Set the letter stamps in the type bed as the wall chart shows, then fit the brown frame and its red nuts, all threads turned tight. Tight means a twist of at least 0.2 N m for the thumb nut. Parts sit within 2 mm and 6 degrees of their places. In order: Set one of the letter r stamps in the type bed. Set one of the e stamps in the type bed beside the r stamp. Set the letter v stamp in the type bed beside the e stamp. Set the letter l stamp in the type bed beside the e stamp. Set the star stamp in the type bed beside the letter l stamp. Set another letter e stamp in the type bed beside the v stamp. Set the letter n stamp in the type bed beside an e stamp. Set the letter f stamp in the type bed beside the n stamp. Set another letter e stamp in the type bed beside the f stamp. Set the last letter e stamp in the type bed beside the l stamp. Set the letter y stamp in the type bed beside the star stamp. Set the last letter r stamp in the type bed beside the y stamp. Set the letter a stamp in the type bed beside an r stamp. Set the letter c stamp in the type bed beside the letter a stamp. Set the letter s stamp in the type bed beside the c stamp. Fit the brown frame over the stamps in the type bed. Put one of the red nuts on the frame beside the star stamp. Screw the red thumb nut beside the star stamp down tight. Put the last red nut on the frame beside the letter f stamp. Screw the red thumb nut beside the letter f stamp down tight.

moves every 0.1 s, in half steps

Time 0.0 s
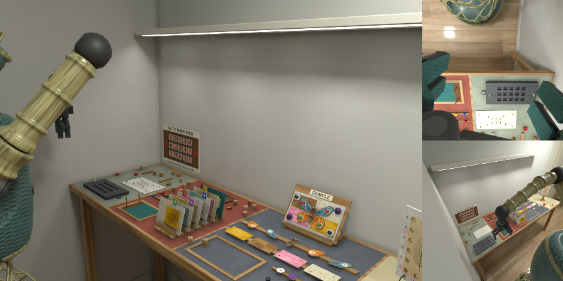C514 R340589649500600501456499590112e408499556

hold
R500496500
R500488500e500488500
R500476500e500474500
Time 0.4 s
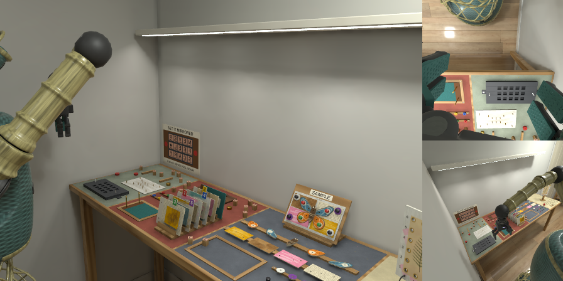C514 R340587649500600501456499590112e408498555

R498464500e500462500
R498454500e500458498
R500448500e500456498
R500450500e500456498
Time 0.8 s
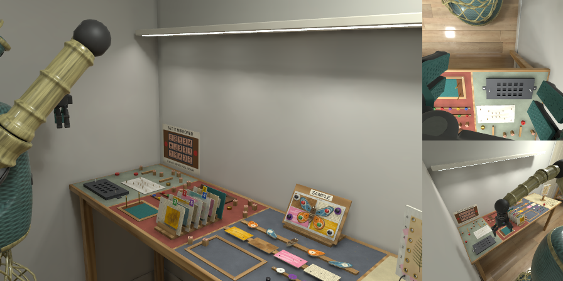C514 R340577649500600501456499590112e408489555

R500456500e500458500
R500460500e500460500
R500460500e500460500
R500458500e500460500
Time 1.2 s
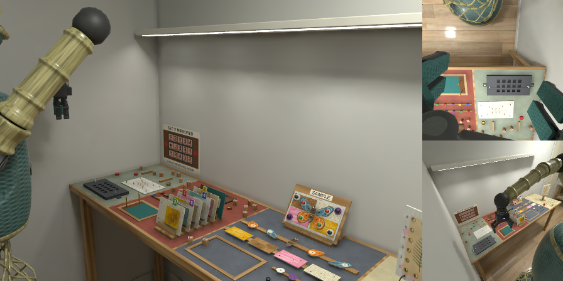C514 R340568649500600501456499590112e408480555

R500462500e500460502
R500460500e500458500
R498460500e500458500
R498458500e500458500
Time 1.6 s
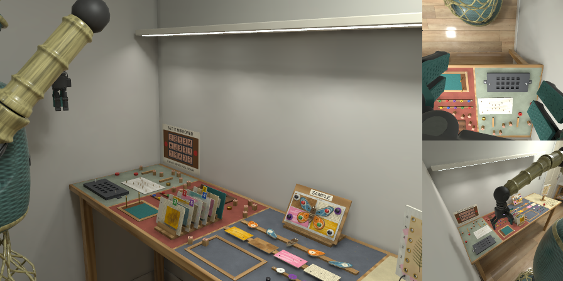C514 R340559649500600501456499590112e408471555

R500458500e500458500
R500458500e500458500
R500460500e500460500
R500468500e500462502
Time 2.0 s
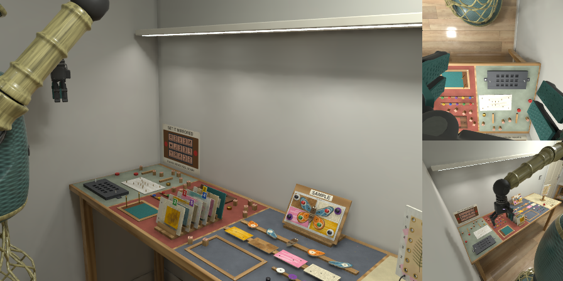C514 R340550649500600501456499590112e407461555

R500480500e499468504
hold
R500498500
R500498500
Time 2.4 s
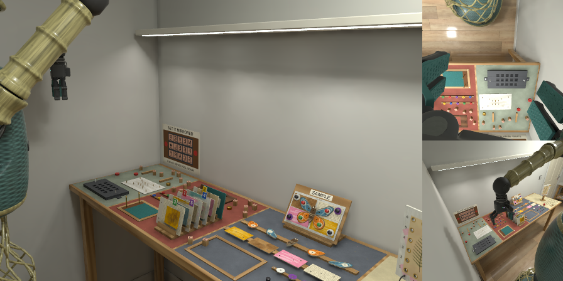C514 R340548649500600501456499590112e407457556

hold
hold
B500500501
B501500509
B504500523
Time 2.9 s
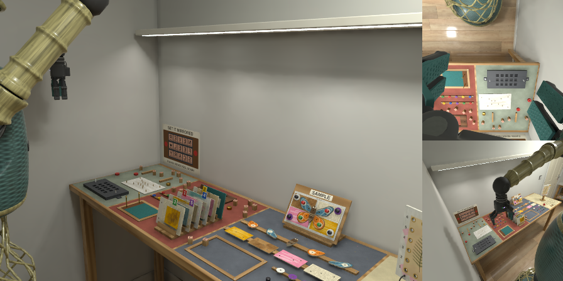C514 R339548650500600501456499590112e408457557

B507500539
R499502506 B509500552
B510501562
B511501568
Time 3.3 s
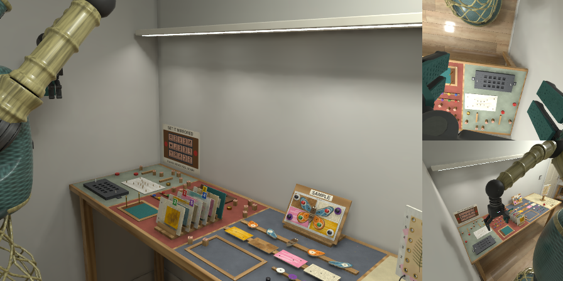C514 R329548656500600501445499583112e408457576

B512501568
B511501564
B510501557
B508500545
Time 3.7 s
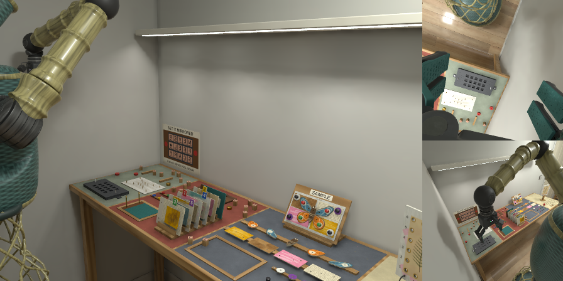C514 R310548664500600501429499571112e404457600

B505500530
R501498496 B502500515
hold
hold
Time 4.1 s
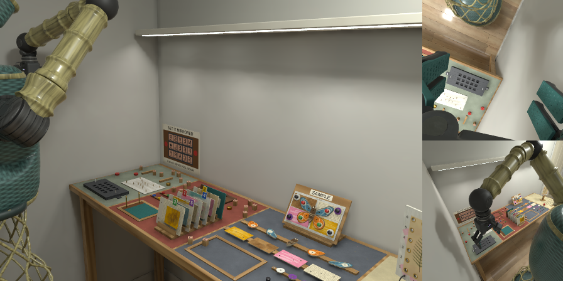C514 R303548665500600501424499565112e403457606

hold
R500500502
hold
hold
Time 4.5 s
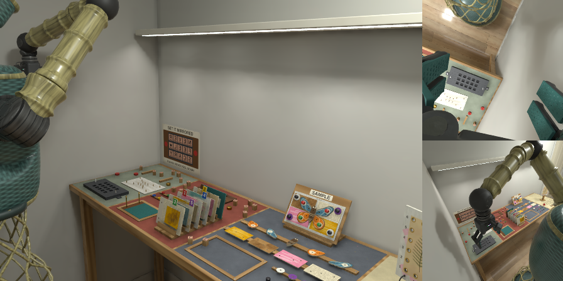C514 R303548665500600501424499565112e403457606

R508500497500500500460
R521500497500502500460
R541500494500504500460
R562500491500506500460
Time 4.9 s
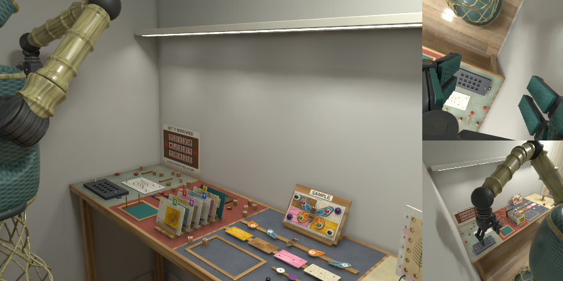C514 R306548665500600501425499566091e407458604

R585498488500508500460e563504454
R601498484500508500460e573506442
R616498482500510500500e584510433
R626500480500512500500e587516426
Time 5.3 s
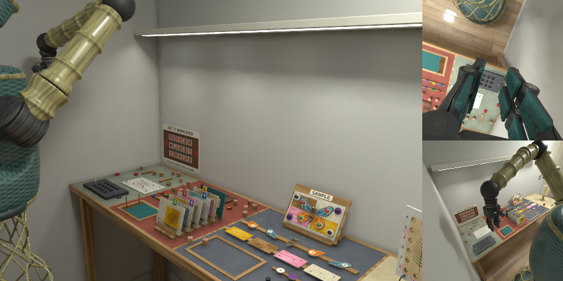C514 R329548661499600501429499571031e423460592

R630500480498512498500e586520421
R630500480498512498500e580524419
R628498480498512498500e575526416
R628498480498512498500e571530415
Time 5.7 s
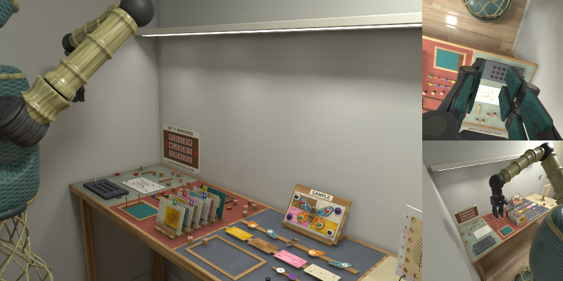C514 R358548657499600501436499577031e442465574

R630498482500510498500e565532416
R630500482500510498500e559532415
R630500480498512498500
R630498482498512498500
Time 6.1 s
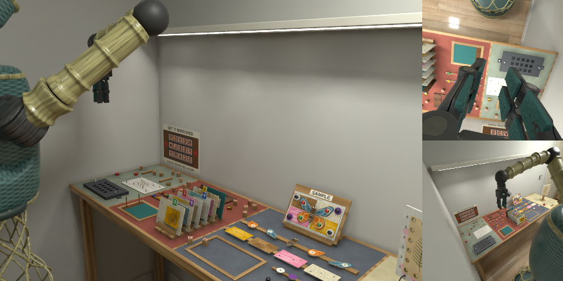C514 R387548652499600501443499582031e456473555

R628498482500512498500
R630500482500512498500
R630508482498512498500
R630522482498512498500
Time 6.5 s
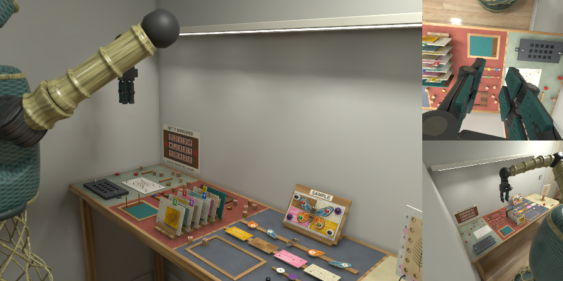C514 R416549648499600501451499587031e465483539

R630544482500512498500
R630562482500512498500
R630578482500512498500
R630590484500512498500
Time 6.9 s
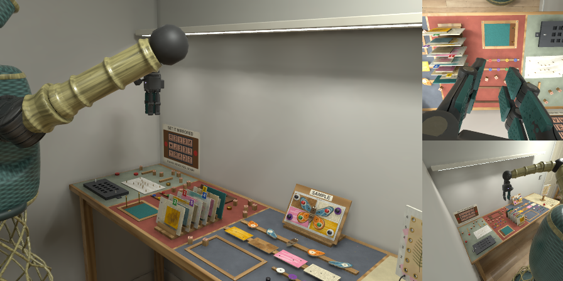C514 R441559644499600501458499591031e472495527

R630594484498512498500
R630594482498512498500
R630594482500512498500
R630596482501512496500
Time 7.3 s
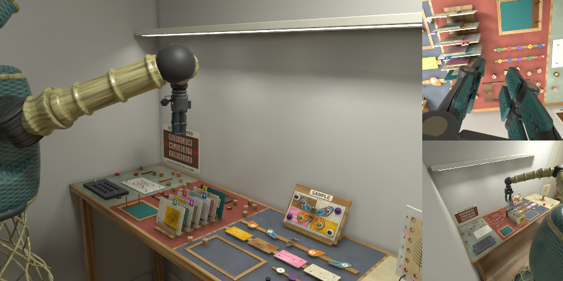C514 R469580640499600500466500594031e477508521

R632596482501512496500
R632594484500510498500
R632594484500510498500
R630594482501512496500
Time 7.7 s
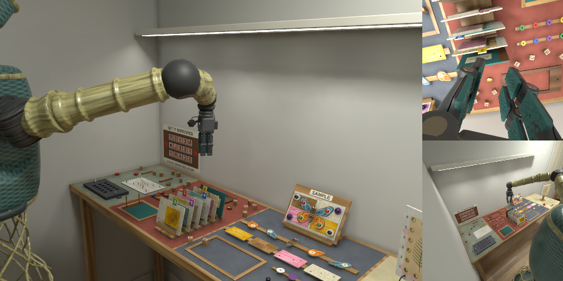C514 R502604635499600500475500597031e481519521

R630594482501512496500
R630594484500512498500
R623594485500512498500
R611594488503510496500
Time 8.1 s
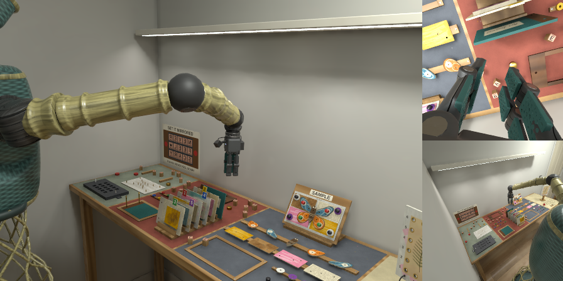C514 R526622631498600499483500599031e484530527

R590594491501508496500
R570594492501506496500
R547592499501504496500
R526586500
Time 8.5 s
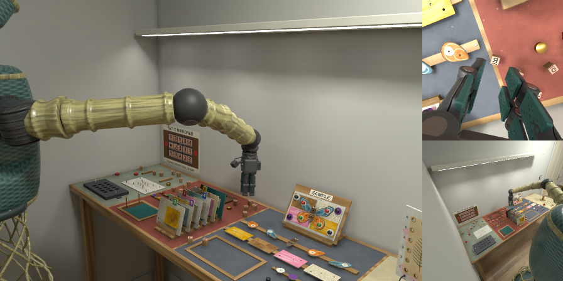C514 R546646628499600499489501599031e485541536

R510574501
R501560504502500498500
R497540506
R497522504
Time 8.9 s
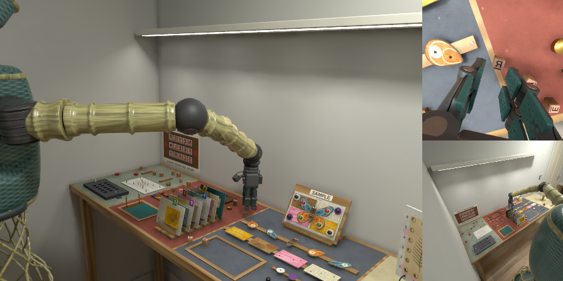C514 R547660628499600500489500599031e486549540

hold
R500500502
hold
hold
hold
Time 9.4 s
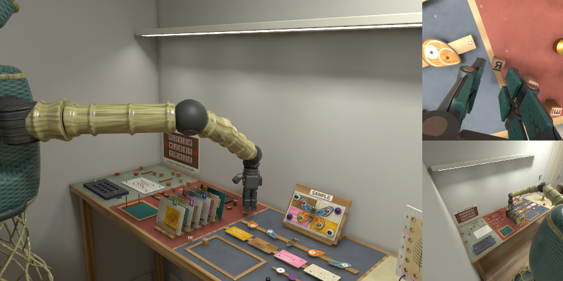C514 R548661628500600500489500599031e486549541

hold
R496496501
hold
hold
hold
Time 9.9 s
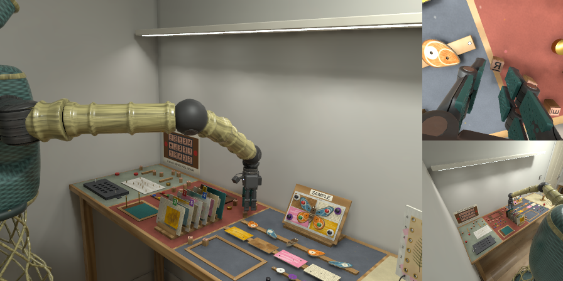C514 R547661628500600500489500599031e486549541

R498504502
R497512504
R497522504500498500500
R497526504
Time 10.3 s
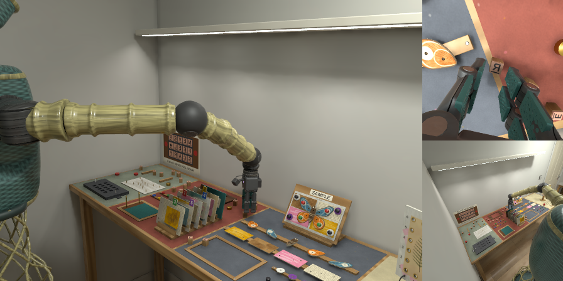C514 R547665629500600500488500599031e486551542

R498524502
R498516502
hold
hold
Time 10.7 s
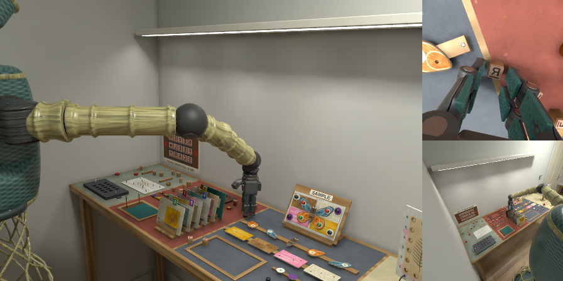C514 R547668629500600500488500599031e485553543

R500498500500500498478
hold
hold
hold
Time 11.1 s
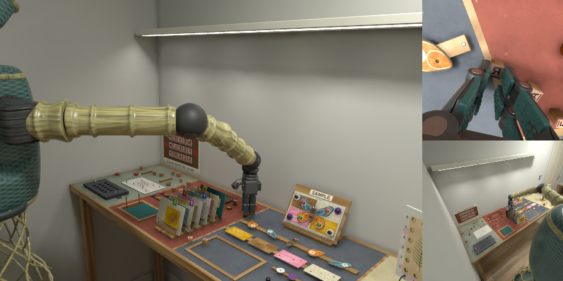C514 R547668629500600500488500599017e486553543

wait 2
R498492500
R498484500
R498470502
R497458504
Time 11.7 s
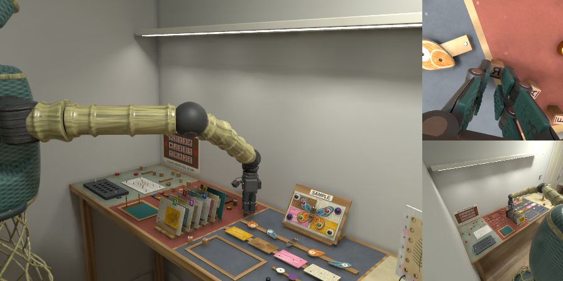C514 R547666629500600500488500599017e486551542

R491446507498502500500
R482442512498506502500
R468438526500514502500
R452438538500520500500
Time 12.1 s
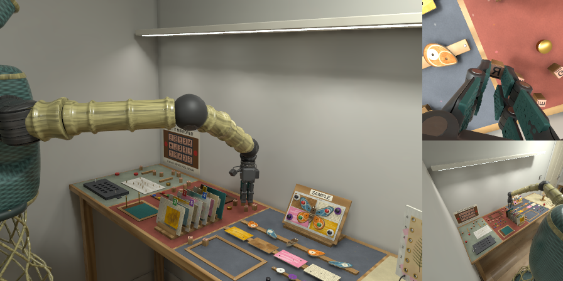C514 R543652632500600500494500600017e485544540

R434438551500528500500
R418440563500534500500
R405446571498538500500
R396454574498542502500
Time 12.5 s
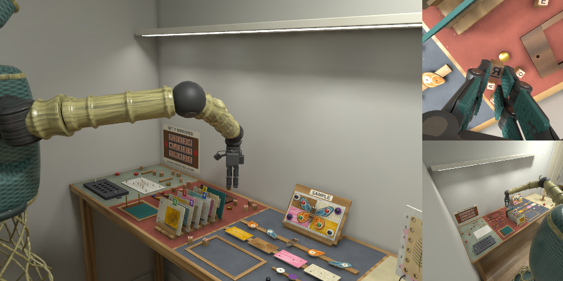C514 R529641643501600500515500599017e484534544

R393468574500544502500
R393480572500544500500
R393490570500544500500
R391496567500544502500
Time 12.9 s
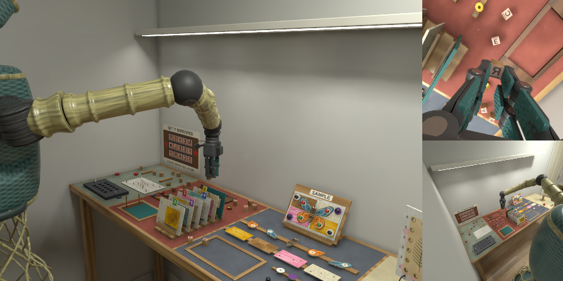C514 R506635659501600500546500589017e481527555

R389500567500544502500
R390500565500544500500
R390498561500544500500
R388498561502544500500
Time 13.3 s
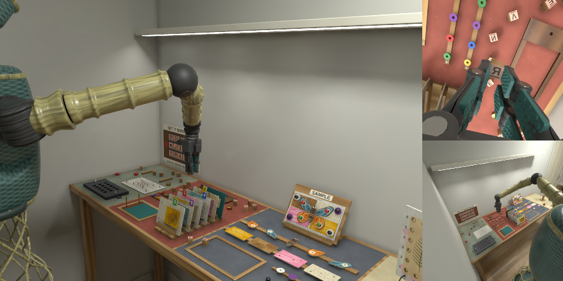C514 R479635675500600499576500566017e476522570

R387498559502544500500
R387500557500544500500
R387500555500544500500
R383500552500544500500
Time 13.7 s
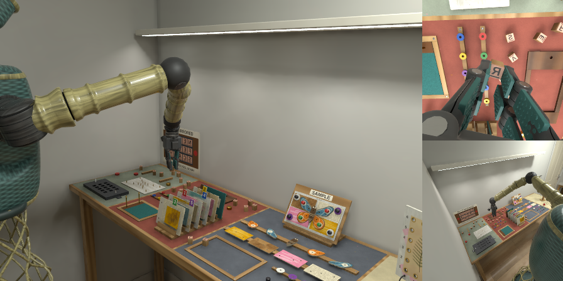C514 R457635687500600500591500541017e468517586

R383498552500544500500
R384498550500544500500e447478577
R382498548500544500500e441476576
R382500546502544500500e437478576
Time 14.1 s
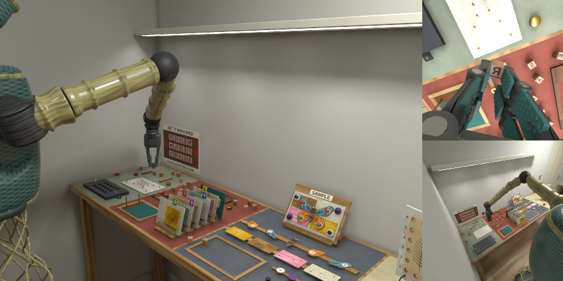C514 R428635699501600499600500504017e456512603

R381500544500544500500e435480572
R381500542500544500500e429482573
R379504541500544500500e425486572
R379514539502544500500e421492572
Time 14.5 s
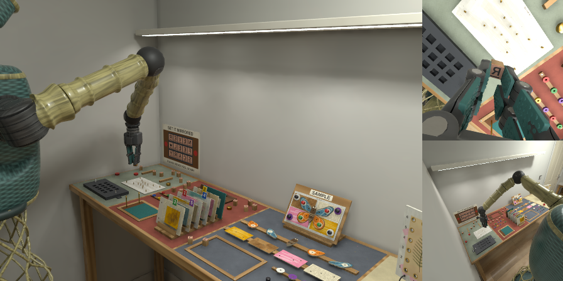C514 R402635709500600499596499471017e440508620

R378528537502544500500e415500573
R378540533500544500500e411512574
R385550530500540500500e411520570
R397556528502536500500e416526563
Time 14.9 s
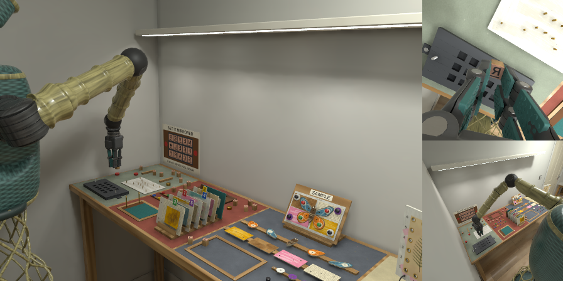C514 R375644716500600499581499442017e421510636

R414558522502530500500
R434556513500524500500
R456550510502516500500
R473544506502510500500
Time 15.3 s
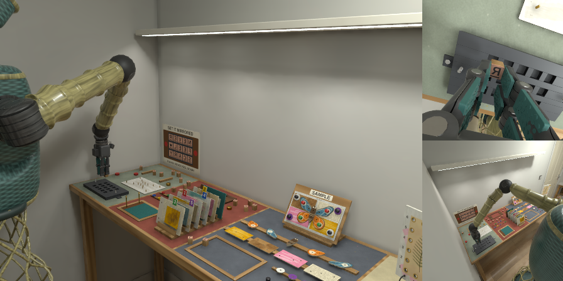C514 R360656720500600500569499428017e407518646

R488530502
R496518499
hold
hold
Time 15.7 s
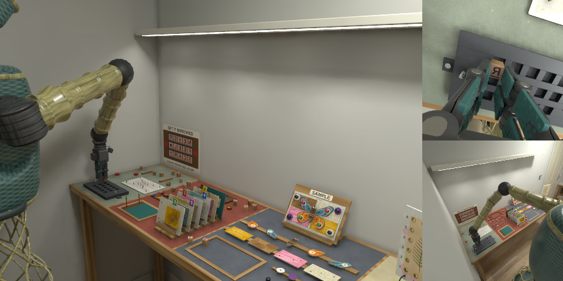C514 R358661721500600500568500426017e406521648

hold
hold
R500500498
R502502498
hold
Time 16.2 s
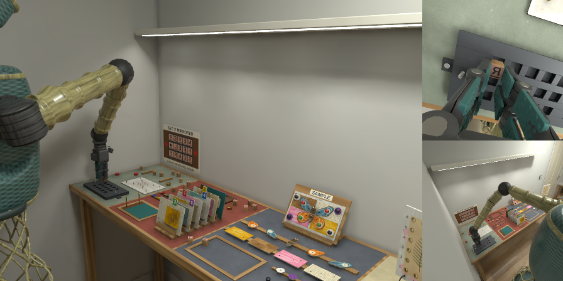C514 R359661721500600500568500426017e406521648

hold
hold
R500500498
R505504497
R507508497
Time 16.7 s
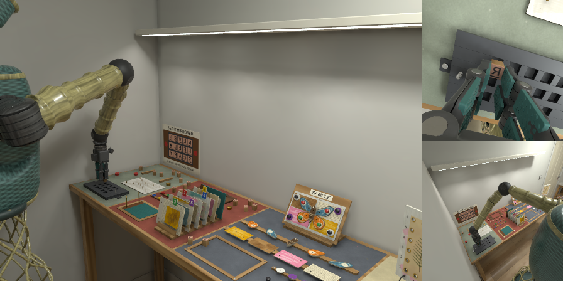C514 R359662720500600500568500426017e406521647

R502512498
R500512500
R500510500
R500510500
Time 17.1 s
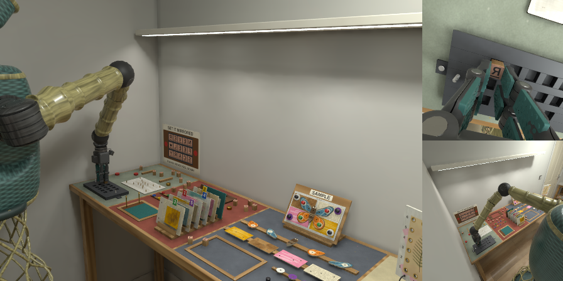C514 R360664720500600500568500426017e406523648

R500510500
R500510500
R500508500
hold
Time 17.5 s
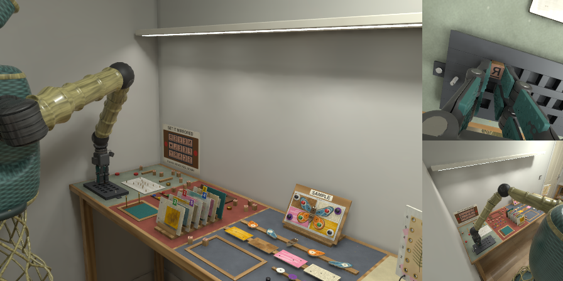C514 R360666720500600500568500426017e406524648

hold
R500502500500500500510
R500502500500500500503
R500498500
R500488500
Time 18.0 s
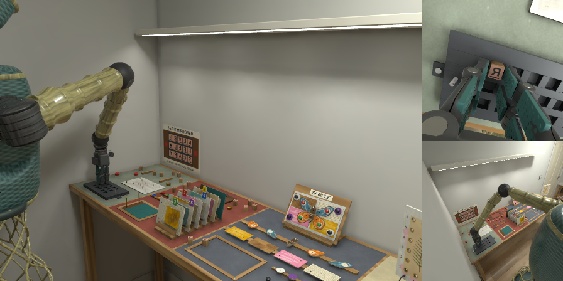C514 R360666720500600500568500426020e406524648

R500474500
R500452500
R500432498500500500511e507450483
R503418490e510436475
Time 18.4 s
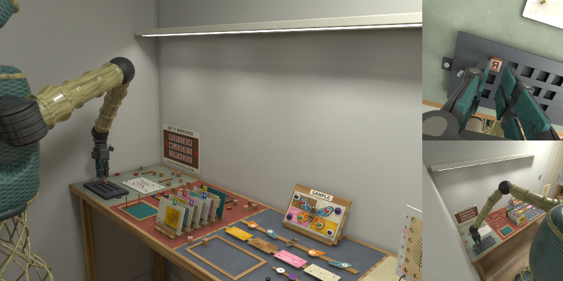C514 R360657720500600500568500426026e407517646

R509408481498504500500e517430466
R521406467498508500500e525422455
R529406450500510500500e532414444
R540410431500514500500e538410433
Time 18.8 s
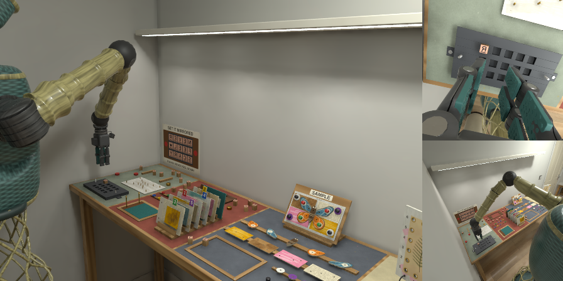C514 R364636713500600501564500423031e412500636

R548416416498518502500e541412423
R558432405498520502500
R565450400498520500500
R567468398498522500500
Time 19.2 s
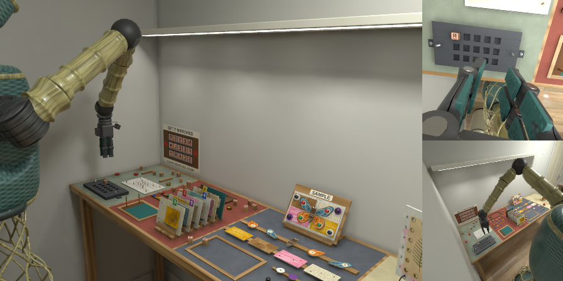C514 R376621693500600501552501415031e421481618

R567482400498522500500
R567494400498522500500
R569500401498522500500
R570500403498522500500e528466431
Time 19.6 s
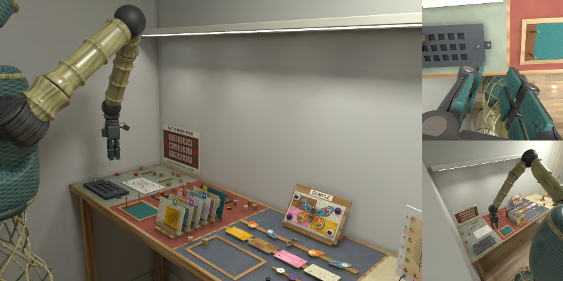C514 R390619671500600501538501407031e428471602

R572500405498522500500e526468429
R572500405498522500500e527474427
R574500406498522500500e529478425
R576500408498522500500e527480423
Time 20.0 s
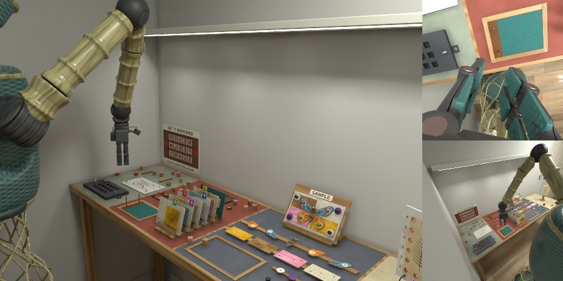C514 R406619651500600501522501402031e435464585

R578500410498522500500
R577500412498522500500
R579500412498522498500
R581500413498520498500
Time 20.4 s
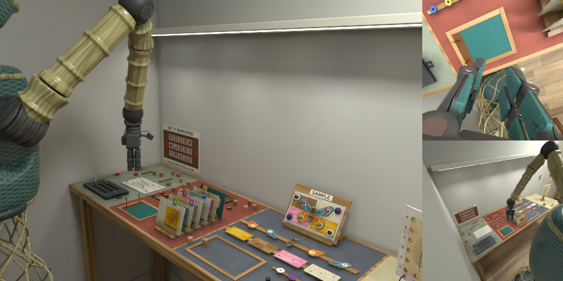C514 R423619631499600501505501400031e441461566

R583500417498520498500
R585500417498522500500
R587500417498522500500
R588500420498522498500
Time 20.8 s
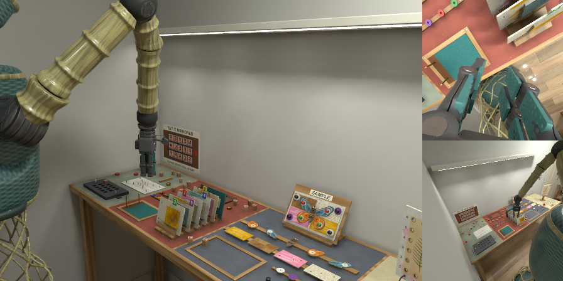C514 R442619613499600501489501401031e448462544

R588500422498522498500
R590500422498522498500
R592500422498522498500
R594498424496522497500
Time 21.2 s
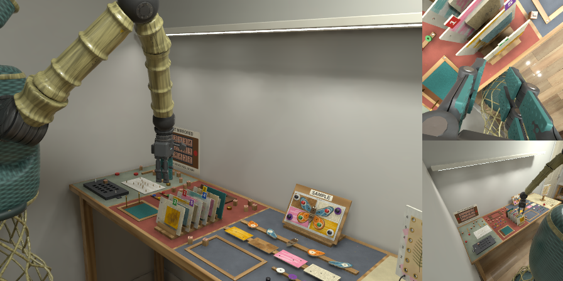C514 R461619595499600501473501404031e451465523

R595502427496522497500
R595510429498520498500
R591524430498520500500
R586546438498520500500
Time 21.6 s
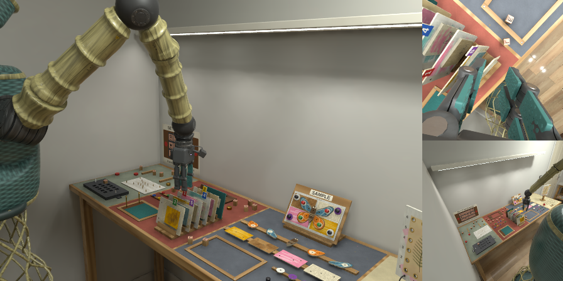C514 R481621580499600501458500409031e454471508

R576566446498516498500
R563582458498512498500
R547592468498510498500
R529594478498506498500
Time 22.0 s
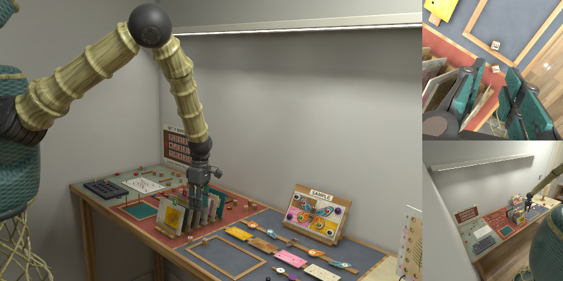C514 R494638570499600500449499414031e463483507

R518592488500504498500
R509582495500502498500e535544551
R502568498e527534550
R500546502e519528535
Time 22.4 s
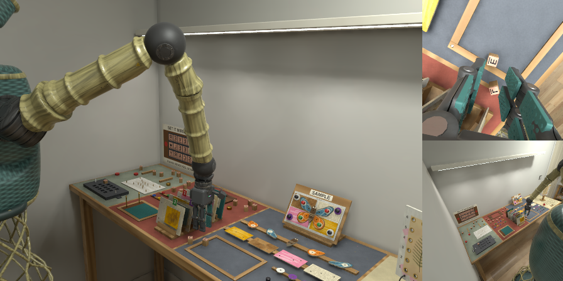C514 R497657568499600500447499415031e470494516

R496526501e510516518
R498510498
hold
hold
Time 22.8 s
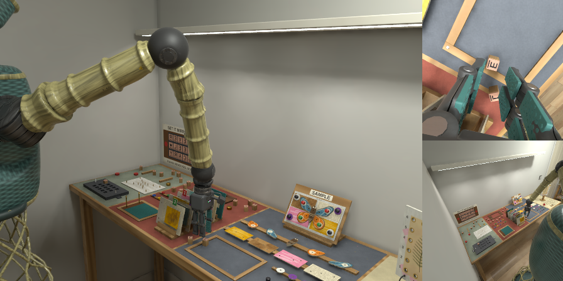C514 R497660568500600500448500415031e472496518

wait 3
R498498502
hold
hold
R500500502500500500494
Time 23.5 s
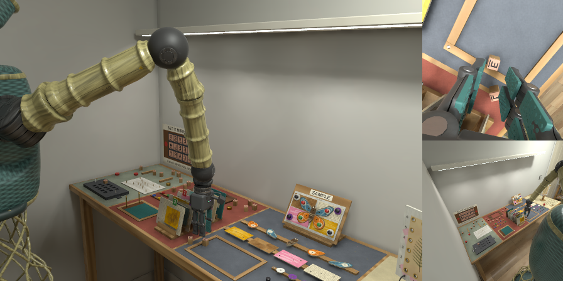C514 R497660568500600500448500415031e472496519

R500506502
R500514502500498500500
R499524504
R499530504500498498500
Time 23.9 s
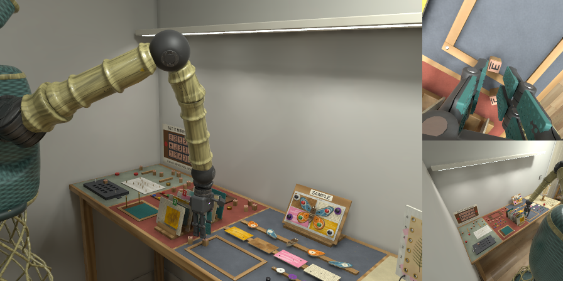C514 R497663569500600500448500414025e473498520

R500528502
R498520502
R498510500
R498502500
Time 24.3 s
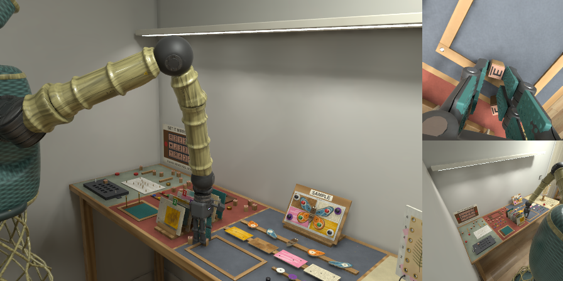C514 R497668569500600500449500414025e475501524

hold
hold
R500498500500500500484
hold
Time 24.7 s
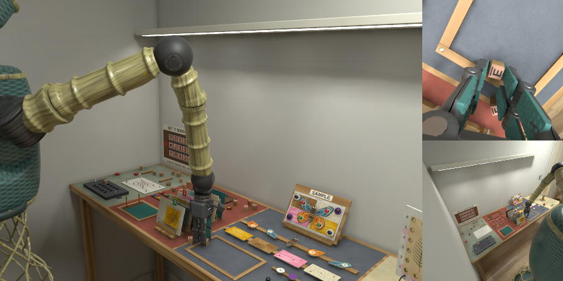C514 R497668569500600500449500414018e475501524

hold
R498500502
hold
hold
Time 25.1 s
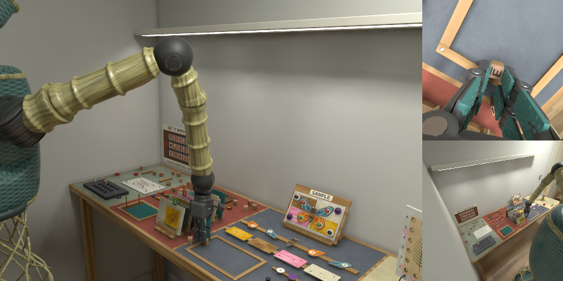C514 R497668569500600500449500414017e475501524

hold
R500490500
R500476500
R498454500
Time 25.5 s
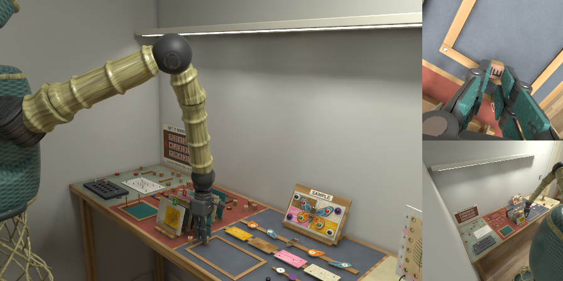C514 R497665569500600500449500414017e474500523

R496434499
R498416502
R498408502
R495406507
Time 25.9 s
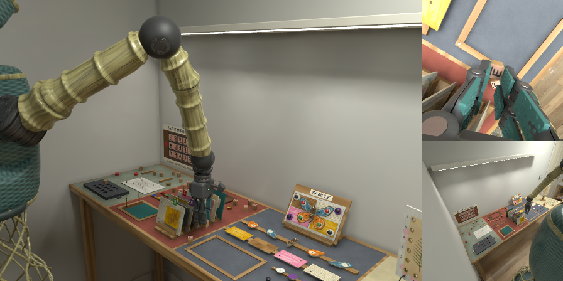C514 R497646569501600501449501414017e467489513

R488404516
R473404531498498502500
R461406545
R447414561498496500500
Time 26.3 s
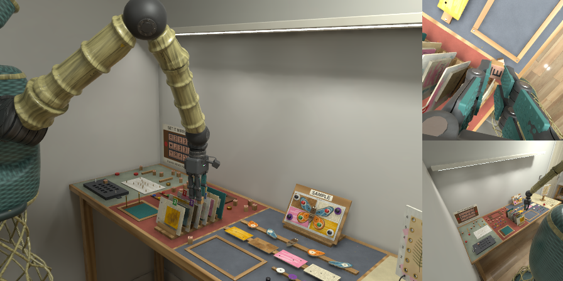C514 R490626577500600500450500414017e458476508

R435426574500494500500
R427446585500490502500
R421466590500486502500
R420486594500482502500
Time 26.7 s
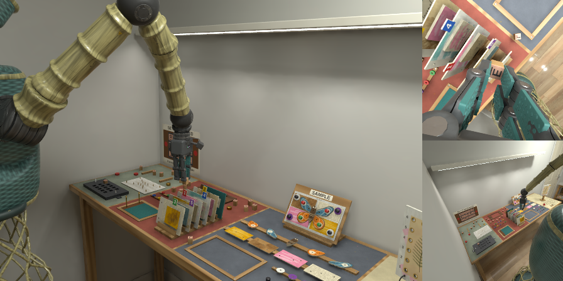C514 R474615595501600499458499409017e452467519

R420496596502480502500
R418500595502476502500
R416502593502472500500
R418502593502468500500e491496590
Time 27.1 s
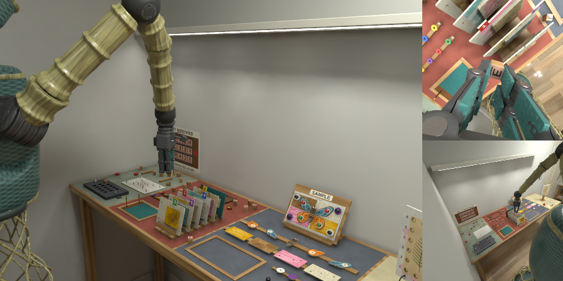C514 R459615613501600499473499404017e450464538

R418502595502464502500e494502586
R418502595502460502500
R418502593502456502500
R418502593502452502500
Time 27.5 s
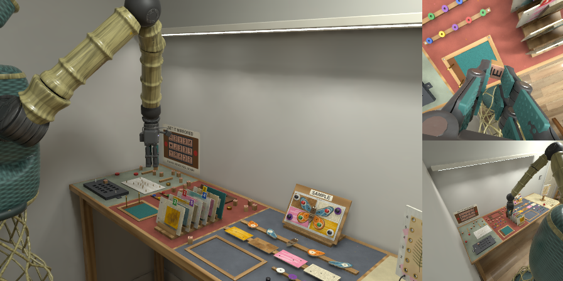C514 R441615633501600499502499400017e448465558

R418502595502450502500
R418502595502446502500
R418502595502442502500
R418502593502438502500
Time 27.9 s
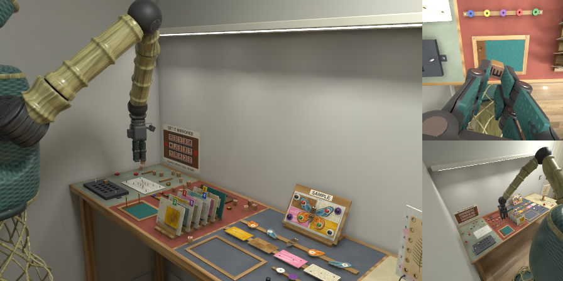C514 R421615656501600499547499412017e446470575

R418500595504434503500
R418502595504430503500e489540577
R418504595502428502500
R418512595502424502500
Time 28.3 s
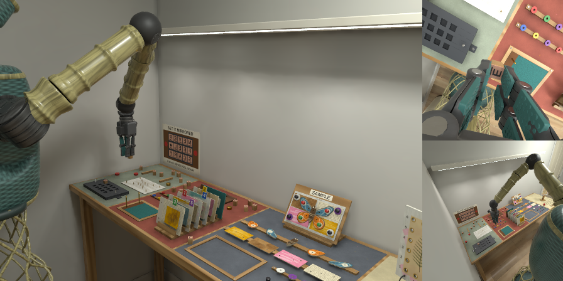C514 R403615677500600499585499448017e444479593

R420524594502420502500
R420546594502416502500
R418566593502414502500
R421584590502414502500e467598602
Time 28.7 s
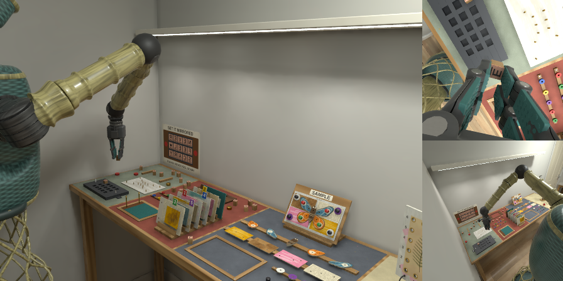C514 R386626697500600499600500509017e440496613

R425594584504416501500
R435598572504426501500
R447596559502438500500
R464592543502452502500
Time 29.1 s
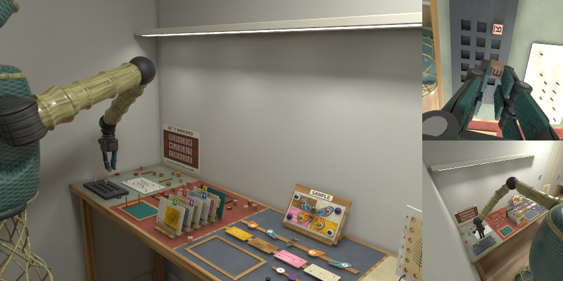C514 R373647711500600499582500557017e431518632

R474584529502466502500
R486570516504480501500
R493552507502490500500
R497532504
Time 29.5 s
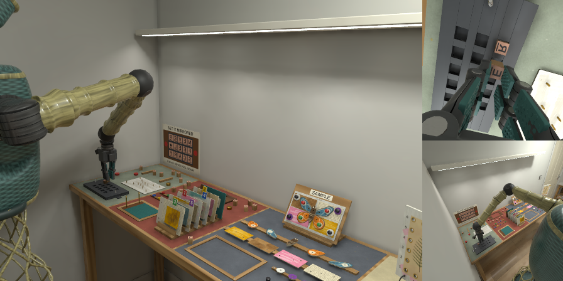C514 R370659715500600499574500568017e428531638

R500518500
hold
hold
R500500500
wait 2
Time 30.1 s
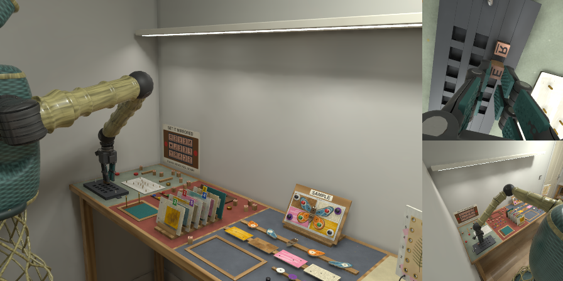C514 R370662715500600500574501568017e428533638

hold
hold
R500500498
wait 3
R500502500
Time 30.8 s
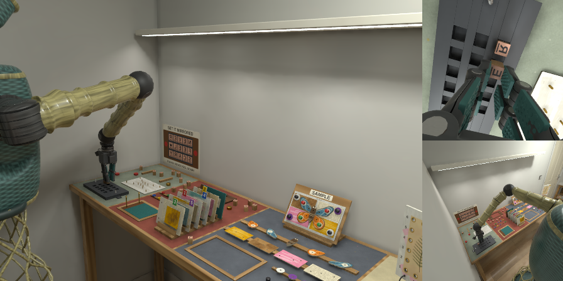C514 R370662715500600500574501568017e428533638

R502504500
R502508500
R502510500
R500512500
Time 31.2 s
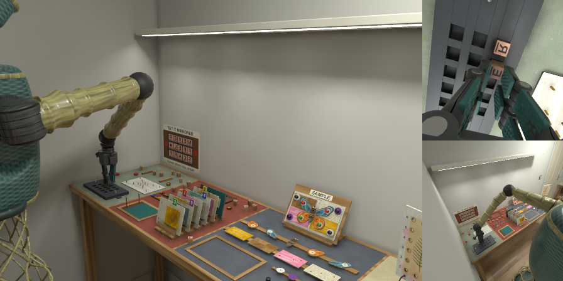C514 R370664715500600499574501568017e428534638

R500512500
R500512500
R498510500
R498506500
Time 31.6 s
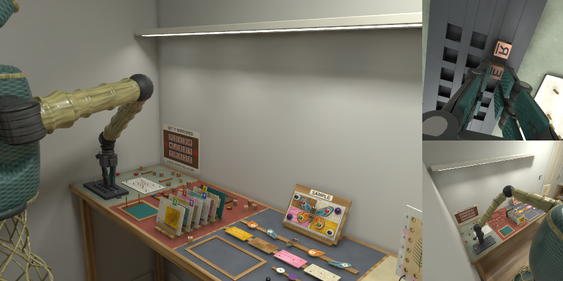C514 R370666715500600500574501568017e428536639

hold
R500502500
hold
R500502500500500500510
R500502500500500500503
hold
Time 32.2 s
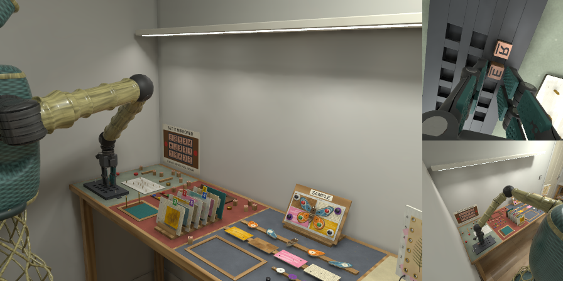C514 R370667715500600500574500568025e428536639

R500496500
R500488500
R500478500
R500466500500500498511
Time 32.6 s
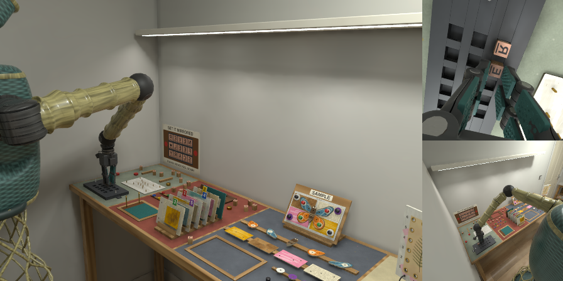C514 R370664715500600500574500568020e428535638

R504460499500502498500
R513462496500504500500e508468487
R529470492500508502500
R548480489500514500500
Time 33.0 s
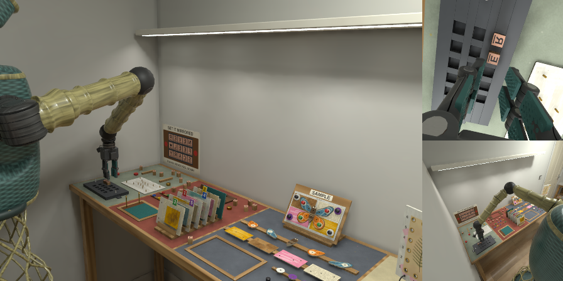C514 R373656714500600500576500565031e430528635

R569490484500520500500
R586498480500524500500
R600500476498528500500
R613500472498532500500
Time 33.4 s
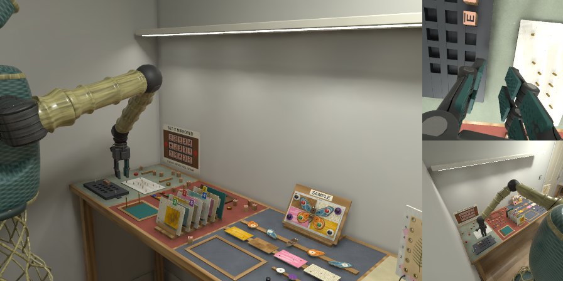C514 R392655710500600500586500551031e440526627

R619500471500534500500
R619500473500534500500
R619500473500534500500e546492448
R617500472500534498500
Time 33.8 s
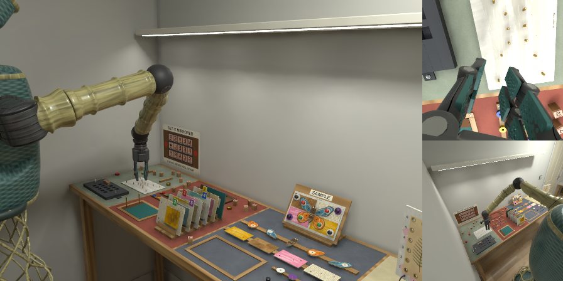C514 R418655703499600500596501527031e452525614

R617498472500534498500
R617500472498532500500
R615500474498532500500
R609500475500532498500
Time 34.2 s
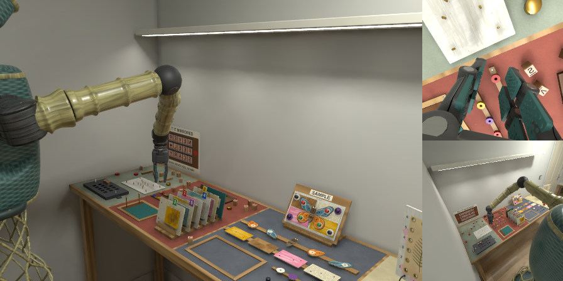C514 R444655697499600500600501501031e461525603

R594502477500528498500
R579508481500522498500
R561516486500516500500
R544520490500512500500
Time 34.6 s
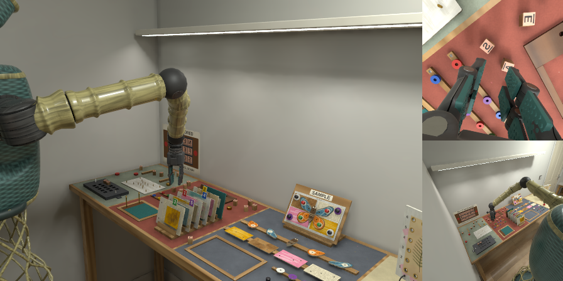C514 R461656693500600500599500485031e466528596

R525520493500508498500
R512516498500504498500
R502508500
hold
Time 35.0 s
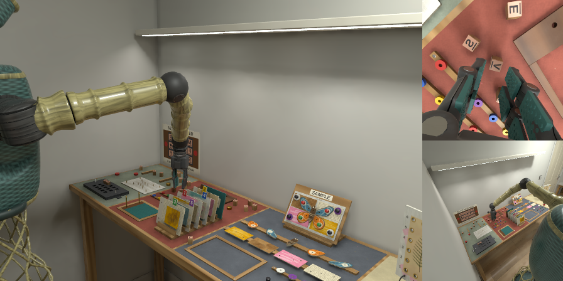C514 R466661692500600500598500480031e467531596

hold
hold
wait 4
R500506500500500500494
R502514500
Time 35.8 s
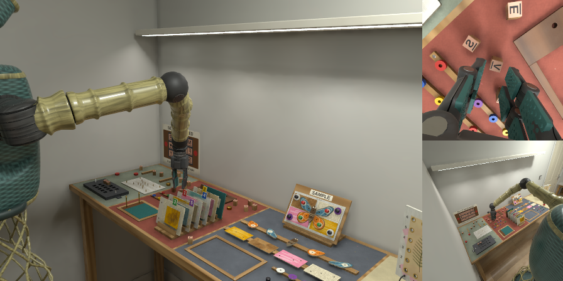C514 R466661692500600500598500480028e467531596

R502522500500498500500
R502528500
R500526500
R498516500
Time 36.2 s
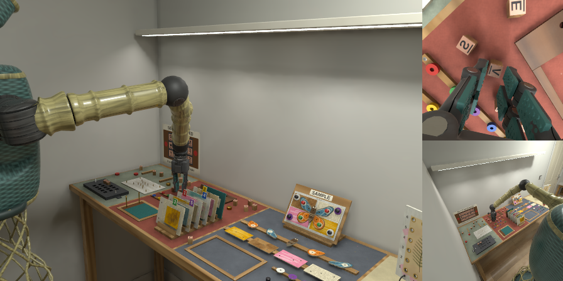C514 R467667692500600500598500481025e467535597

R498506500
hold
R500500500500498500484
hold
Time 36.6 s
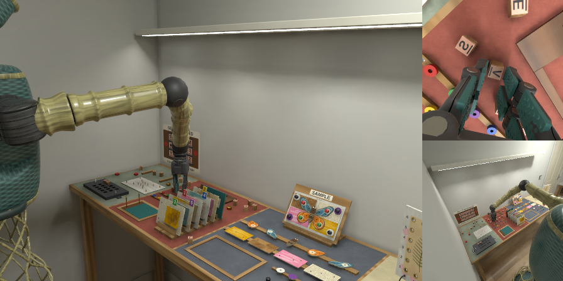C514 R467667692500600500598500481024e467536597

hold
hold
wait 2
R498490500
R498476500
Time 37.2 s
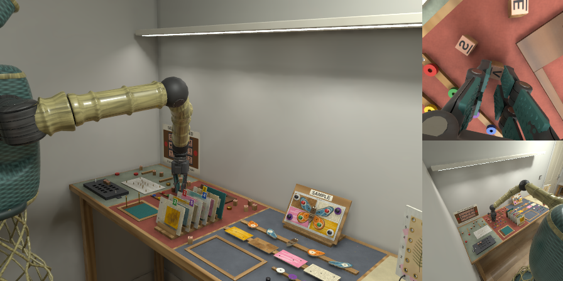C514 R467667692500600500598500482017e467535597

R500454500
R498434502e497456490
R492424503498498500500
R481422503498496500500
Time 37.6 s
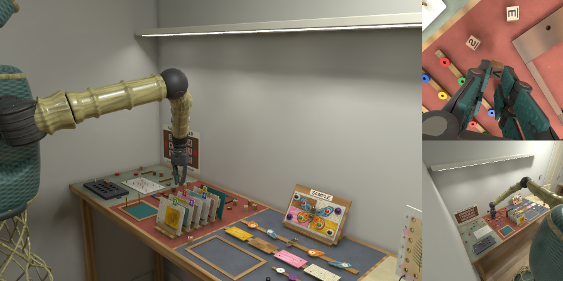C514 R466654692500600500598500482017e467526595

R463434507500490500500
R444452510500484502500
R423474515498478502500
R406486519498472500500
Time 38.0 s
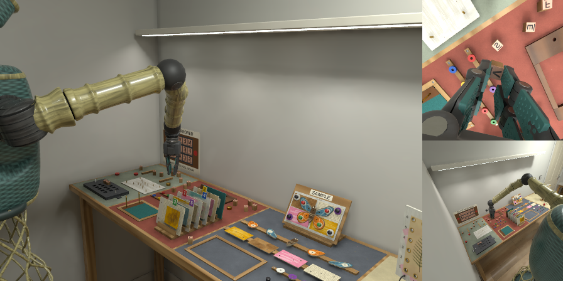C514 R454643694500600500600500494017e464519595

R390494523500468500500
R382498521500466500500
R380500521500466502500
R380500523502466502500e460492551
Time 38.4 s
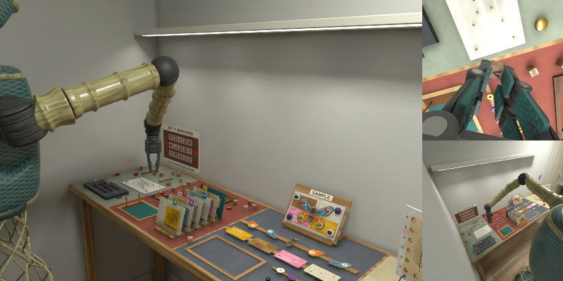C514 R432642698501600499599499516017e457517605

R380500521500464502500
R378498521500464500500
R380500523500466500500
R384502522500466502500
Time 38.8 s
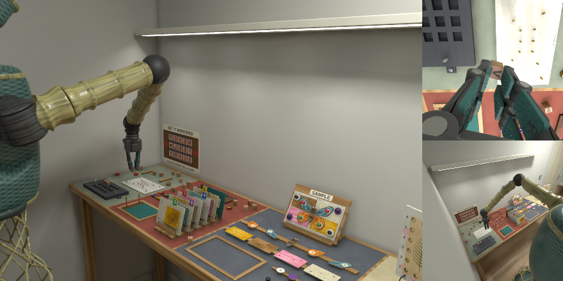C514 R402642704501600500590500545017e447516617

R392510521500468502500
R402522518502472500500
R419542515502478500500
R438558509500482502500
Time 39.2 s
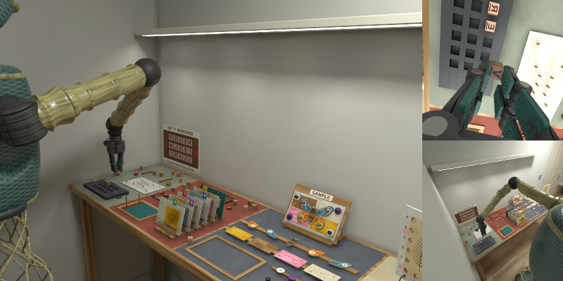C514 R381648708501600500578500563017e437521628

R461566506500488502500
R477564505502494500500
R490546501502496500500
R496524499
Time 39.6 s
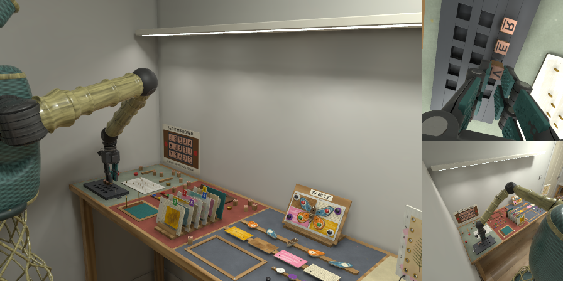C514 R375661709500600500574500568017e433530634

R498510500
hold
hold
hold
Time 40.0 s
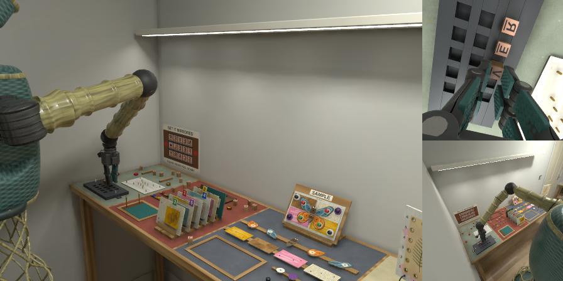C514 R375662709500600500573500568017e433531635

R502500500498502498500
R504502501496502497500
R504506501496500497500
R502508498498500498500
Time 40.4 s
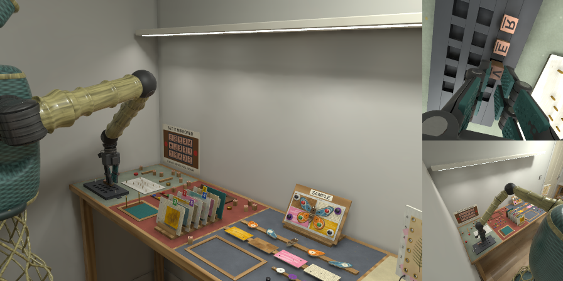C514 R375663709502600498574500567017e432532635

R500510498e491500507
R500510500
R500512500
R500516500
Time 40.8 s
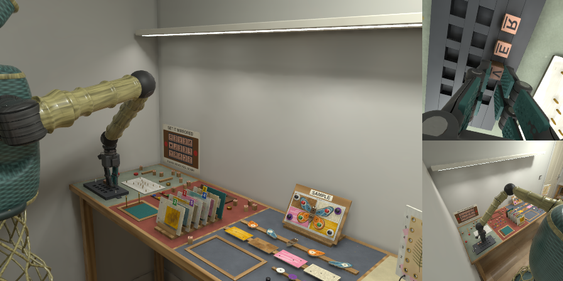C514 R375666709502600498574500567017e431532636

R500510500
hold
R500500500
hold
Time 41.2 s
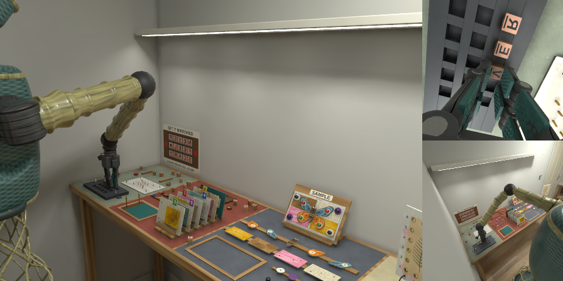C514 R375666709502600498574500567017e431533636

hold
hold
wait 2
R500500500500500500510
R502500500500500500503
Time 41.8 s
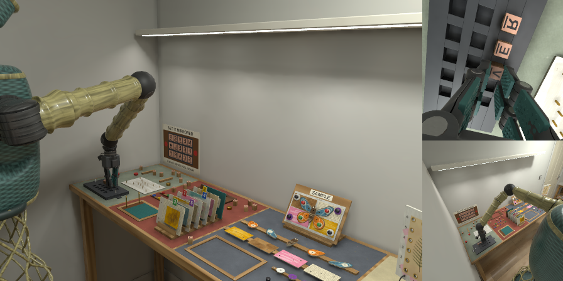C514 R375666709502600498574500567023e431533636

R500494500
R500484500
R500468500
R500448500
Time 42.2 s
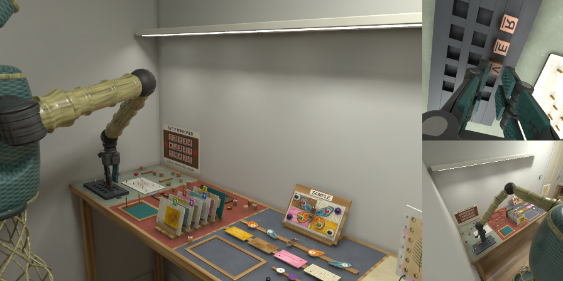C514 R375661709502600498574500567020e431531636

R503428496500502500526
R507414491500506500500
R515406480498510500500
R531406466498516498500
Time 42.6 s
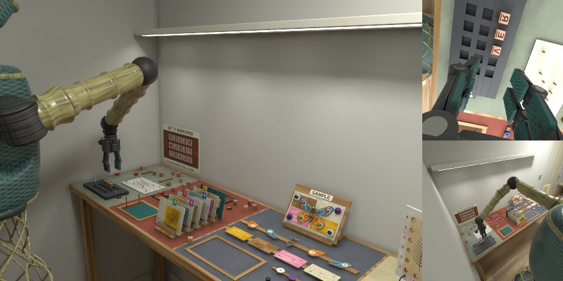C514 R378642706502600498578500563046e435518629

R544410450498524498500
R556418433496532499500e537420426
R566434421494538499500e542430419
R573454411494542497500
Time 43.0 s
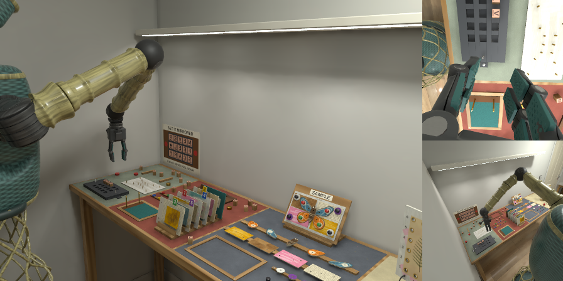C514 R390626691502600496591500542046e443501614

R578474406494546497500
R580490404494546499500
R580498404494546499500
R580500404494546499500
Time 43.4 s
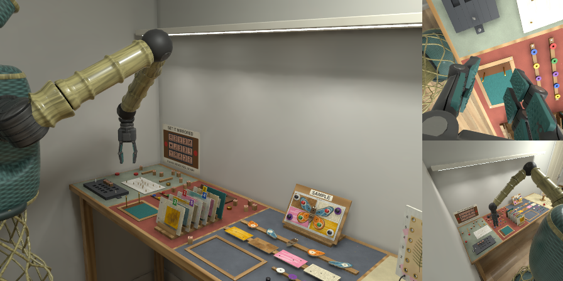C514 R408623670501600492600500509046e453493594

R578500404494546499500
R578500404494548499500
R578502404494548501500
R579502402494546501500e531488399
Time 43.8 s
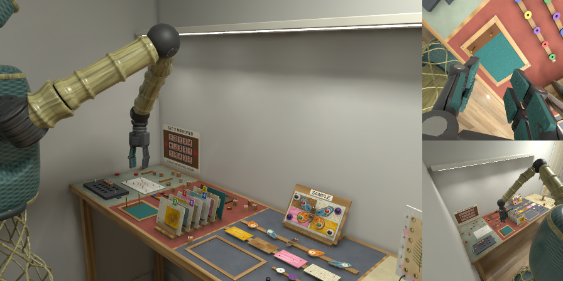C514 R425623649496599490596501473046e462490573

R580500404494546499500
R578500404494546499500
R578500406496546501500
R578502404496546501500
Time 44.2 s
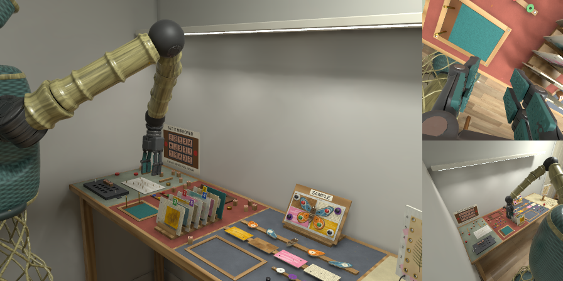C514 R442623629491599489582501442046e467489549

R580502404494546501500
R580500406494546501500
R578500406496546501500
R578500404496546501500
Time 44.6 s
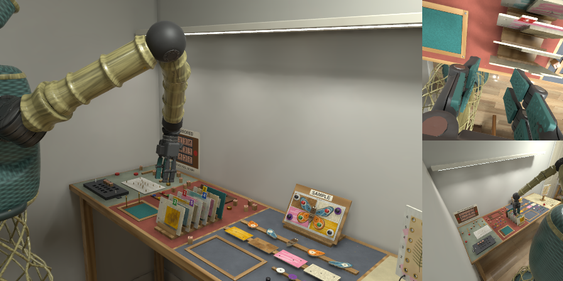C514 R459623608486599491557501418046e470491522

R580500404496546501500
R580500404495546503500
R578502408497544504500
R575500412498544502500
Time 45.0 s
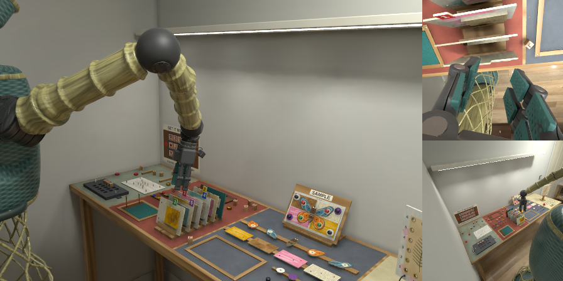C514 R476623588480598496526502404046e468498496

R566504419496540501500
R559514428496534501500
R549532442498528502500
R536554459498520500500
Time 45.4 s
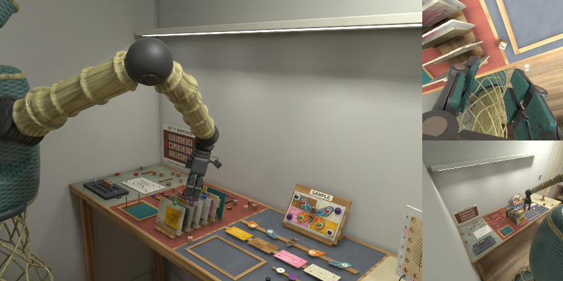C514 R488628573477597501502501400046e465504480

R524572471498514500500
R512586484498508500500
R507592493
R502588498
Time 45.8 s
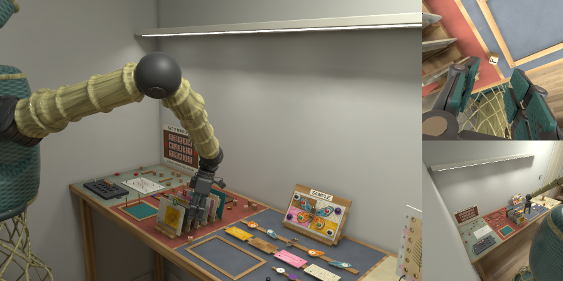C514 R491647570477597500497500400046e469513483

R498576500
R498560500
R498544500
R498526500
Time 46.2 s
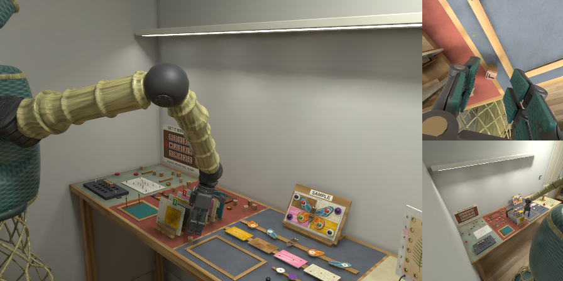C514 R491660570477597500497500400046e474519489

R498510500
hold
R498500502
hold
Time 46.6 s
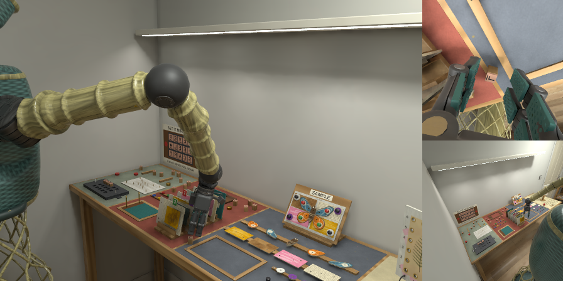C514 R491660570477597501497500400046e474520489

hold
R500498500500500500485
hold
R498502500
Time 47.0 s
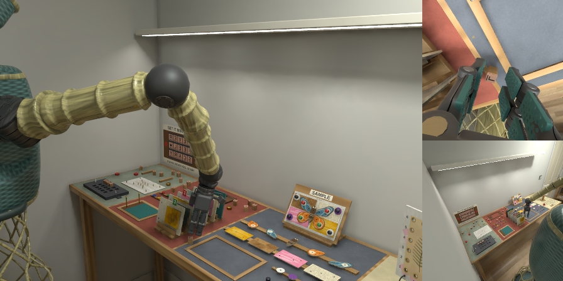C514 R491660570477597501497500400031e474520489

R498506500
R498510500
R500510500
R500510500
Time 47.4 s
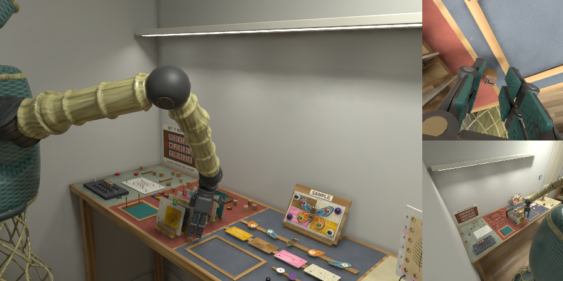C514 R491663570477597501497500400031e475521490

R498510502
R498510502
R498508502
R498510500
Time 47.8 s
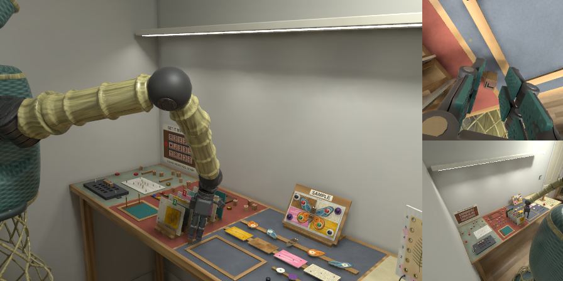C514 R491665570477597501497500400031e475522491

R498510500
R498510500
R500510502
R500510502
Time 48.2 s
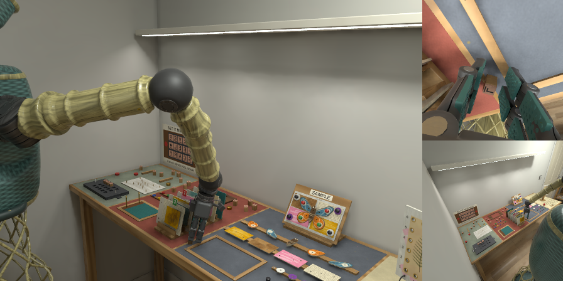C514 R491668570477597501497500400031e476523493

R498508500
R498504500
R500502500
hold
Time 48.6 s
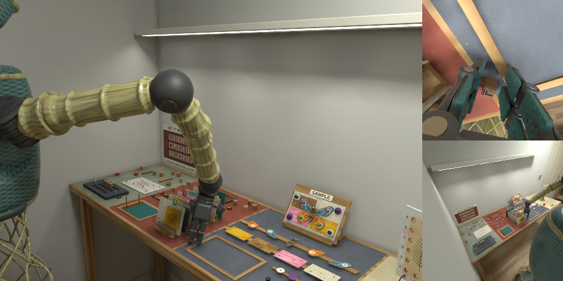C514 R491669570477597501497500400031e477524493

hold
R498498502500500500478
hold
hold
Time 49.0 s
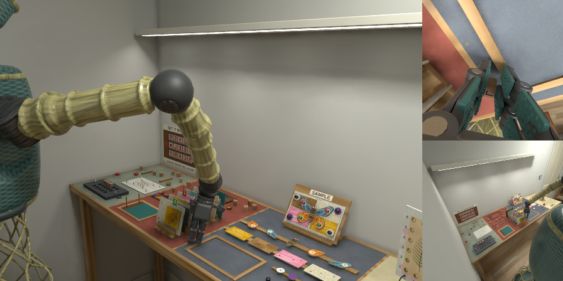C514 R491669570477597501497500400017e477524493

hold
hold
hold
R500488500
R500474500
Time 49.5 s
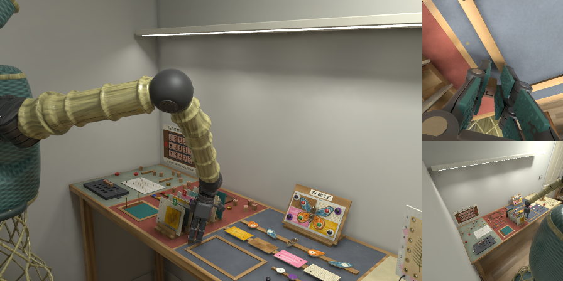C514 R491667570477597501497500400017e476523493

R498454500
R498436500
R498418502498500500500
R498408502
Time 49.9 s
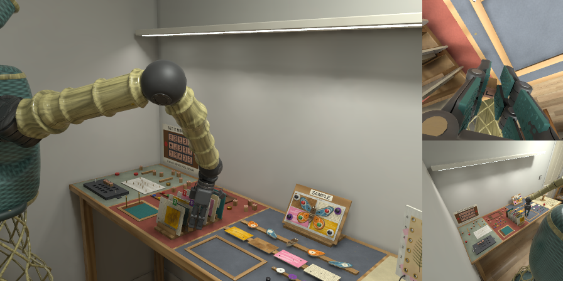C514 R491652570478598501497500400017e472518486

R498404502
R498406502
R493408507
R486414514
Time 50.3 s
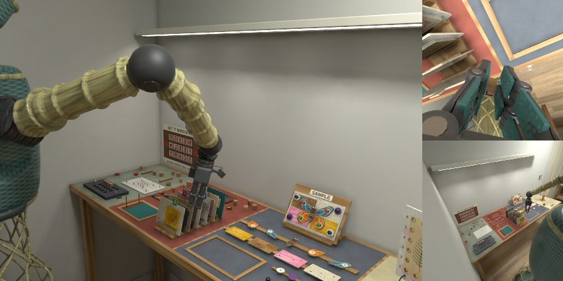C514 R490634571478598501497500400017e466508479

R474430529498498502500
R460446543500494502500
R447466559500492500500
R435480572500488500500
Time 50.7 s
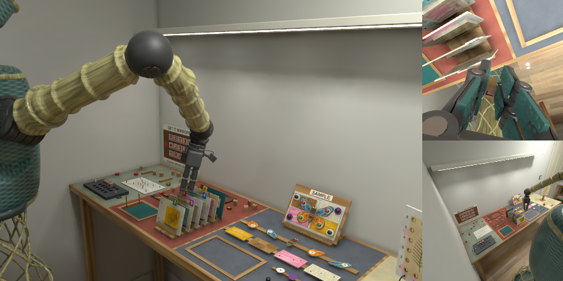C514 R482622579478597499501500400017e464500484

R424492582500480502500
R419498589502474502500
R416500591502466502500
R414500591502462502500
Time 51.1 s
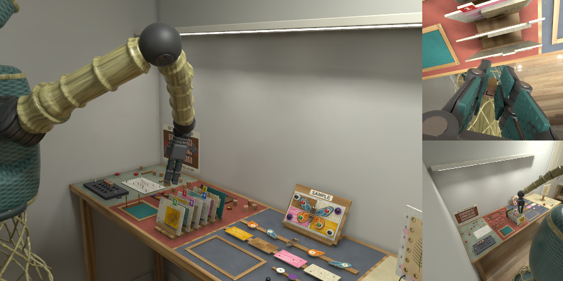C514 R463621600478597493524499403017e468494505

R416500591502458502500
R416500591504452503500
R416500591503448505500
R416500591501446504500
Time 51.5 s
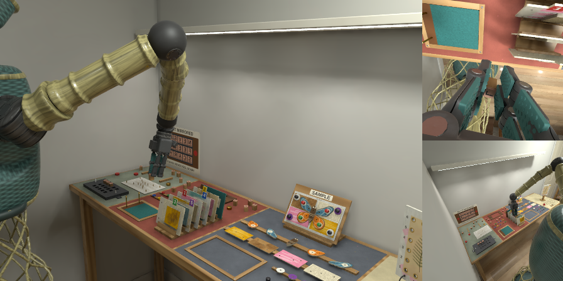C514 R445621620480597486558500418017e470491532

R416500591502442502500
R416500591502440502500
R416500591502440502500
R418500591502440502500
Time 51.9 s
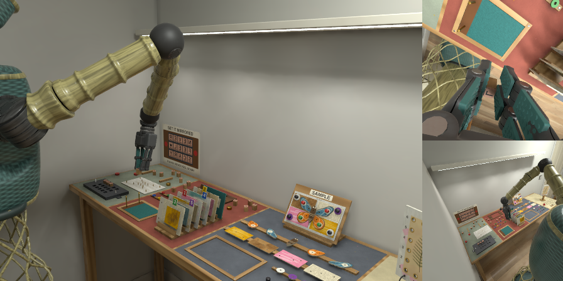C514 R427621640488597478588500452017e466490561

R418500591500438502500
R418502591500438502500
R418502591500440502500
R418500591502442502500
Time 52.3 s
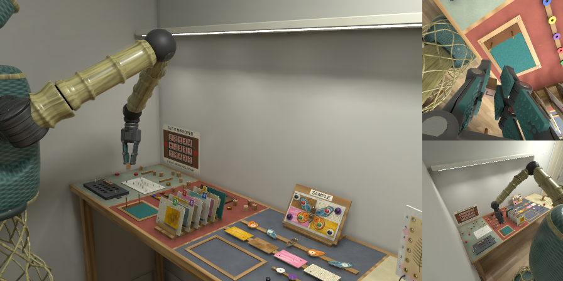C514 R409621660498596474600501496017e457493588

R419500589502444502500
R419500589502448500500
R418500591500450500500
R418502591500454500500e430520593
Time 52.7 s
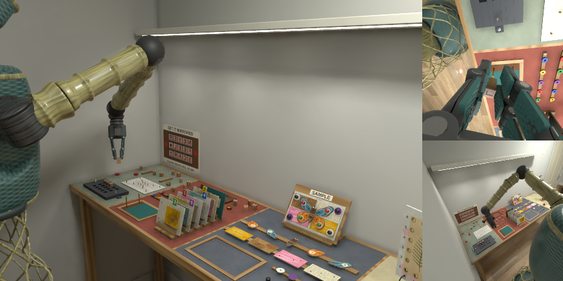C514 R391621680508596474594502535017e444498610

R419510589500458500500e429526589
R419524589502462500500e429538587
R421546588502468500500e427552587
R423564586500476500500e425566584
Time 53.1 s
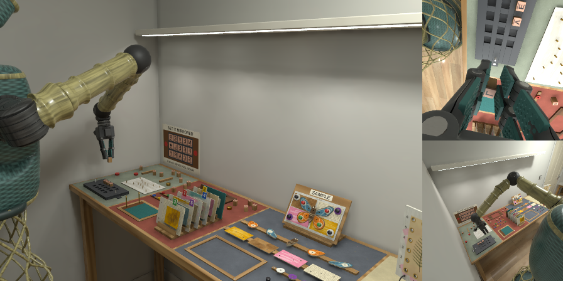C514 R373628700515596477581502559017e428507630

R430582577500482500500e428578579
R440592568502488500500e434580567
R454596552
R466594538502498500500
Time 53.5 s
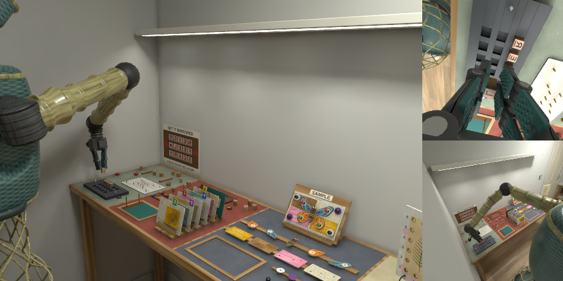C514 R360648713516596477576503565017e413525645

R478586523
R490574513
R499552506
R502530500
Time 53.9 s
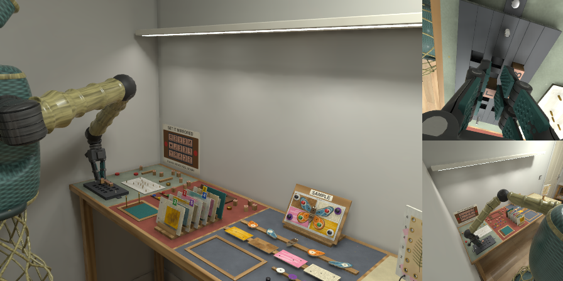C514 R358662716516596477576503565017e407537650

R502512498
hold
hold
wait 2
R502500498
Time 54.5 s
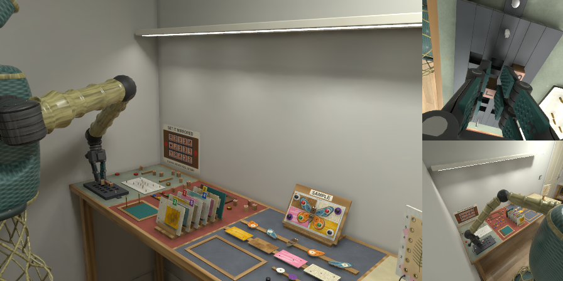C514 R358663716516596478576502565017e407538650

hold
R502500498
hold
R500500500
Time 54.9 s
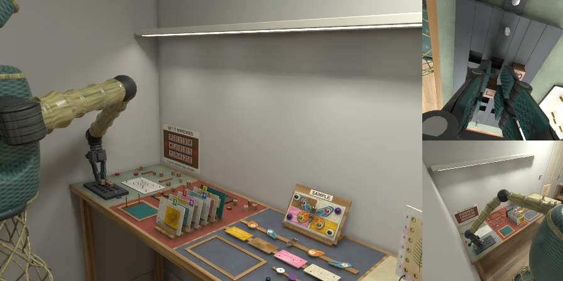C514 R358663716516596478576502565017e408538650

hold
R498502500
R500506502500504500500
R500508502
R500510500
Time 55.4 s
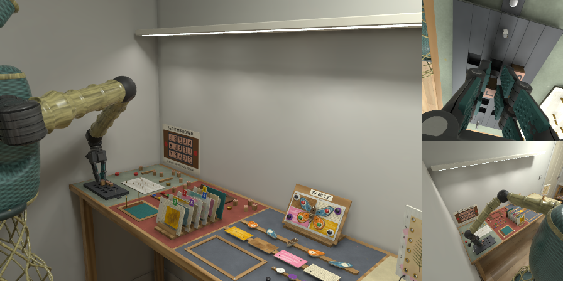C514 R358663716516596478577502564017e407539650

R500500500
hold
R500494500
hold
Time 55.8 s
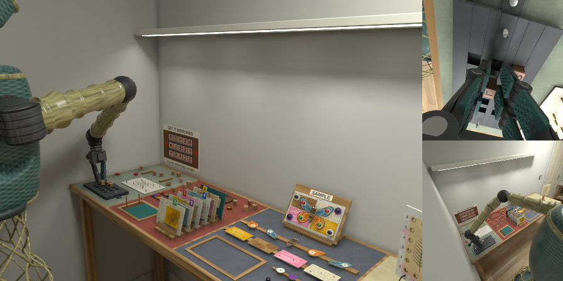C514 R358663716516596478577502564017e408539650

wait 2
R500498500
R498496500
R498494500
R500494500
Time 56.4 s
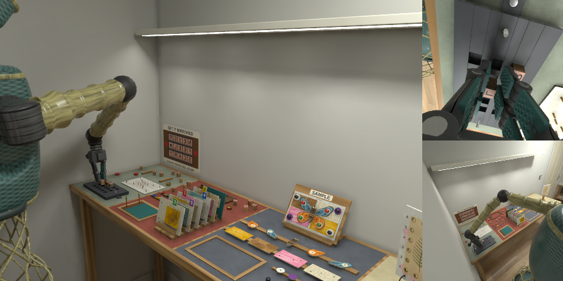C514 R358663716516596478577502564017e408539650

hold
hold
hold
R500502498
R500508498
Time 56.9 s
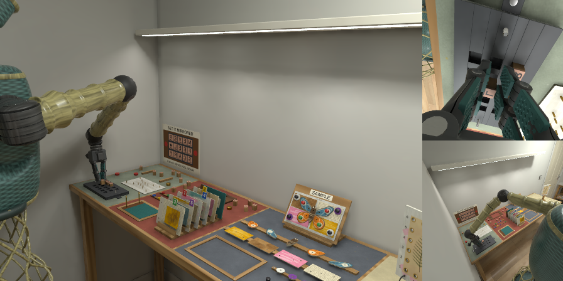C514 R358662716516596477577502564017e408538650

R500510498
R498510500
R498510500
R500512500
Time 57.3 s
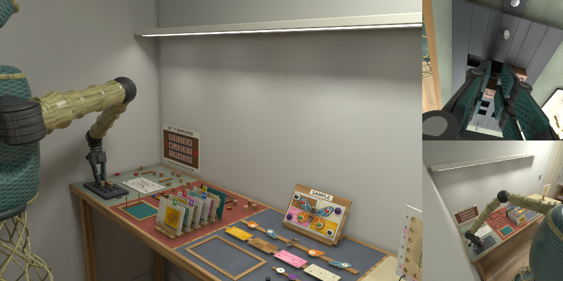C514 R358665716516596477577502564017e407540651

R500510500
R500500500
hold
hold
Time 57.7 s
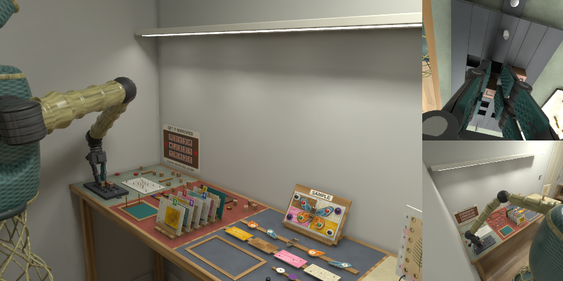C514 R358665716516596477577502564017e407540651

hold
hold
hold
R500500500
R500504500
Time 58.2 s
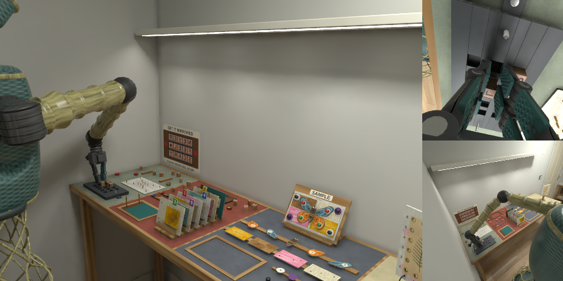C514 R358665716516596477577502564017e407540651

R500506500
R500506498
hold
R500498500
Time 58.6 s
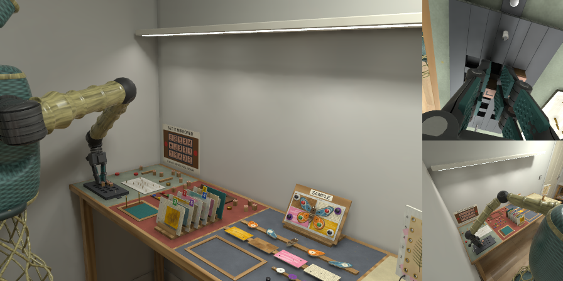C514 R358666716516596478577502564017e407541651

hold
hold
hold
hold
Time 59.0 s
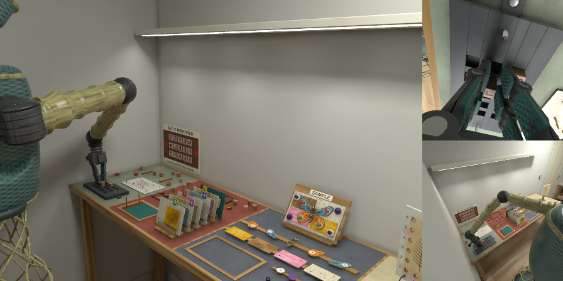C514 R358665716516596477577502564017e407541651

hold
hold
hold
hold
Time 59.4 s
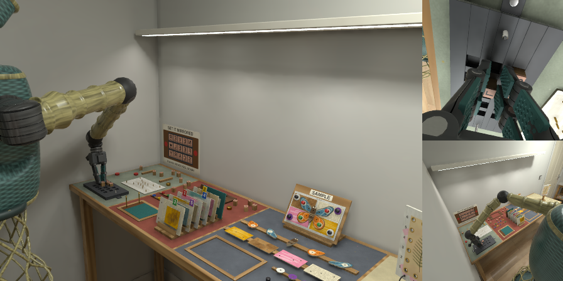C514 R358665716516596478577502564017e407541651

R498494498
R498490498
R500488498
R500492500
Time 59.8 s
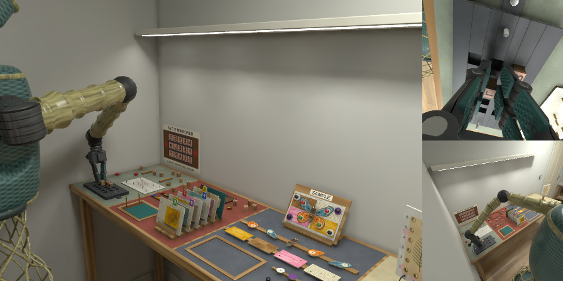C514 R358664716516596478577502564017e408539650

R500496500
hold
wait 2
R500502500500498500500
R500504500500496500500
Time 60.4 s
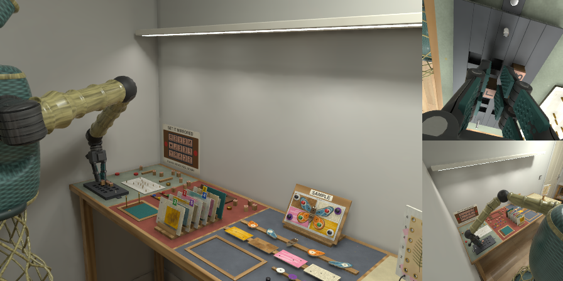C514 R358663716516596478577502564017e408539650

R498508500
R498510500
R500510500
R500508500
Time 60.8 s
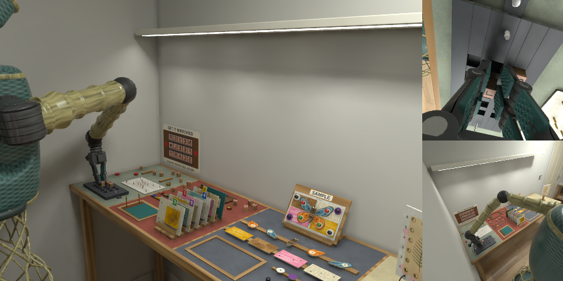C514 R358665716516596478576502565017e407540651

hold
hold
hold
R500498498500500500510
R500498500500500500503
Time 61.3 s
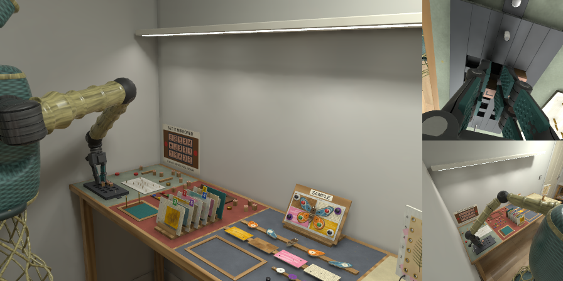C514 R358666716516596478576502565019e407541651

R500496500
R500492500
R500482500
R500468500
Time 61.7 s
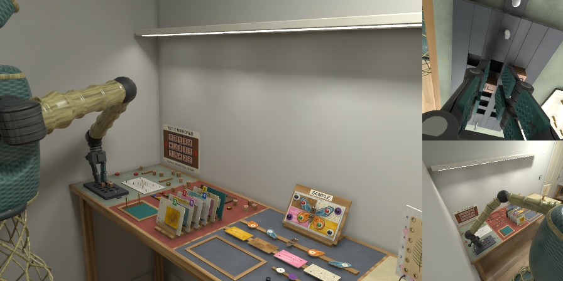C514 R358664716516596478576502565020e408539650

R504458499500500500511
R513458496502500500500
R525464493504502503500
R542476490503502505500
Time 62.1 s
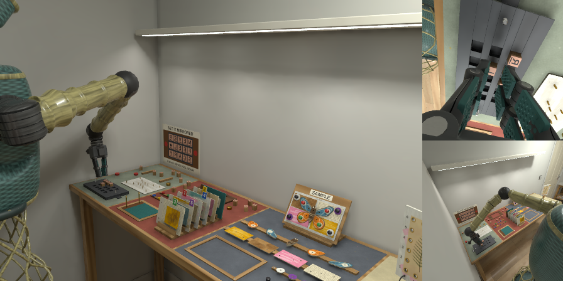C514 R360656715516596479576501565020e412533648

R564486487505500505500
R584494480507500505500
R598498476509502507500
R611500473511502510500e590484434
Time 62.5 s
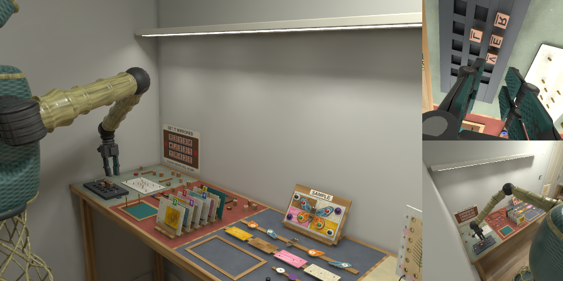C514 R378653711511598485576501565031e427529638

R615500472513502510500
R615500472511502508500
R609500473511500508500
R600502476511500508500
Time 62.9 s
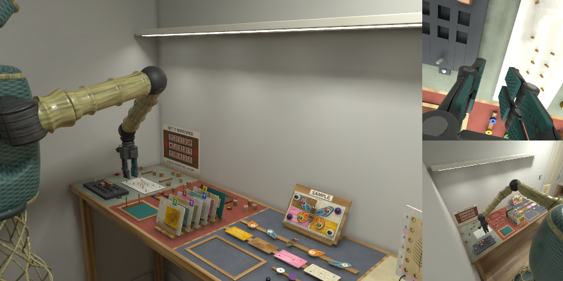C514 R404653705505600494577500564031e446527622

R586506478509502507500
R567510483505502505500
R546510488504500503500
R527508494
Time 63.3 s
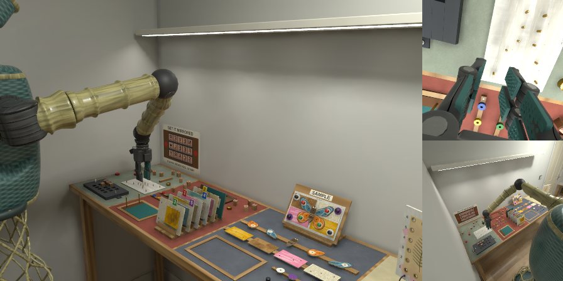C514 R419655701500600499577500564031e457529611

R514506498502500500500
hold
hold
hold
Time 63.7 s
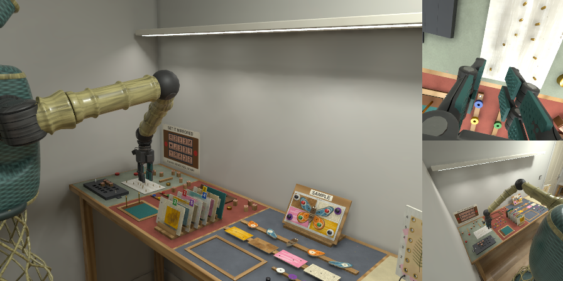C514 R421656701500600500577500564031e458530610

hold
hold
R498498500
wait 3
B502500500
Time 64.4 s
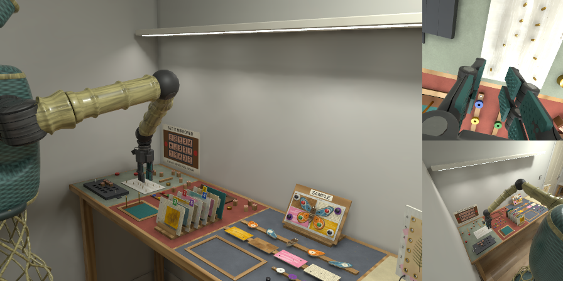C514 R421656701500600500577500564031e457530610

B510500501
B521500501
B532500502
B542500502
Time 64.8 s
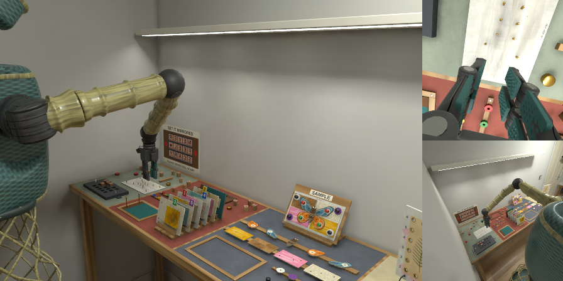C514 R427656709500600500577500564031e463530617

B549500503
B553500503
B554500503
B553500503
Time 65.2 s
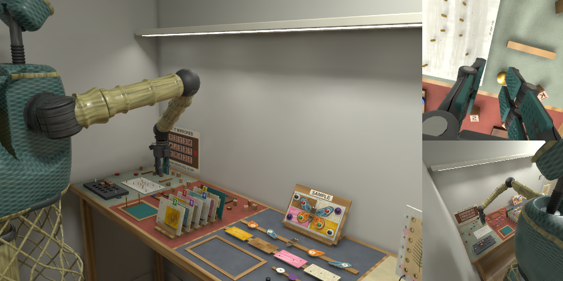C514 R441656728500600500576500564031e477530635

B549500503
B542500502
B533500502
B523500501
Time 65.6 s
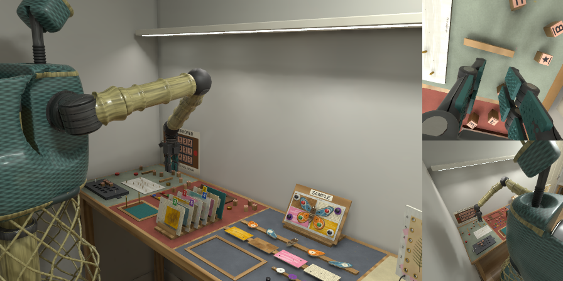C514 R451656742500600500576500565031e488530650

B511500500
hold
hold
hold
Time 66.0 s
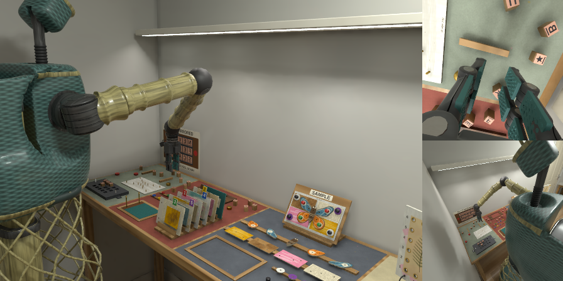C514 R451656743500600500576500565031e490530653

hold
R505502509
R508500517
R514502528
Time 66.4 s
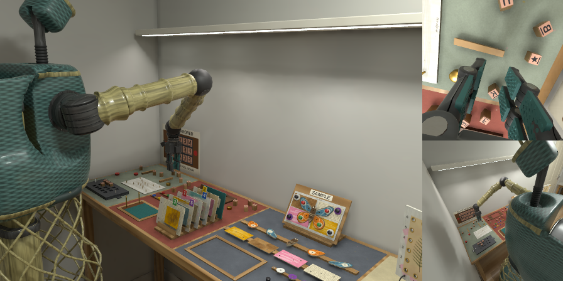C514 R453656745500600500576500565031e490531653

R521508539
R523514548
R525518550
R522516542
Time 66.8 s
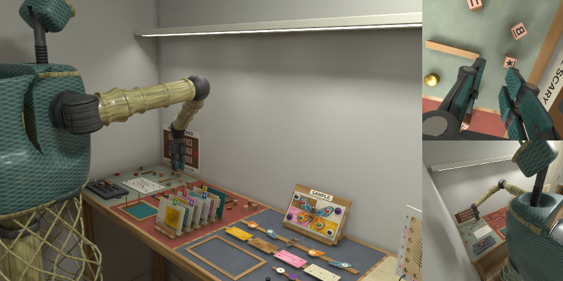C514 R459659755500600499576501565031e487537658

R518512533
R511508522
R507504511
hold
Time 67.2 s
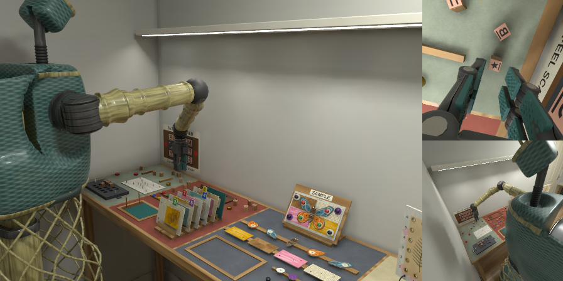C514 R461661760500600500576500565031e485541660

R500498502
hold
hold
R498508498
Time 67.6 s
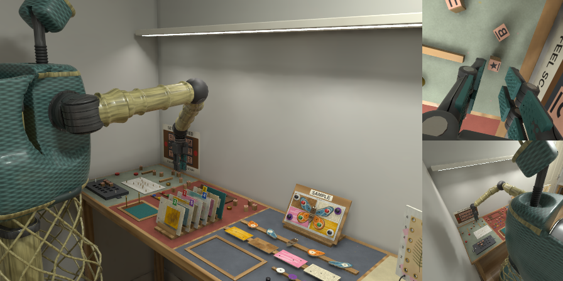C514 R461661760500600500576500565031e485541660

R498514498500498500500
R498524498
R500528500500498500500
R500526500
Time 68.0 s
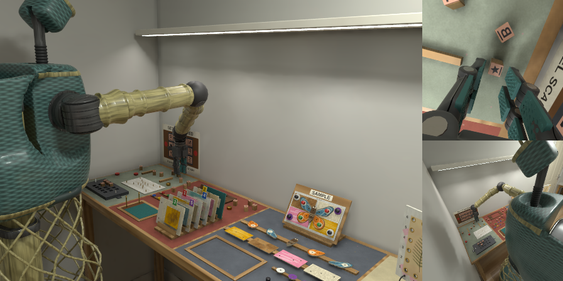C514 R461666760500600500575500566031e485544661

R500518500500500500478
hold
hold
hold
hold
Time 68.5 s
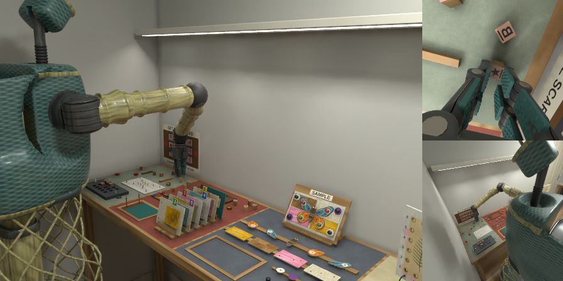C514 R461668759500600500575500566017e485546661

R500490500
R500478500
R500458500
R498444500500498500500
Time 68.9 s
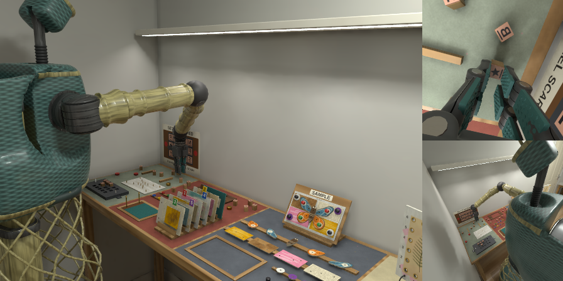C514 R461663760500600500575500566017e485543660

R492442497500494500500
R483448493500486500500
R467462489500472500500
R450480483498460500500
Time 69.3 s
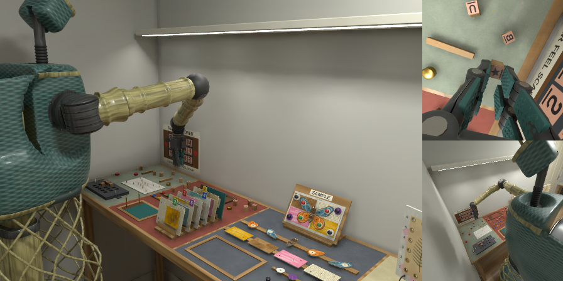C514 R458653759500600501570500572017e487535658

R433492476498444500500
R417498470500430502500
R404500464500420502500e491492509
R398500461500414502500e486492514
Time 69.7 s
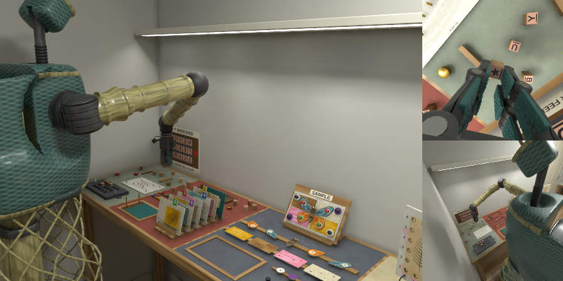C514 R440651752500600500522500598017e485533659

R396498461500412500500
R396498463500412502500
R394498463500412502500
R396500461500412502500
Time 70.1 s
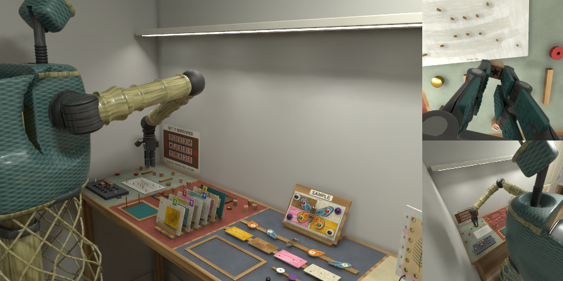C514 R417651743500600500456500590017e481532663

R396500461500412500500
R394500463500412502500
R396498463498412502500
R396500461498412500500
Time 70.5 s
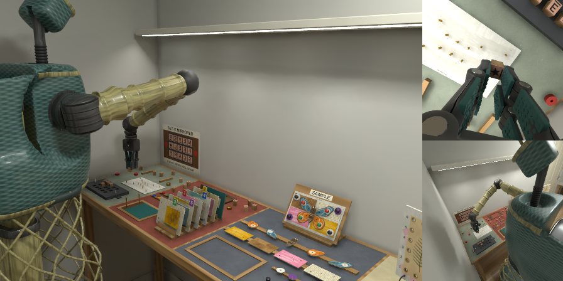C514 R394651735500600500409500542017e474533670

R396500461500412500500
R396500461500412502500
R400500463500416502500
R408500465500422502500
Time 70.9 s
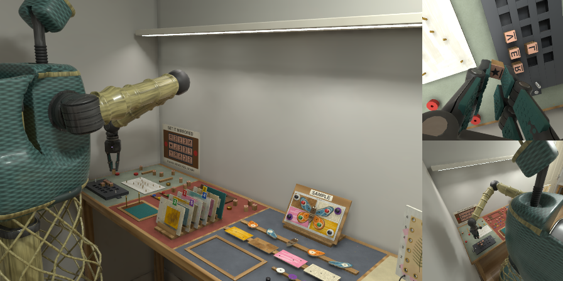C514 R371651727500600500403500477017e463533679

R421498471500432502500
R435500477500444502500
R452510483500460500500
R467520487500472500500
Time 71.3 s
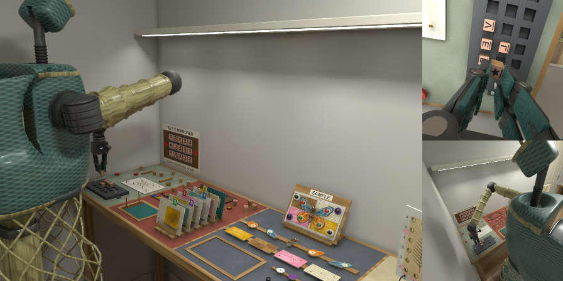C514 R356652721500600500421500439017e453535685

R483534493500484502500
R492542497500494502500
R496536497500498500500
R498524500
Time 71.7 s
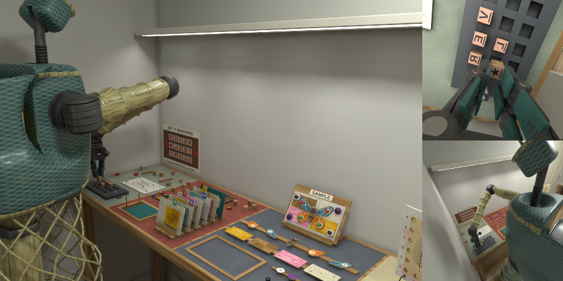C514 R354660720500600499426499432017e450540687

R500512500
R500504500
hold
hold
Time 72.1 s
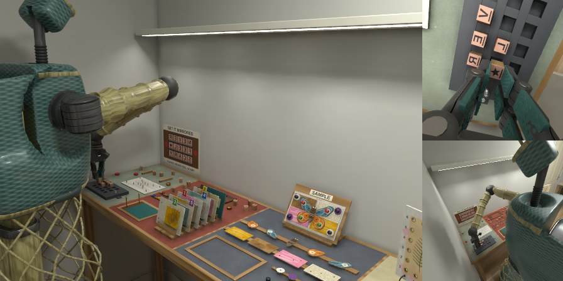C514 R354662720500600500426500433017e450541688

R500502500
R502506500
R502510500
R502512500
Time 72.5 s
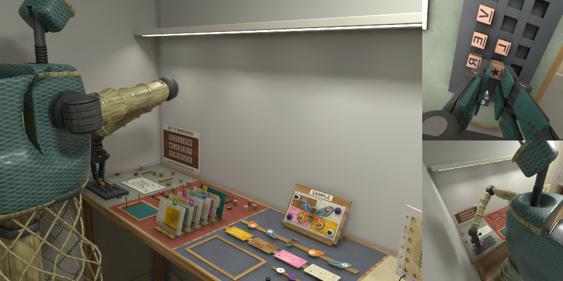C514 R354663720500600499426500433017e450542688

R500512500
R500510500
R500510498
R500512498
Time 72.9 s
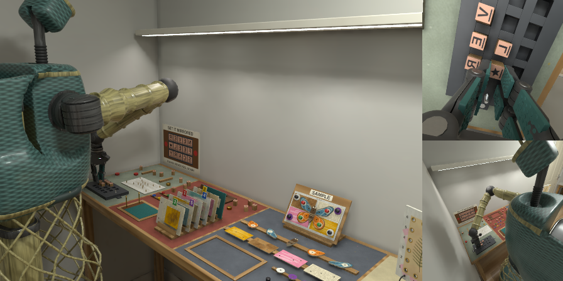C514 R354666720500600500426500433017e450543688

R500510500
R500506500
hold
hold
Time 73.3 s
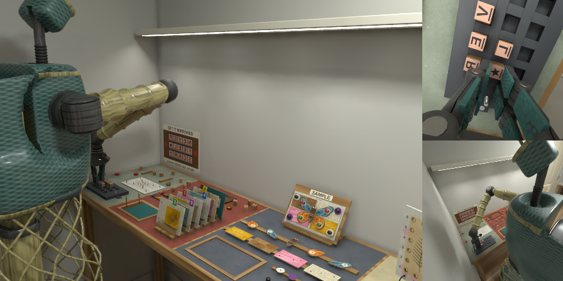C514 R354667720500600500426500433017e449544688

R500500500500500500510
R500500500500500500503
R500498500
R500490500
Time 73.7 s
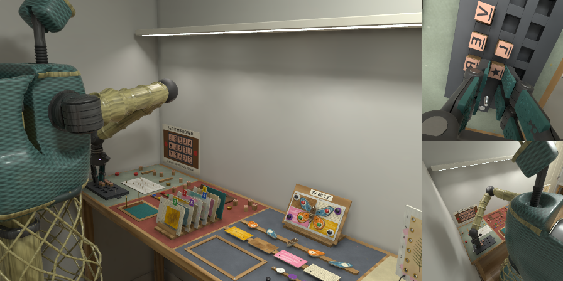C514 R354667720500600500426500433020e449544688

R500478500
R500460500
R502446500500500500511
R508444499502502500500
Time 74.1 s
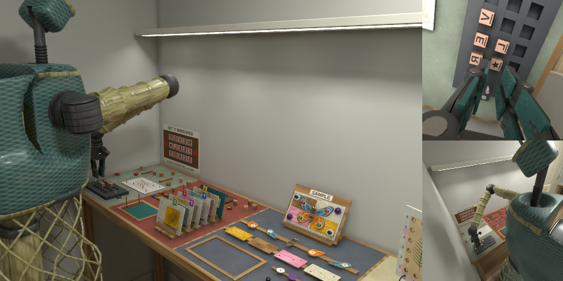C514 R354657720500600500426500433026e451539687

R518450499502502502500
R536466499502504502500
R557480500503508505500
R577492497505510505500
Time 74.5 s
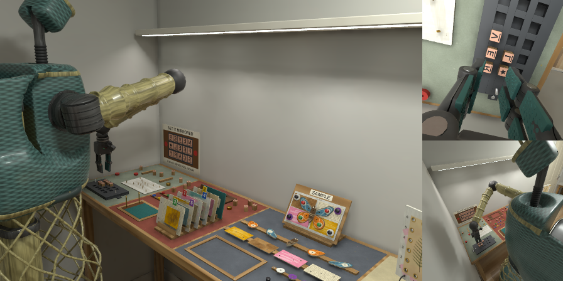C514 R364650720497600503423500436031e459532681

R596498495507512505500
R608500495509514507500e594496424
R618500497511516508500e602502411
R622500495511516508500
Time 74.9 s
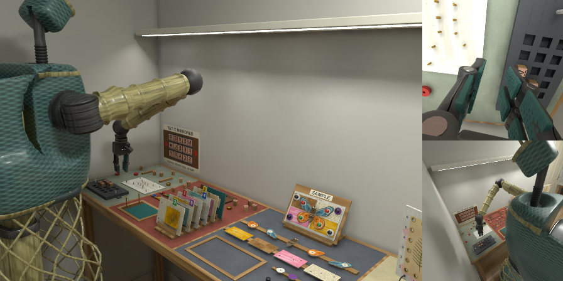C514 R389650719493599511416500445031e479531665

R622500495509516505500
R620500495509516505500
R620500497511516506500e573506399
R622500497511516506500e570510395
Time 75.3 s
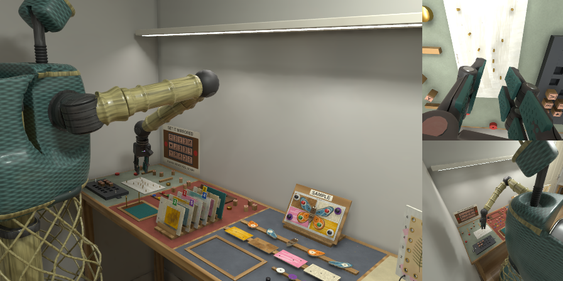C514 R412650718490598519411500454031e497531643

R622500495511516506500e559508397
R620500495512516504500e553508398
R618500497512516504500
R618500497512516504500
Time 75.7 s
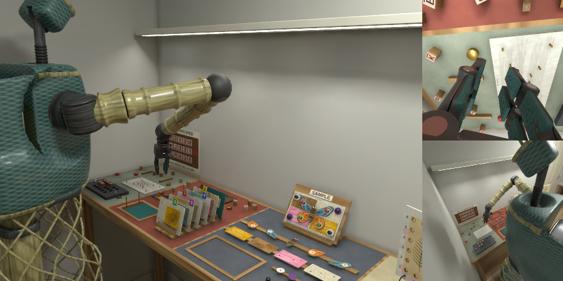C514 R442650717489595530406499467031e509533621

R614502496512516504500
R601508498510514501500e527518425
R589516499508512501500
R569528498506510501500
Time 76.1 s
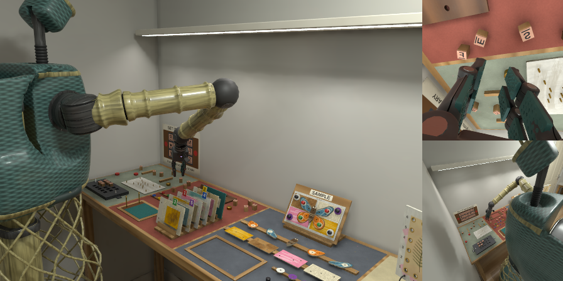C514 R464653716490592537403499476031e515537604

R551532499506506501500
R530528500504504499500
R516520500
R506510501
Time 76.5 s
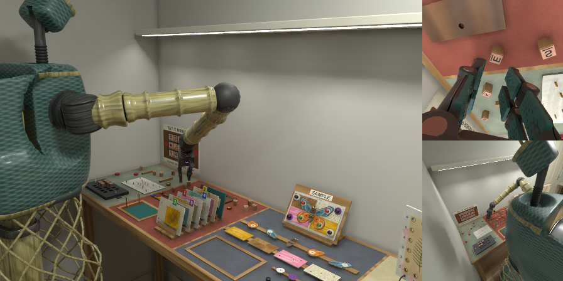C514 R471659716491592539402500478031e516541601

hold
hold
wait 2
R498500502
hold
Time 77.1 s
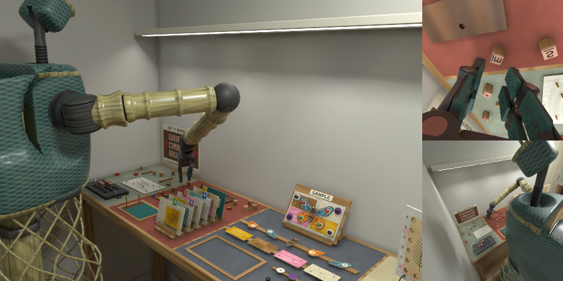C514 R470659716492592539402500479031e516541601

R500498502
hold
hold
R500500500
R500502500
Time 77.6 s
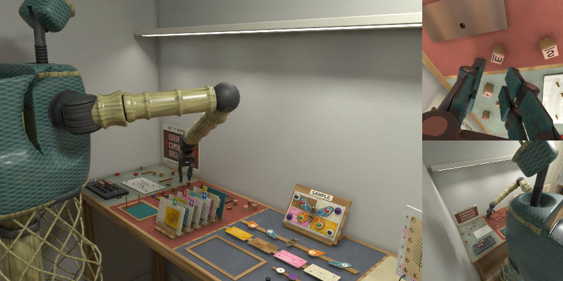C514 R471659716492592539402500479031e516541602

R500508498502502502500
R500514498
R500522498
R500530500e501520504
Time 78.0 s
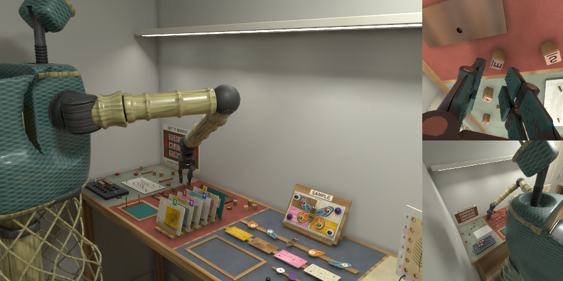C514 R471662716491591540402499479031e516543602

R498528500e502520502
R498518500e499516504
R498510500
R500502500500500500478
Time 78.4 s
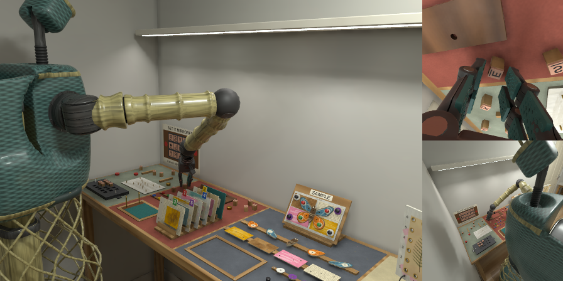C514 R471666716491591540402499479031e516546602

hold
hold
R498500500
R498498500
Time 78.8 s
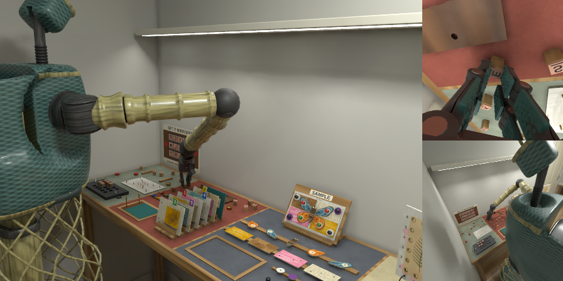C514 R471666716491591540402499479017e516546602

R498490500
R500478500
R500456500
R498434500e501464482
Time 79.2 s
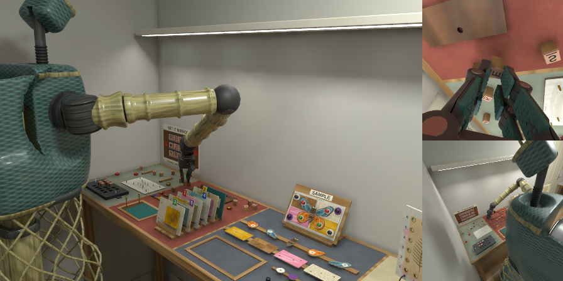C514 R471659716491591540402499479017e516543601

R492424501498506500500e501460480
R482422499500514500500
R466436497500528500500
R450452497498540500500e496490512
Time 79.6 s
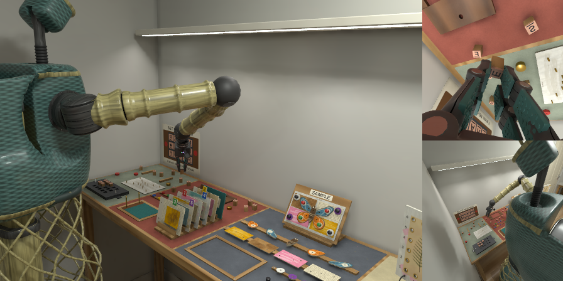C514 R465644715497591541400499495017e516534598

R438470495498550498500e499520524
R432486494500556498500e493528546
R426494493500560500500e486522567
R420498493500564500500e480524582
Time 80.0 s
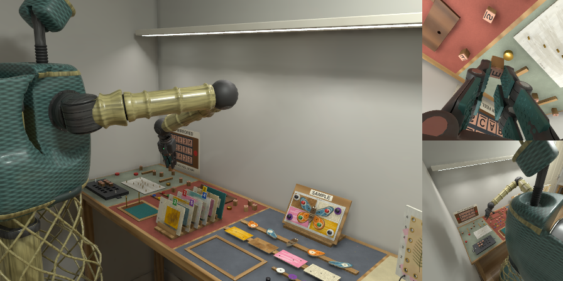C514 R450641714515591538407499537017e514539607

R414500492500568500500e470528599
R410500491498574500500e457530617
R404500490498580500500e448534626
R396502489498584500500e435540632
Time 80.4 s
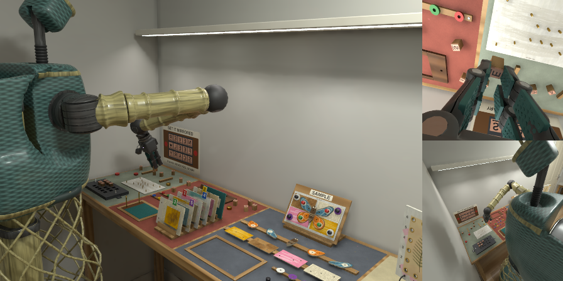C514 R430641712533591524442499582017e506545631

R393502487498588500500e427548627
R391498488498590500500e422550618
R389500486498590500500e420556606
R391500488498588500500
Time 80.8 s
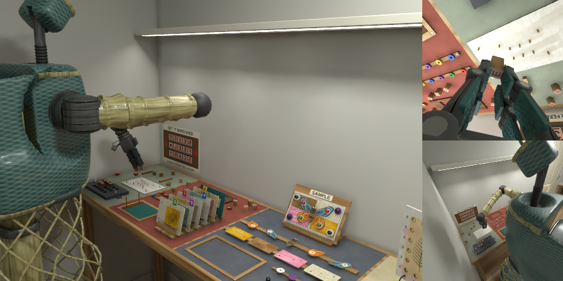C514 R406640709540592497506500600017e489556656

R393502487500584500500e412474594
R401508488500578500500
R413516490500570500500e435482559
R431538490500558502500
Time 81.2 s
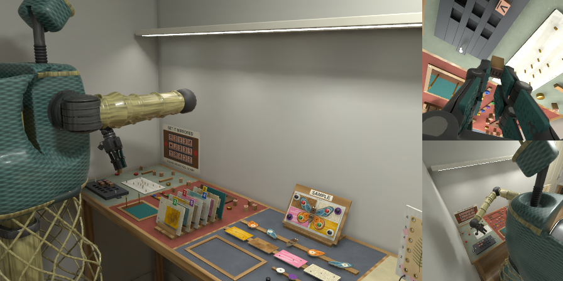C514 R385643706534591477558499581017e472554673

R450554495500544502500
R466566495500530502500
R478566499500518500500
R488552498502508500500
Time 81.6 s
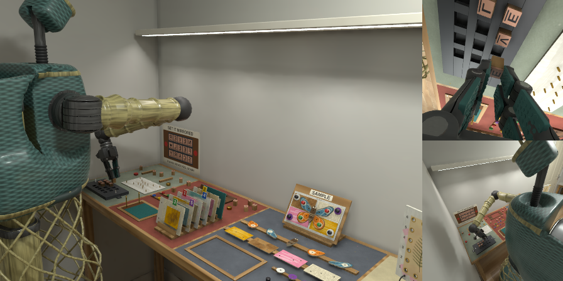C514 R379657706528591469573500568017e466564678

R498534500e498528498
R502516500e505518495
Re502504498
hold
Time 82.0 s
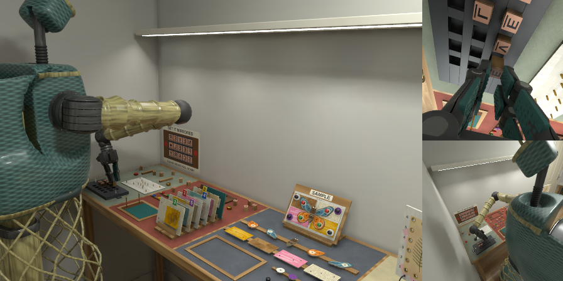C514 R379660706528591470573500568017e466568677

hold
hold
R500502498
R499506496500502500500
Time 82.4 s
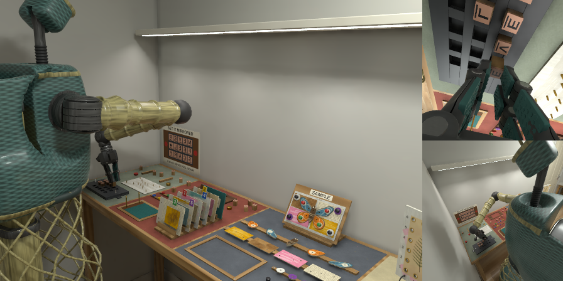C514 R379661705528591470574500568017e466568677

R499510496
R500510500
R500512500
R500512500
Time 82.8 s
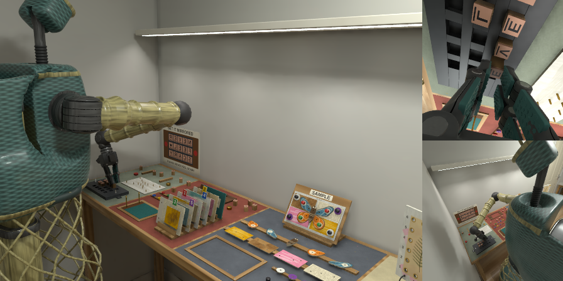C514 R379663705528591470574500567017e466569677

R498510500
R498510500
hold
R500502500
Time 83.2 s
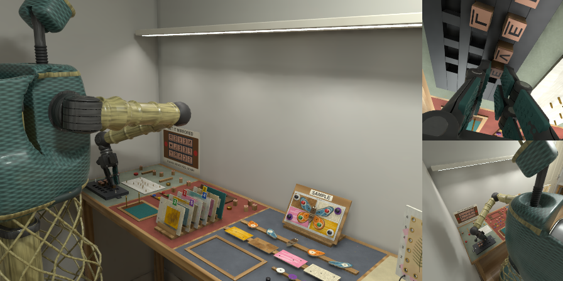C514 R379665705528591470574500567017e465570678

hold
hold
R500500500500500500510
R500500500500500500503
R500498500
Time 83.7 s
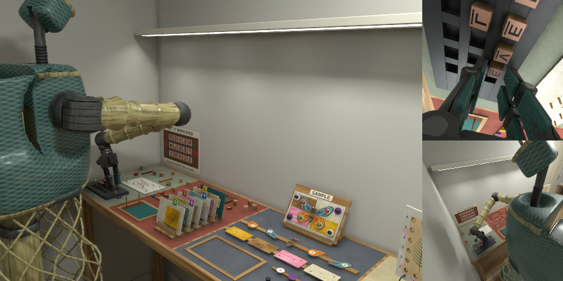C514 R379665705528591470574500567027e465570678

R500488500
R500476500
R500462500
R502454498500500500511
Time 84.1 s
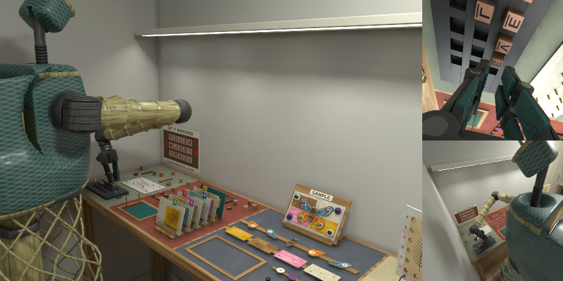C514 R379659705528591470574500567020e466567677

R508458497500504502500
R521470493502508502500
R540484488504512503500e548494462
R557494482505518505500
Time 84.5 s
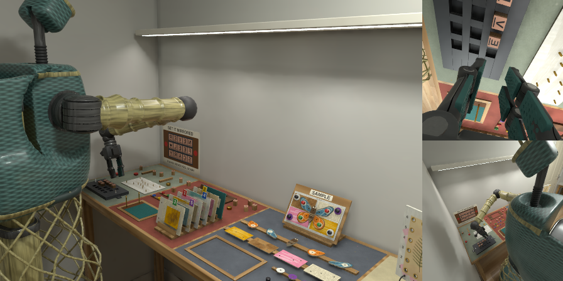C514 R385653703523593471579500562031e473563673

R576498475507524507500
R593500471509530507500
R606500467511534506500e599500385
R612500464513536506500
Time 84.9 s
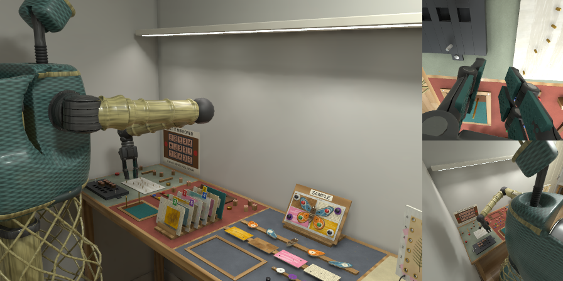C514 R403653697513595473589500545031e492562652

R614500464513538506500
R614500464514538504500
R614500464514536502500e566496360
R614500464514536502500e557498357
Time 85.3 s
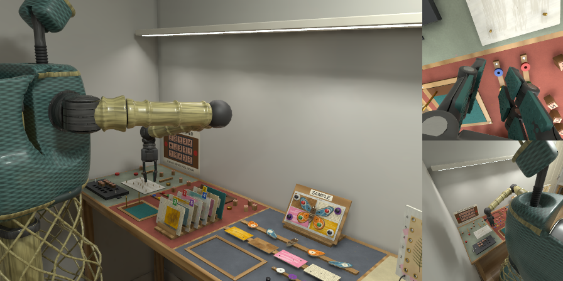C514 R432653688502599483599500515031e510560622

R614502464514536502500e547494357
R614500466514536500500e536492362
R606500467514534498500e524496374
R595502471512530498500e516500389
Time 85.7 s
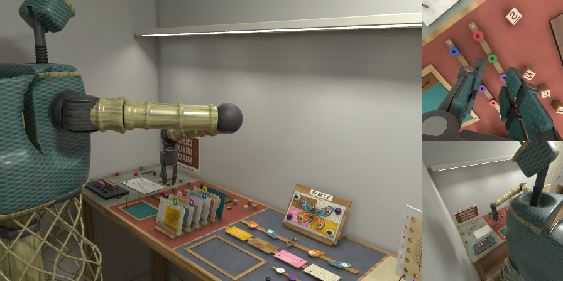C514 R456653681499600494599501488031e518559591

R580508477510526497500
R563516481508520497500
R542526488505514497500
R527528492502510498500
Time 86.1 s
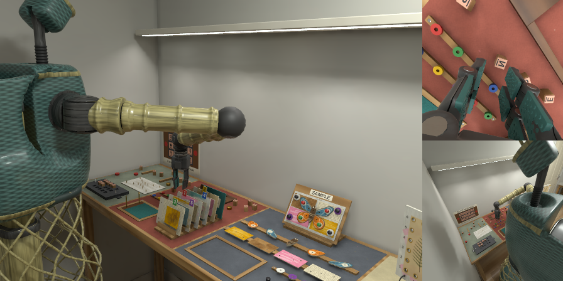C514 R468657677499600499597500475031e520560576

R514524498
R504516499
hold
hold
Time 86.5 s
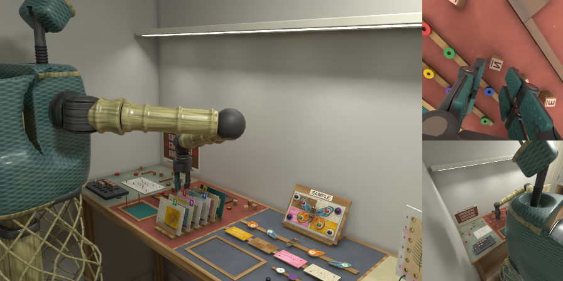C514 R470661676499600500596500473031e520561575

hold
R500500502
R500502502
R500508502
R500516502502502498500
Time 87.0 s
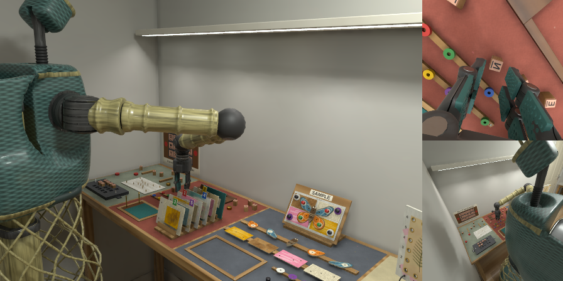C514 R470661677500600500596500473031e520562576

R500526500
R500530500
R502526500e497520504
R502516500
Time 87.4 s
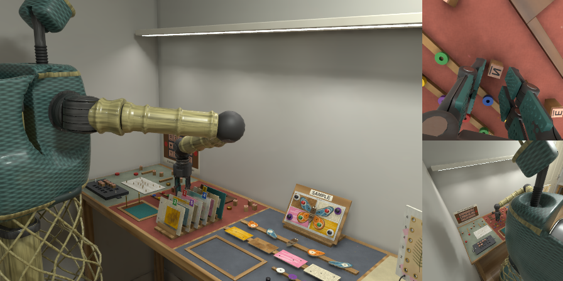C514 R471667677500600500596500472031e519565577

R498508498
R498502500500500500478
hold
hold
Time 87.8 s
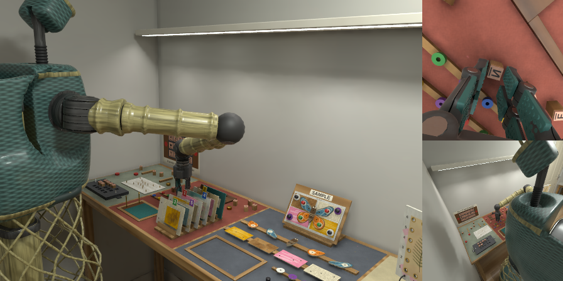C514 R471668677500600500596500472017e519566577

hold
R498496500
R498486500
R500472500
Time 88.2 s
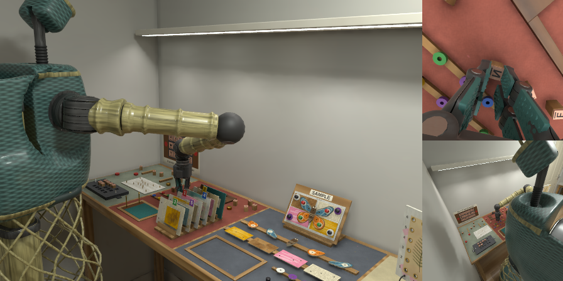C514 R471668676500600500596500472017e519565576

R500452500
R498434502
R490422503500498500500
R477424507498492500500e501470504
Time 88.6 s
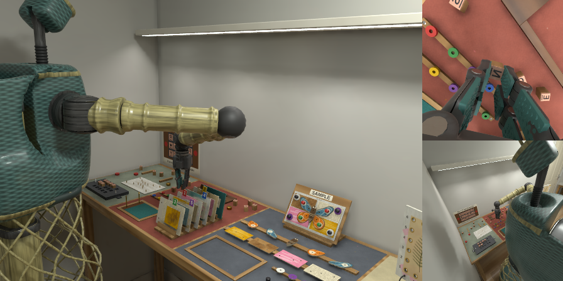C514 R470654677500600501596500473017e520558574

R460438510498486500500e501478518
R441454516498480500500e499484538
R420472521500472500500
R403486527500466500500
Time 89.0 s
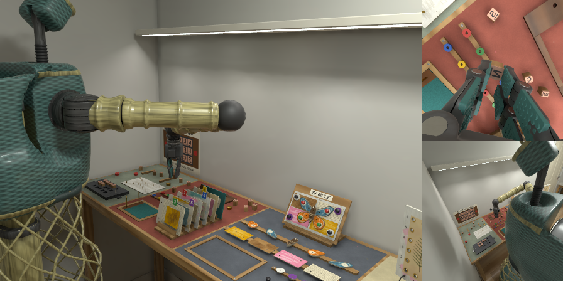C514 R458643680501600501599500488017e519554582

R389500527500462500500
R383498530500460502500e483508605
R381498529500460502500e476510612
R381498529500460502500e467508619
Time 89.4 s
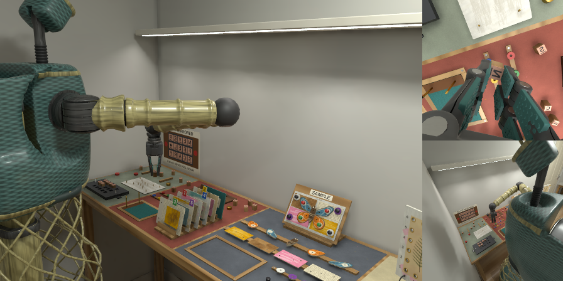C514 R436643685500600500599500514017e516555606

R381498529500460502500e461504620
R383500530500460502500e453508619
R387500528500460500500e449508614
R393502527502462500500e444508607
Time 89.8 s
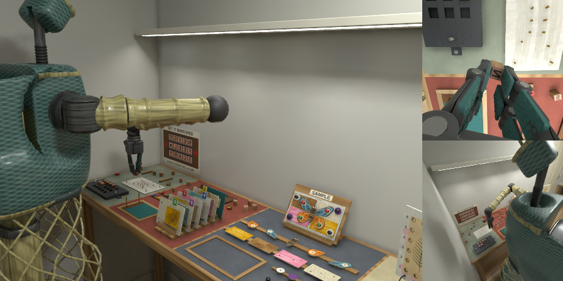C514 R407642693501600500588500547017e505556632

R404512523502468502500e445518591
R421524519500474502500
R439546516500478502500
R458564510502484502500
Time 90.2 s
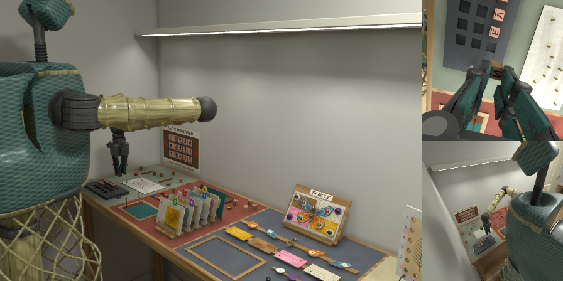C514 R390647697500600499578500563017e494561650

R475566507502492500500
R488560502500496500500e486544512
R494542501
R500524498
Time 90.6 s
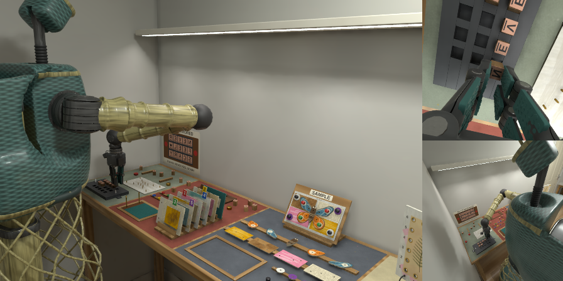C514 R385661698500600499573500568017e490570654

R502508500
hold
hold
hold
R500502500
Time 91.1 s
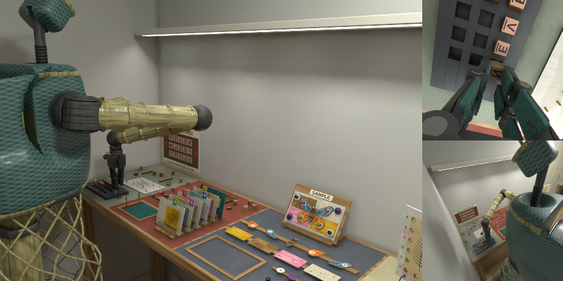C514 R385662698500600500573500568017e490570654

R500508498502502500500
R500510498
R500510500
R500510500
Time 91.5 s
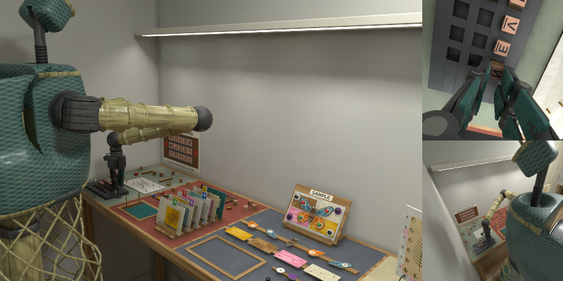C514 R385664698500600500574500567017e491571653

R500512500
R500512500
R498510500
R498506500
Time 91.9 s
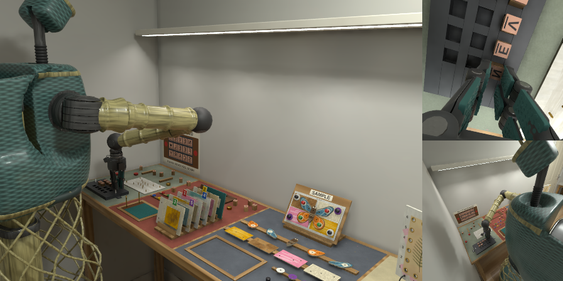C514 R385667698500600500574500567017e490573653

hold
hold
R500500500500500500510
R500500500500500500503
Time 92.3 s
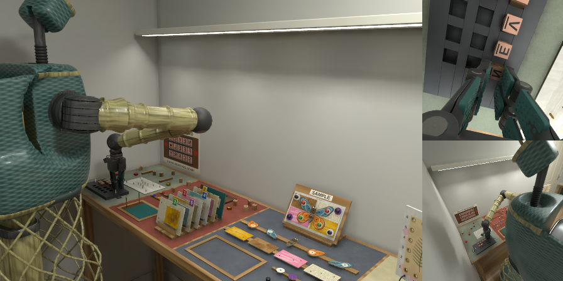C514 R385667698500600500574500567022e490573653

R500496500
R500488500
R500474500
R500460500
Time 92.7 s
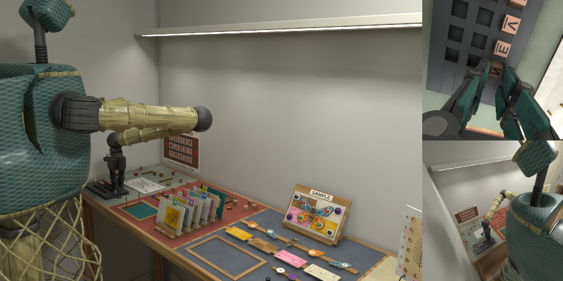C514 R385665698500600500574500567020e491571653

R502454500498500500511e507476497
R510460503498496500500
R523472507500490500500
R542484514500484500500
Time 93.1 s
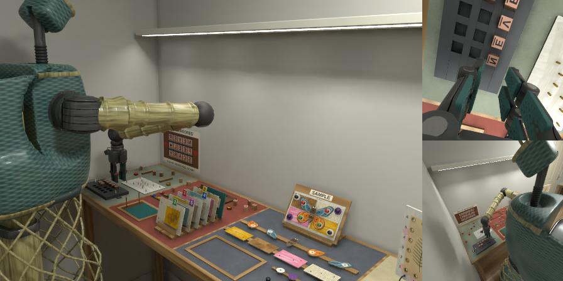C514 R388656699500600500571500570031e493565652

R560494519500478500500
R579498525500472500500e537478451
R596500532500464500500e538478445
R606500533500460500500e539474441
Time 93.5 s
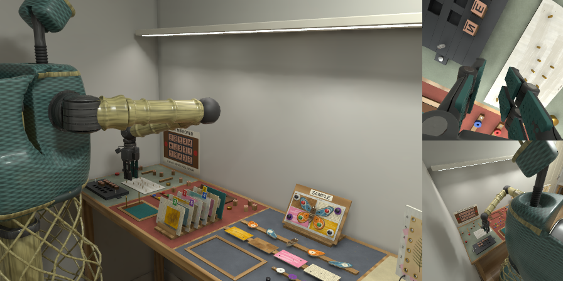C514 R405655704500600500555500584031e500560642

R612502536500458500500e534474444
R616500537500456500500e530476448
R616500537500454500500e525480453
R616498537502454498500e522482459
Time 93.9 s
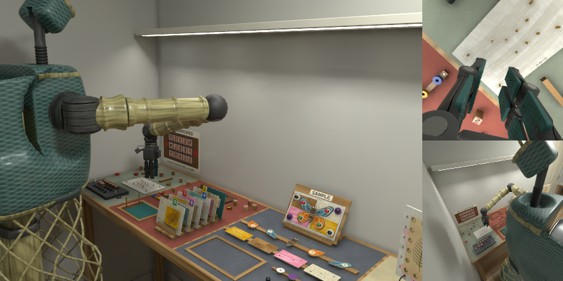C514 R430655712499600500524501597031e507555630

R616500537502456498500e520490460
R616502537500456500500e515496468
R612502536500456500500e512498473
R606500535502458498500e509498479
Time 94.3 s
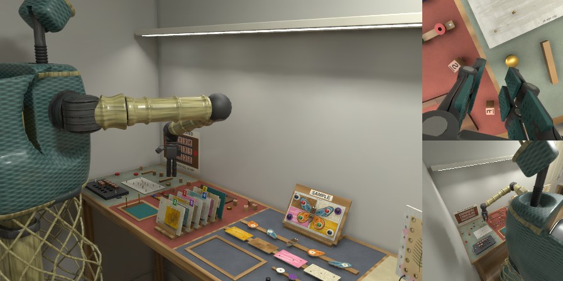C514 R453655719499600499495500600031e510553623

R596502532502464498500e506500487
R581506526500468498500e503502496
R564512521500474498500e501508496
R544518514500482498500
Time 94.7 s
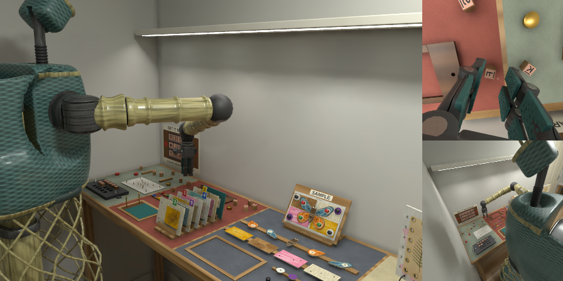C514 R474656726499600500467500594031e511554621

R527522508500490500500
R513518506500494500500
R504510503
R498504502
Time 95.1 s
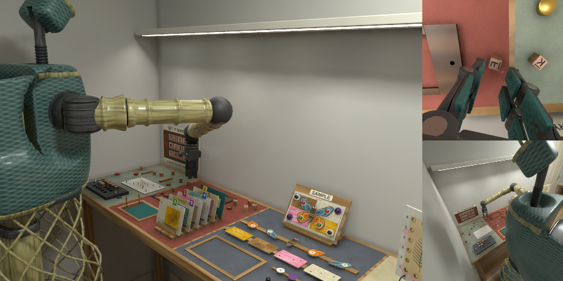C514 R479660727499600499462500593031e510557621

hold
hold
R500506498
R500516498502500498500
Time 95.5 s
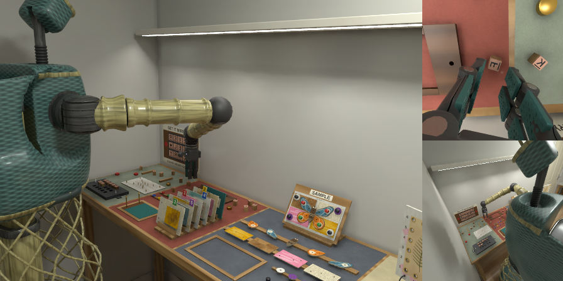C514 R479661727500600500462500593031e510557621

R498526498
R498530500
R500526500
R500518500
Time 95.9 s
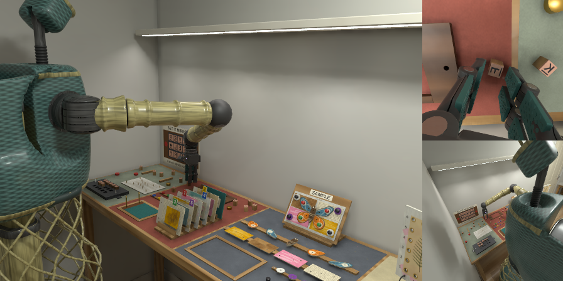C514 R479667727500600500462500593031e510560622

hold
R498502500500500500478
hold
hold
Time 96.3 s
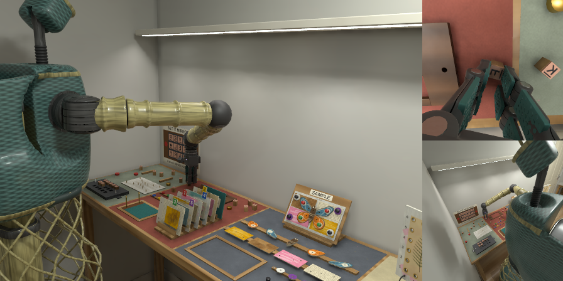C514 R478668727500600500462500593017e510560622

hold
R500498500
R500490500
R500478500
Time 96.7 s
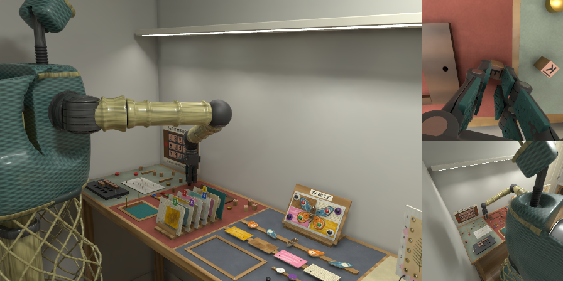C514 R479667727500600500462500593017e510560622

R500458500
R498444500
R490440499500496500500
R480448495500490500500e503476492
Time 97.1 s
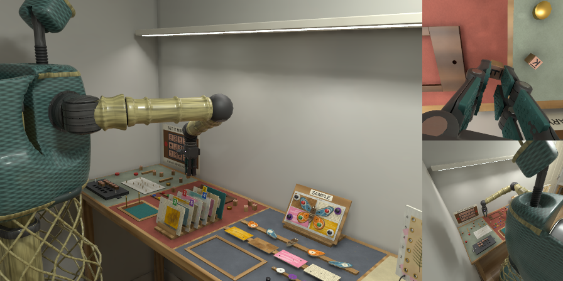C514 R477655727500600501460499592017e511554620

R465464491498480500500e503488492
R446480484498470500500
R424492479500460500500
R407498475500452500500
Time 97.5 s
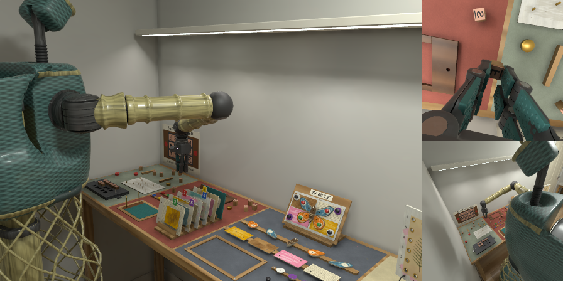C514 R466651723501600501442500581017e511551620

R393498471500444502500
R383498469500440502500
R381498467500438502500e482498538
R381500467498438500500e482498542
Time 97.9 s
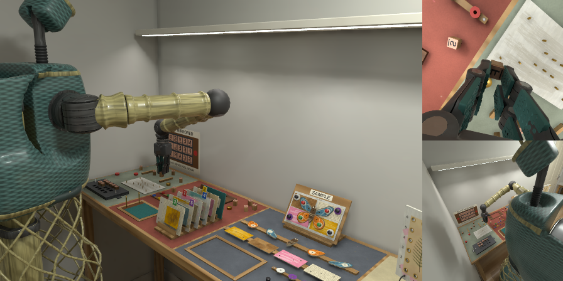C514 R439651716500600501410500543017e508549627

R381500467498438500500e477502549
R381498467500438502500
R381500467500438502500
R383498467500438502500
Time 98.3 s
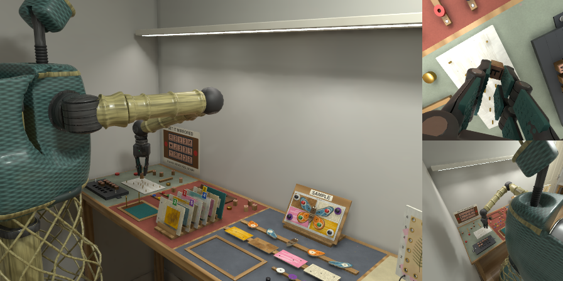C514 R412651709500600501400500496017e502549639

R381500467498436500500e456506570
R383500469500438500500
R391500470500442502500
R401500472500448502500
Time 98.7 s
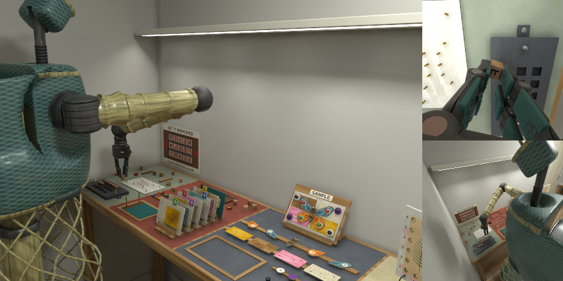C514 R388651702500600500412500452017e491549655

R417508476500458500500
R436520483500466500500e457520546
R457534488500476502500
R475544492500486502500
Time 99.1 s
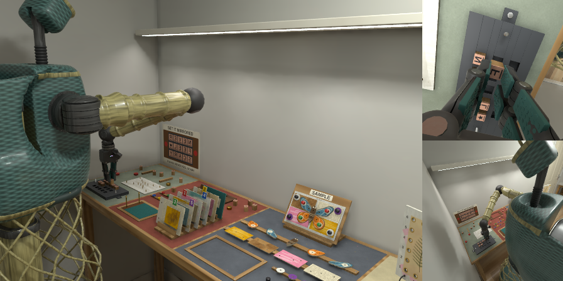C514 R376656699500600500425500434017e481552665

R488540498
R496532499
R500516502500500500500
R500506500
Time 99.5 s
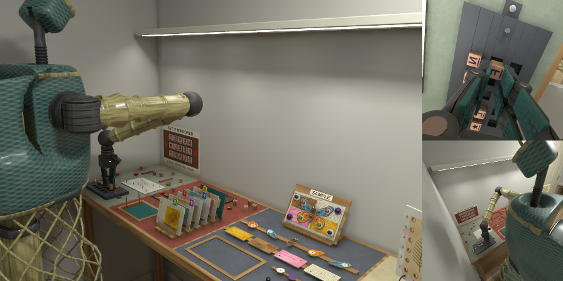C514 R374663698500600500426500432017e479557667

hold
R500500498
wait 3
R502502500
R502504500
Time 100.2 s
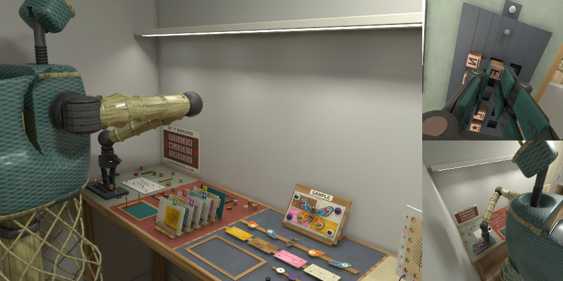C514 R374663698500600500426500432017e479557667

R500508498
R500510498e500514498
R500512500
R500512500
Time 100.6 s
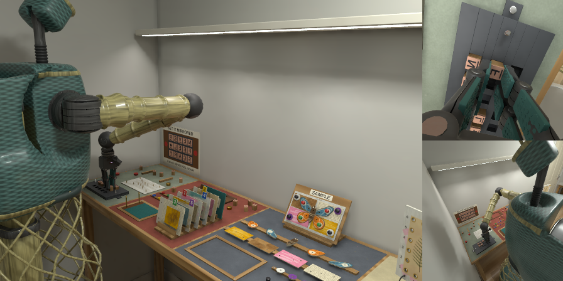C514 R375665698500600500426500432017e480559667

R500512500
R500508500
hold
hold
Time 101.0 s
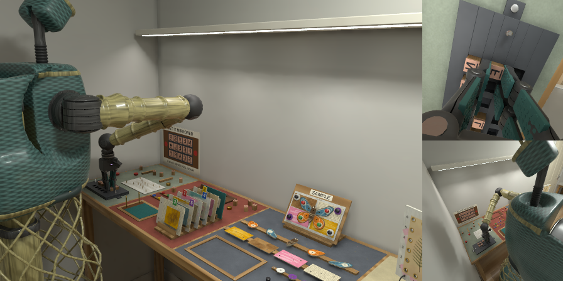C514 R375667698500600500426500432017e479560667

R500500500500500500510
R500500500500500500503
hold
R500496502
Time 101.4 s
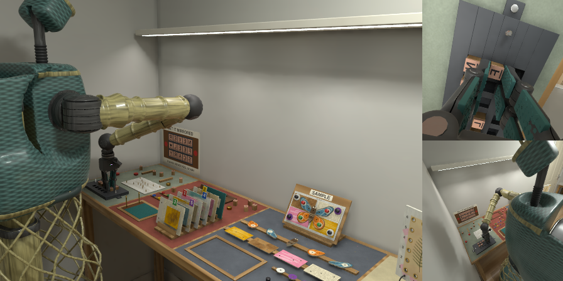C514 R375667698500600500426500432020e479560667

R500490502
R500476500
R500464498500500500526
R504460499500502500500e511476493
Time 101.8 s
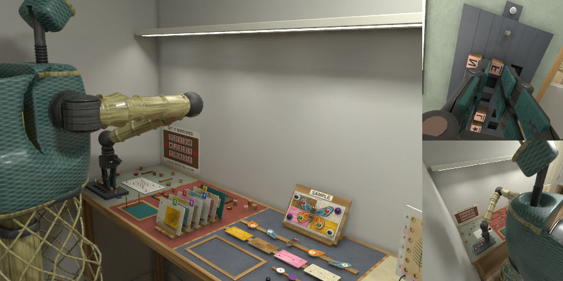C514 R375662698500600500426500432021e480556667

R513462496500506500500e518478484
R531468494500510500500
R550480489500516500500
R571492484500522500500e553492439
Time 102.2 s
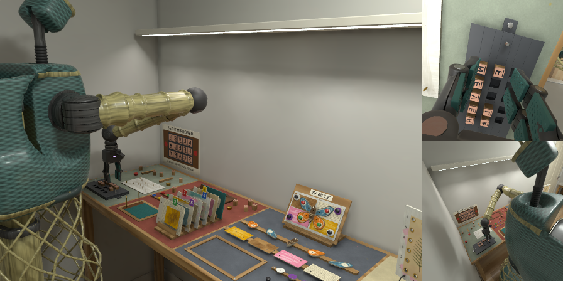C514 R381655697500600500421500438046e486551661

R589496482500528500500e564492422
R604500479498534500500e568494409
R613500476498536500500e570494395
R617500472500538500500e567490386
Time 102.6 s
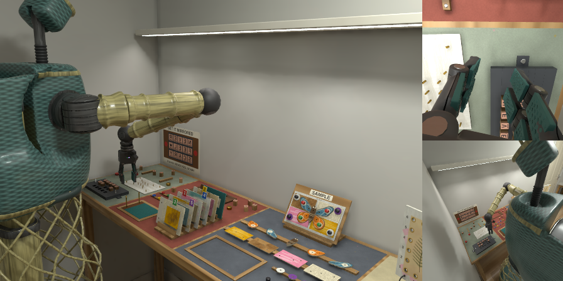C514 R403655692499600500409499459046e501550640

R619498473500540498500e559486387
R619500475500538498500e548490390
R617502476498538498500e544498387
R619500477498538500500
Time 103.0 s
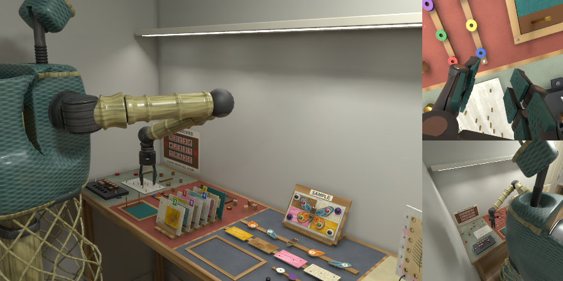C514 R430655686500600500401500488046e513548615

R619500475500538500500
R619500475500538498500
R617500474498540498500e518500400
R617500476498540498500e514504405
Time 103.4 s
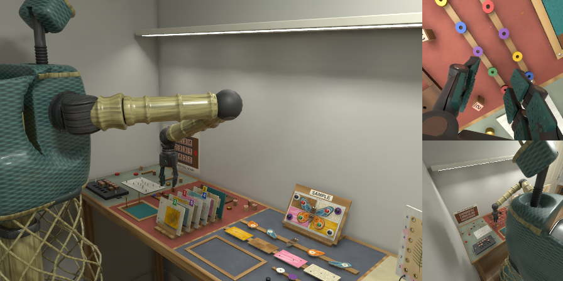C514 R456655680499600500402499518046e518547591

R619502477500538498500e509500410
R619500475500538498500e503502420
R617500474500538500500
R617500476500538500500
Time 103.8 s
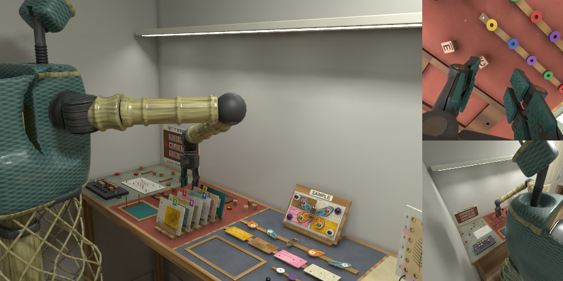C514 R483655674499600500411499546046e520547572

R619500477498538498500
R619498477498538498500e497504451
R619498477500538498500e496506455
R617500474500538498500e496508459
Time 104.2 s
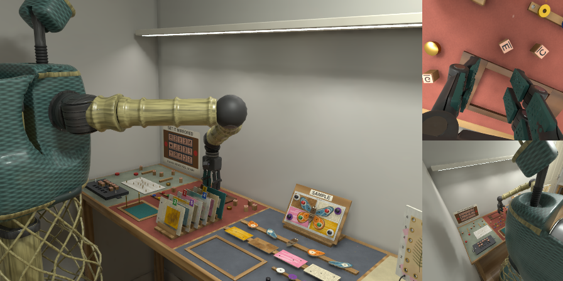C514 R506655669499600500426500567046e519548560

R617500474500538498500
R615500476500538498500
R606498479500536498500
R592504481498530498500
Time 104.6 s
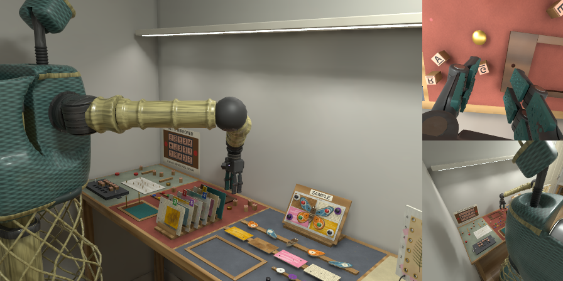C514 R534655663499600501451499587046e518549554

R575508484498524498500
R556514490500518498500
R537520493500512498500
R521518497500508500500
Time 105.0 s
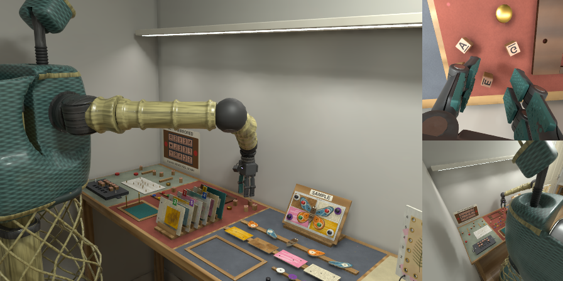C514 R548658660500600500464500593046e519550555

R508514499
R500508500
hold
hold
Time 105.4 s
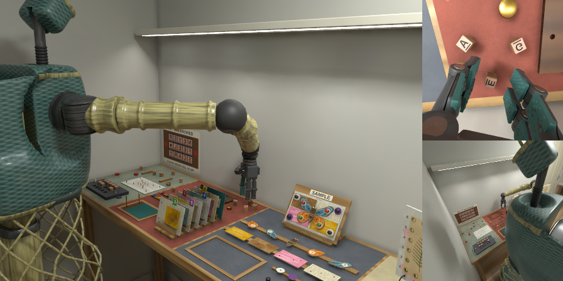C514 R549661660499600500465500594046e519551556

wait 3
R498498502
hold
hold
R498500502500500498485
R500500502
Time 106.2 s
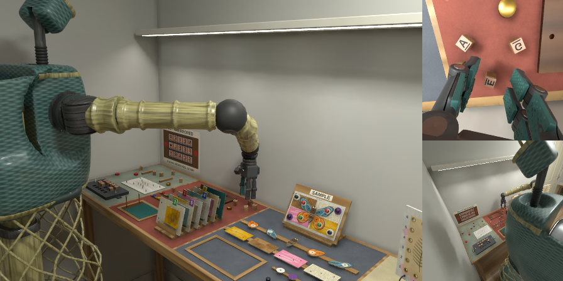C514 R549661660500600500465500594044e519551556

R500506502
R500514502498498500500
R498524502
R498528502
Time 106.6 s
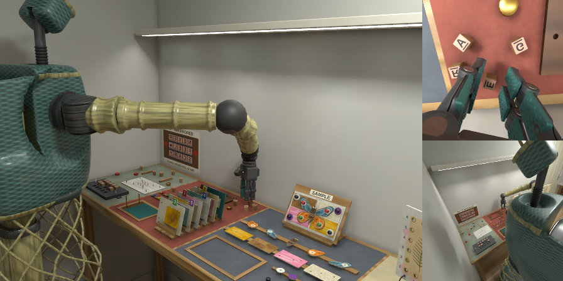C514 R549664660500600500465501594031e519552558

R498524500
R498518498
hold
R500502500
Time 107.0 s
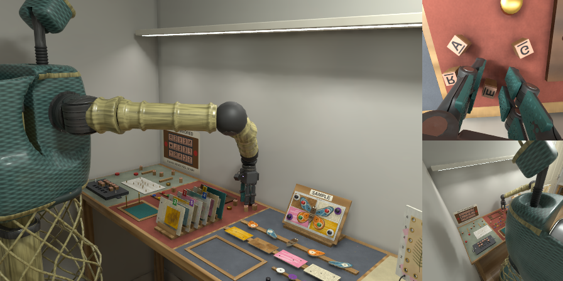C514 R549668660500600499465501594031e519553559

R500498502502500500478
hold
hold
hold
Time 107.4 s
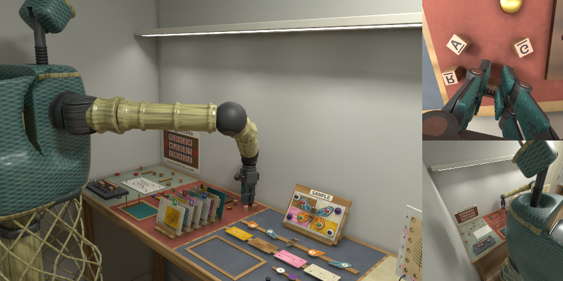C514 R549668660500600500465500594017e519553559

hold
hold
R498488500
R498476500
R498454500e498488484
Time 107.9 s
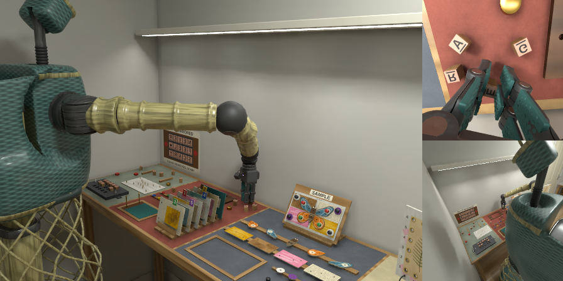C514 R549666660500600500465500594017e519552558

R498436502e497482479
R492424503498502500500e497474481
R479422505498504500500e497478481
R462432511500508500500e496476483
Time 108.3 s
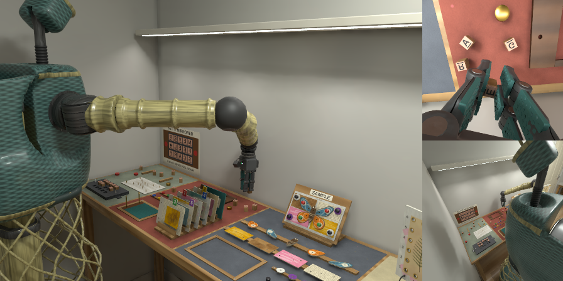C514 R548652661500600500466500594017e518548553

R443450514500510500500e497482490
R422470519498514500500
R406484523500518502500
R391494527500520502500
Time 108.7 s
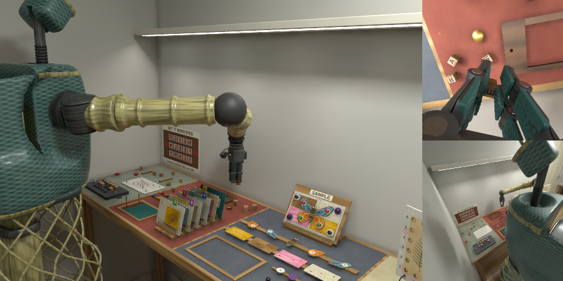C514 R531643665501600500476500597017e518544553

R383496528500522500500
R379498529500522500500
R379500529500522502500e505500537
R379500529500522502500e506504545
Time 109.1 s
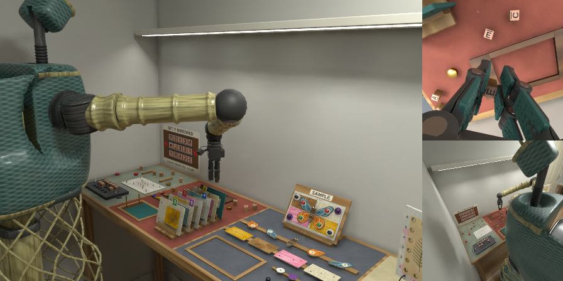C514 R509642670501600500491500600017e519543560

R381500527500522502500
R381500529502524502500
R381500529502524500500
R381498529500522500500
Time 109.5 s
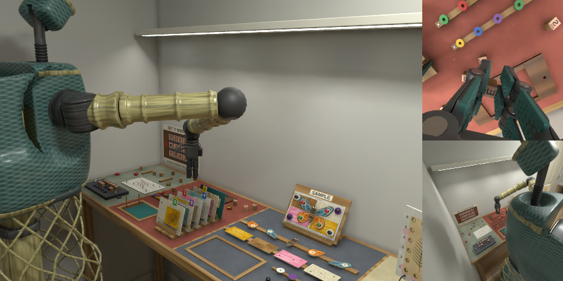C514 R479643677501600501511499599017e519542573

R381500529500522502500e497504580
R381500529500522502500e494508584
R381498527500522502500
R381498529500522500500
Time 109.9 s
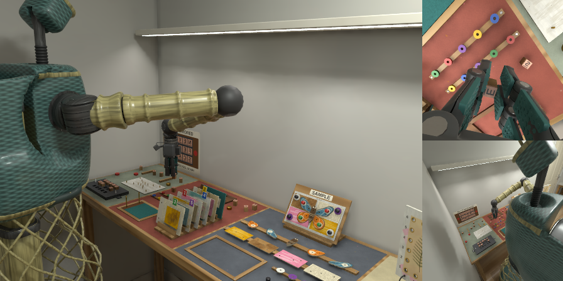C514 R453642684501600500527500596017e518542593

R381500529500524500500e481508602
R379500529502524500500e477514602
R381500527502522502500e466512608
R381500527500522502500e462512610
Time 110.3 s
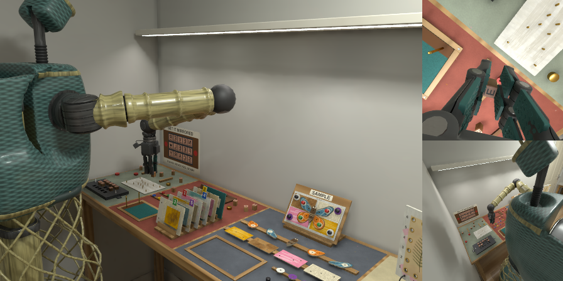C514 R430643689501600501542499591017e512544617

R381498529500522500500e454516613
R381500529500522500500e445516613
R381500527502522500500e440520609
R385500528502522500500e435520604
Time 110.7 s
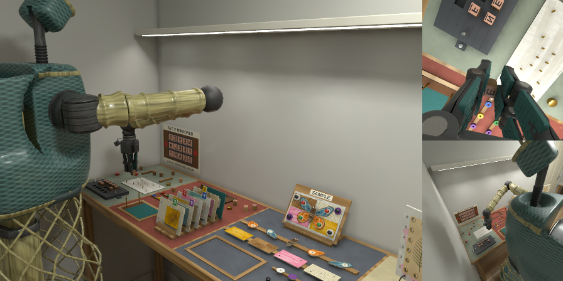C514 R400643696502600500558499581017e500547642

R389500527502522500500e432522597
R398510524500520502500
R410522521500518502500
R429542518502514500500
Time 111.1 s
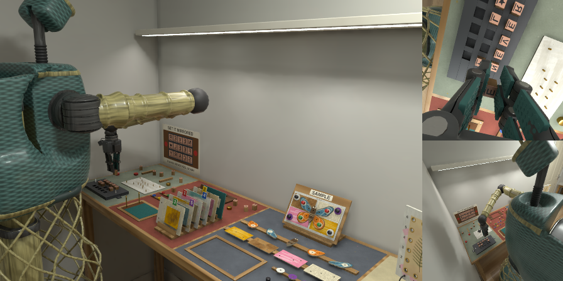C514 R378645702501600500570499571017e484553662

R446560512502510500500
R467568507e470554526
R483564504502502500500e484550512
R494546501
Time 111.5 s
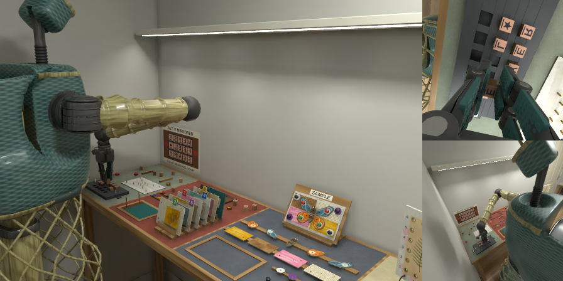C514 R369659704502600501574498568017e477564669

R498526500
R500512500
hold
hold
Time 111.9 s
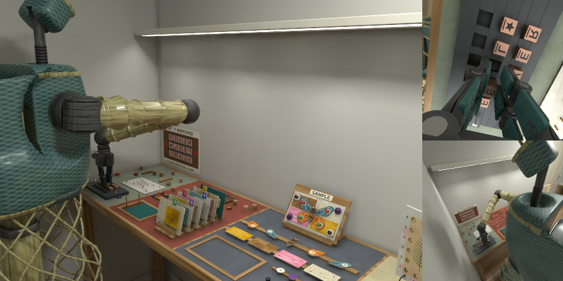C514 R369663704502600501574498568017e476566670

hold
hold
R500500498
hold
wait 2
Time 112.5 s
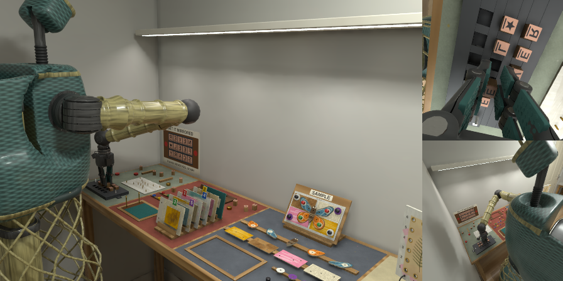C514 R369663704502600501574498568017e476566669

R500502498500502500500
R500504498
R500508498
R500510498
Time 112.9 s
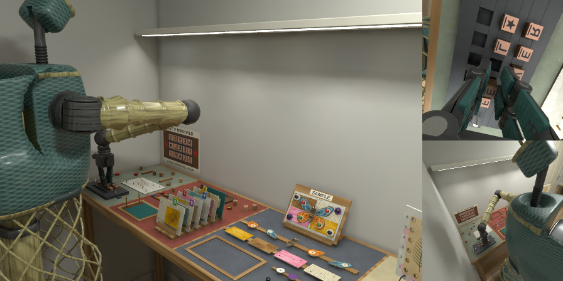C514 R369664704502600501574498567017e476566669

R500510500
R500510500
R500512500
R500512500
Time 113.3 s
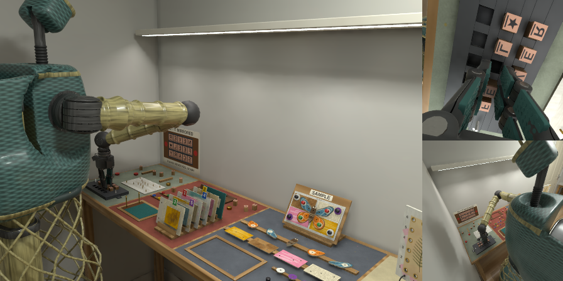C514 R369666704501600501574498567017e476568669

R500508500
hold
hold
R500500500500500500510
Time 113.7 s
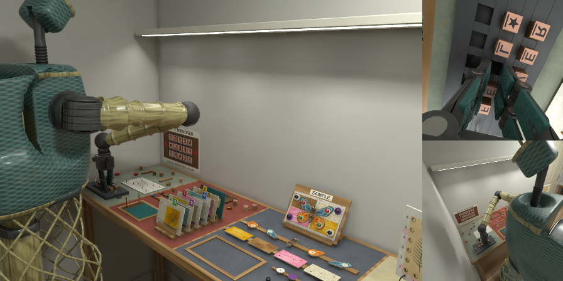C514 R369667704502600501574498567017e476568669

R500500500498500500503
R500496500
R498488500
R500474500
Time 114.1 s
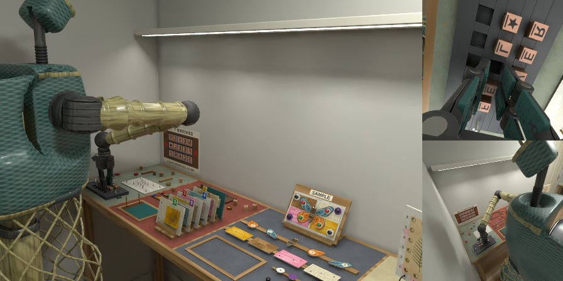C514 R369665704502600500574498567020e476568670

R500456500
R502444498500502500511e511470493
R508444497
R521452493498502500500
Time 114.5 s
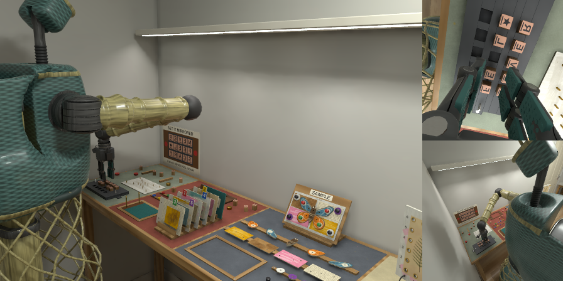C514 R370655703502600501575498566031e478561668

R540468488496506497500
R559484480494510497500
R578494475495512495500e550484447
R593498469493514495500e558486434
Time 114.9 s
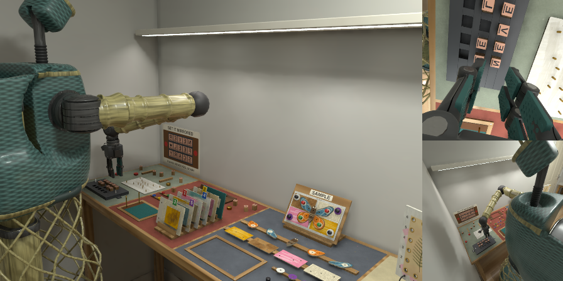C514 R385650698504600497580499560031e487556659

R604500464491516495500e561484424
R613502462491516493500e563484416
R619500462489518492500
R617500462489518494500
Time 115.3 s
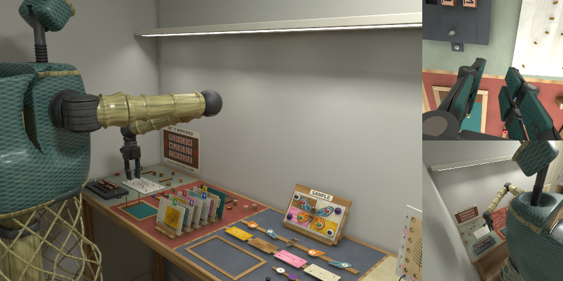C514 R410650690507599489587499549031e501552641

R615500462489518494500e550482408
R617500462489518494500e546484406
R617498462489516494500e540488407
R617498462489516494500
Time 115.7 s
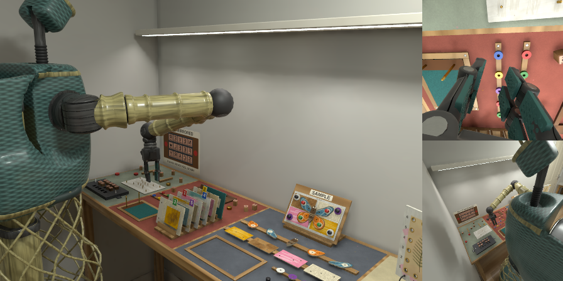C514 R436650681508598480593500538031e511548620

R614500464489518494500
R614500464489518494500
R616500464489518494500e520494420
R617498462488518496500e518496418
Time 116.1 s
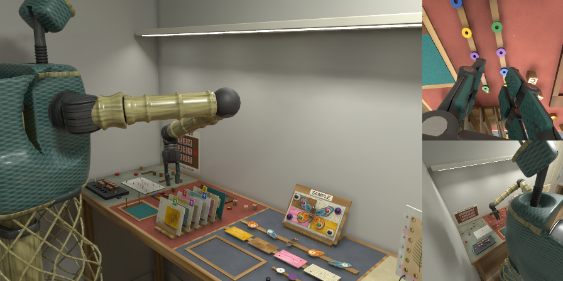C514 R462650673507595471597500524031e517546600

R615500462488516496500e512498429
R610502465488516496500
R599510470490516497500
R589520472492512497500
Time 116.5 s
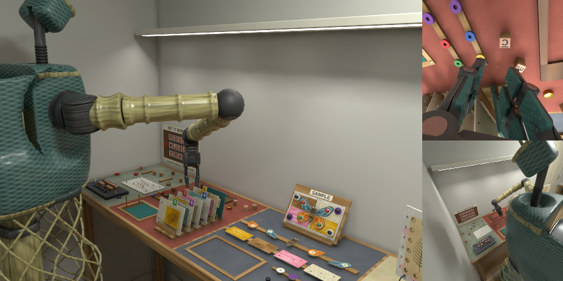C514 R485652665504593463599500512031e519545586

R570530478492510499500
R551534483494508499500
R532530490496504497500
R517520496498502498500
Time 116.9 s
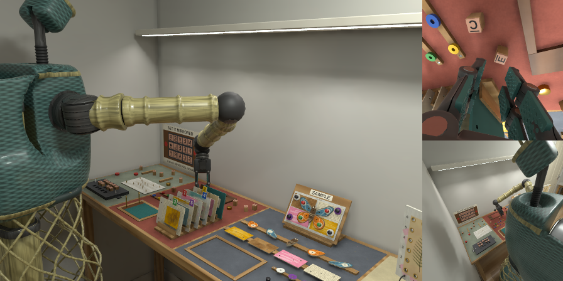C514 R495658661502591459600501507031e519547583

R506508499
hold
hold
hold
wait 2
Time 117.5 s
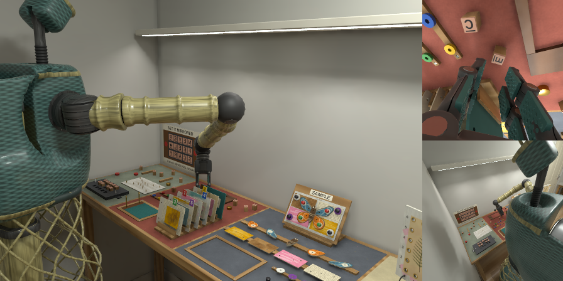C514 R496659661503591459600500507031e519548583

R497500504
hold
R498500500
hold
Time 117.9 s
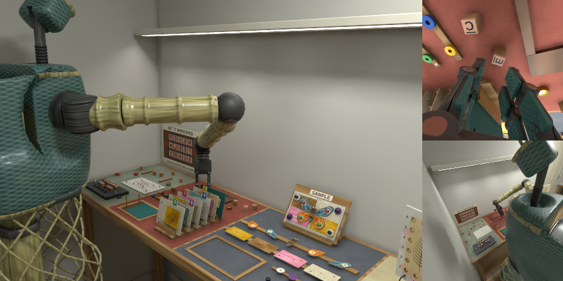C514 R496659661503591459600500507031e519548583

hold
R500506500
R502514502500498500500
R502522502e501516504
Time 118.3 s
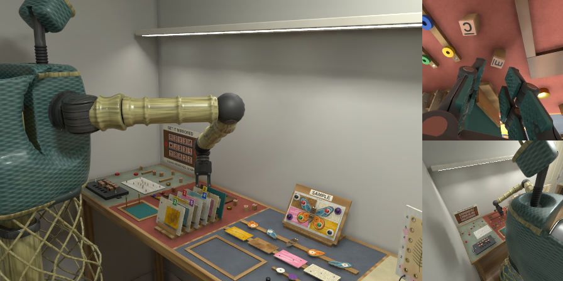C514 R496661662503591459600500508031e519549584

R502526500
R502526498
R500520500500498498478
hold
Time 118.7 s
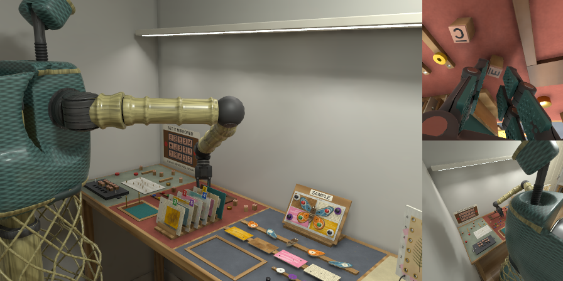C514 R497666661504591459600500508025e519552585

R498500502500500500500
hold
R498498500
R498488500
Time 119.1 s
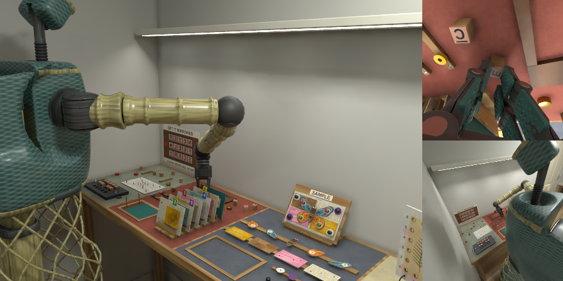C514 R496666661504591459600500508017e519552585

R500476500
R500456502
R498440502
R492432503
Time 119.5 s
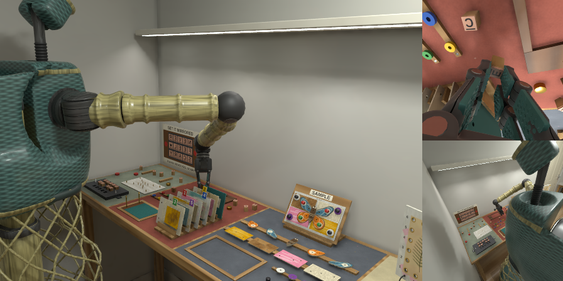C514 R496657662504591460600500508017e519547583

R481436505498498500500e497476490
R464454511498494500500
R445472518498492500500
R425484528500490500500
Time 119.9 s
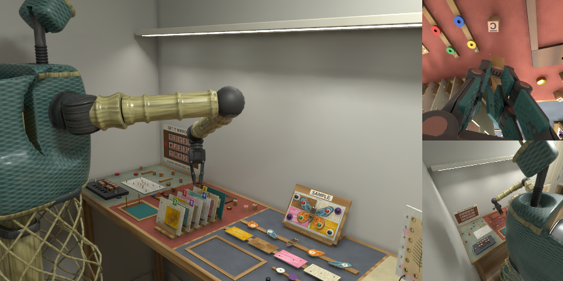C514 R489647664506591460599499512017e519543584

R407496531500486500500
R394500535500484502500e489504577
R387500538500484502500e483506591
R385500538500484502500e478506596
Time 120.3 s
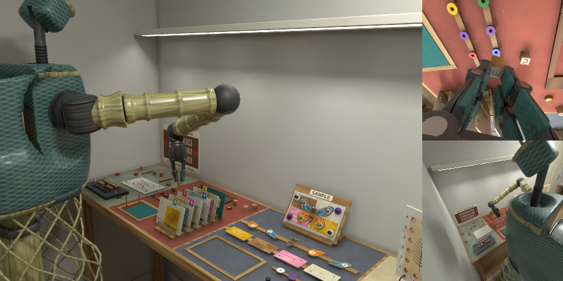C514 R464646673511591460597499525017e516542601

R383500538500484500500e474508599
R383500540500484500500e467508604
R383500540500484502500e463510602
R383500538500484502500e455510605
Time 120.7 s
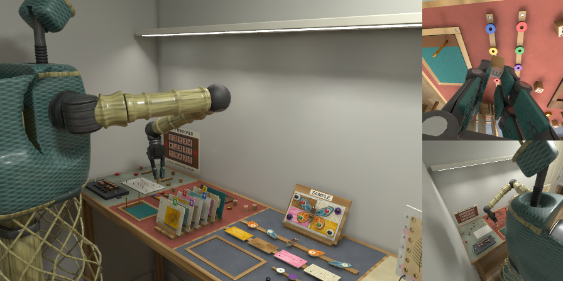C514 R438647681516591462593500537017e509544625

R385500538500482502500e446512607
R385500540502482500500e443514603
R383500540502484500500e435514604
R383500538500484502500e429514601
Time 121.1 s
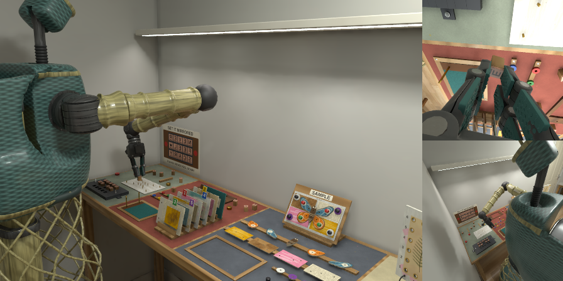C514 R412646690521591464587499549017e495547648

R385500540500484502500e424516596
R385502538500484502500e418518591
R387498538502484502500e415516585
R392498537502484500500e414514579
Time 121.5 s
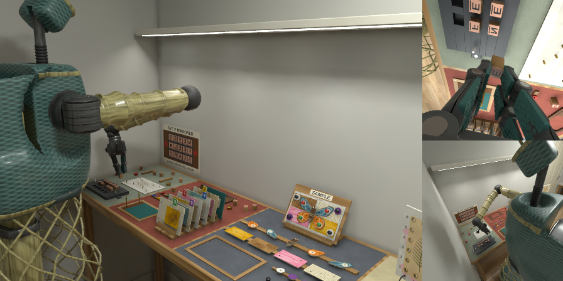C514 R387646699524591467580500560017e477550669

R400502532500484500500
R417510527500488500500
R434522521502490502500
R455538516502494502500
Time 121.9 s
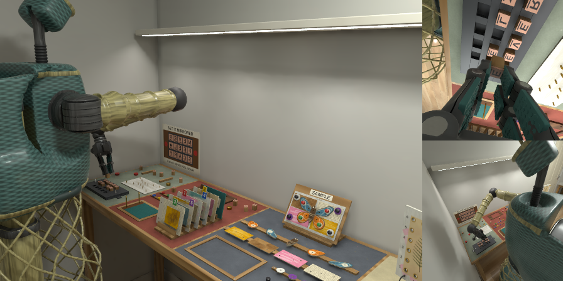C514 R370650704527591469574500567017e460553682

R472548510502496500500
R485548504
R494540501e496532501
R500526500e498524500
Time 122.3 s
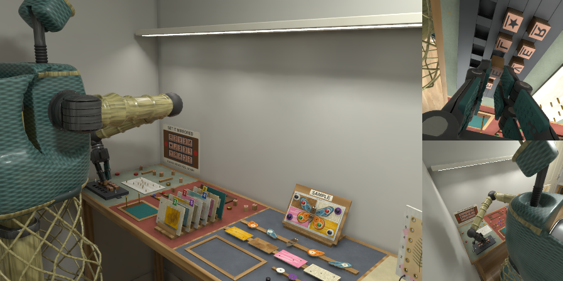C514 R367660706528591470574500568017e455560685

R502514498
hold
hold
hold
R500500500
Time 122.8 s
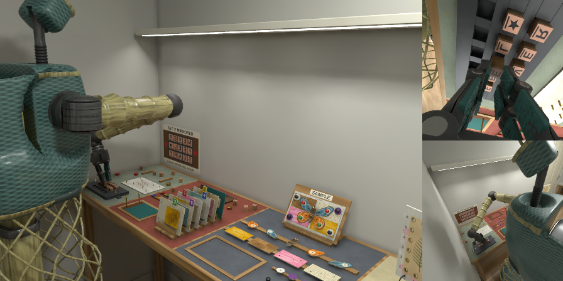C514 R368661705528591470574500568017e455561685

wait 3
R500500498
hold
hold
R500500500
hold
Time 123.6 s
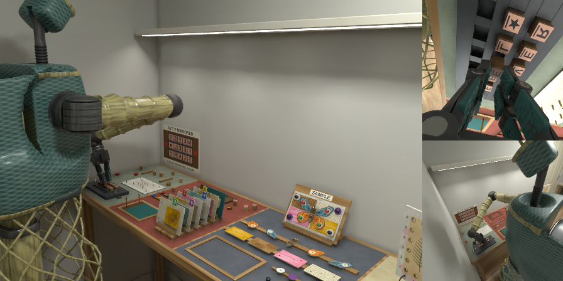C514 R368661705528591470574500568017e456562685

R500502500
R500506500
R500508500
R500508500
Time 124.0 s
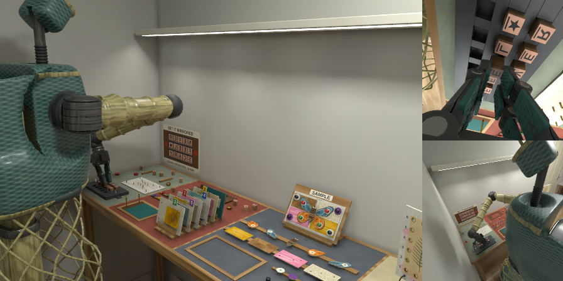C514 R368662705528591470574500567017e455562685

R500510500
R500510500
R500510500
R500510500
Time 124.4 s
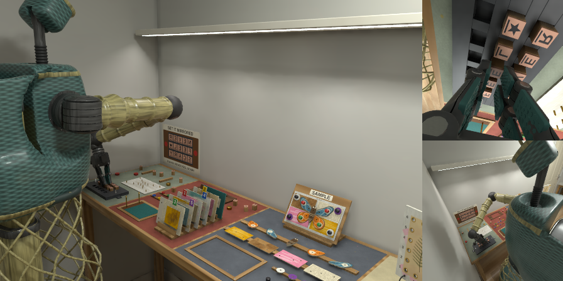C514 R368664705528591470574500568017e455563685

R500508500
hold
hold
R500502500500500500510
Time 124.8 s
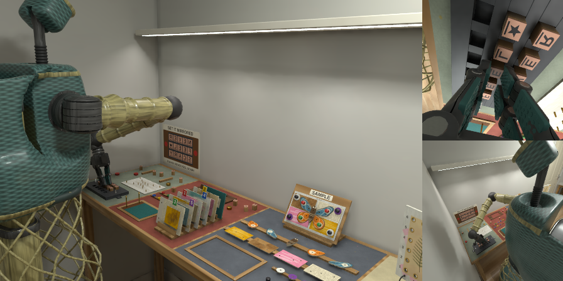C514 R368665705528591470574500568017e455564685

R500502500500500500503
R500498500
R500488500
R500474500
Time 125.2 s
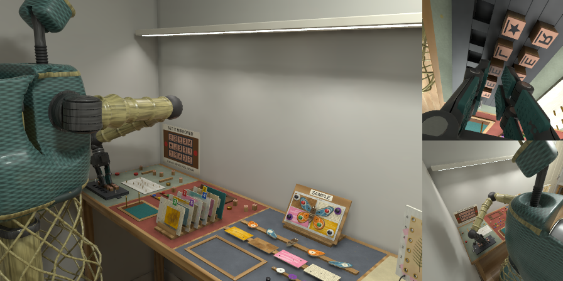C514 R368663705528591470574500568020e455563685

R500460500
R500454502500502500511
R503460507500506502500
R510470514502514502500
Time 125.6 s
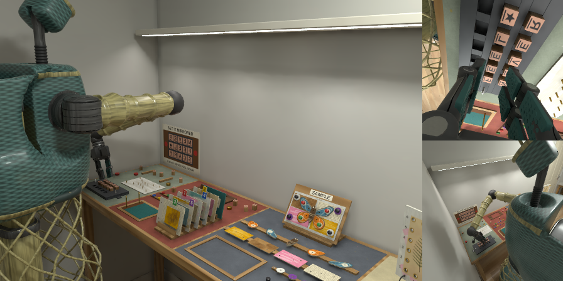C514 R368654706526592470576500565031e457558684

R521484525504526503500
R529494536506536503500
R538500548507550505500e545518468
R544500559509560505500e554516461
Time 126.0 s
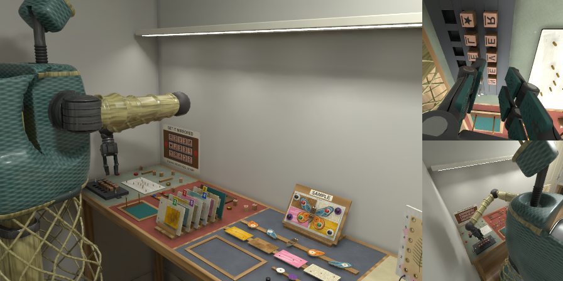C514 R374653714516593468590500543031e465558679

R553502568512568504500e550512461
R556500573514572502500e548512460
R556500575514574500500
R554504572514576498500
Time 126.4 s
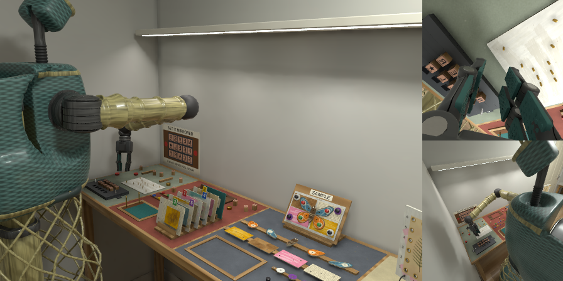C514 R388653731496597475599500483031e475561671

R558500575515576494500
R558500575515574494500
R556500577513574492500
R558500577512574490500e509496491
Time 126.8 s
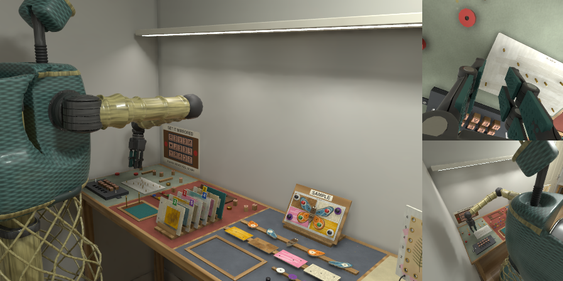C514 R399653746490599487578500438031e479559667

R556500575510574487500e500496500
R555504570510570487500
R549508566508564487500
R543518555506556489500
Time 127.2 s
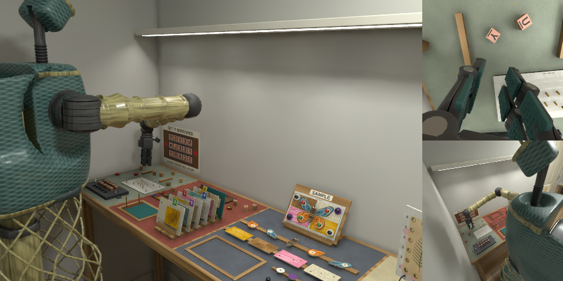C514 R413654763495600498531499405031e478559668

R534526545503546490500
R525530534503534492500
R515524520503520494500
R507516511501510496500
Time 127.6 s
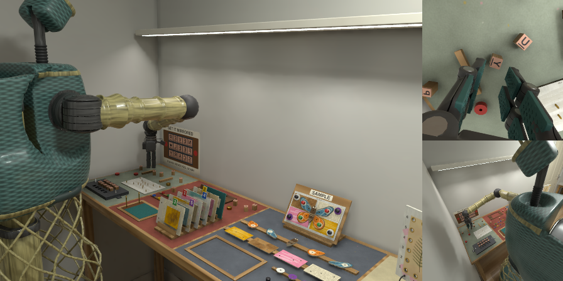C514 R418660769500600500509500400031e474561671

R501508504500504498500
hold
hold
R500506498
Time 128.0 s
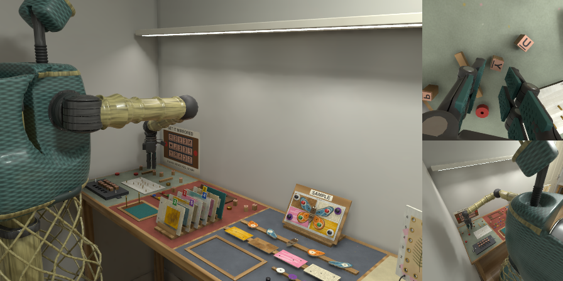C514 R418661769500600500508500400031e474561672

R501514496
R501524496
R500528498
R500524500
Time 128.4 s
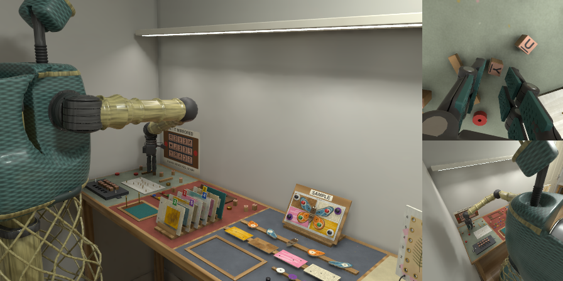C514 R418666769500600500508500400031e473564672

R500518500500500500478
hold
hold
hold
hold
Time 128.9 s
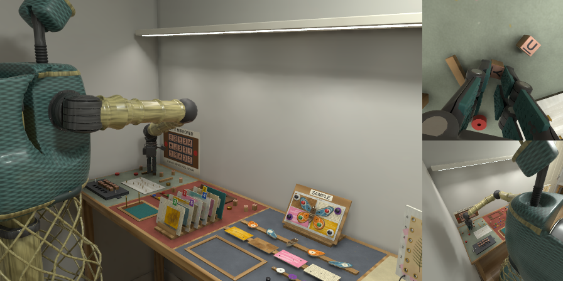C514 R418668769500600500508500400017e473565672

R500490500
R500478500
R500458500
R498446498
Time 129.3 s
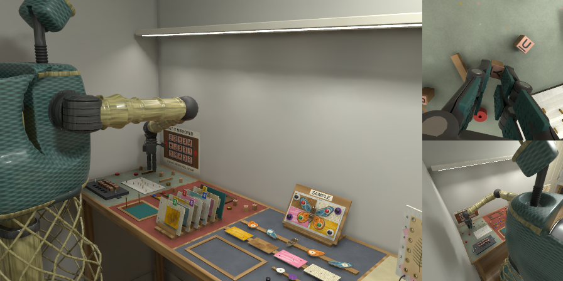C514 R418663769500600500508500400017e474562672

R493442493500494500500
R484448488500486500500
R471464476500472500500
R459480462498460500500e509490491
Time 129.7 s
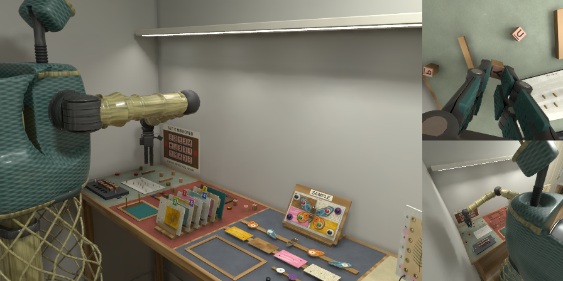C514 R414652765500600501523500403017e476555670

R443492447498444500500
R430498435500430502500
R418498426500420502500
R412498421500414500500
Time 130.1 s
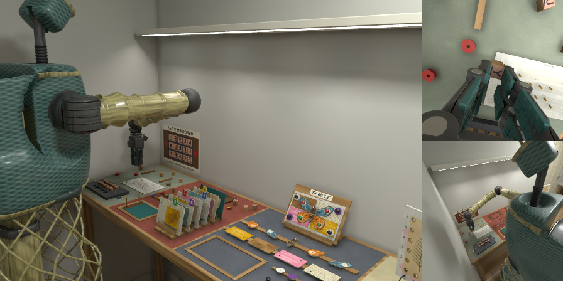C514 R398651750500600501571500429017e477553669

R409500418498412500500
R409502416498412502500e486500512
R411500417498412502500
R411498419500412502500
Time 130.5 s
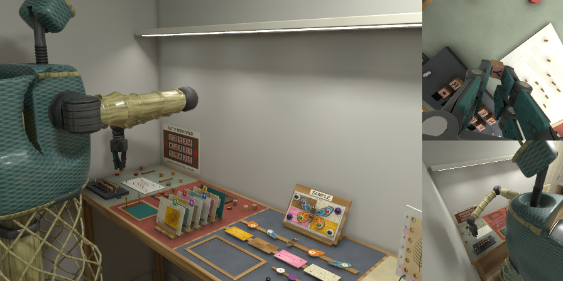C514 R378651732500600501599500489017e474552672

R412498421500414500500
R416500425498418500500
R425500433498426502500e464498527
R436502440498436502500e471504522
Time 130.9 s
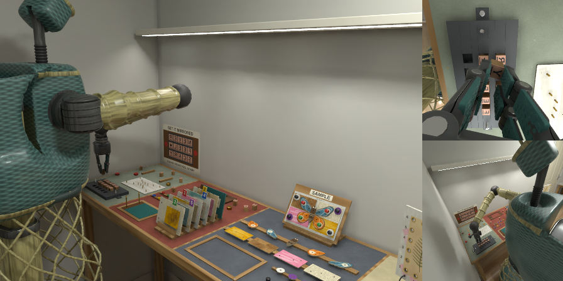C514 R362651718500600500591500542017e466549678

R452510455500452502500
R464520467500466500500
R477532480500478500500
R485544490500488500500
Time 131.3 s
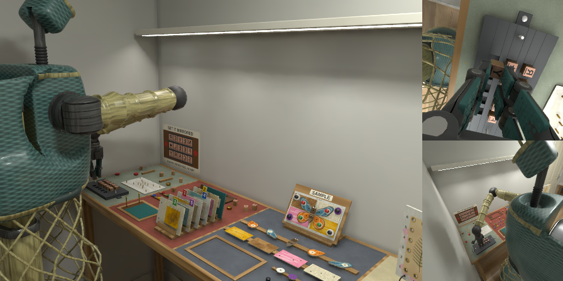C514 R353657710500600500575500567017e460552682

R494540497
R498530498500498500500
R500516498
R500504500500500500500
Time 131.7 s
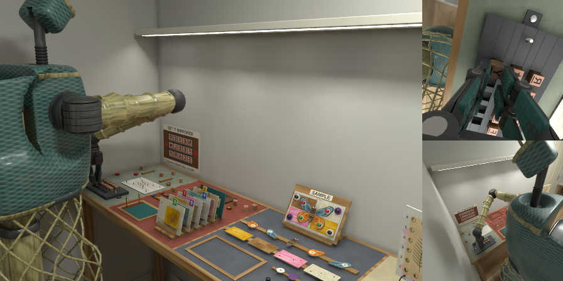C514 R353662709500600500573500568017e459556683

R500500500
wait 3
R500502500
R502504500500502500500
R502506500
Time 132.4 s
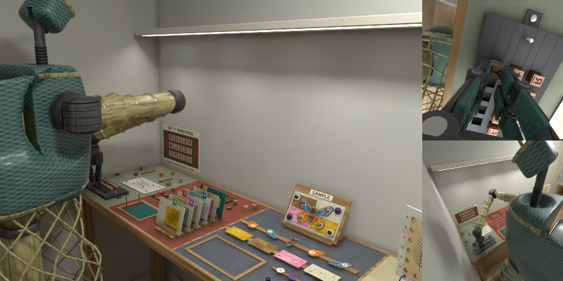C514 R353663709500600500574500567017e459556683

R500508500500502500500
R500510500
R500512500
R500512500
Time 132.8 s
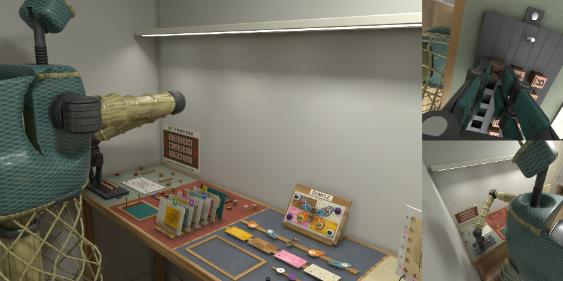C514 R353665709500600500574500567017e459557683

R500512500
R500508500
hold
hold
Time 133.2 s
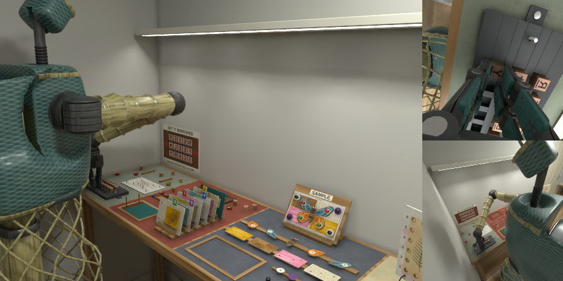C514 R353667709500600500575500567017e458558683

R500500500500500500510
R500500500500500500503
R500498500
R500488500
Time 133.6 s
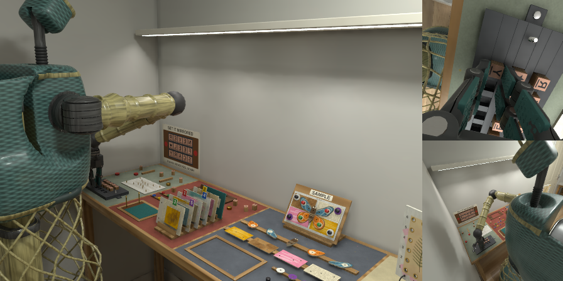C514 R353666709500600500575500567020e459558683

R500476500
R500460500
R502448500500500500511e511474493
R510450499
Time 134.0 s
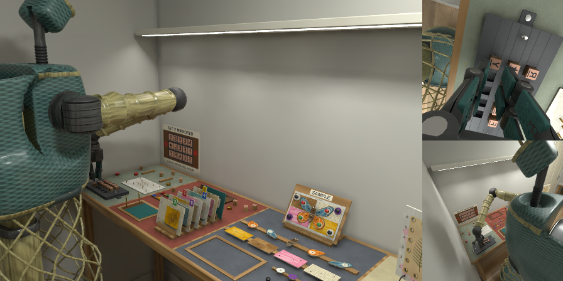C514 R354657709500600500575500567020e460553682

R523460497
R543476496
R561488495
R584496494500498500500
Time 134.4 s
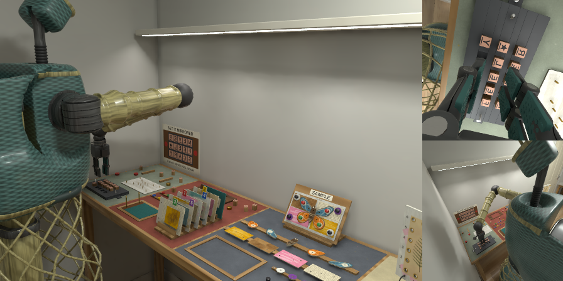C514 R364652708500600500574500567031e468548677

R600500490
R613500488498498500500e581488425
R619498487
R622500481500498500500
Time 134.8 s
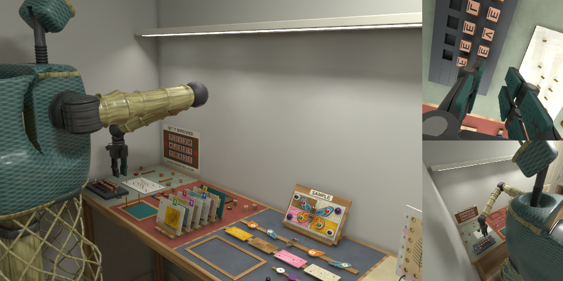C514 R390652706500600500573500568031e485545661

R620500479
R620500481500498500500
R620500479e563490402
R619500477498498498500e556492403
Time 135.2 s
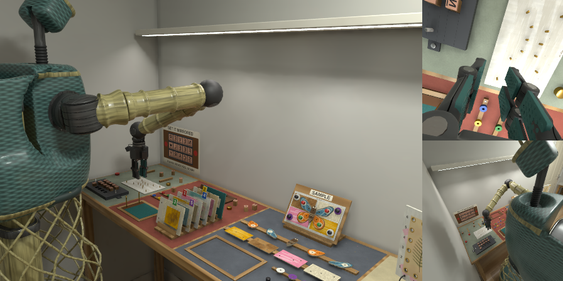C514 R413652701499600500572500569031e501541639

R619500475
R617500474500498498500
R615500472500498500500
R615500470e534494402
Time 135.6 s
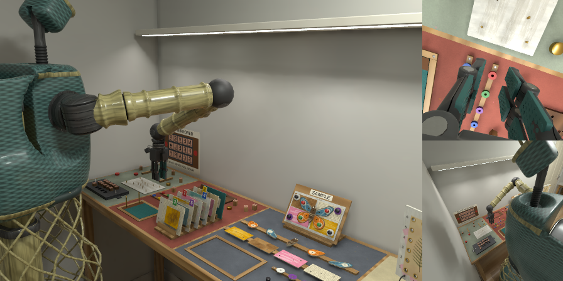C514 R443652694499600500571500570031e511538617

R618500468e530498401
R616500468500498498500e526498403
R614500466e519498408
R614500464498498498500e514498413
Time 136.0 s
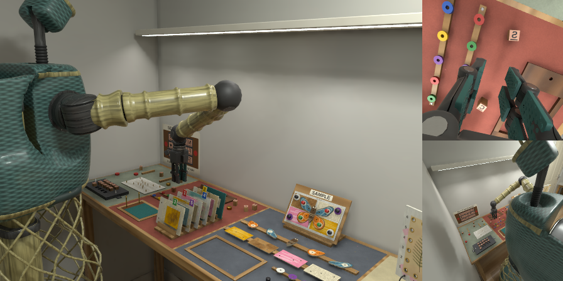C514 R469652687500600500570500571031e517538595

R615498462e512500413
R615498462500498500500
R613502458500498500500
R611502455500498498500
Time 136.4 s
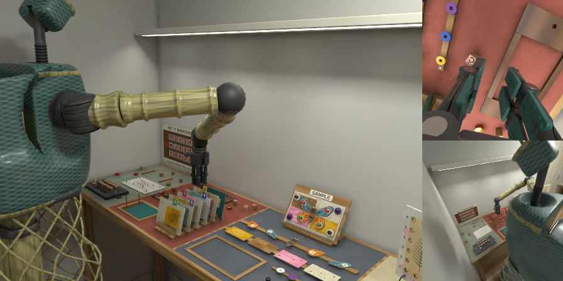C514 R494652677499600500569500572031e519539577

R611498457500498498500
R611498455e498508431
R612498453498498498500e497512437
R610500449
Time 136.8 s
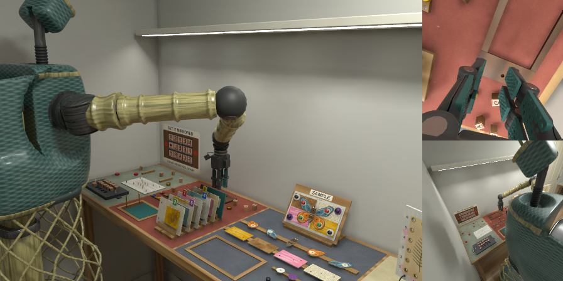C514 R519652667500600500568500573031e519540561

R610498449500498498500
R608500449
R606500449500498500500
R600508450
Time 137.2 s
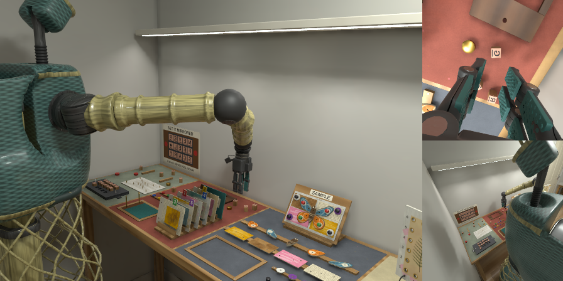C514 R543653655499600500567500574031e517542551

R587518454
R570528462
R553532469498498498500
R533526480
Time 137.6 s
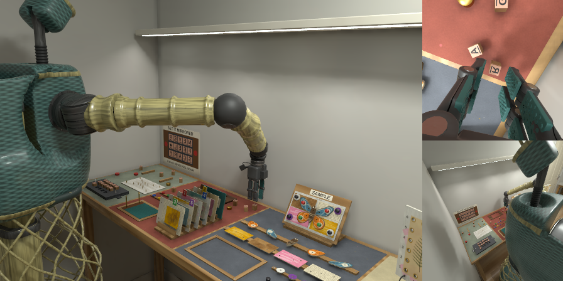C514 R558659647499600500566501575031e517545549

R518516490500500498500
R505508497
hold
R498498502
hold
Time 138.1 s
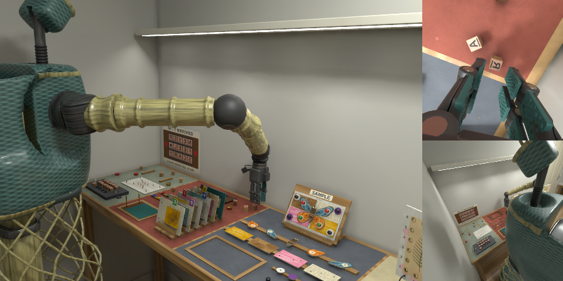C514 R559661646500600500567500575031e517546549

hold
hold
R497498504
R497496506
R498498502
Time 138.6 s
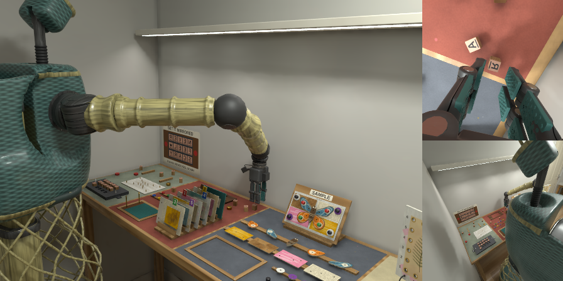C514 R559660647500600500567500575031e517546549

hold
hold
R500504500500500500494e500510498
R500514500
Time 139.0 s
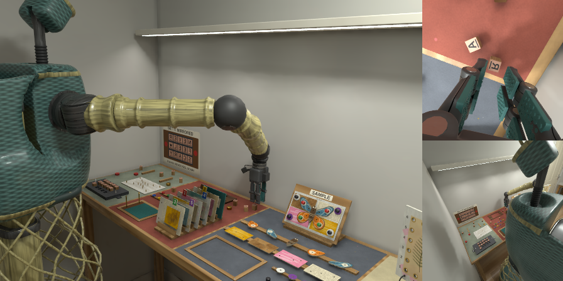C514 R559661646500600500567500575027e517547549

R500524498
R498528498500498498500
R498526500
R498518502
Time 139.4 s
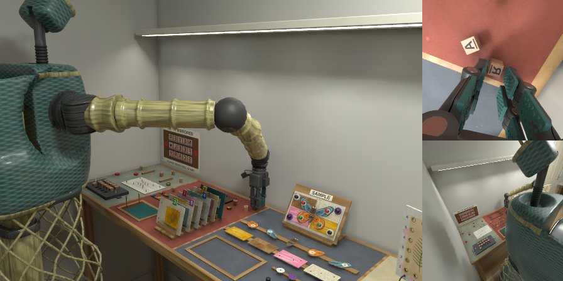C514 R559667646500600500566500575025e518549551

R498508500
R498502500
R498500500500500500484
hold
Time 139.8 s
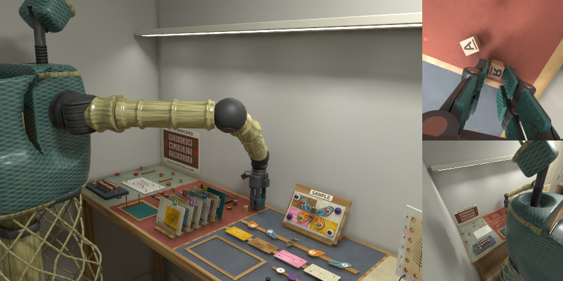C514 R559668646500600500566500575018e518549551

hold
hold
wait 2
R498488500
R498474500
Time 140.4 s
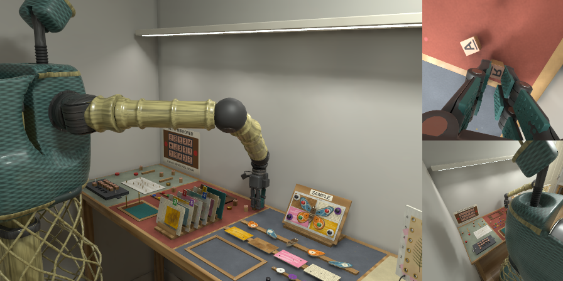C514 R559667646500600500566500575017e518549551

R500452502
R498434502
R491422505
R480422511
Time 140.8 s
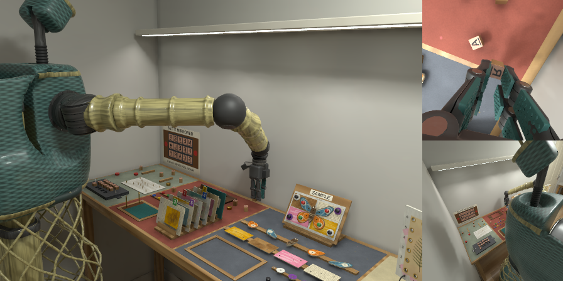C514 R558654646501600500566499575017e517544546

R465434521
R445450531
R426470540498502502500
R408484548
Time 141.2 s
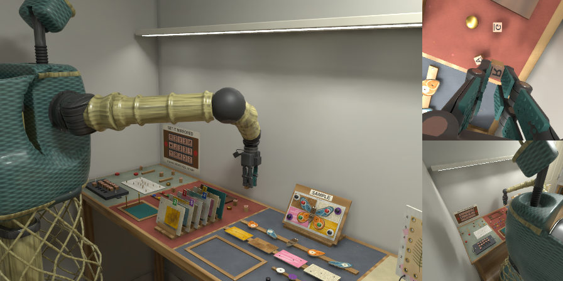C514 R550644651501600500566499575017e516540546

R395494554500502500500e506496531
R387496557
R383500554502502502500
R381500552
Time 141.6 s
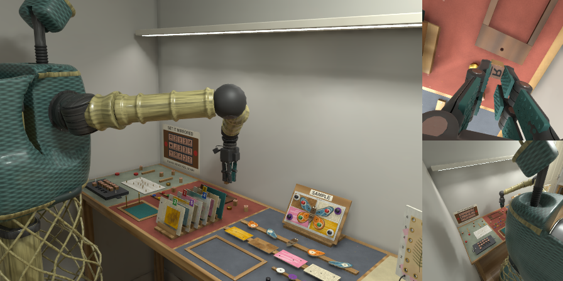C514 R523642664501600500567500574017e517538554

R380500549500502502500
R380498547
R380500546500502500500e502490569
R380500546e502496571
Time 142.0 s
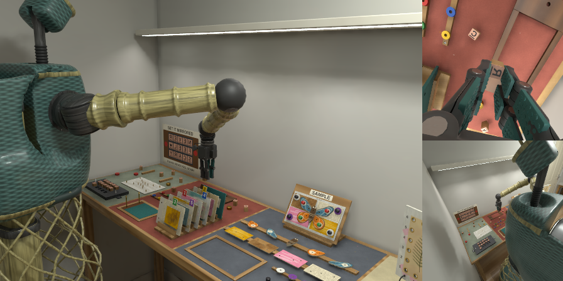C514 R497642675501600500568500573017e518534569

R381500544500502502500
R381498542
R377500539500502502500
R378498537502504502500e487498591
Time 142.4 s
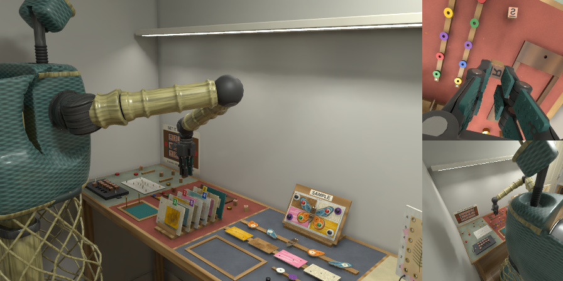C514 R471643684500600499570500572017e517532588

R378498535e485500591
R378498533500502500500e482500594
R378500531500502500500
R377500529
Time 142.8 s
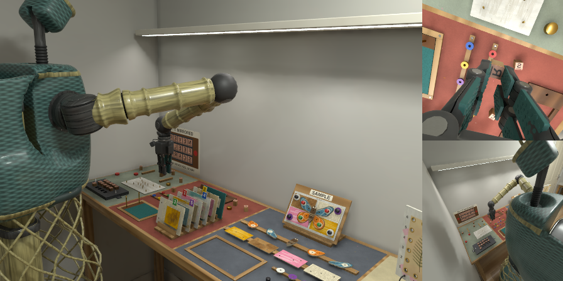C514 R444642692501600500571500570017e513532610

R377498527500502502500
R375498525e459506603
R376500523e453512604
R376500523502502500500e447512604
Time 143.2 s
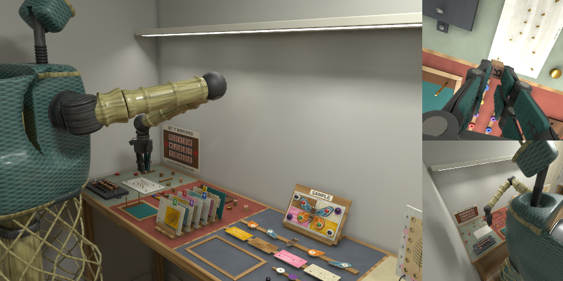C514 R420642697500600499572500570017e503533633

R376500521
R374500518500502502500
R373498514500502502500
R373500514e422518596
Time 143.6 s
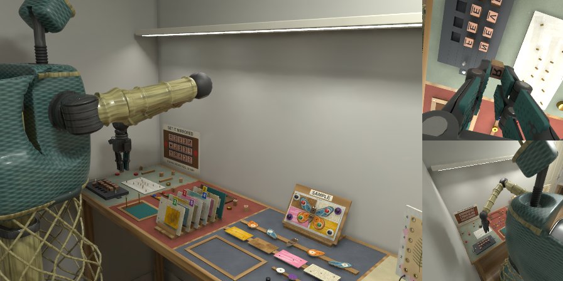C514 R389642701500600500573500568017e487534657

R381510511500502500500e423526588
R394522509
R412542506502502502500
R431558504502502502500
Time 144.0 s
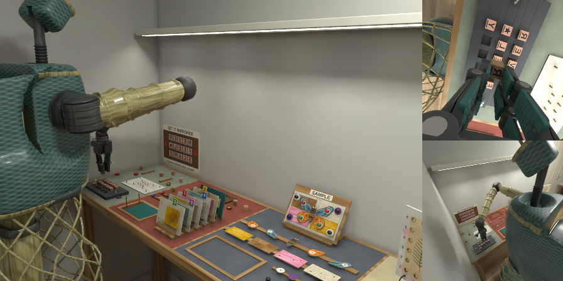C514 R367646704501600499574500568017e470541674

R453566501
R472562500
R488546500
R498528500
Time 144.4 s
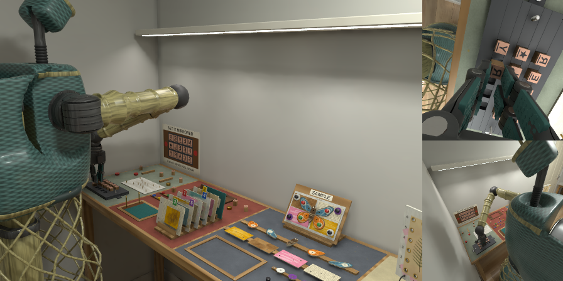C514 R357660704500600500574500567017e463551681

R502512498
hold
hold
hold
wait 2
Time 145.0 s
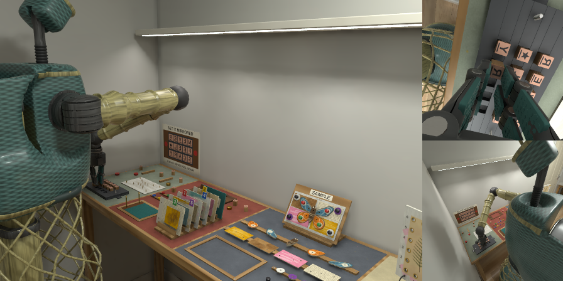C514 R358662704500600500574500567017e463552681

R502500498
hold
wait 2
R500502500
R500508500
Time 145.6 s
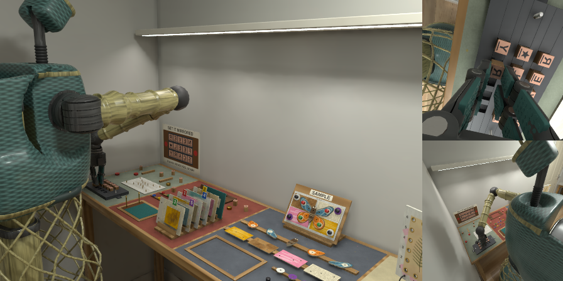C514 R358662704500600500574500567017e463552680

R500510500
R500510500
R500510500
R498512500e500512500
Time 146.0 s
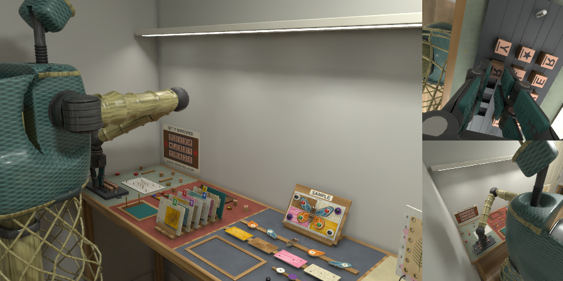C514 R358665704500600500574500567017e463553681

R498512500e500514500
R500510500e500510500
R500506500e500504500
Re500502500
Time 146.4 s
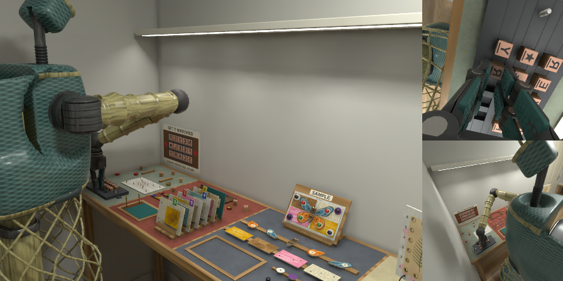C514 R358667704500600500574500567017e463555681

hold
hold
R500500500500500500510
R500500500500500500503
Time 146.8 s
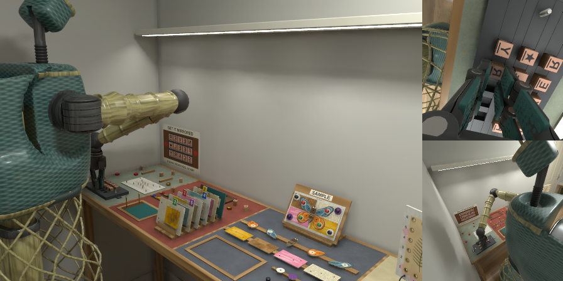C514 R358667704500600500574500567017e463555681

hold
R500496500
R500490500
R500476500
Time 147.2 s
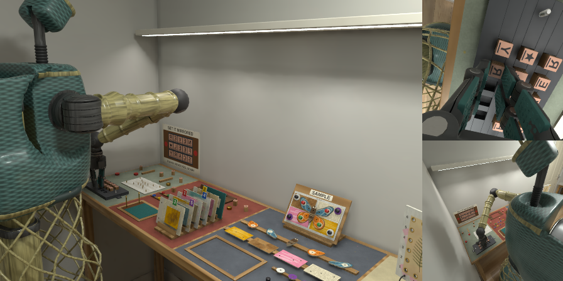C514 R358666704500600500574500567020e463555681

R500462500500500500511
R506452501500502500500
R516450500500506500500
R533454499500512500500
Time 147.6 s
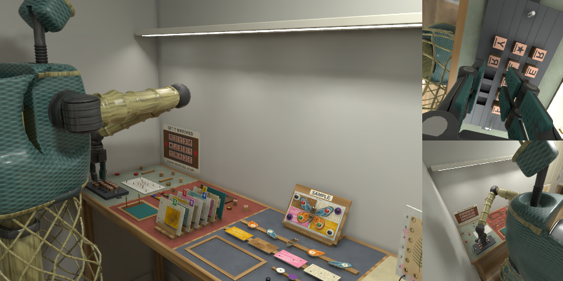C514 R360656704500600500576500566031e466548679

R549462497500518500500
R570472494498524500500
R588484492498530500500e570488437
R602494490500536500500e578496424
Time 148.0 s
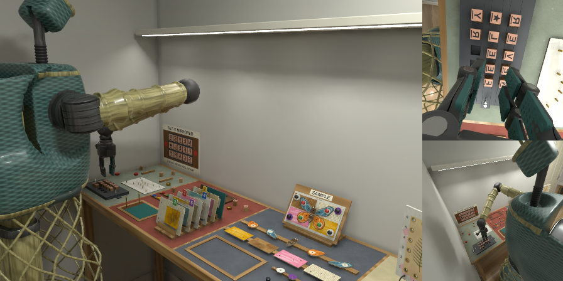C514 R374650703500600500586500551031e478542668

R613498486500540500500e579494414
R617498484500540498500e578492408
R618500482500540498500e572490405
R616502480498542500500e566492402
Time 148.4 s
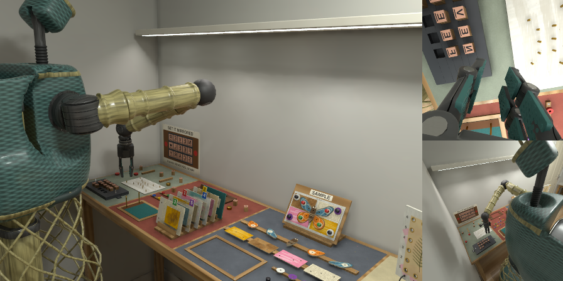C514 R400649699500600501597500523031e496541647

R614500480498542500500e561492402
R614500478500540498500e555496399
R615500476500540498500e551496394
R613500474498542498500e543498399
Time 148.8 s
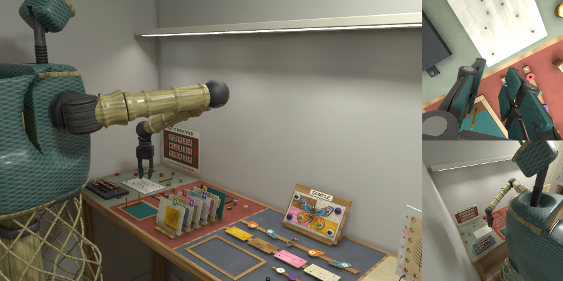C514 R426650694499600500600501491031e508540624

R613498474498542498500
R611500469500540500500
R610500467500540500500
R610500465498542498500
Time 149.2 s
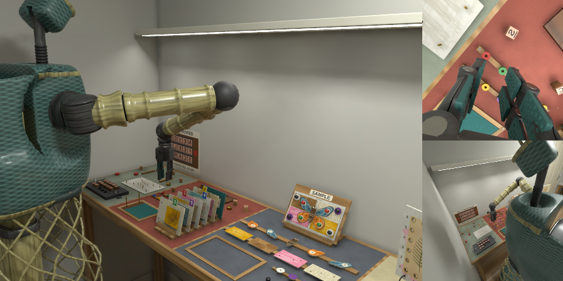C514 R448650688499600500593501464031e516539601

R610500465498542498500e518506404
R608500465500540498500
R609500461500540498500
R607500459498542498500
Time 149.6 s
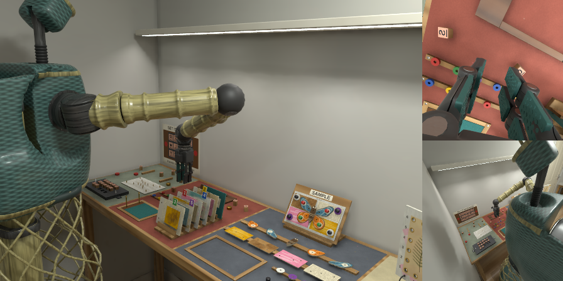C514 R475650679500600500575501434031e519540580

R607500457498542500500
R607500455500540500500e498512415
R606500453500540498500e496514417
R604498450498542498500e494510426
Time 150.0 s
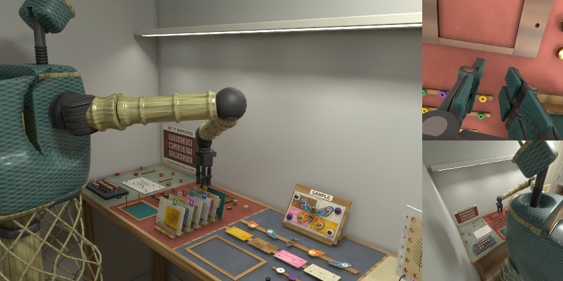C514 R499650668499600500550501414031e519542561

R606498453498540498500
R604504450500540498500
R601510446500540498500
R596522447498538498500
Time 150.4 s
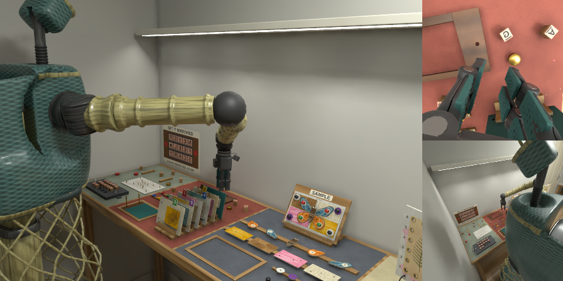C514 R522651657499600500521500402031e517544547

R588532450498536500500
R572536460500530500500
R555534467500522498500
R538526477500516498500
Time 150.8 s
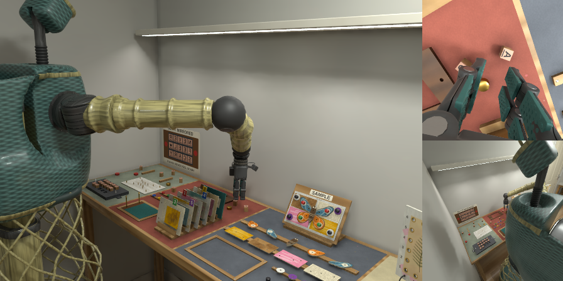C514 R539658647499600500499500400031e516547543

R522514485500510498500
R509506493
R502500498
hold
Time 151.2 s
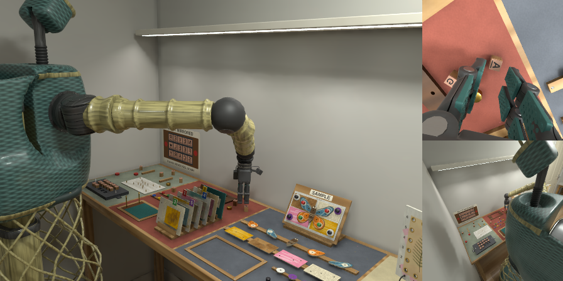C514 R542661645500600500494500400031e516548542

hold
hold
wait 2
R497498504
hold
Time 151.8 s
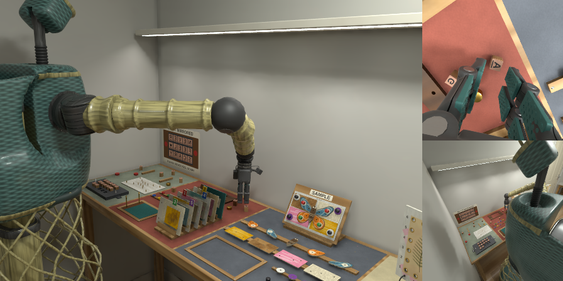C514 R542660645500600500494500400031e516548542

hold
hold
R498506498
R498516498498500500500e501508504
R498524498e503514508
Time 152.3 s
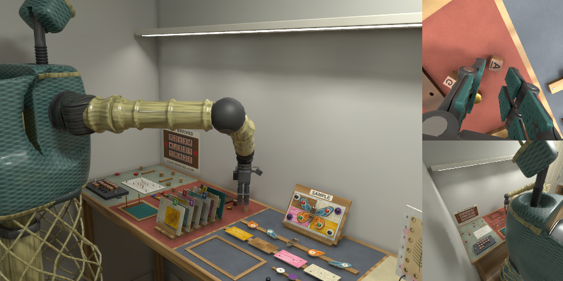C514 R542661645500600500494500400031e516548543

R498528498
R498526498
R498518500
R498510502
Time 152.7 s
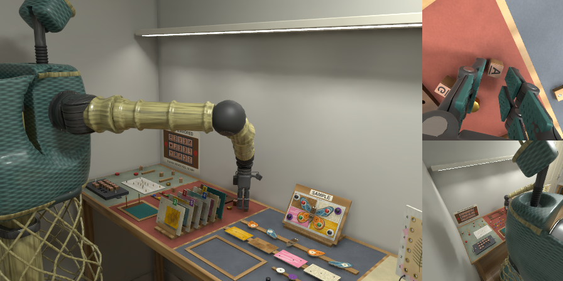C514 R542668645500600499494499400031e517550544

hold
R500498500
R500498500500498500478
hold
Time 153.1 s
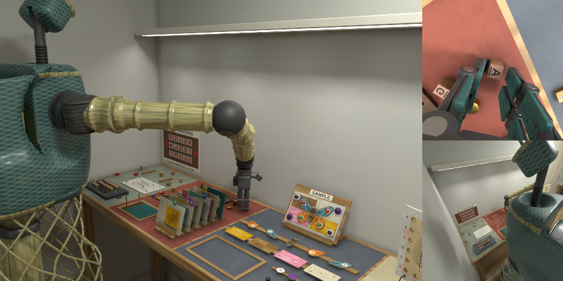C514 R542668645500600499495499400031e517550544

hold
hold
hold
R498498500
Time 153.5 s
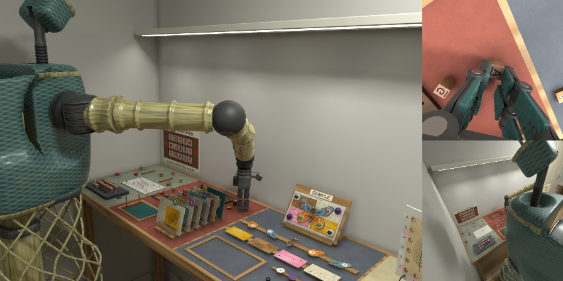C514 R542668645500600499495499400017e517550545

hold
hold
R498492500
R498484500
R500470502
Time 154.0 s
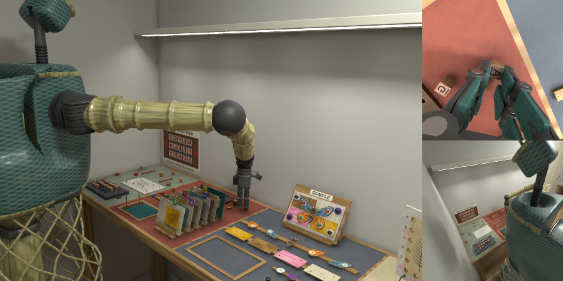C514 R542666645500600500495499400017e516550544

R498458502
R491448505500498500500
R482442510500494500500
R467440520500488500500
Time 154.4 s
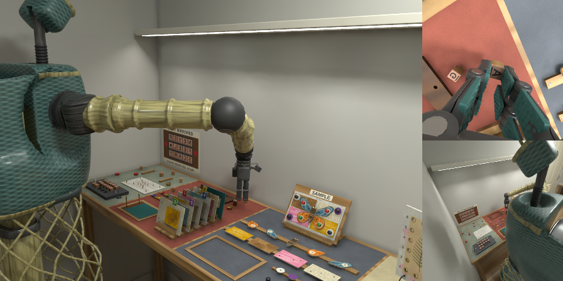C514 R541656646500600500497500400017e515547540

R449442529500480500500
R432450541500472500500
R416458549498468500500e506484529
R406470553498462500500e508488540
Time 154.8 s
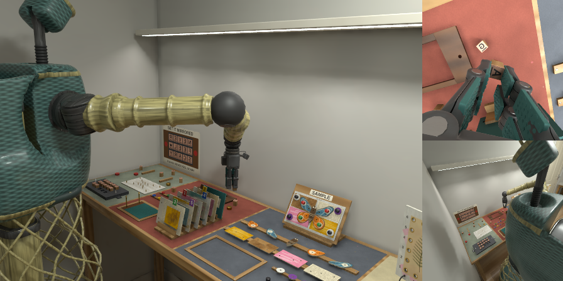C514 R529646652501600500513500401017e516543543

R397484554500458502500
R393492553502458502500
R392496551500458502500
R390500549500458502500
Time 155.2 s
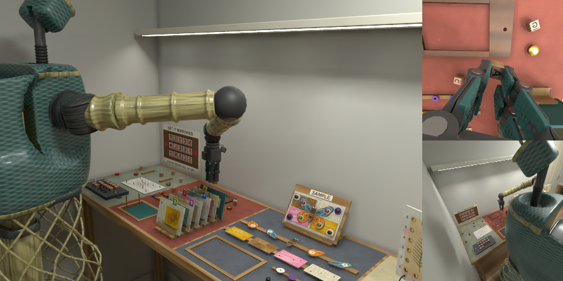C514 R503643665501600499547499412017e518539556

R390500547500458502500e506494572
R391498545502458502500e504498573
R391498543502458502500e501494581
R389500541500458500500e500492585
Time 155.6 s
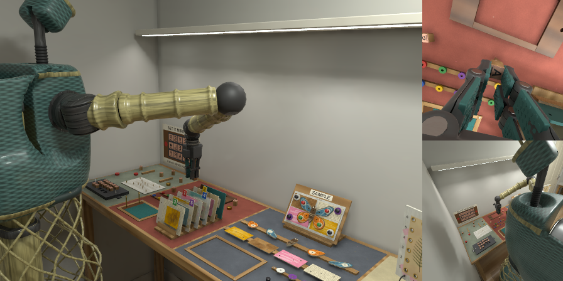C514 R480642676500600500573500431017e519537573

R387502538500458500500
R390500537500458502500
R388498534500458502500
R388498533502458502500e485498593
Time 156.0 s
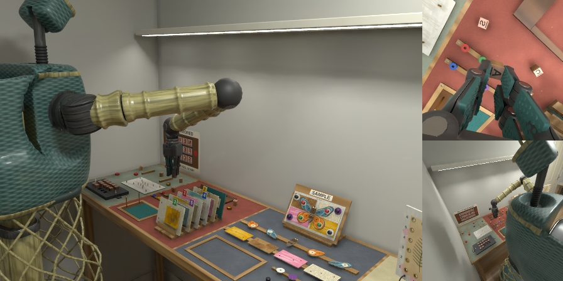C514 R455643684501600499591499458017e517536595

R387498530502458502500e480502594
R387500528500458502500e473502601
R385500526500458500500e467500606
R385498524500458500500
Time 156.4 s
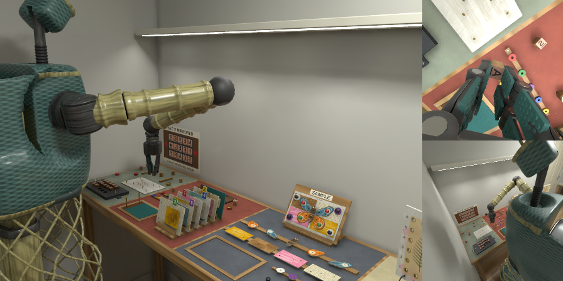C514 R433643690500600499599499485017e511536618

R386498522500458502500
R384500520500458502500
R384500518502458502500e443508601
R383500516502458502500e442512597
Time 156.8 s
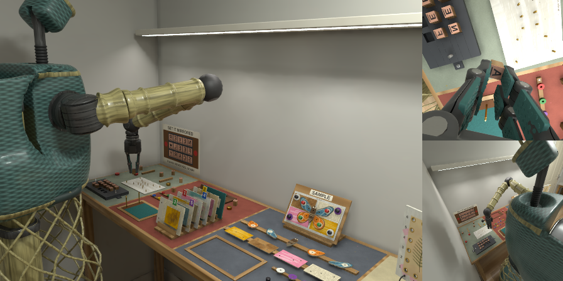C514 R404643695501600500598499522017e499536641

R383500514500460502500e434512598
R387504512500460500500e426512596
R392514509500462500500
R402526506500466502500
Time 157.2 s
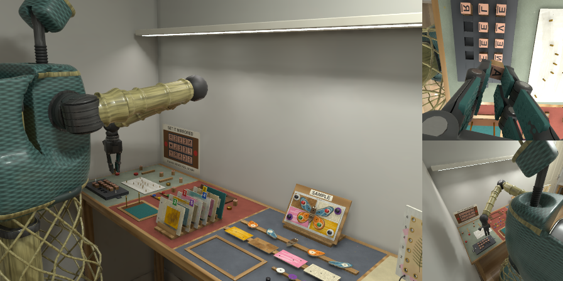C514 R382644697501600499588499547017e483538663

R417540504502470502500
R437550503502478502500
R457554502500486502500
R474552500500490502500
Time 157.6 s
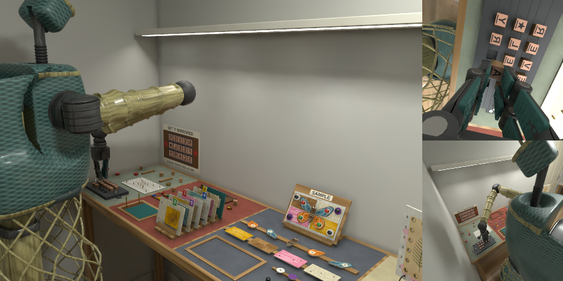C514 R364654698500600499576500565017e470546675

R486546500
R494530499502498500500
R498518498
R500508500
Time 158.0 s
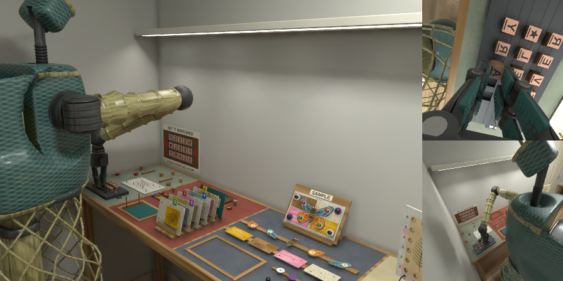C514 R362662698500600500574500567017e468551677

hold
hold
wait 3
R502500498
hold
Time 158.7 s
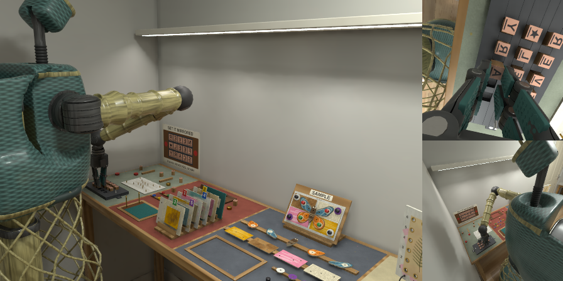C514 R363662698500600500575500567017e468551677

R500500498
hold
hold
hold
R500504500
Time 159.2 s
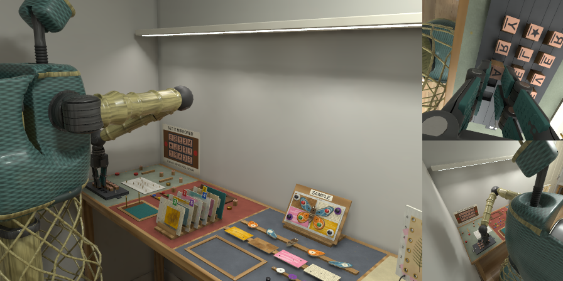C514 R363662698500600500575500567017e468551677

R502508502e502512498
R502510502
R500510500
R498512500
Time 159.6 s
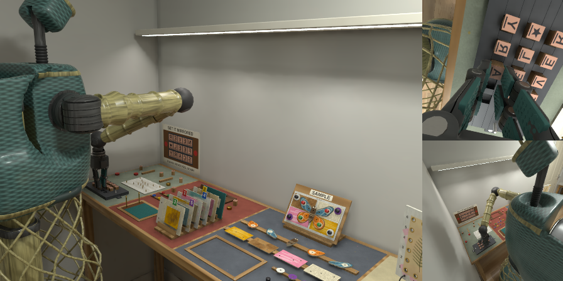C514 R363664698500600500575500567017e468553677

R500512500
R500500500
hold
hold
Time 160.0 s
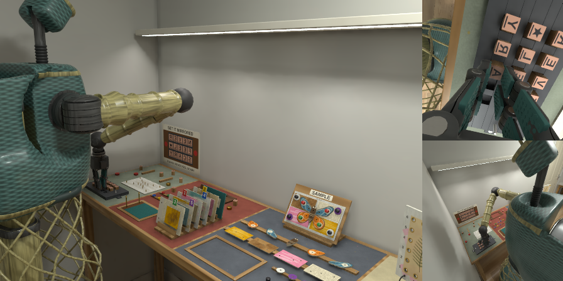C514 R363665698500600500575500567017e468554677

hold
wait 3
R500502502
R500508502
R500512502
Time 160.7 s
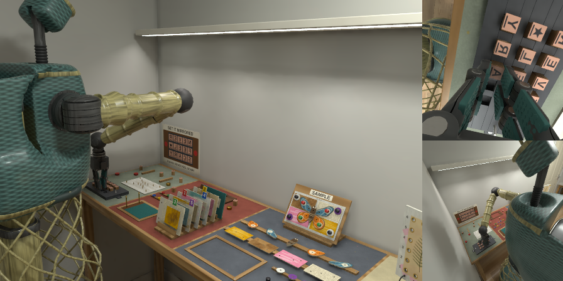C514 R363666698500600500575500567017e468554677

R498510502
hold
hold
R498500502500500500510
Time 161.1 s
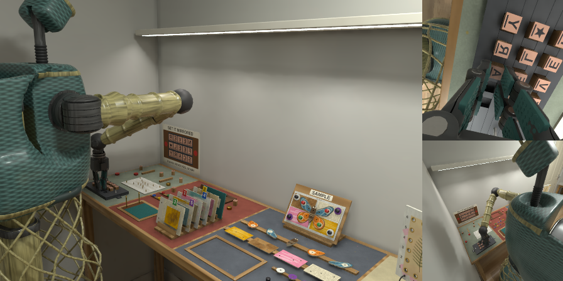C514 R363667698500600500575500567017e468555677

R498500502500500500503
hold
R500496500
R500488500
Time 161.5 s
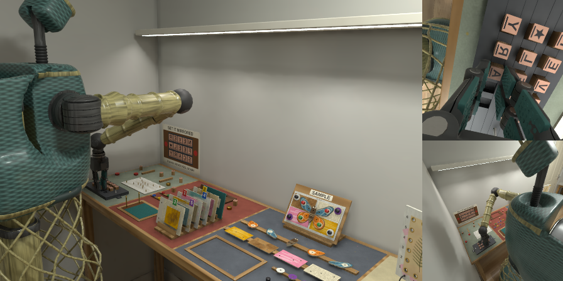C514 R363666699500600500575500567020e467555677

R500476500
R500466500500500500511
R506460499500498500500
R517460496500496500500
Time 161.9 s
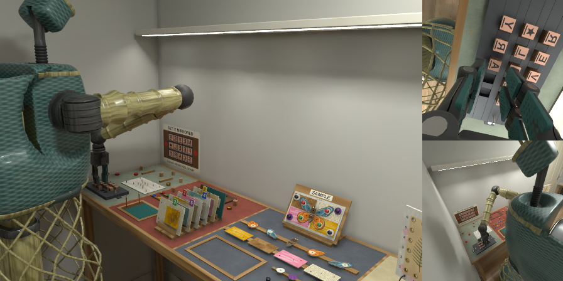C514 R364659699500600500574500567031e469550676

R531468492500492500500
R548480489500486500500
R571490486500478500500e556478449
R589498482498472500500
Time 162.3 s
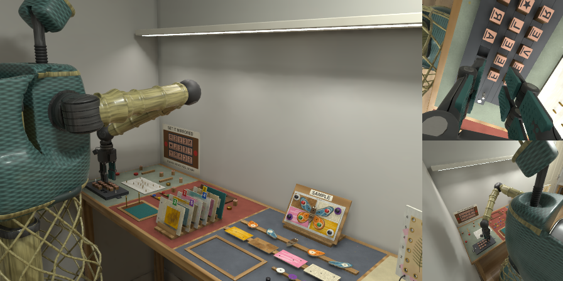C514 R377655696500600500564500577031e477543669

R606500481500468500500
R615500476500466500500
R617500474500464500500e572472405
R619500477500464500500
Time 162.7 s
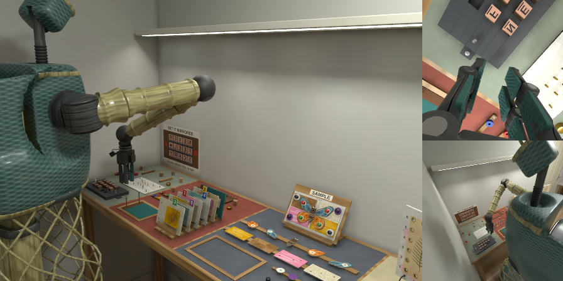C514 R399655691500600500545500589031e493537650

R619500477498464500500
R619500477498464500500
R619500477500464500500e547476400
R619500477500464498500e545480397
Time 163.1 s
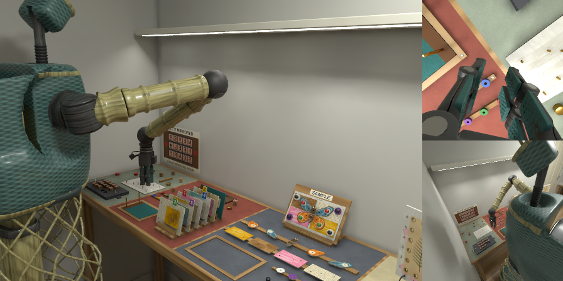C514 R428655685499600500516500599031e506531627

R619500477500462498500e536480402
R619500477500462500500e530482403
R619500477500464500500e526484405
R617500476500464498500e521490410
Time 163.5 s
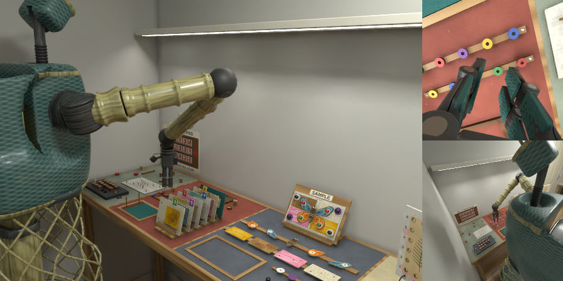C514 R455655680499600500488499599031e513527605

R614500478500464498500e516494419
R608500479498466498500e512496427
R598502482498470498500
R581508485500474500500
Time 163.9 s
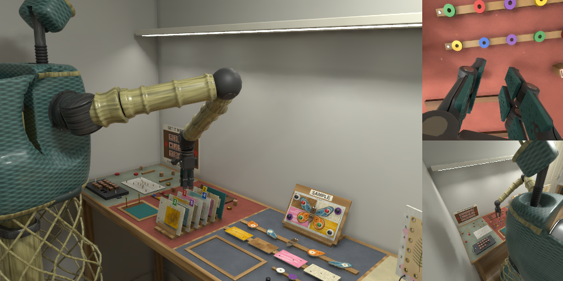C514 R478656675499600500464500593031e516526588

R560516488500480500500
R542522492500488498500
R525520497500492498500
R510514499
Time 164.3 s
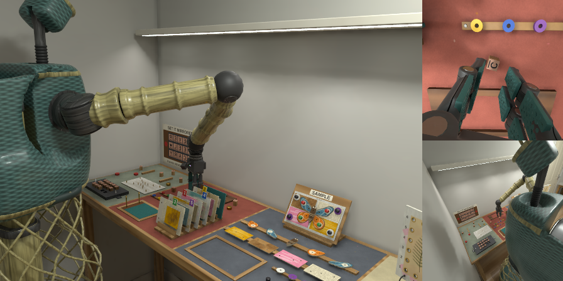C514 R486660674499600500456500590031e517529584

R504508499
hold
hold
hold
R498506502
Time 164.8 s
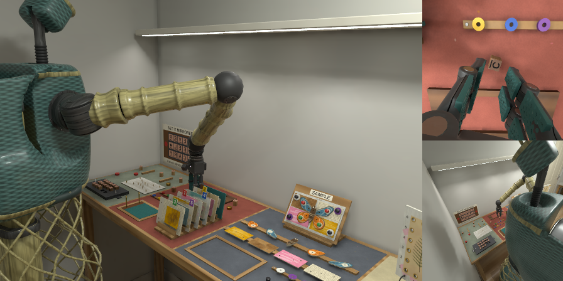C514 R487661673500600500456500590031e517529584

R498514500
R500524500
R500530500
R498528500
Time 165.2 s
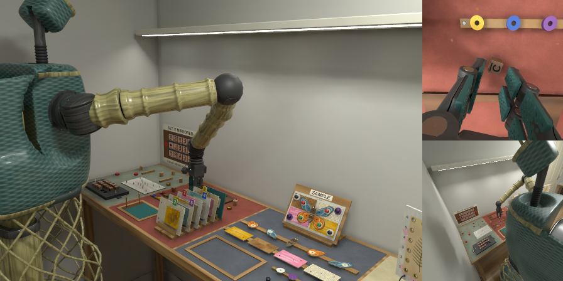C514 R487666673500600500456500590031e517532586

R498518500
R498508502500500498500
R498502502500500498478
hold
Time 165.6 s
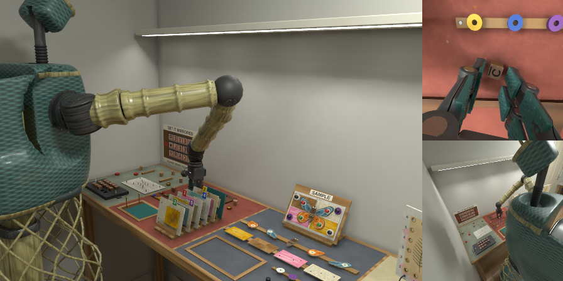C514 R487668673500600500456500590025e517533588

hold
hold
R500498500
R500488500
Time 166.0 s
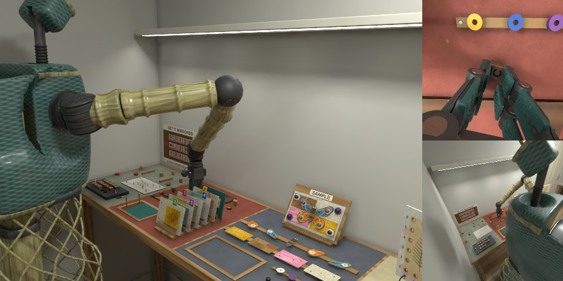C514 R487668673500600500456500590017e517533587

R500476500
R498454500
R496436499e498472471
R490424503498502500500
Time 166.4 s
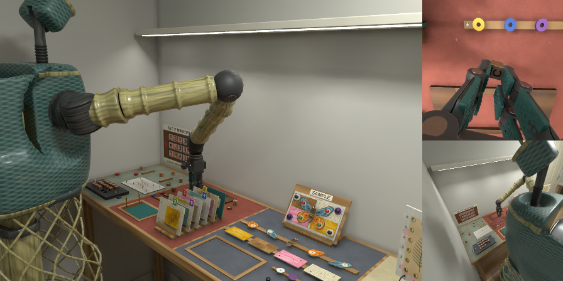C514 R486657673501600500456500590017e517528583

R481424503498506502500
R463434507498512500500
R444450510500518500500
R421470513500524500500
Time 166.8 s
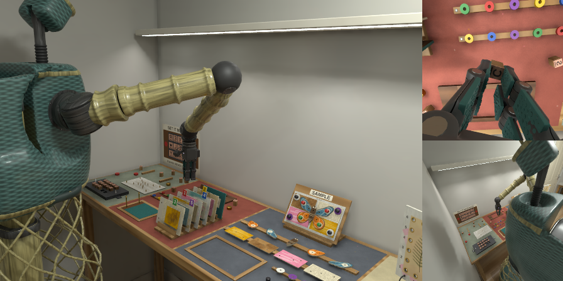C514 R477644675501600500466500594017e515520582

R405484517500530500500
R390494519498534500500e487490575
R382498521500536502500e484498583
R378500519500536502500e481500590
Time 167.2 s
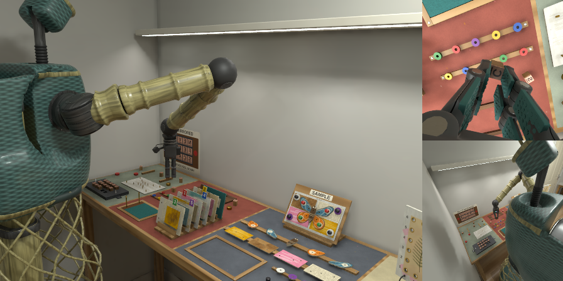C514 R452643679501600500492500600017e512518598

R378500519500538502500e476500596
R378500519500538500500e471504601
R380500521500538500500
R380500521502538502500
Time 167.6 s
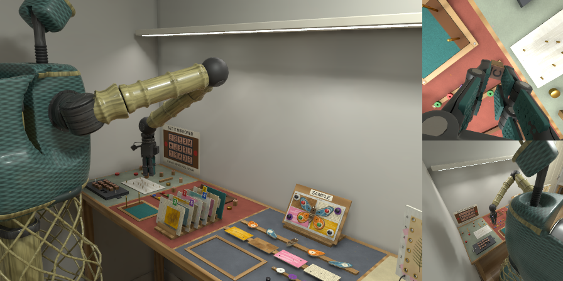C514 R426643683501600499520501598017e505518621

R380500519502538502500
R378500519500538500500
R380500519500538500500e443520605
R380498521500538502500
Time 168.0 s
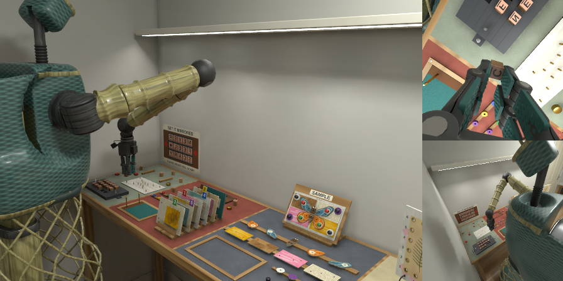C514 R399643688501600499547500588017e493520645

R382500519502536502500
R391510517502534500500
R401522516500532500500
R421542515500526500500e444554569
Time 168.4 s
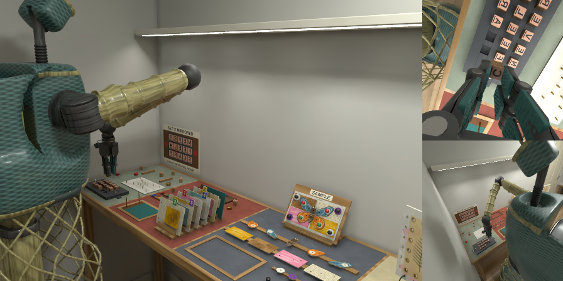C514 R376646692501600499568500574017e477526665

R440560512502518502500
R461566506502512502500
R477562503502508500500
R488546500
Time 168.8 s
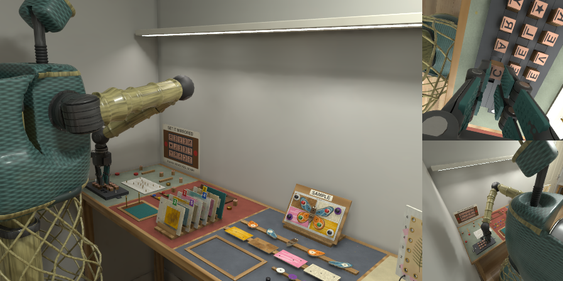C514 R368660693500600500574500567017e469539675

R496528499
R502512500
hold
hold
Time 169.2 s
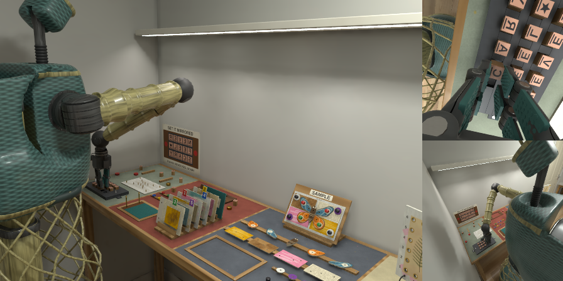C514 R368662693500600500574500568017e468542676

hold
hold
R500504500500502500500
R500508498500504500500
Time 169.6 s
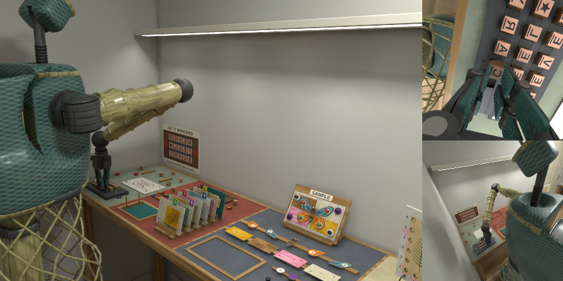C514 R368663693500600500574500567017e468542676

R500510498
R500510500
R500510500
R500510500
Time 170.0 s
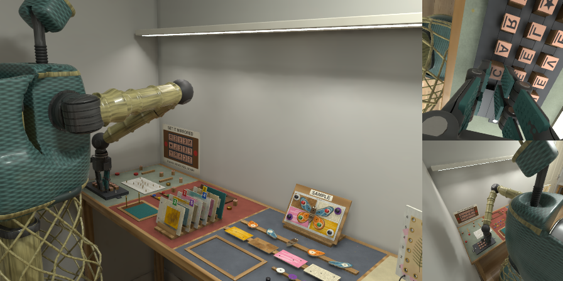C514 R368665693500600500575500566017e468544676

R498510500
R498510500
hold
hold
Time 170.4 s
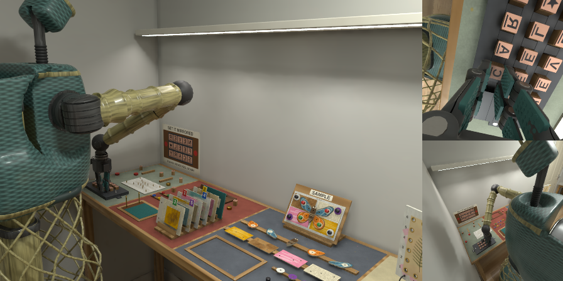C514 R368667693500600500575500566017e468545677

R498500500500500502510
R498500500500500502503
R500500500
R500494500
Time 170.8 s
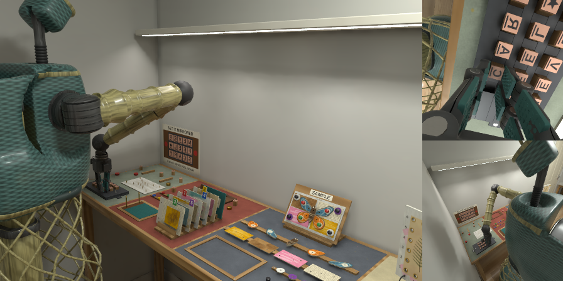C514 R368667693500600500575500566020e468545676

R500482500
R500466500
R500452500500500498511
R506448501500496498500
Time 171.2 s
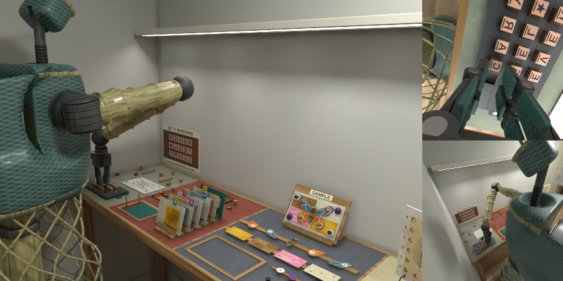C514 R368658693500600501575500567029e469540675

R516454502498490500500
R531468507498482502500
R549482507500472500500e537476465
R571492510500458500500
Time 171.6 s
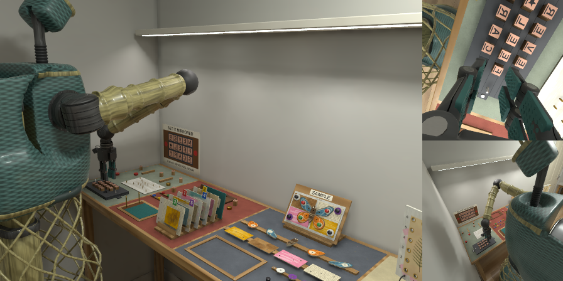C514 R377652694500600500562500579031e474532670

R591498513500446500500
R603500517500440500500
R611502516500434500500
R615500516500432500500
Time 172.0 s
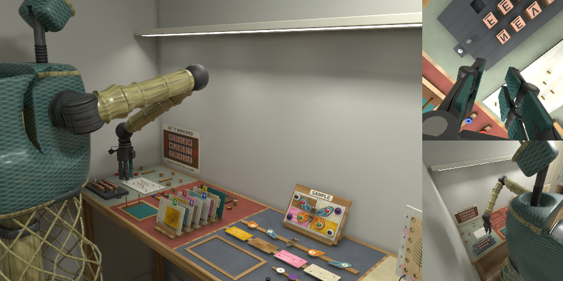C514 R400652697500600500519500598031e486526656

R615500518500432500500e553482427
R613500518500432500500e548488430
R615500516500430500500e542490433
R613500518500430500500e537492437
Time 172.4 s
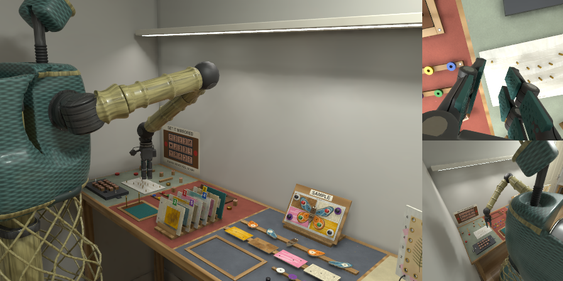C514 R426652701499600500468500595031e497522640

R611502518500432500500e535496438
R607502517502436498500e533502442
R601510516502440498500
R587520512500446500500
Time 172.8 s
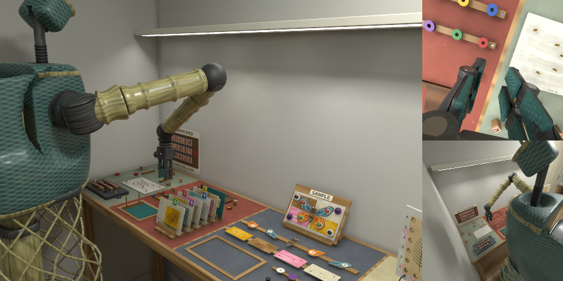C514 R449654705499600500428499570031e504524628

R567528512500458500500
R549532509500470498500
R529528506500480498500
R514516502500488498500
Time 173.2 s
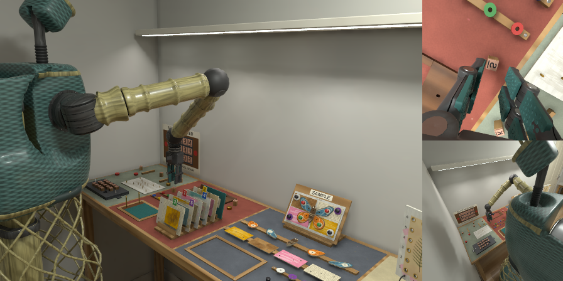C514 R458660706499600500415500553031e506528625

R506506501
hold
hold
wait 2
R498506500
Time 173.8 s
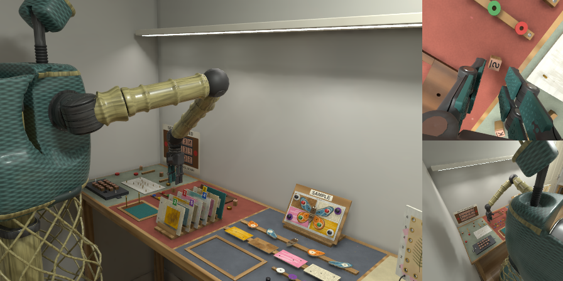C514 R459661706500600500415500552031e506529625

R500516500
R500524500500498500500
R498530500
R498526500
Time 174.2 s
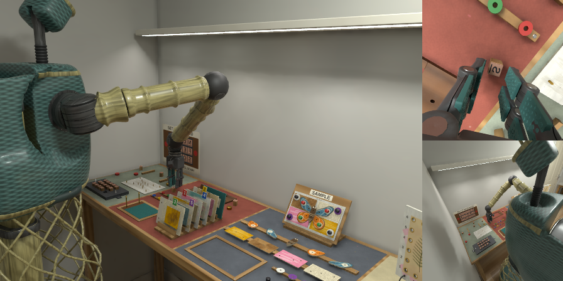C514 R459666706500600500414500552031e506532627

R500518500
hold
R500504498502500500478
R500500500
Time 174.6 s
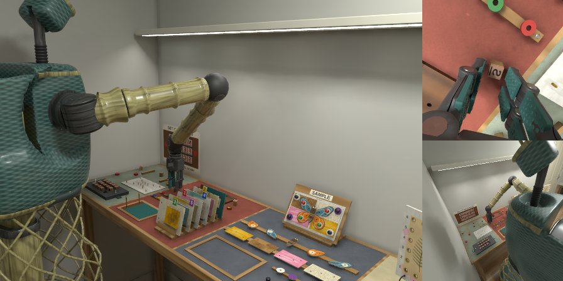C514 R459668706500600500414500552026e506533627

R500500500500500500500
hold
R498498500
R498490500
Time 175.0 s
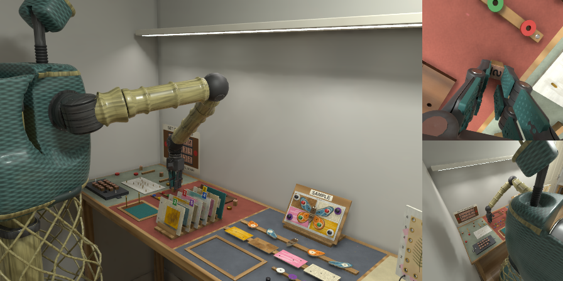C514 R459668706500600500414500552017e506533627

R500476500
R500454500
R498436500
R490424499500504500500
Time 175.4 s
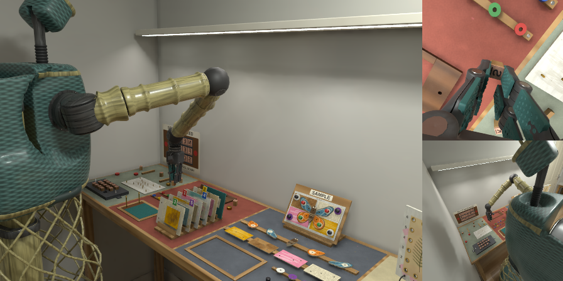C514 R459659706500600501414500552017e506527624

R480422497498512500500
R463436491498524500500
R445452488498534500500
R423470485500546500500
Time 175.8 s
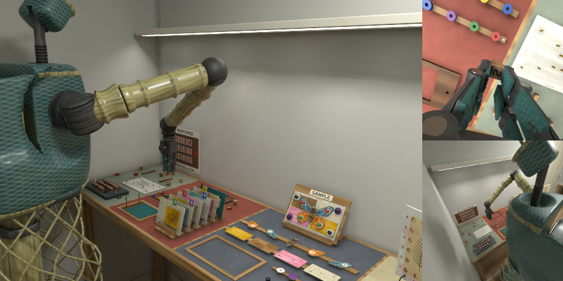C514 R449644704500600500427500569017e504517623

R406484480500558500500
R396494477498564500500e473490549
R392498477498566502500e470492552
R392502477500568502500e465492558
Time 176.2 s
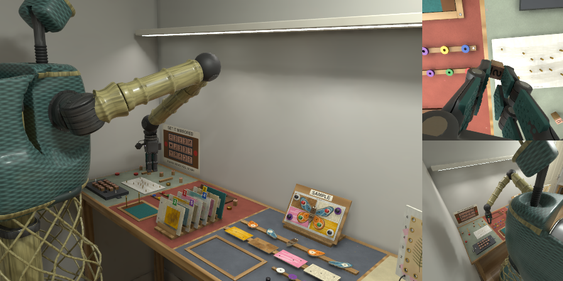C514 R426643699500600500468500595017e498514633

R390500476500570500500e461496563
R390498476500568500500
R392500477500568500500
R392500477500570502500
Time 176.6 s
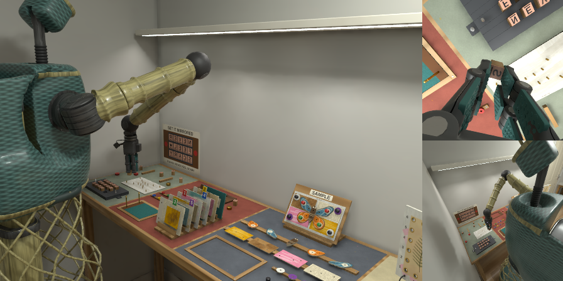C514 R405643695501600500513500599017e488513648

R391500474500570502500
R396502477500566500500
R408514479500558500500e450530566
R423530485500548502500e457546559
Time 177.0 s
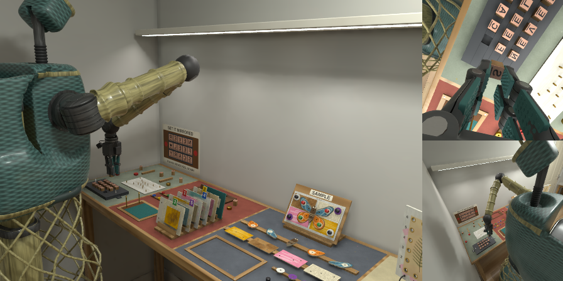C514 R383644689501600500558499582017e476516663

R445550488500536502500e467556550
R463562493500524500500e474562543
R479566495500514500500
R488556496500506500500
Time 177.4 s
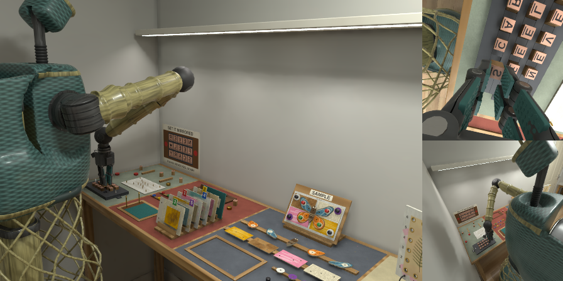C514 R373658687500600499573500568017e469529673

R496538499
R500520500
hold
hold
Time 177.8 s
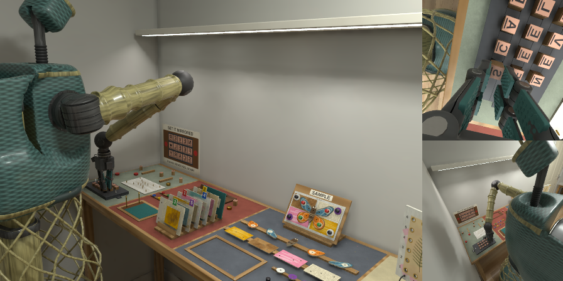C514 R373662688500600500574500568017e468534675

hold
R500502500500502500500
R500504500
R500506500500502500500
R500508500
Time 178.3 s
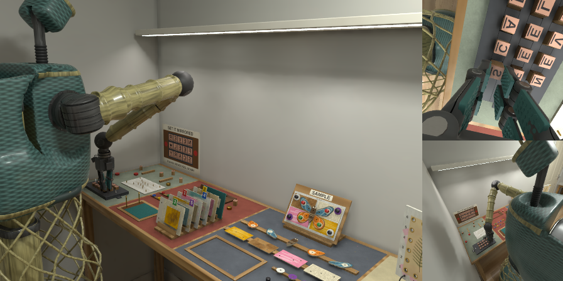C514 R373663688500600500574500567017e468534675

R498510500
R498510500
R500510500
R500500500
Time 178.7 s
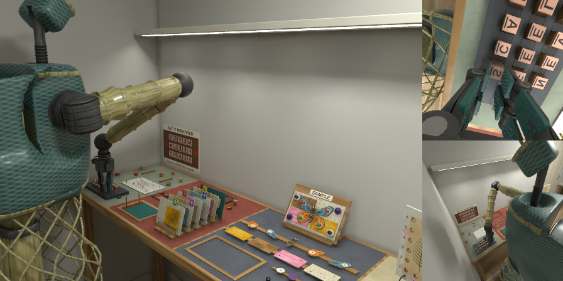C514 R373665687500600500574500567017e468536675

hold
hold
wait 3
R500500500
R500504500
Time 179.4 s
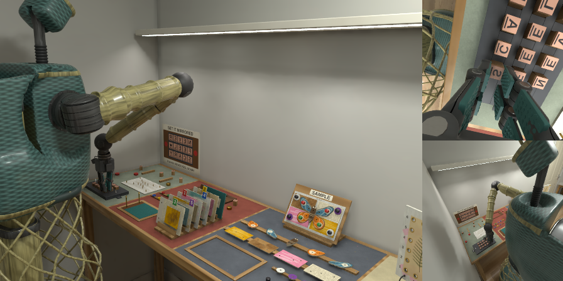C514 R373665687500600500575500567017e468536675

R502508500
R500512500
R498496500
hold
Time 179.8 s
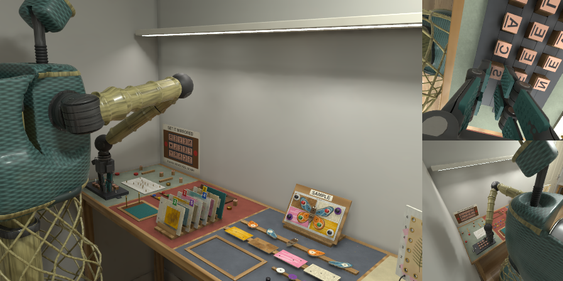C514 R373666687500600500574500567017e468536675

hold
hold
hold
hold
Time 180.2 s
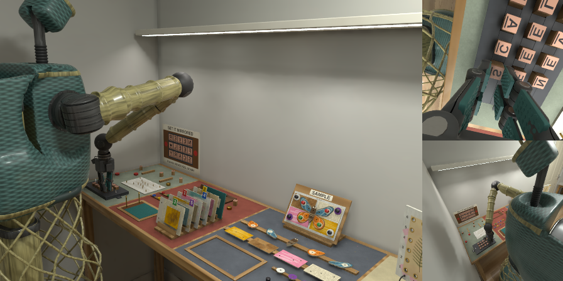C514 R373665687500600500575500567017e468536675

R500496500
R500492500
R500492500
R500492500
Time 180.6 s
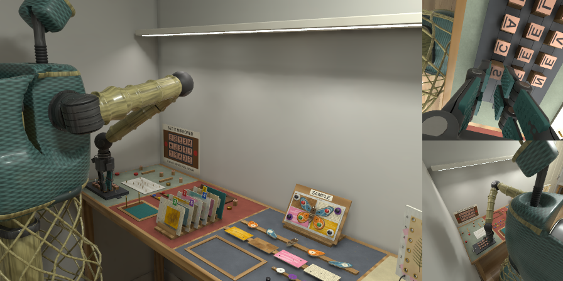C514 R373664687500600500575500567017e468535675

hold
hold
hold
R498500500
hold
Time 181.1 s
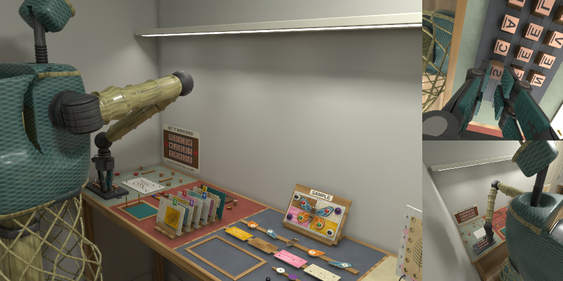C514 R373663687500600500575500567017e468534675

R498500500
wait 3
R500502498
R502506498
R502508500
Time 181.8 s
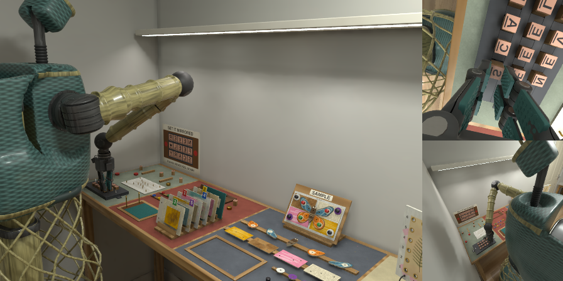C514 R373664687500600500575500567017e468535675

R500510502
R498510500
R500510500
R500512500
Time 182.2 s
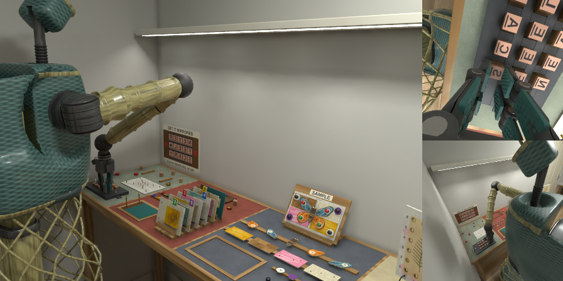C514 R373666687500600500574500567017e468536675

R500510500
R500506500
hold
R500500500
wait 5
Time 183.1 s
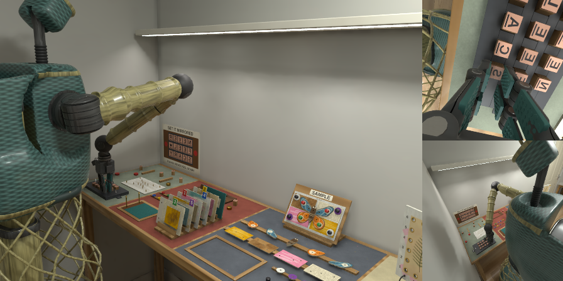C514 R373667687500600500574500567017e468537676

R500500500500500500510
R500500500500500500503
hold
R500494500
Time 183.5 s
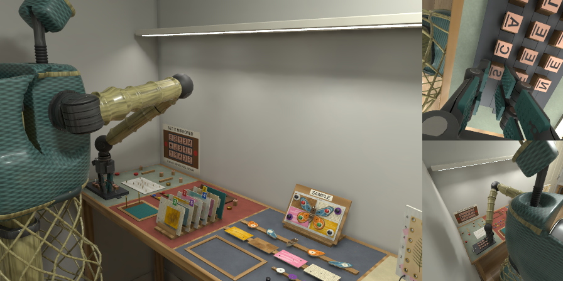C514 R373667687500600500574500567020e468537676

R500484500
R500470500
R500456500500500500508
R504456499
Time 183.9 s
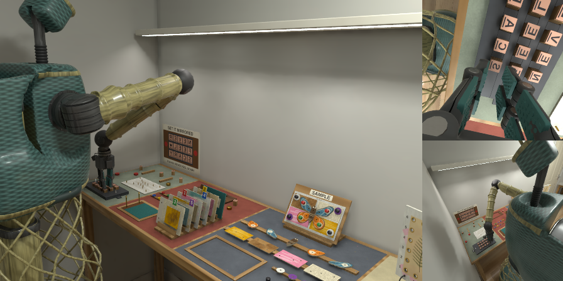C514 R373661687500600500575500567022e469532674

R512464500
R530476500
R549488499
R569496496
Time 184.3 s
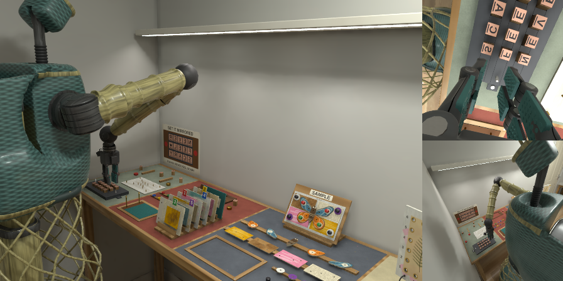C514 R382655687500600500574500567028e474526668

R588498494500502500500
R604500495
R616500496
R622500495e570484405
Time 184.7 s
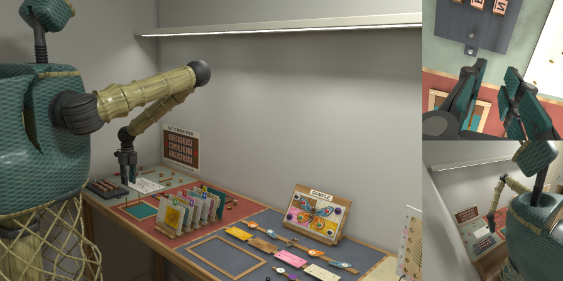C514 R405655686500600500575500566028e488521652

R622500495
R620500495
R620500495
R620500495
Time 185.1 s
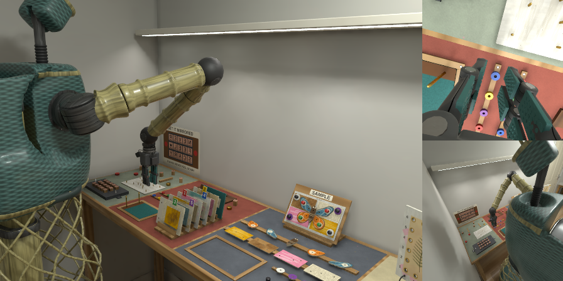C514 R432655685500600500575500566028e501518631

R620500495
R622500497e535498414
R622500495
R620500495
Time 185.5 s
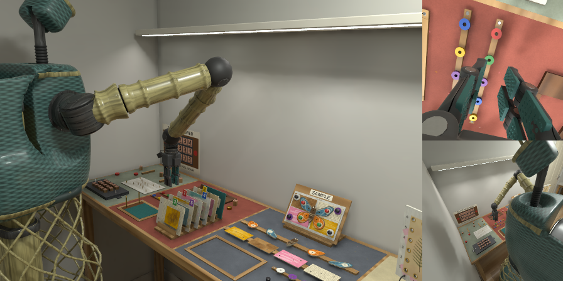C514 R460655683500600500575500566028e509517612

R620498497
R616500496
R608500495500502500500
R591506497
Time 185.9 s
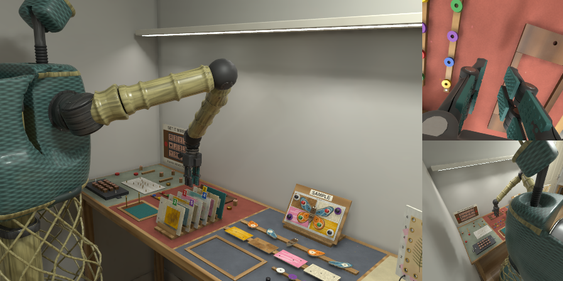C514 R484655682499600500576501566028e513519597

R573514498500500498500
R551524499
R532532501
R516532500
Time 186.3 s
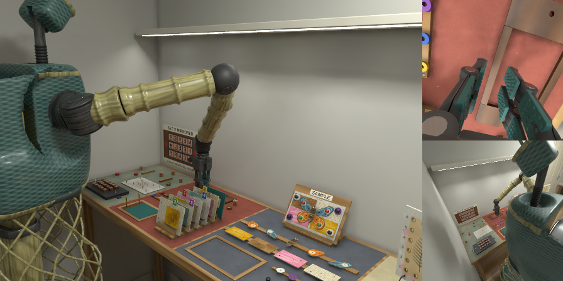C514 R494660682499600500575501566028e514523594

R504526501
R500516500
hold
hold
hold
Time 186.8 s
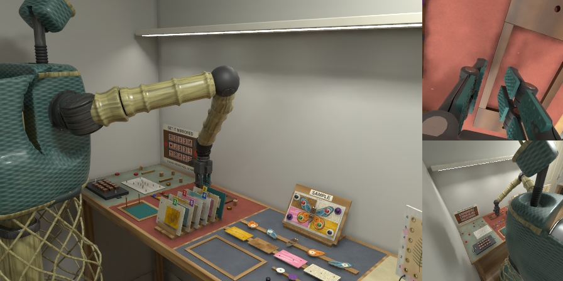C514 R495664682500600500575500566028e515525596

hold
hold
R500498502
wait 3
R498506502
R498514502
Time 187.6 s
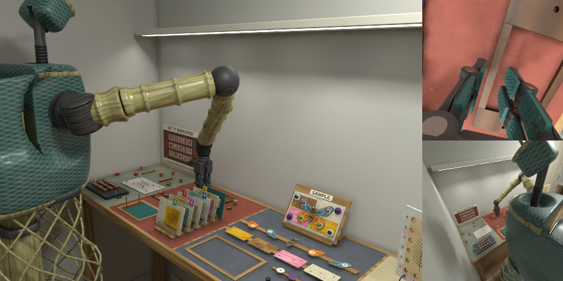C514 R495664682500600500575500566028e515525596

R498524502
R498530502
R498526502
R498516500
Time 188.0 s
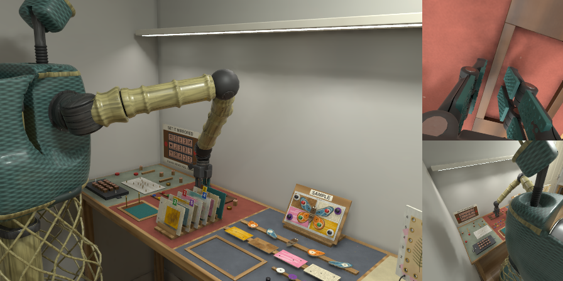C514 R495670682500600500575500566028e515528599

R498508500
hold
hold
R500500500500498500479
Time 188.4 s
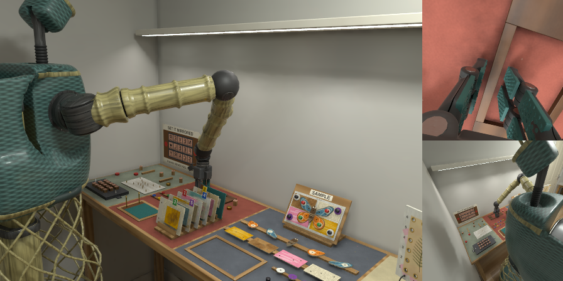C514 R495671682500600500575500566028e515529600

hold
hold
hold
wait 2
R500492500
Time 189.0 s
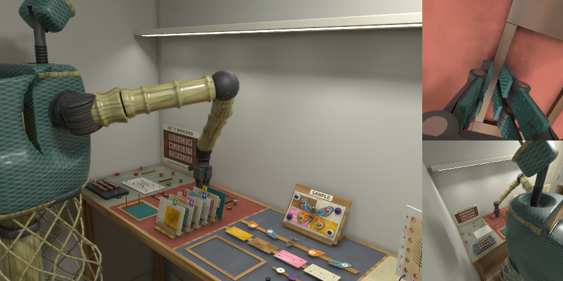C514 R495671682500600500575500566013e515529600

R500484500
R498470500
R496458501
R492446503
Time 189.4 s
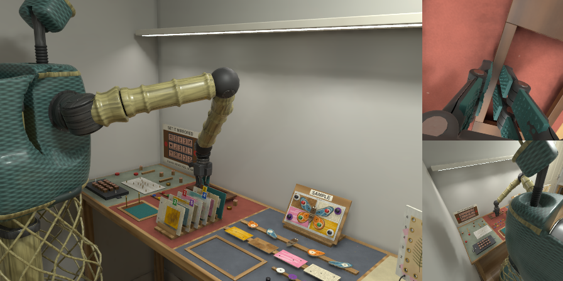C514 R495665682500600500575500566013e514526597

R482442501
R467444503
R449450505
R430460508e490474517
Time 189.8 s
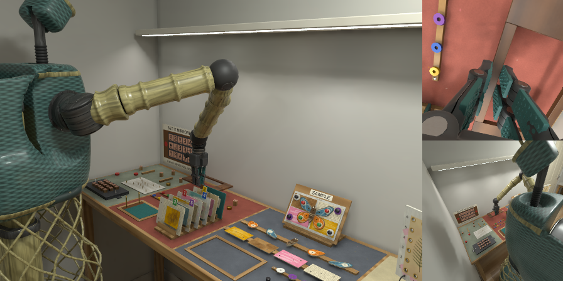C514 R490655683500600500575500566013e513518595

R413470512e488478531
R401482512e486482544
R395490511
R391498511
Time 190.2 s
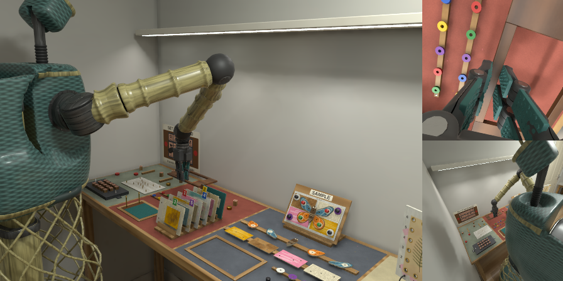C514 R467649685500600500575500566013e509514605

R391500511
R391498511
R391498511500500500500
R391498513
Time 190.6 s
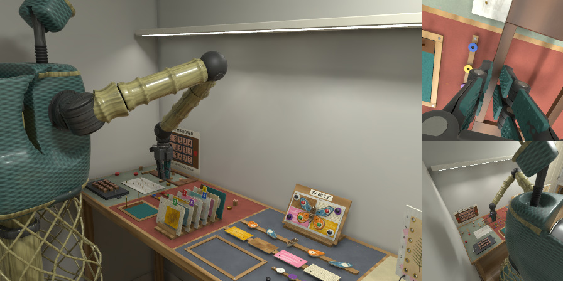C514 R446649688500600500575500566013e503512622

R391500513
R393500513
R393500511e459512577
R393498511500498502500
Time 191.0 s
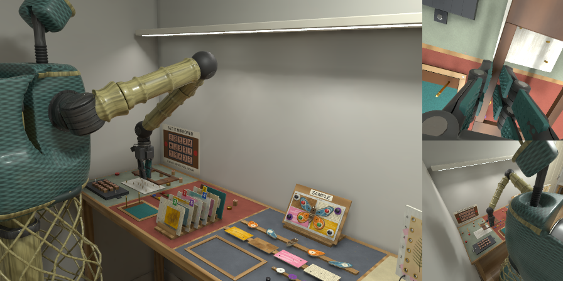C514 R422649691501600500575500566013e493513640

R391498511
R391498511
R391500511500500500500
R393500511
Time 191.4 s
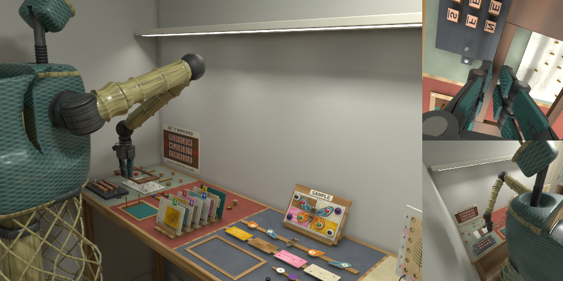C514 R395649693500600499574500567013e480515658

R393500511
R395498511
R399500512500500500500
R409506511
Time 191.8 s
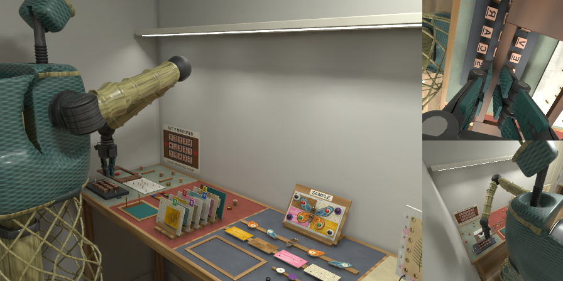C514 R372649696501600499575500567013e464518674

R420514509
R438524507
R457536504
R473540502
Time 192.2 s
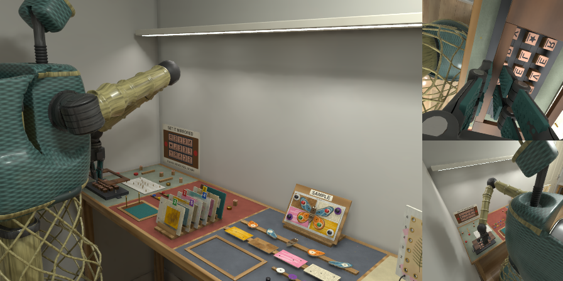C514 R359653697501600499574501567013e452524683

R484538500
R492528501
R498516500
hold
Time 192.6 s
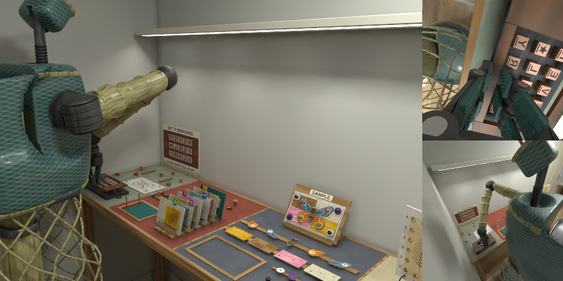C514 R356661698500600499574501567013e449529686

hold
hold
R500500500
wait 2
R502500500
hold
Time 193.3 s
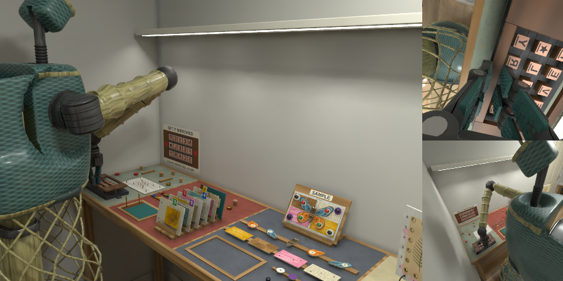C514 R356661698500600499574501567013e449529686

R500500500
hold
hold
R498500498500498500500
R498502498
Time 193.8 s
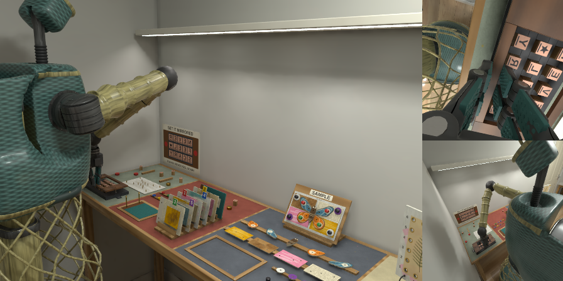C514 R356661697500600499574501567013e449529686

R500506498
R500508500
R500506500
R500504500
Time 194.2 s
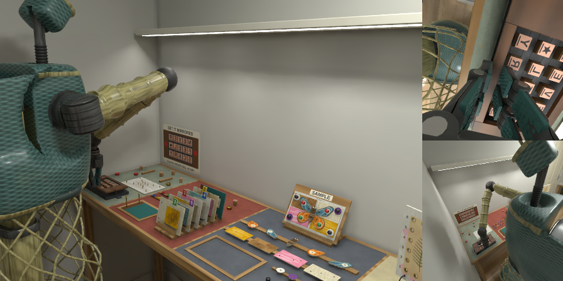C514 R356663697500600499574501567013e449530687

R500500500497500506500
R500498500490500511500
R502498502488500512500
R502498502488500512500
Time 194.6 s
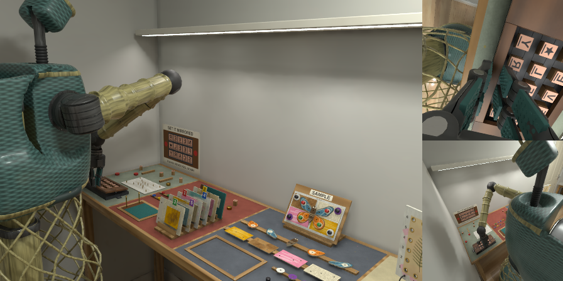C514 R357663698492599492573511567013e454533684

R502498502493500509500
hold
hold
R498500500500500500510
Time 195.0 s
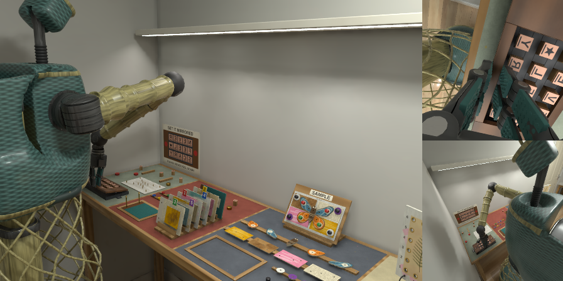C514 R357663698490599490573515567014e457536683

R498500500500500500507
hold
hold
hold
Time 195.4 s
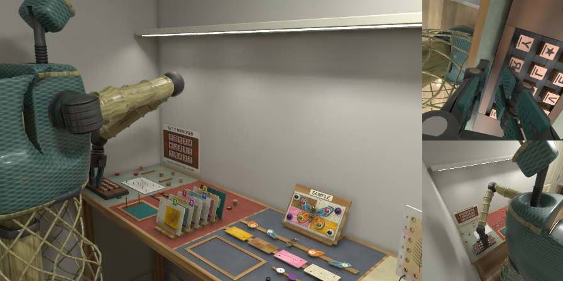C514 R356663698490599490573515567021e457536683

R500492500
R500480500
R500462500
R500446500500500500517
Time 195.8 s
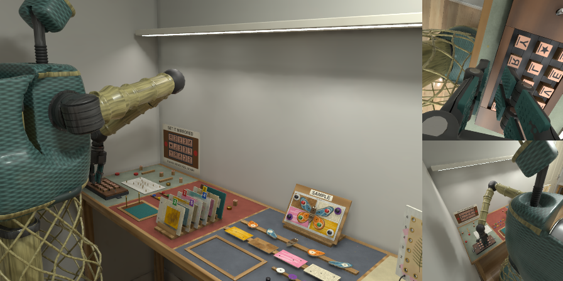C514 R357657698489599490573515567021e458532682

R503442505500498500500
R508444513500496500500
R518460531500494498500
R525476548502492498500
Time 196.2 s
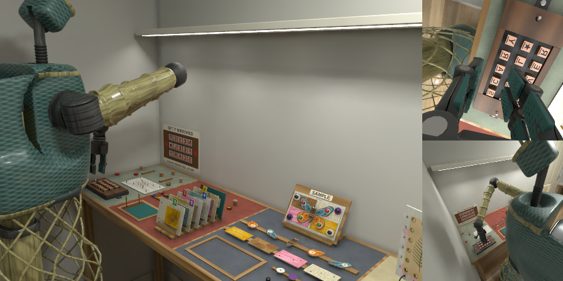C514 R359646703491599490571514570038e461525678

R533492565502486498500
R545498581503482496500
R551500594505480497500
R556502603507478497500
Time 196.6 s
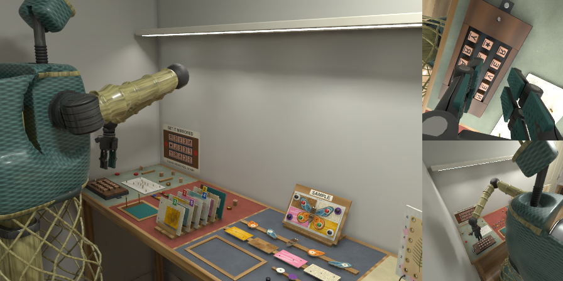C514 R370645721494599491560511579038e463526677

R559502607507478495500
R559502609507478495500
R555508607507478497500
R554520605508478497500
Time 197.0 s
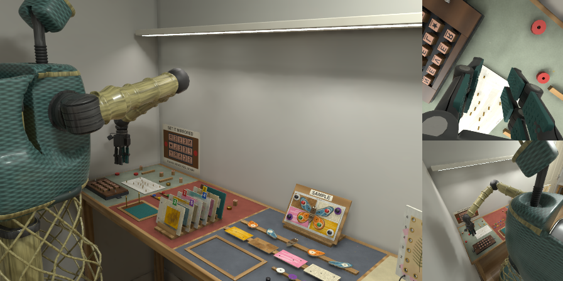C514 R383647745497600494546506588038e463531678

R553538598508480497500
R548556588507482497500
R538564572507486497500
R526564556506488499500
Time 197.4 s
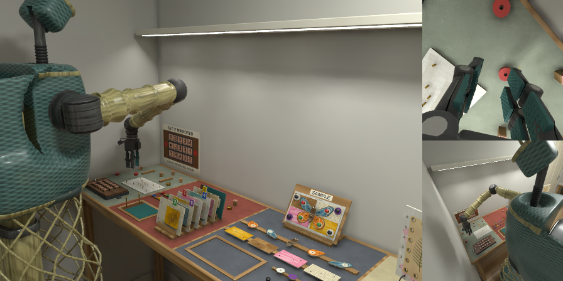C514 R393659762499600498535502594038e461543682

R517548537506492499500
R511528522504496499500
R505512509
R500506502
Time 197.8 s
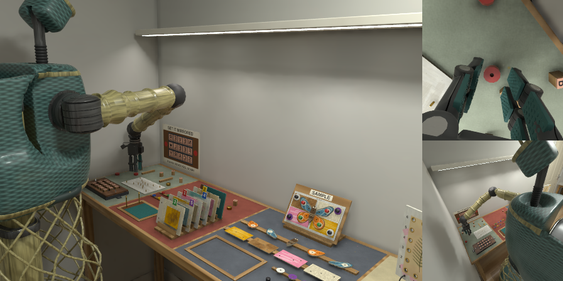C514 R395664767500600499532501595038e459549683

hold
R498500500
hold
hold
R500506500500486500500
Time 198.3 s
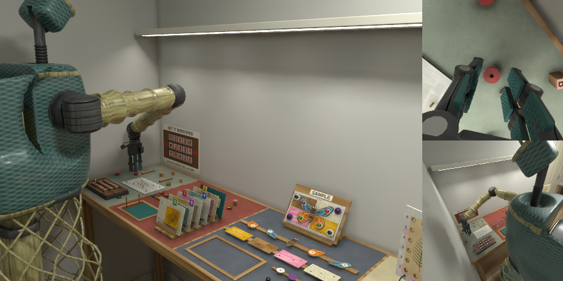C514 R395664767500600500531500595038e459549683

R500512500500474500500
R500518498500470500500
R500522498502472500500
R500520498502482500500
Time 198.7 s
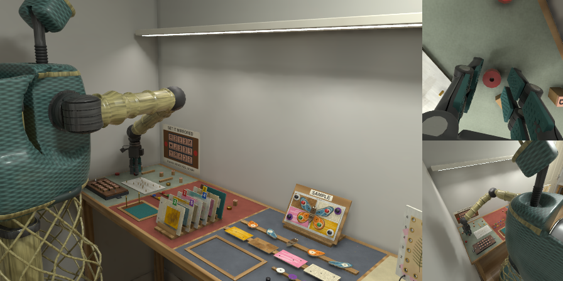C514 R395669766500600500511500599038e459552683

R500514500
R500508500
hold
hold
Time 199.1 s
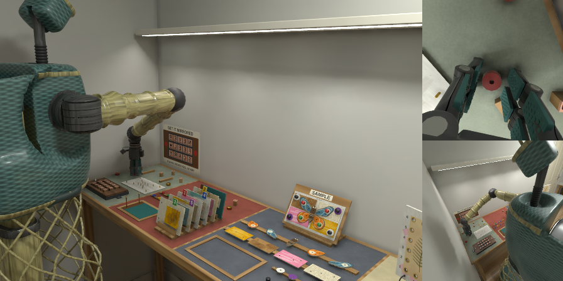C514 R395670767500600500509500600038e459554683

R500500500500500500477
hold
hold
hold
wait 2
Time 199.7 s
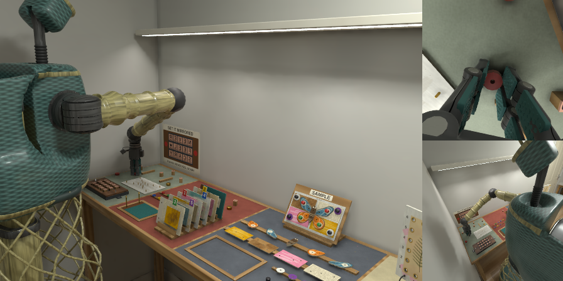C514 R395670767500600500509500600022e459554683

R500492500
R500484500
R500472500
R498460498500500500490
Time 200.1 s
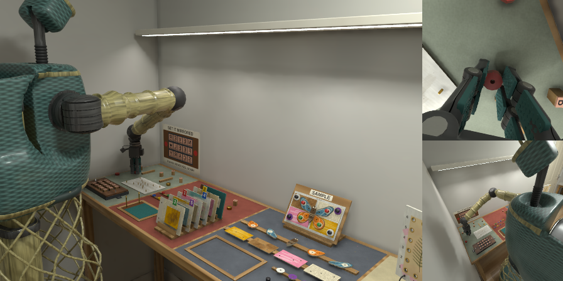C514 R395667766500600501509499600022e459552683

R493448495
R486444488498498500500
R471448474498494500500
R457456464500492500500
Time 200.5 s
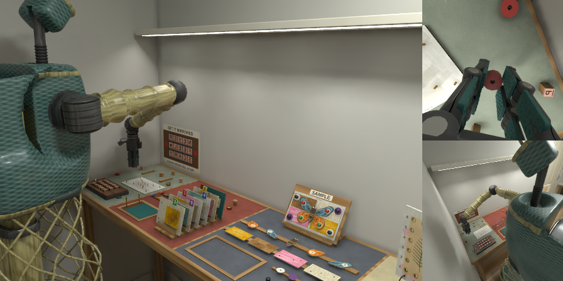C514 R393657764500600500508500600022e460544682

R441468449500490500500
R426480439498488500500
R415492429498484500500
R410498424500482500500
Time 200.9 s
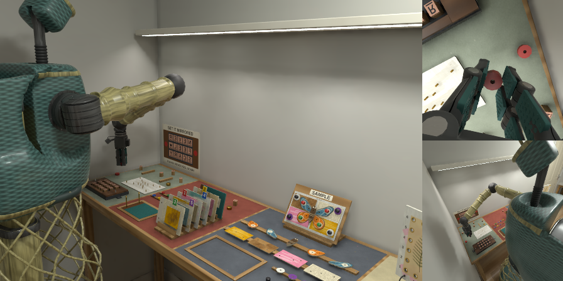C514 R376651751501600500498500600022e457537683

R410500424500484502500
R413500427498486502500
R423504434498486500500
R433512444498488500500
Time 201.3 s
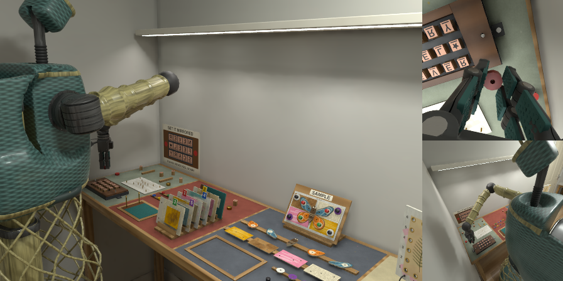C514 R359651736500600500487500599022e450535687

R448524456498490502500
R464532469500494502500
R479530481500496500500
R488524488500498500500
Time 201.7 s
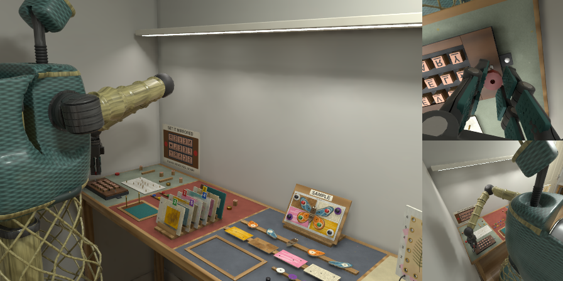C514 R349657727500600500481500598022e444538690

R493516495
R498508500
hold
R502502500
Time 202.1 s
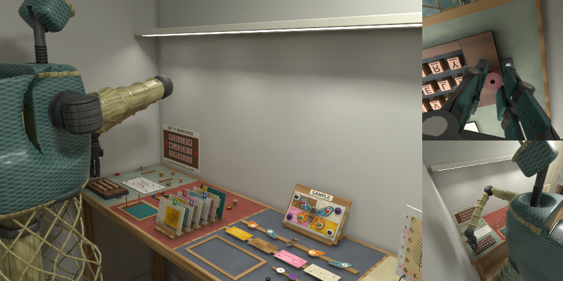C514 R348660727500600500480500598022e443540691

hold
hold
hold
R500502498
R500506498
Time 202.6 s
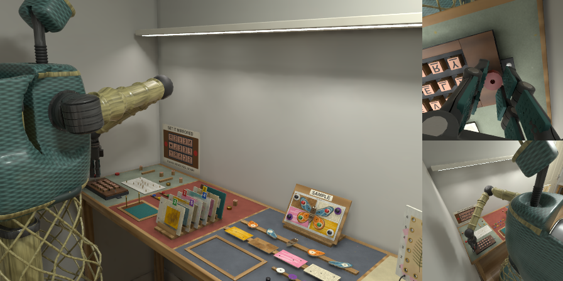C514 R348660727500600500480500598022e443540691

R500508500
R500510500
R500510500
R500510498
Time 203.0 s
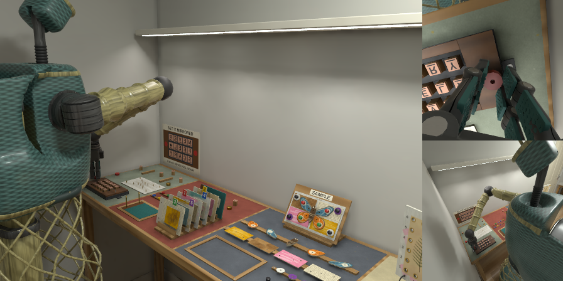C514 R348663727500600500480500598022e443541691

R498510498
R498506500
hold
R500500500
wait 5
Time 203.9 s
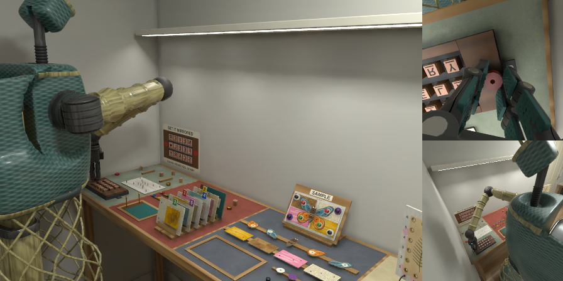C514 R348664727500600500480500598022e443542691

R500500500500516500500
R500502500500544500500
R500504500500562500500
R500504500500568500500
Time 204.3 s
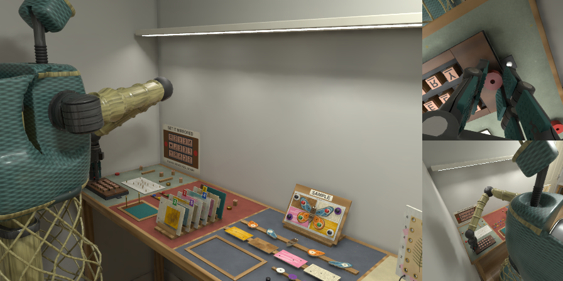C514 R348664727500600500502500600022e443542691

R500504500500568500500
R500504500500568498500
R500504500498570498500
R500504500498570500500
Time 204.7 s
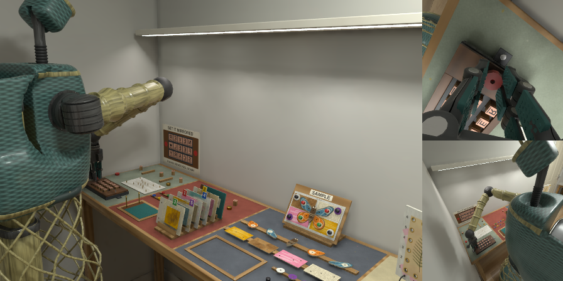C514 R348664727500600500557500582022e443543691

R500502500500568500500
R500502500500568500500
R500504500500570500500
R500504500500570500500
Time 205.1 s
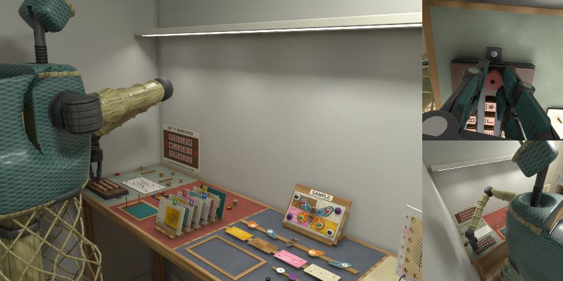C514 R348664727500600500590500543022e443543691

R500502500500568500500
R500502500500568498500
R500504500500570498500
R500504500500570500500
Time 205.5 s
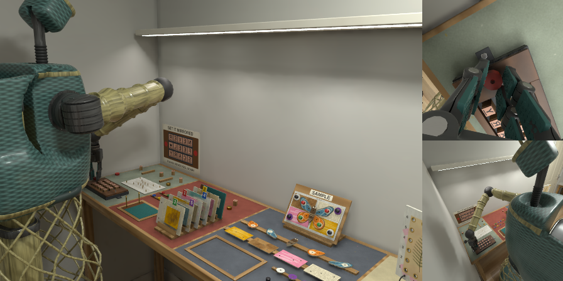C514 R348664727500600500600500493022e443543691

R500504500500568500500
R500502500498568498500
R500502500498570498500
R500504500500570498500
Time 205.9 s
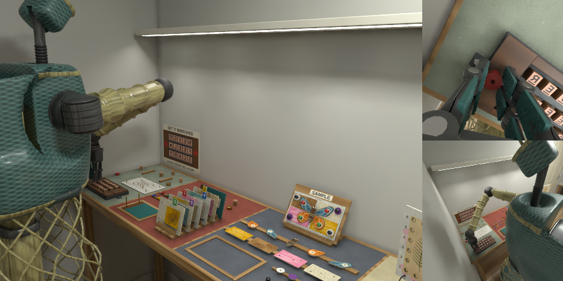C514 R348664727500600500586500450022e444543691

R500504500500568500500
R500504500500568500500
R500502500500562498500
R500502500500538500500
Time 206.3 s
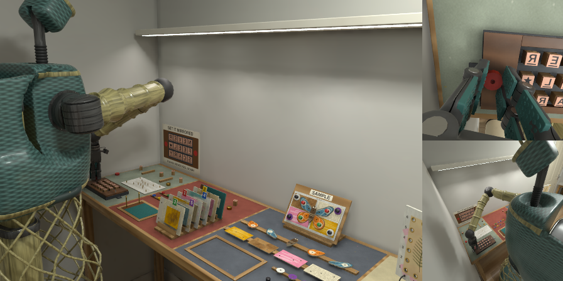C514 R348664727500600500546500411022e444544691

hold
hold
R500502500500500500511
hold
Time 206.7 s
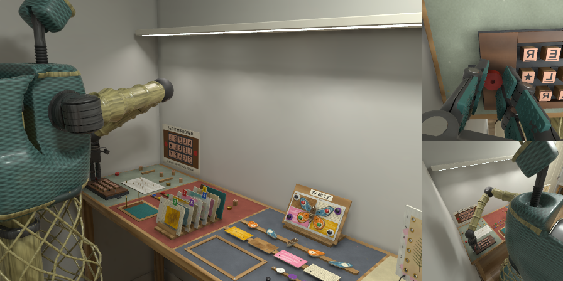C514 R348664727500600500541500409026e444544691

hold
hold
hold
R500500500500474500500
R500500500500432500500
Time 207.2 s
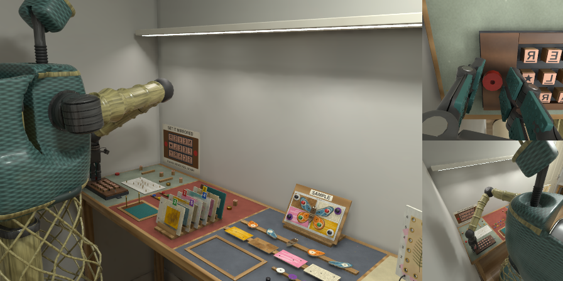C514 R348664727500600500548500412033e444544691

R498500500500408500500
R498500500500402500500
R500500500500400500500
R502500500500400500500
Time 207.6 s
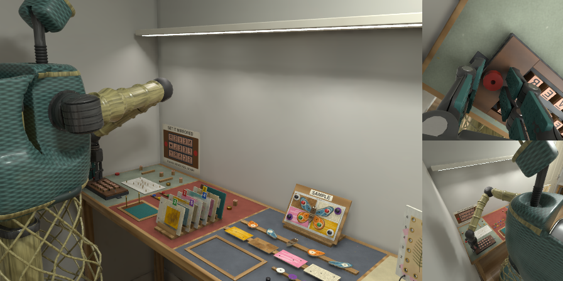C514 R348664727500600500594500466033e443543691

R500500500500400500500
R500500500500400502500
R500500500500400502500
R500500500500400500500
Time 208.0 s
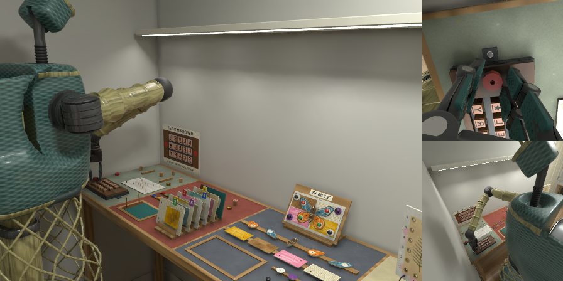C514 R348664727500600500592500540033e443543691

R500500500500402500500
R500498500500402502500
R500498500500400502500
R500500500500400500500
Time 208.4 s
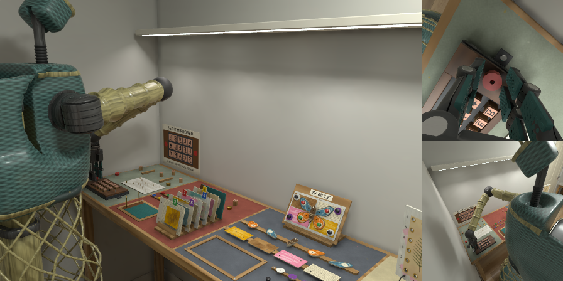C514 R348664727500600500539500592033e443542691

R500500500502400500500
R498500500500400500500
R500500498500400500500
R500500500500400502500
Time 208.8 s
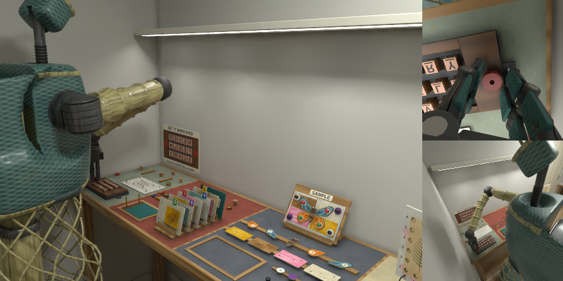C514 R348664727500600500465500594033e442542691

R500500500500402502500
R500500500500402500500
R500500500500400500500
R500500500500400500500
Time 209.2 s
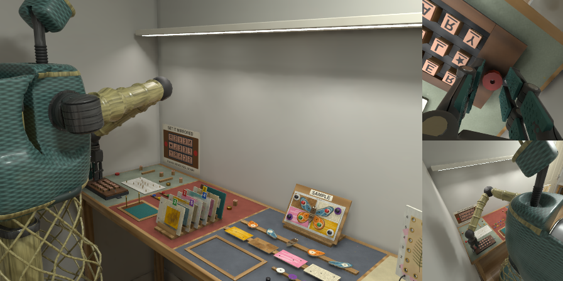C514 R348664727500600500410500544033e442542691

R500500498500400500500
R500500498500400502500
R500500500500420502500
R500500500500460500500
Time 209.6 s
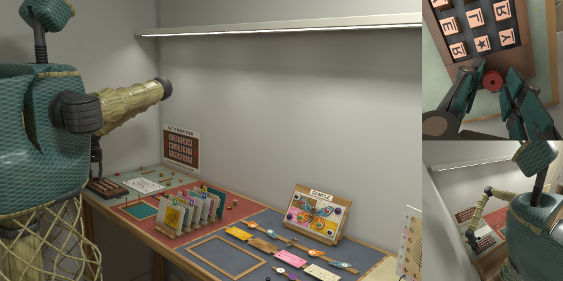C514 R348664727500600500403500475033e443542691

hold
hold
R500500500500500500482
hold
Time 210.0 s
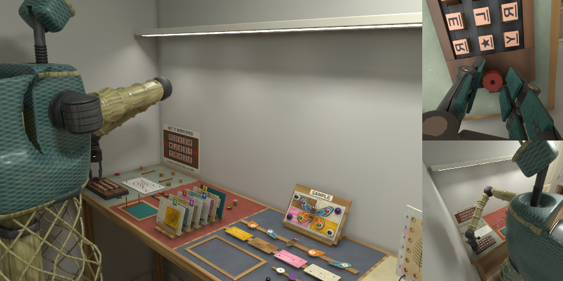C514 R348664727500600500404500471033e442542691

hold
hold
R500500500500520500500
R500500500500560500500
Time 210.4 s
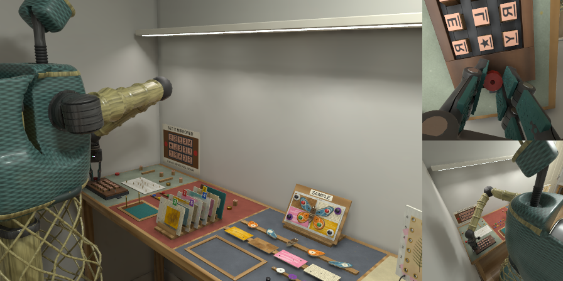C514 R348664727500600500403500476023e442542691

R500500500500588500500
R500500500500598500500
R500500500500600498500
R500500500500600498500
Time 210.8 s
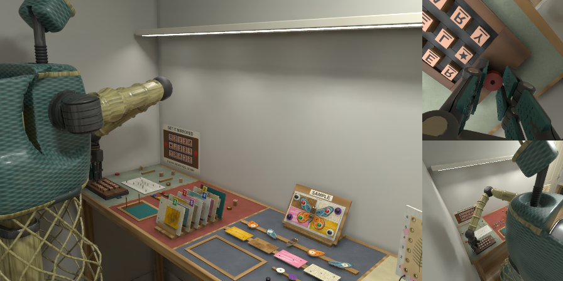C514 R348664727500600500407500537023e442542691

R500500500500600498500
R500500500500600500500
R500500500500598500500
R500500500500598500500
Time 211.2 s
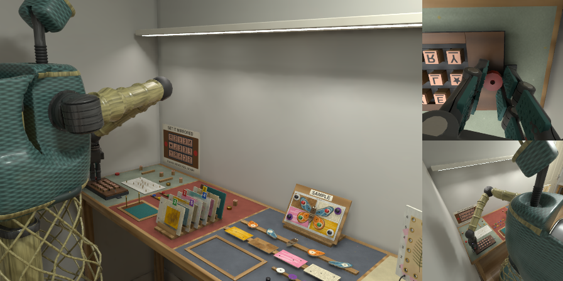C514 R348664727500600500466500594023e442542691

R500500500498600500490
R500500500498600500500
R500500500500600498500
R500500500500600498500
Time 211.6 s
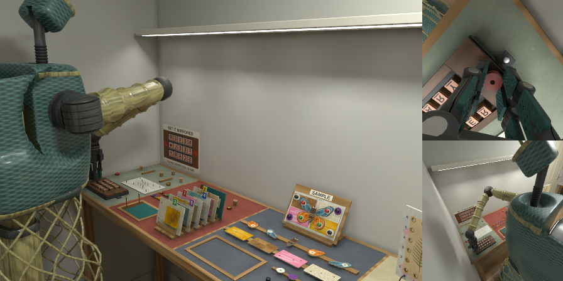C514 R348664727500600500540500592023e442542691

R500500500500600500500
R500500500500600500500
R500500500500600500500
R500500500500600500500e504508499
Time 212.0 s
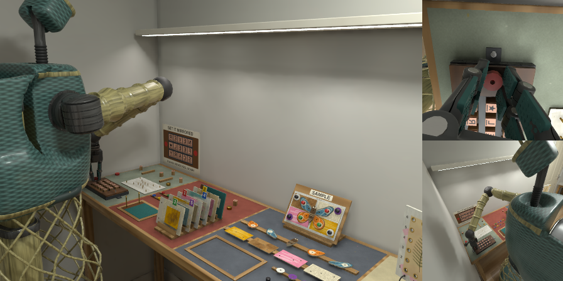C514 R348664727500600500592500539023e443542691

R500500500498600498500
R500500500498600500500
R500500500500600500500
R500500500500598498500
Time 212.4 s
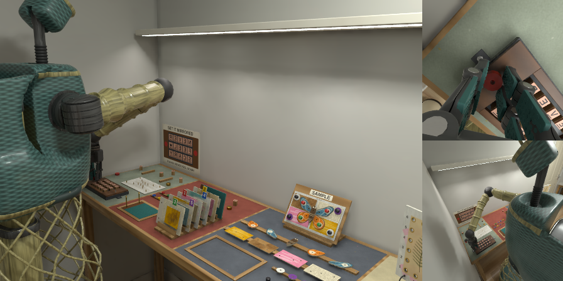C514 R348664727499600500596500473023e444544691

R500500500500598498500
R500500500500600498500
R500500500498588500500
R500500500498550500500
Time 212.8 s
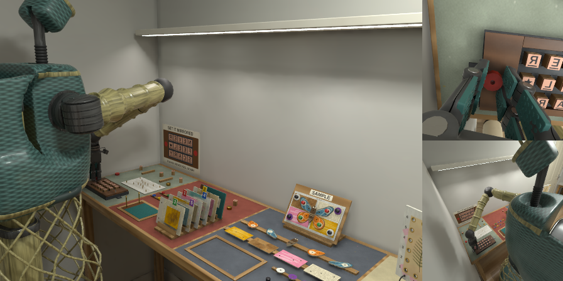C514 R348664727500600500547500412023e444544691

hold
hold
R500500500500500500510
hold
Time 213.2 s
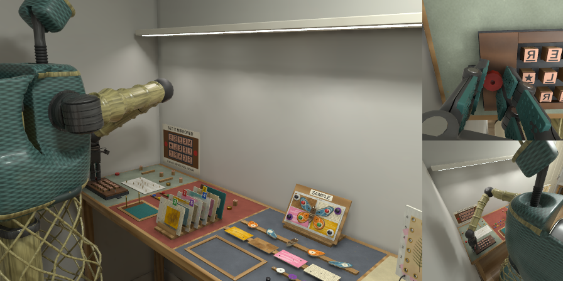C514 R348664727500600500541500409029e444544691

hold
hold
hold
R498498500500470500500
R500498500500428500500
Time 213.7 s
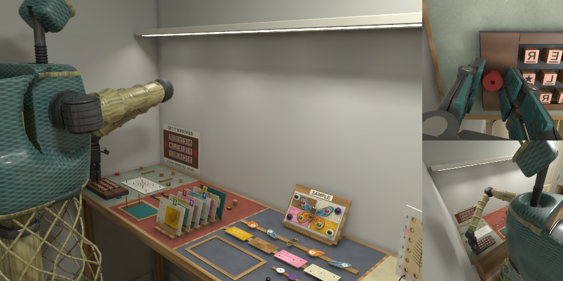C514 R348664727500600500549500413033e444544691

R500500500500406500500
R500500500500402500500
R500500500500400500500
R500500500500400500500
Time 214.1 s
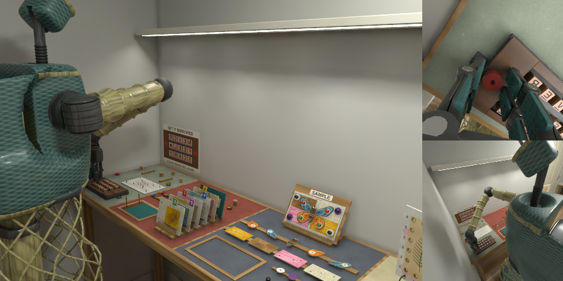C514 R348664727500600500595500468033e443543691

R500500500500400502500
R500500500500400502500
R500500500502402502500
R500500500502402500500
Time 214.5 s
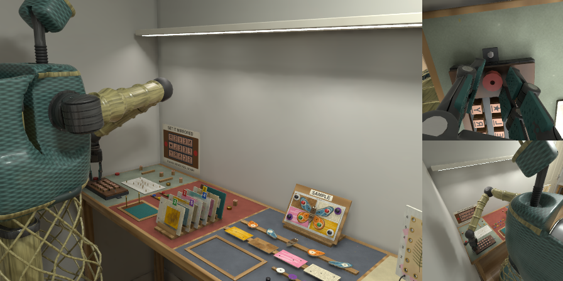C514 R348664727500600500594500533033e443543691

R500500500500400500500
R500500500500400500500
R500500500500400500500
R500498498500400500500
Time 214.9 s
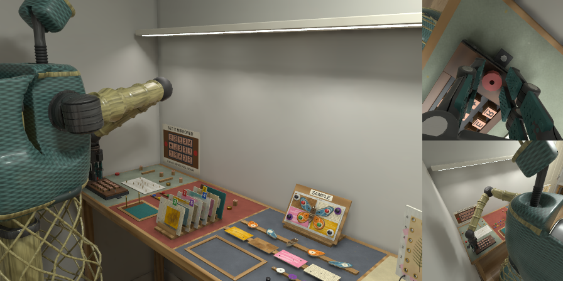C514 R348664727500600500537500593033e442542691

R500500498500400500500
R500500500500400502500
R500500500500400502500
R500500500500402500500
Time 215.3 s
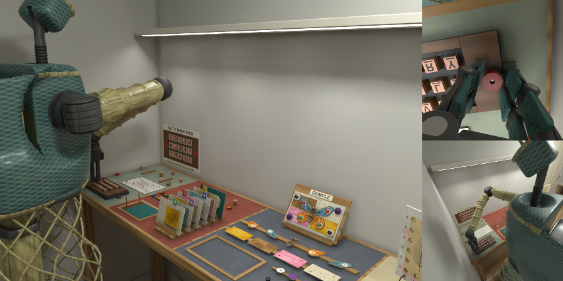C514 R348664727500600500463500593033e443542691

R500500500500402500500
R498500500500400500500
R500500500500400500500
R500500500500400500500
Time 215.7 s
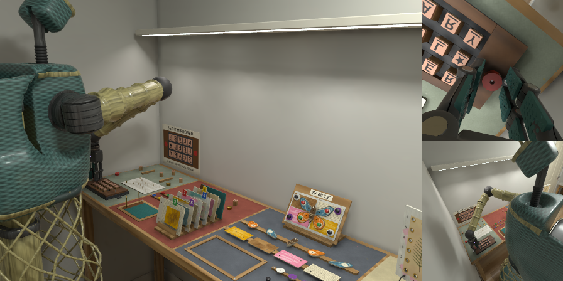C514 R348664727500600500414500550033e442542692

R500500500500400502500
R500500500500400502500
R500498500500424500500
R500498500500464500500
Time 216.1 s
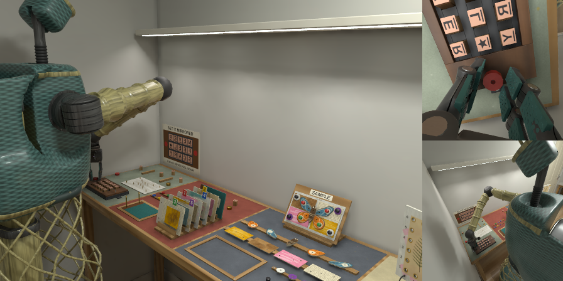C514 R348664727500600500402500479033e442542692

hold
hold
R500500498500500500482
R500502498
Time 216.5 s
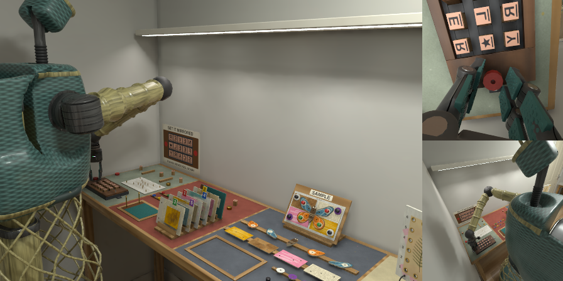C514 R348664727500600500404500471033e442542691

hold
hold
hold
hold
R500502500500524500500
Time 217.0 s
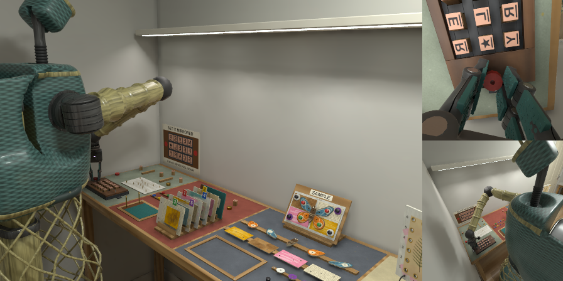C514 R348664727500600500404500470024e442542691

R500502500500564500500
R500502500500590498500
R500502500500600498500
R500500500500602500500
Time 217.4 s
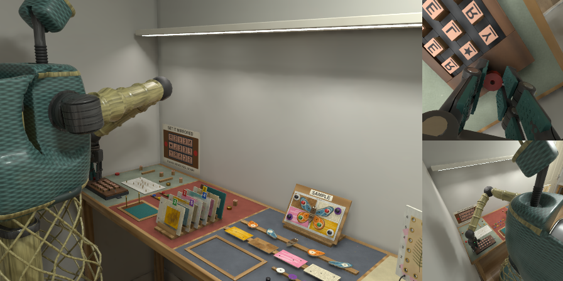C514 R348664727500600500404500529024e442542691

R500500500500600498500
R500500500500600498500
R500500500500600500500
R500500500498600500500
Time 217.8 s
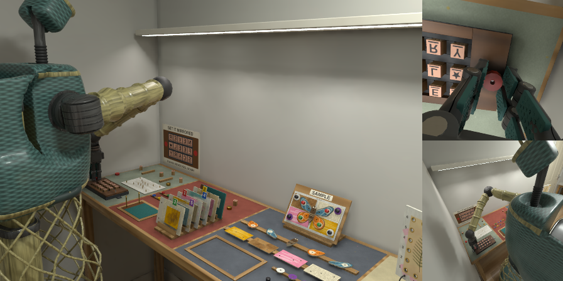C514 R348664727500600500451500587024e442542691

R500500500498600500500
R500500500498600498500
R500500500498600498500
R500500500498600500500e504506499
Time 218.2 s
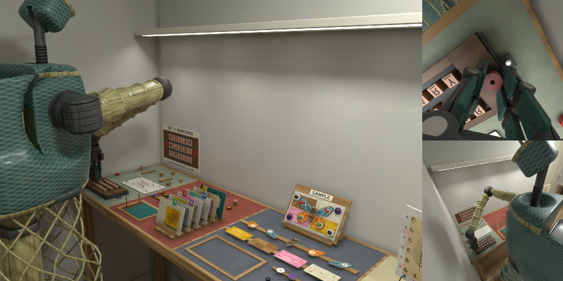C514 R348664727500600500524500597024e442542692

R500500500500600500500
R500500500500600500500
R500500500500598500500
R500500500500598500500
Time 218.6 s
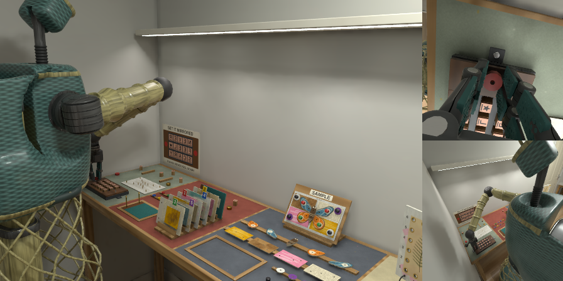C514 R348664727500600500584500554024e443543691

R500500500498600500500
R500500500498600500500
R500500500500600500500e504506499
R500500500500600498500
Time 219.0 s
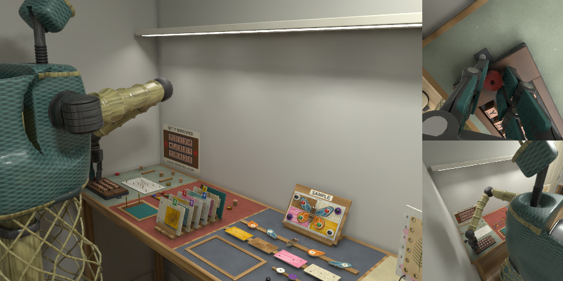C514 R348664727500600500600500491024e443543691

R500500500498600500500
R500500500500600500500
R500500500500600498500
R498500500498584498500
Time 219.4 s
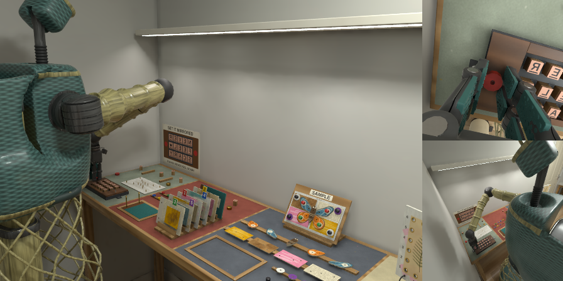C514 R348665727500600500558501419024e444544691

R498500500498544498500
hold
R500500500500502500500
hold
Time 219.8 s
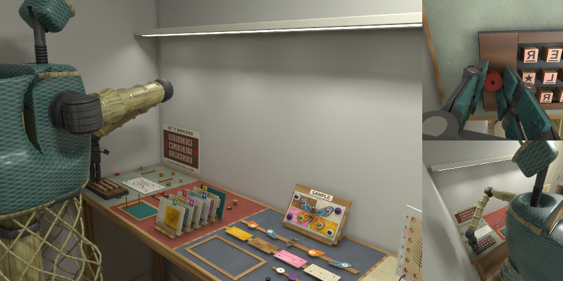C514 R348665727500600500541500409024e444544691

hold
R500500500500500500510
R498500500500500500509
hold
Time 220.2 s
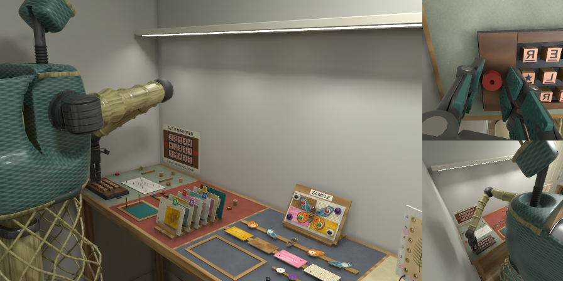C514 R348664727500600500540500409033e443544691

hold
R500500500500484500500
R500498500500444500500
R500498500500414500500
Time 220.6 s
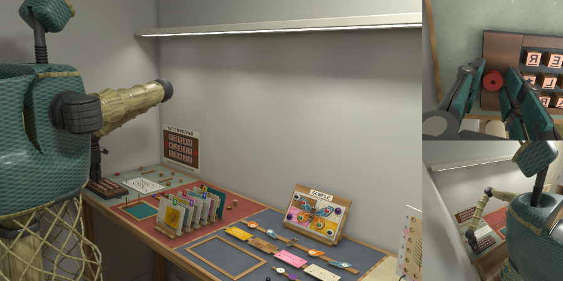C514 R348665727500600500550500413033e443544691

R500500500500402500500
R500500500500400500500
R500500500500400502500
R500500500500400502500
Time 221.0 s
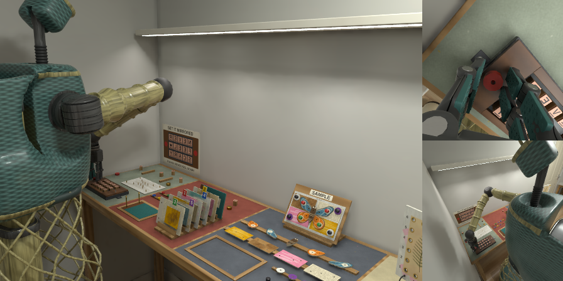C514 R348664727500600500598500479033e443543691

R502500500500400500500
R500500500500402500500
R500500500500402500500
R500500500500400500500
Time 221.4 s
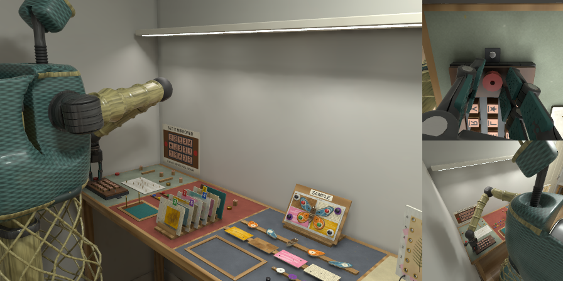C514 R348665727500600500586500552033e443543691

R500500500500400502500
R500500498500400502500
R500500498500400500500
R500500500500400500500
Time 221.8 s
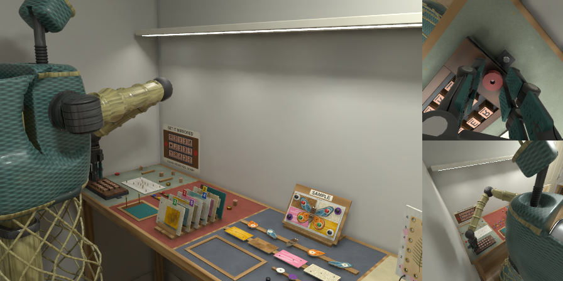C514 R348665727500600500535500594033e442543691

R500500500500400502500
R500500500500402502500
R500498500500402500500
R500498500502400500500
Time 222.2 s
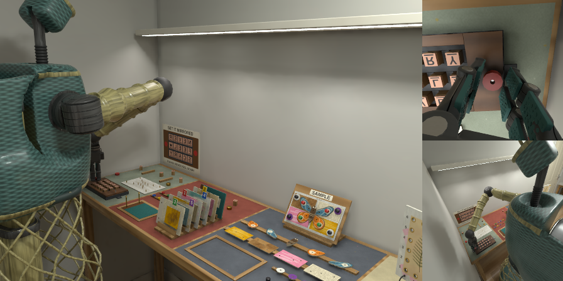C514 R348664727500600500453500588033e442542691

R498500500502400500500
R500500500500400500500
R500500500500400500500
R500500500500400500500
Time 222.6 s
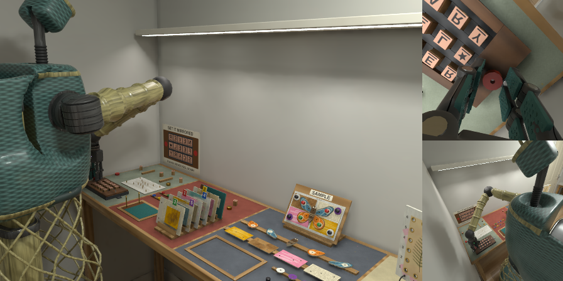C514 R348664727500600500405500531033e442542692

R500500498500400500500
R500500500500410500500
R500500500500448500500
R500500500500484500500
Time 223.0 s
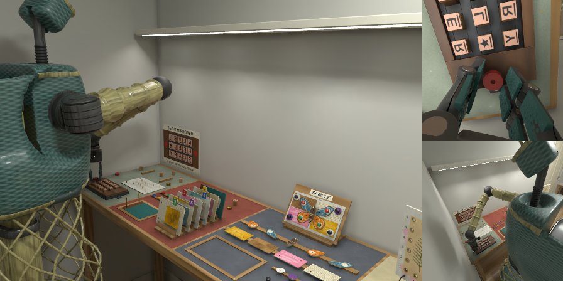C514 R348664727500600500404500472033e442542692

hold
R500500500500500500482
hold
hold
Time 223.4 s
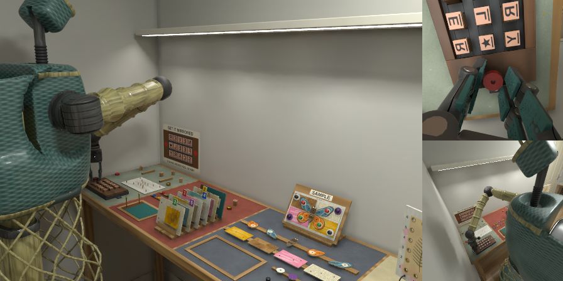C514 R348664727500600500404500471030e442542692

R500500500
R500500500500510500500
R500500500500546500500
R500500500500582500500
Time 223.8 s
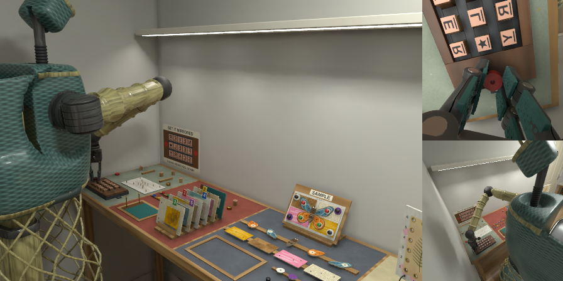C514 R348665727500600500401500486023e442542692

R500500500500598500500
R500500500500600500500
R500500500500600500500
R500500500498600500500
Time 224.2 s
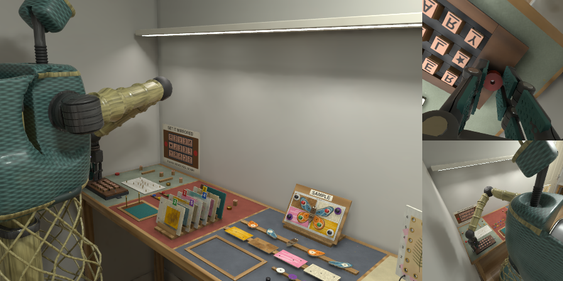C514 R348665727500600500418500557023e442542691

R500500500498598500500
R500500500500598498500
R500500500500600498500
R500500500500600498500
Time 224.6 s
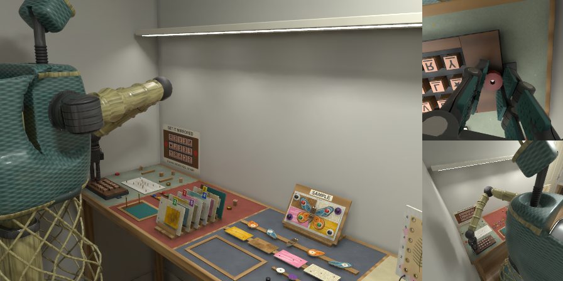C514 R348665727500600500479500598023e442542691

R500500500500600500500
R500500500498600500490
R500500500498600500500e504506499
R500500500500600500500
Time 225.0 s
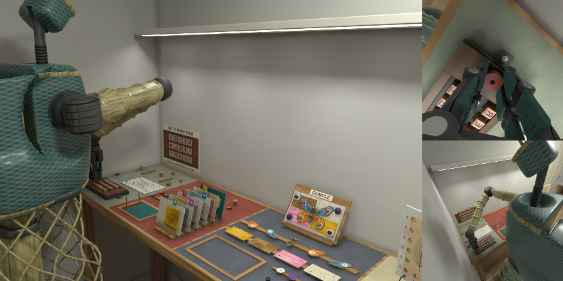C514 R348665727500600500544500590023e443543691

R500500500500600498500
R500500500500600498500
R500500500500600500500
R500500500500600500500
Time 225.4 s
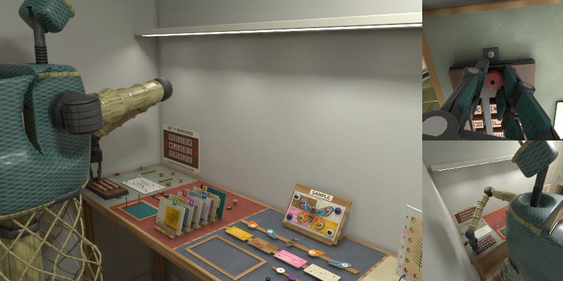C514 R348665727500600500597500526022e443543691

R500500500500600500500e504508499
R500500500500600500500
R500500500500598500500
R500500500498598498500
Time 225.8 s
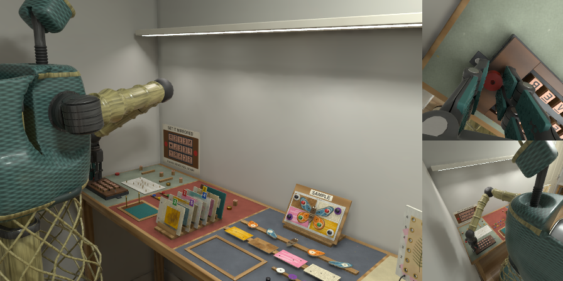C514 R348665727500600500588501453022e444544691

R500500500498600498500
R500500500500596498500
R500500500500562500500
R500500500500522500500
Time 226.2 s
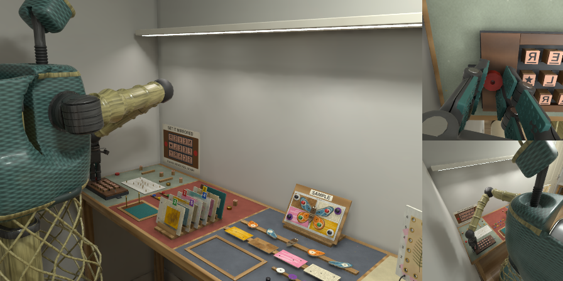C514 R348665727500600500542500409022e444545691

R500500500500504500500
hold
R500500500500500500511
hold
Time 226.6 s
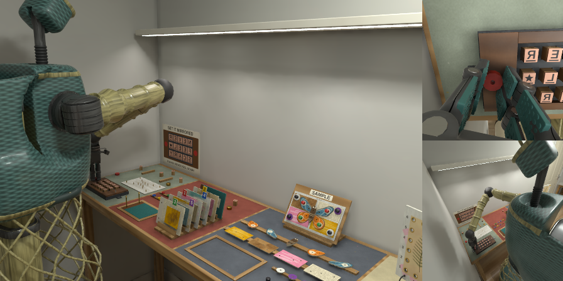C514 R348665727500600500541500409029e444545691

hold
hold
R498498500500494500500
R498498500500462500500
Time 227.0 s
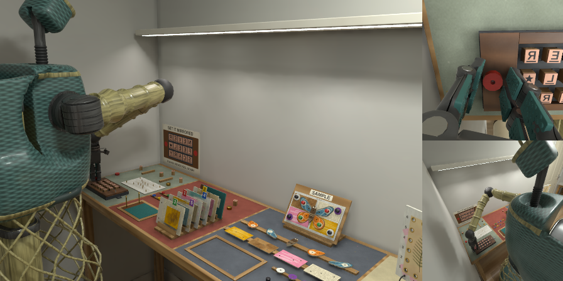C514 R348665727500600500546500411033e444545691

R500500500500424500500
R500500500500404500500
R500500500500400500500
R500500500500400500500
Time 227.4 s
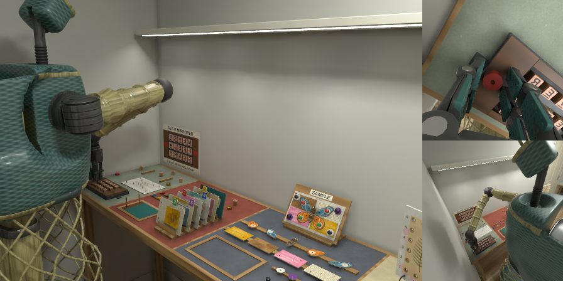C514 R348665727500600500593500463033e443544691

R500500500500400502500
R500500500500402502500
R500500500502402500500
R500498500502400500500
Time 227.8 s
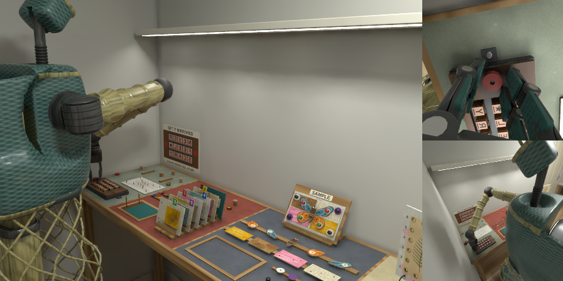C514 R348665727500600500593500536033e443543691

R500498500500400500500
R500500500500400500500
R500502500500400500500
R500500500500400500500
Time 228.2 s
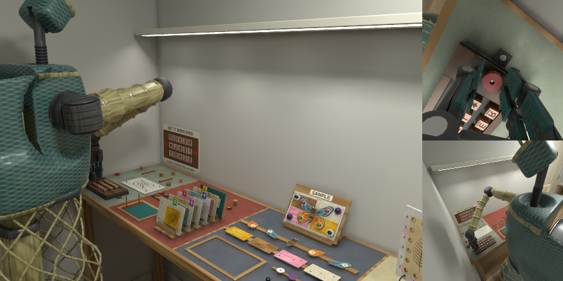C514 R348665727500600500542500591033e442543691

R500500500500400502500
R500500498500402502500
R500500498500402500500
R500500500500400500500
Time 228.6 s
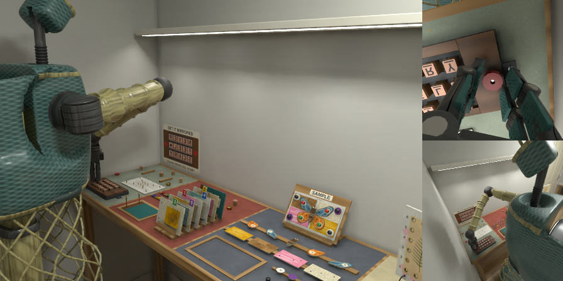C514 R348665727500600500469500595033e443542691

R500500500500400500500
R500500500500400500500
R500500500500400500500
R500500500500400500500
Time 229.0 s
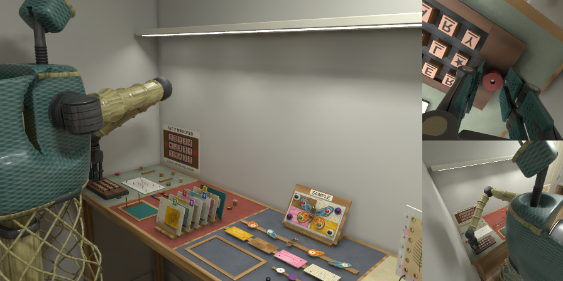C514 R348665727500600500412500547033e442542691

R500498500500400500500
R498498500500402502500
R498500500500402502500
R500500500500430500500
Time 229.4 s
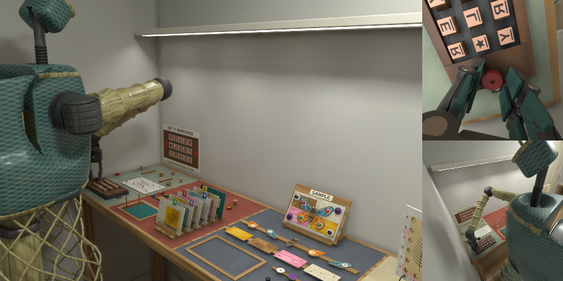C514 R348665727500600500401500483033e442542691

R500500500500472500500
R500500500500494500500
R500500498500500500481
hold
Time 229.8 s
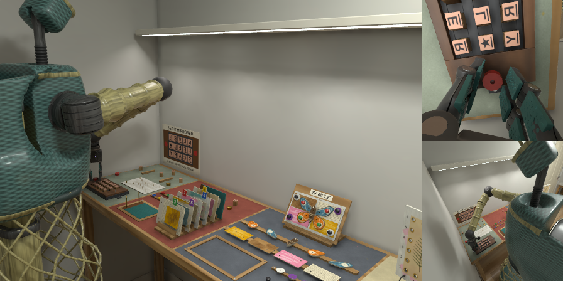C514 R348665727500600500404500471029e442542691

R500500500
hold
hold
R500502500500530500500
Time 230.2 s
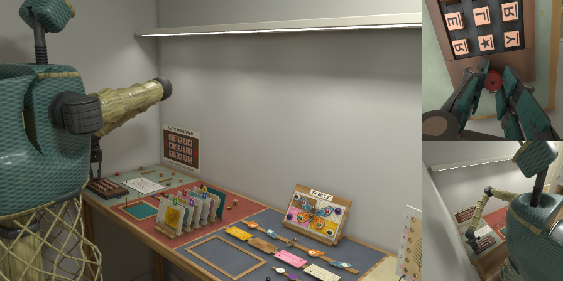C514 R348665727500600500404500474022e442542691

R500502500500572500490
R500502500500594498500
R500502500500600498500
R500500500500600498500
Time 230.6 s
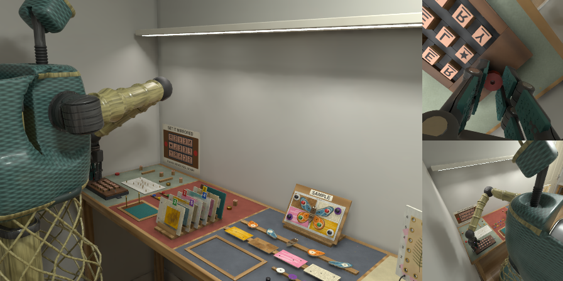C514 R348665727500600500409500542022e442542691

R500500500500600498500
R500500500500600498500
R500500500498600498500
R500500500498600500500
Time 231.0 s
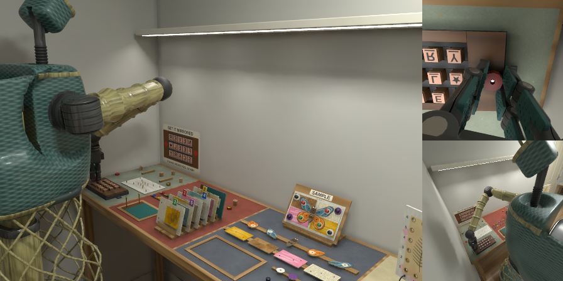C514 R348665727500600500454500589022e442542691

R500500500500600500500
R500500500500600498500
R500500500498600498500
R500500500498598500500e506510499
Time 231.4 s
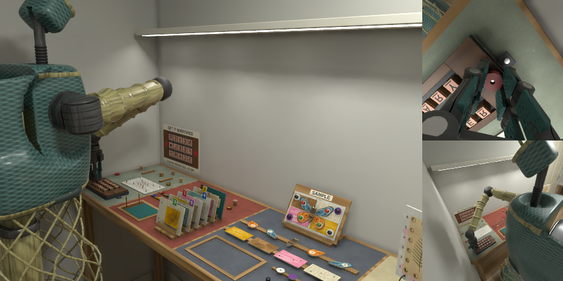C514 R348665727500600500537500593022e442542691

R500500500500598500500
R500500500500600500500
R500500500500600500500
R500500500498600500500
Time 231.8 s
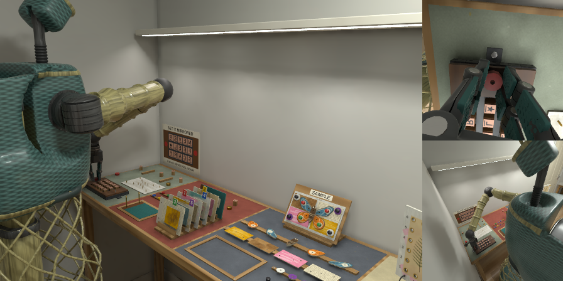C514 R348665727500600500591500542022e443544691

R500500500498600500500
R500500500500600500500
R500500500500600498500
R500500500500600498500
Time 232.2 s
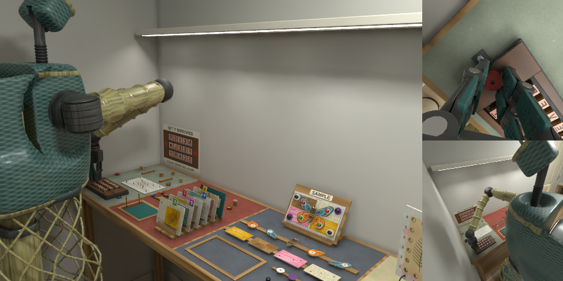C514 R348665727500600500595500468022e444544691

R500500500498600498500
R500500500498600498500
R500500500500600498500
R500500500500576498500
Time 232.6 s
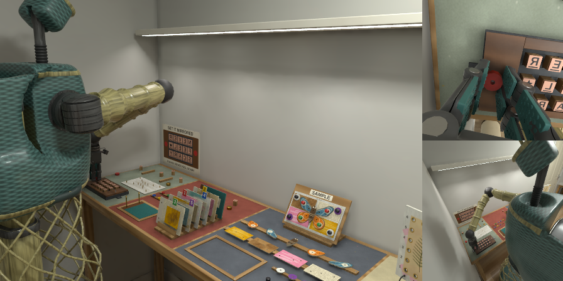C514 R348665727500600500549500413022e444545691

R500500500500536500500
hold
hold
R500500500500500500511
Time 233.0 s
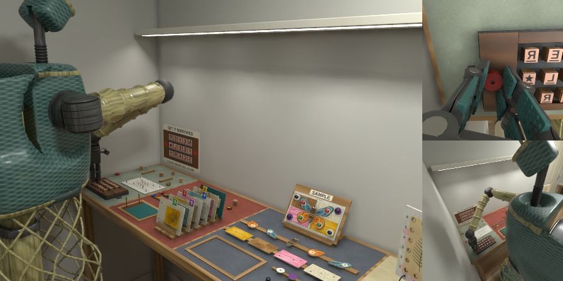C514 R348665727500600500541500409022e444545691

hold
hold
hold
R498500500500492500500
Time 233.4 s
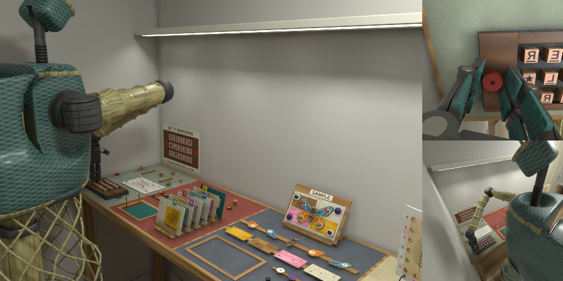C514 R348665727500600500541500409033e444545691

R498500500500458500500
R500500500500422500500
R500498500500404500500
R500498500500400500500
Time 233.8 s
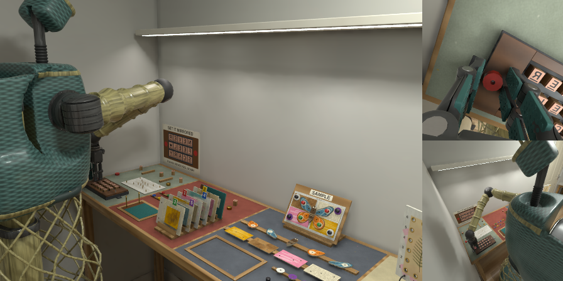C514 R348665727500600500585500447033e443544691

R500500500500400500500
R500500500500400500500
R500500500500400502500
R500500500500400502500
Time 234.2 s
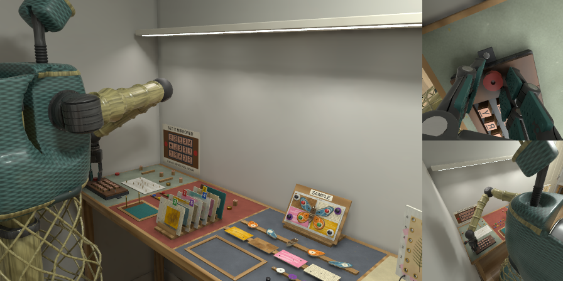C514 R348665727500600500598500520033e443544691

R502500500500400500500
R500498500502402500500
R500498500502402500500
R500500500500400500500
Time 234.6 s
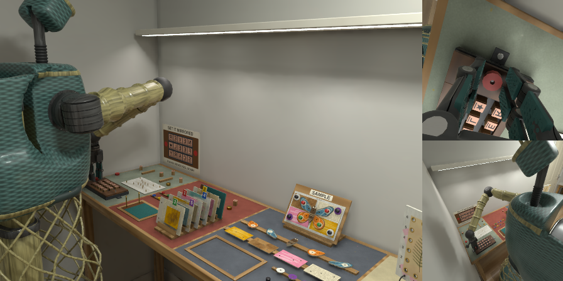C514 R348665727500600500557499582033e443543691

R500500500500400500500
R500500500500400500500
R500500500500400500500
R500500500500400502500
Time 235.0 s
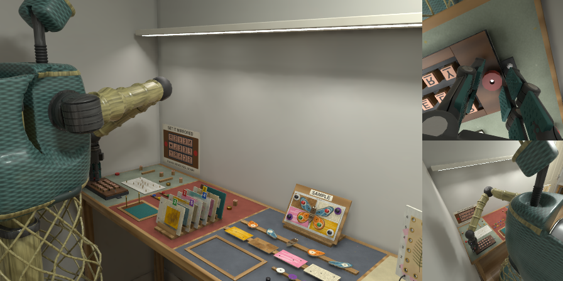C514 R348665727500600500494500600033e442542692

R500500500500400502500
R500500498500402500500
R500500498500402500500
R498500500500400500500
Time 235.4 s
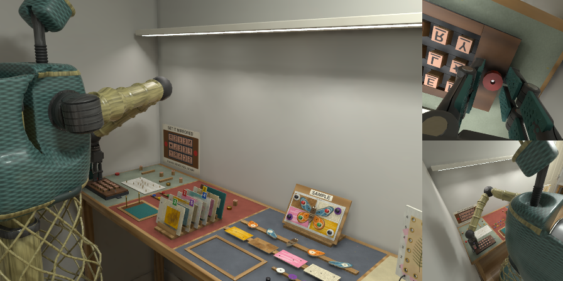C514 R348665727500600500421500562033e442542692

R500500500500400500500
R500500500500400500500
R500500500500400500500
R500500500500404500500
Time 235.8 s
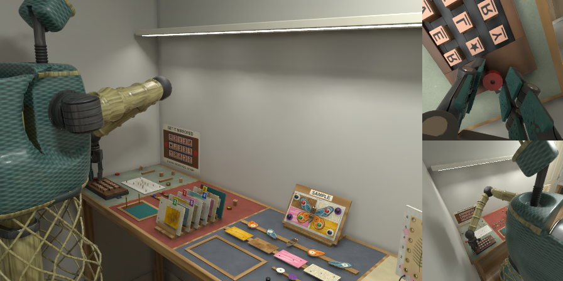C514 R348665727500600500400500500033e442542692

R500500500500434500500
hold
R500500500500496500500
R498500500500500500482
hold
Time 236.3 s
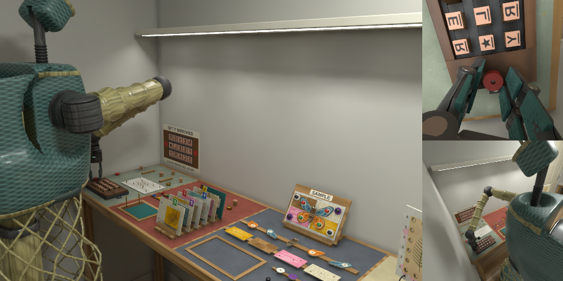C514 R348665727500600500404500471033e441541692

hold
hold
hold
hold
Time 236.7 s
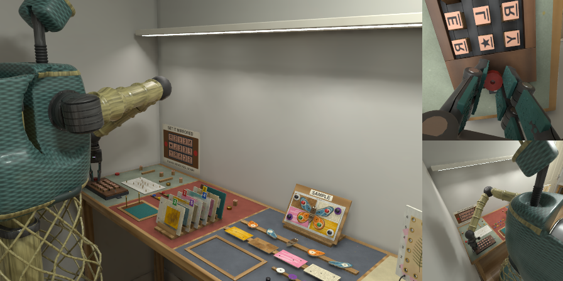C514 R348665727501600500404501471022e441541692

R500500500500502502500
R500500500500534500500
R500500500500574500500
R500500500500596500490
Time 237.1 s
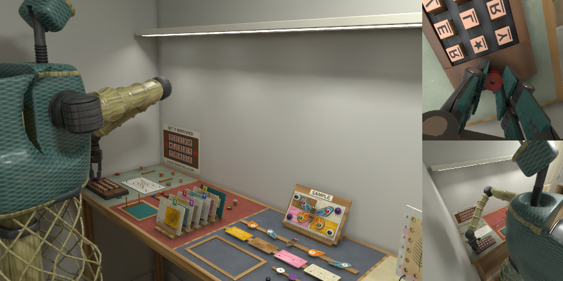C514 R348665727500600500401500489022e442542692

R500500500500600500500
R500500500500600500500
R500500500500600500500
R500500500500598500500e504508499
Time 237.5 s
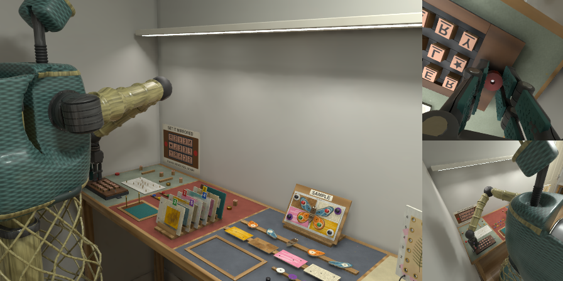C514 R348665727500600500426500567022e442542692

R500500500498598498500
R500500500498600498500
R498500500500600500500
R500500500500600500500
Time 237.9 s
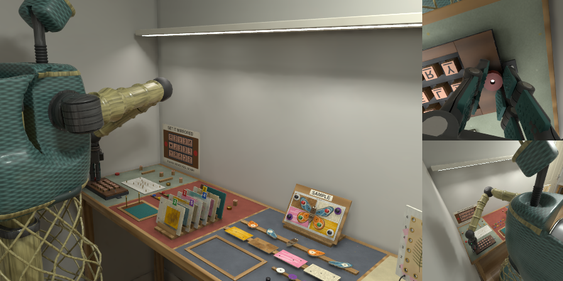C514 R348665727500600500492500600022e443543691

R500500500500600500500
R500500500500600500500
R500500500498600500500
R500500500498600498500
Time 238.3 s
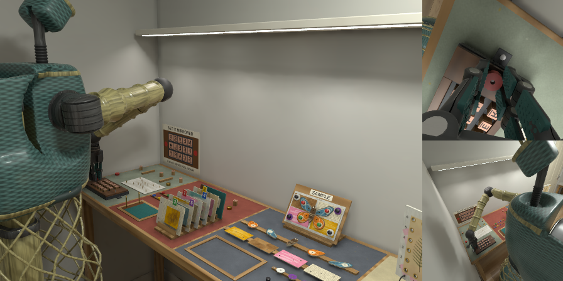C514 R348665727500600500563500578022e443543691

R500500500498600498500
R500500500500600500500
R500500500500600500500
R500498500500600498500
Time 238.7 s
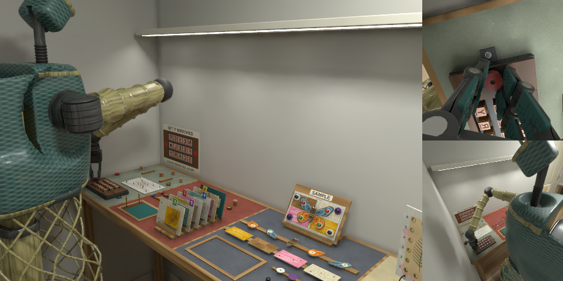C514 R348665727500600500599500513022e443544691

R500498500500600498500
R500498500500600498500
R500498500500600498500
R500498500500600500500
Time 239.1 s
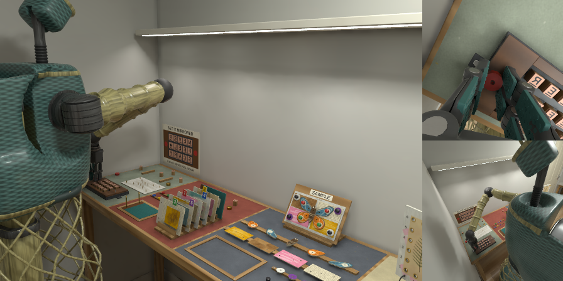C514 R348665727500600500581500442022e443544691

R500498500500600500500
R500500500500480500500
hold
hold
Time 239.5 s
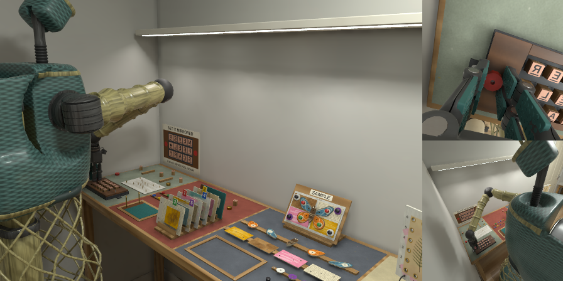C514 R348665727500600500573500431022e443544691

R500500500500490500500
hold
R500500500500498500512
hold
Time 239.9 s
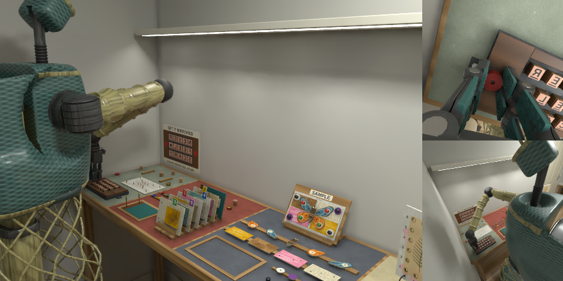C514 R348665727500600500575500434024e443544691

hold
hold
R500498500
R500488500
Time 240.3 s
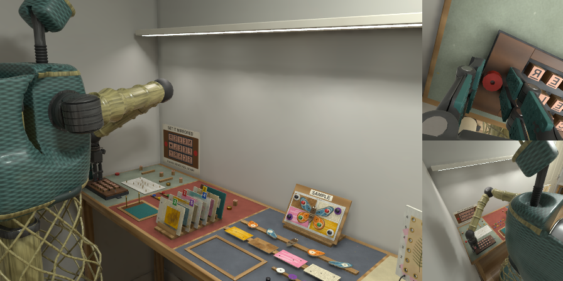C514 R348665727500600500576500435034e443544691

R500476498
R500464498
R500458500500498500503
R506464501500494500500
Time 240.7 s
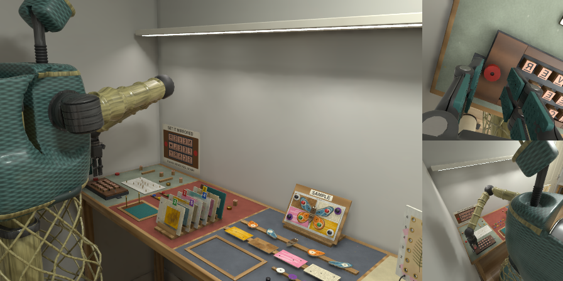C514 R348657727500600500576501436037e445540690

R514474498500486500500
R525486495498472500500
R535496493498458500500
R547500495498444502500
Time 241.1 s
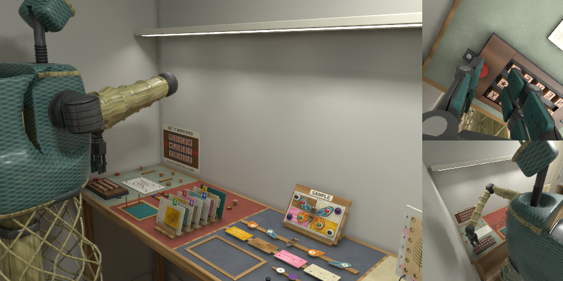C514 R354654725500600500590500457037e449537687

R555500496498432502500
R559500494498422502500
R559500496498416500500
R555500500498414500500
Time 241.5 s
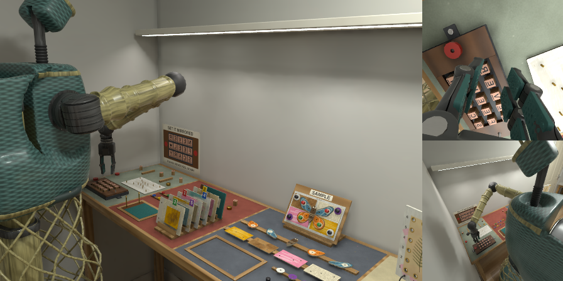C514 R367654725500600498599500515037e459536682

R550500503498414500500
R545500508496414499500
R541500510496414497500
R535500513498414498500
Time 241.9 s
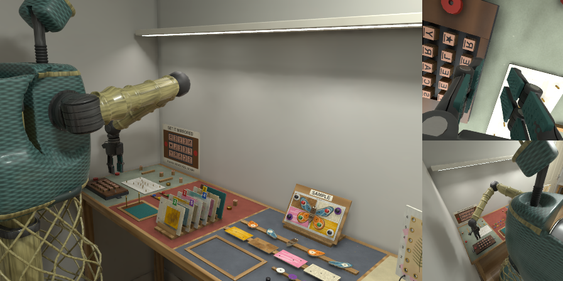C514 R376654726503600497575500566037e464535678

R530500516500414498500
R523500520500412498500
R519500521498412498500
R515500524501414496500
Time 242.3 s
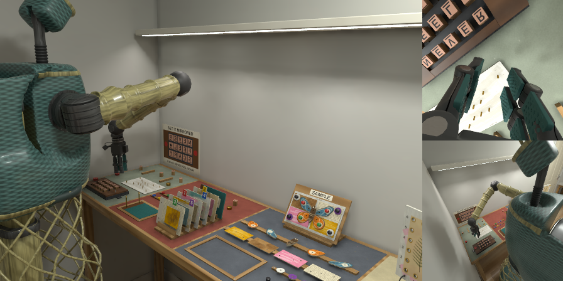C514 R382654731506600499510500600037e465535677

R510498528501414496500
R504498531500414498500
R499500534500414498500
R495502538502414498500
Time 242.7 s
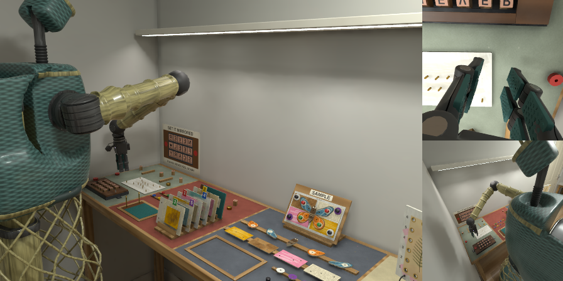C514 R383654738507600504447500585037e464534678

R488500539502414498500e493512507
R484500542502414498500
R479500546504412499500
R473500549504412501500
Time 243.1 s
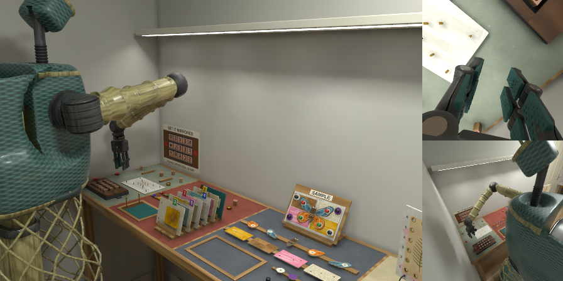C514 R380654746505599509409500542037e461537680

R469500550504414501500
R467500550504420501500
R467500546504428501500
R470510540502442500500
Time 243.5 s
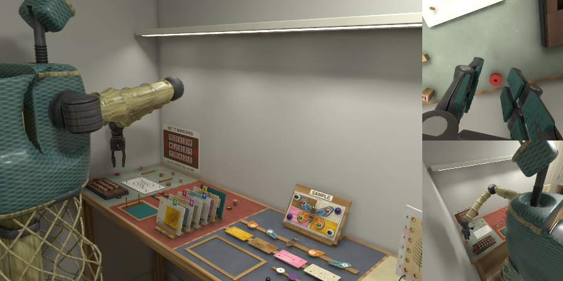C514 R372655758497599512403500477037e457541684

R475522531502454500500
R483534522502468500500
R488540512502482500500
R495534505502492500500
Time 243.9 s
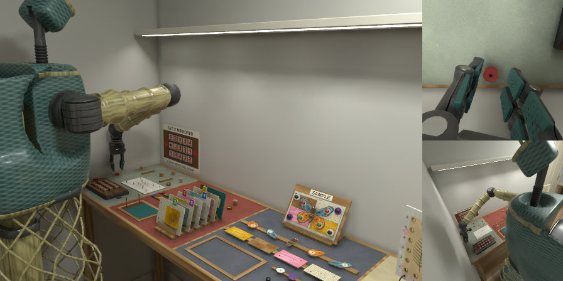C514 R369661762495599511409500458037e453548687

R498524500
R500512500
hold
hold
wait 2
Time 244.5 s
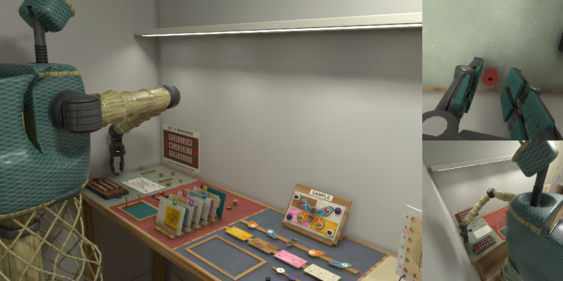C514 R369665763495599512410500457037e452551687

R501504496500506500500
R501512494500514500500
R501518496500516502500
R501522496500514502500
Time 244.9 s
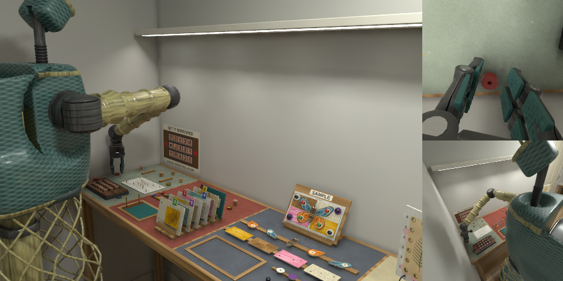C514 R369667762495599512406500465037e452552687

R503520496500510500500
R500514498
R498506500
R498502500
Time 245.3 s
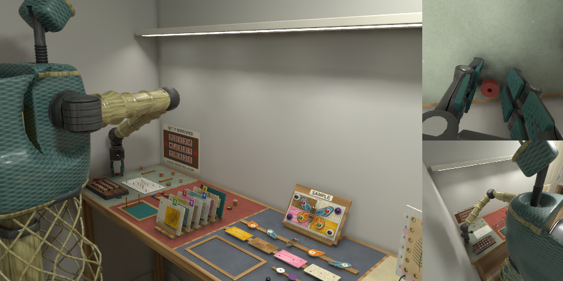C514 R369670761495599513405500469037e451553688

R500500500500500500478
hold
hold
hold
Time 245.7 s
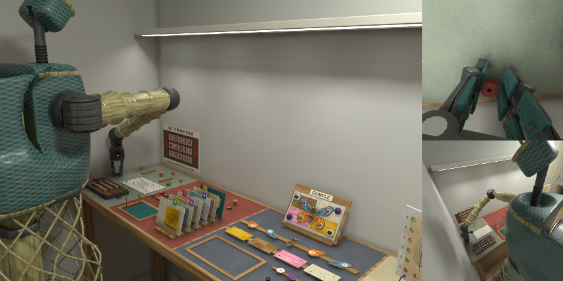C514 R369670762495599513405500469025e451553687

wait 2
R501496496
R505494493
R512494488
R517496482
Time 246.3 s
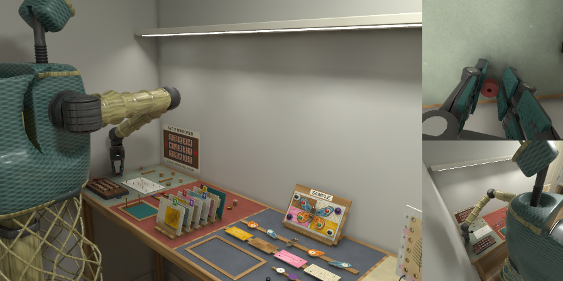C514 R370669760496599513405500469025e453552687

R519500479
R521502479
R514504486
R507506493
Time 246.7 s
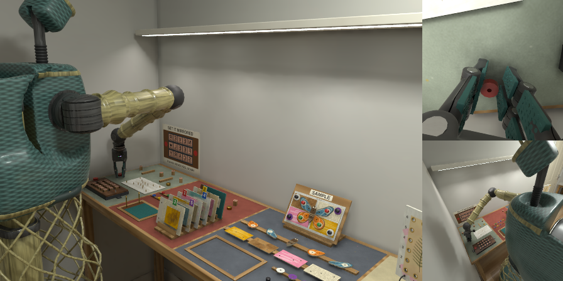C514 R374670756495599513405500469025e457551684

hold
hold
hold
R500500500500500500513
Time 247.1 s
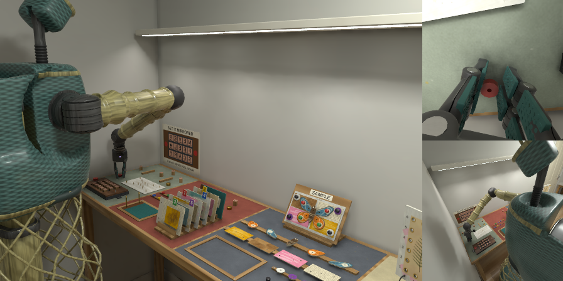C514 R375670756495599513405500469025e457551684

hold
hold
hold
R500500502498500500500
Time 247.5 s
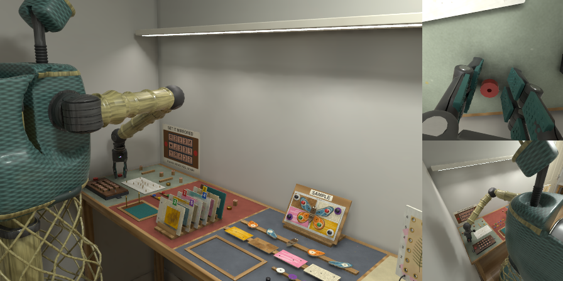C514 R375670756495599512405500469038e457551684

R497500506494498497500
R496502512491498495500
R494502515487498494500
R494500515486498496500
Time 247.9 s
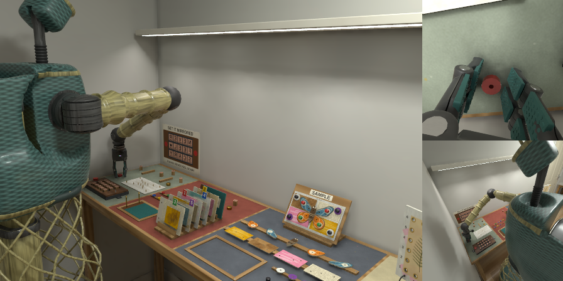C514 R374671758499600504405500468038e453553687

R494500511488500496500
R495500507492500497500
hold
hold
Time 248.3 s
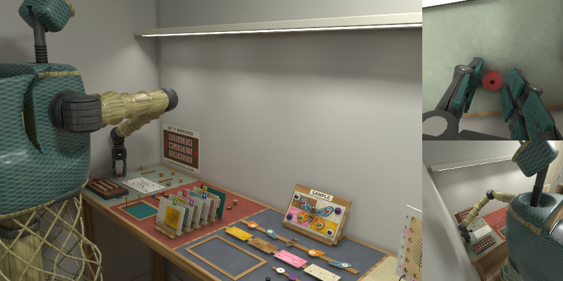C514 R373671760500600499405500468038e449554689

hold
R502498500
R502498500500500500477
hold
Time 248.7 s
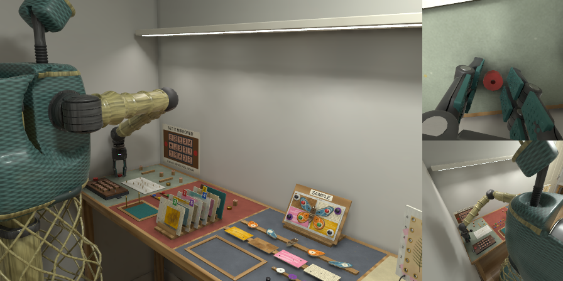C514 R373670760500600499405500468028e450554688

hold
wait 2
R500500500
R500500500500500500490
hold
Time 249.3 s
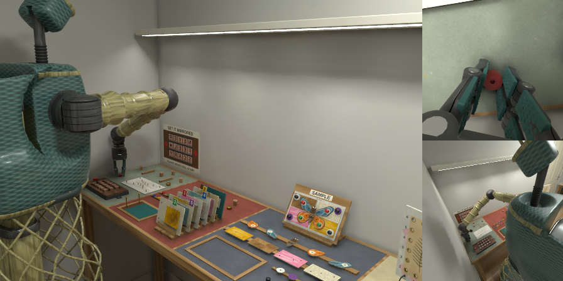C514 R373670760500600499405500467022e450554688

hold
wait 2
R500494500
R500486500
R500472500
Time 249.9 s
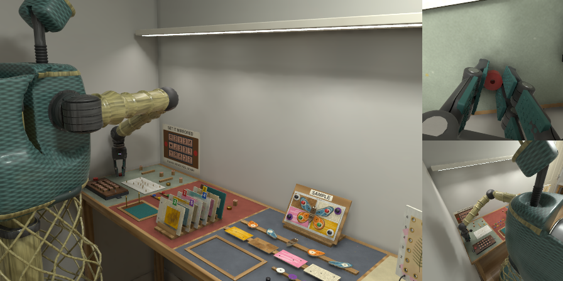C514 R373669760500600500405500467022e450553688

R500460498
R501448490500504500500
R503444480500508500500
R505446462500516500500
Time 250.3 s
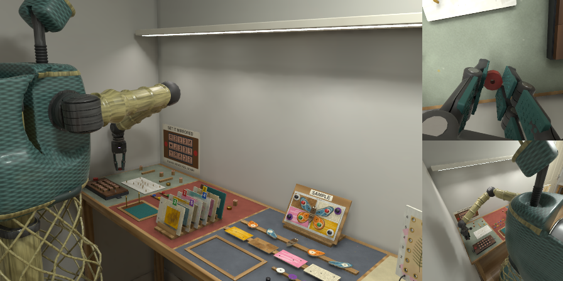C514 R374660758500600500405500470022e453546686

R510454445498526500500
R513468423498536500500
R516482405498544500500
R518492389500548500500
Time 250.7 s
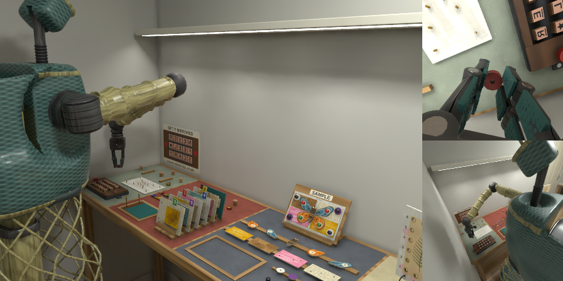C514 R376651742500600500400500496022e461535680

R519498381498552500500
R522500378498556500500
R522500378498556500500
R519500381498554500500
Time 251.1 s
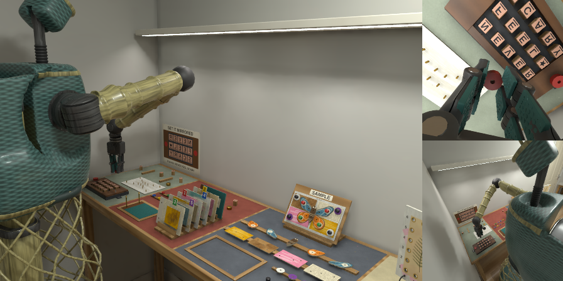C514 R381651716500600501407500536022e471528671

R518502387498550500500
R516506401498544500500e537502467
R512514415498538500500
R509524437498530500500
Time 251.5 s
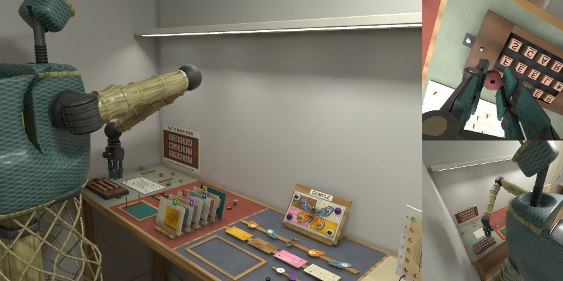C514 R384652693500600501424500565022e479527664

R506530456498522500500
R504532472498512500500
R502526486500506500500
R501518494
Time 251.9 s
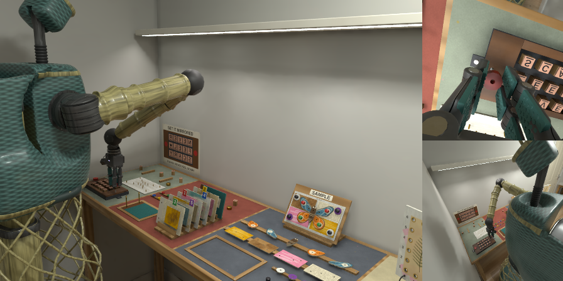C514 R385659687500600500432500573022e481532664

R500508498
R498502500
hold
hold
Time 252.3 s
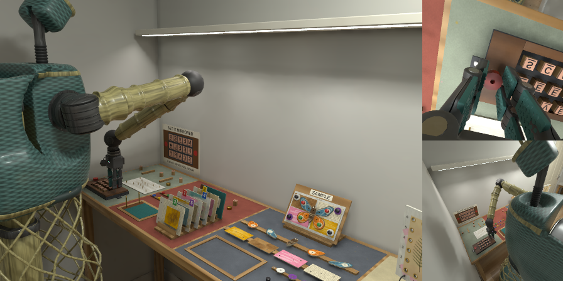C514 R385660687500600500432500573022e480533664

R500500500
hold
R500504498
R500508498
R500510500
R498510500
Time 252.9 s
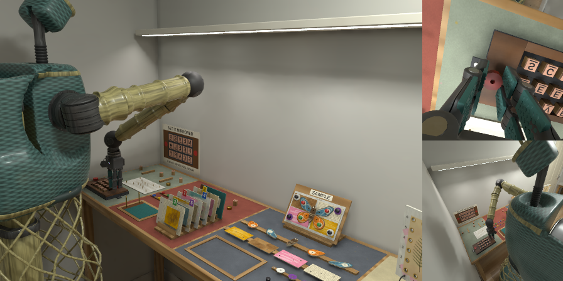C514 R385661686500600500432500573022e480534664

R498510500
R500510500
R500510500
R500506500
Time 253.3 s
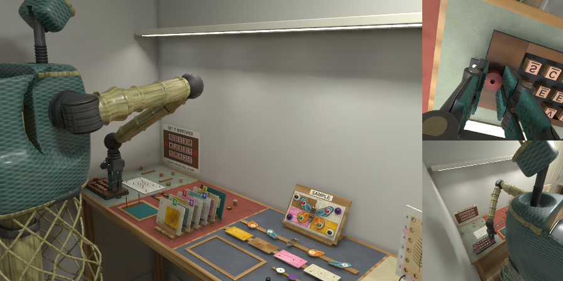C514 R385664686500600500432500573022e480536665

hold
hold
R500500500
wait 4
R500500500500514500500
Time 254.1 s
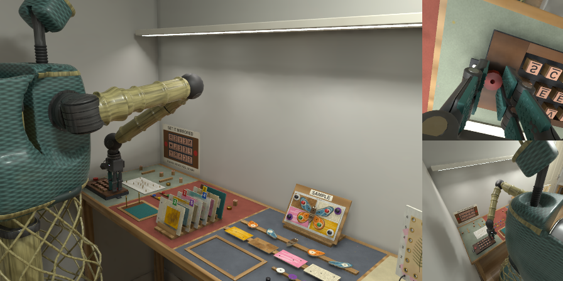C514 R385664686500600500433500574022e480536665

R500502500500540500500
R500502500500560500500
R500504500500568500500
R500504500500570500500
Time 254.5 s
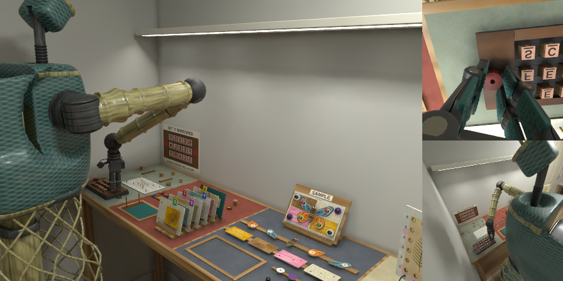C514 R385664686500600500471500596022e483541663

R500504500500570500500
R500502500498570500500
R500502500498568500500
R500504500500568500500
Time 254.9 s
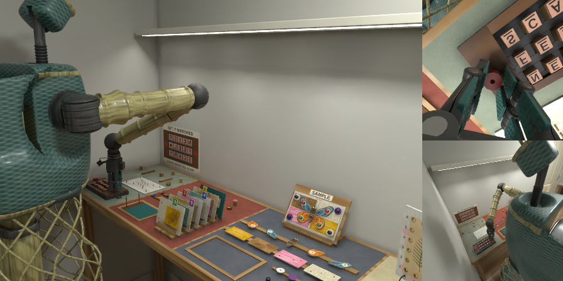C514 R385664686500600500523500597022e486547660

R500504500500570500500
R500504502498570500500
R500502502500568500500
R500502502500568500500
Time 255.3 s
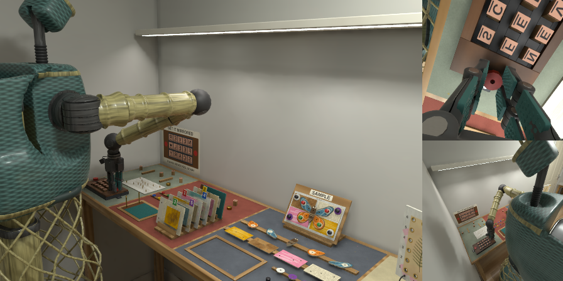C514 R385664686500600500568500573022e489553657

R500504502500570500500
R498504502500570500500
R498502502500568500500
R498502502500568500500
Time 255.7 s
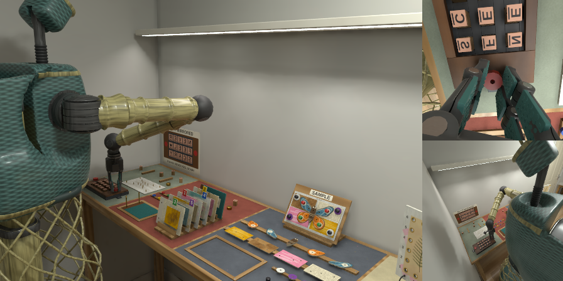C514 R385664686500600500596500529022e491559654

R498502502500568500500
R498502502500568500500
R498504502500568500500
R498502502500570500500
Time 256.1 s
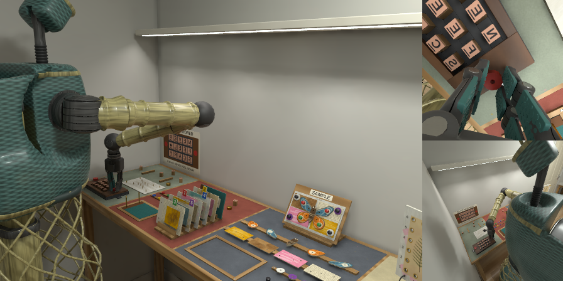C514 R385664686500600500597500478022e493566651

R498502502500570500500
R498502502498568500500
R498502502498568500500
R498504502500568500500
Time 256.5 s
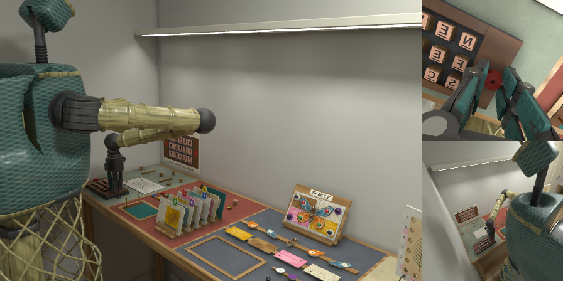C514 R385664686500600500573500432022e494572648

R498504502500566500500
R498504502500546500500
hold
R498502502500504500500
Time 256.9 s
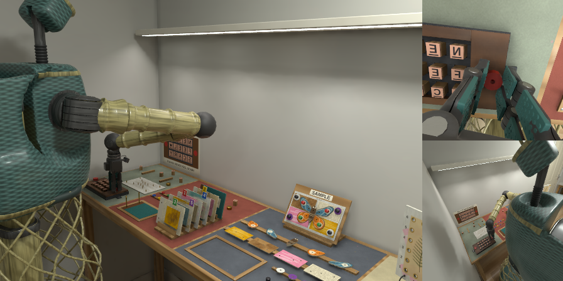C514 R385664686500600500553500415022e495577646

hold
R500500500
hold
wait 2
R500500500500500500511
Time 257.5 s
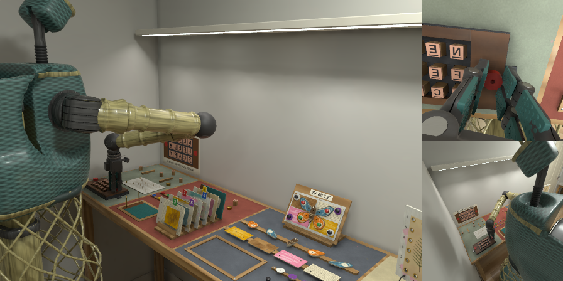C514 R385664686500600500552500415022e495577646

hold
hold
hold
hold
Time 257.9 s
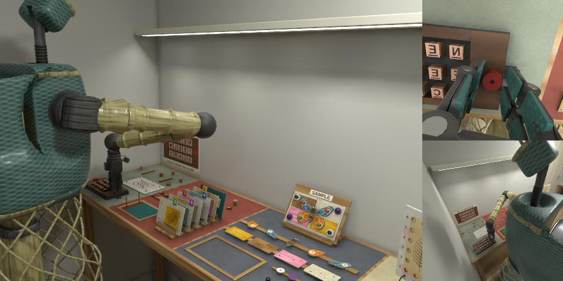C514 R386664686500600500552500415033e495577646

R498500502500472500500
R498502502500428500500
R498502502500404500500e490454525
R500500500500398500500
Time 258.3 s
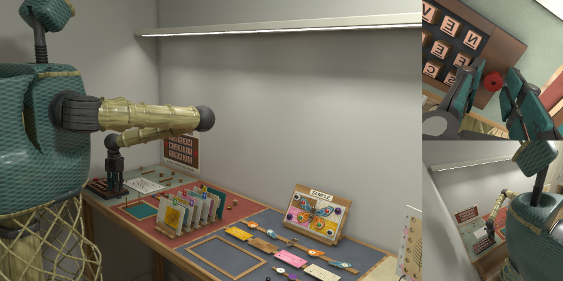C514 R385665686500600500589500454033e493570650

R500500498500396500500
R500500500500394500500e486450524
R498500500500396500500
R500500500500396502500
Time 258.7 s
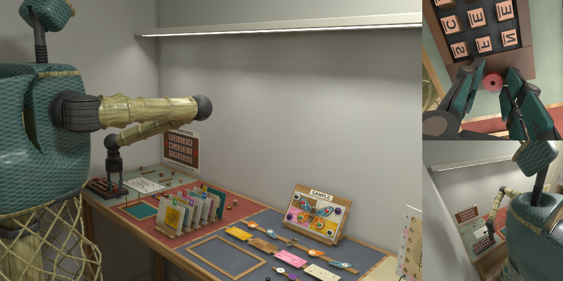C514 R385665686500600500595500531033e490559655

R500500500500396502500
R500498500500396500500e483450522
R500498500500396500500
R500500500500396500500
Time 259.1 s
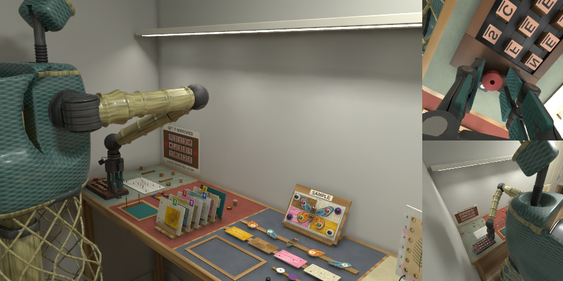C514 R385665686500600500544500590033e486547660

R498500500500396500500e475454523
R498498500500396500500
R500498500500396502500
R502500500500396502500e471454518
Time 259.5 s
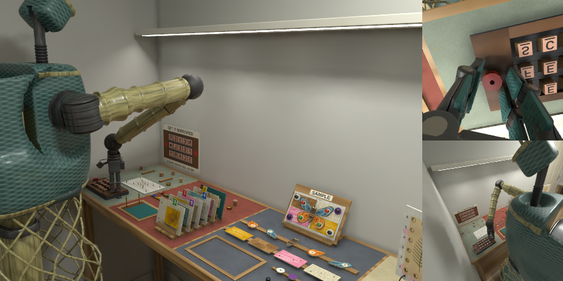C514 R385664686500600500467500594033e480536665

R500500500500396500500
R500498500500396500500e465454521
R500500500500396500500
R500500500500396500500e461456521
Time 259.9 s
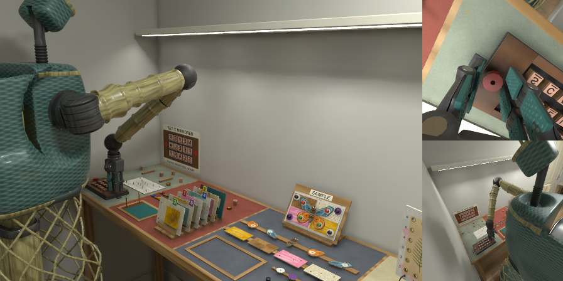C514 R385665686500600500410500543033e472526670

R500500500500396500500
R500500500500394500500e457456520
R500498500500392500500
R500498500500420500500
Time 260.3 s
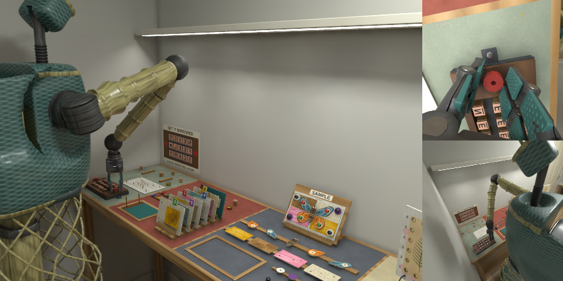C514 R385664686500600501406500466033e463516674

R498500500500464500500
hold
R502500500500500500482
R500500500
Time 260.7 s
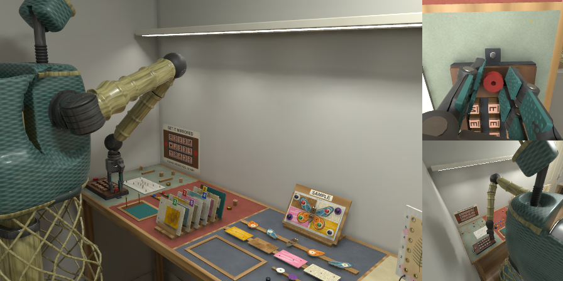C514 R385665686500600500409500458025e460514675

hold
hold
hold
R500500500498530500500e519518493
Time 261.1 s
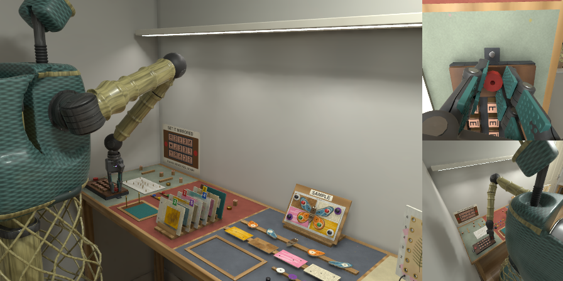C514 R385665686500600500408500461023e460514675

R500500500498574500490
R500500500500600500500
R500500500500606498500e547548480
R500500500500604498500
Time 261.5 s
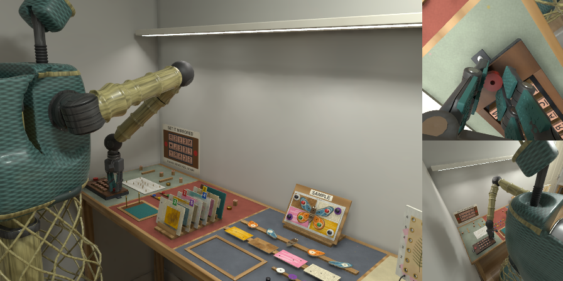C514 R385665686500600500406500533023e469523672

R500500500500604500500
R500500500500604500500e540548477
R500500500500604500500
R500500500500604500500
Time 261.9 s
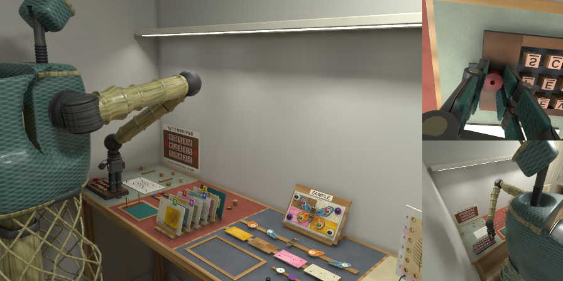C514 R385665686500600500457500590022e478533667

R500500500500606500500e529550478
R500500500500606500500
R500500500500604500500e530550476
R500500500500604500500
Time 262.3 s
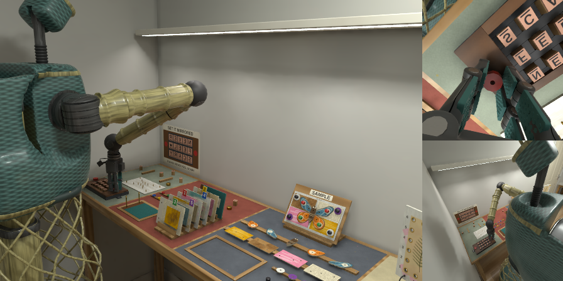C514 R385665686500600500535500594022e484544662

R500498500500604500500e522552477
R498498502498604500500
R498498502498604500500
R498498502500604500500e518554476
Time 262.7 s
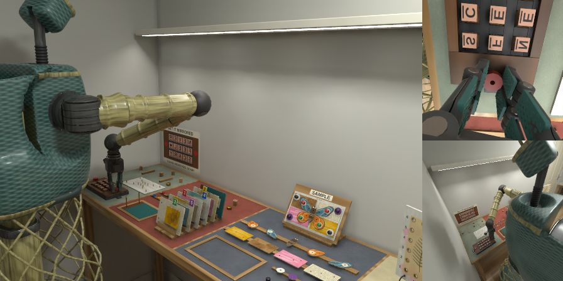C514 R385665686500600500591500541022e489554657

R498498502500604500500
R498498502500604500500
R498498502500606500500e512556475
R498498502500604500500
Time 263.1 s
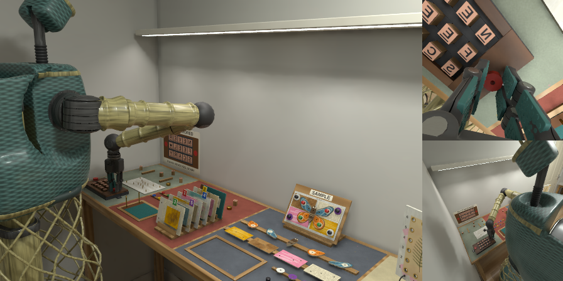C514 R385665686500600500593500463022e493566652

R498498502500604500500
R498498502500604500500e507550477
R498498502500578500500
R498498502500534500500
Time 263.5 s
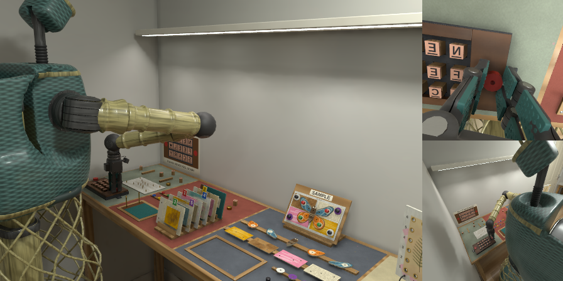C514 R385665686500600500555500417022e494577647

hold
R498498502500500500500
R500500500
hold
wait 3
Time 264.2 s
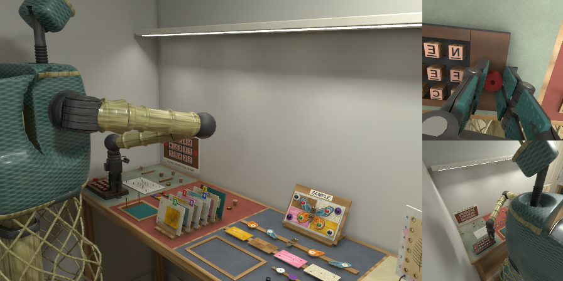C514 R385665686500600500552500415022e494577646

R500500500500500500510
hold
hold
hold
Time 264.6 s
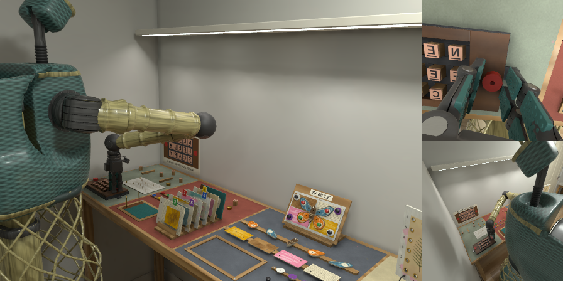C514 R386665686500600500552500415033e495577646

R498498500500480500500
R498498502500438500500
R498498502500406500500e488452527
R498498502500396500500
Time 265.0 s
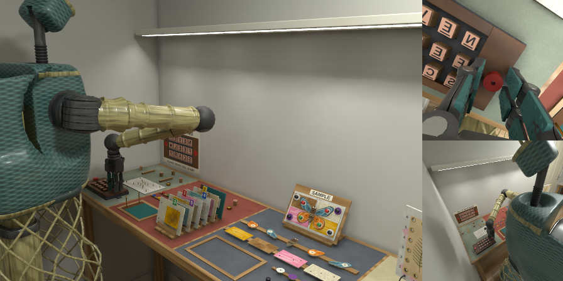C514 R385665686500600500587500451032e493571650

R498500500500396500500
R500500500500396500500e489452523
R500498500500396502500
R500498498500396502500
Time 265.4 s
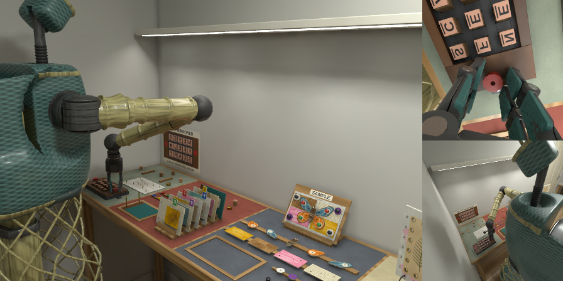C514 R385665686500600500596500528033e490559655

R500498498500396500500
R500500500500396500500e478454523
R500500502500396500500
R500500500500396500500
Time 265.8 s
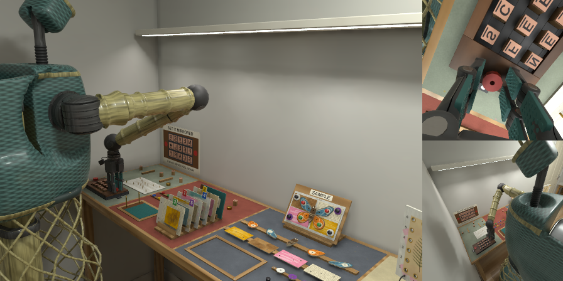C514 R385665686500600500547500588032e486548660

R500498500500396500500e479448521
R500500500500396502500
R500500500500396502500
R500500500500396500500e469454522
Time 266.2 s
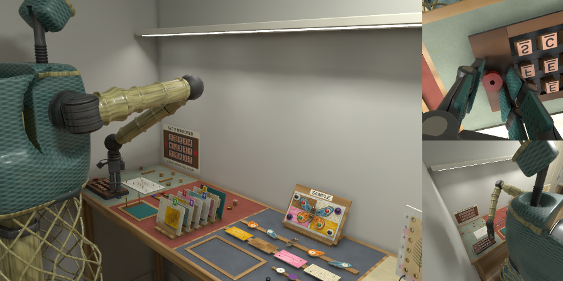C514 R385665686500600500471500596033e480537665

R500498500500396500500
R500498500500396500500
R500500498500396500500e467454520
R500500498500396500500
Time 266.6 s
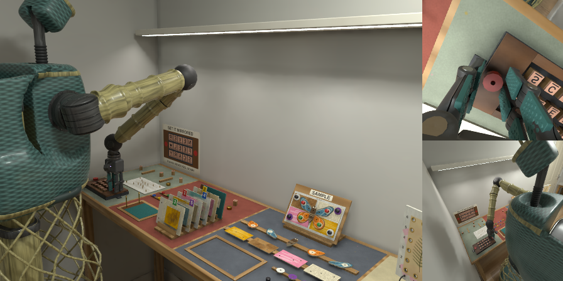C514 R385665686500600500411500546033e473527670

R500498500500396500500e459456520
R500498502500394500500
R498500502500392500500
R500500500500412500500e459464516
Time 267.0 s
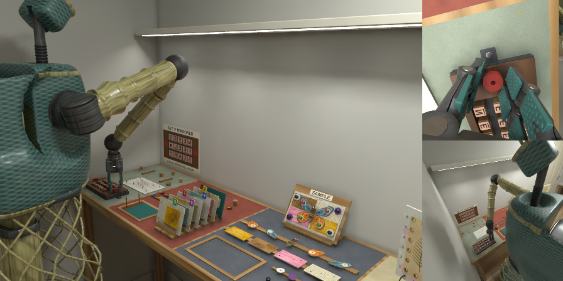C514 R385665686500600500403500477033e462516674

R500500500500456500500
hold
R500500498
R498500500500500500482
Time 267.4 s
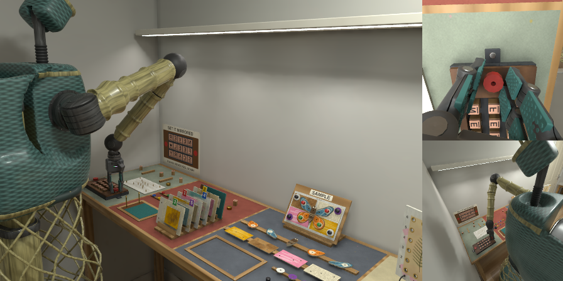C514 R385665686500600500409500459033e460514675

R498500500
hold
hold
R500500500498522500500
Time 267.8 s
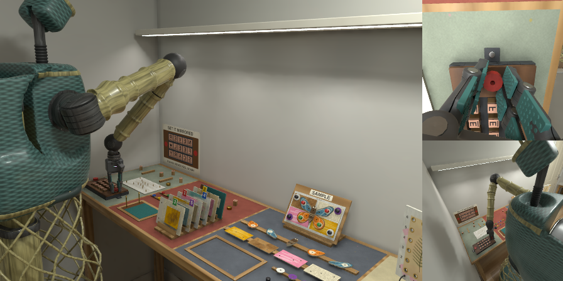C514 R385665686500600500408500460024e460514675

R500500500498564500500
R500500500500596500500e550546479
R500500500500606500500
R500500500500606500500
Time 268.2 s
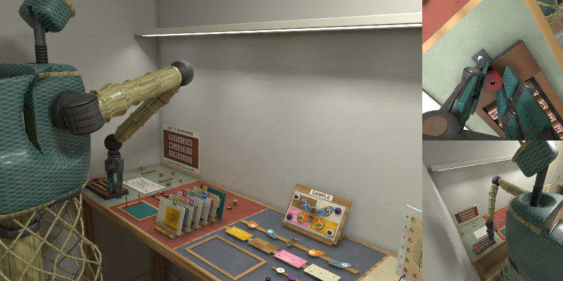C514 R385665686500600500402500519023e468522672

R500500500500604498500e546546478
R500500500500604500500
R500500500500604500500
R500500500500604500500e533548479
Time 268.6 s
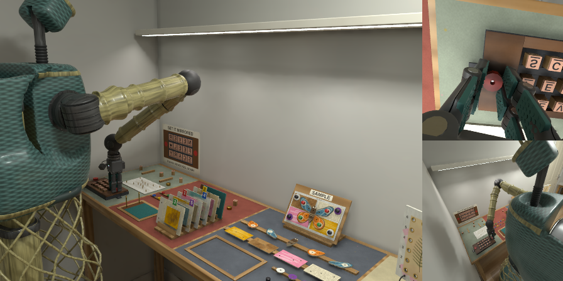C514 R385665686500600500454500589023e477532667

R500500500500604500500
R500498500500604500500e534550475
R500498500500604500500
R500498500500604500500
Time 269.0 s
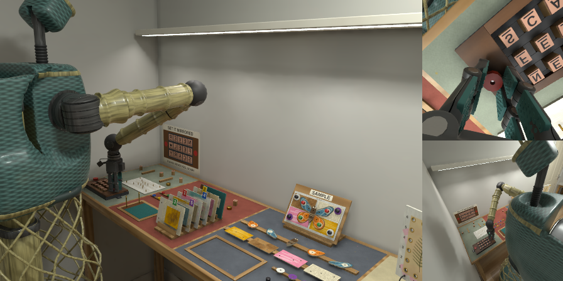C514 R385665686500600500530500595023e484543662

R498498500500606500500e523550477
R498498502500606500500
R498498502500604500500
R498498502500604500500e520550477
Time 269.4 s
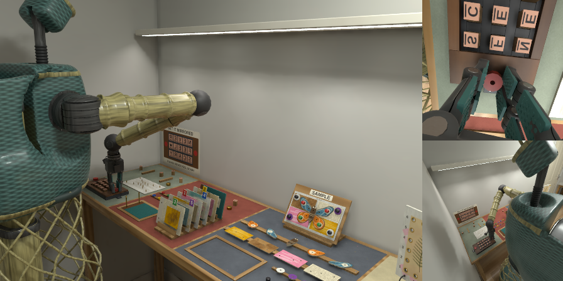C514 R385665686500600500589500545023e488554658

R498498502500604500500
R498498502500604500500e518554474
R498498502500604500500
R498498502500604500500
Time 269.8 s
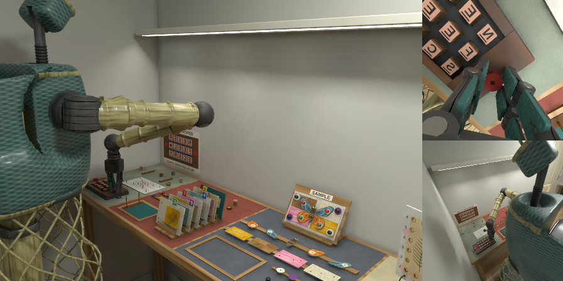C514 R385665686500600500595500468023e492566652

R498498502500604500500e512554473
R498498502500604500500
R498498502500584500500
R498498502500544500500
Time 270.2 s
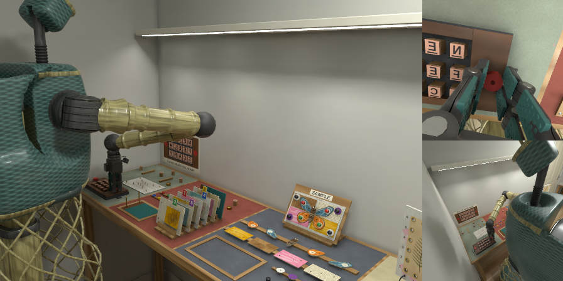C514 R385665686500600500554500416023e494576647

hold
hold
R500500500500500500500
hold
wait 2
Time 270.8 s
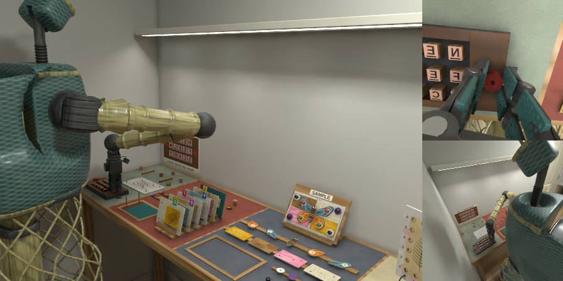C514 R385665686500600500552500414023e494577647

R498500500500498500510
hold
R500500500500500500500
hold
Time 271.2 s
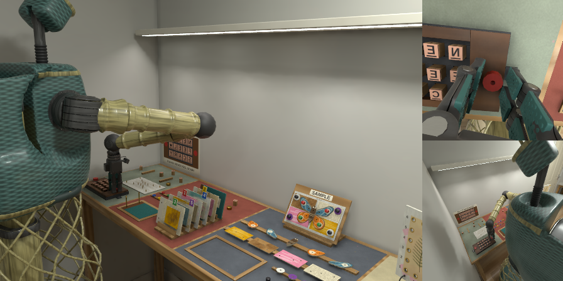C514 R385665686500600500552500415033e494577647

R500500500500498500500
R498498500500468500500
R498498502500428500500
R498498502500406500500e493452523
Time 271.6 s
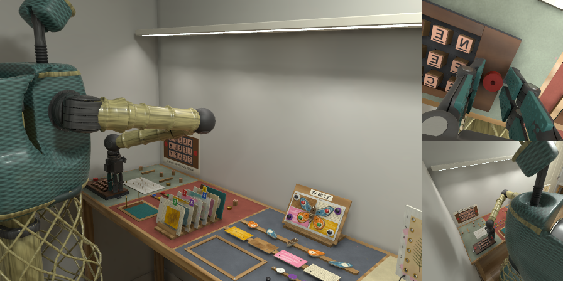C514 R385665686500600500579500438033e494573649

R498498500500398500500
R500498500500396502500
R500498500500396502500e491450519
R500500500500396500500
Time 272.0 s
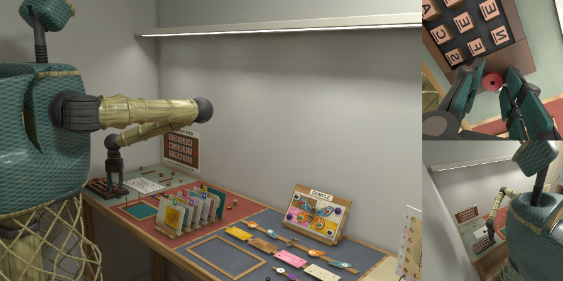C514 R385665686500600500600500502033e491561654

R500500500500396500500
R500500500500396500500e480450523
R498498500500396500500
R500498500500396500500
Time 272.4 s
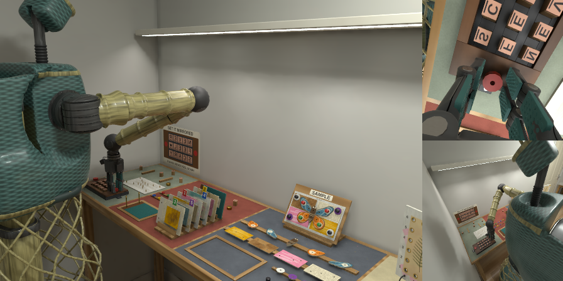C514 R385665686500600500561499579033e487550660

R500500500500396500500e479452521
R500500500500396502500
R500500500498396502500
R500498500500396500500e471450522
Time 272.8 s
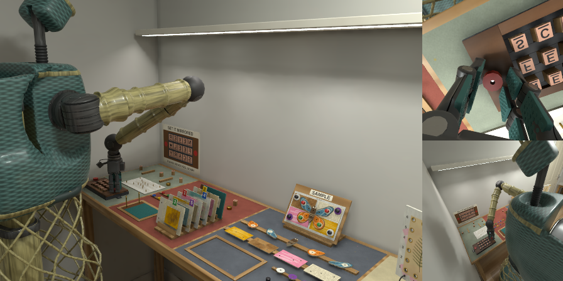C514 R385665686500600500486500599033e481539664

R498498500500396500500
R500500498500396500500e469454520
R502500500500396500500
R500498500500396500500e465454519
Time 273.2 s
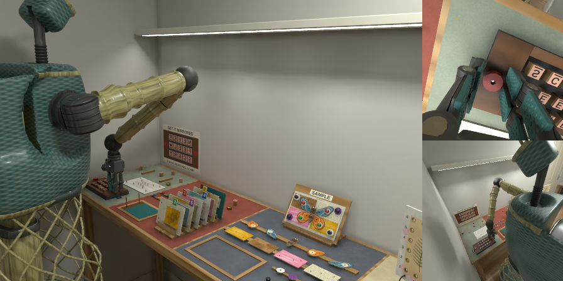C514 R385665686500600500420500559033e474528669

R500498500500396500500
R500500500500396500500
R500500500500394500500e457454520
R498500500500392500500
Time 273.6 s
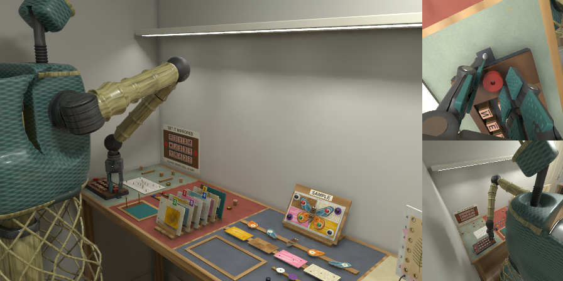C514 R385665686500600501401500484033e465518674

R500500500500420500500
R500498500498464500500
hold
R502500500500500500482
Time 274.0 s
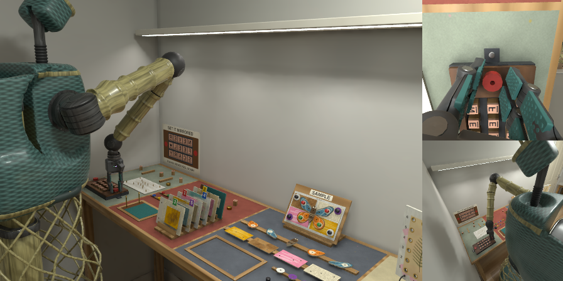C514 R385665686500600500409500458032e459513676

hold
hold
R500500500
hold
R500500500500530500500e519518493
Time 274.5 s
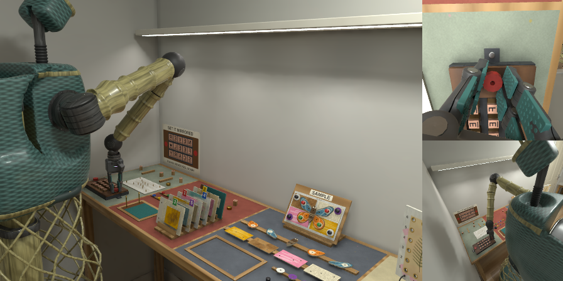C514 R385665686500600500409500458024e459513676

R500500500500574500500
R500500500500602500500
R500500500500610500500e548554479
R500500502500608500500
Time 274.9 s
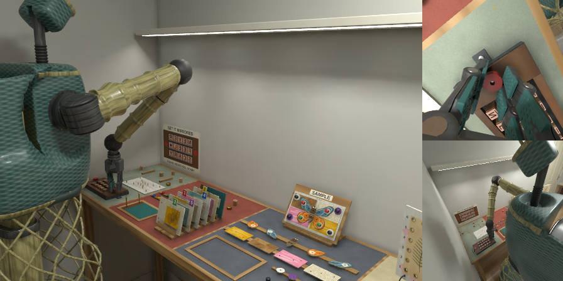C514 R385665686500600500401500514024e468522672

R500500502500606500500e546550476
R500500502500604498500
R500500502500604498500e537550479
R500500502500604500500
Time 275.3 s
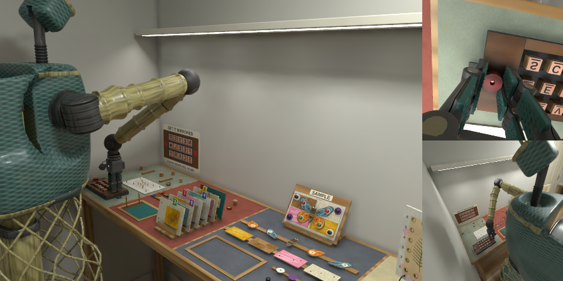C514 R385665686500600500442500581024e477533667

R500500500500604500500
R500500500500604500500
R500500500500606500500e528554476
R500500500500604500500
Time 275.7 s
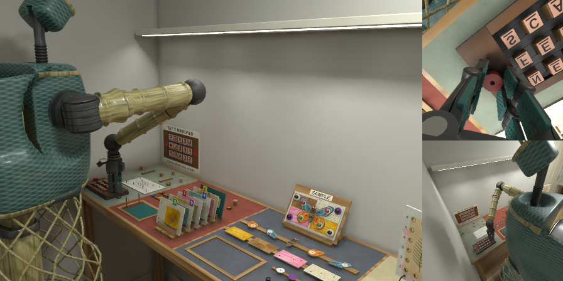C514 R385665686500600500527500596024e484544662

R500500500500604500500
R500498500498604500500e522552477
R500498500498604500500
R500498500500604500500e520552475
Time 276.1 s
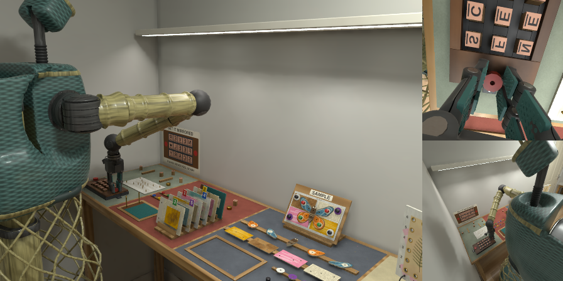C514 R385665686500600500582500557024e489555657

R500498500500606500500
R500498500500604500500
R498498500500604500500e514556474
R498498500500604500500
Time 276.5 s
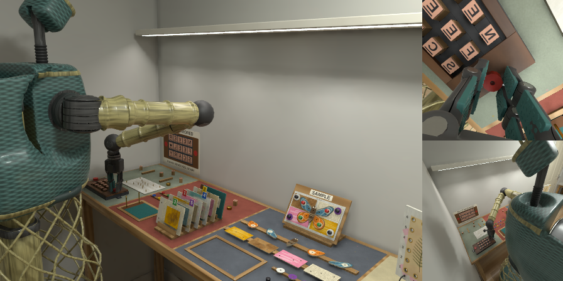C514 R385665686500600500596500471024e493567651

R498498500500604500500
R498498500500604500500
R498498502500574500500e505542480
R498498502500530500500
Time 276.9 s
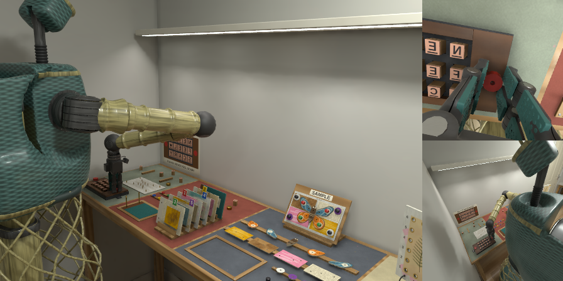C514 R386665686500600500555500416024e494577647

hold
hold
R498500500500500500500
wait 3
R500500500500500500500
hold
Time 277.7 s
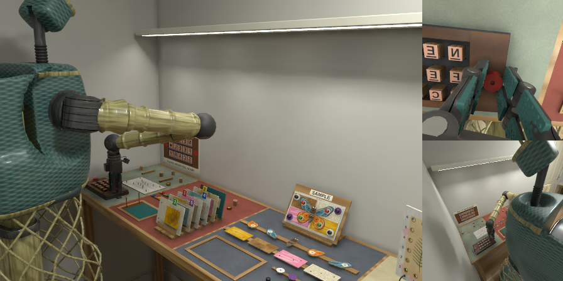C514 R386665686500600500552500414024e494578646

hold
hold
R498500500500500500510
R498500500500500500509
hold
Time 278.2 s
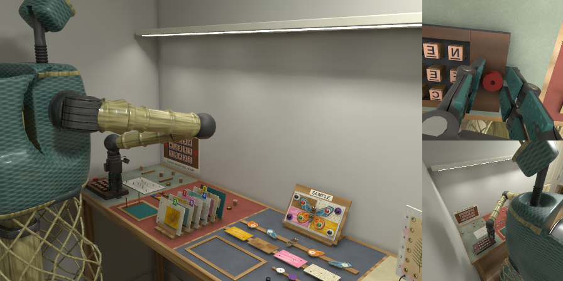C514 R385665686500600500552500414033e494578646

hold
R500500500500496500500
R500498500500466500500
R500498502500428500500
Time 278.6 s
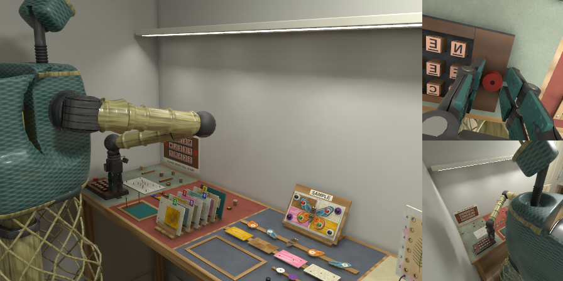C514 R386665686500600500567500425033e494576647

R498498502500408500500e493452523
R498498500500400500500
R498500498500396502500e489450523
R500500500500396502500
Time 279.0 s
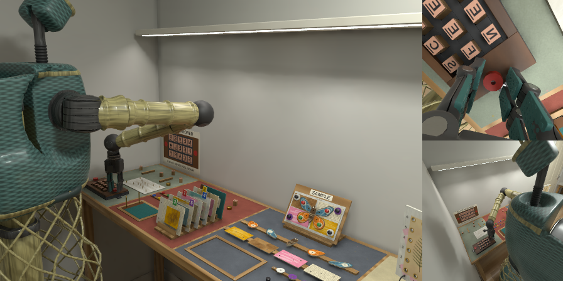C514 R385665686500600500600500492033e492565652

R500498502500396500500e484452524
R500498500500396500500
R500500498500396500500
R500498500500396500500e480448523
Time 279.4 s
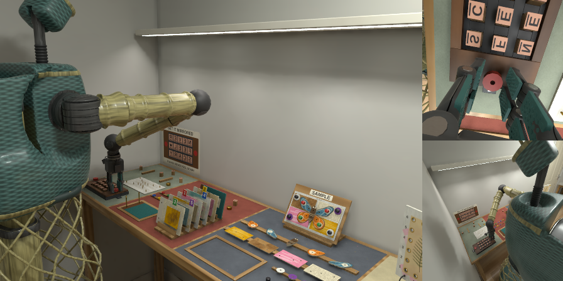C514 R385665686500600500575500566033e488553658

R500500500500396500500
R500500500500396500500
R500498500500396500500e475448523
R498498500498396500500
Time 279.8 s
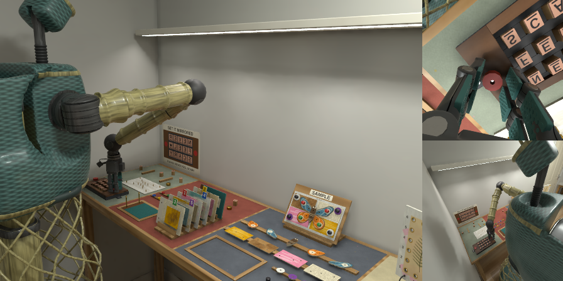C514 R385665686500600501516499599033e483542663

R500500500498396500500e475454521
R500500502500396502500
R500500500500396502500
R500498500500396500500
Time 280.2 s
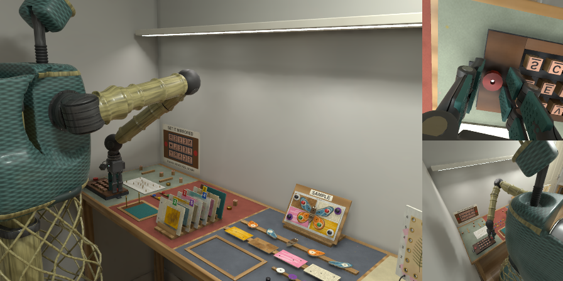C514 R385665686500600500441500581033e476532668

R500500500500396500500e463454521
R500500500500396500500
R500498500500396500500e459454520
R500498498500394500500
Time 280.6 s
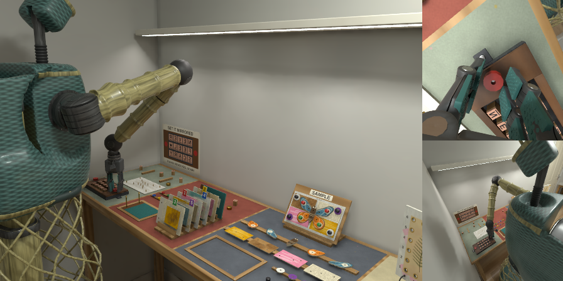C514 R385665686500600500400500504033e467521672

R498500500500392502500e453454520
R500500500500420500500
R500500500500464500500
hold
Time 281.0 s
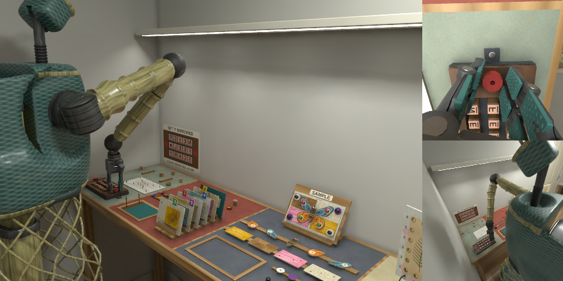C514 R385665686500600500409500458033e460514675

R500500500500500500482
hold
hold
hold
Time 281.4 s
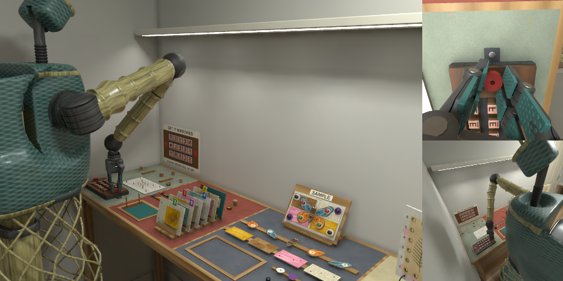C514 R385665686500600500409500458023e460514676

hold
R500500500500530500500
R500500500500574500490e536536485
R500500500500600500500
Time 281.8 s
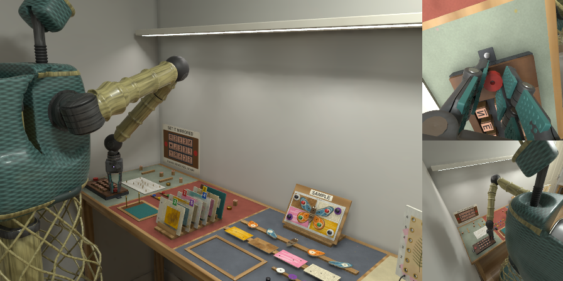C514 R385665686500600500400500494022e463518674

R500500500500608500500e552552477
R500500500500608500500
R500500500500606500500
R500500500498606500500e540550477
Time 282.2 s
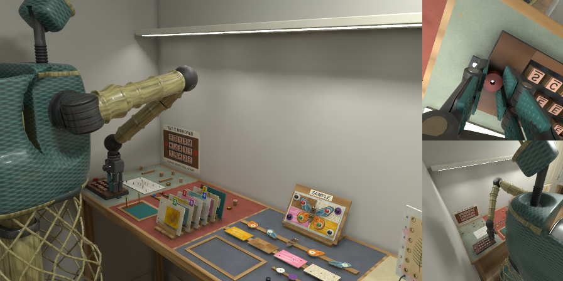C514 R385665686500600500427500568022e473528670

R500500500498606500500
R500500500500604500500e536550477
R500500500500604500500
R500500500500604500500
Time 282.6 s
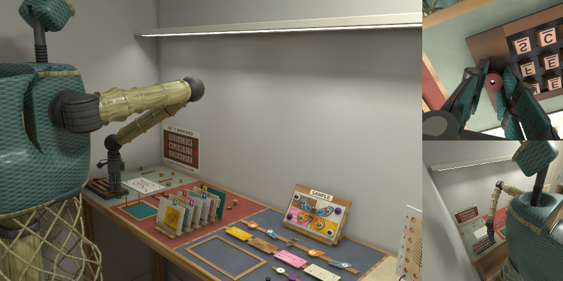C514 R385665686500600500488500599022e481539664

R500500500500604500500e525550477
R500498500500604500500
R498498500498604500500e522556477
R498498502498604500500
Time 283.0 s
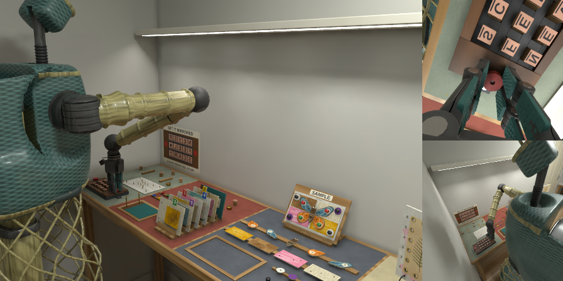C514 R385665686500600500569500572022e487550659

R498498502500604500500
R498498502500604500500e518552476
R498498502500606500500
R498498502500606500500
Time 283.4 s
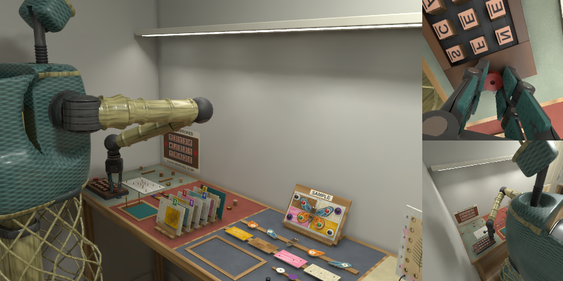C514 R385665686500600500600500500022e491561654

R498498502500604500500e514554474
R498498502500604500500
R498498502500604500500
R498498502500602500500e508554475
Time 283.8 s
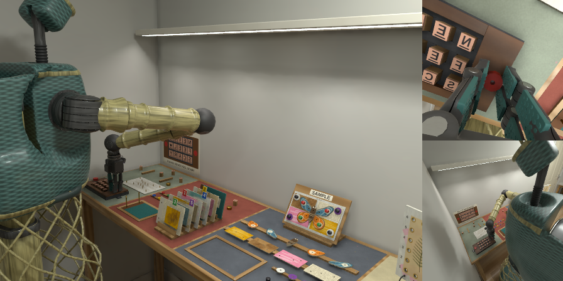C514 R385665686500600500577500436022e494573649

R498498502500572500500
R498498502500530500500
hold
R498498502500500500500
R500500500
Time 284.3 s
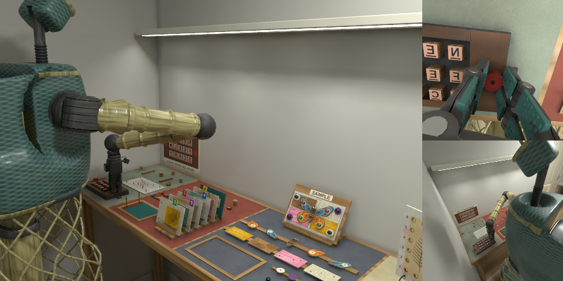C514 R385665686500600500552500415022e494578646

hold
hold
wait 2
R500500500500500500511
hold
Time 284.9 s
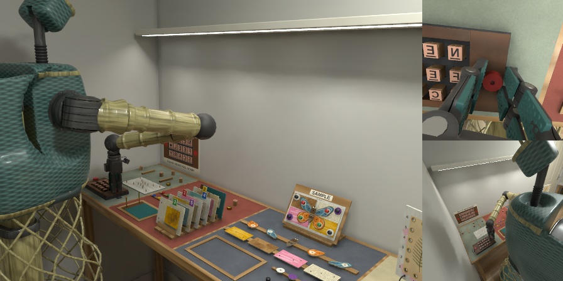C514 R386666686500600500552500415033e495578646

hold
hold
R498498502500476500500
R498498502500434500500
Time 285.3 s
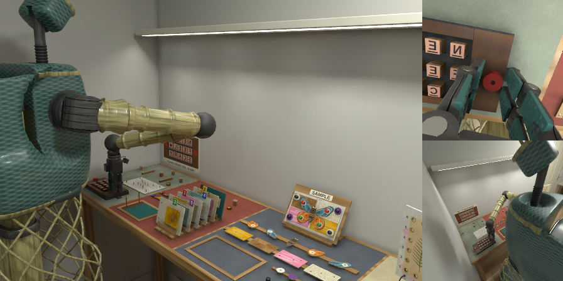C514 R385665686500600500564500423033e494577646

R498498502500406500500e490450527
R498498500500396500500
R500500498500396500500
R500500500500396500500e491448523
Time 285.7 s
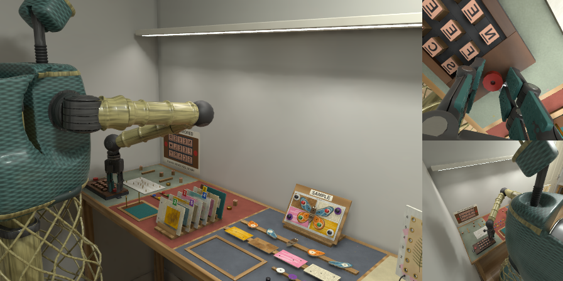C514 R385665686500600500600500490033e492565653

R500498500500396500500
R500498500500396500500
R500500500500396502500e487452518
R498500500500396502500
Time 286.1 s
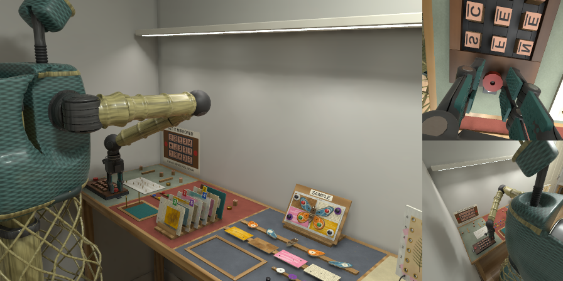C514 R385665686500600500577500564033e488554658

R500498500500396500500
R500498500500396500500e477450523
R500500500500396500500
R500500500500396500500
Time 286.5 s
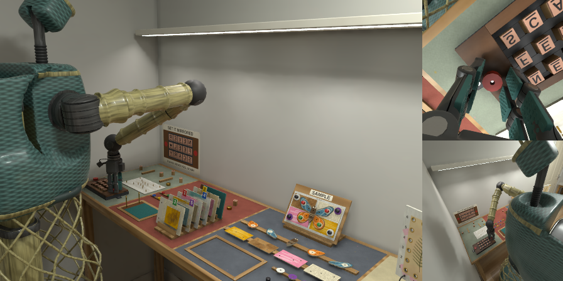C514 R385665686500600501508499600033e483543663

R500498500500396500500e471454522
R500498500500396500500
R500500498498394500500
R500500500500394500500e462452523
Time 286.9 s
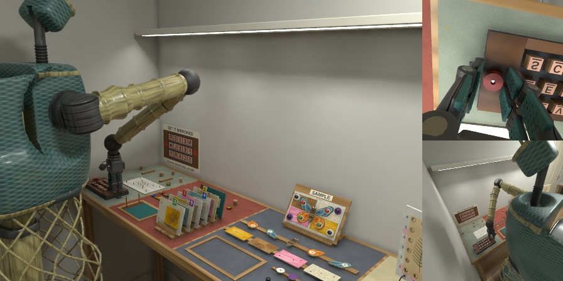C514 R385665686501600500434500575033e476532668

R500500500500396502500
R500500500498396502500e463456519
R500498500500394500500
R498500500500390500500
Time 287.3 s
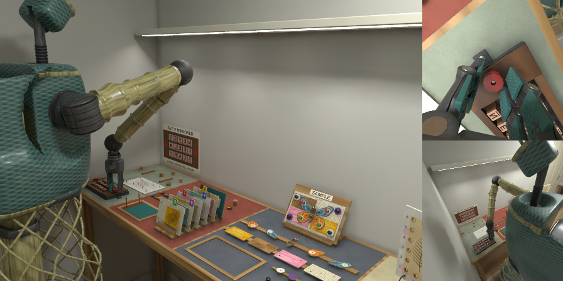C514 R385665686500600500400500505033e468522672

R498498500500390500500e450452521
R500498500500420500500
R502500500500464500500
hold
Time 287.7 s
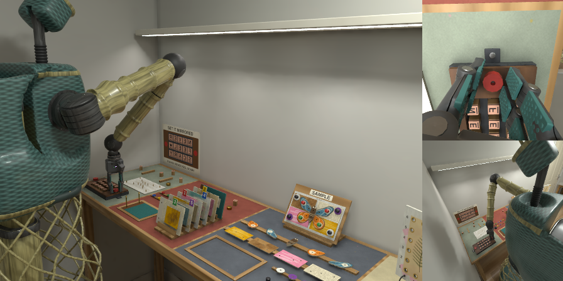C514 R385665686500600500409500458033e460514676

R500500500500500500482
hold
R498500500
hold
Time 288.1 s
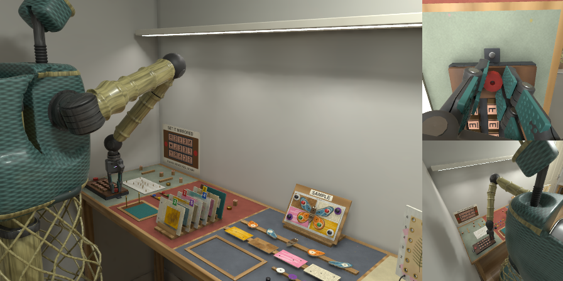C514 R385665686500600500409500458022e460515676

hold
R500500500500530500500
R500500500500574500490
R500500500500602500500e550548479
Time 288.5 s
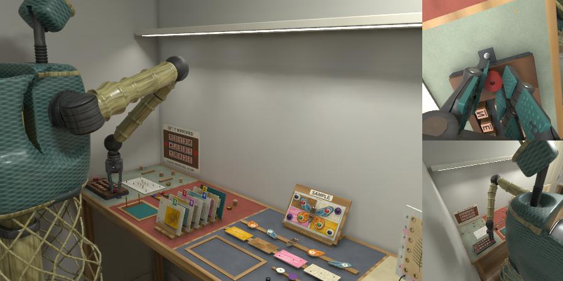C514 R385665686500600500400500493022e463518674

R500500500500610500500
R500500500500608500500
R500500500500606500500e546550476
R500500500500604500500
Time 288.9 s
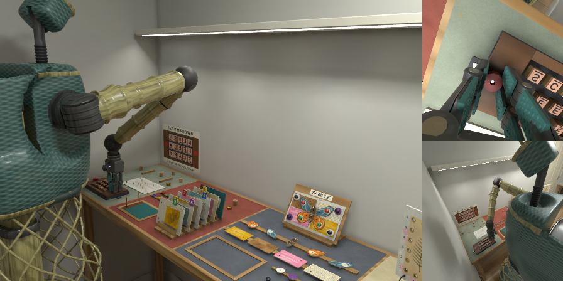C514 R385665686500600500427500568022e473528669

R500500500500604500500e538550477
R500500500500604500500
R500500500500604500500e532554476
R500498500500604500500
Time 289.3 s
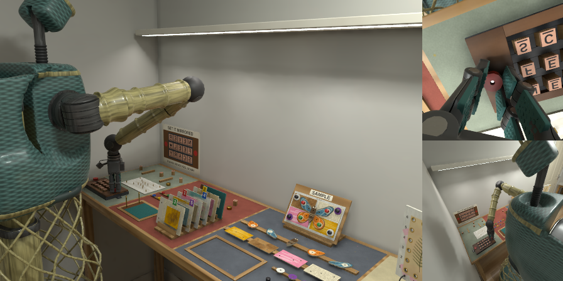C514 R385665686500600500497500600022e481539664

R500498500500606500500
R500498500498606500500e526554475
R500498500498604500500
R500498500500604500500
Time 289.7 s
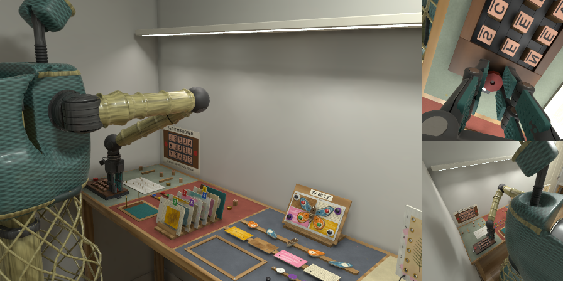C514 R385666686500600500570500572022e487551659

R500498500500604500500e518552476
R500498502500604500500
R498498502500604500500
R498498502500604500500e516554474
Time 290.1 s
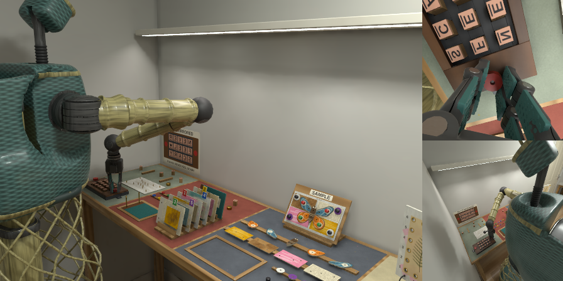C514 R385666686500600500600500501022e491561654

R498498502500606500500
R498498502500604500500
R500500500500496500500e498498502
hold
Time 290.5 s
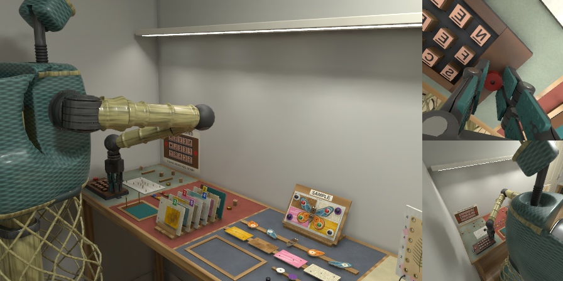C514 R385665686500600500595500470022e493569651

hold
hold
hold
R500500500500496500512
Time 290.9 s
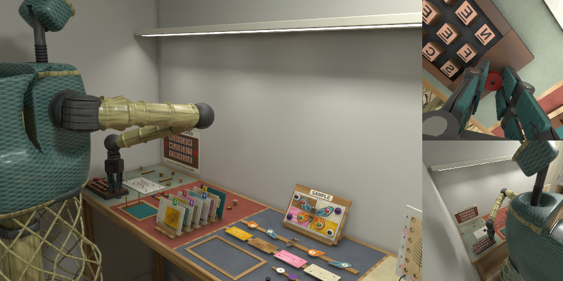C514 R385665686500600500596500473022e492567651

hold
hold
hold
hold
R498496500
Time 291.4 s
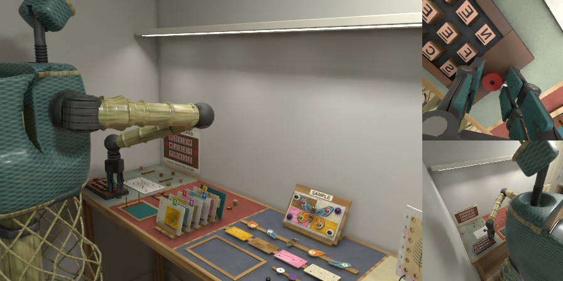C514 R385665686500600500597500474034e492567652

R498488500
R500476500
R500464500500500500536
R497452495
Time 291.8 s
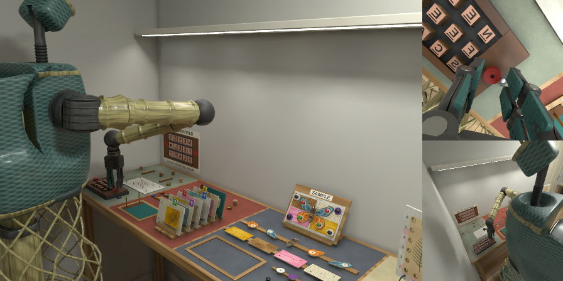C514 R385660686500600500597500474035e493563651

R492444487
R487440476e505472497
R483442465e504474503
R478442456
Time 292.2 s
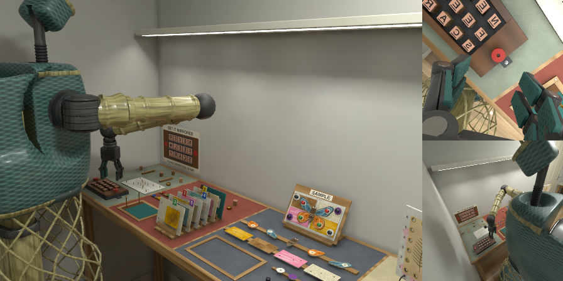C514 R382646680500600500597500474070e494557651

R476442456
R477446460
R482454467
R489466476
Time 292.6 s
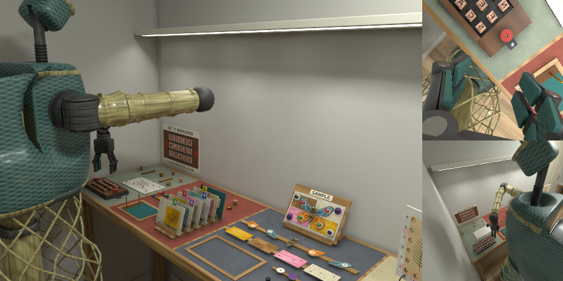C514 R378635672500600500597500474070e493549653

R493478489
R497490495e500498500
Re502506498
R500500500
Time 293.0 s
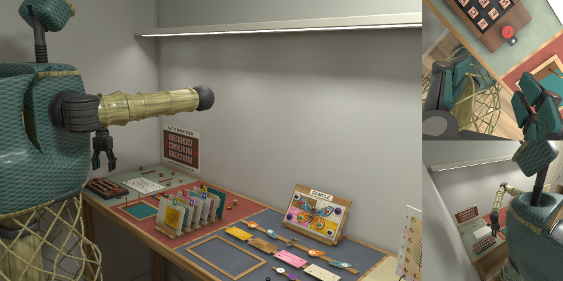C514 R377633670500600500597500474070e492548653

hold
hold
hold
hold
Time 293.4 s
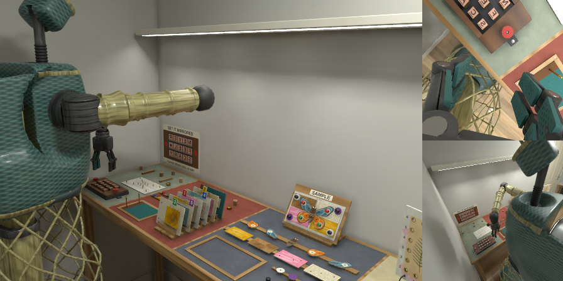C514 R377633671500600500597500474070e492548653

hold
hold
hold
hold
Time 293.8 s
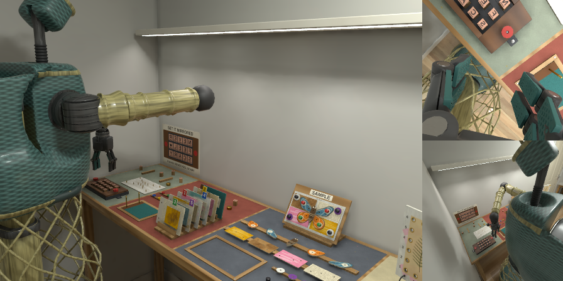C514 R377633671500600500597500474070e492548653

done
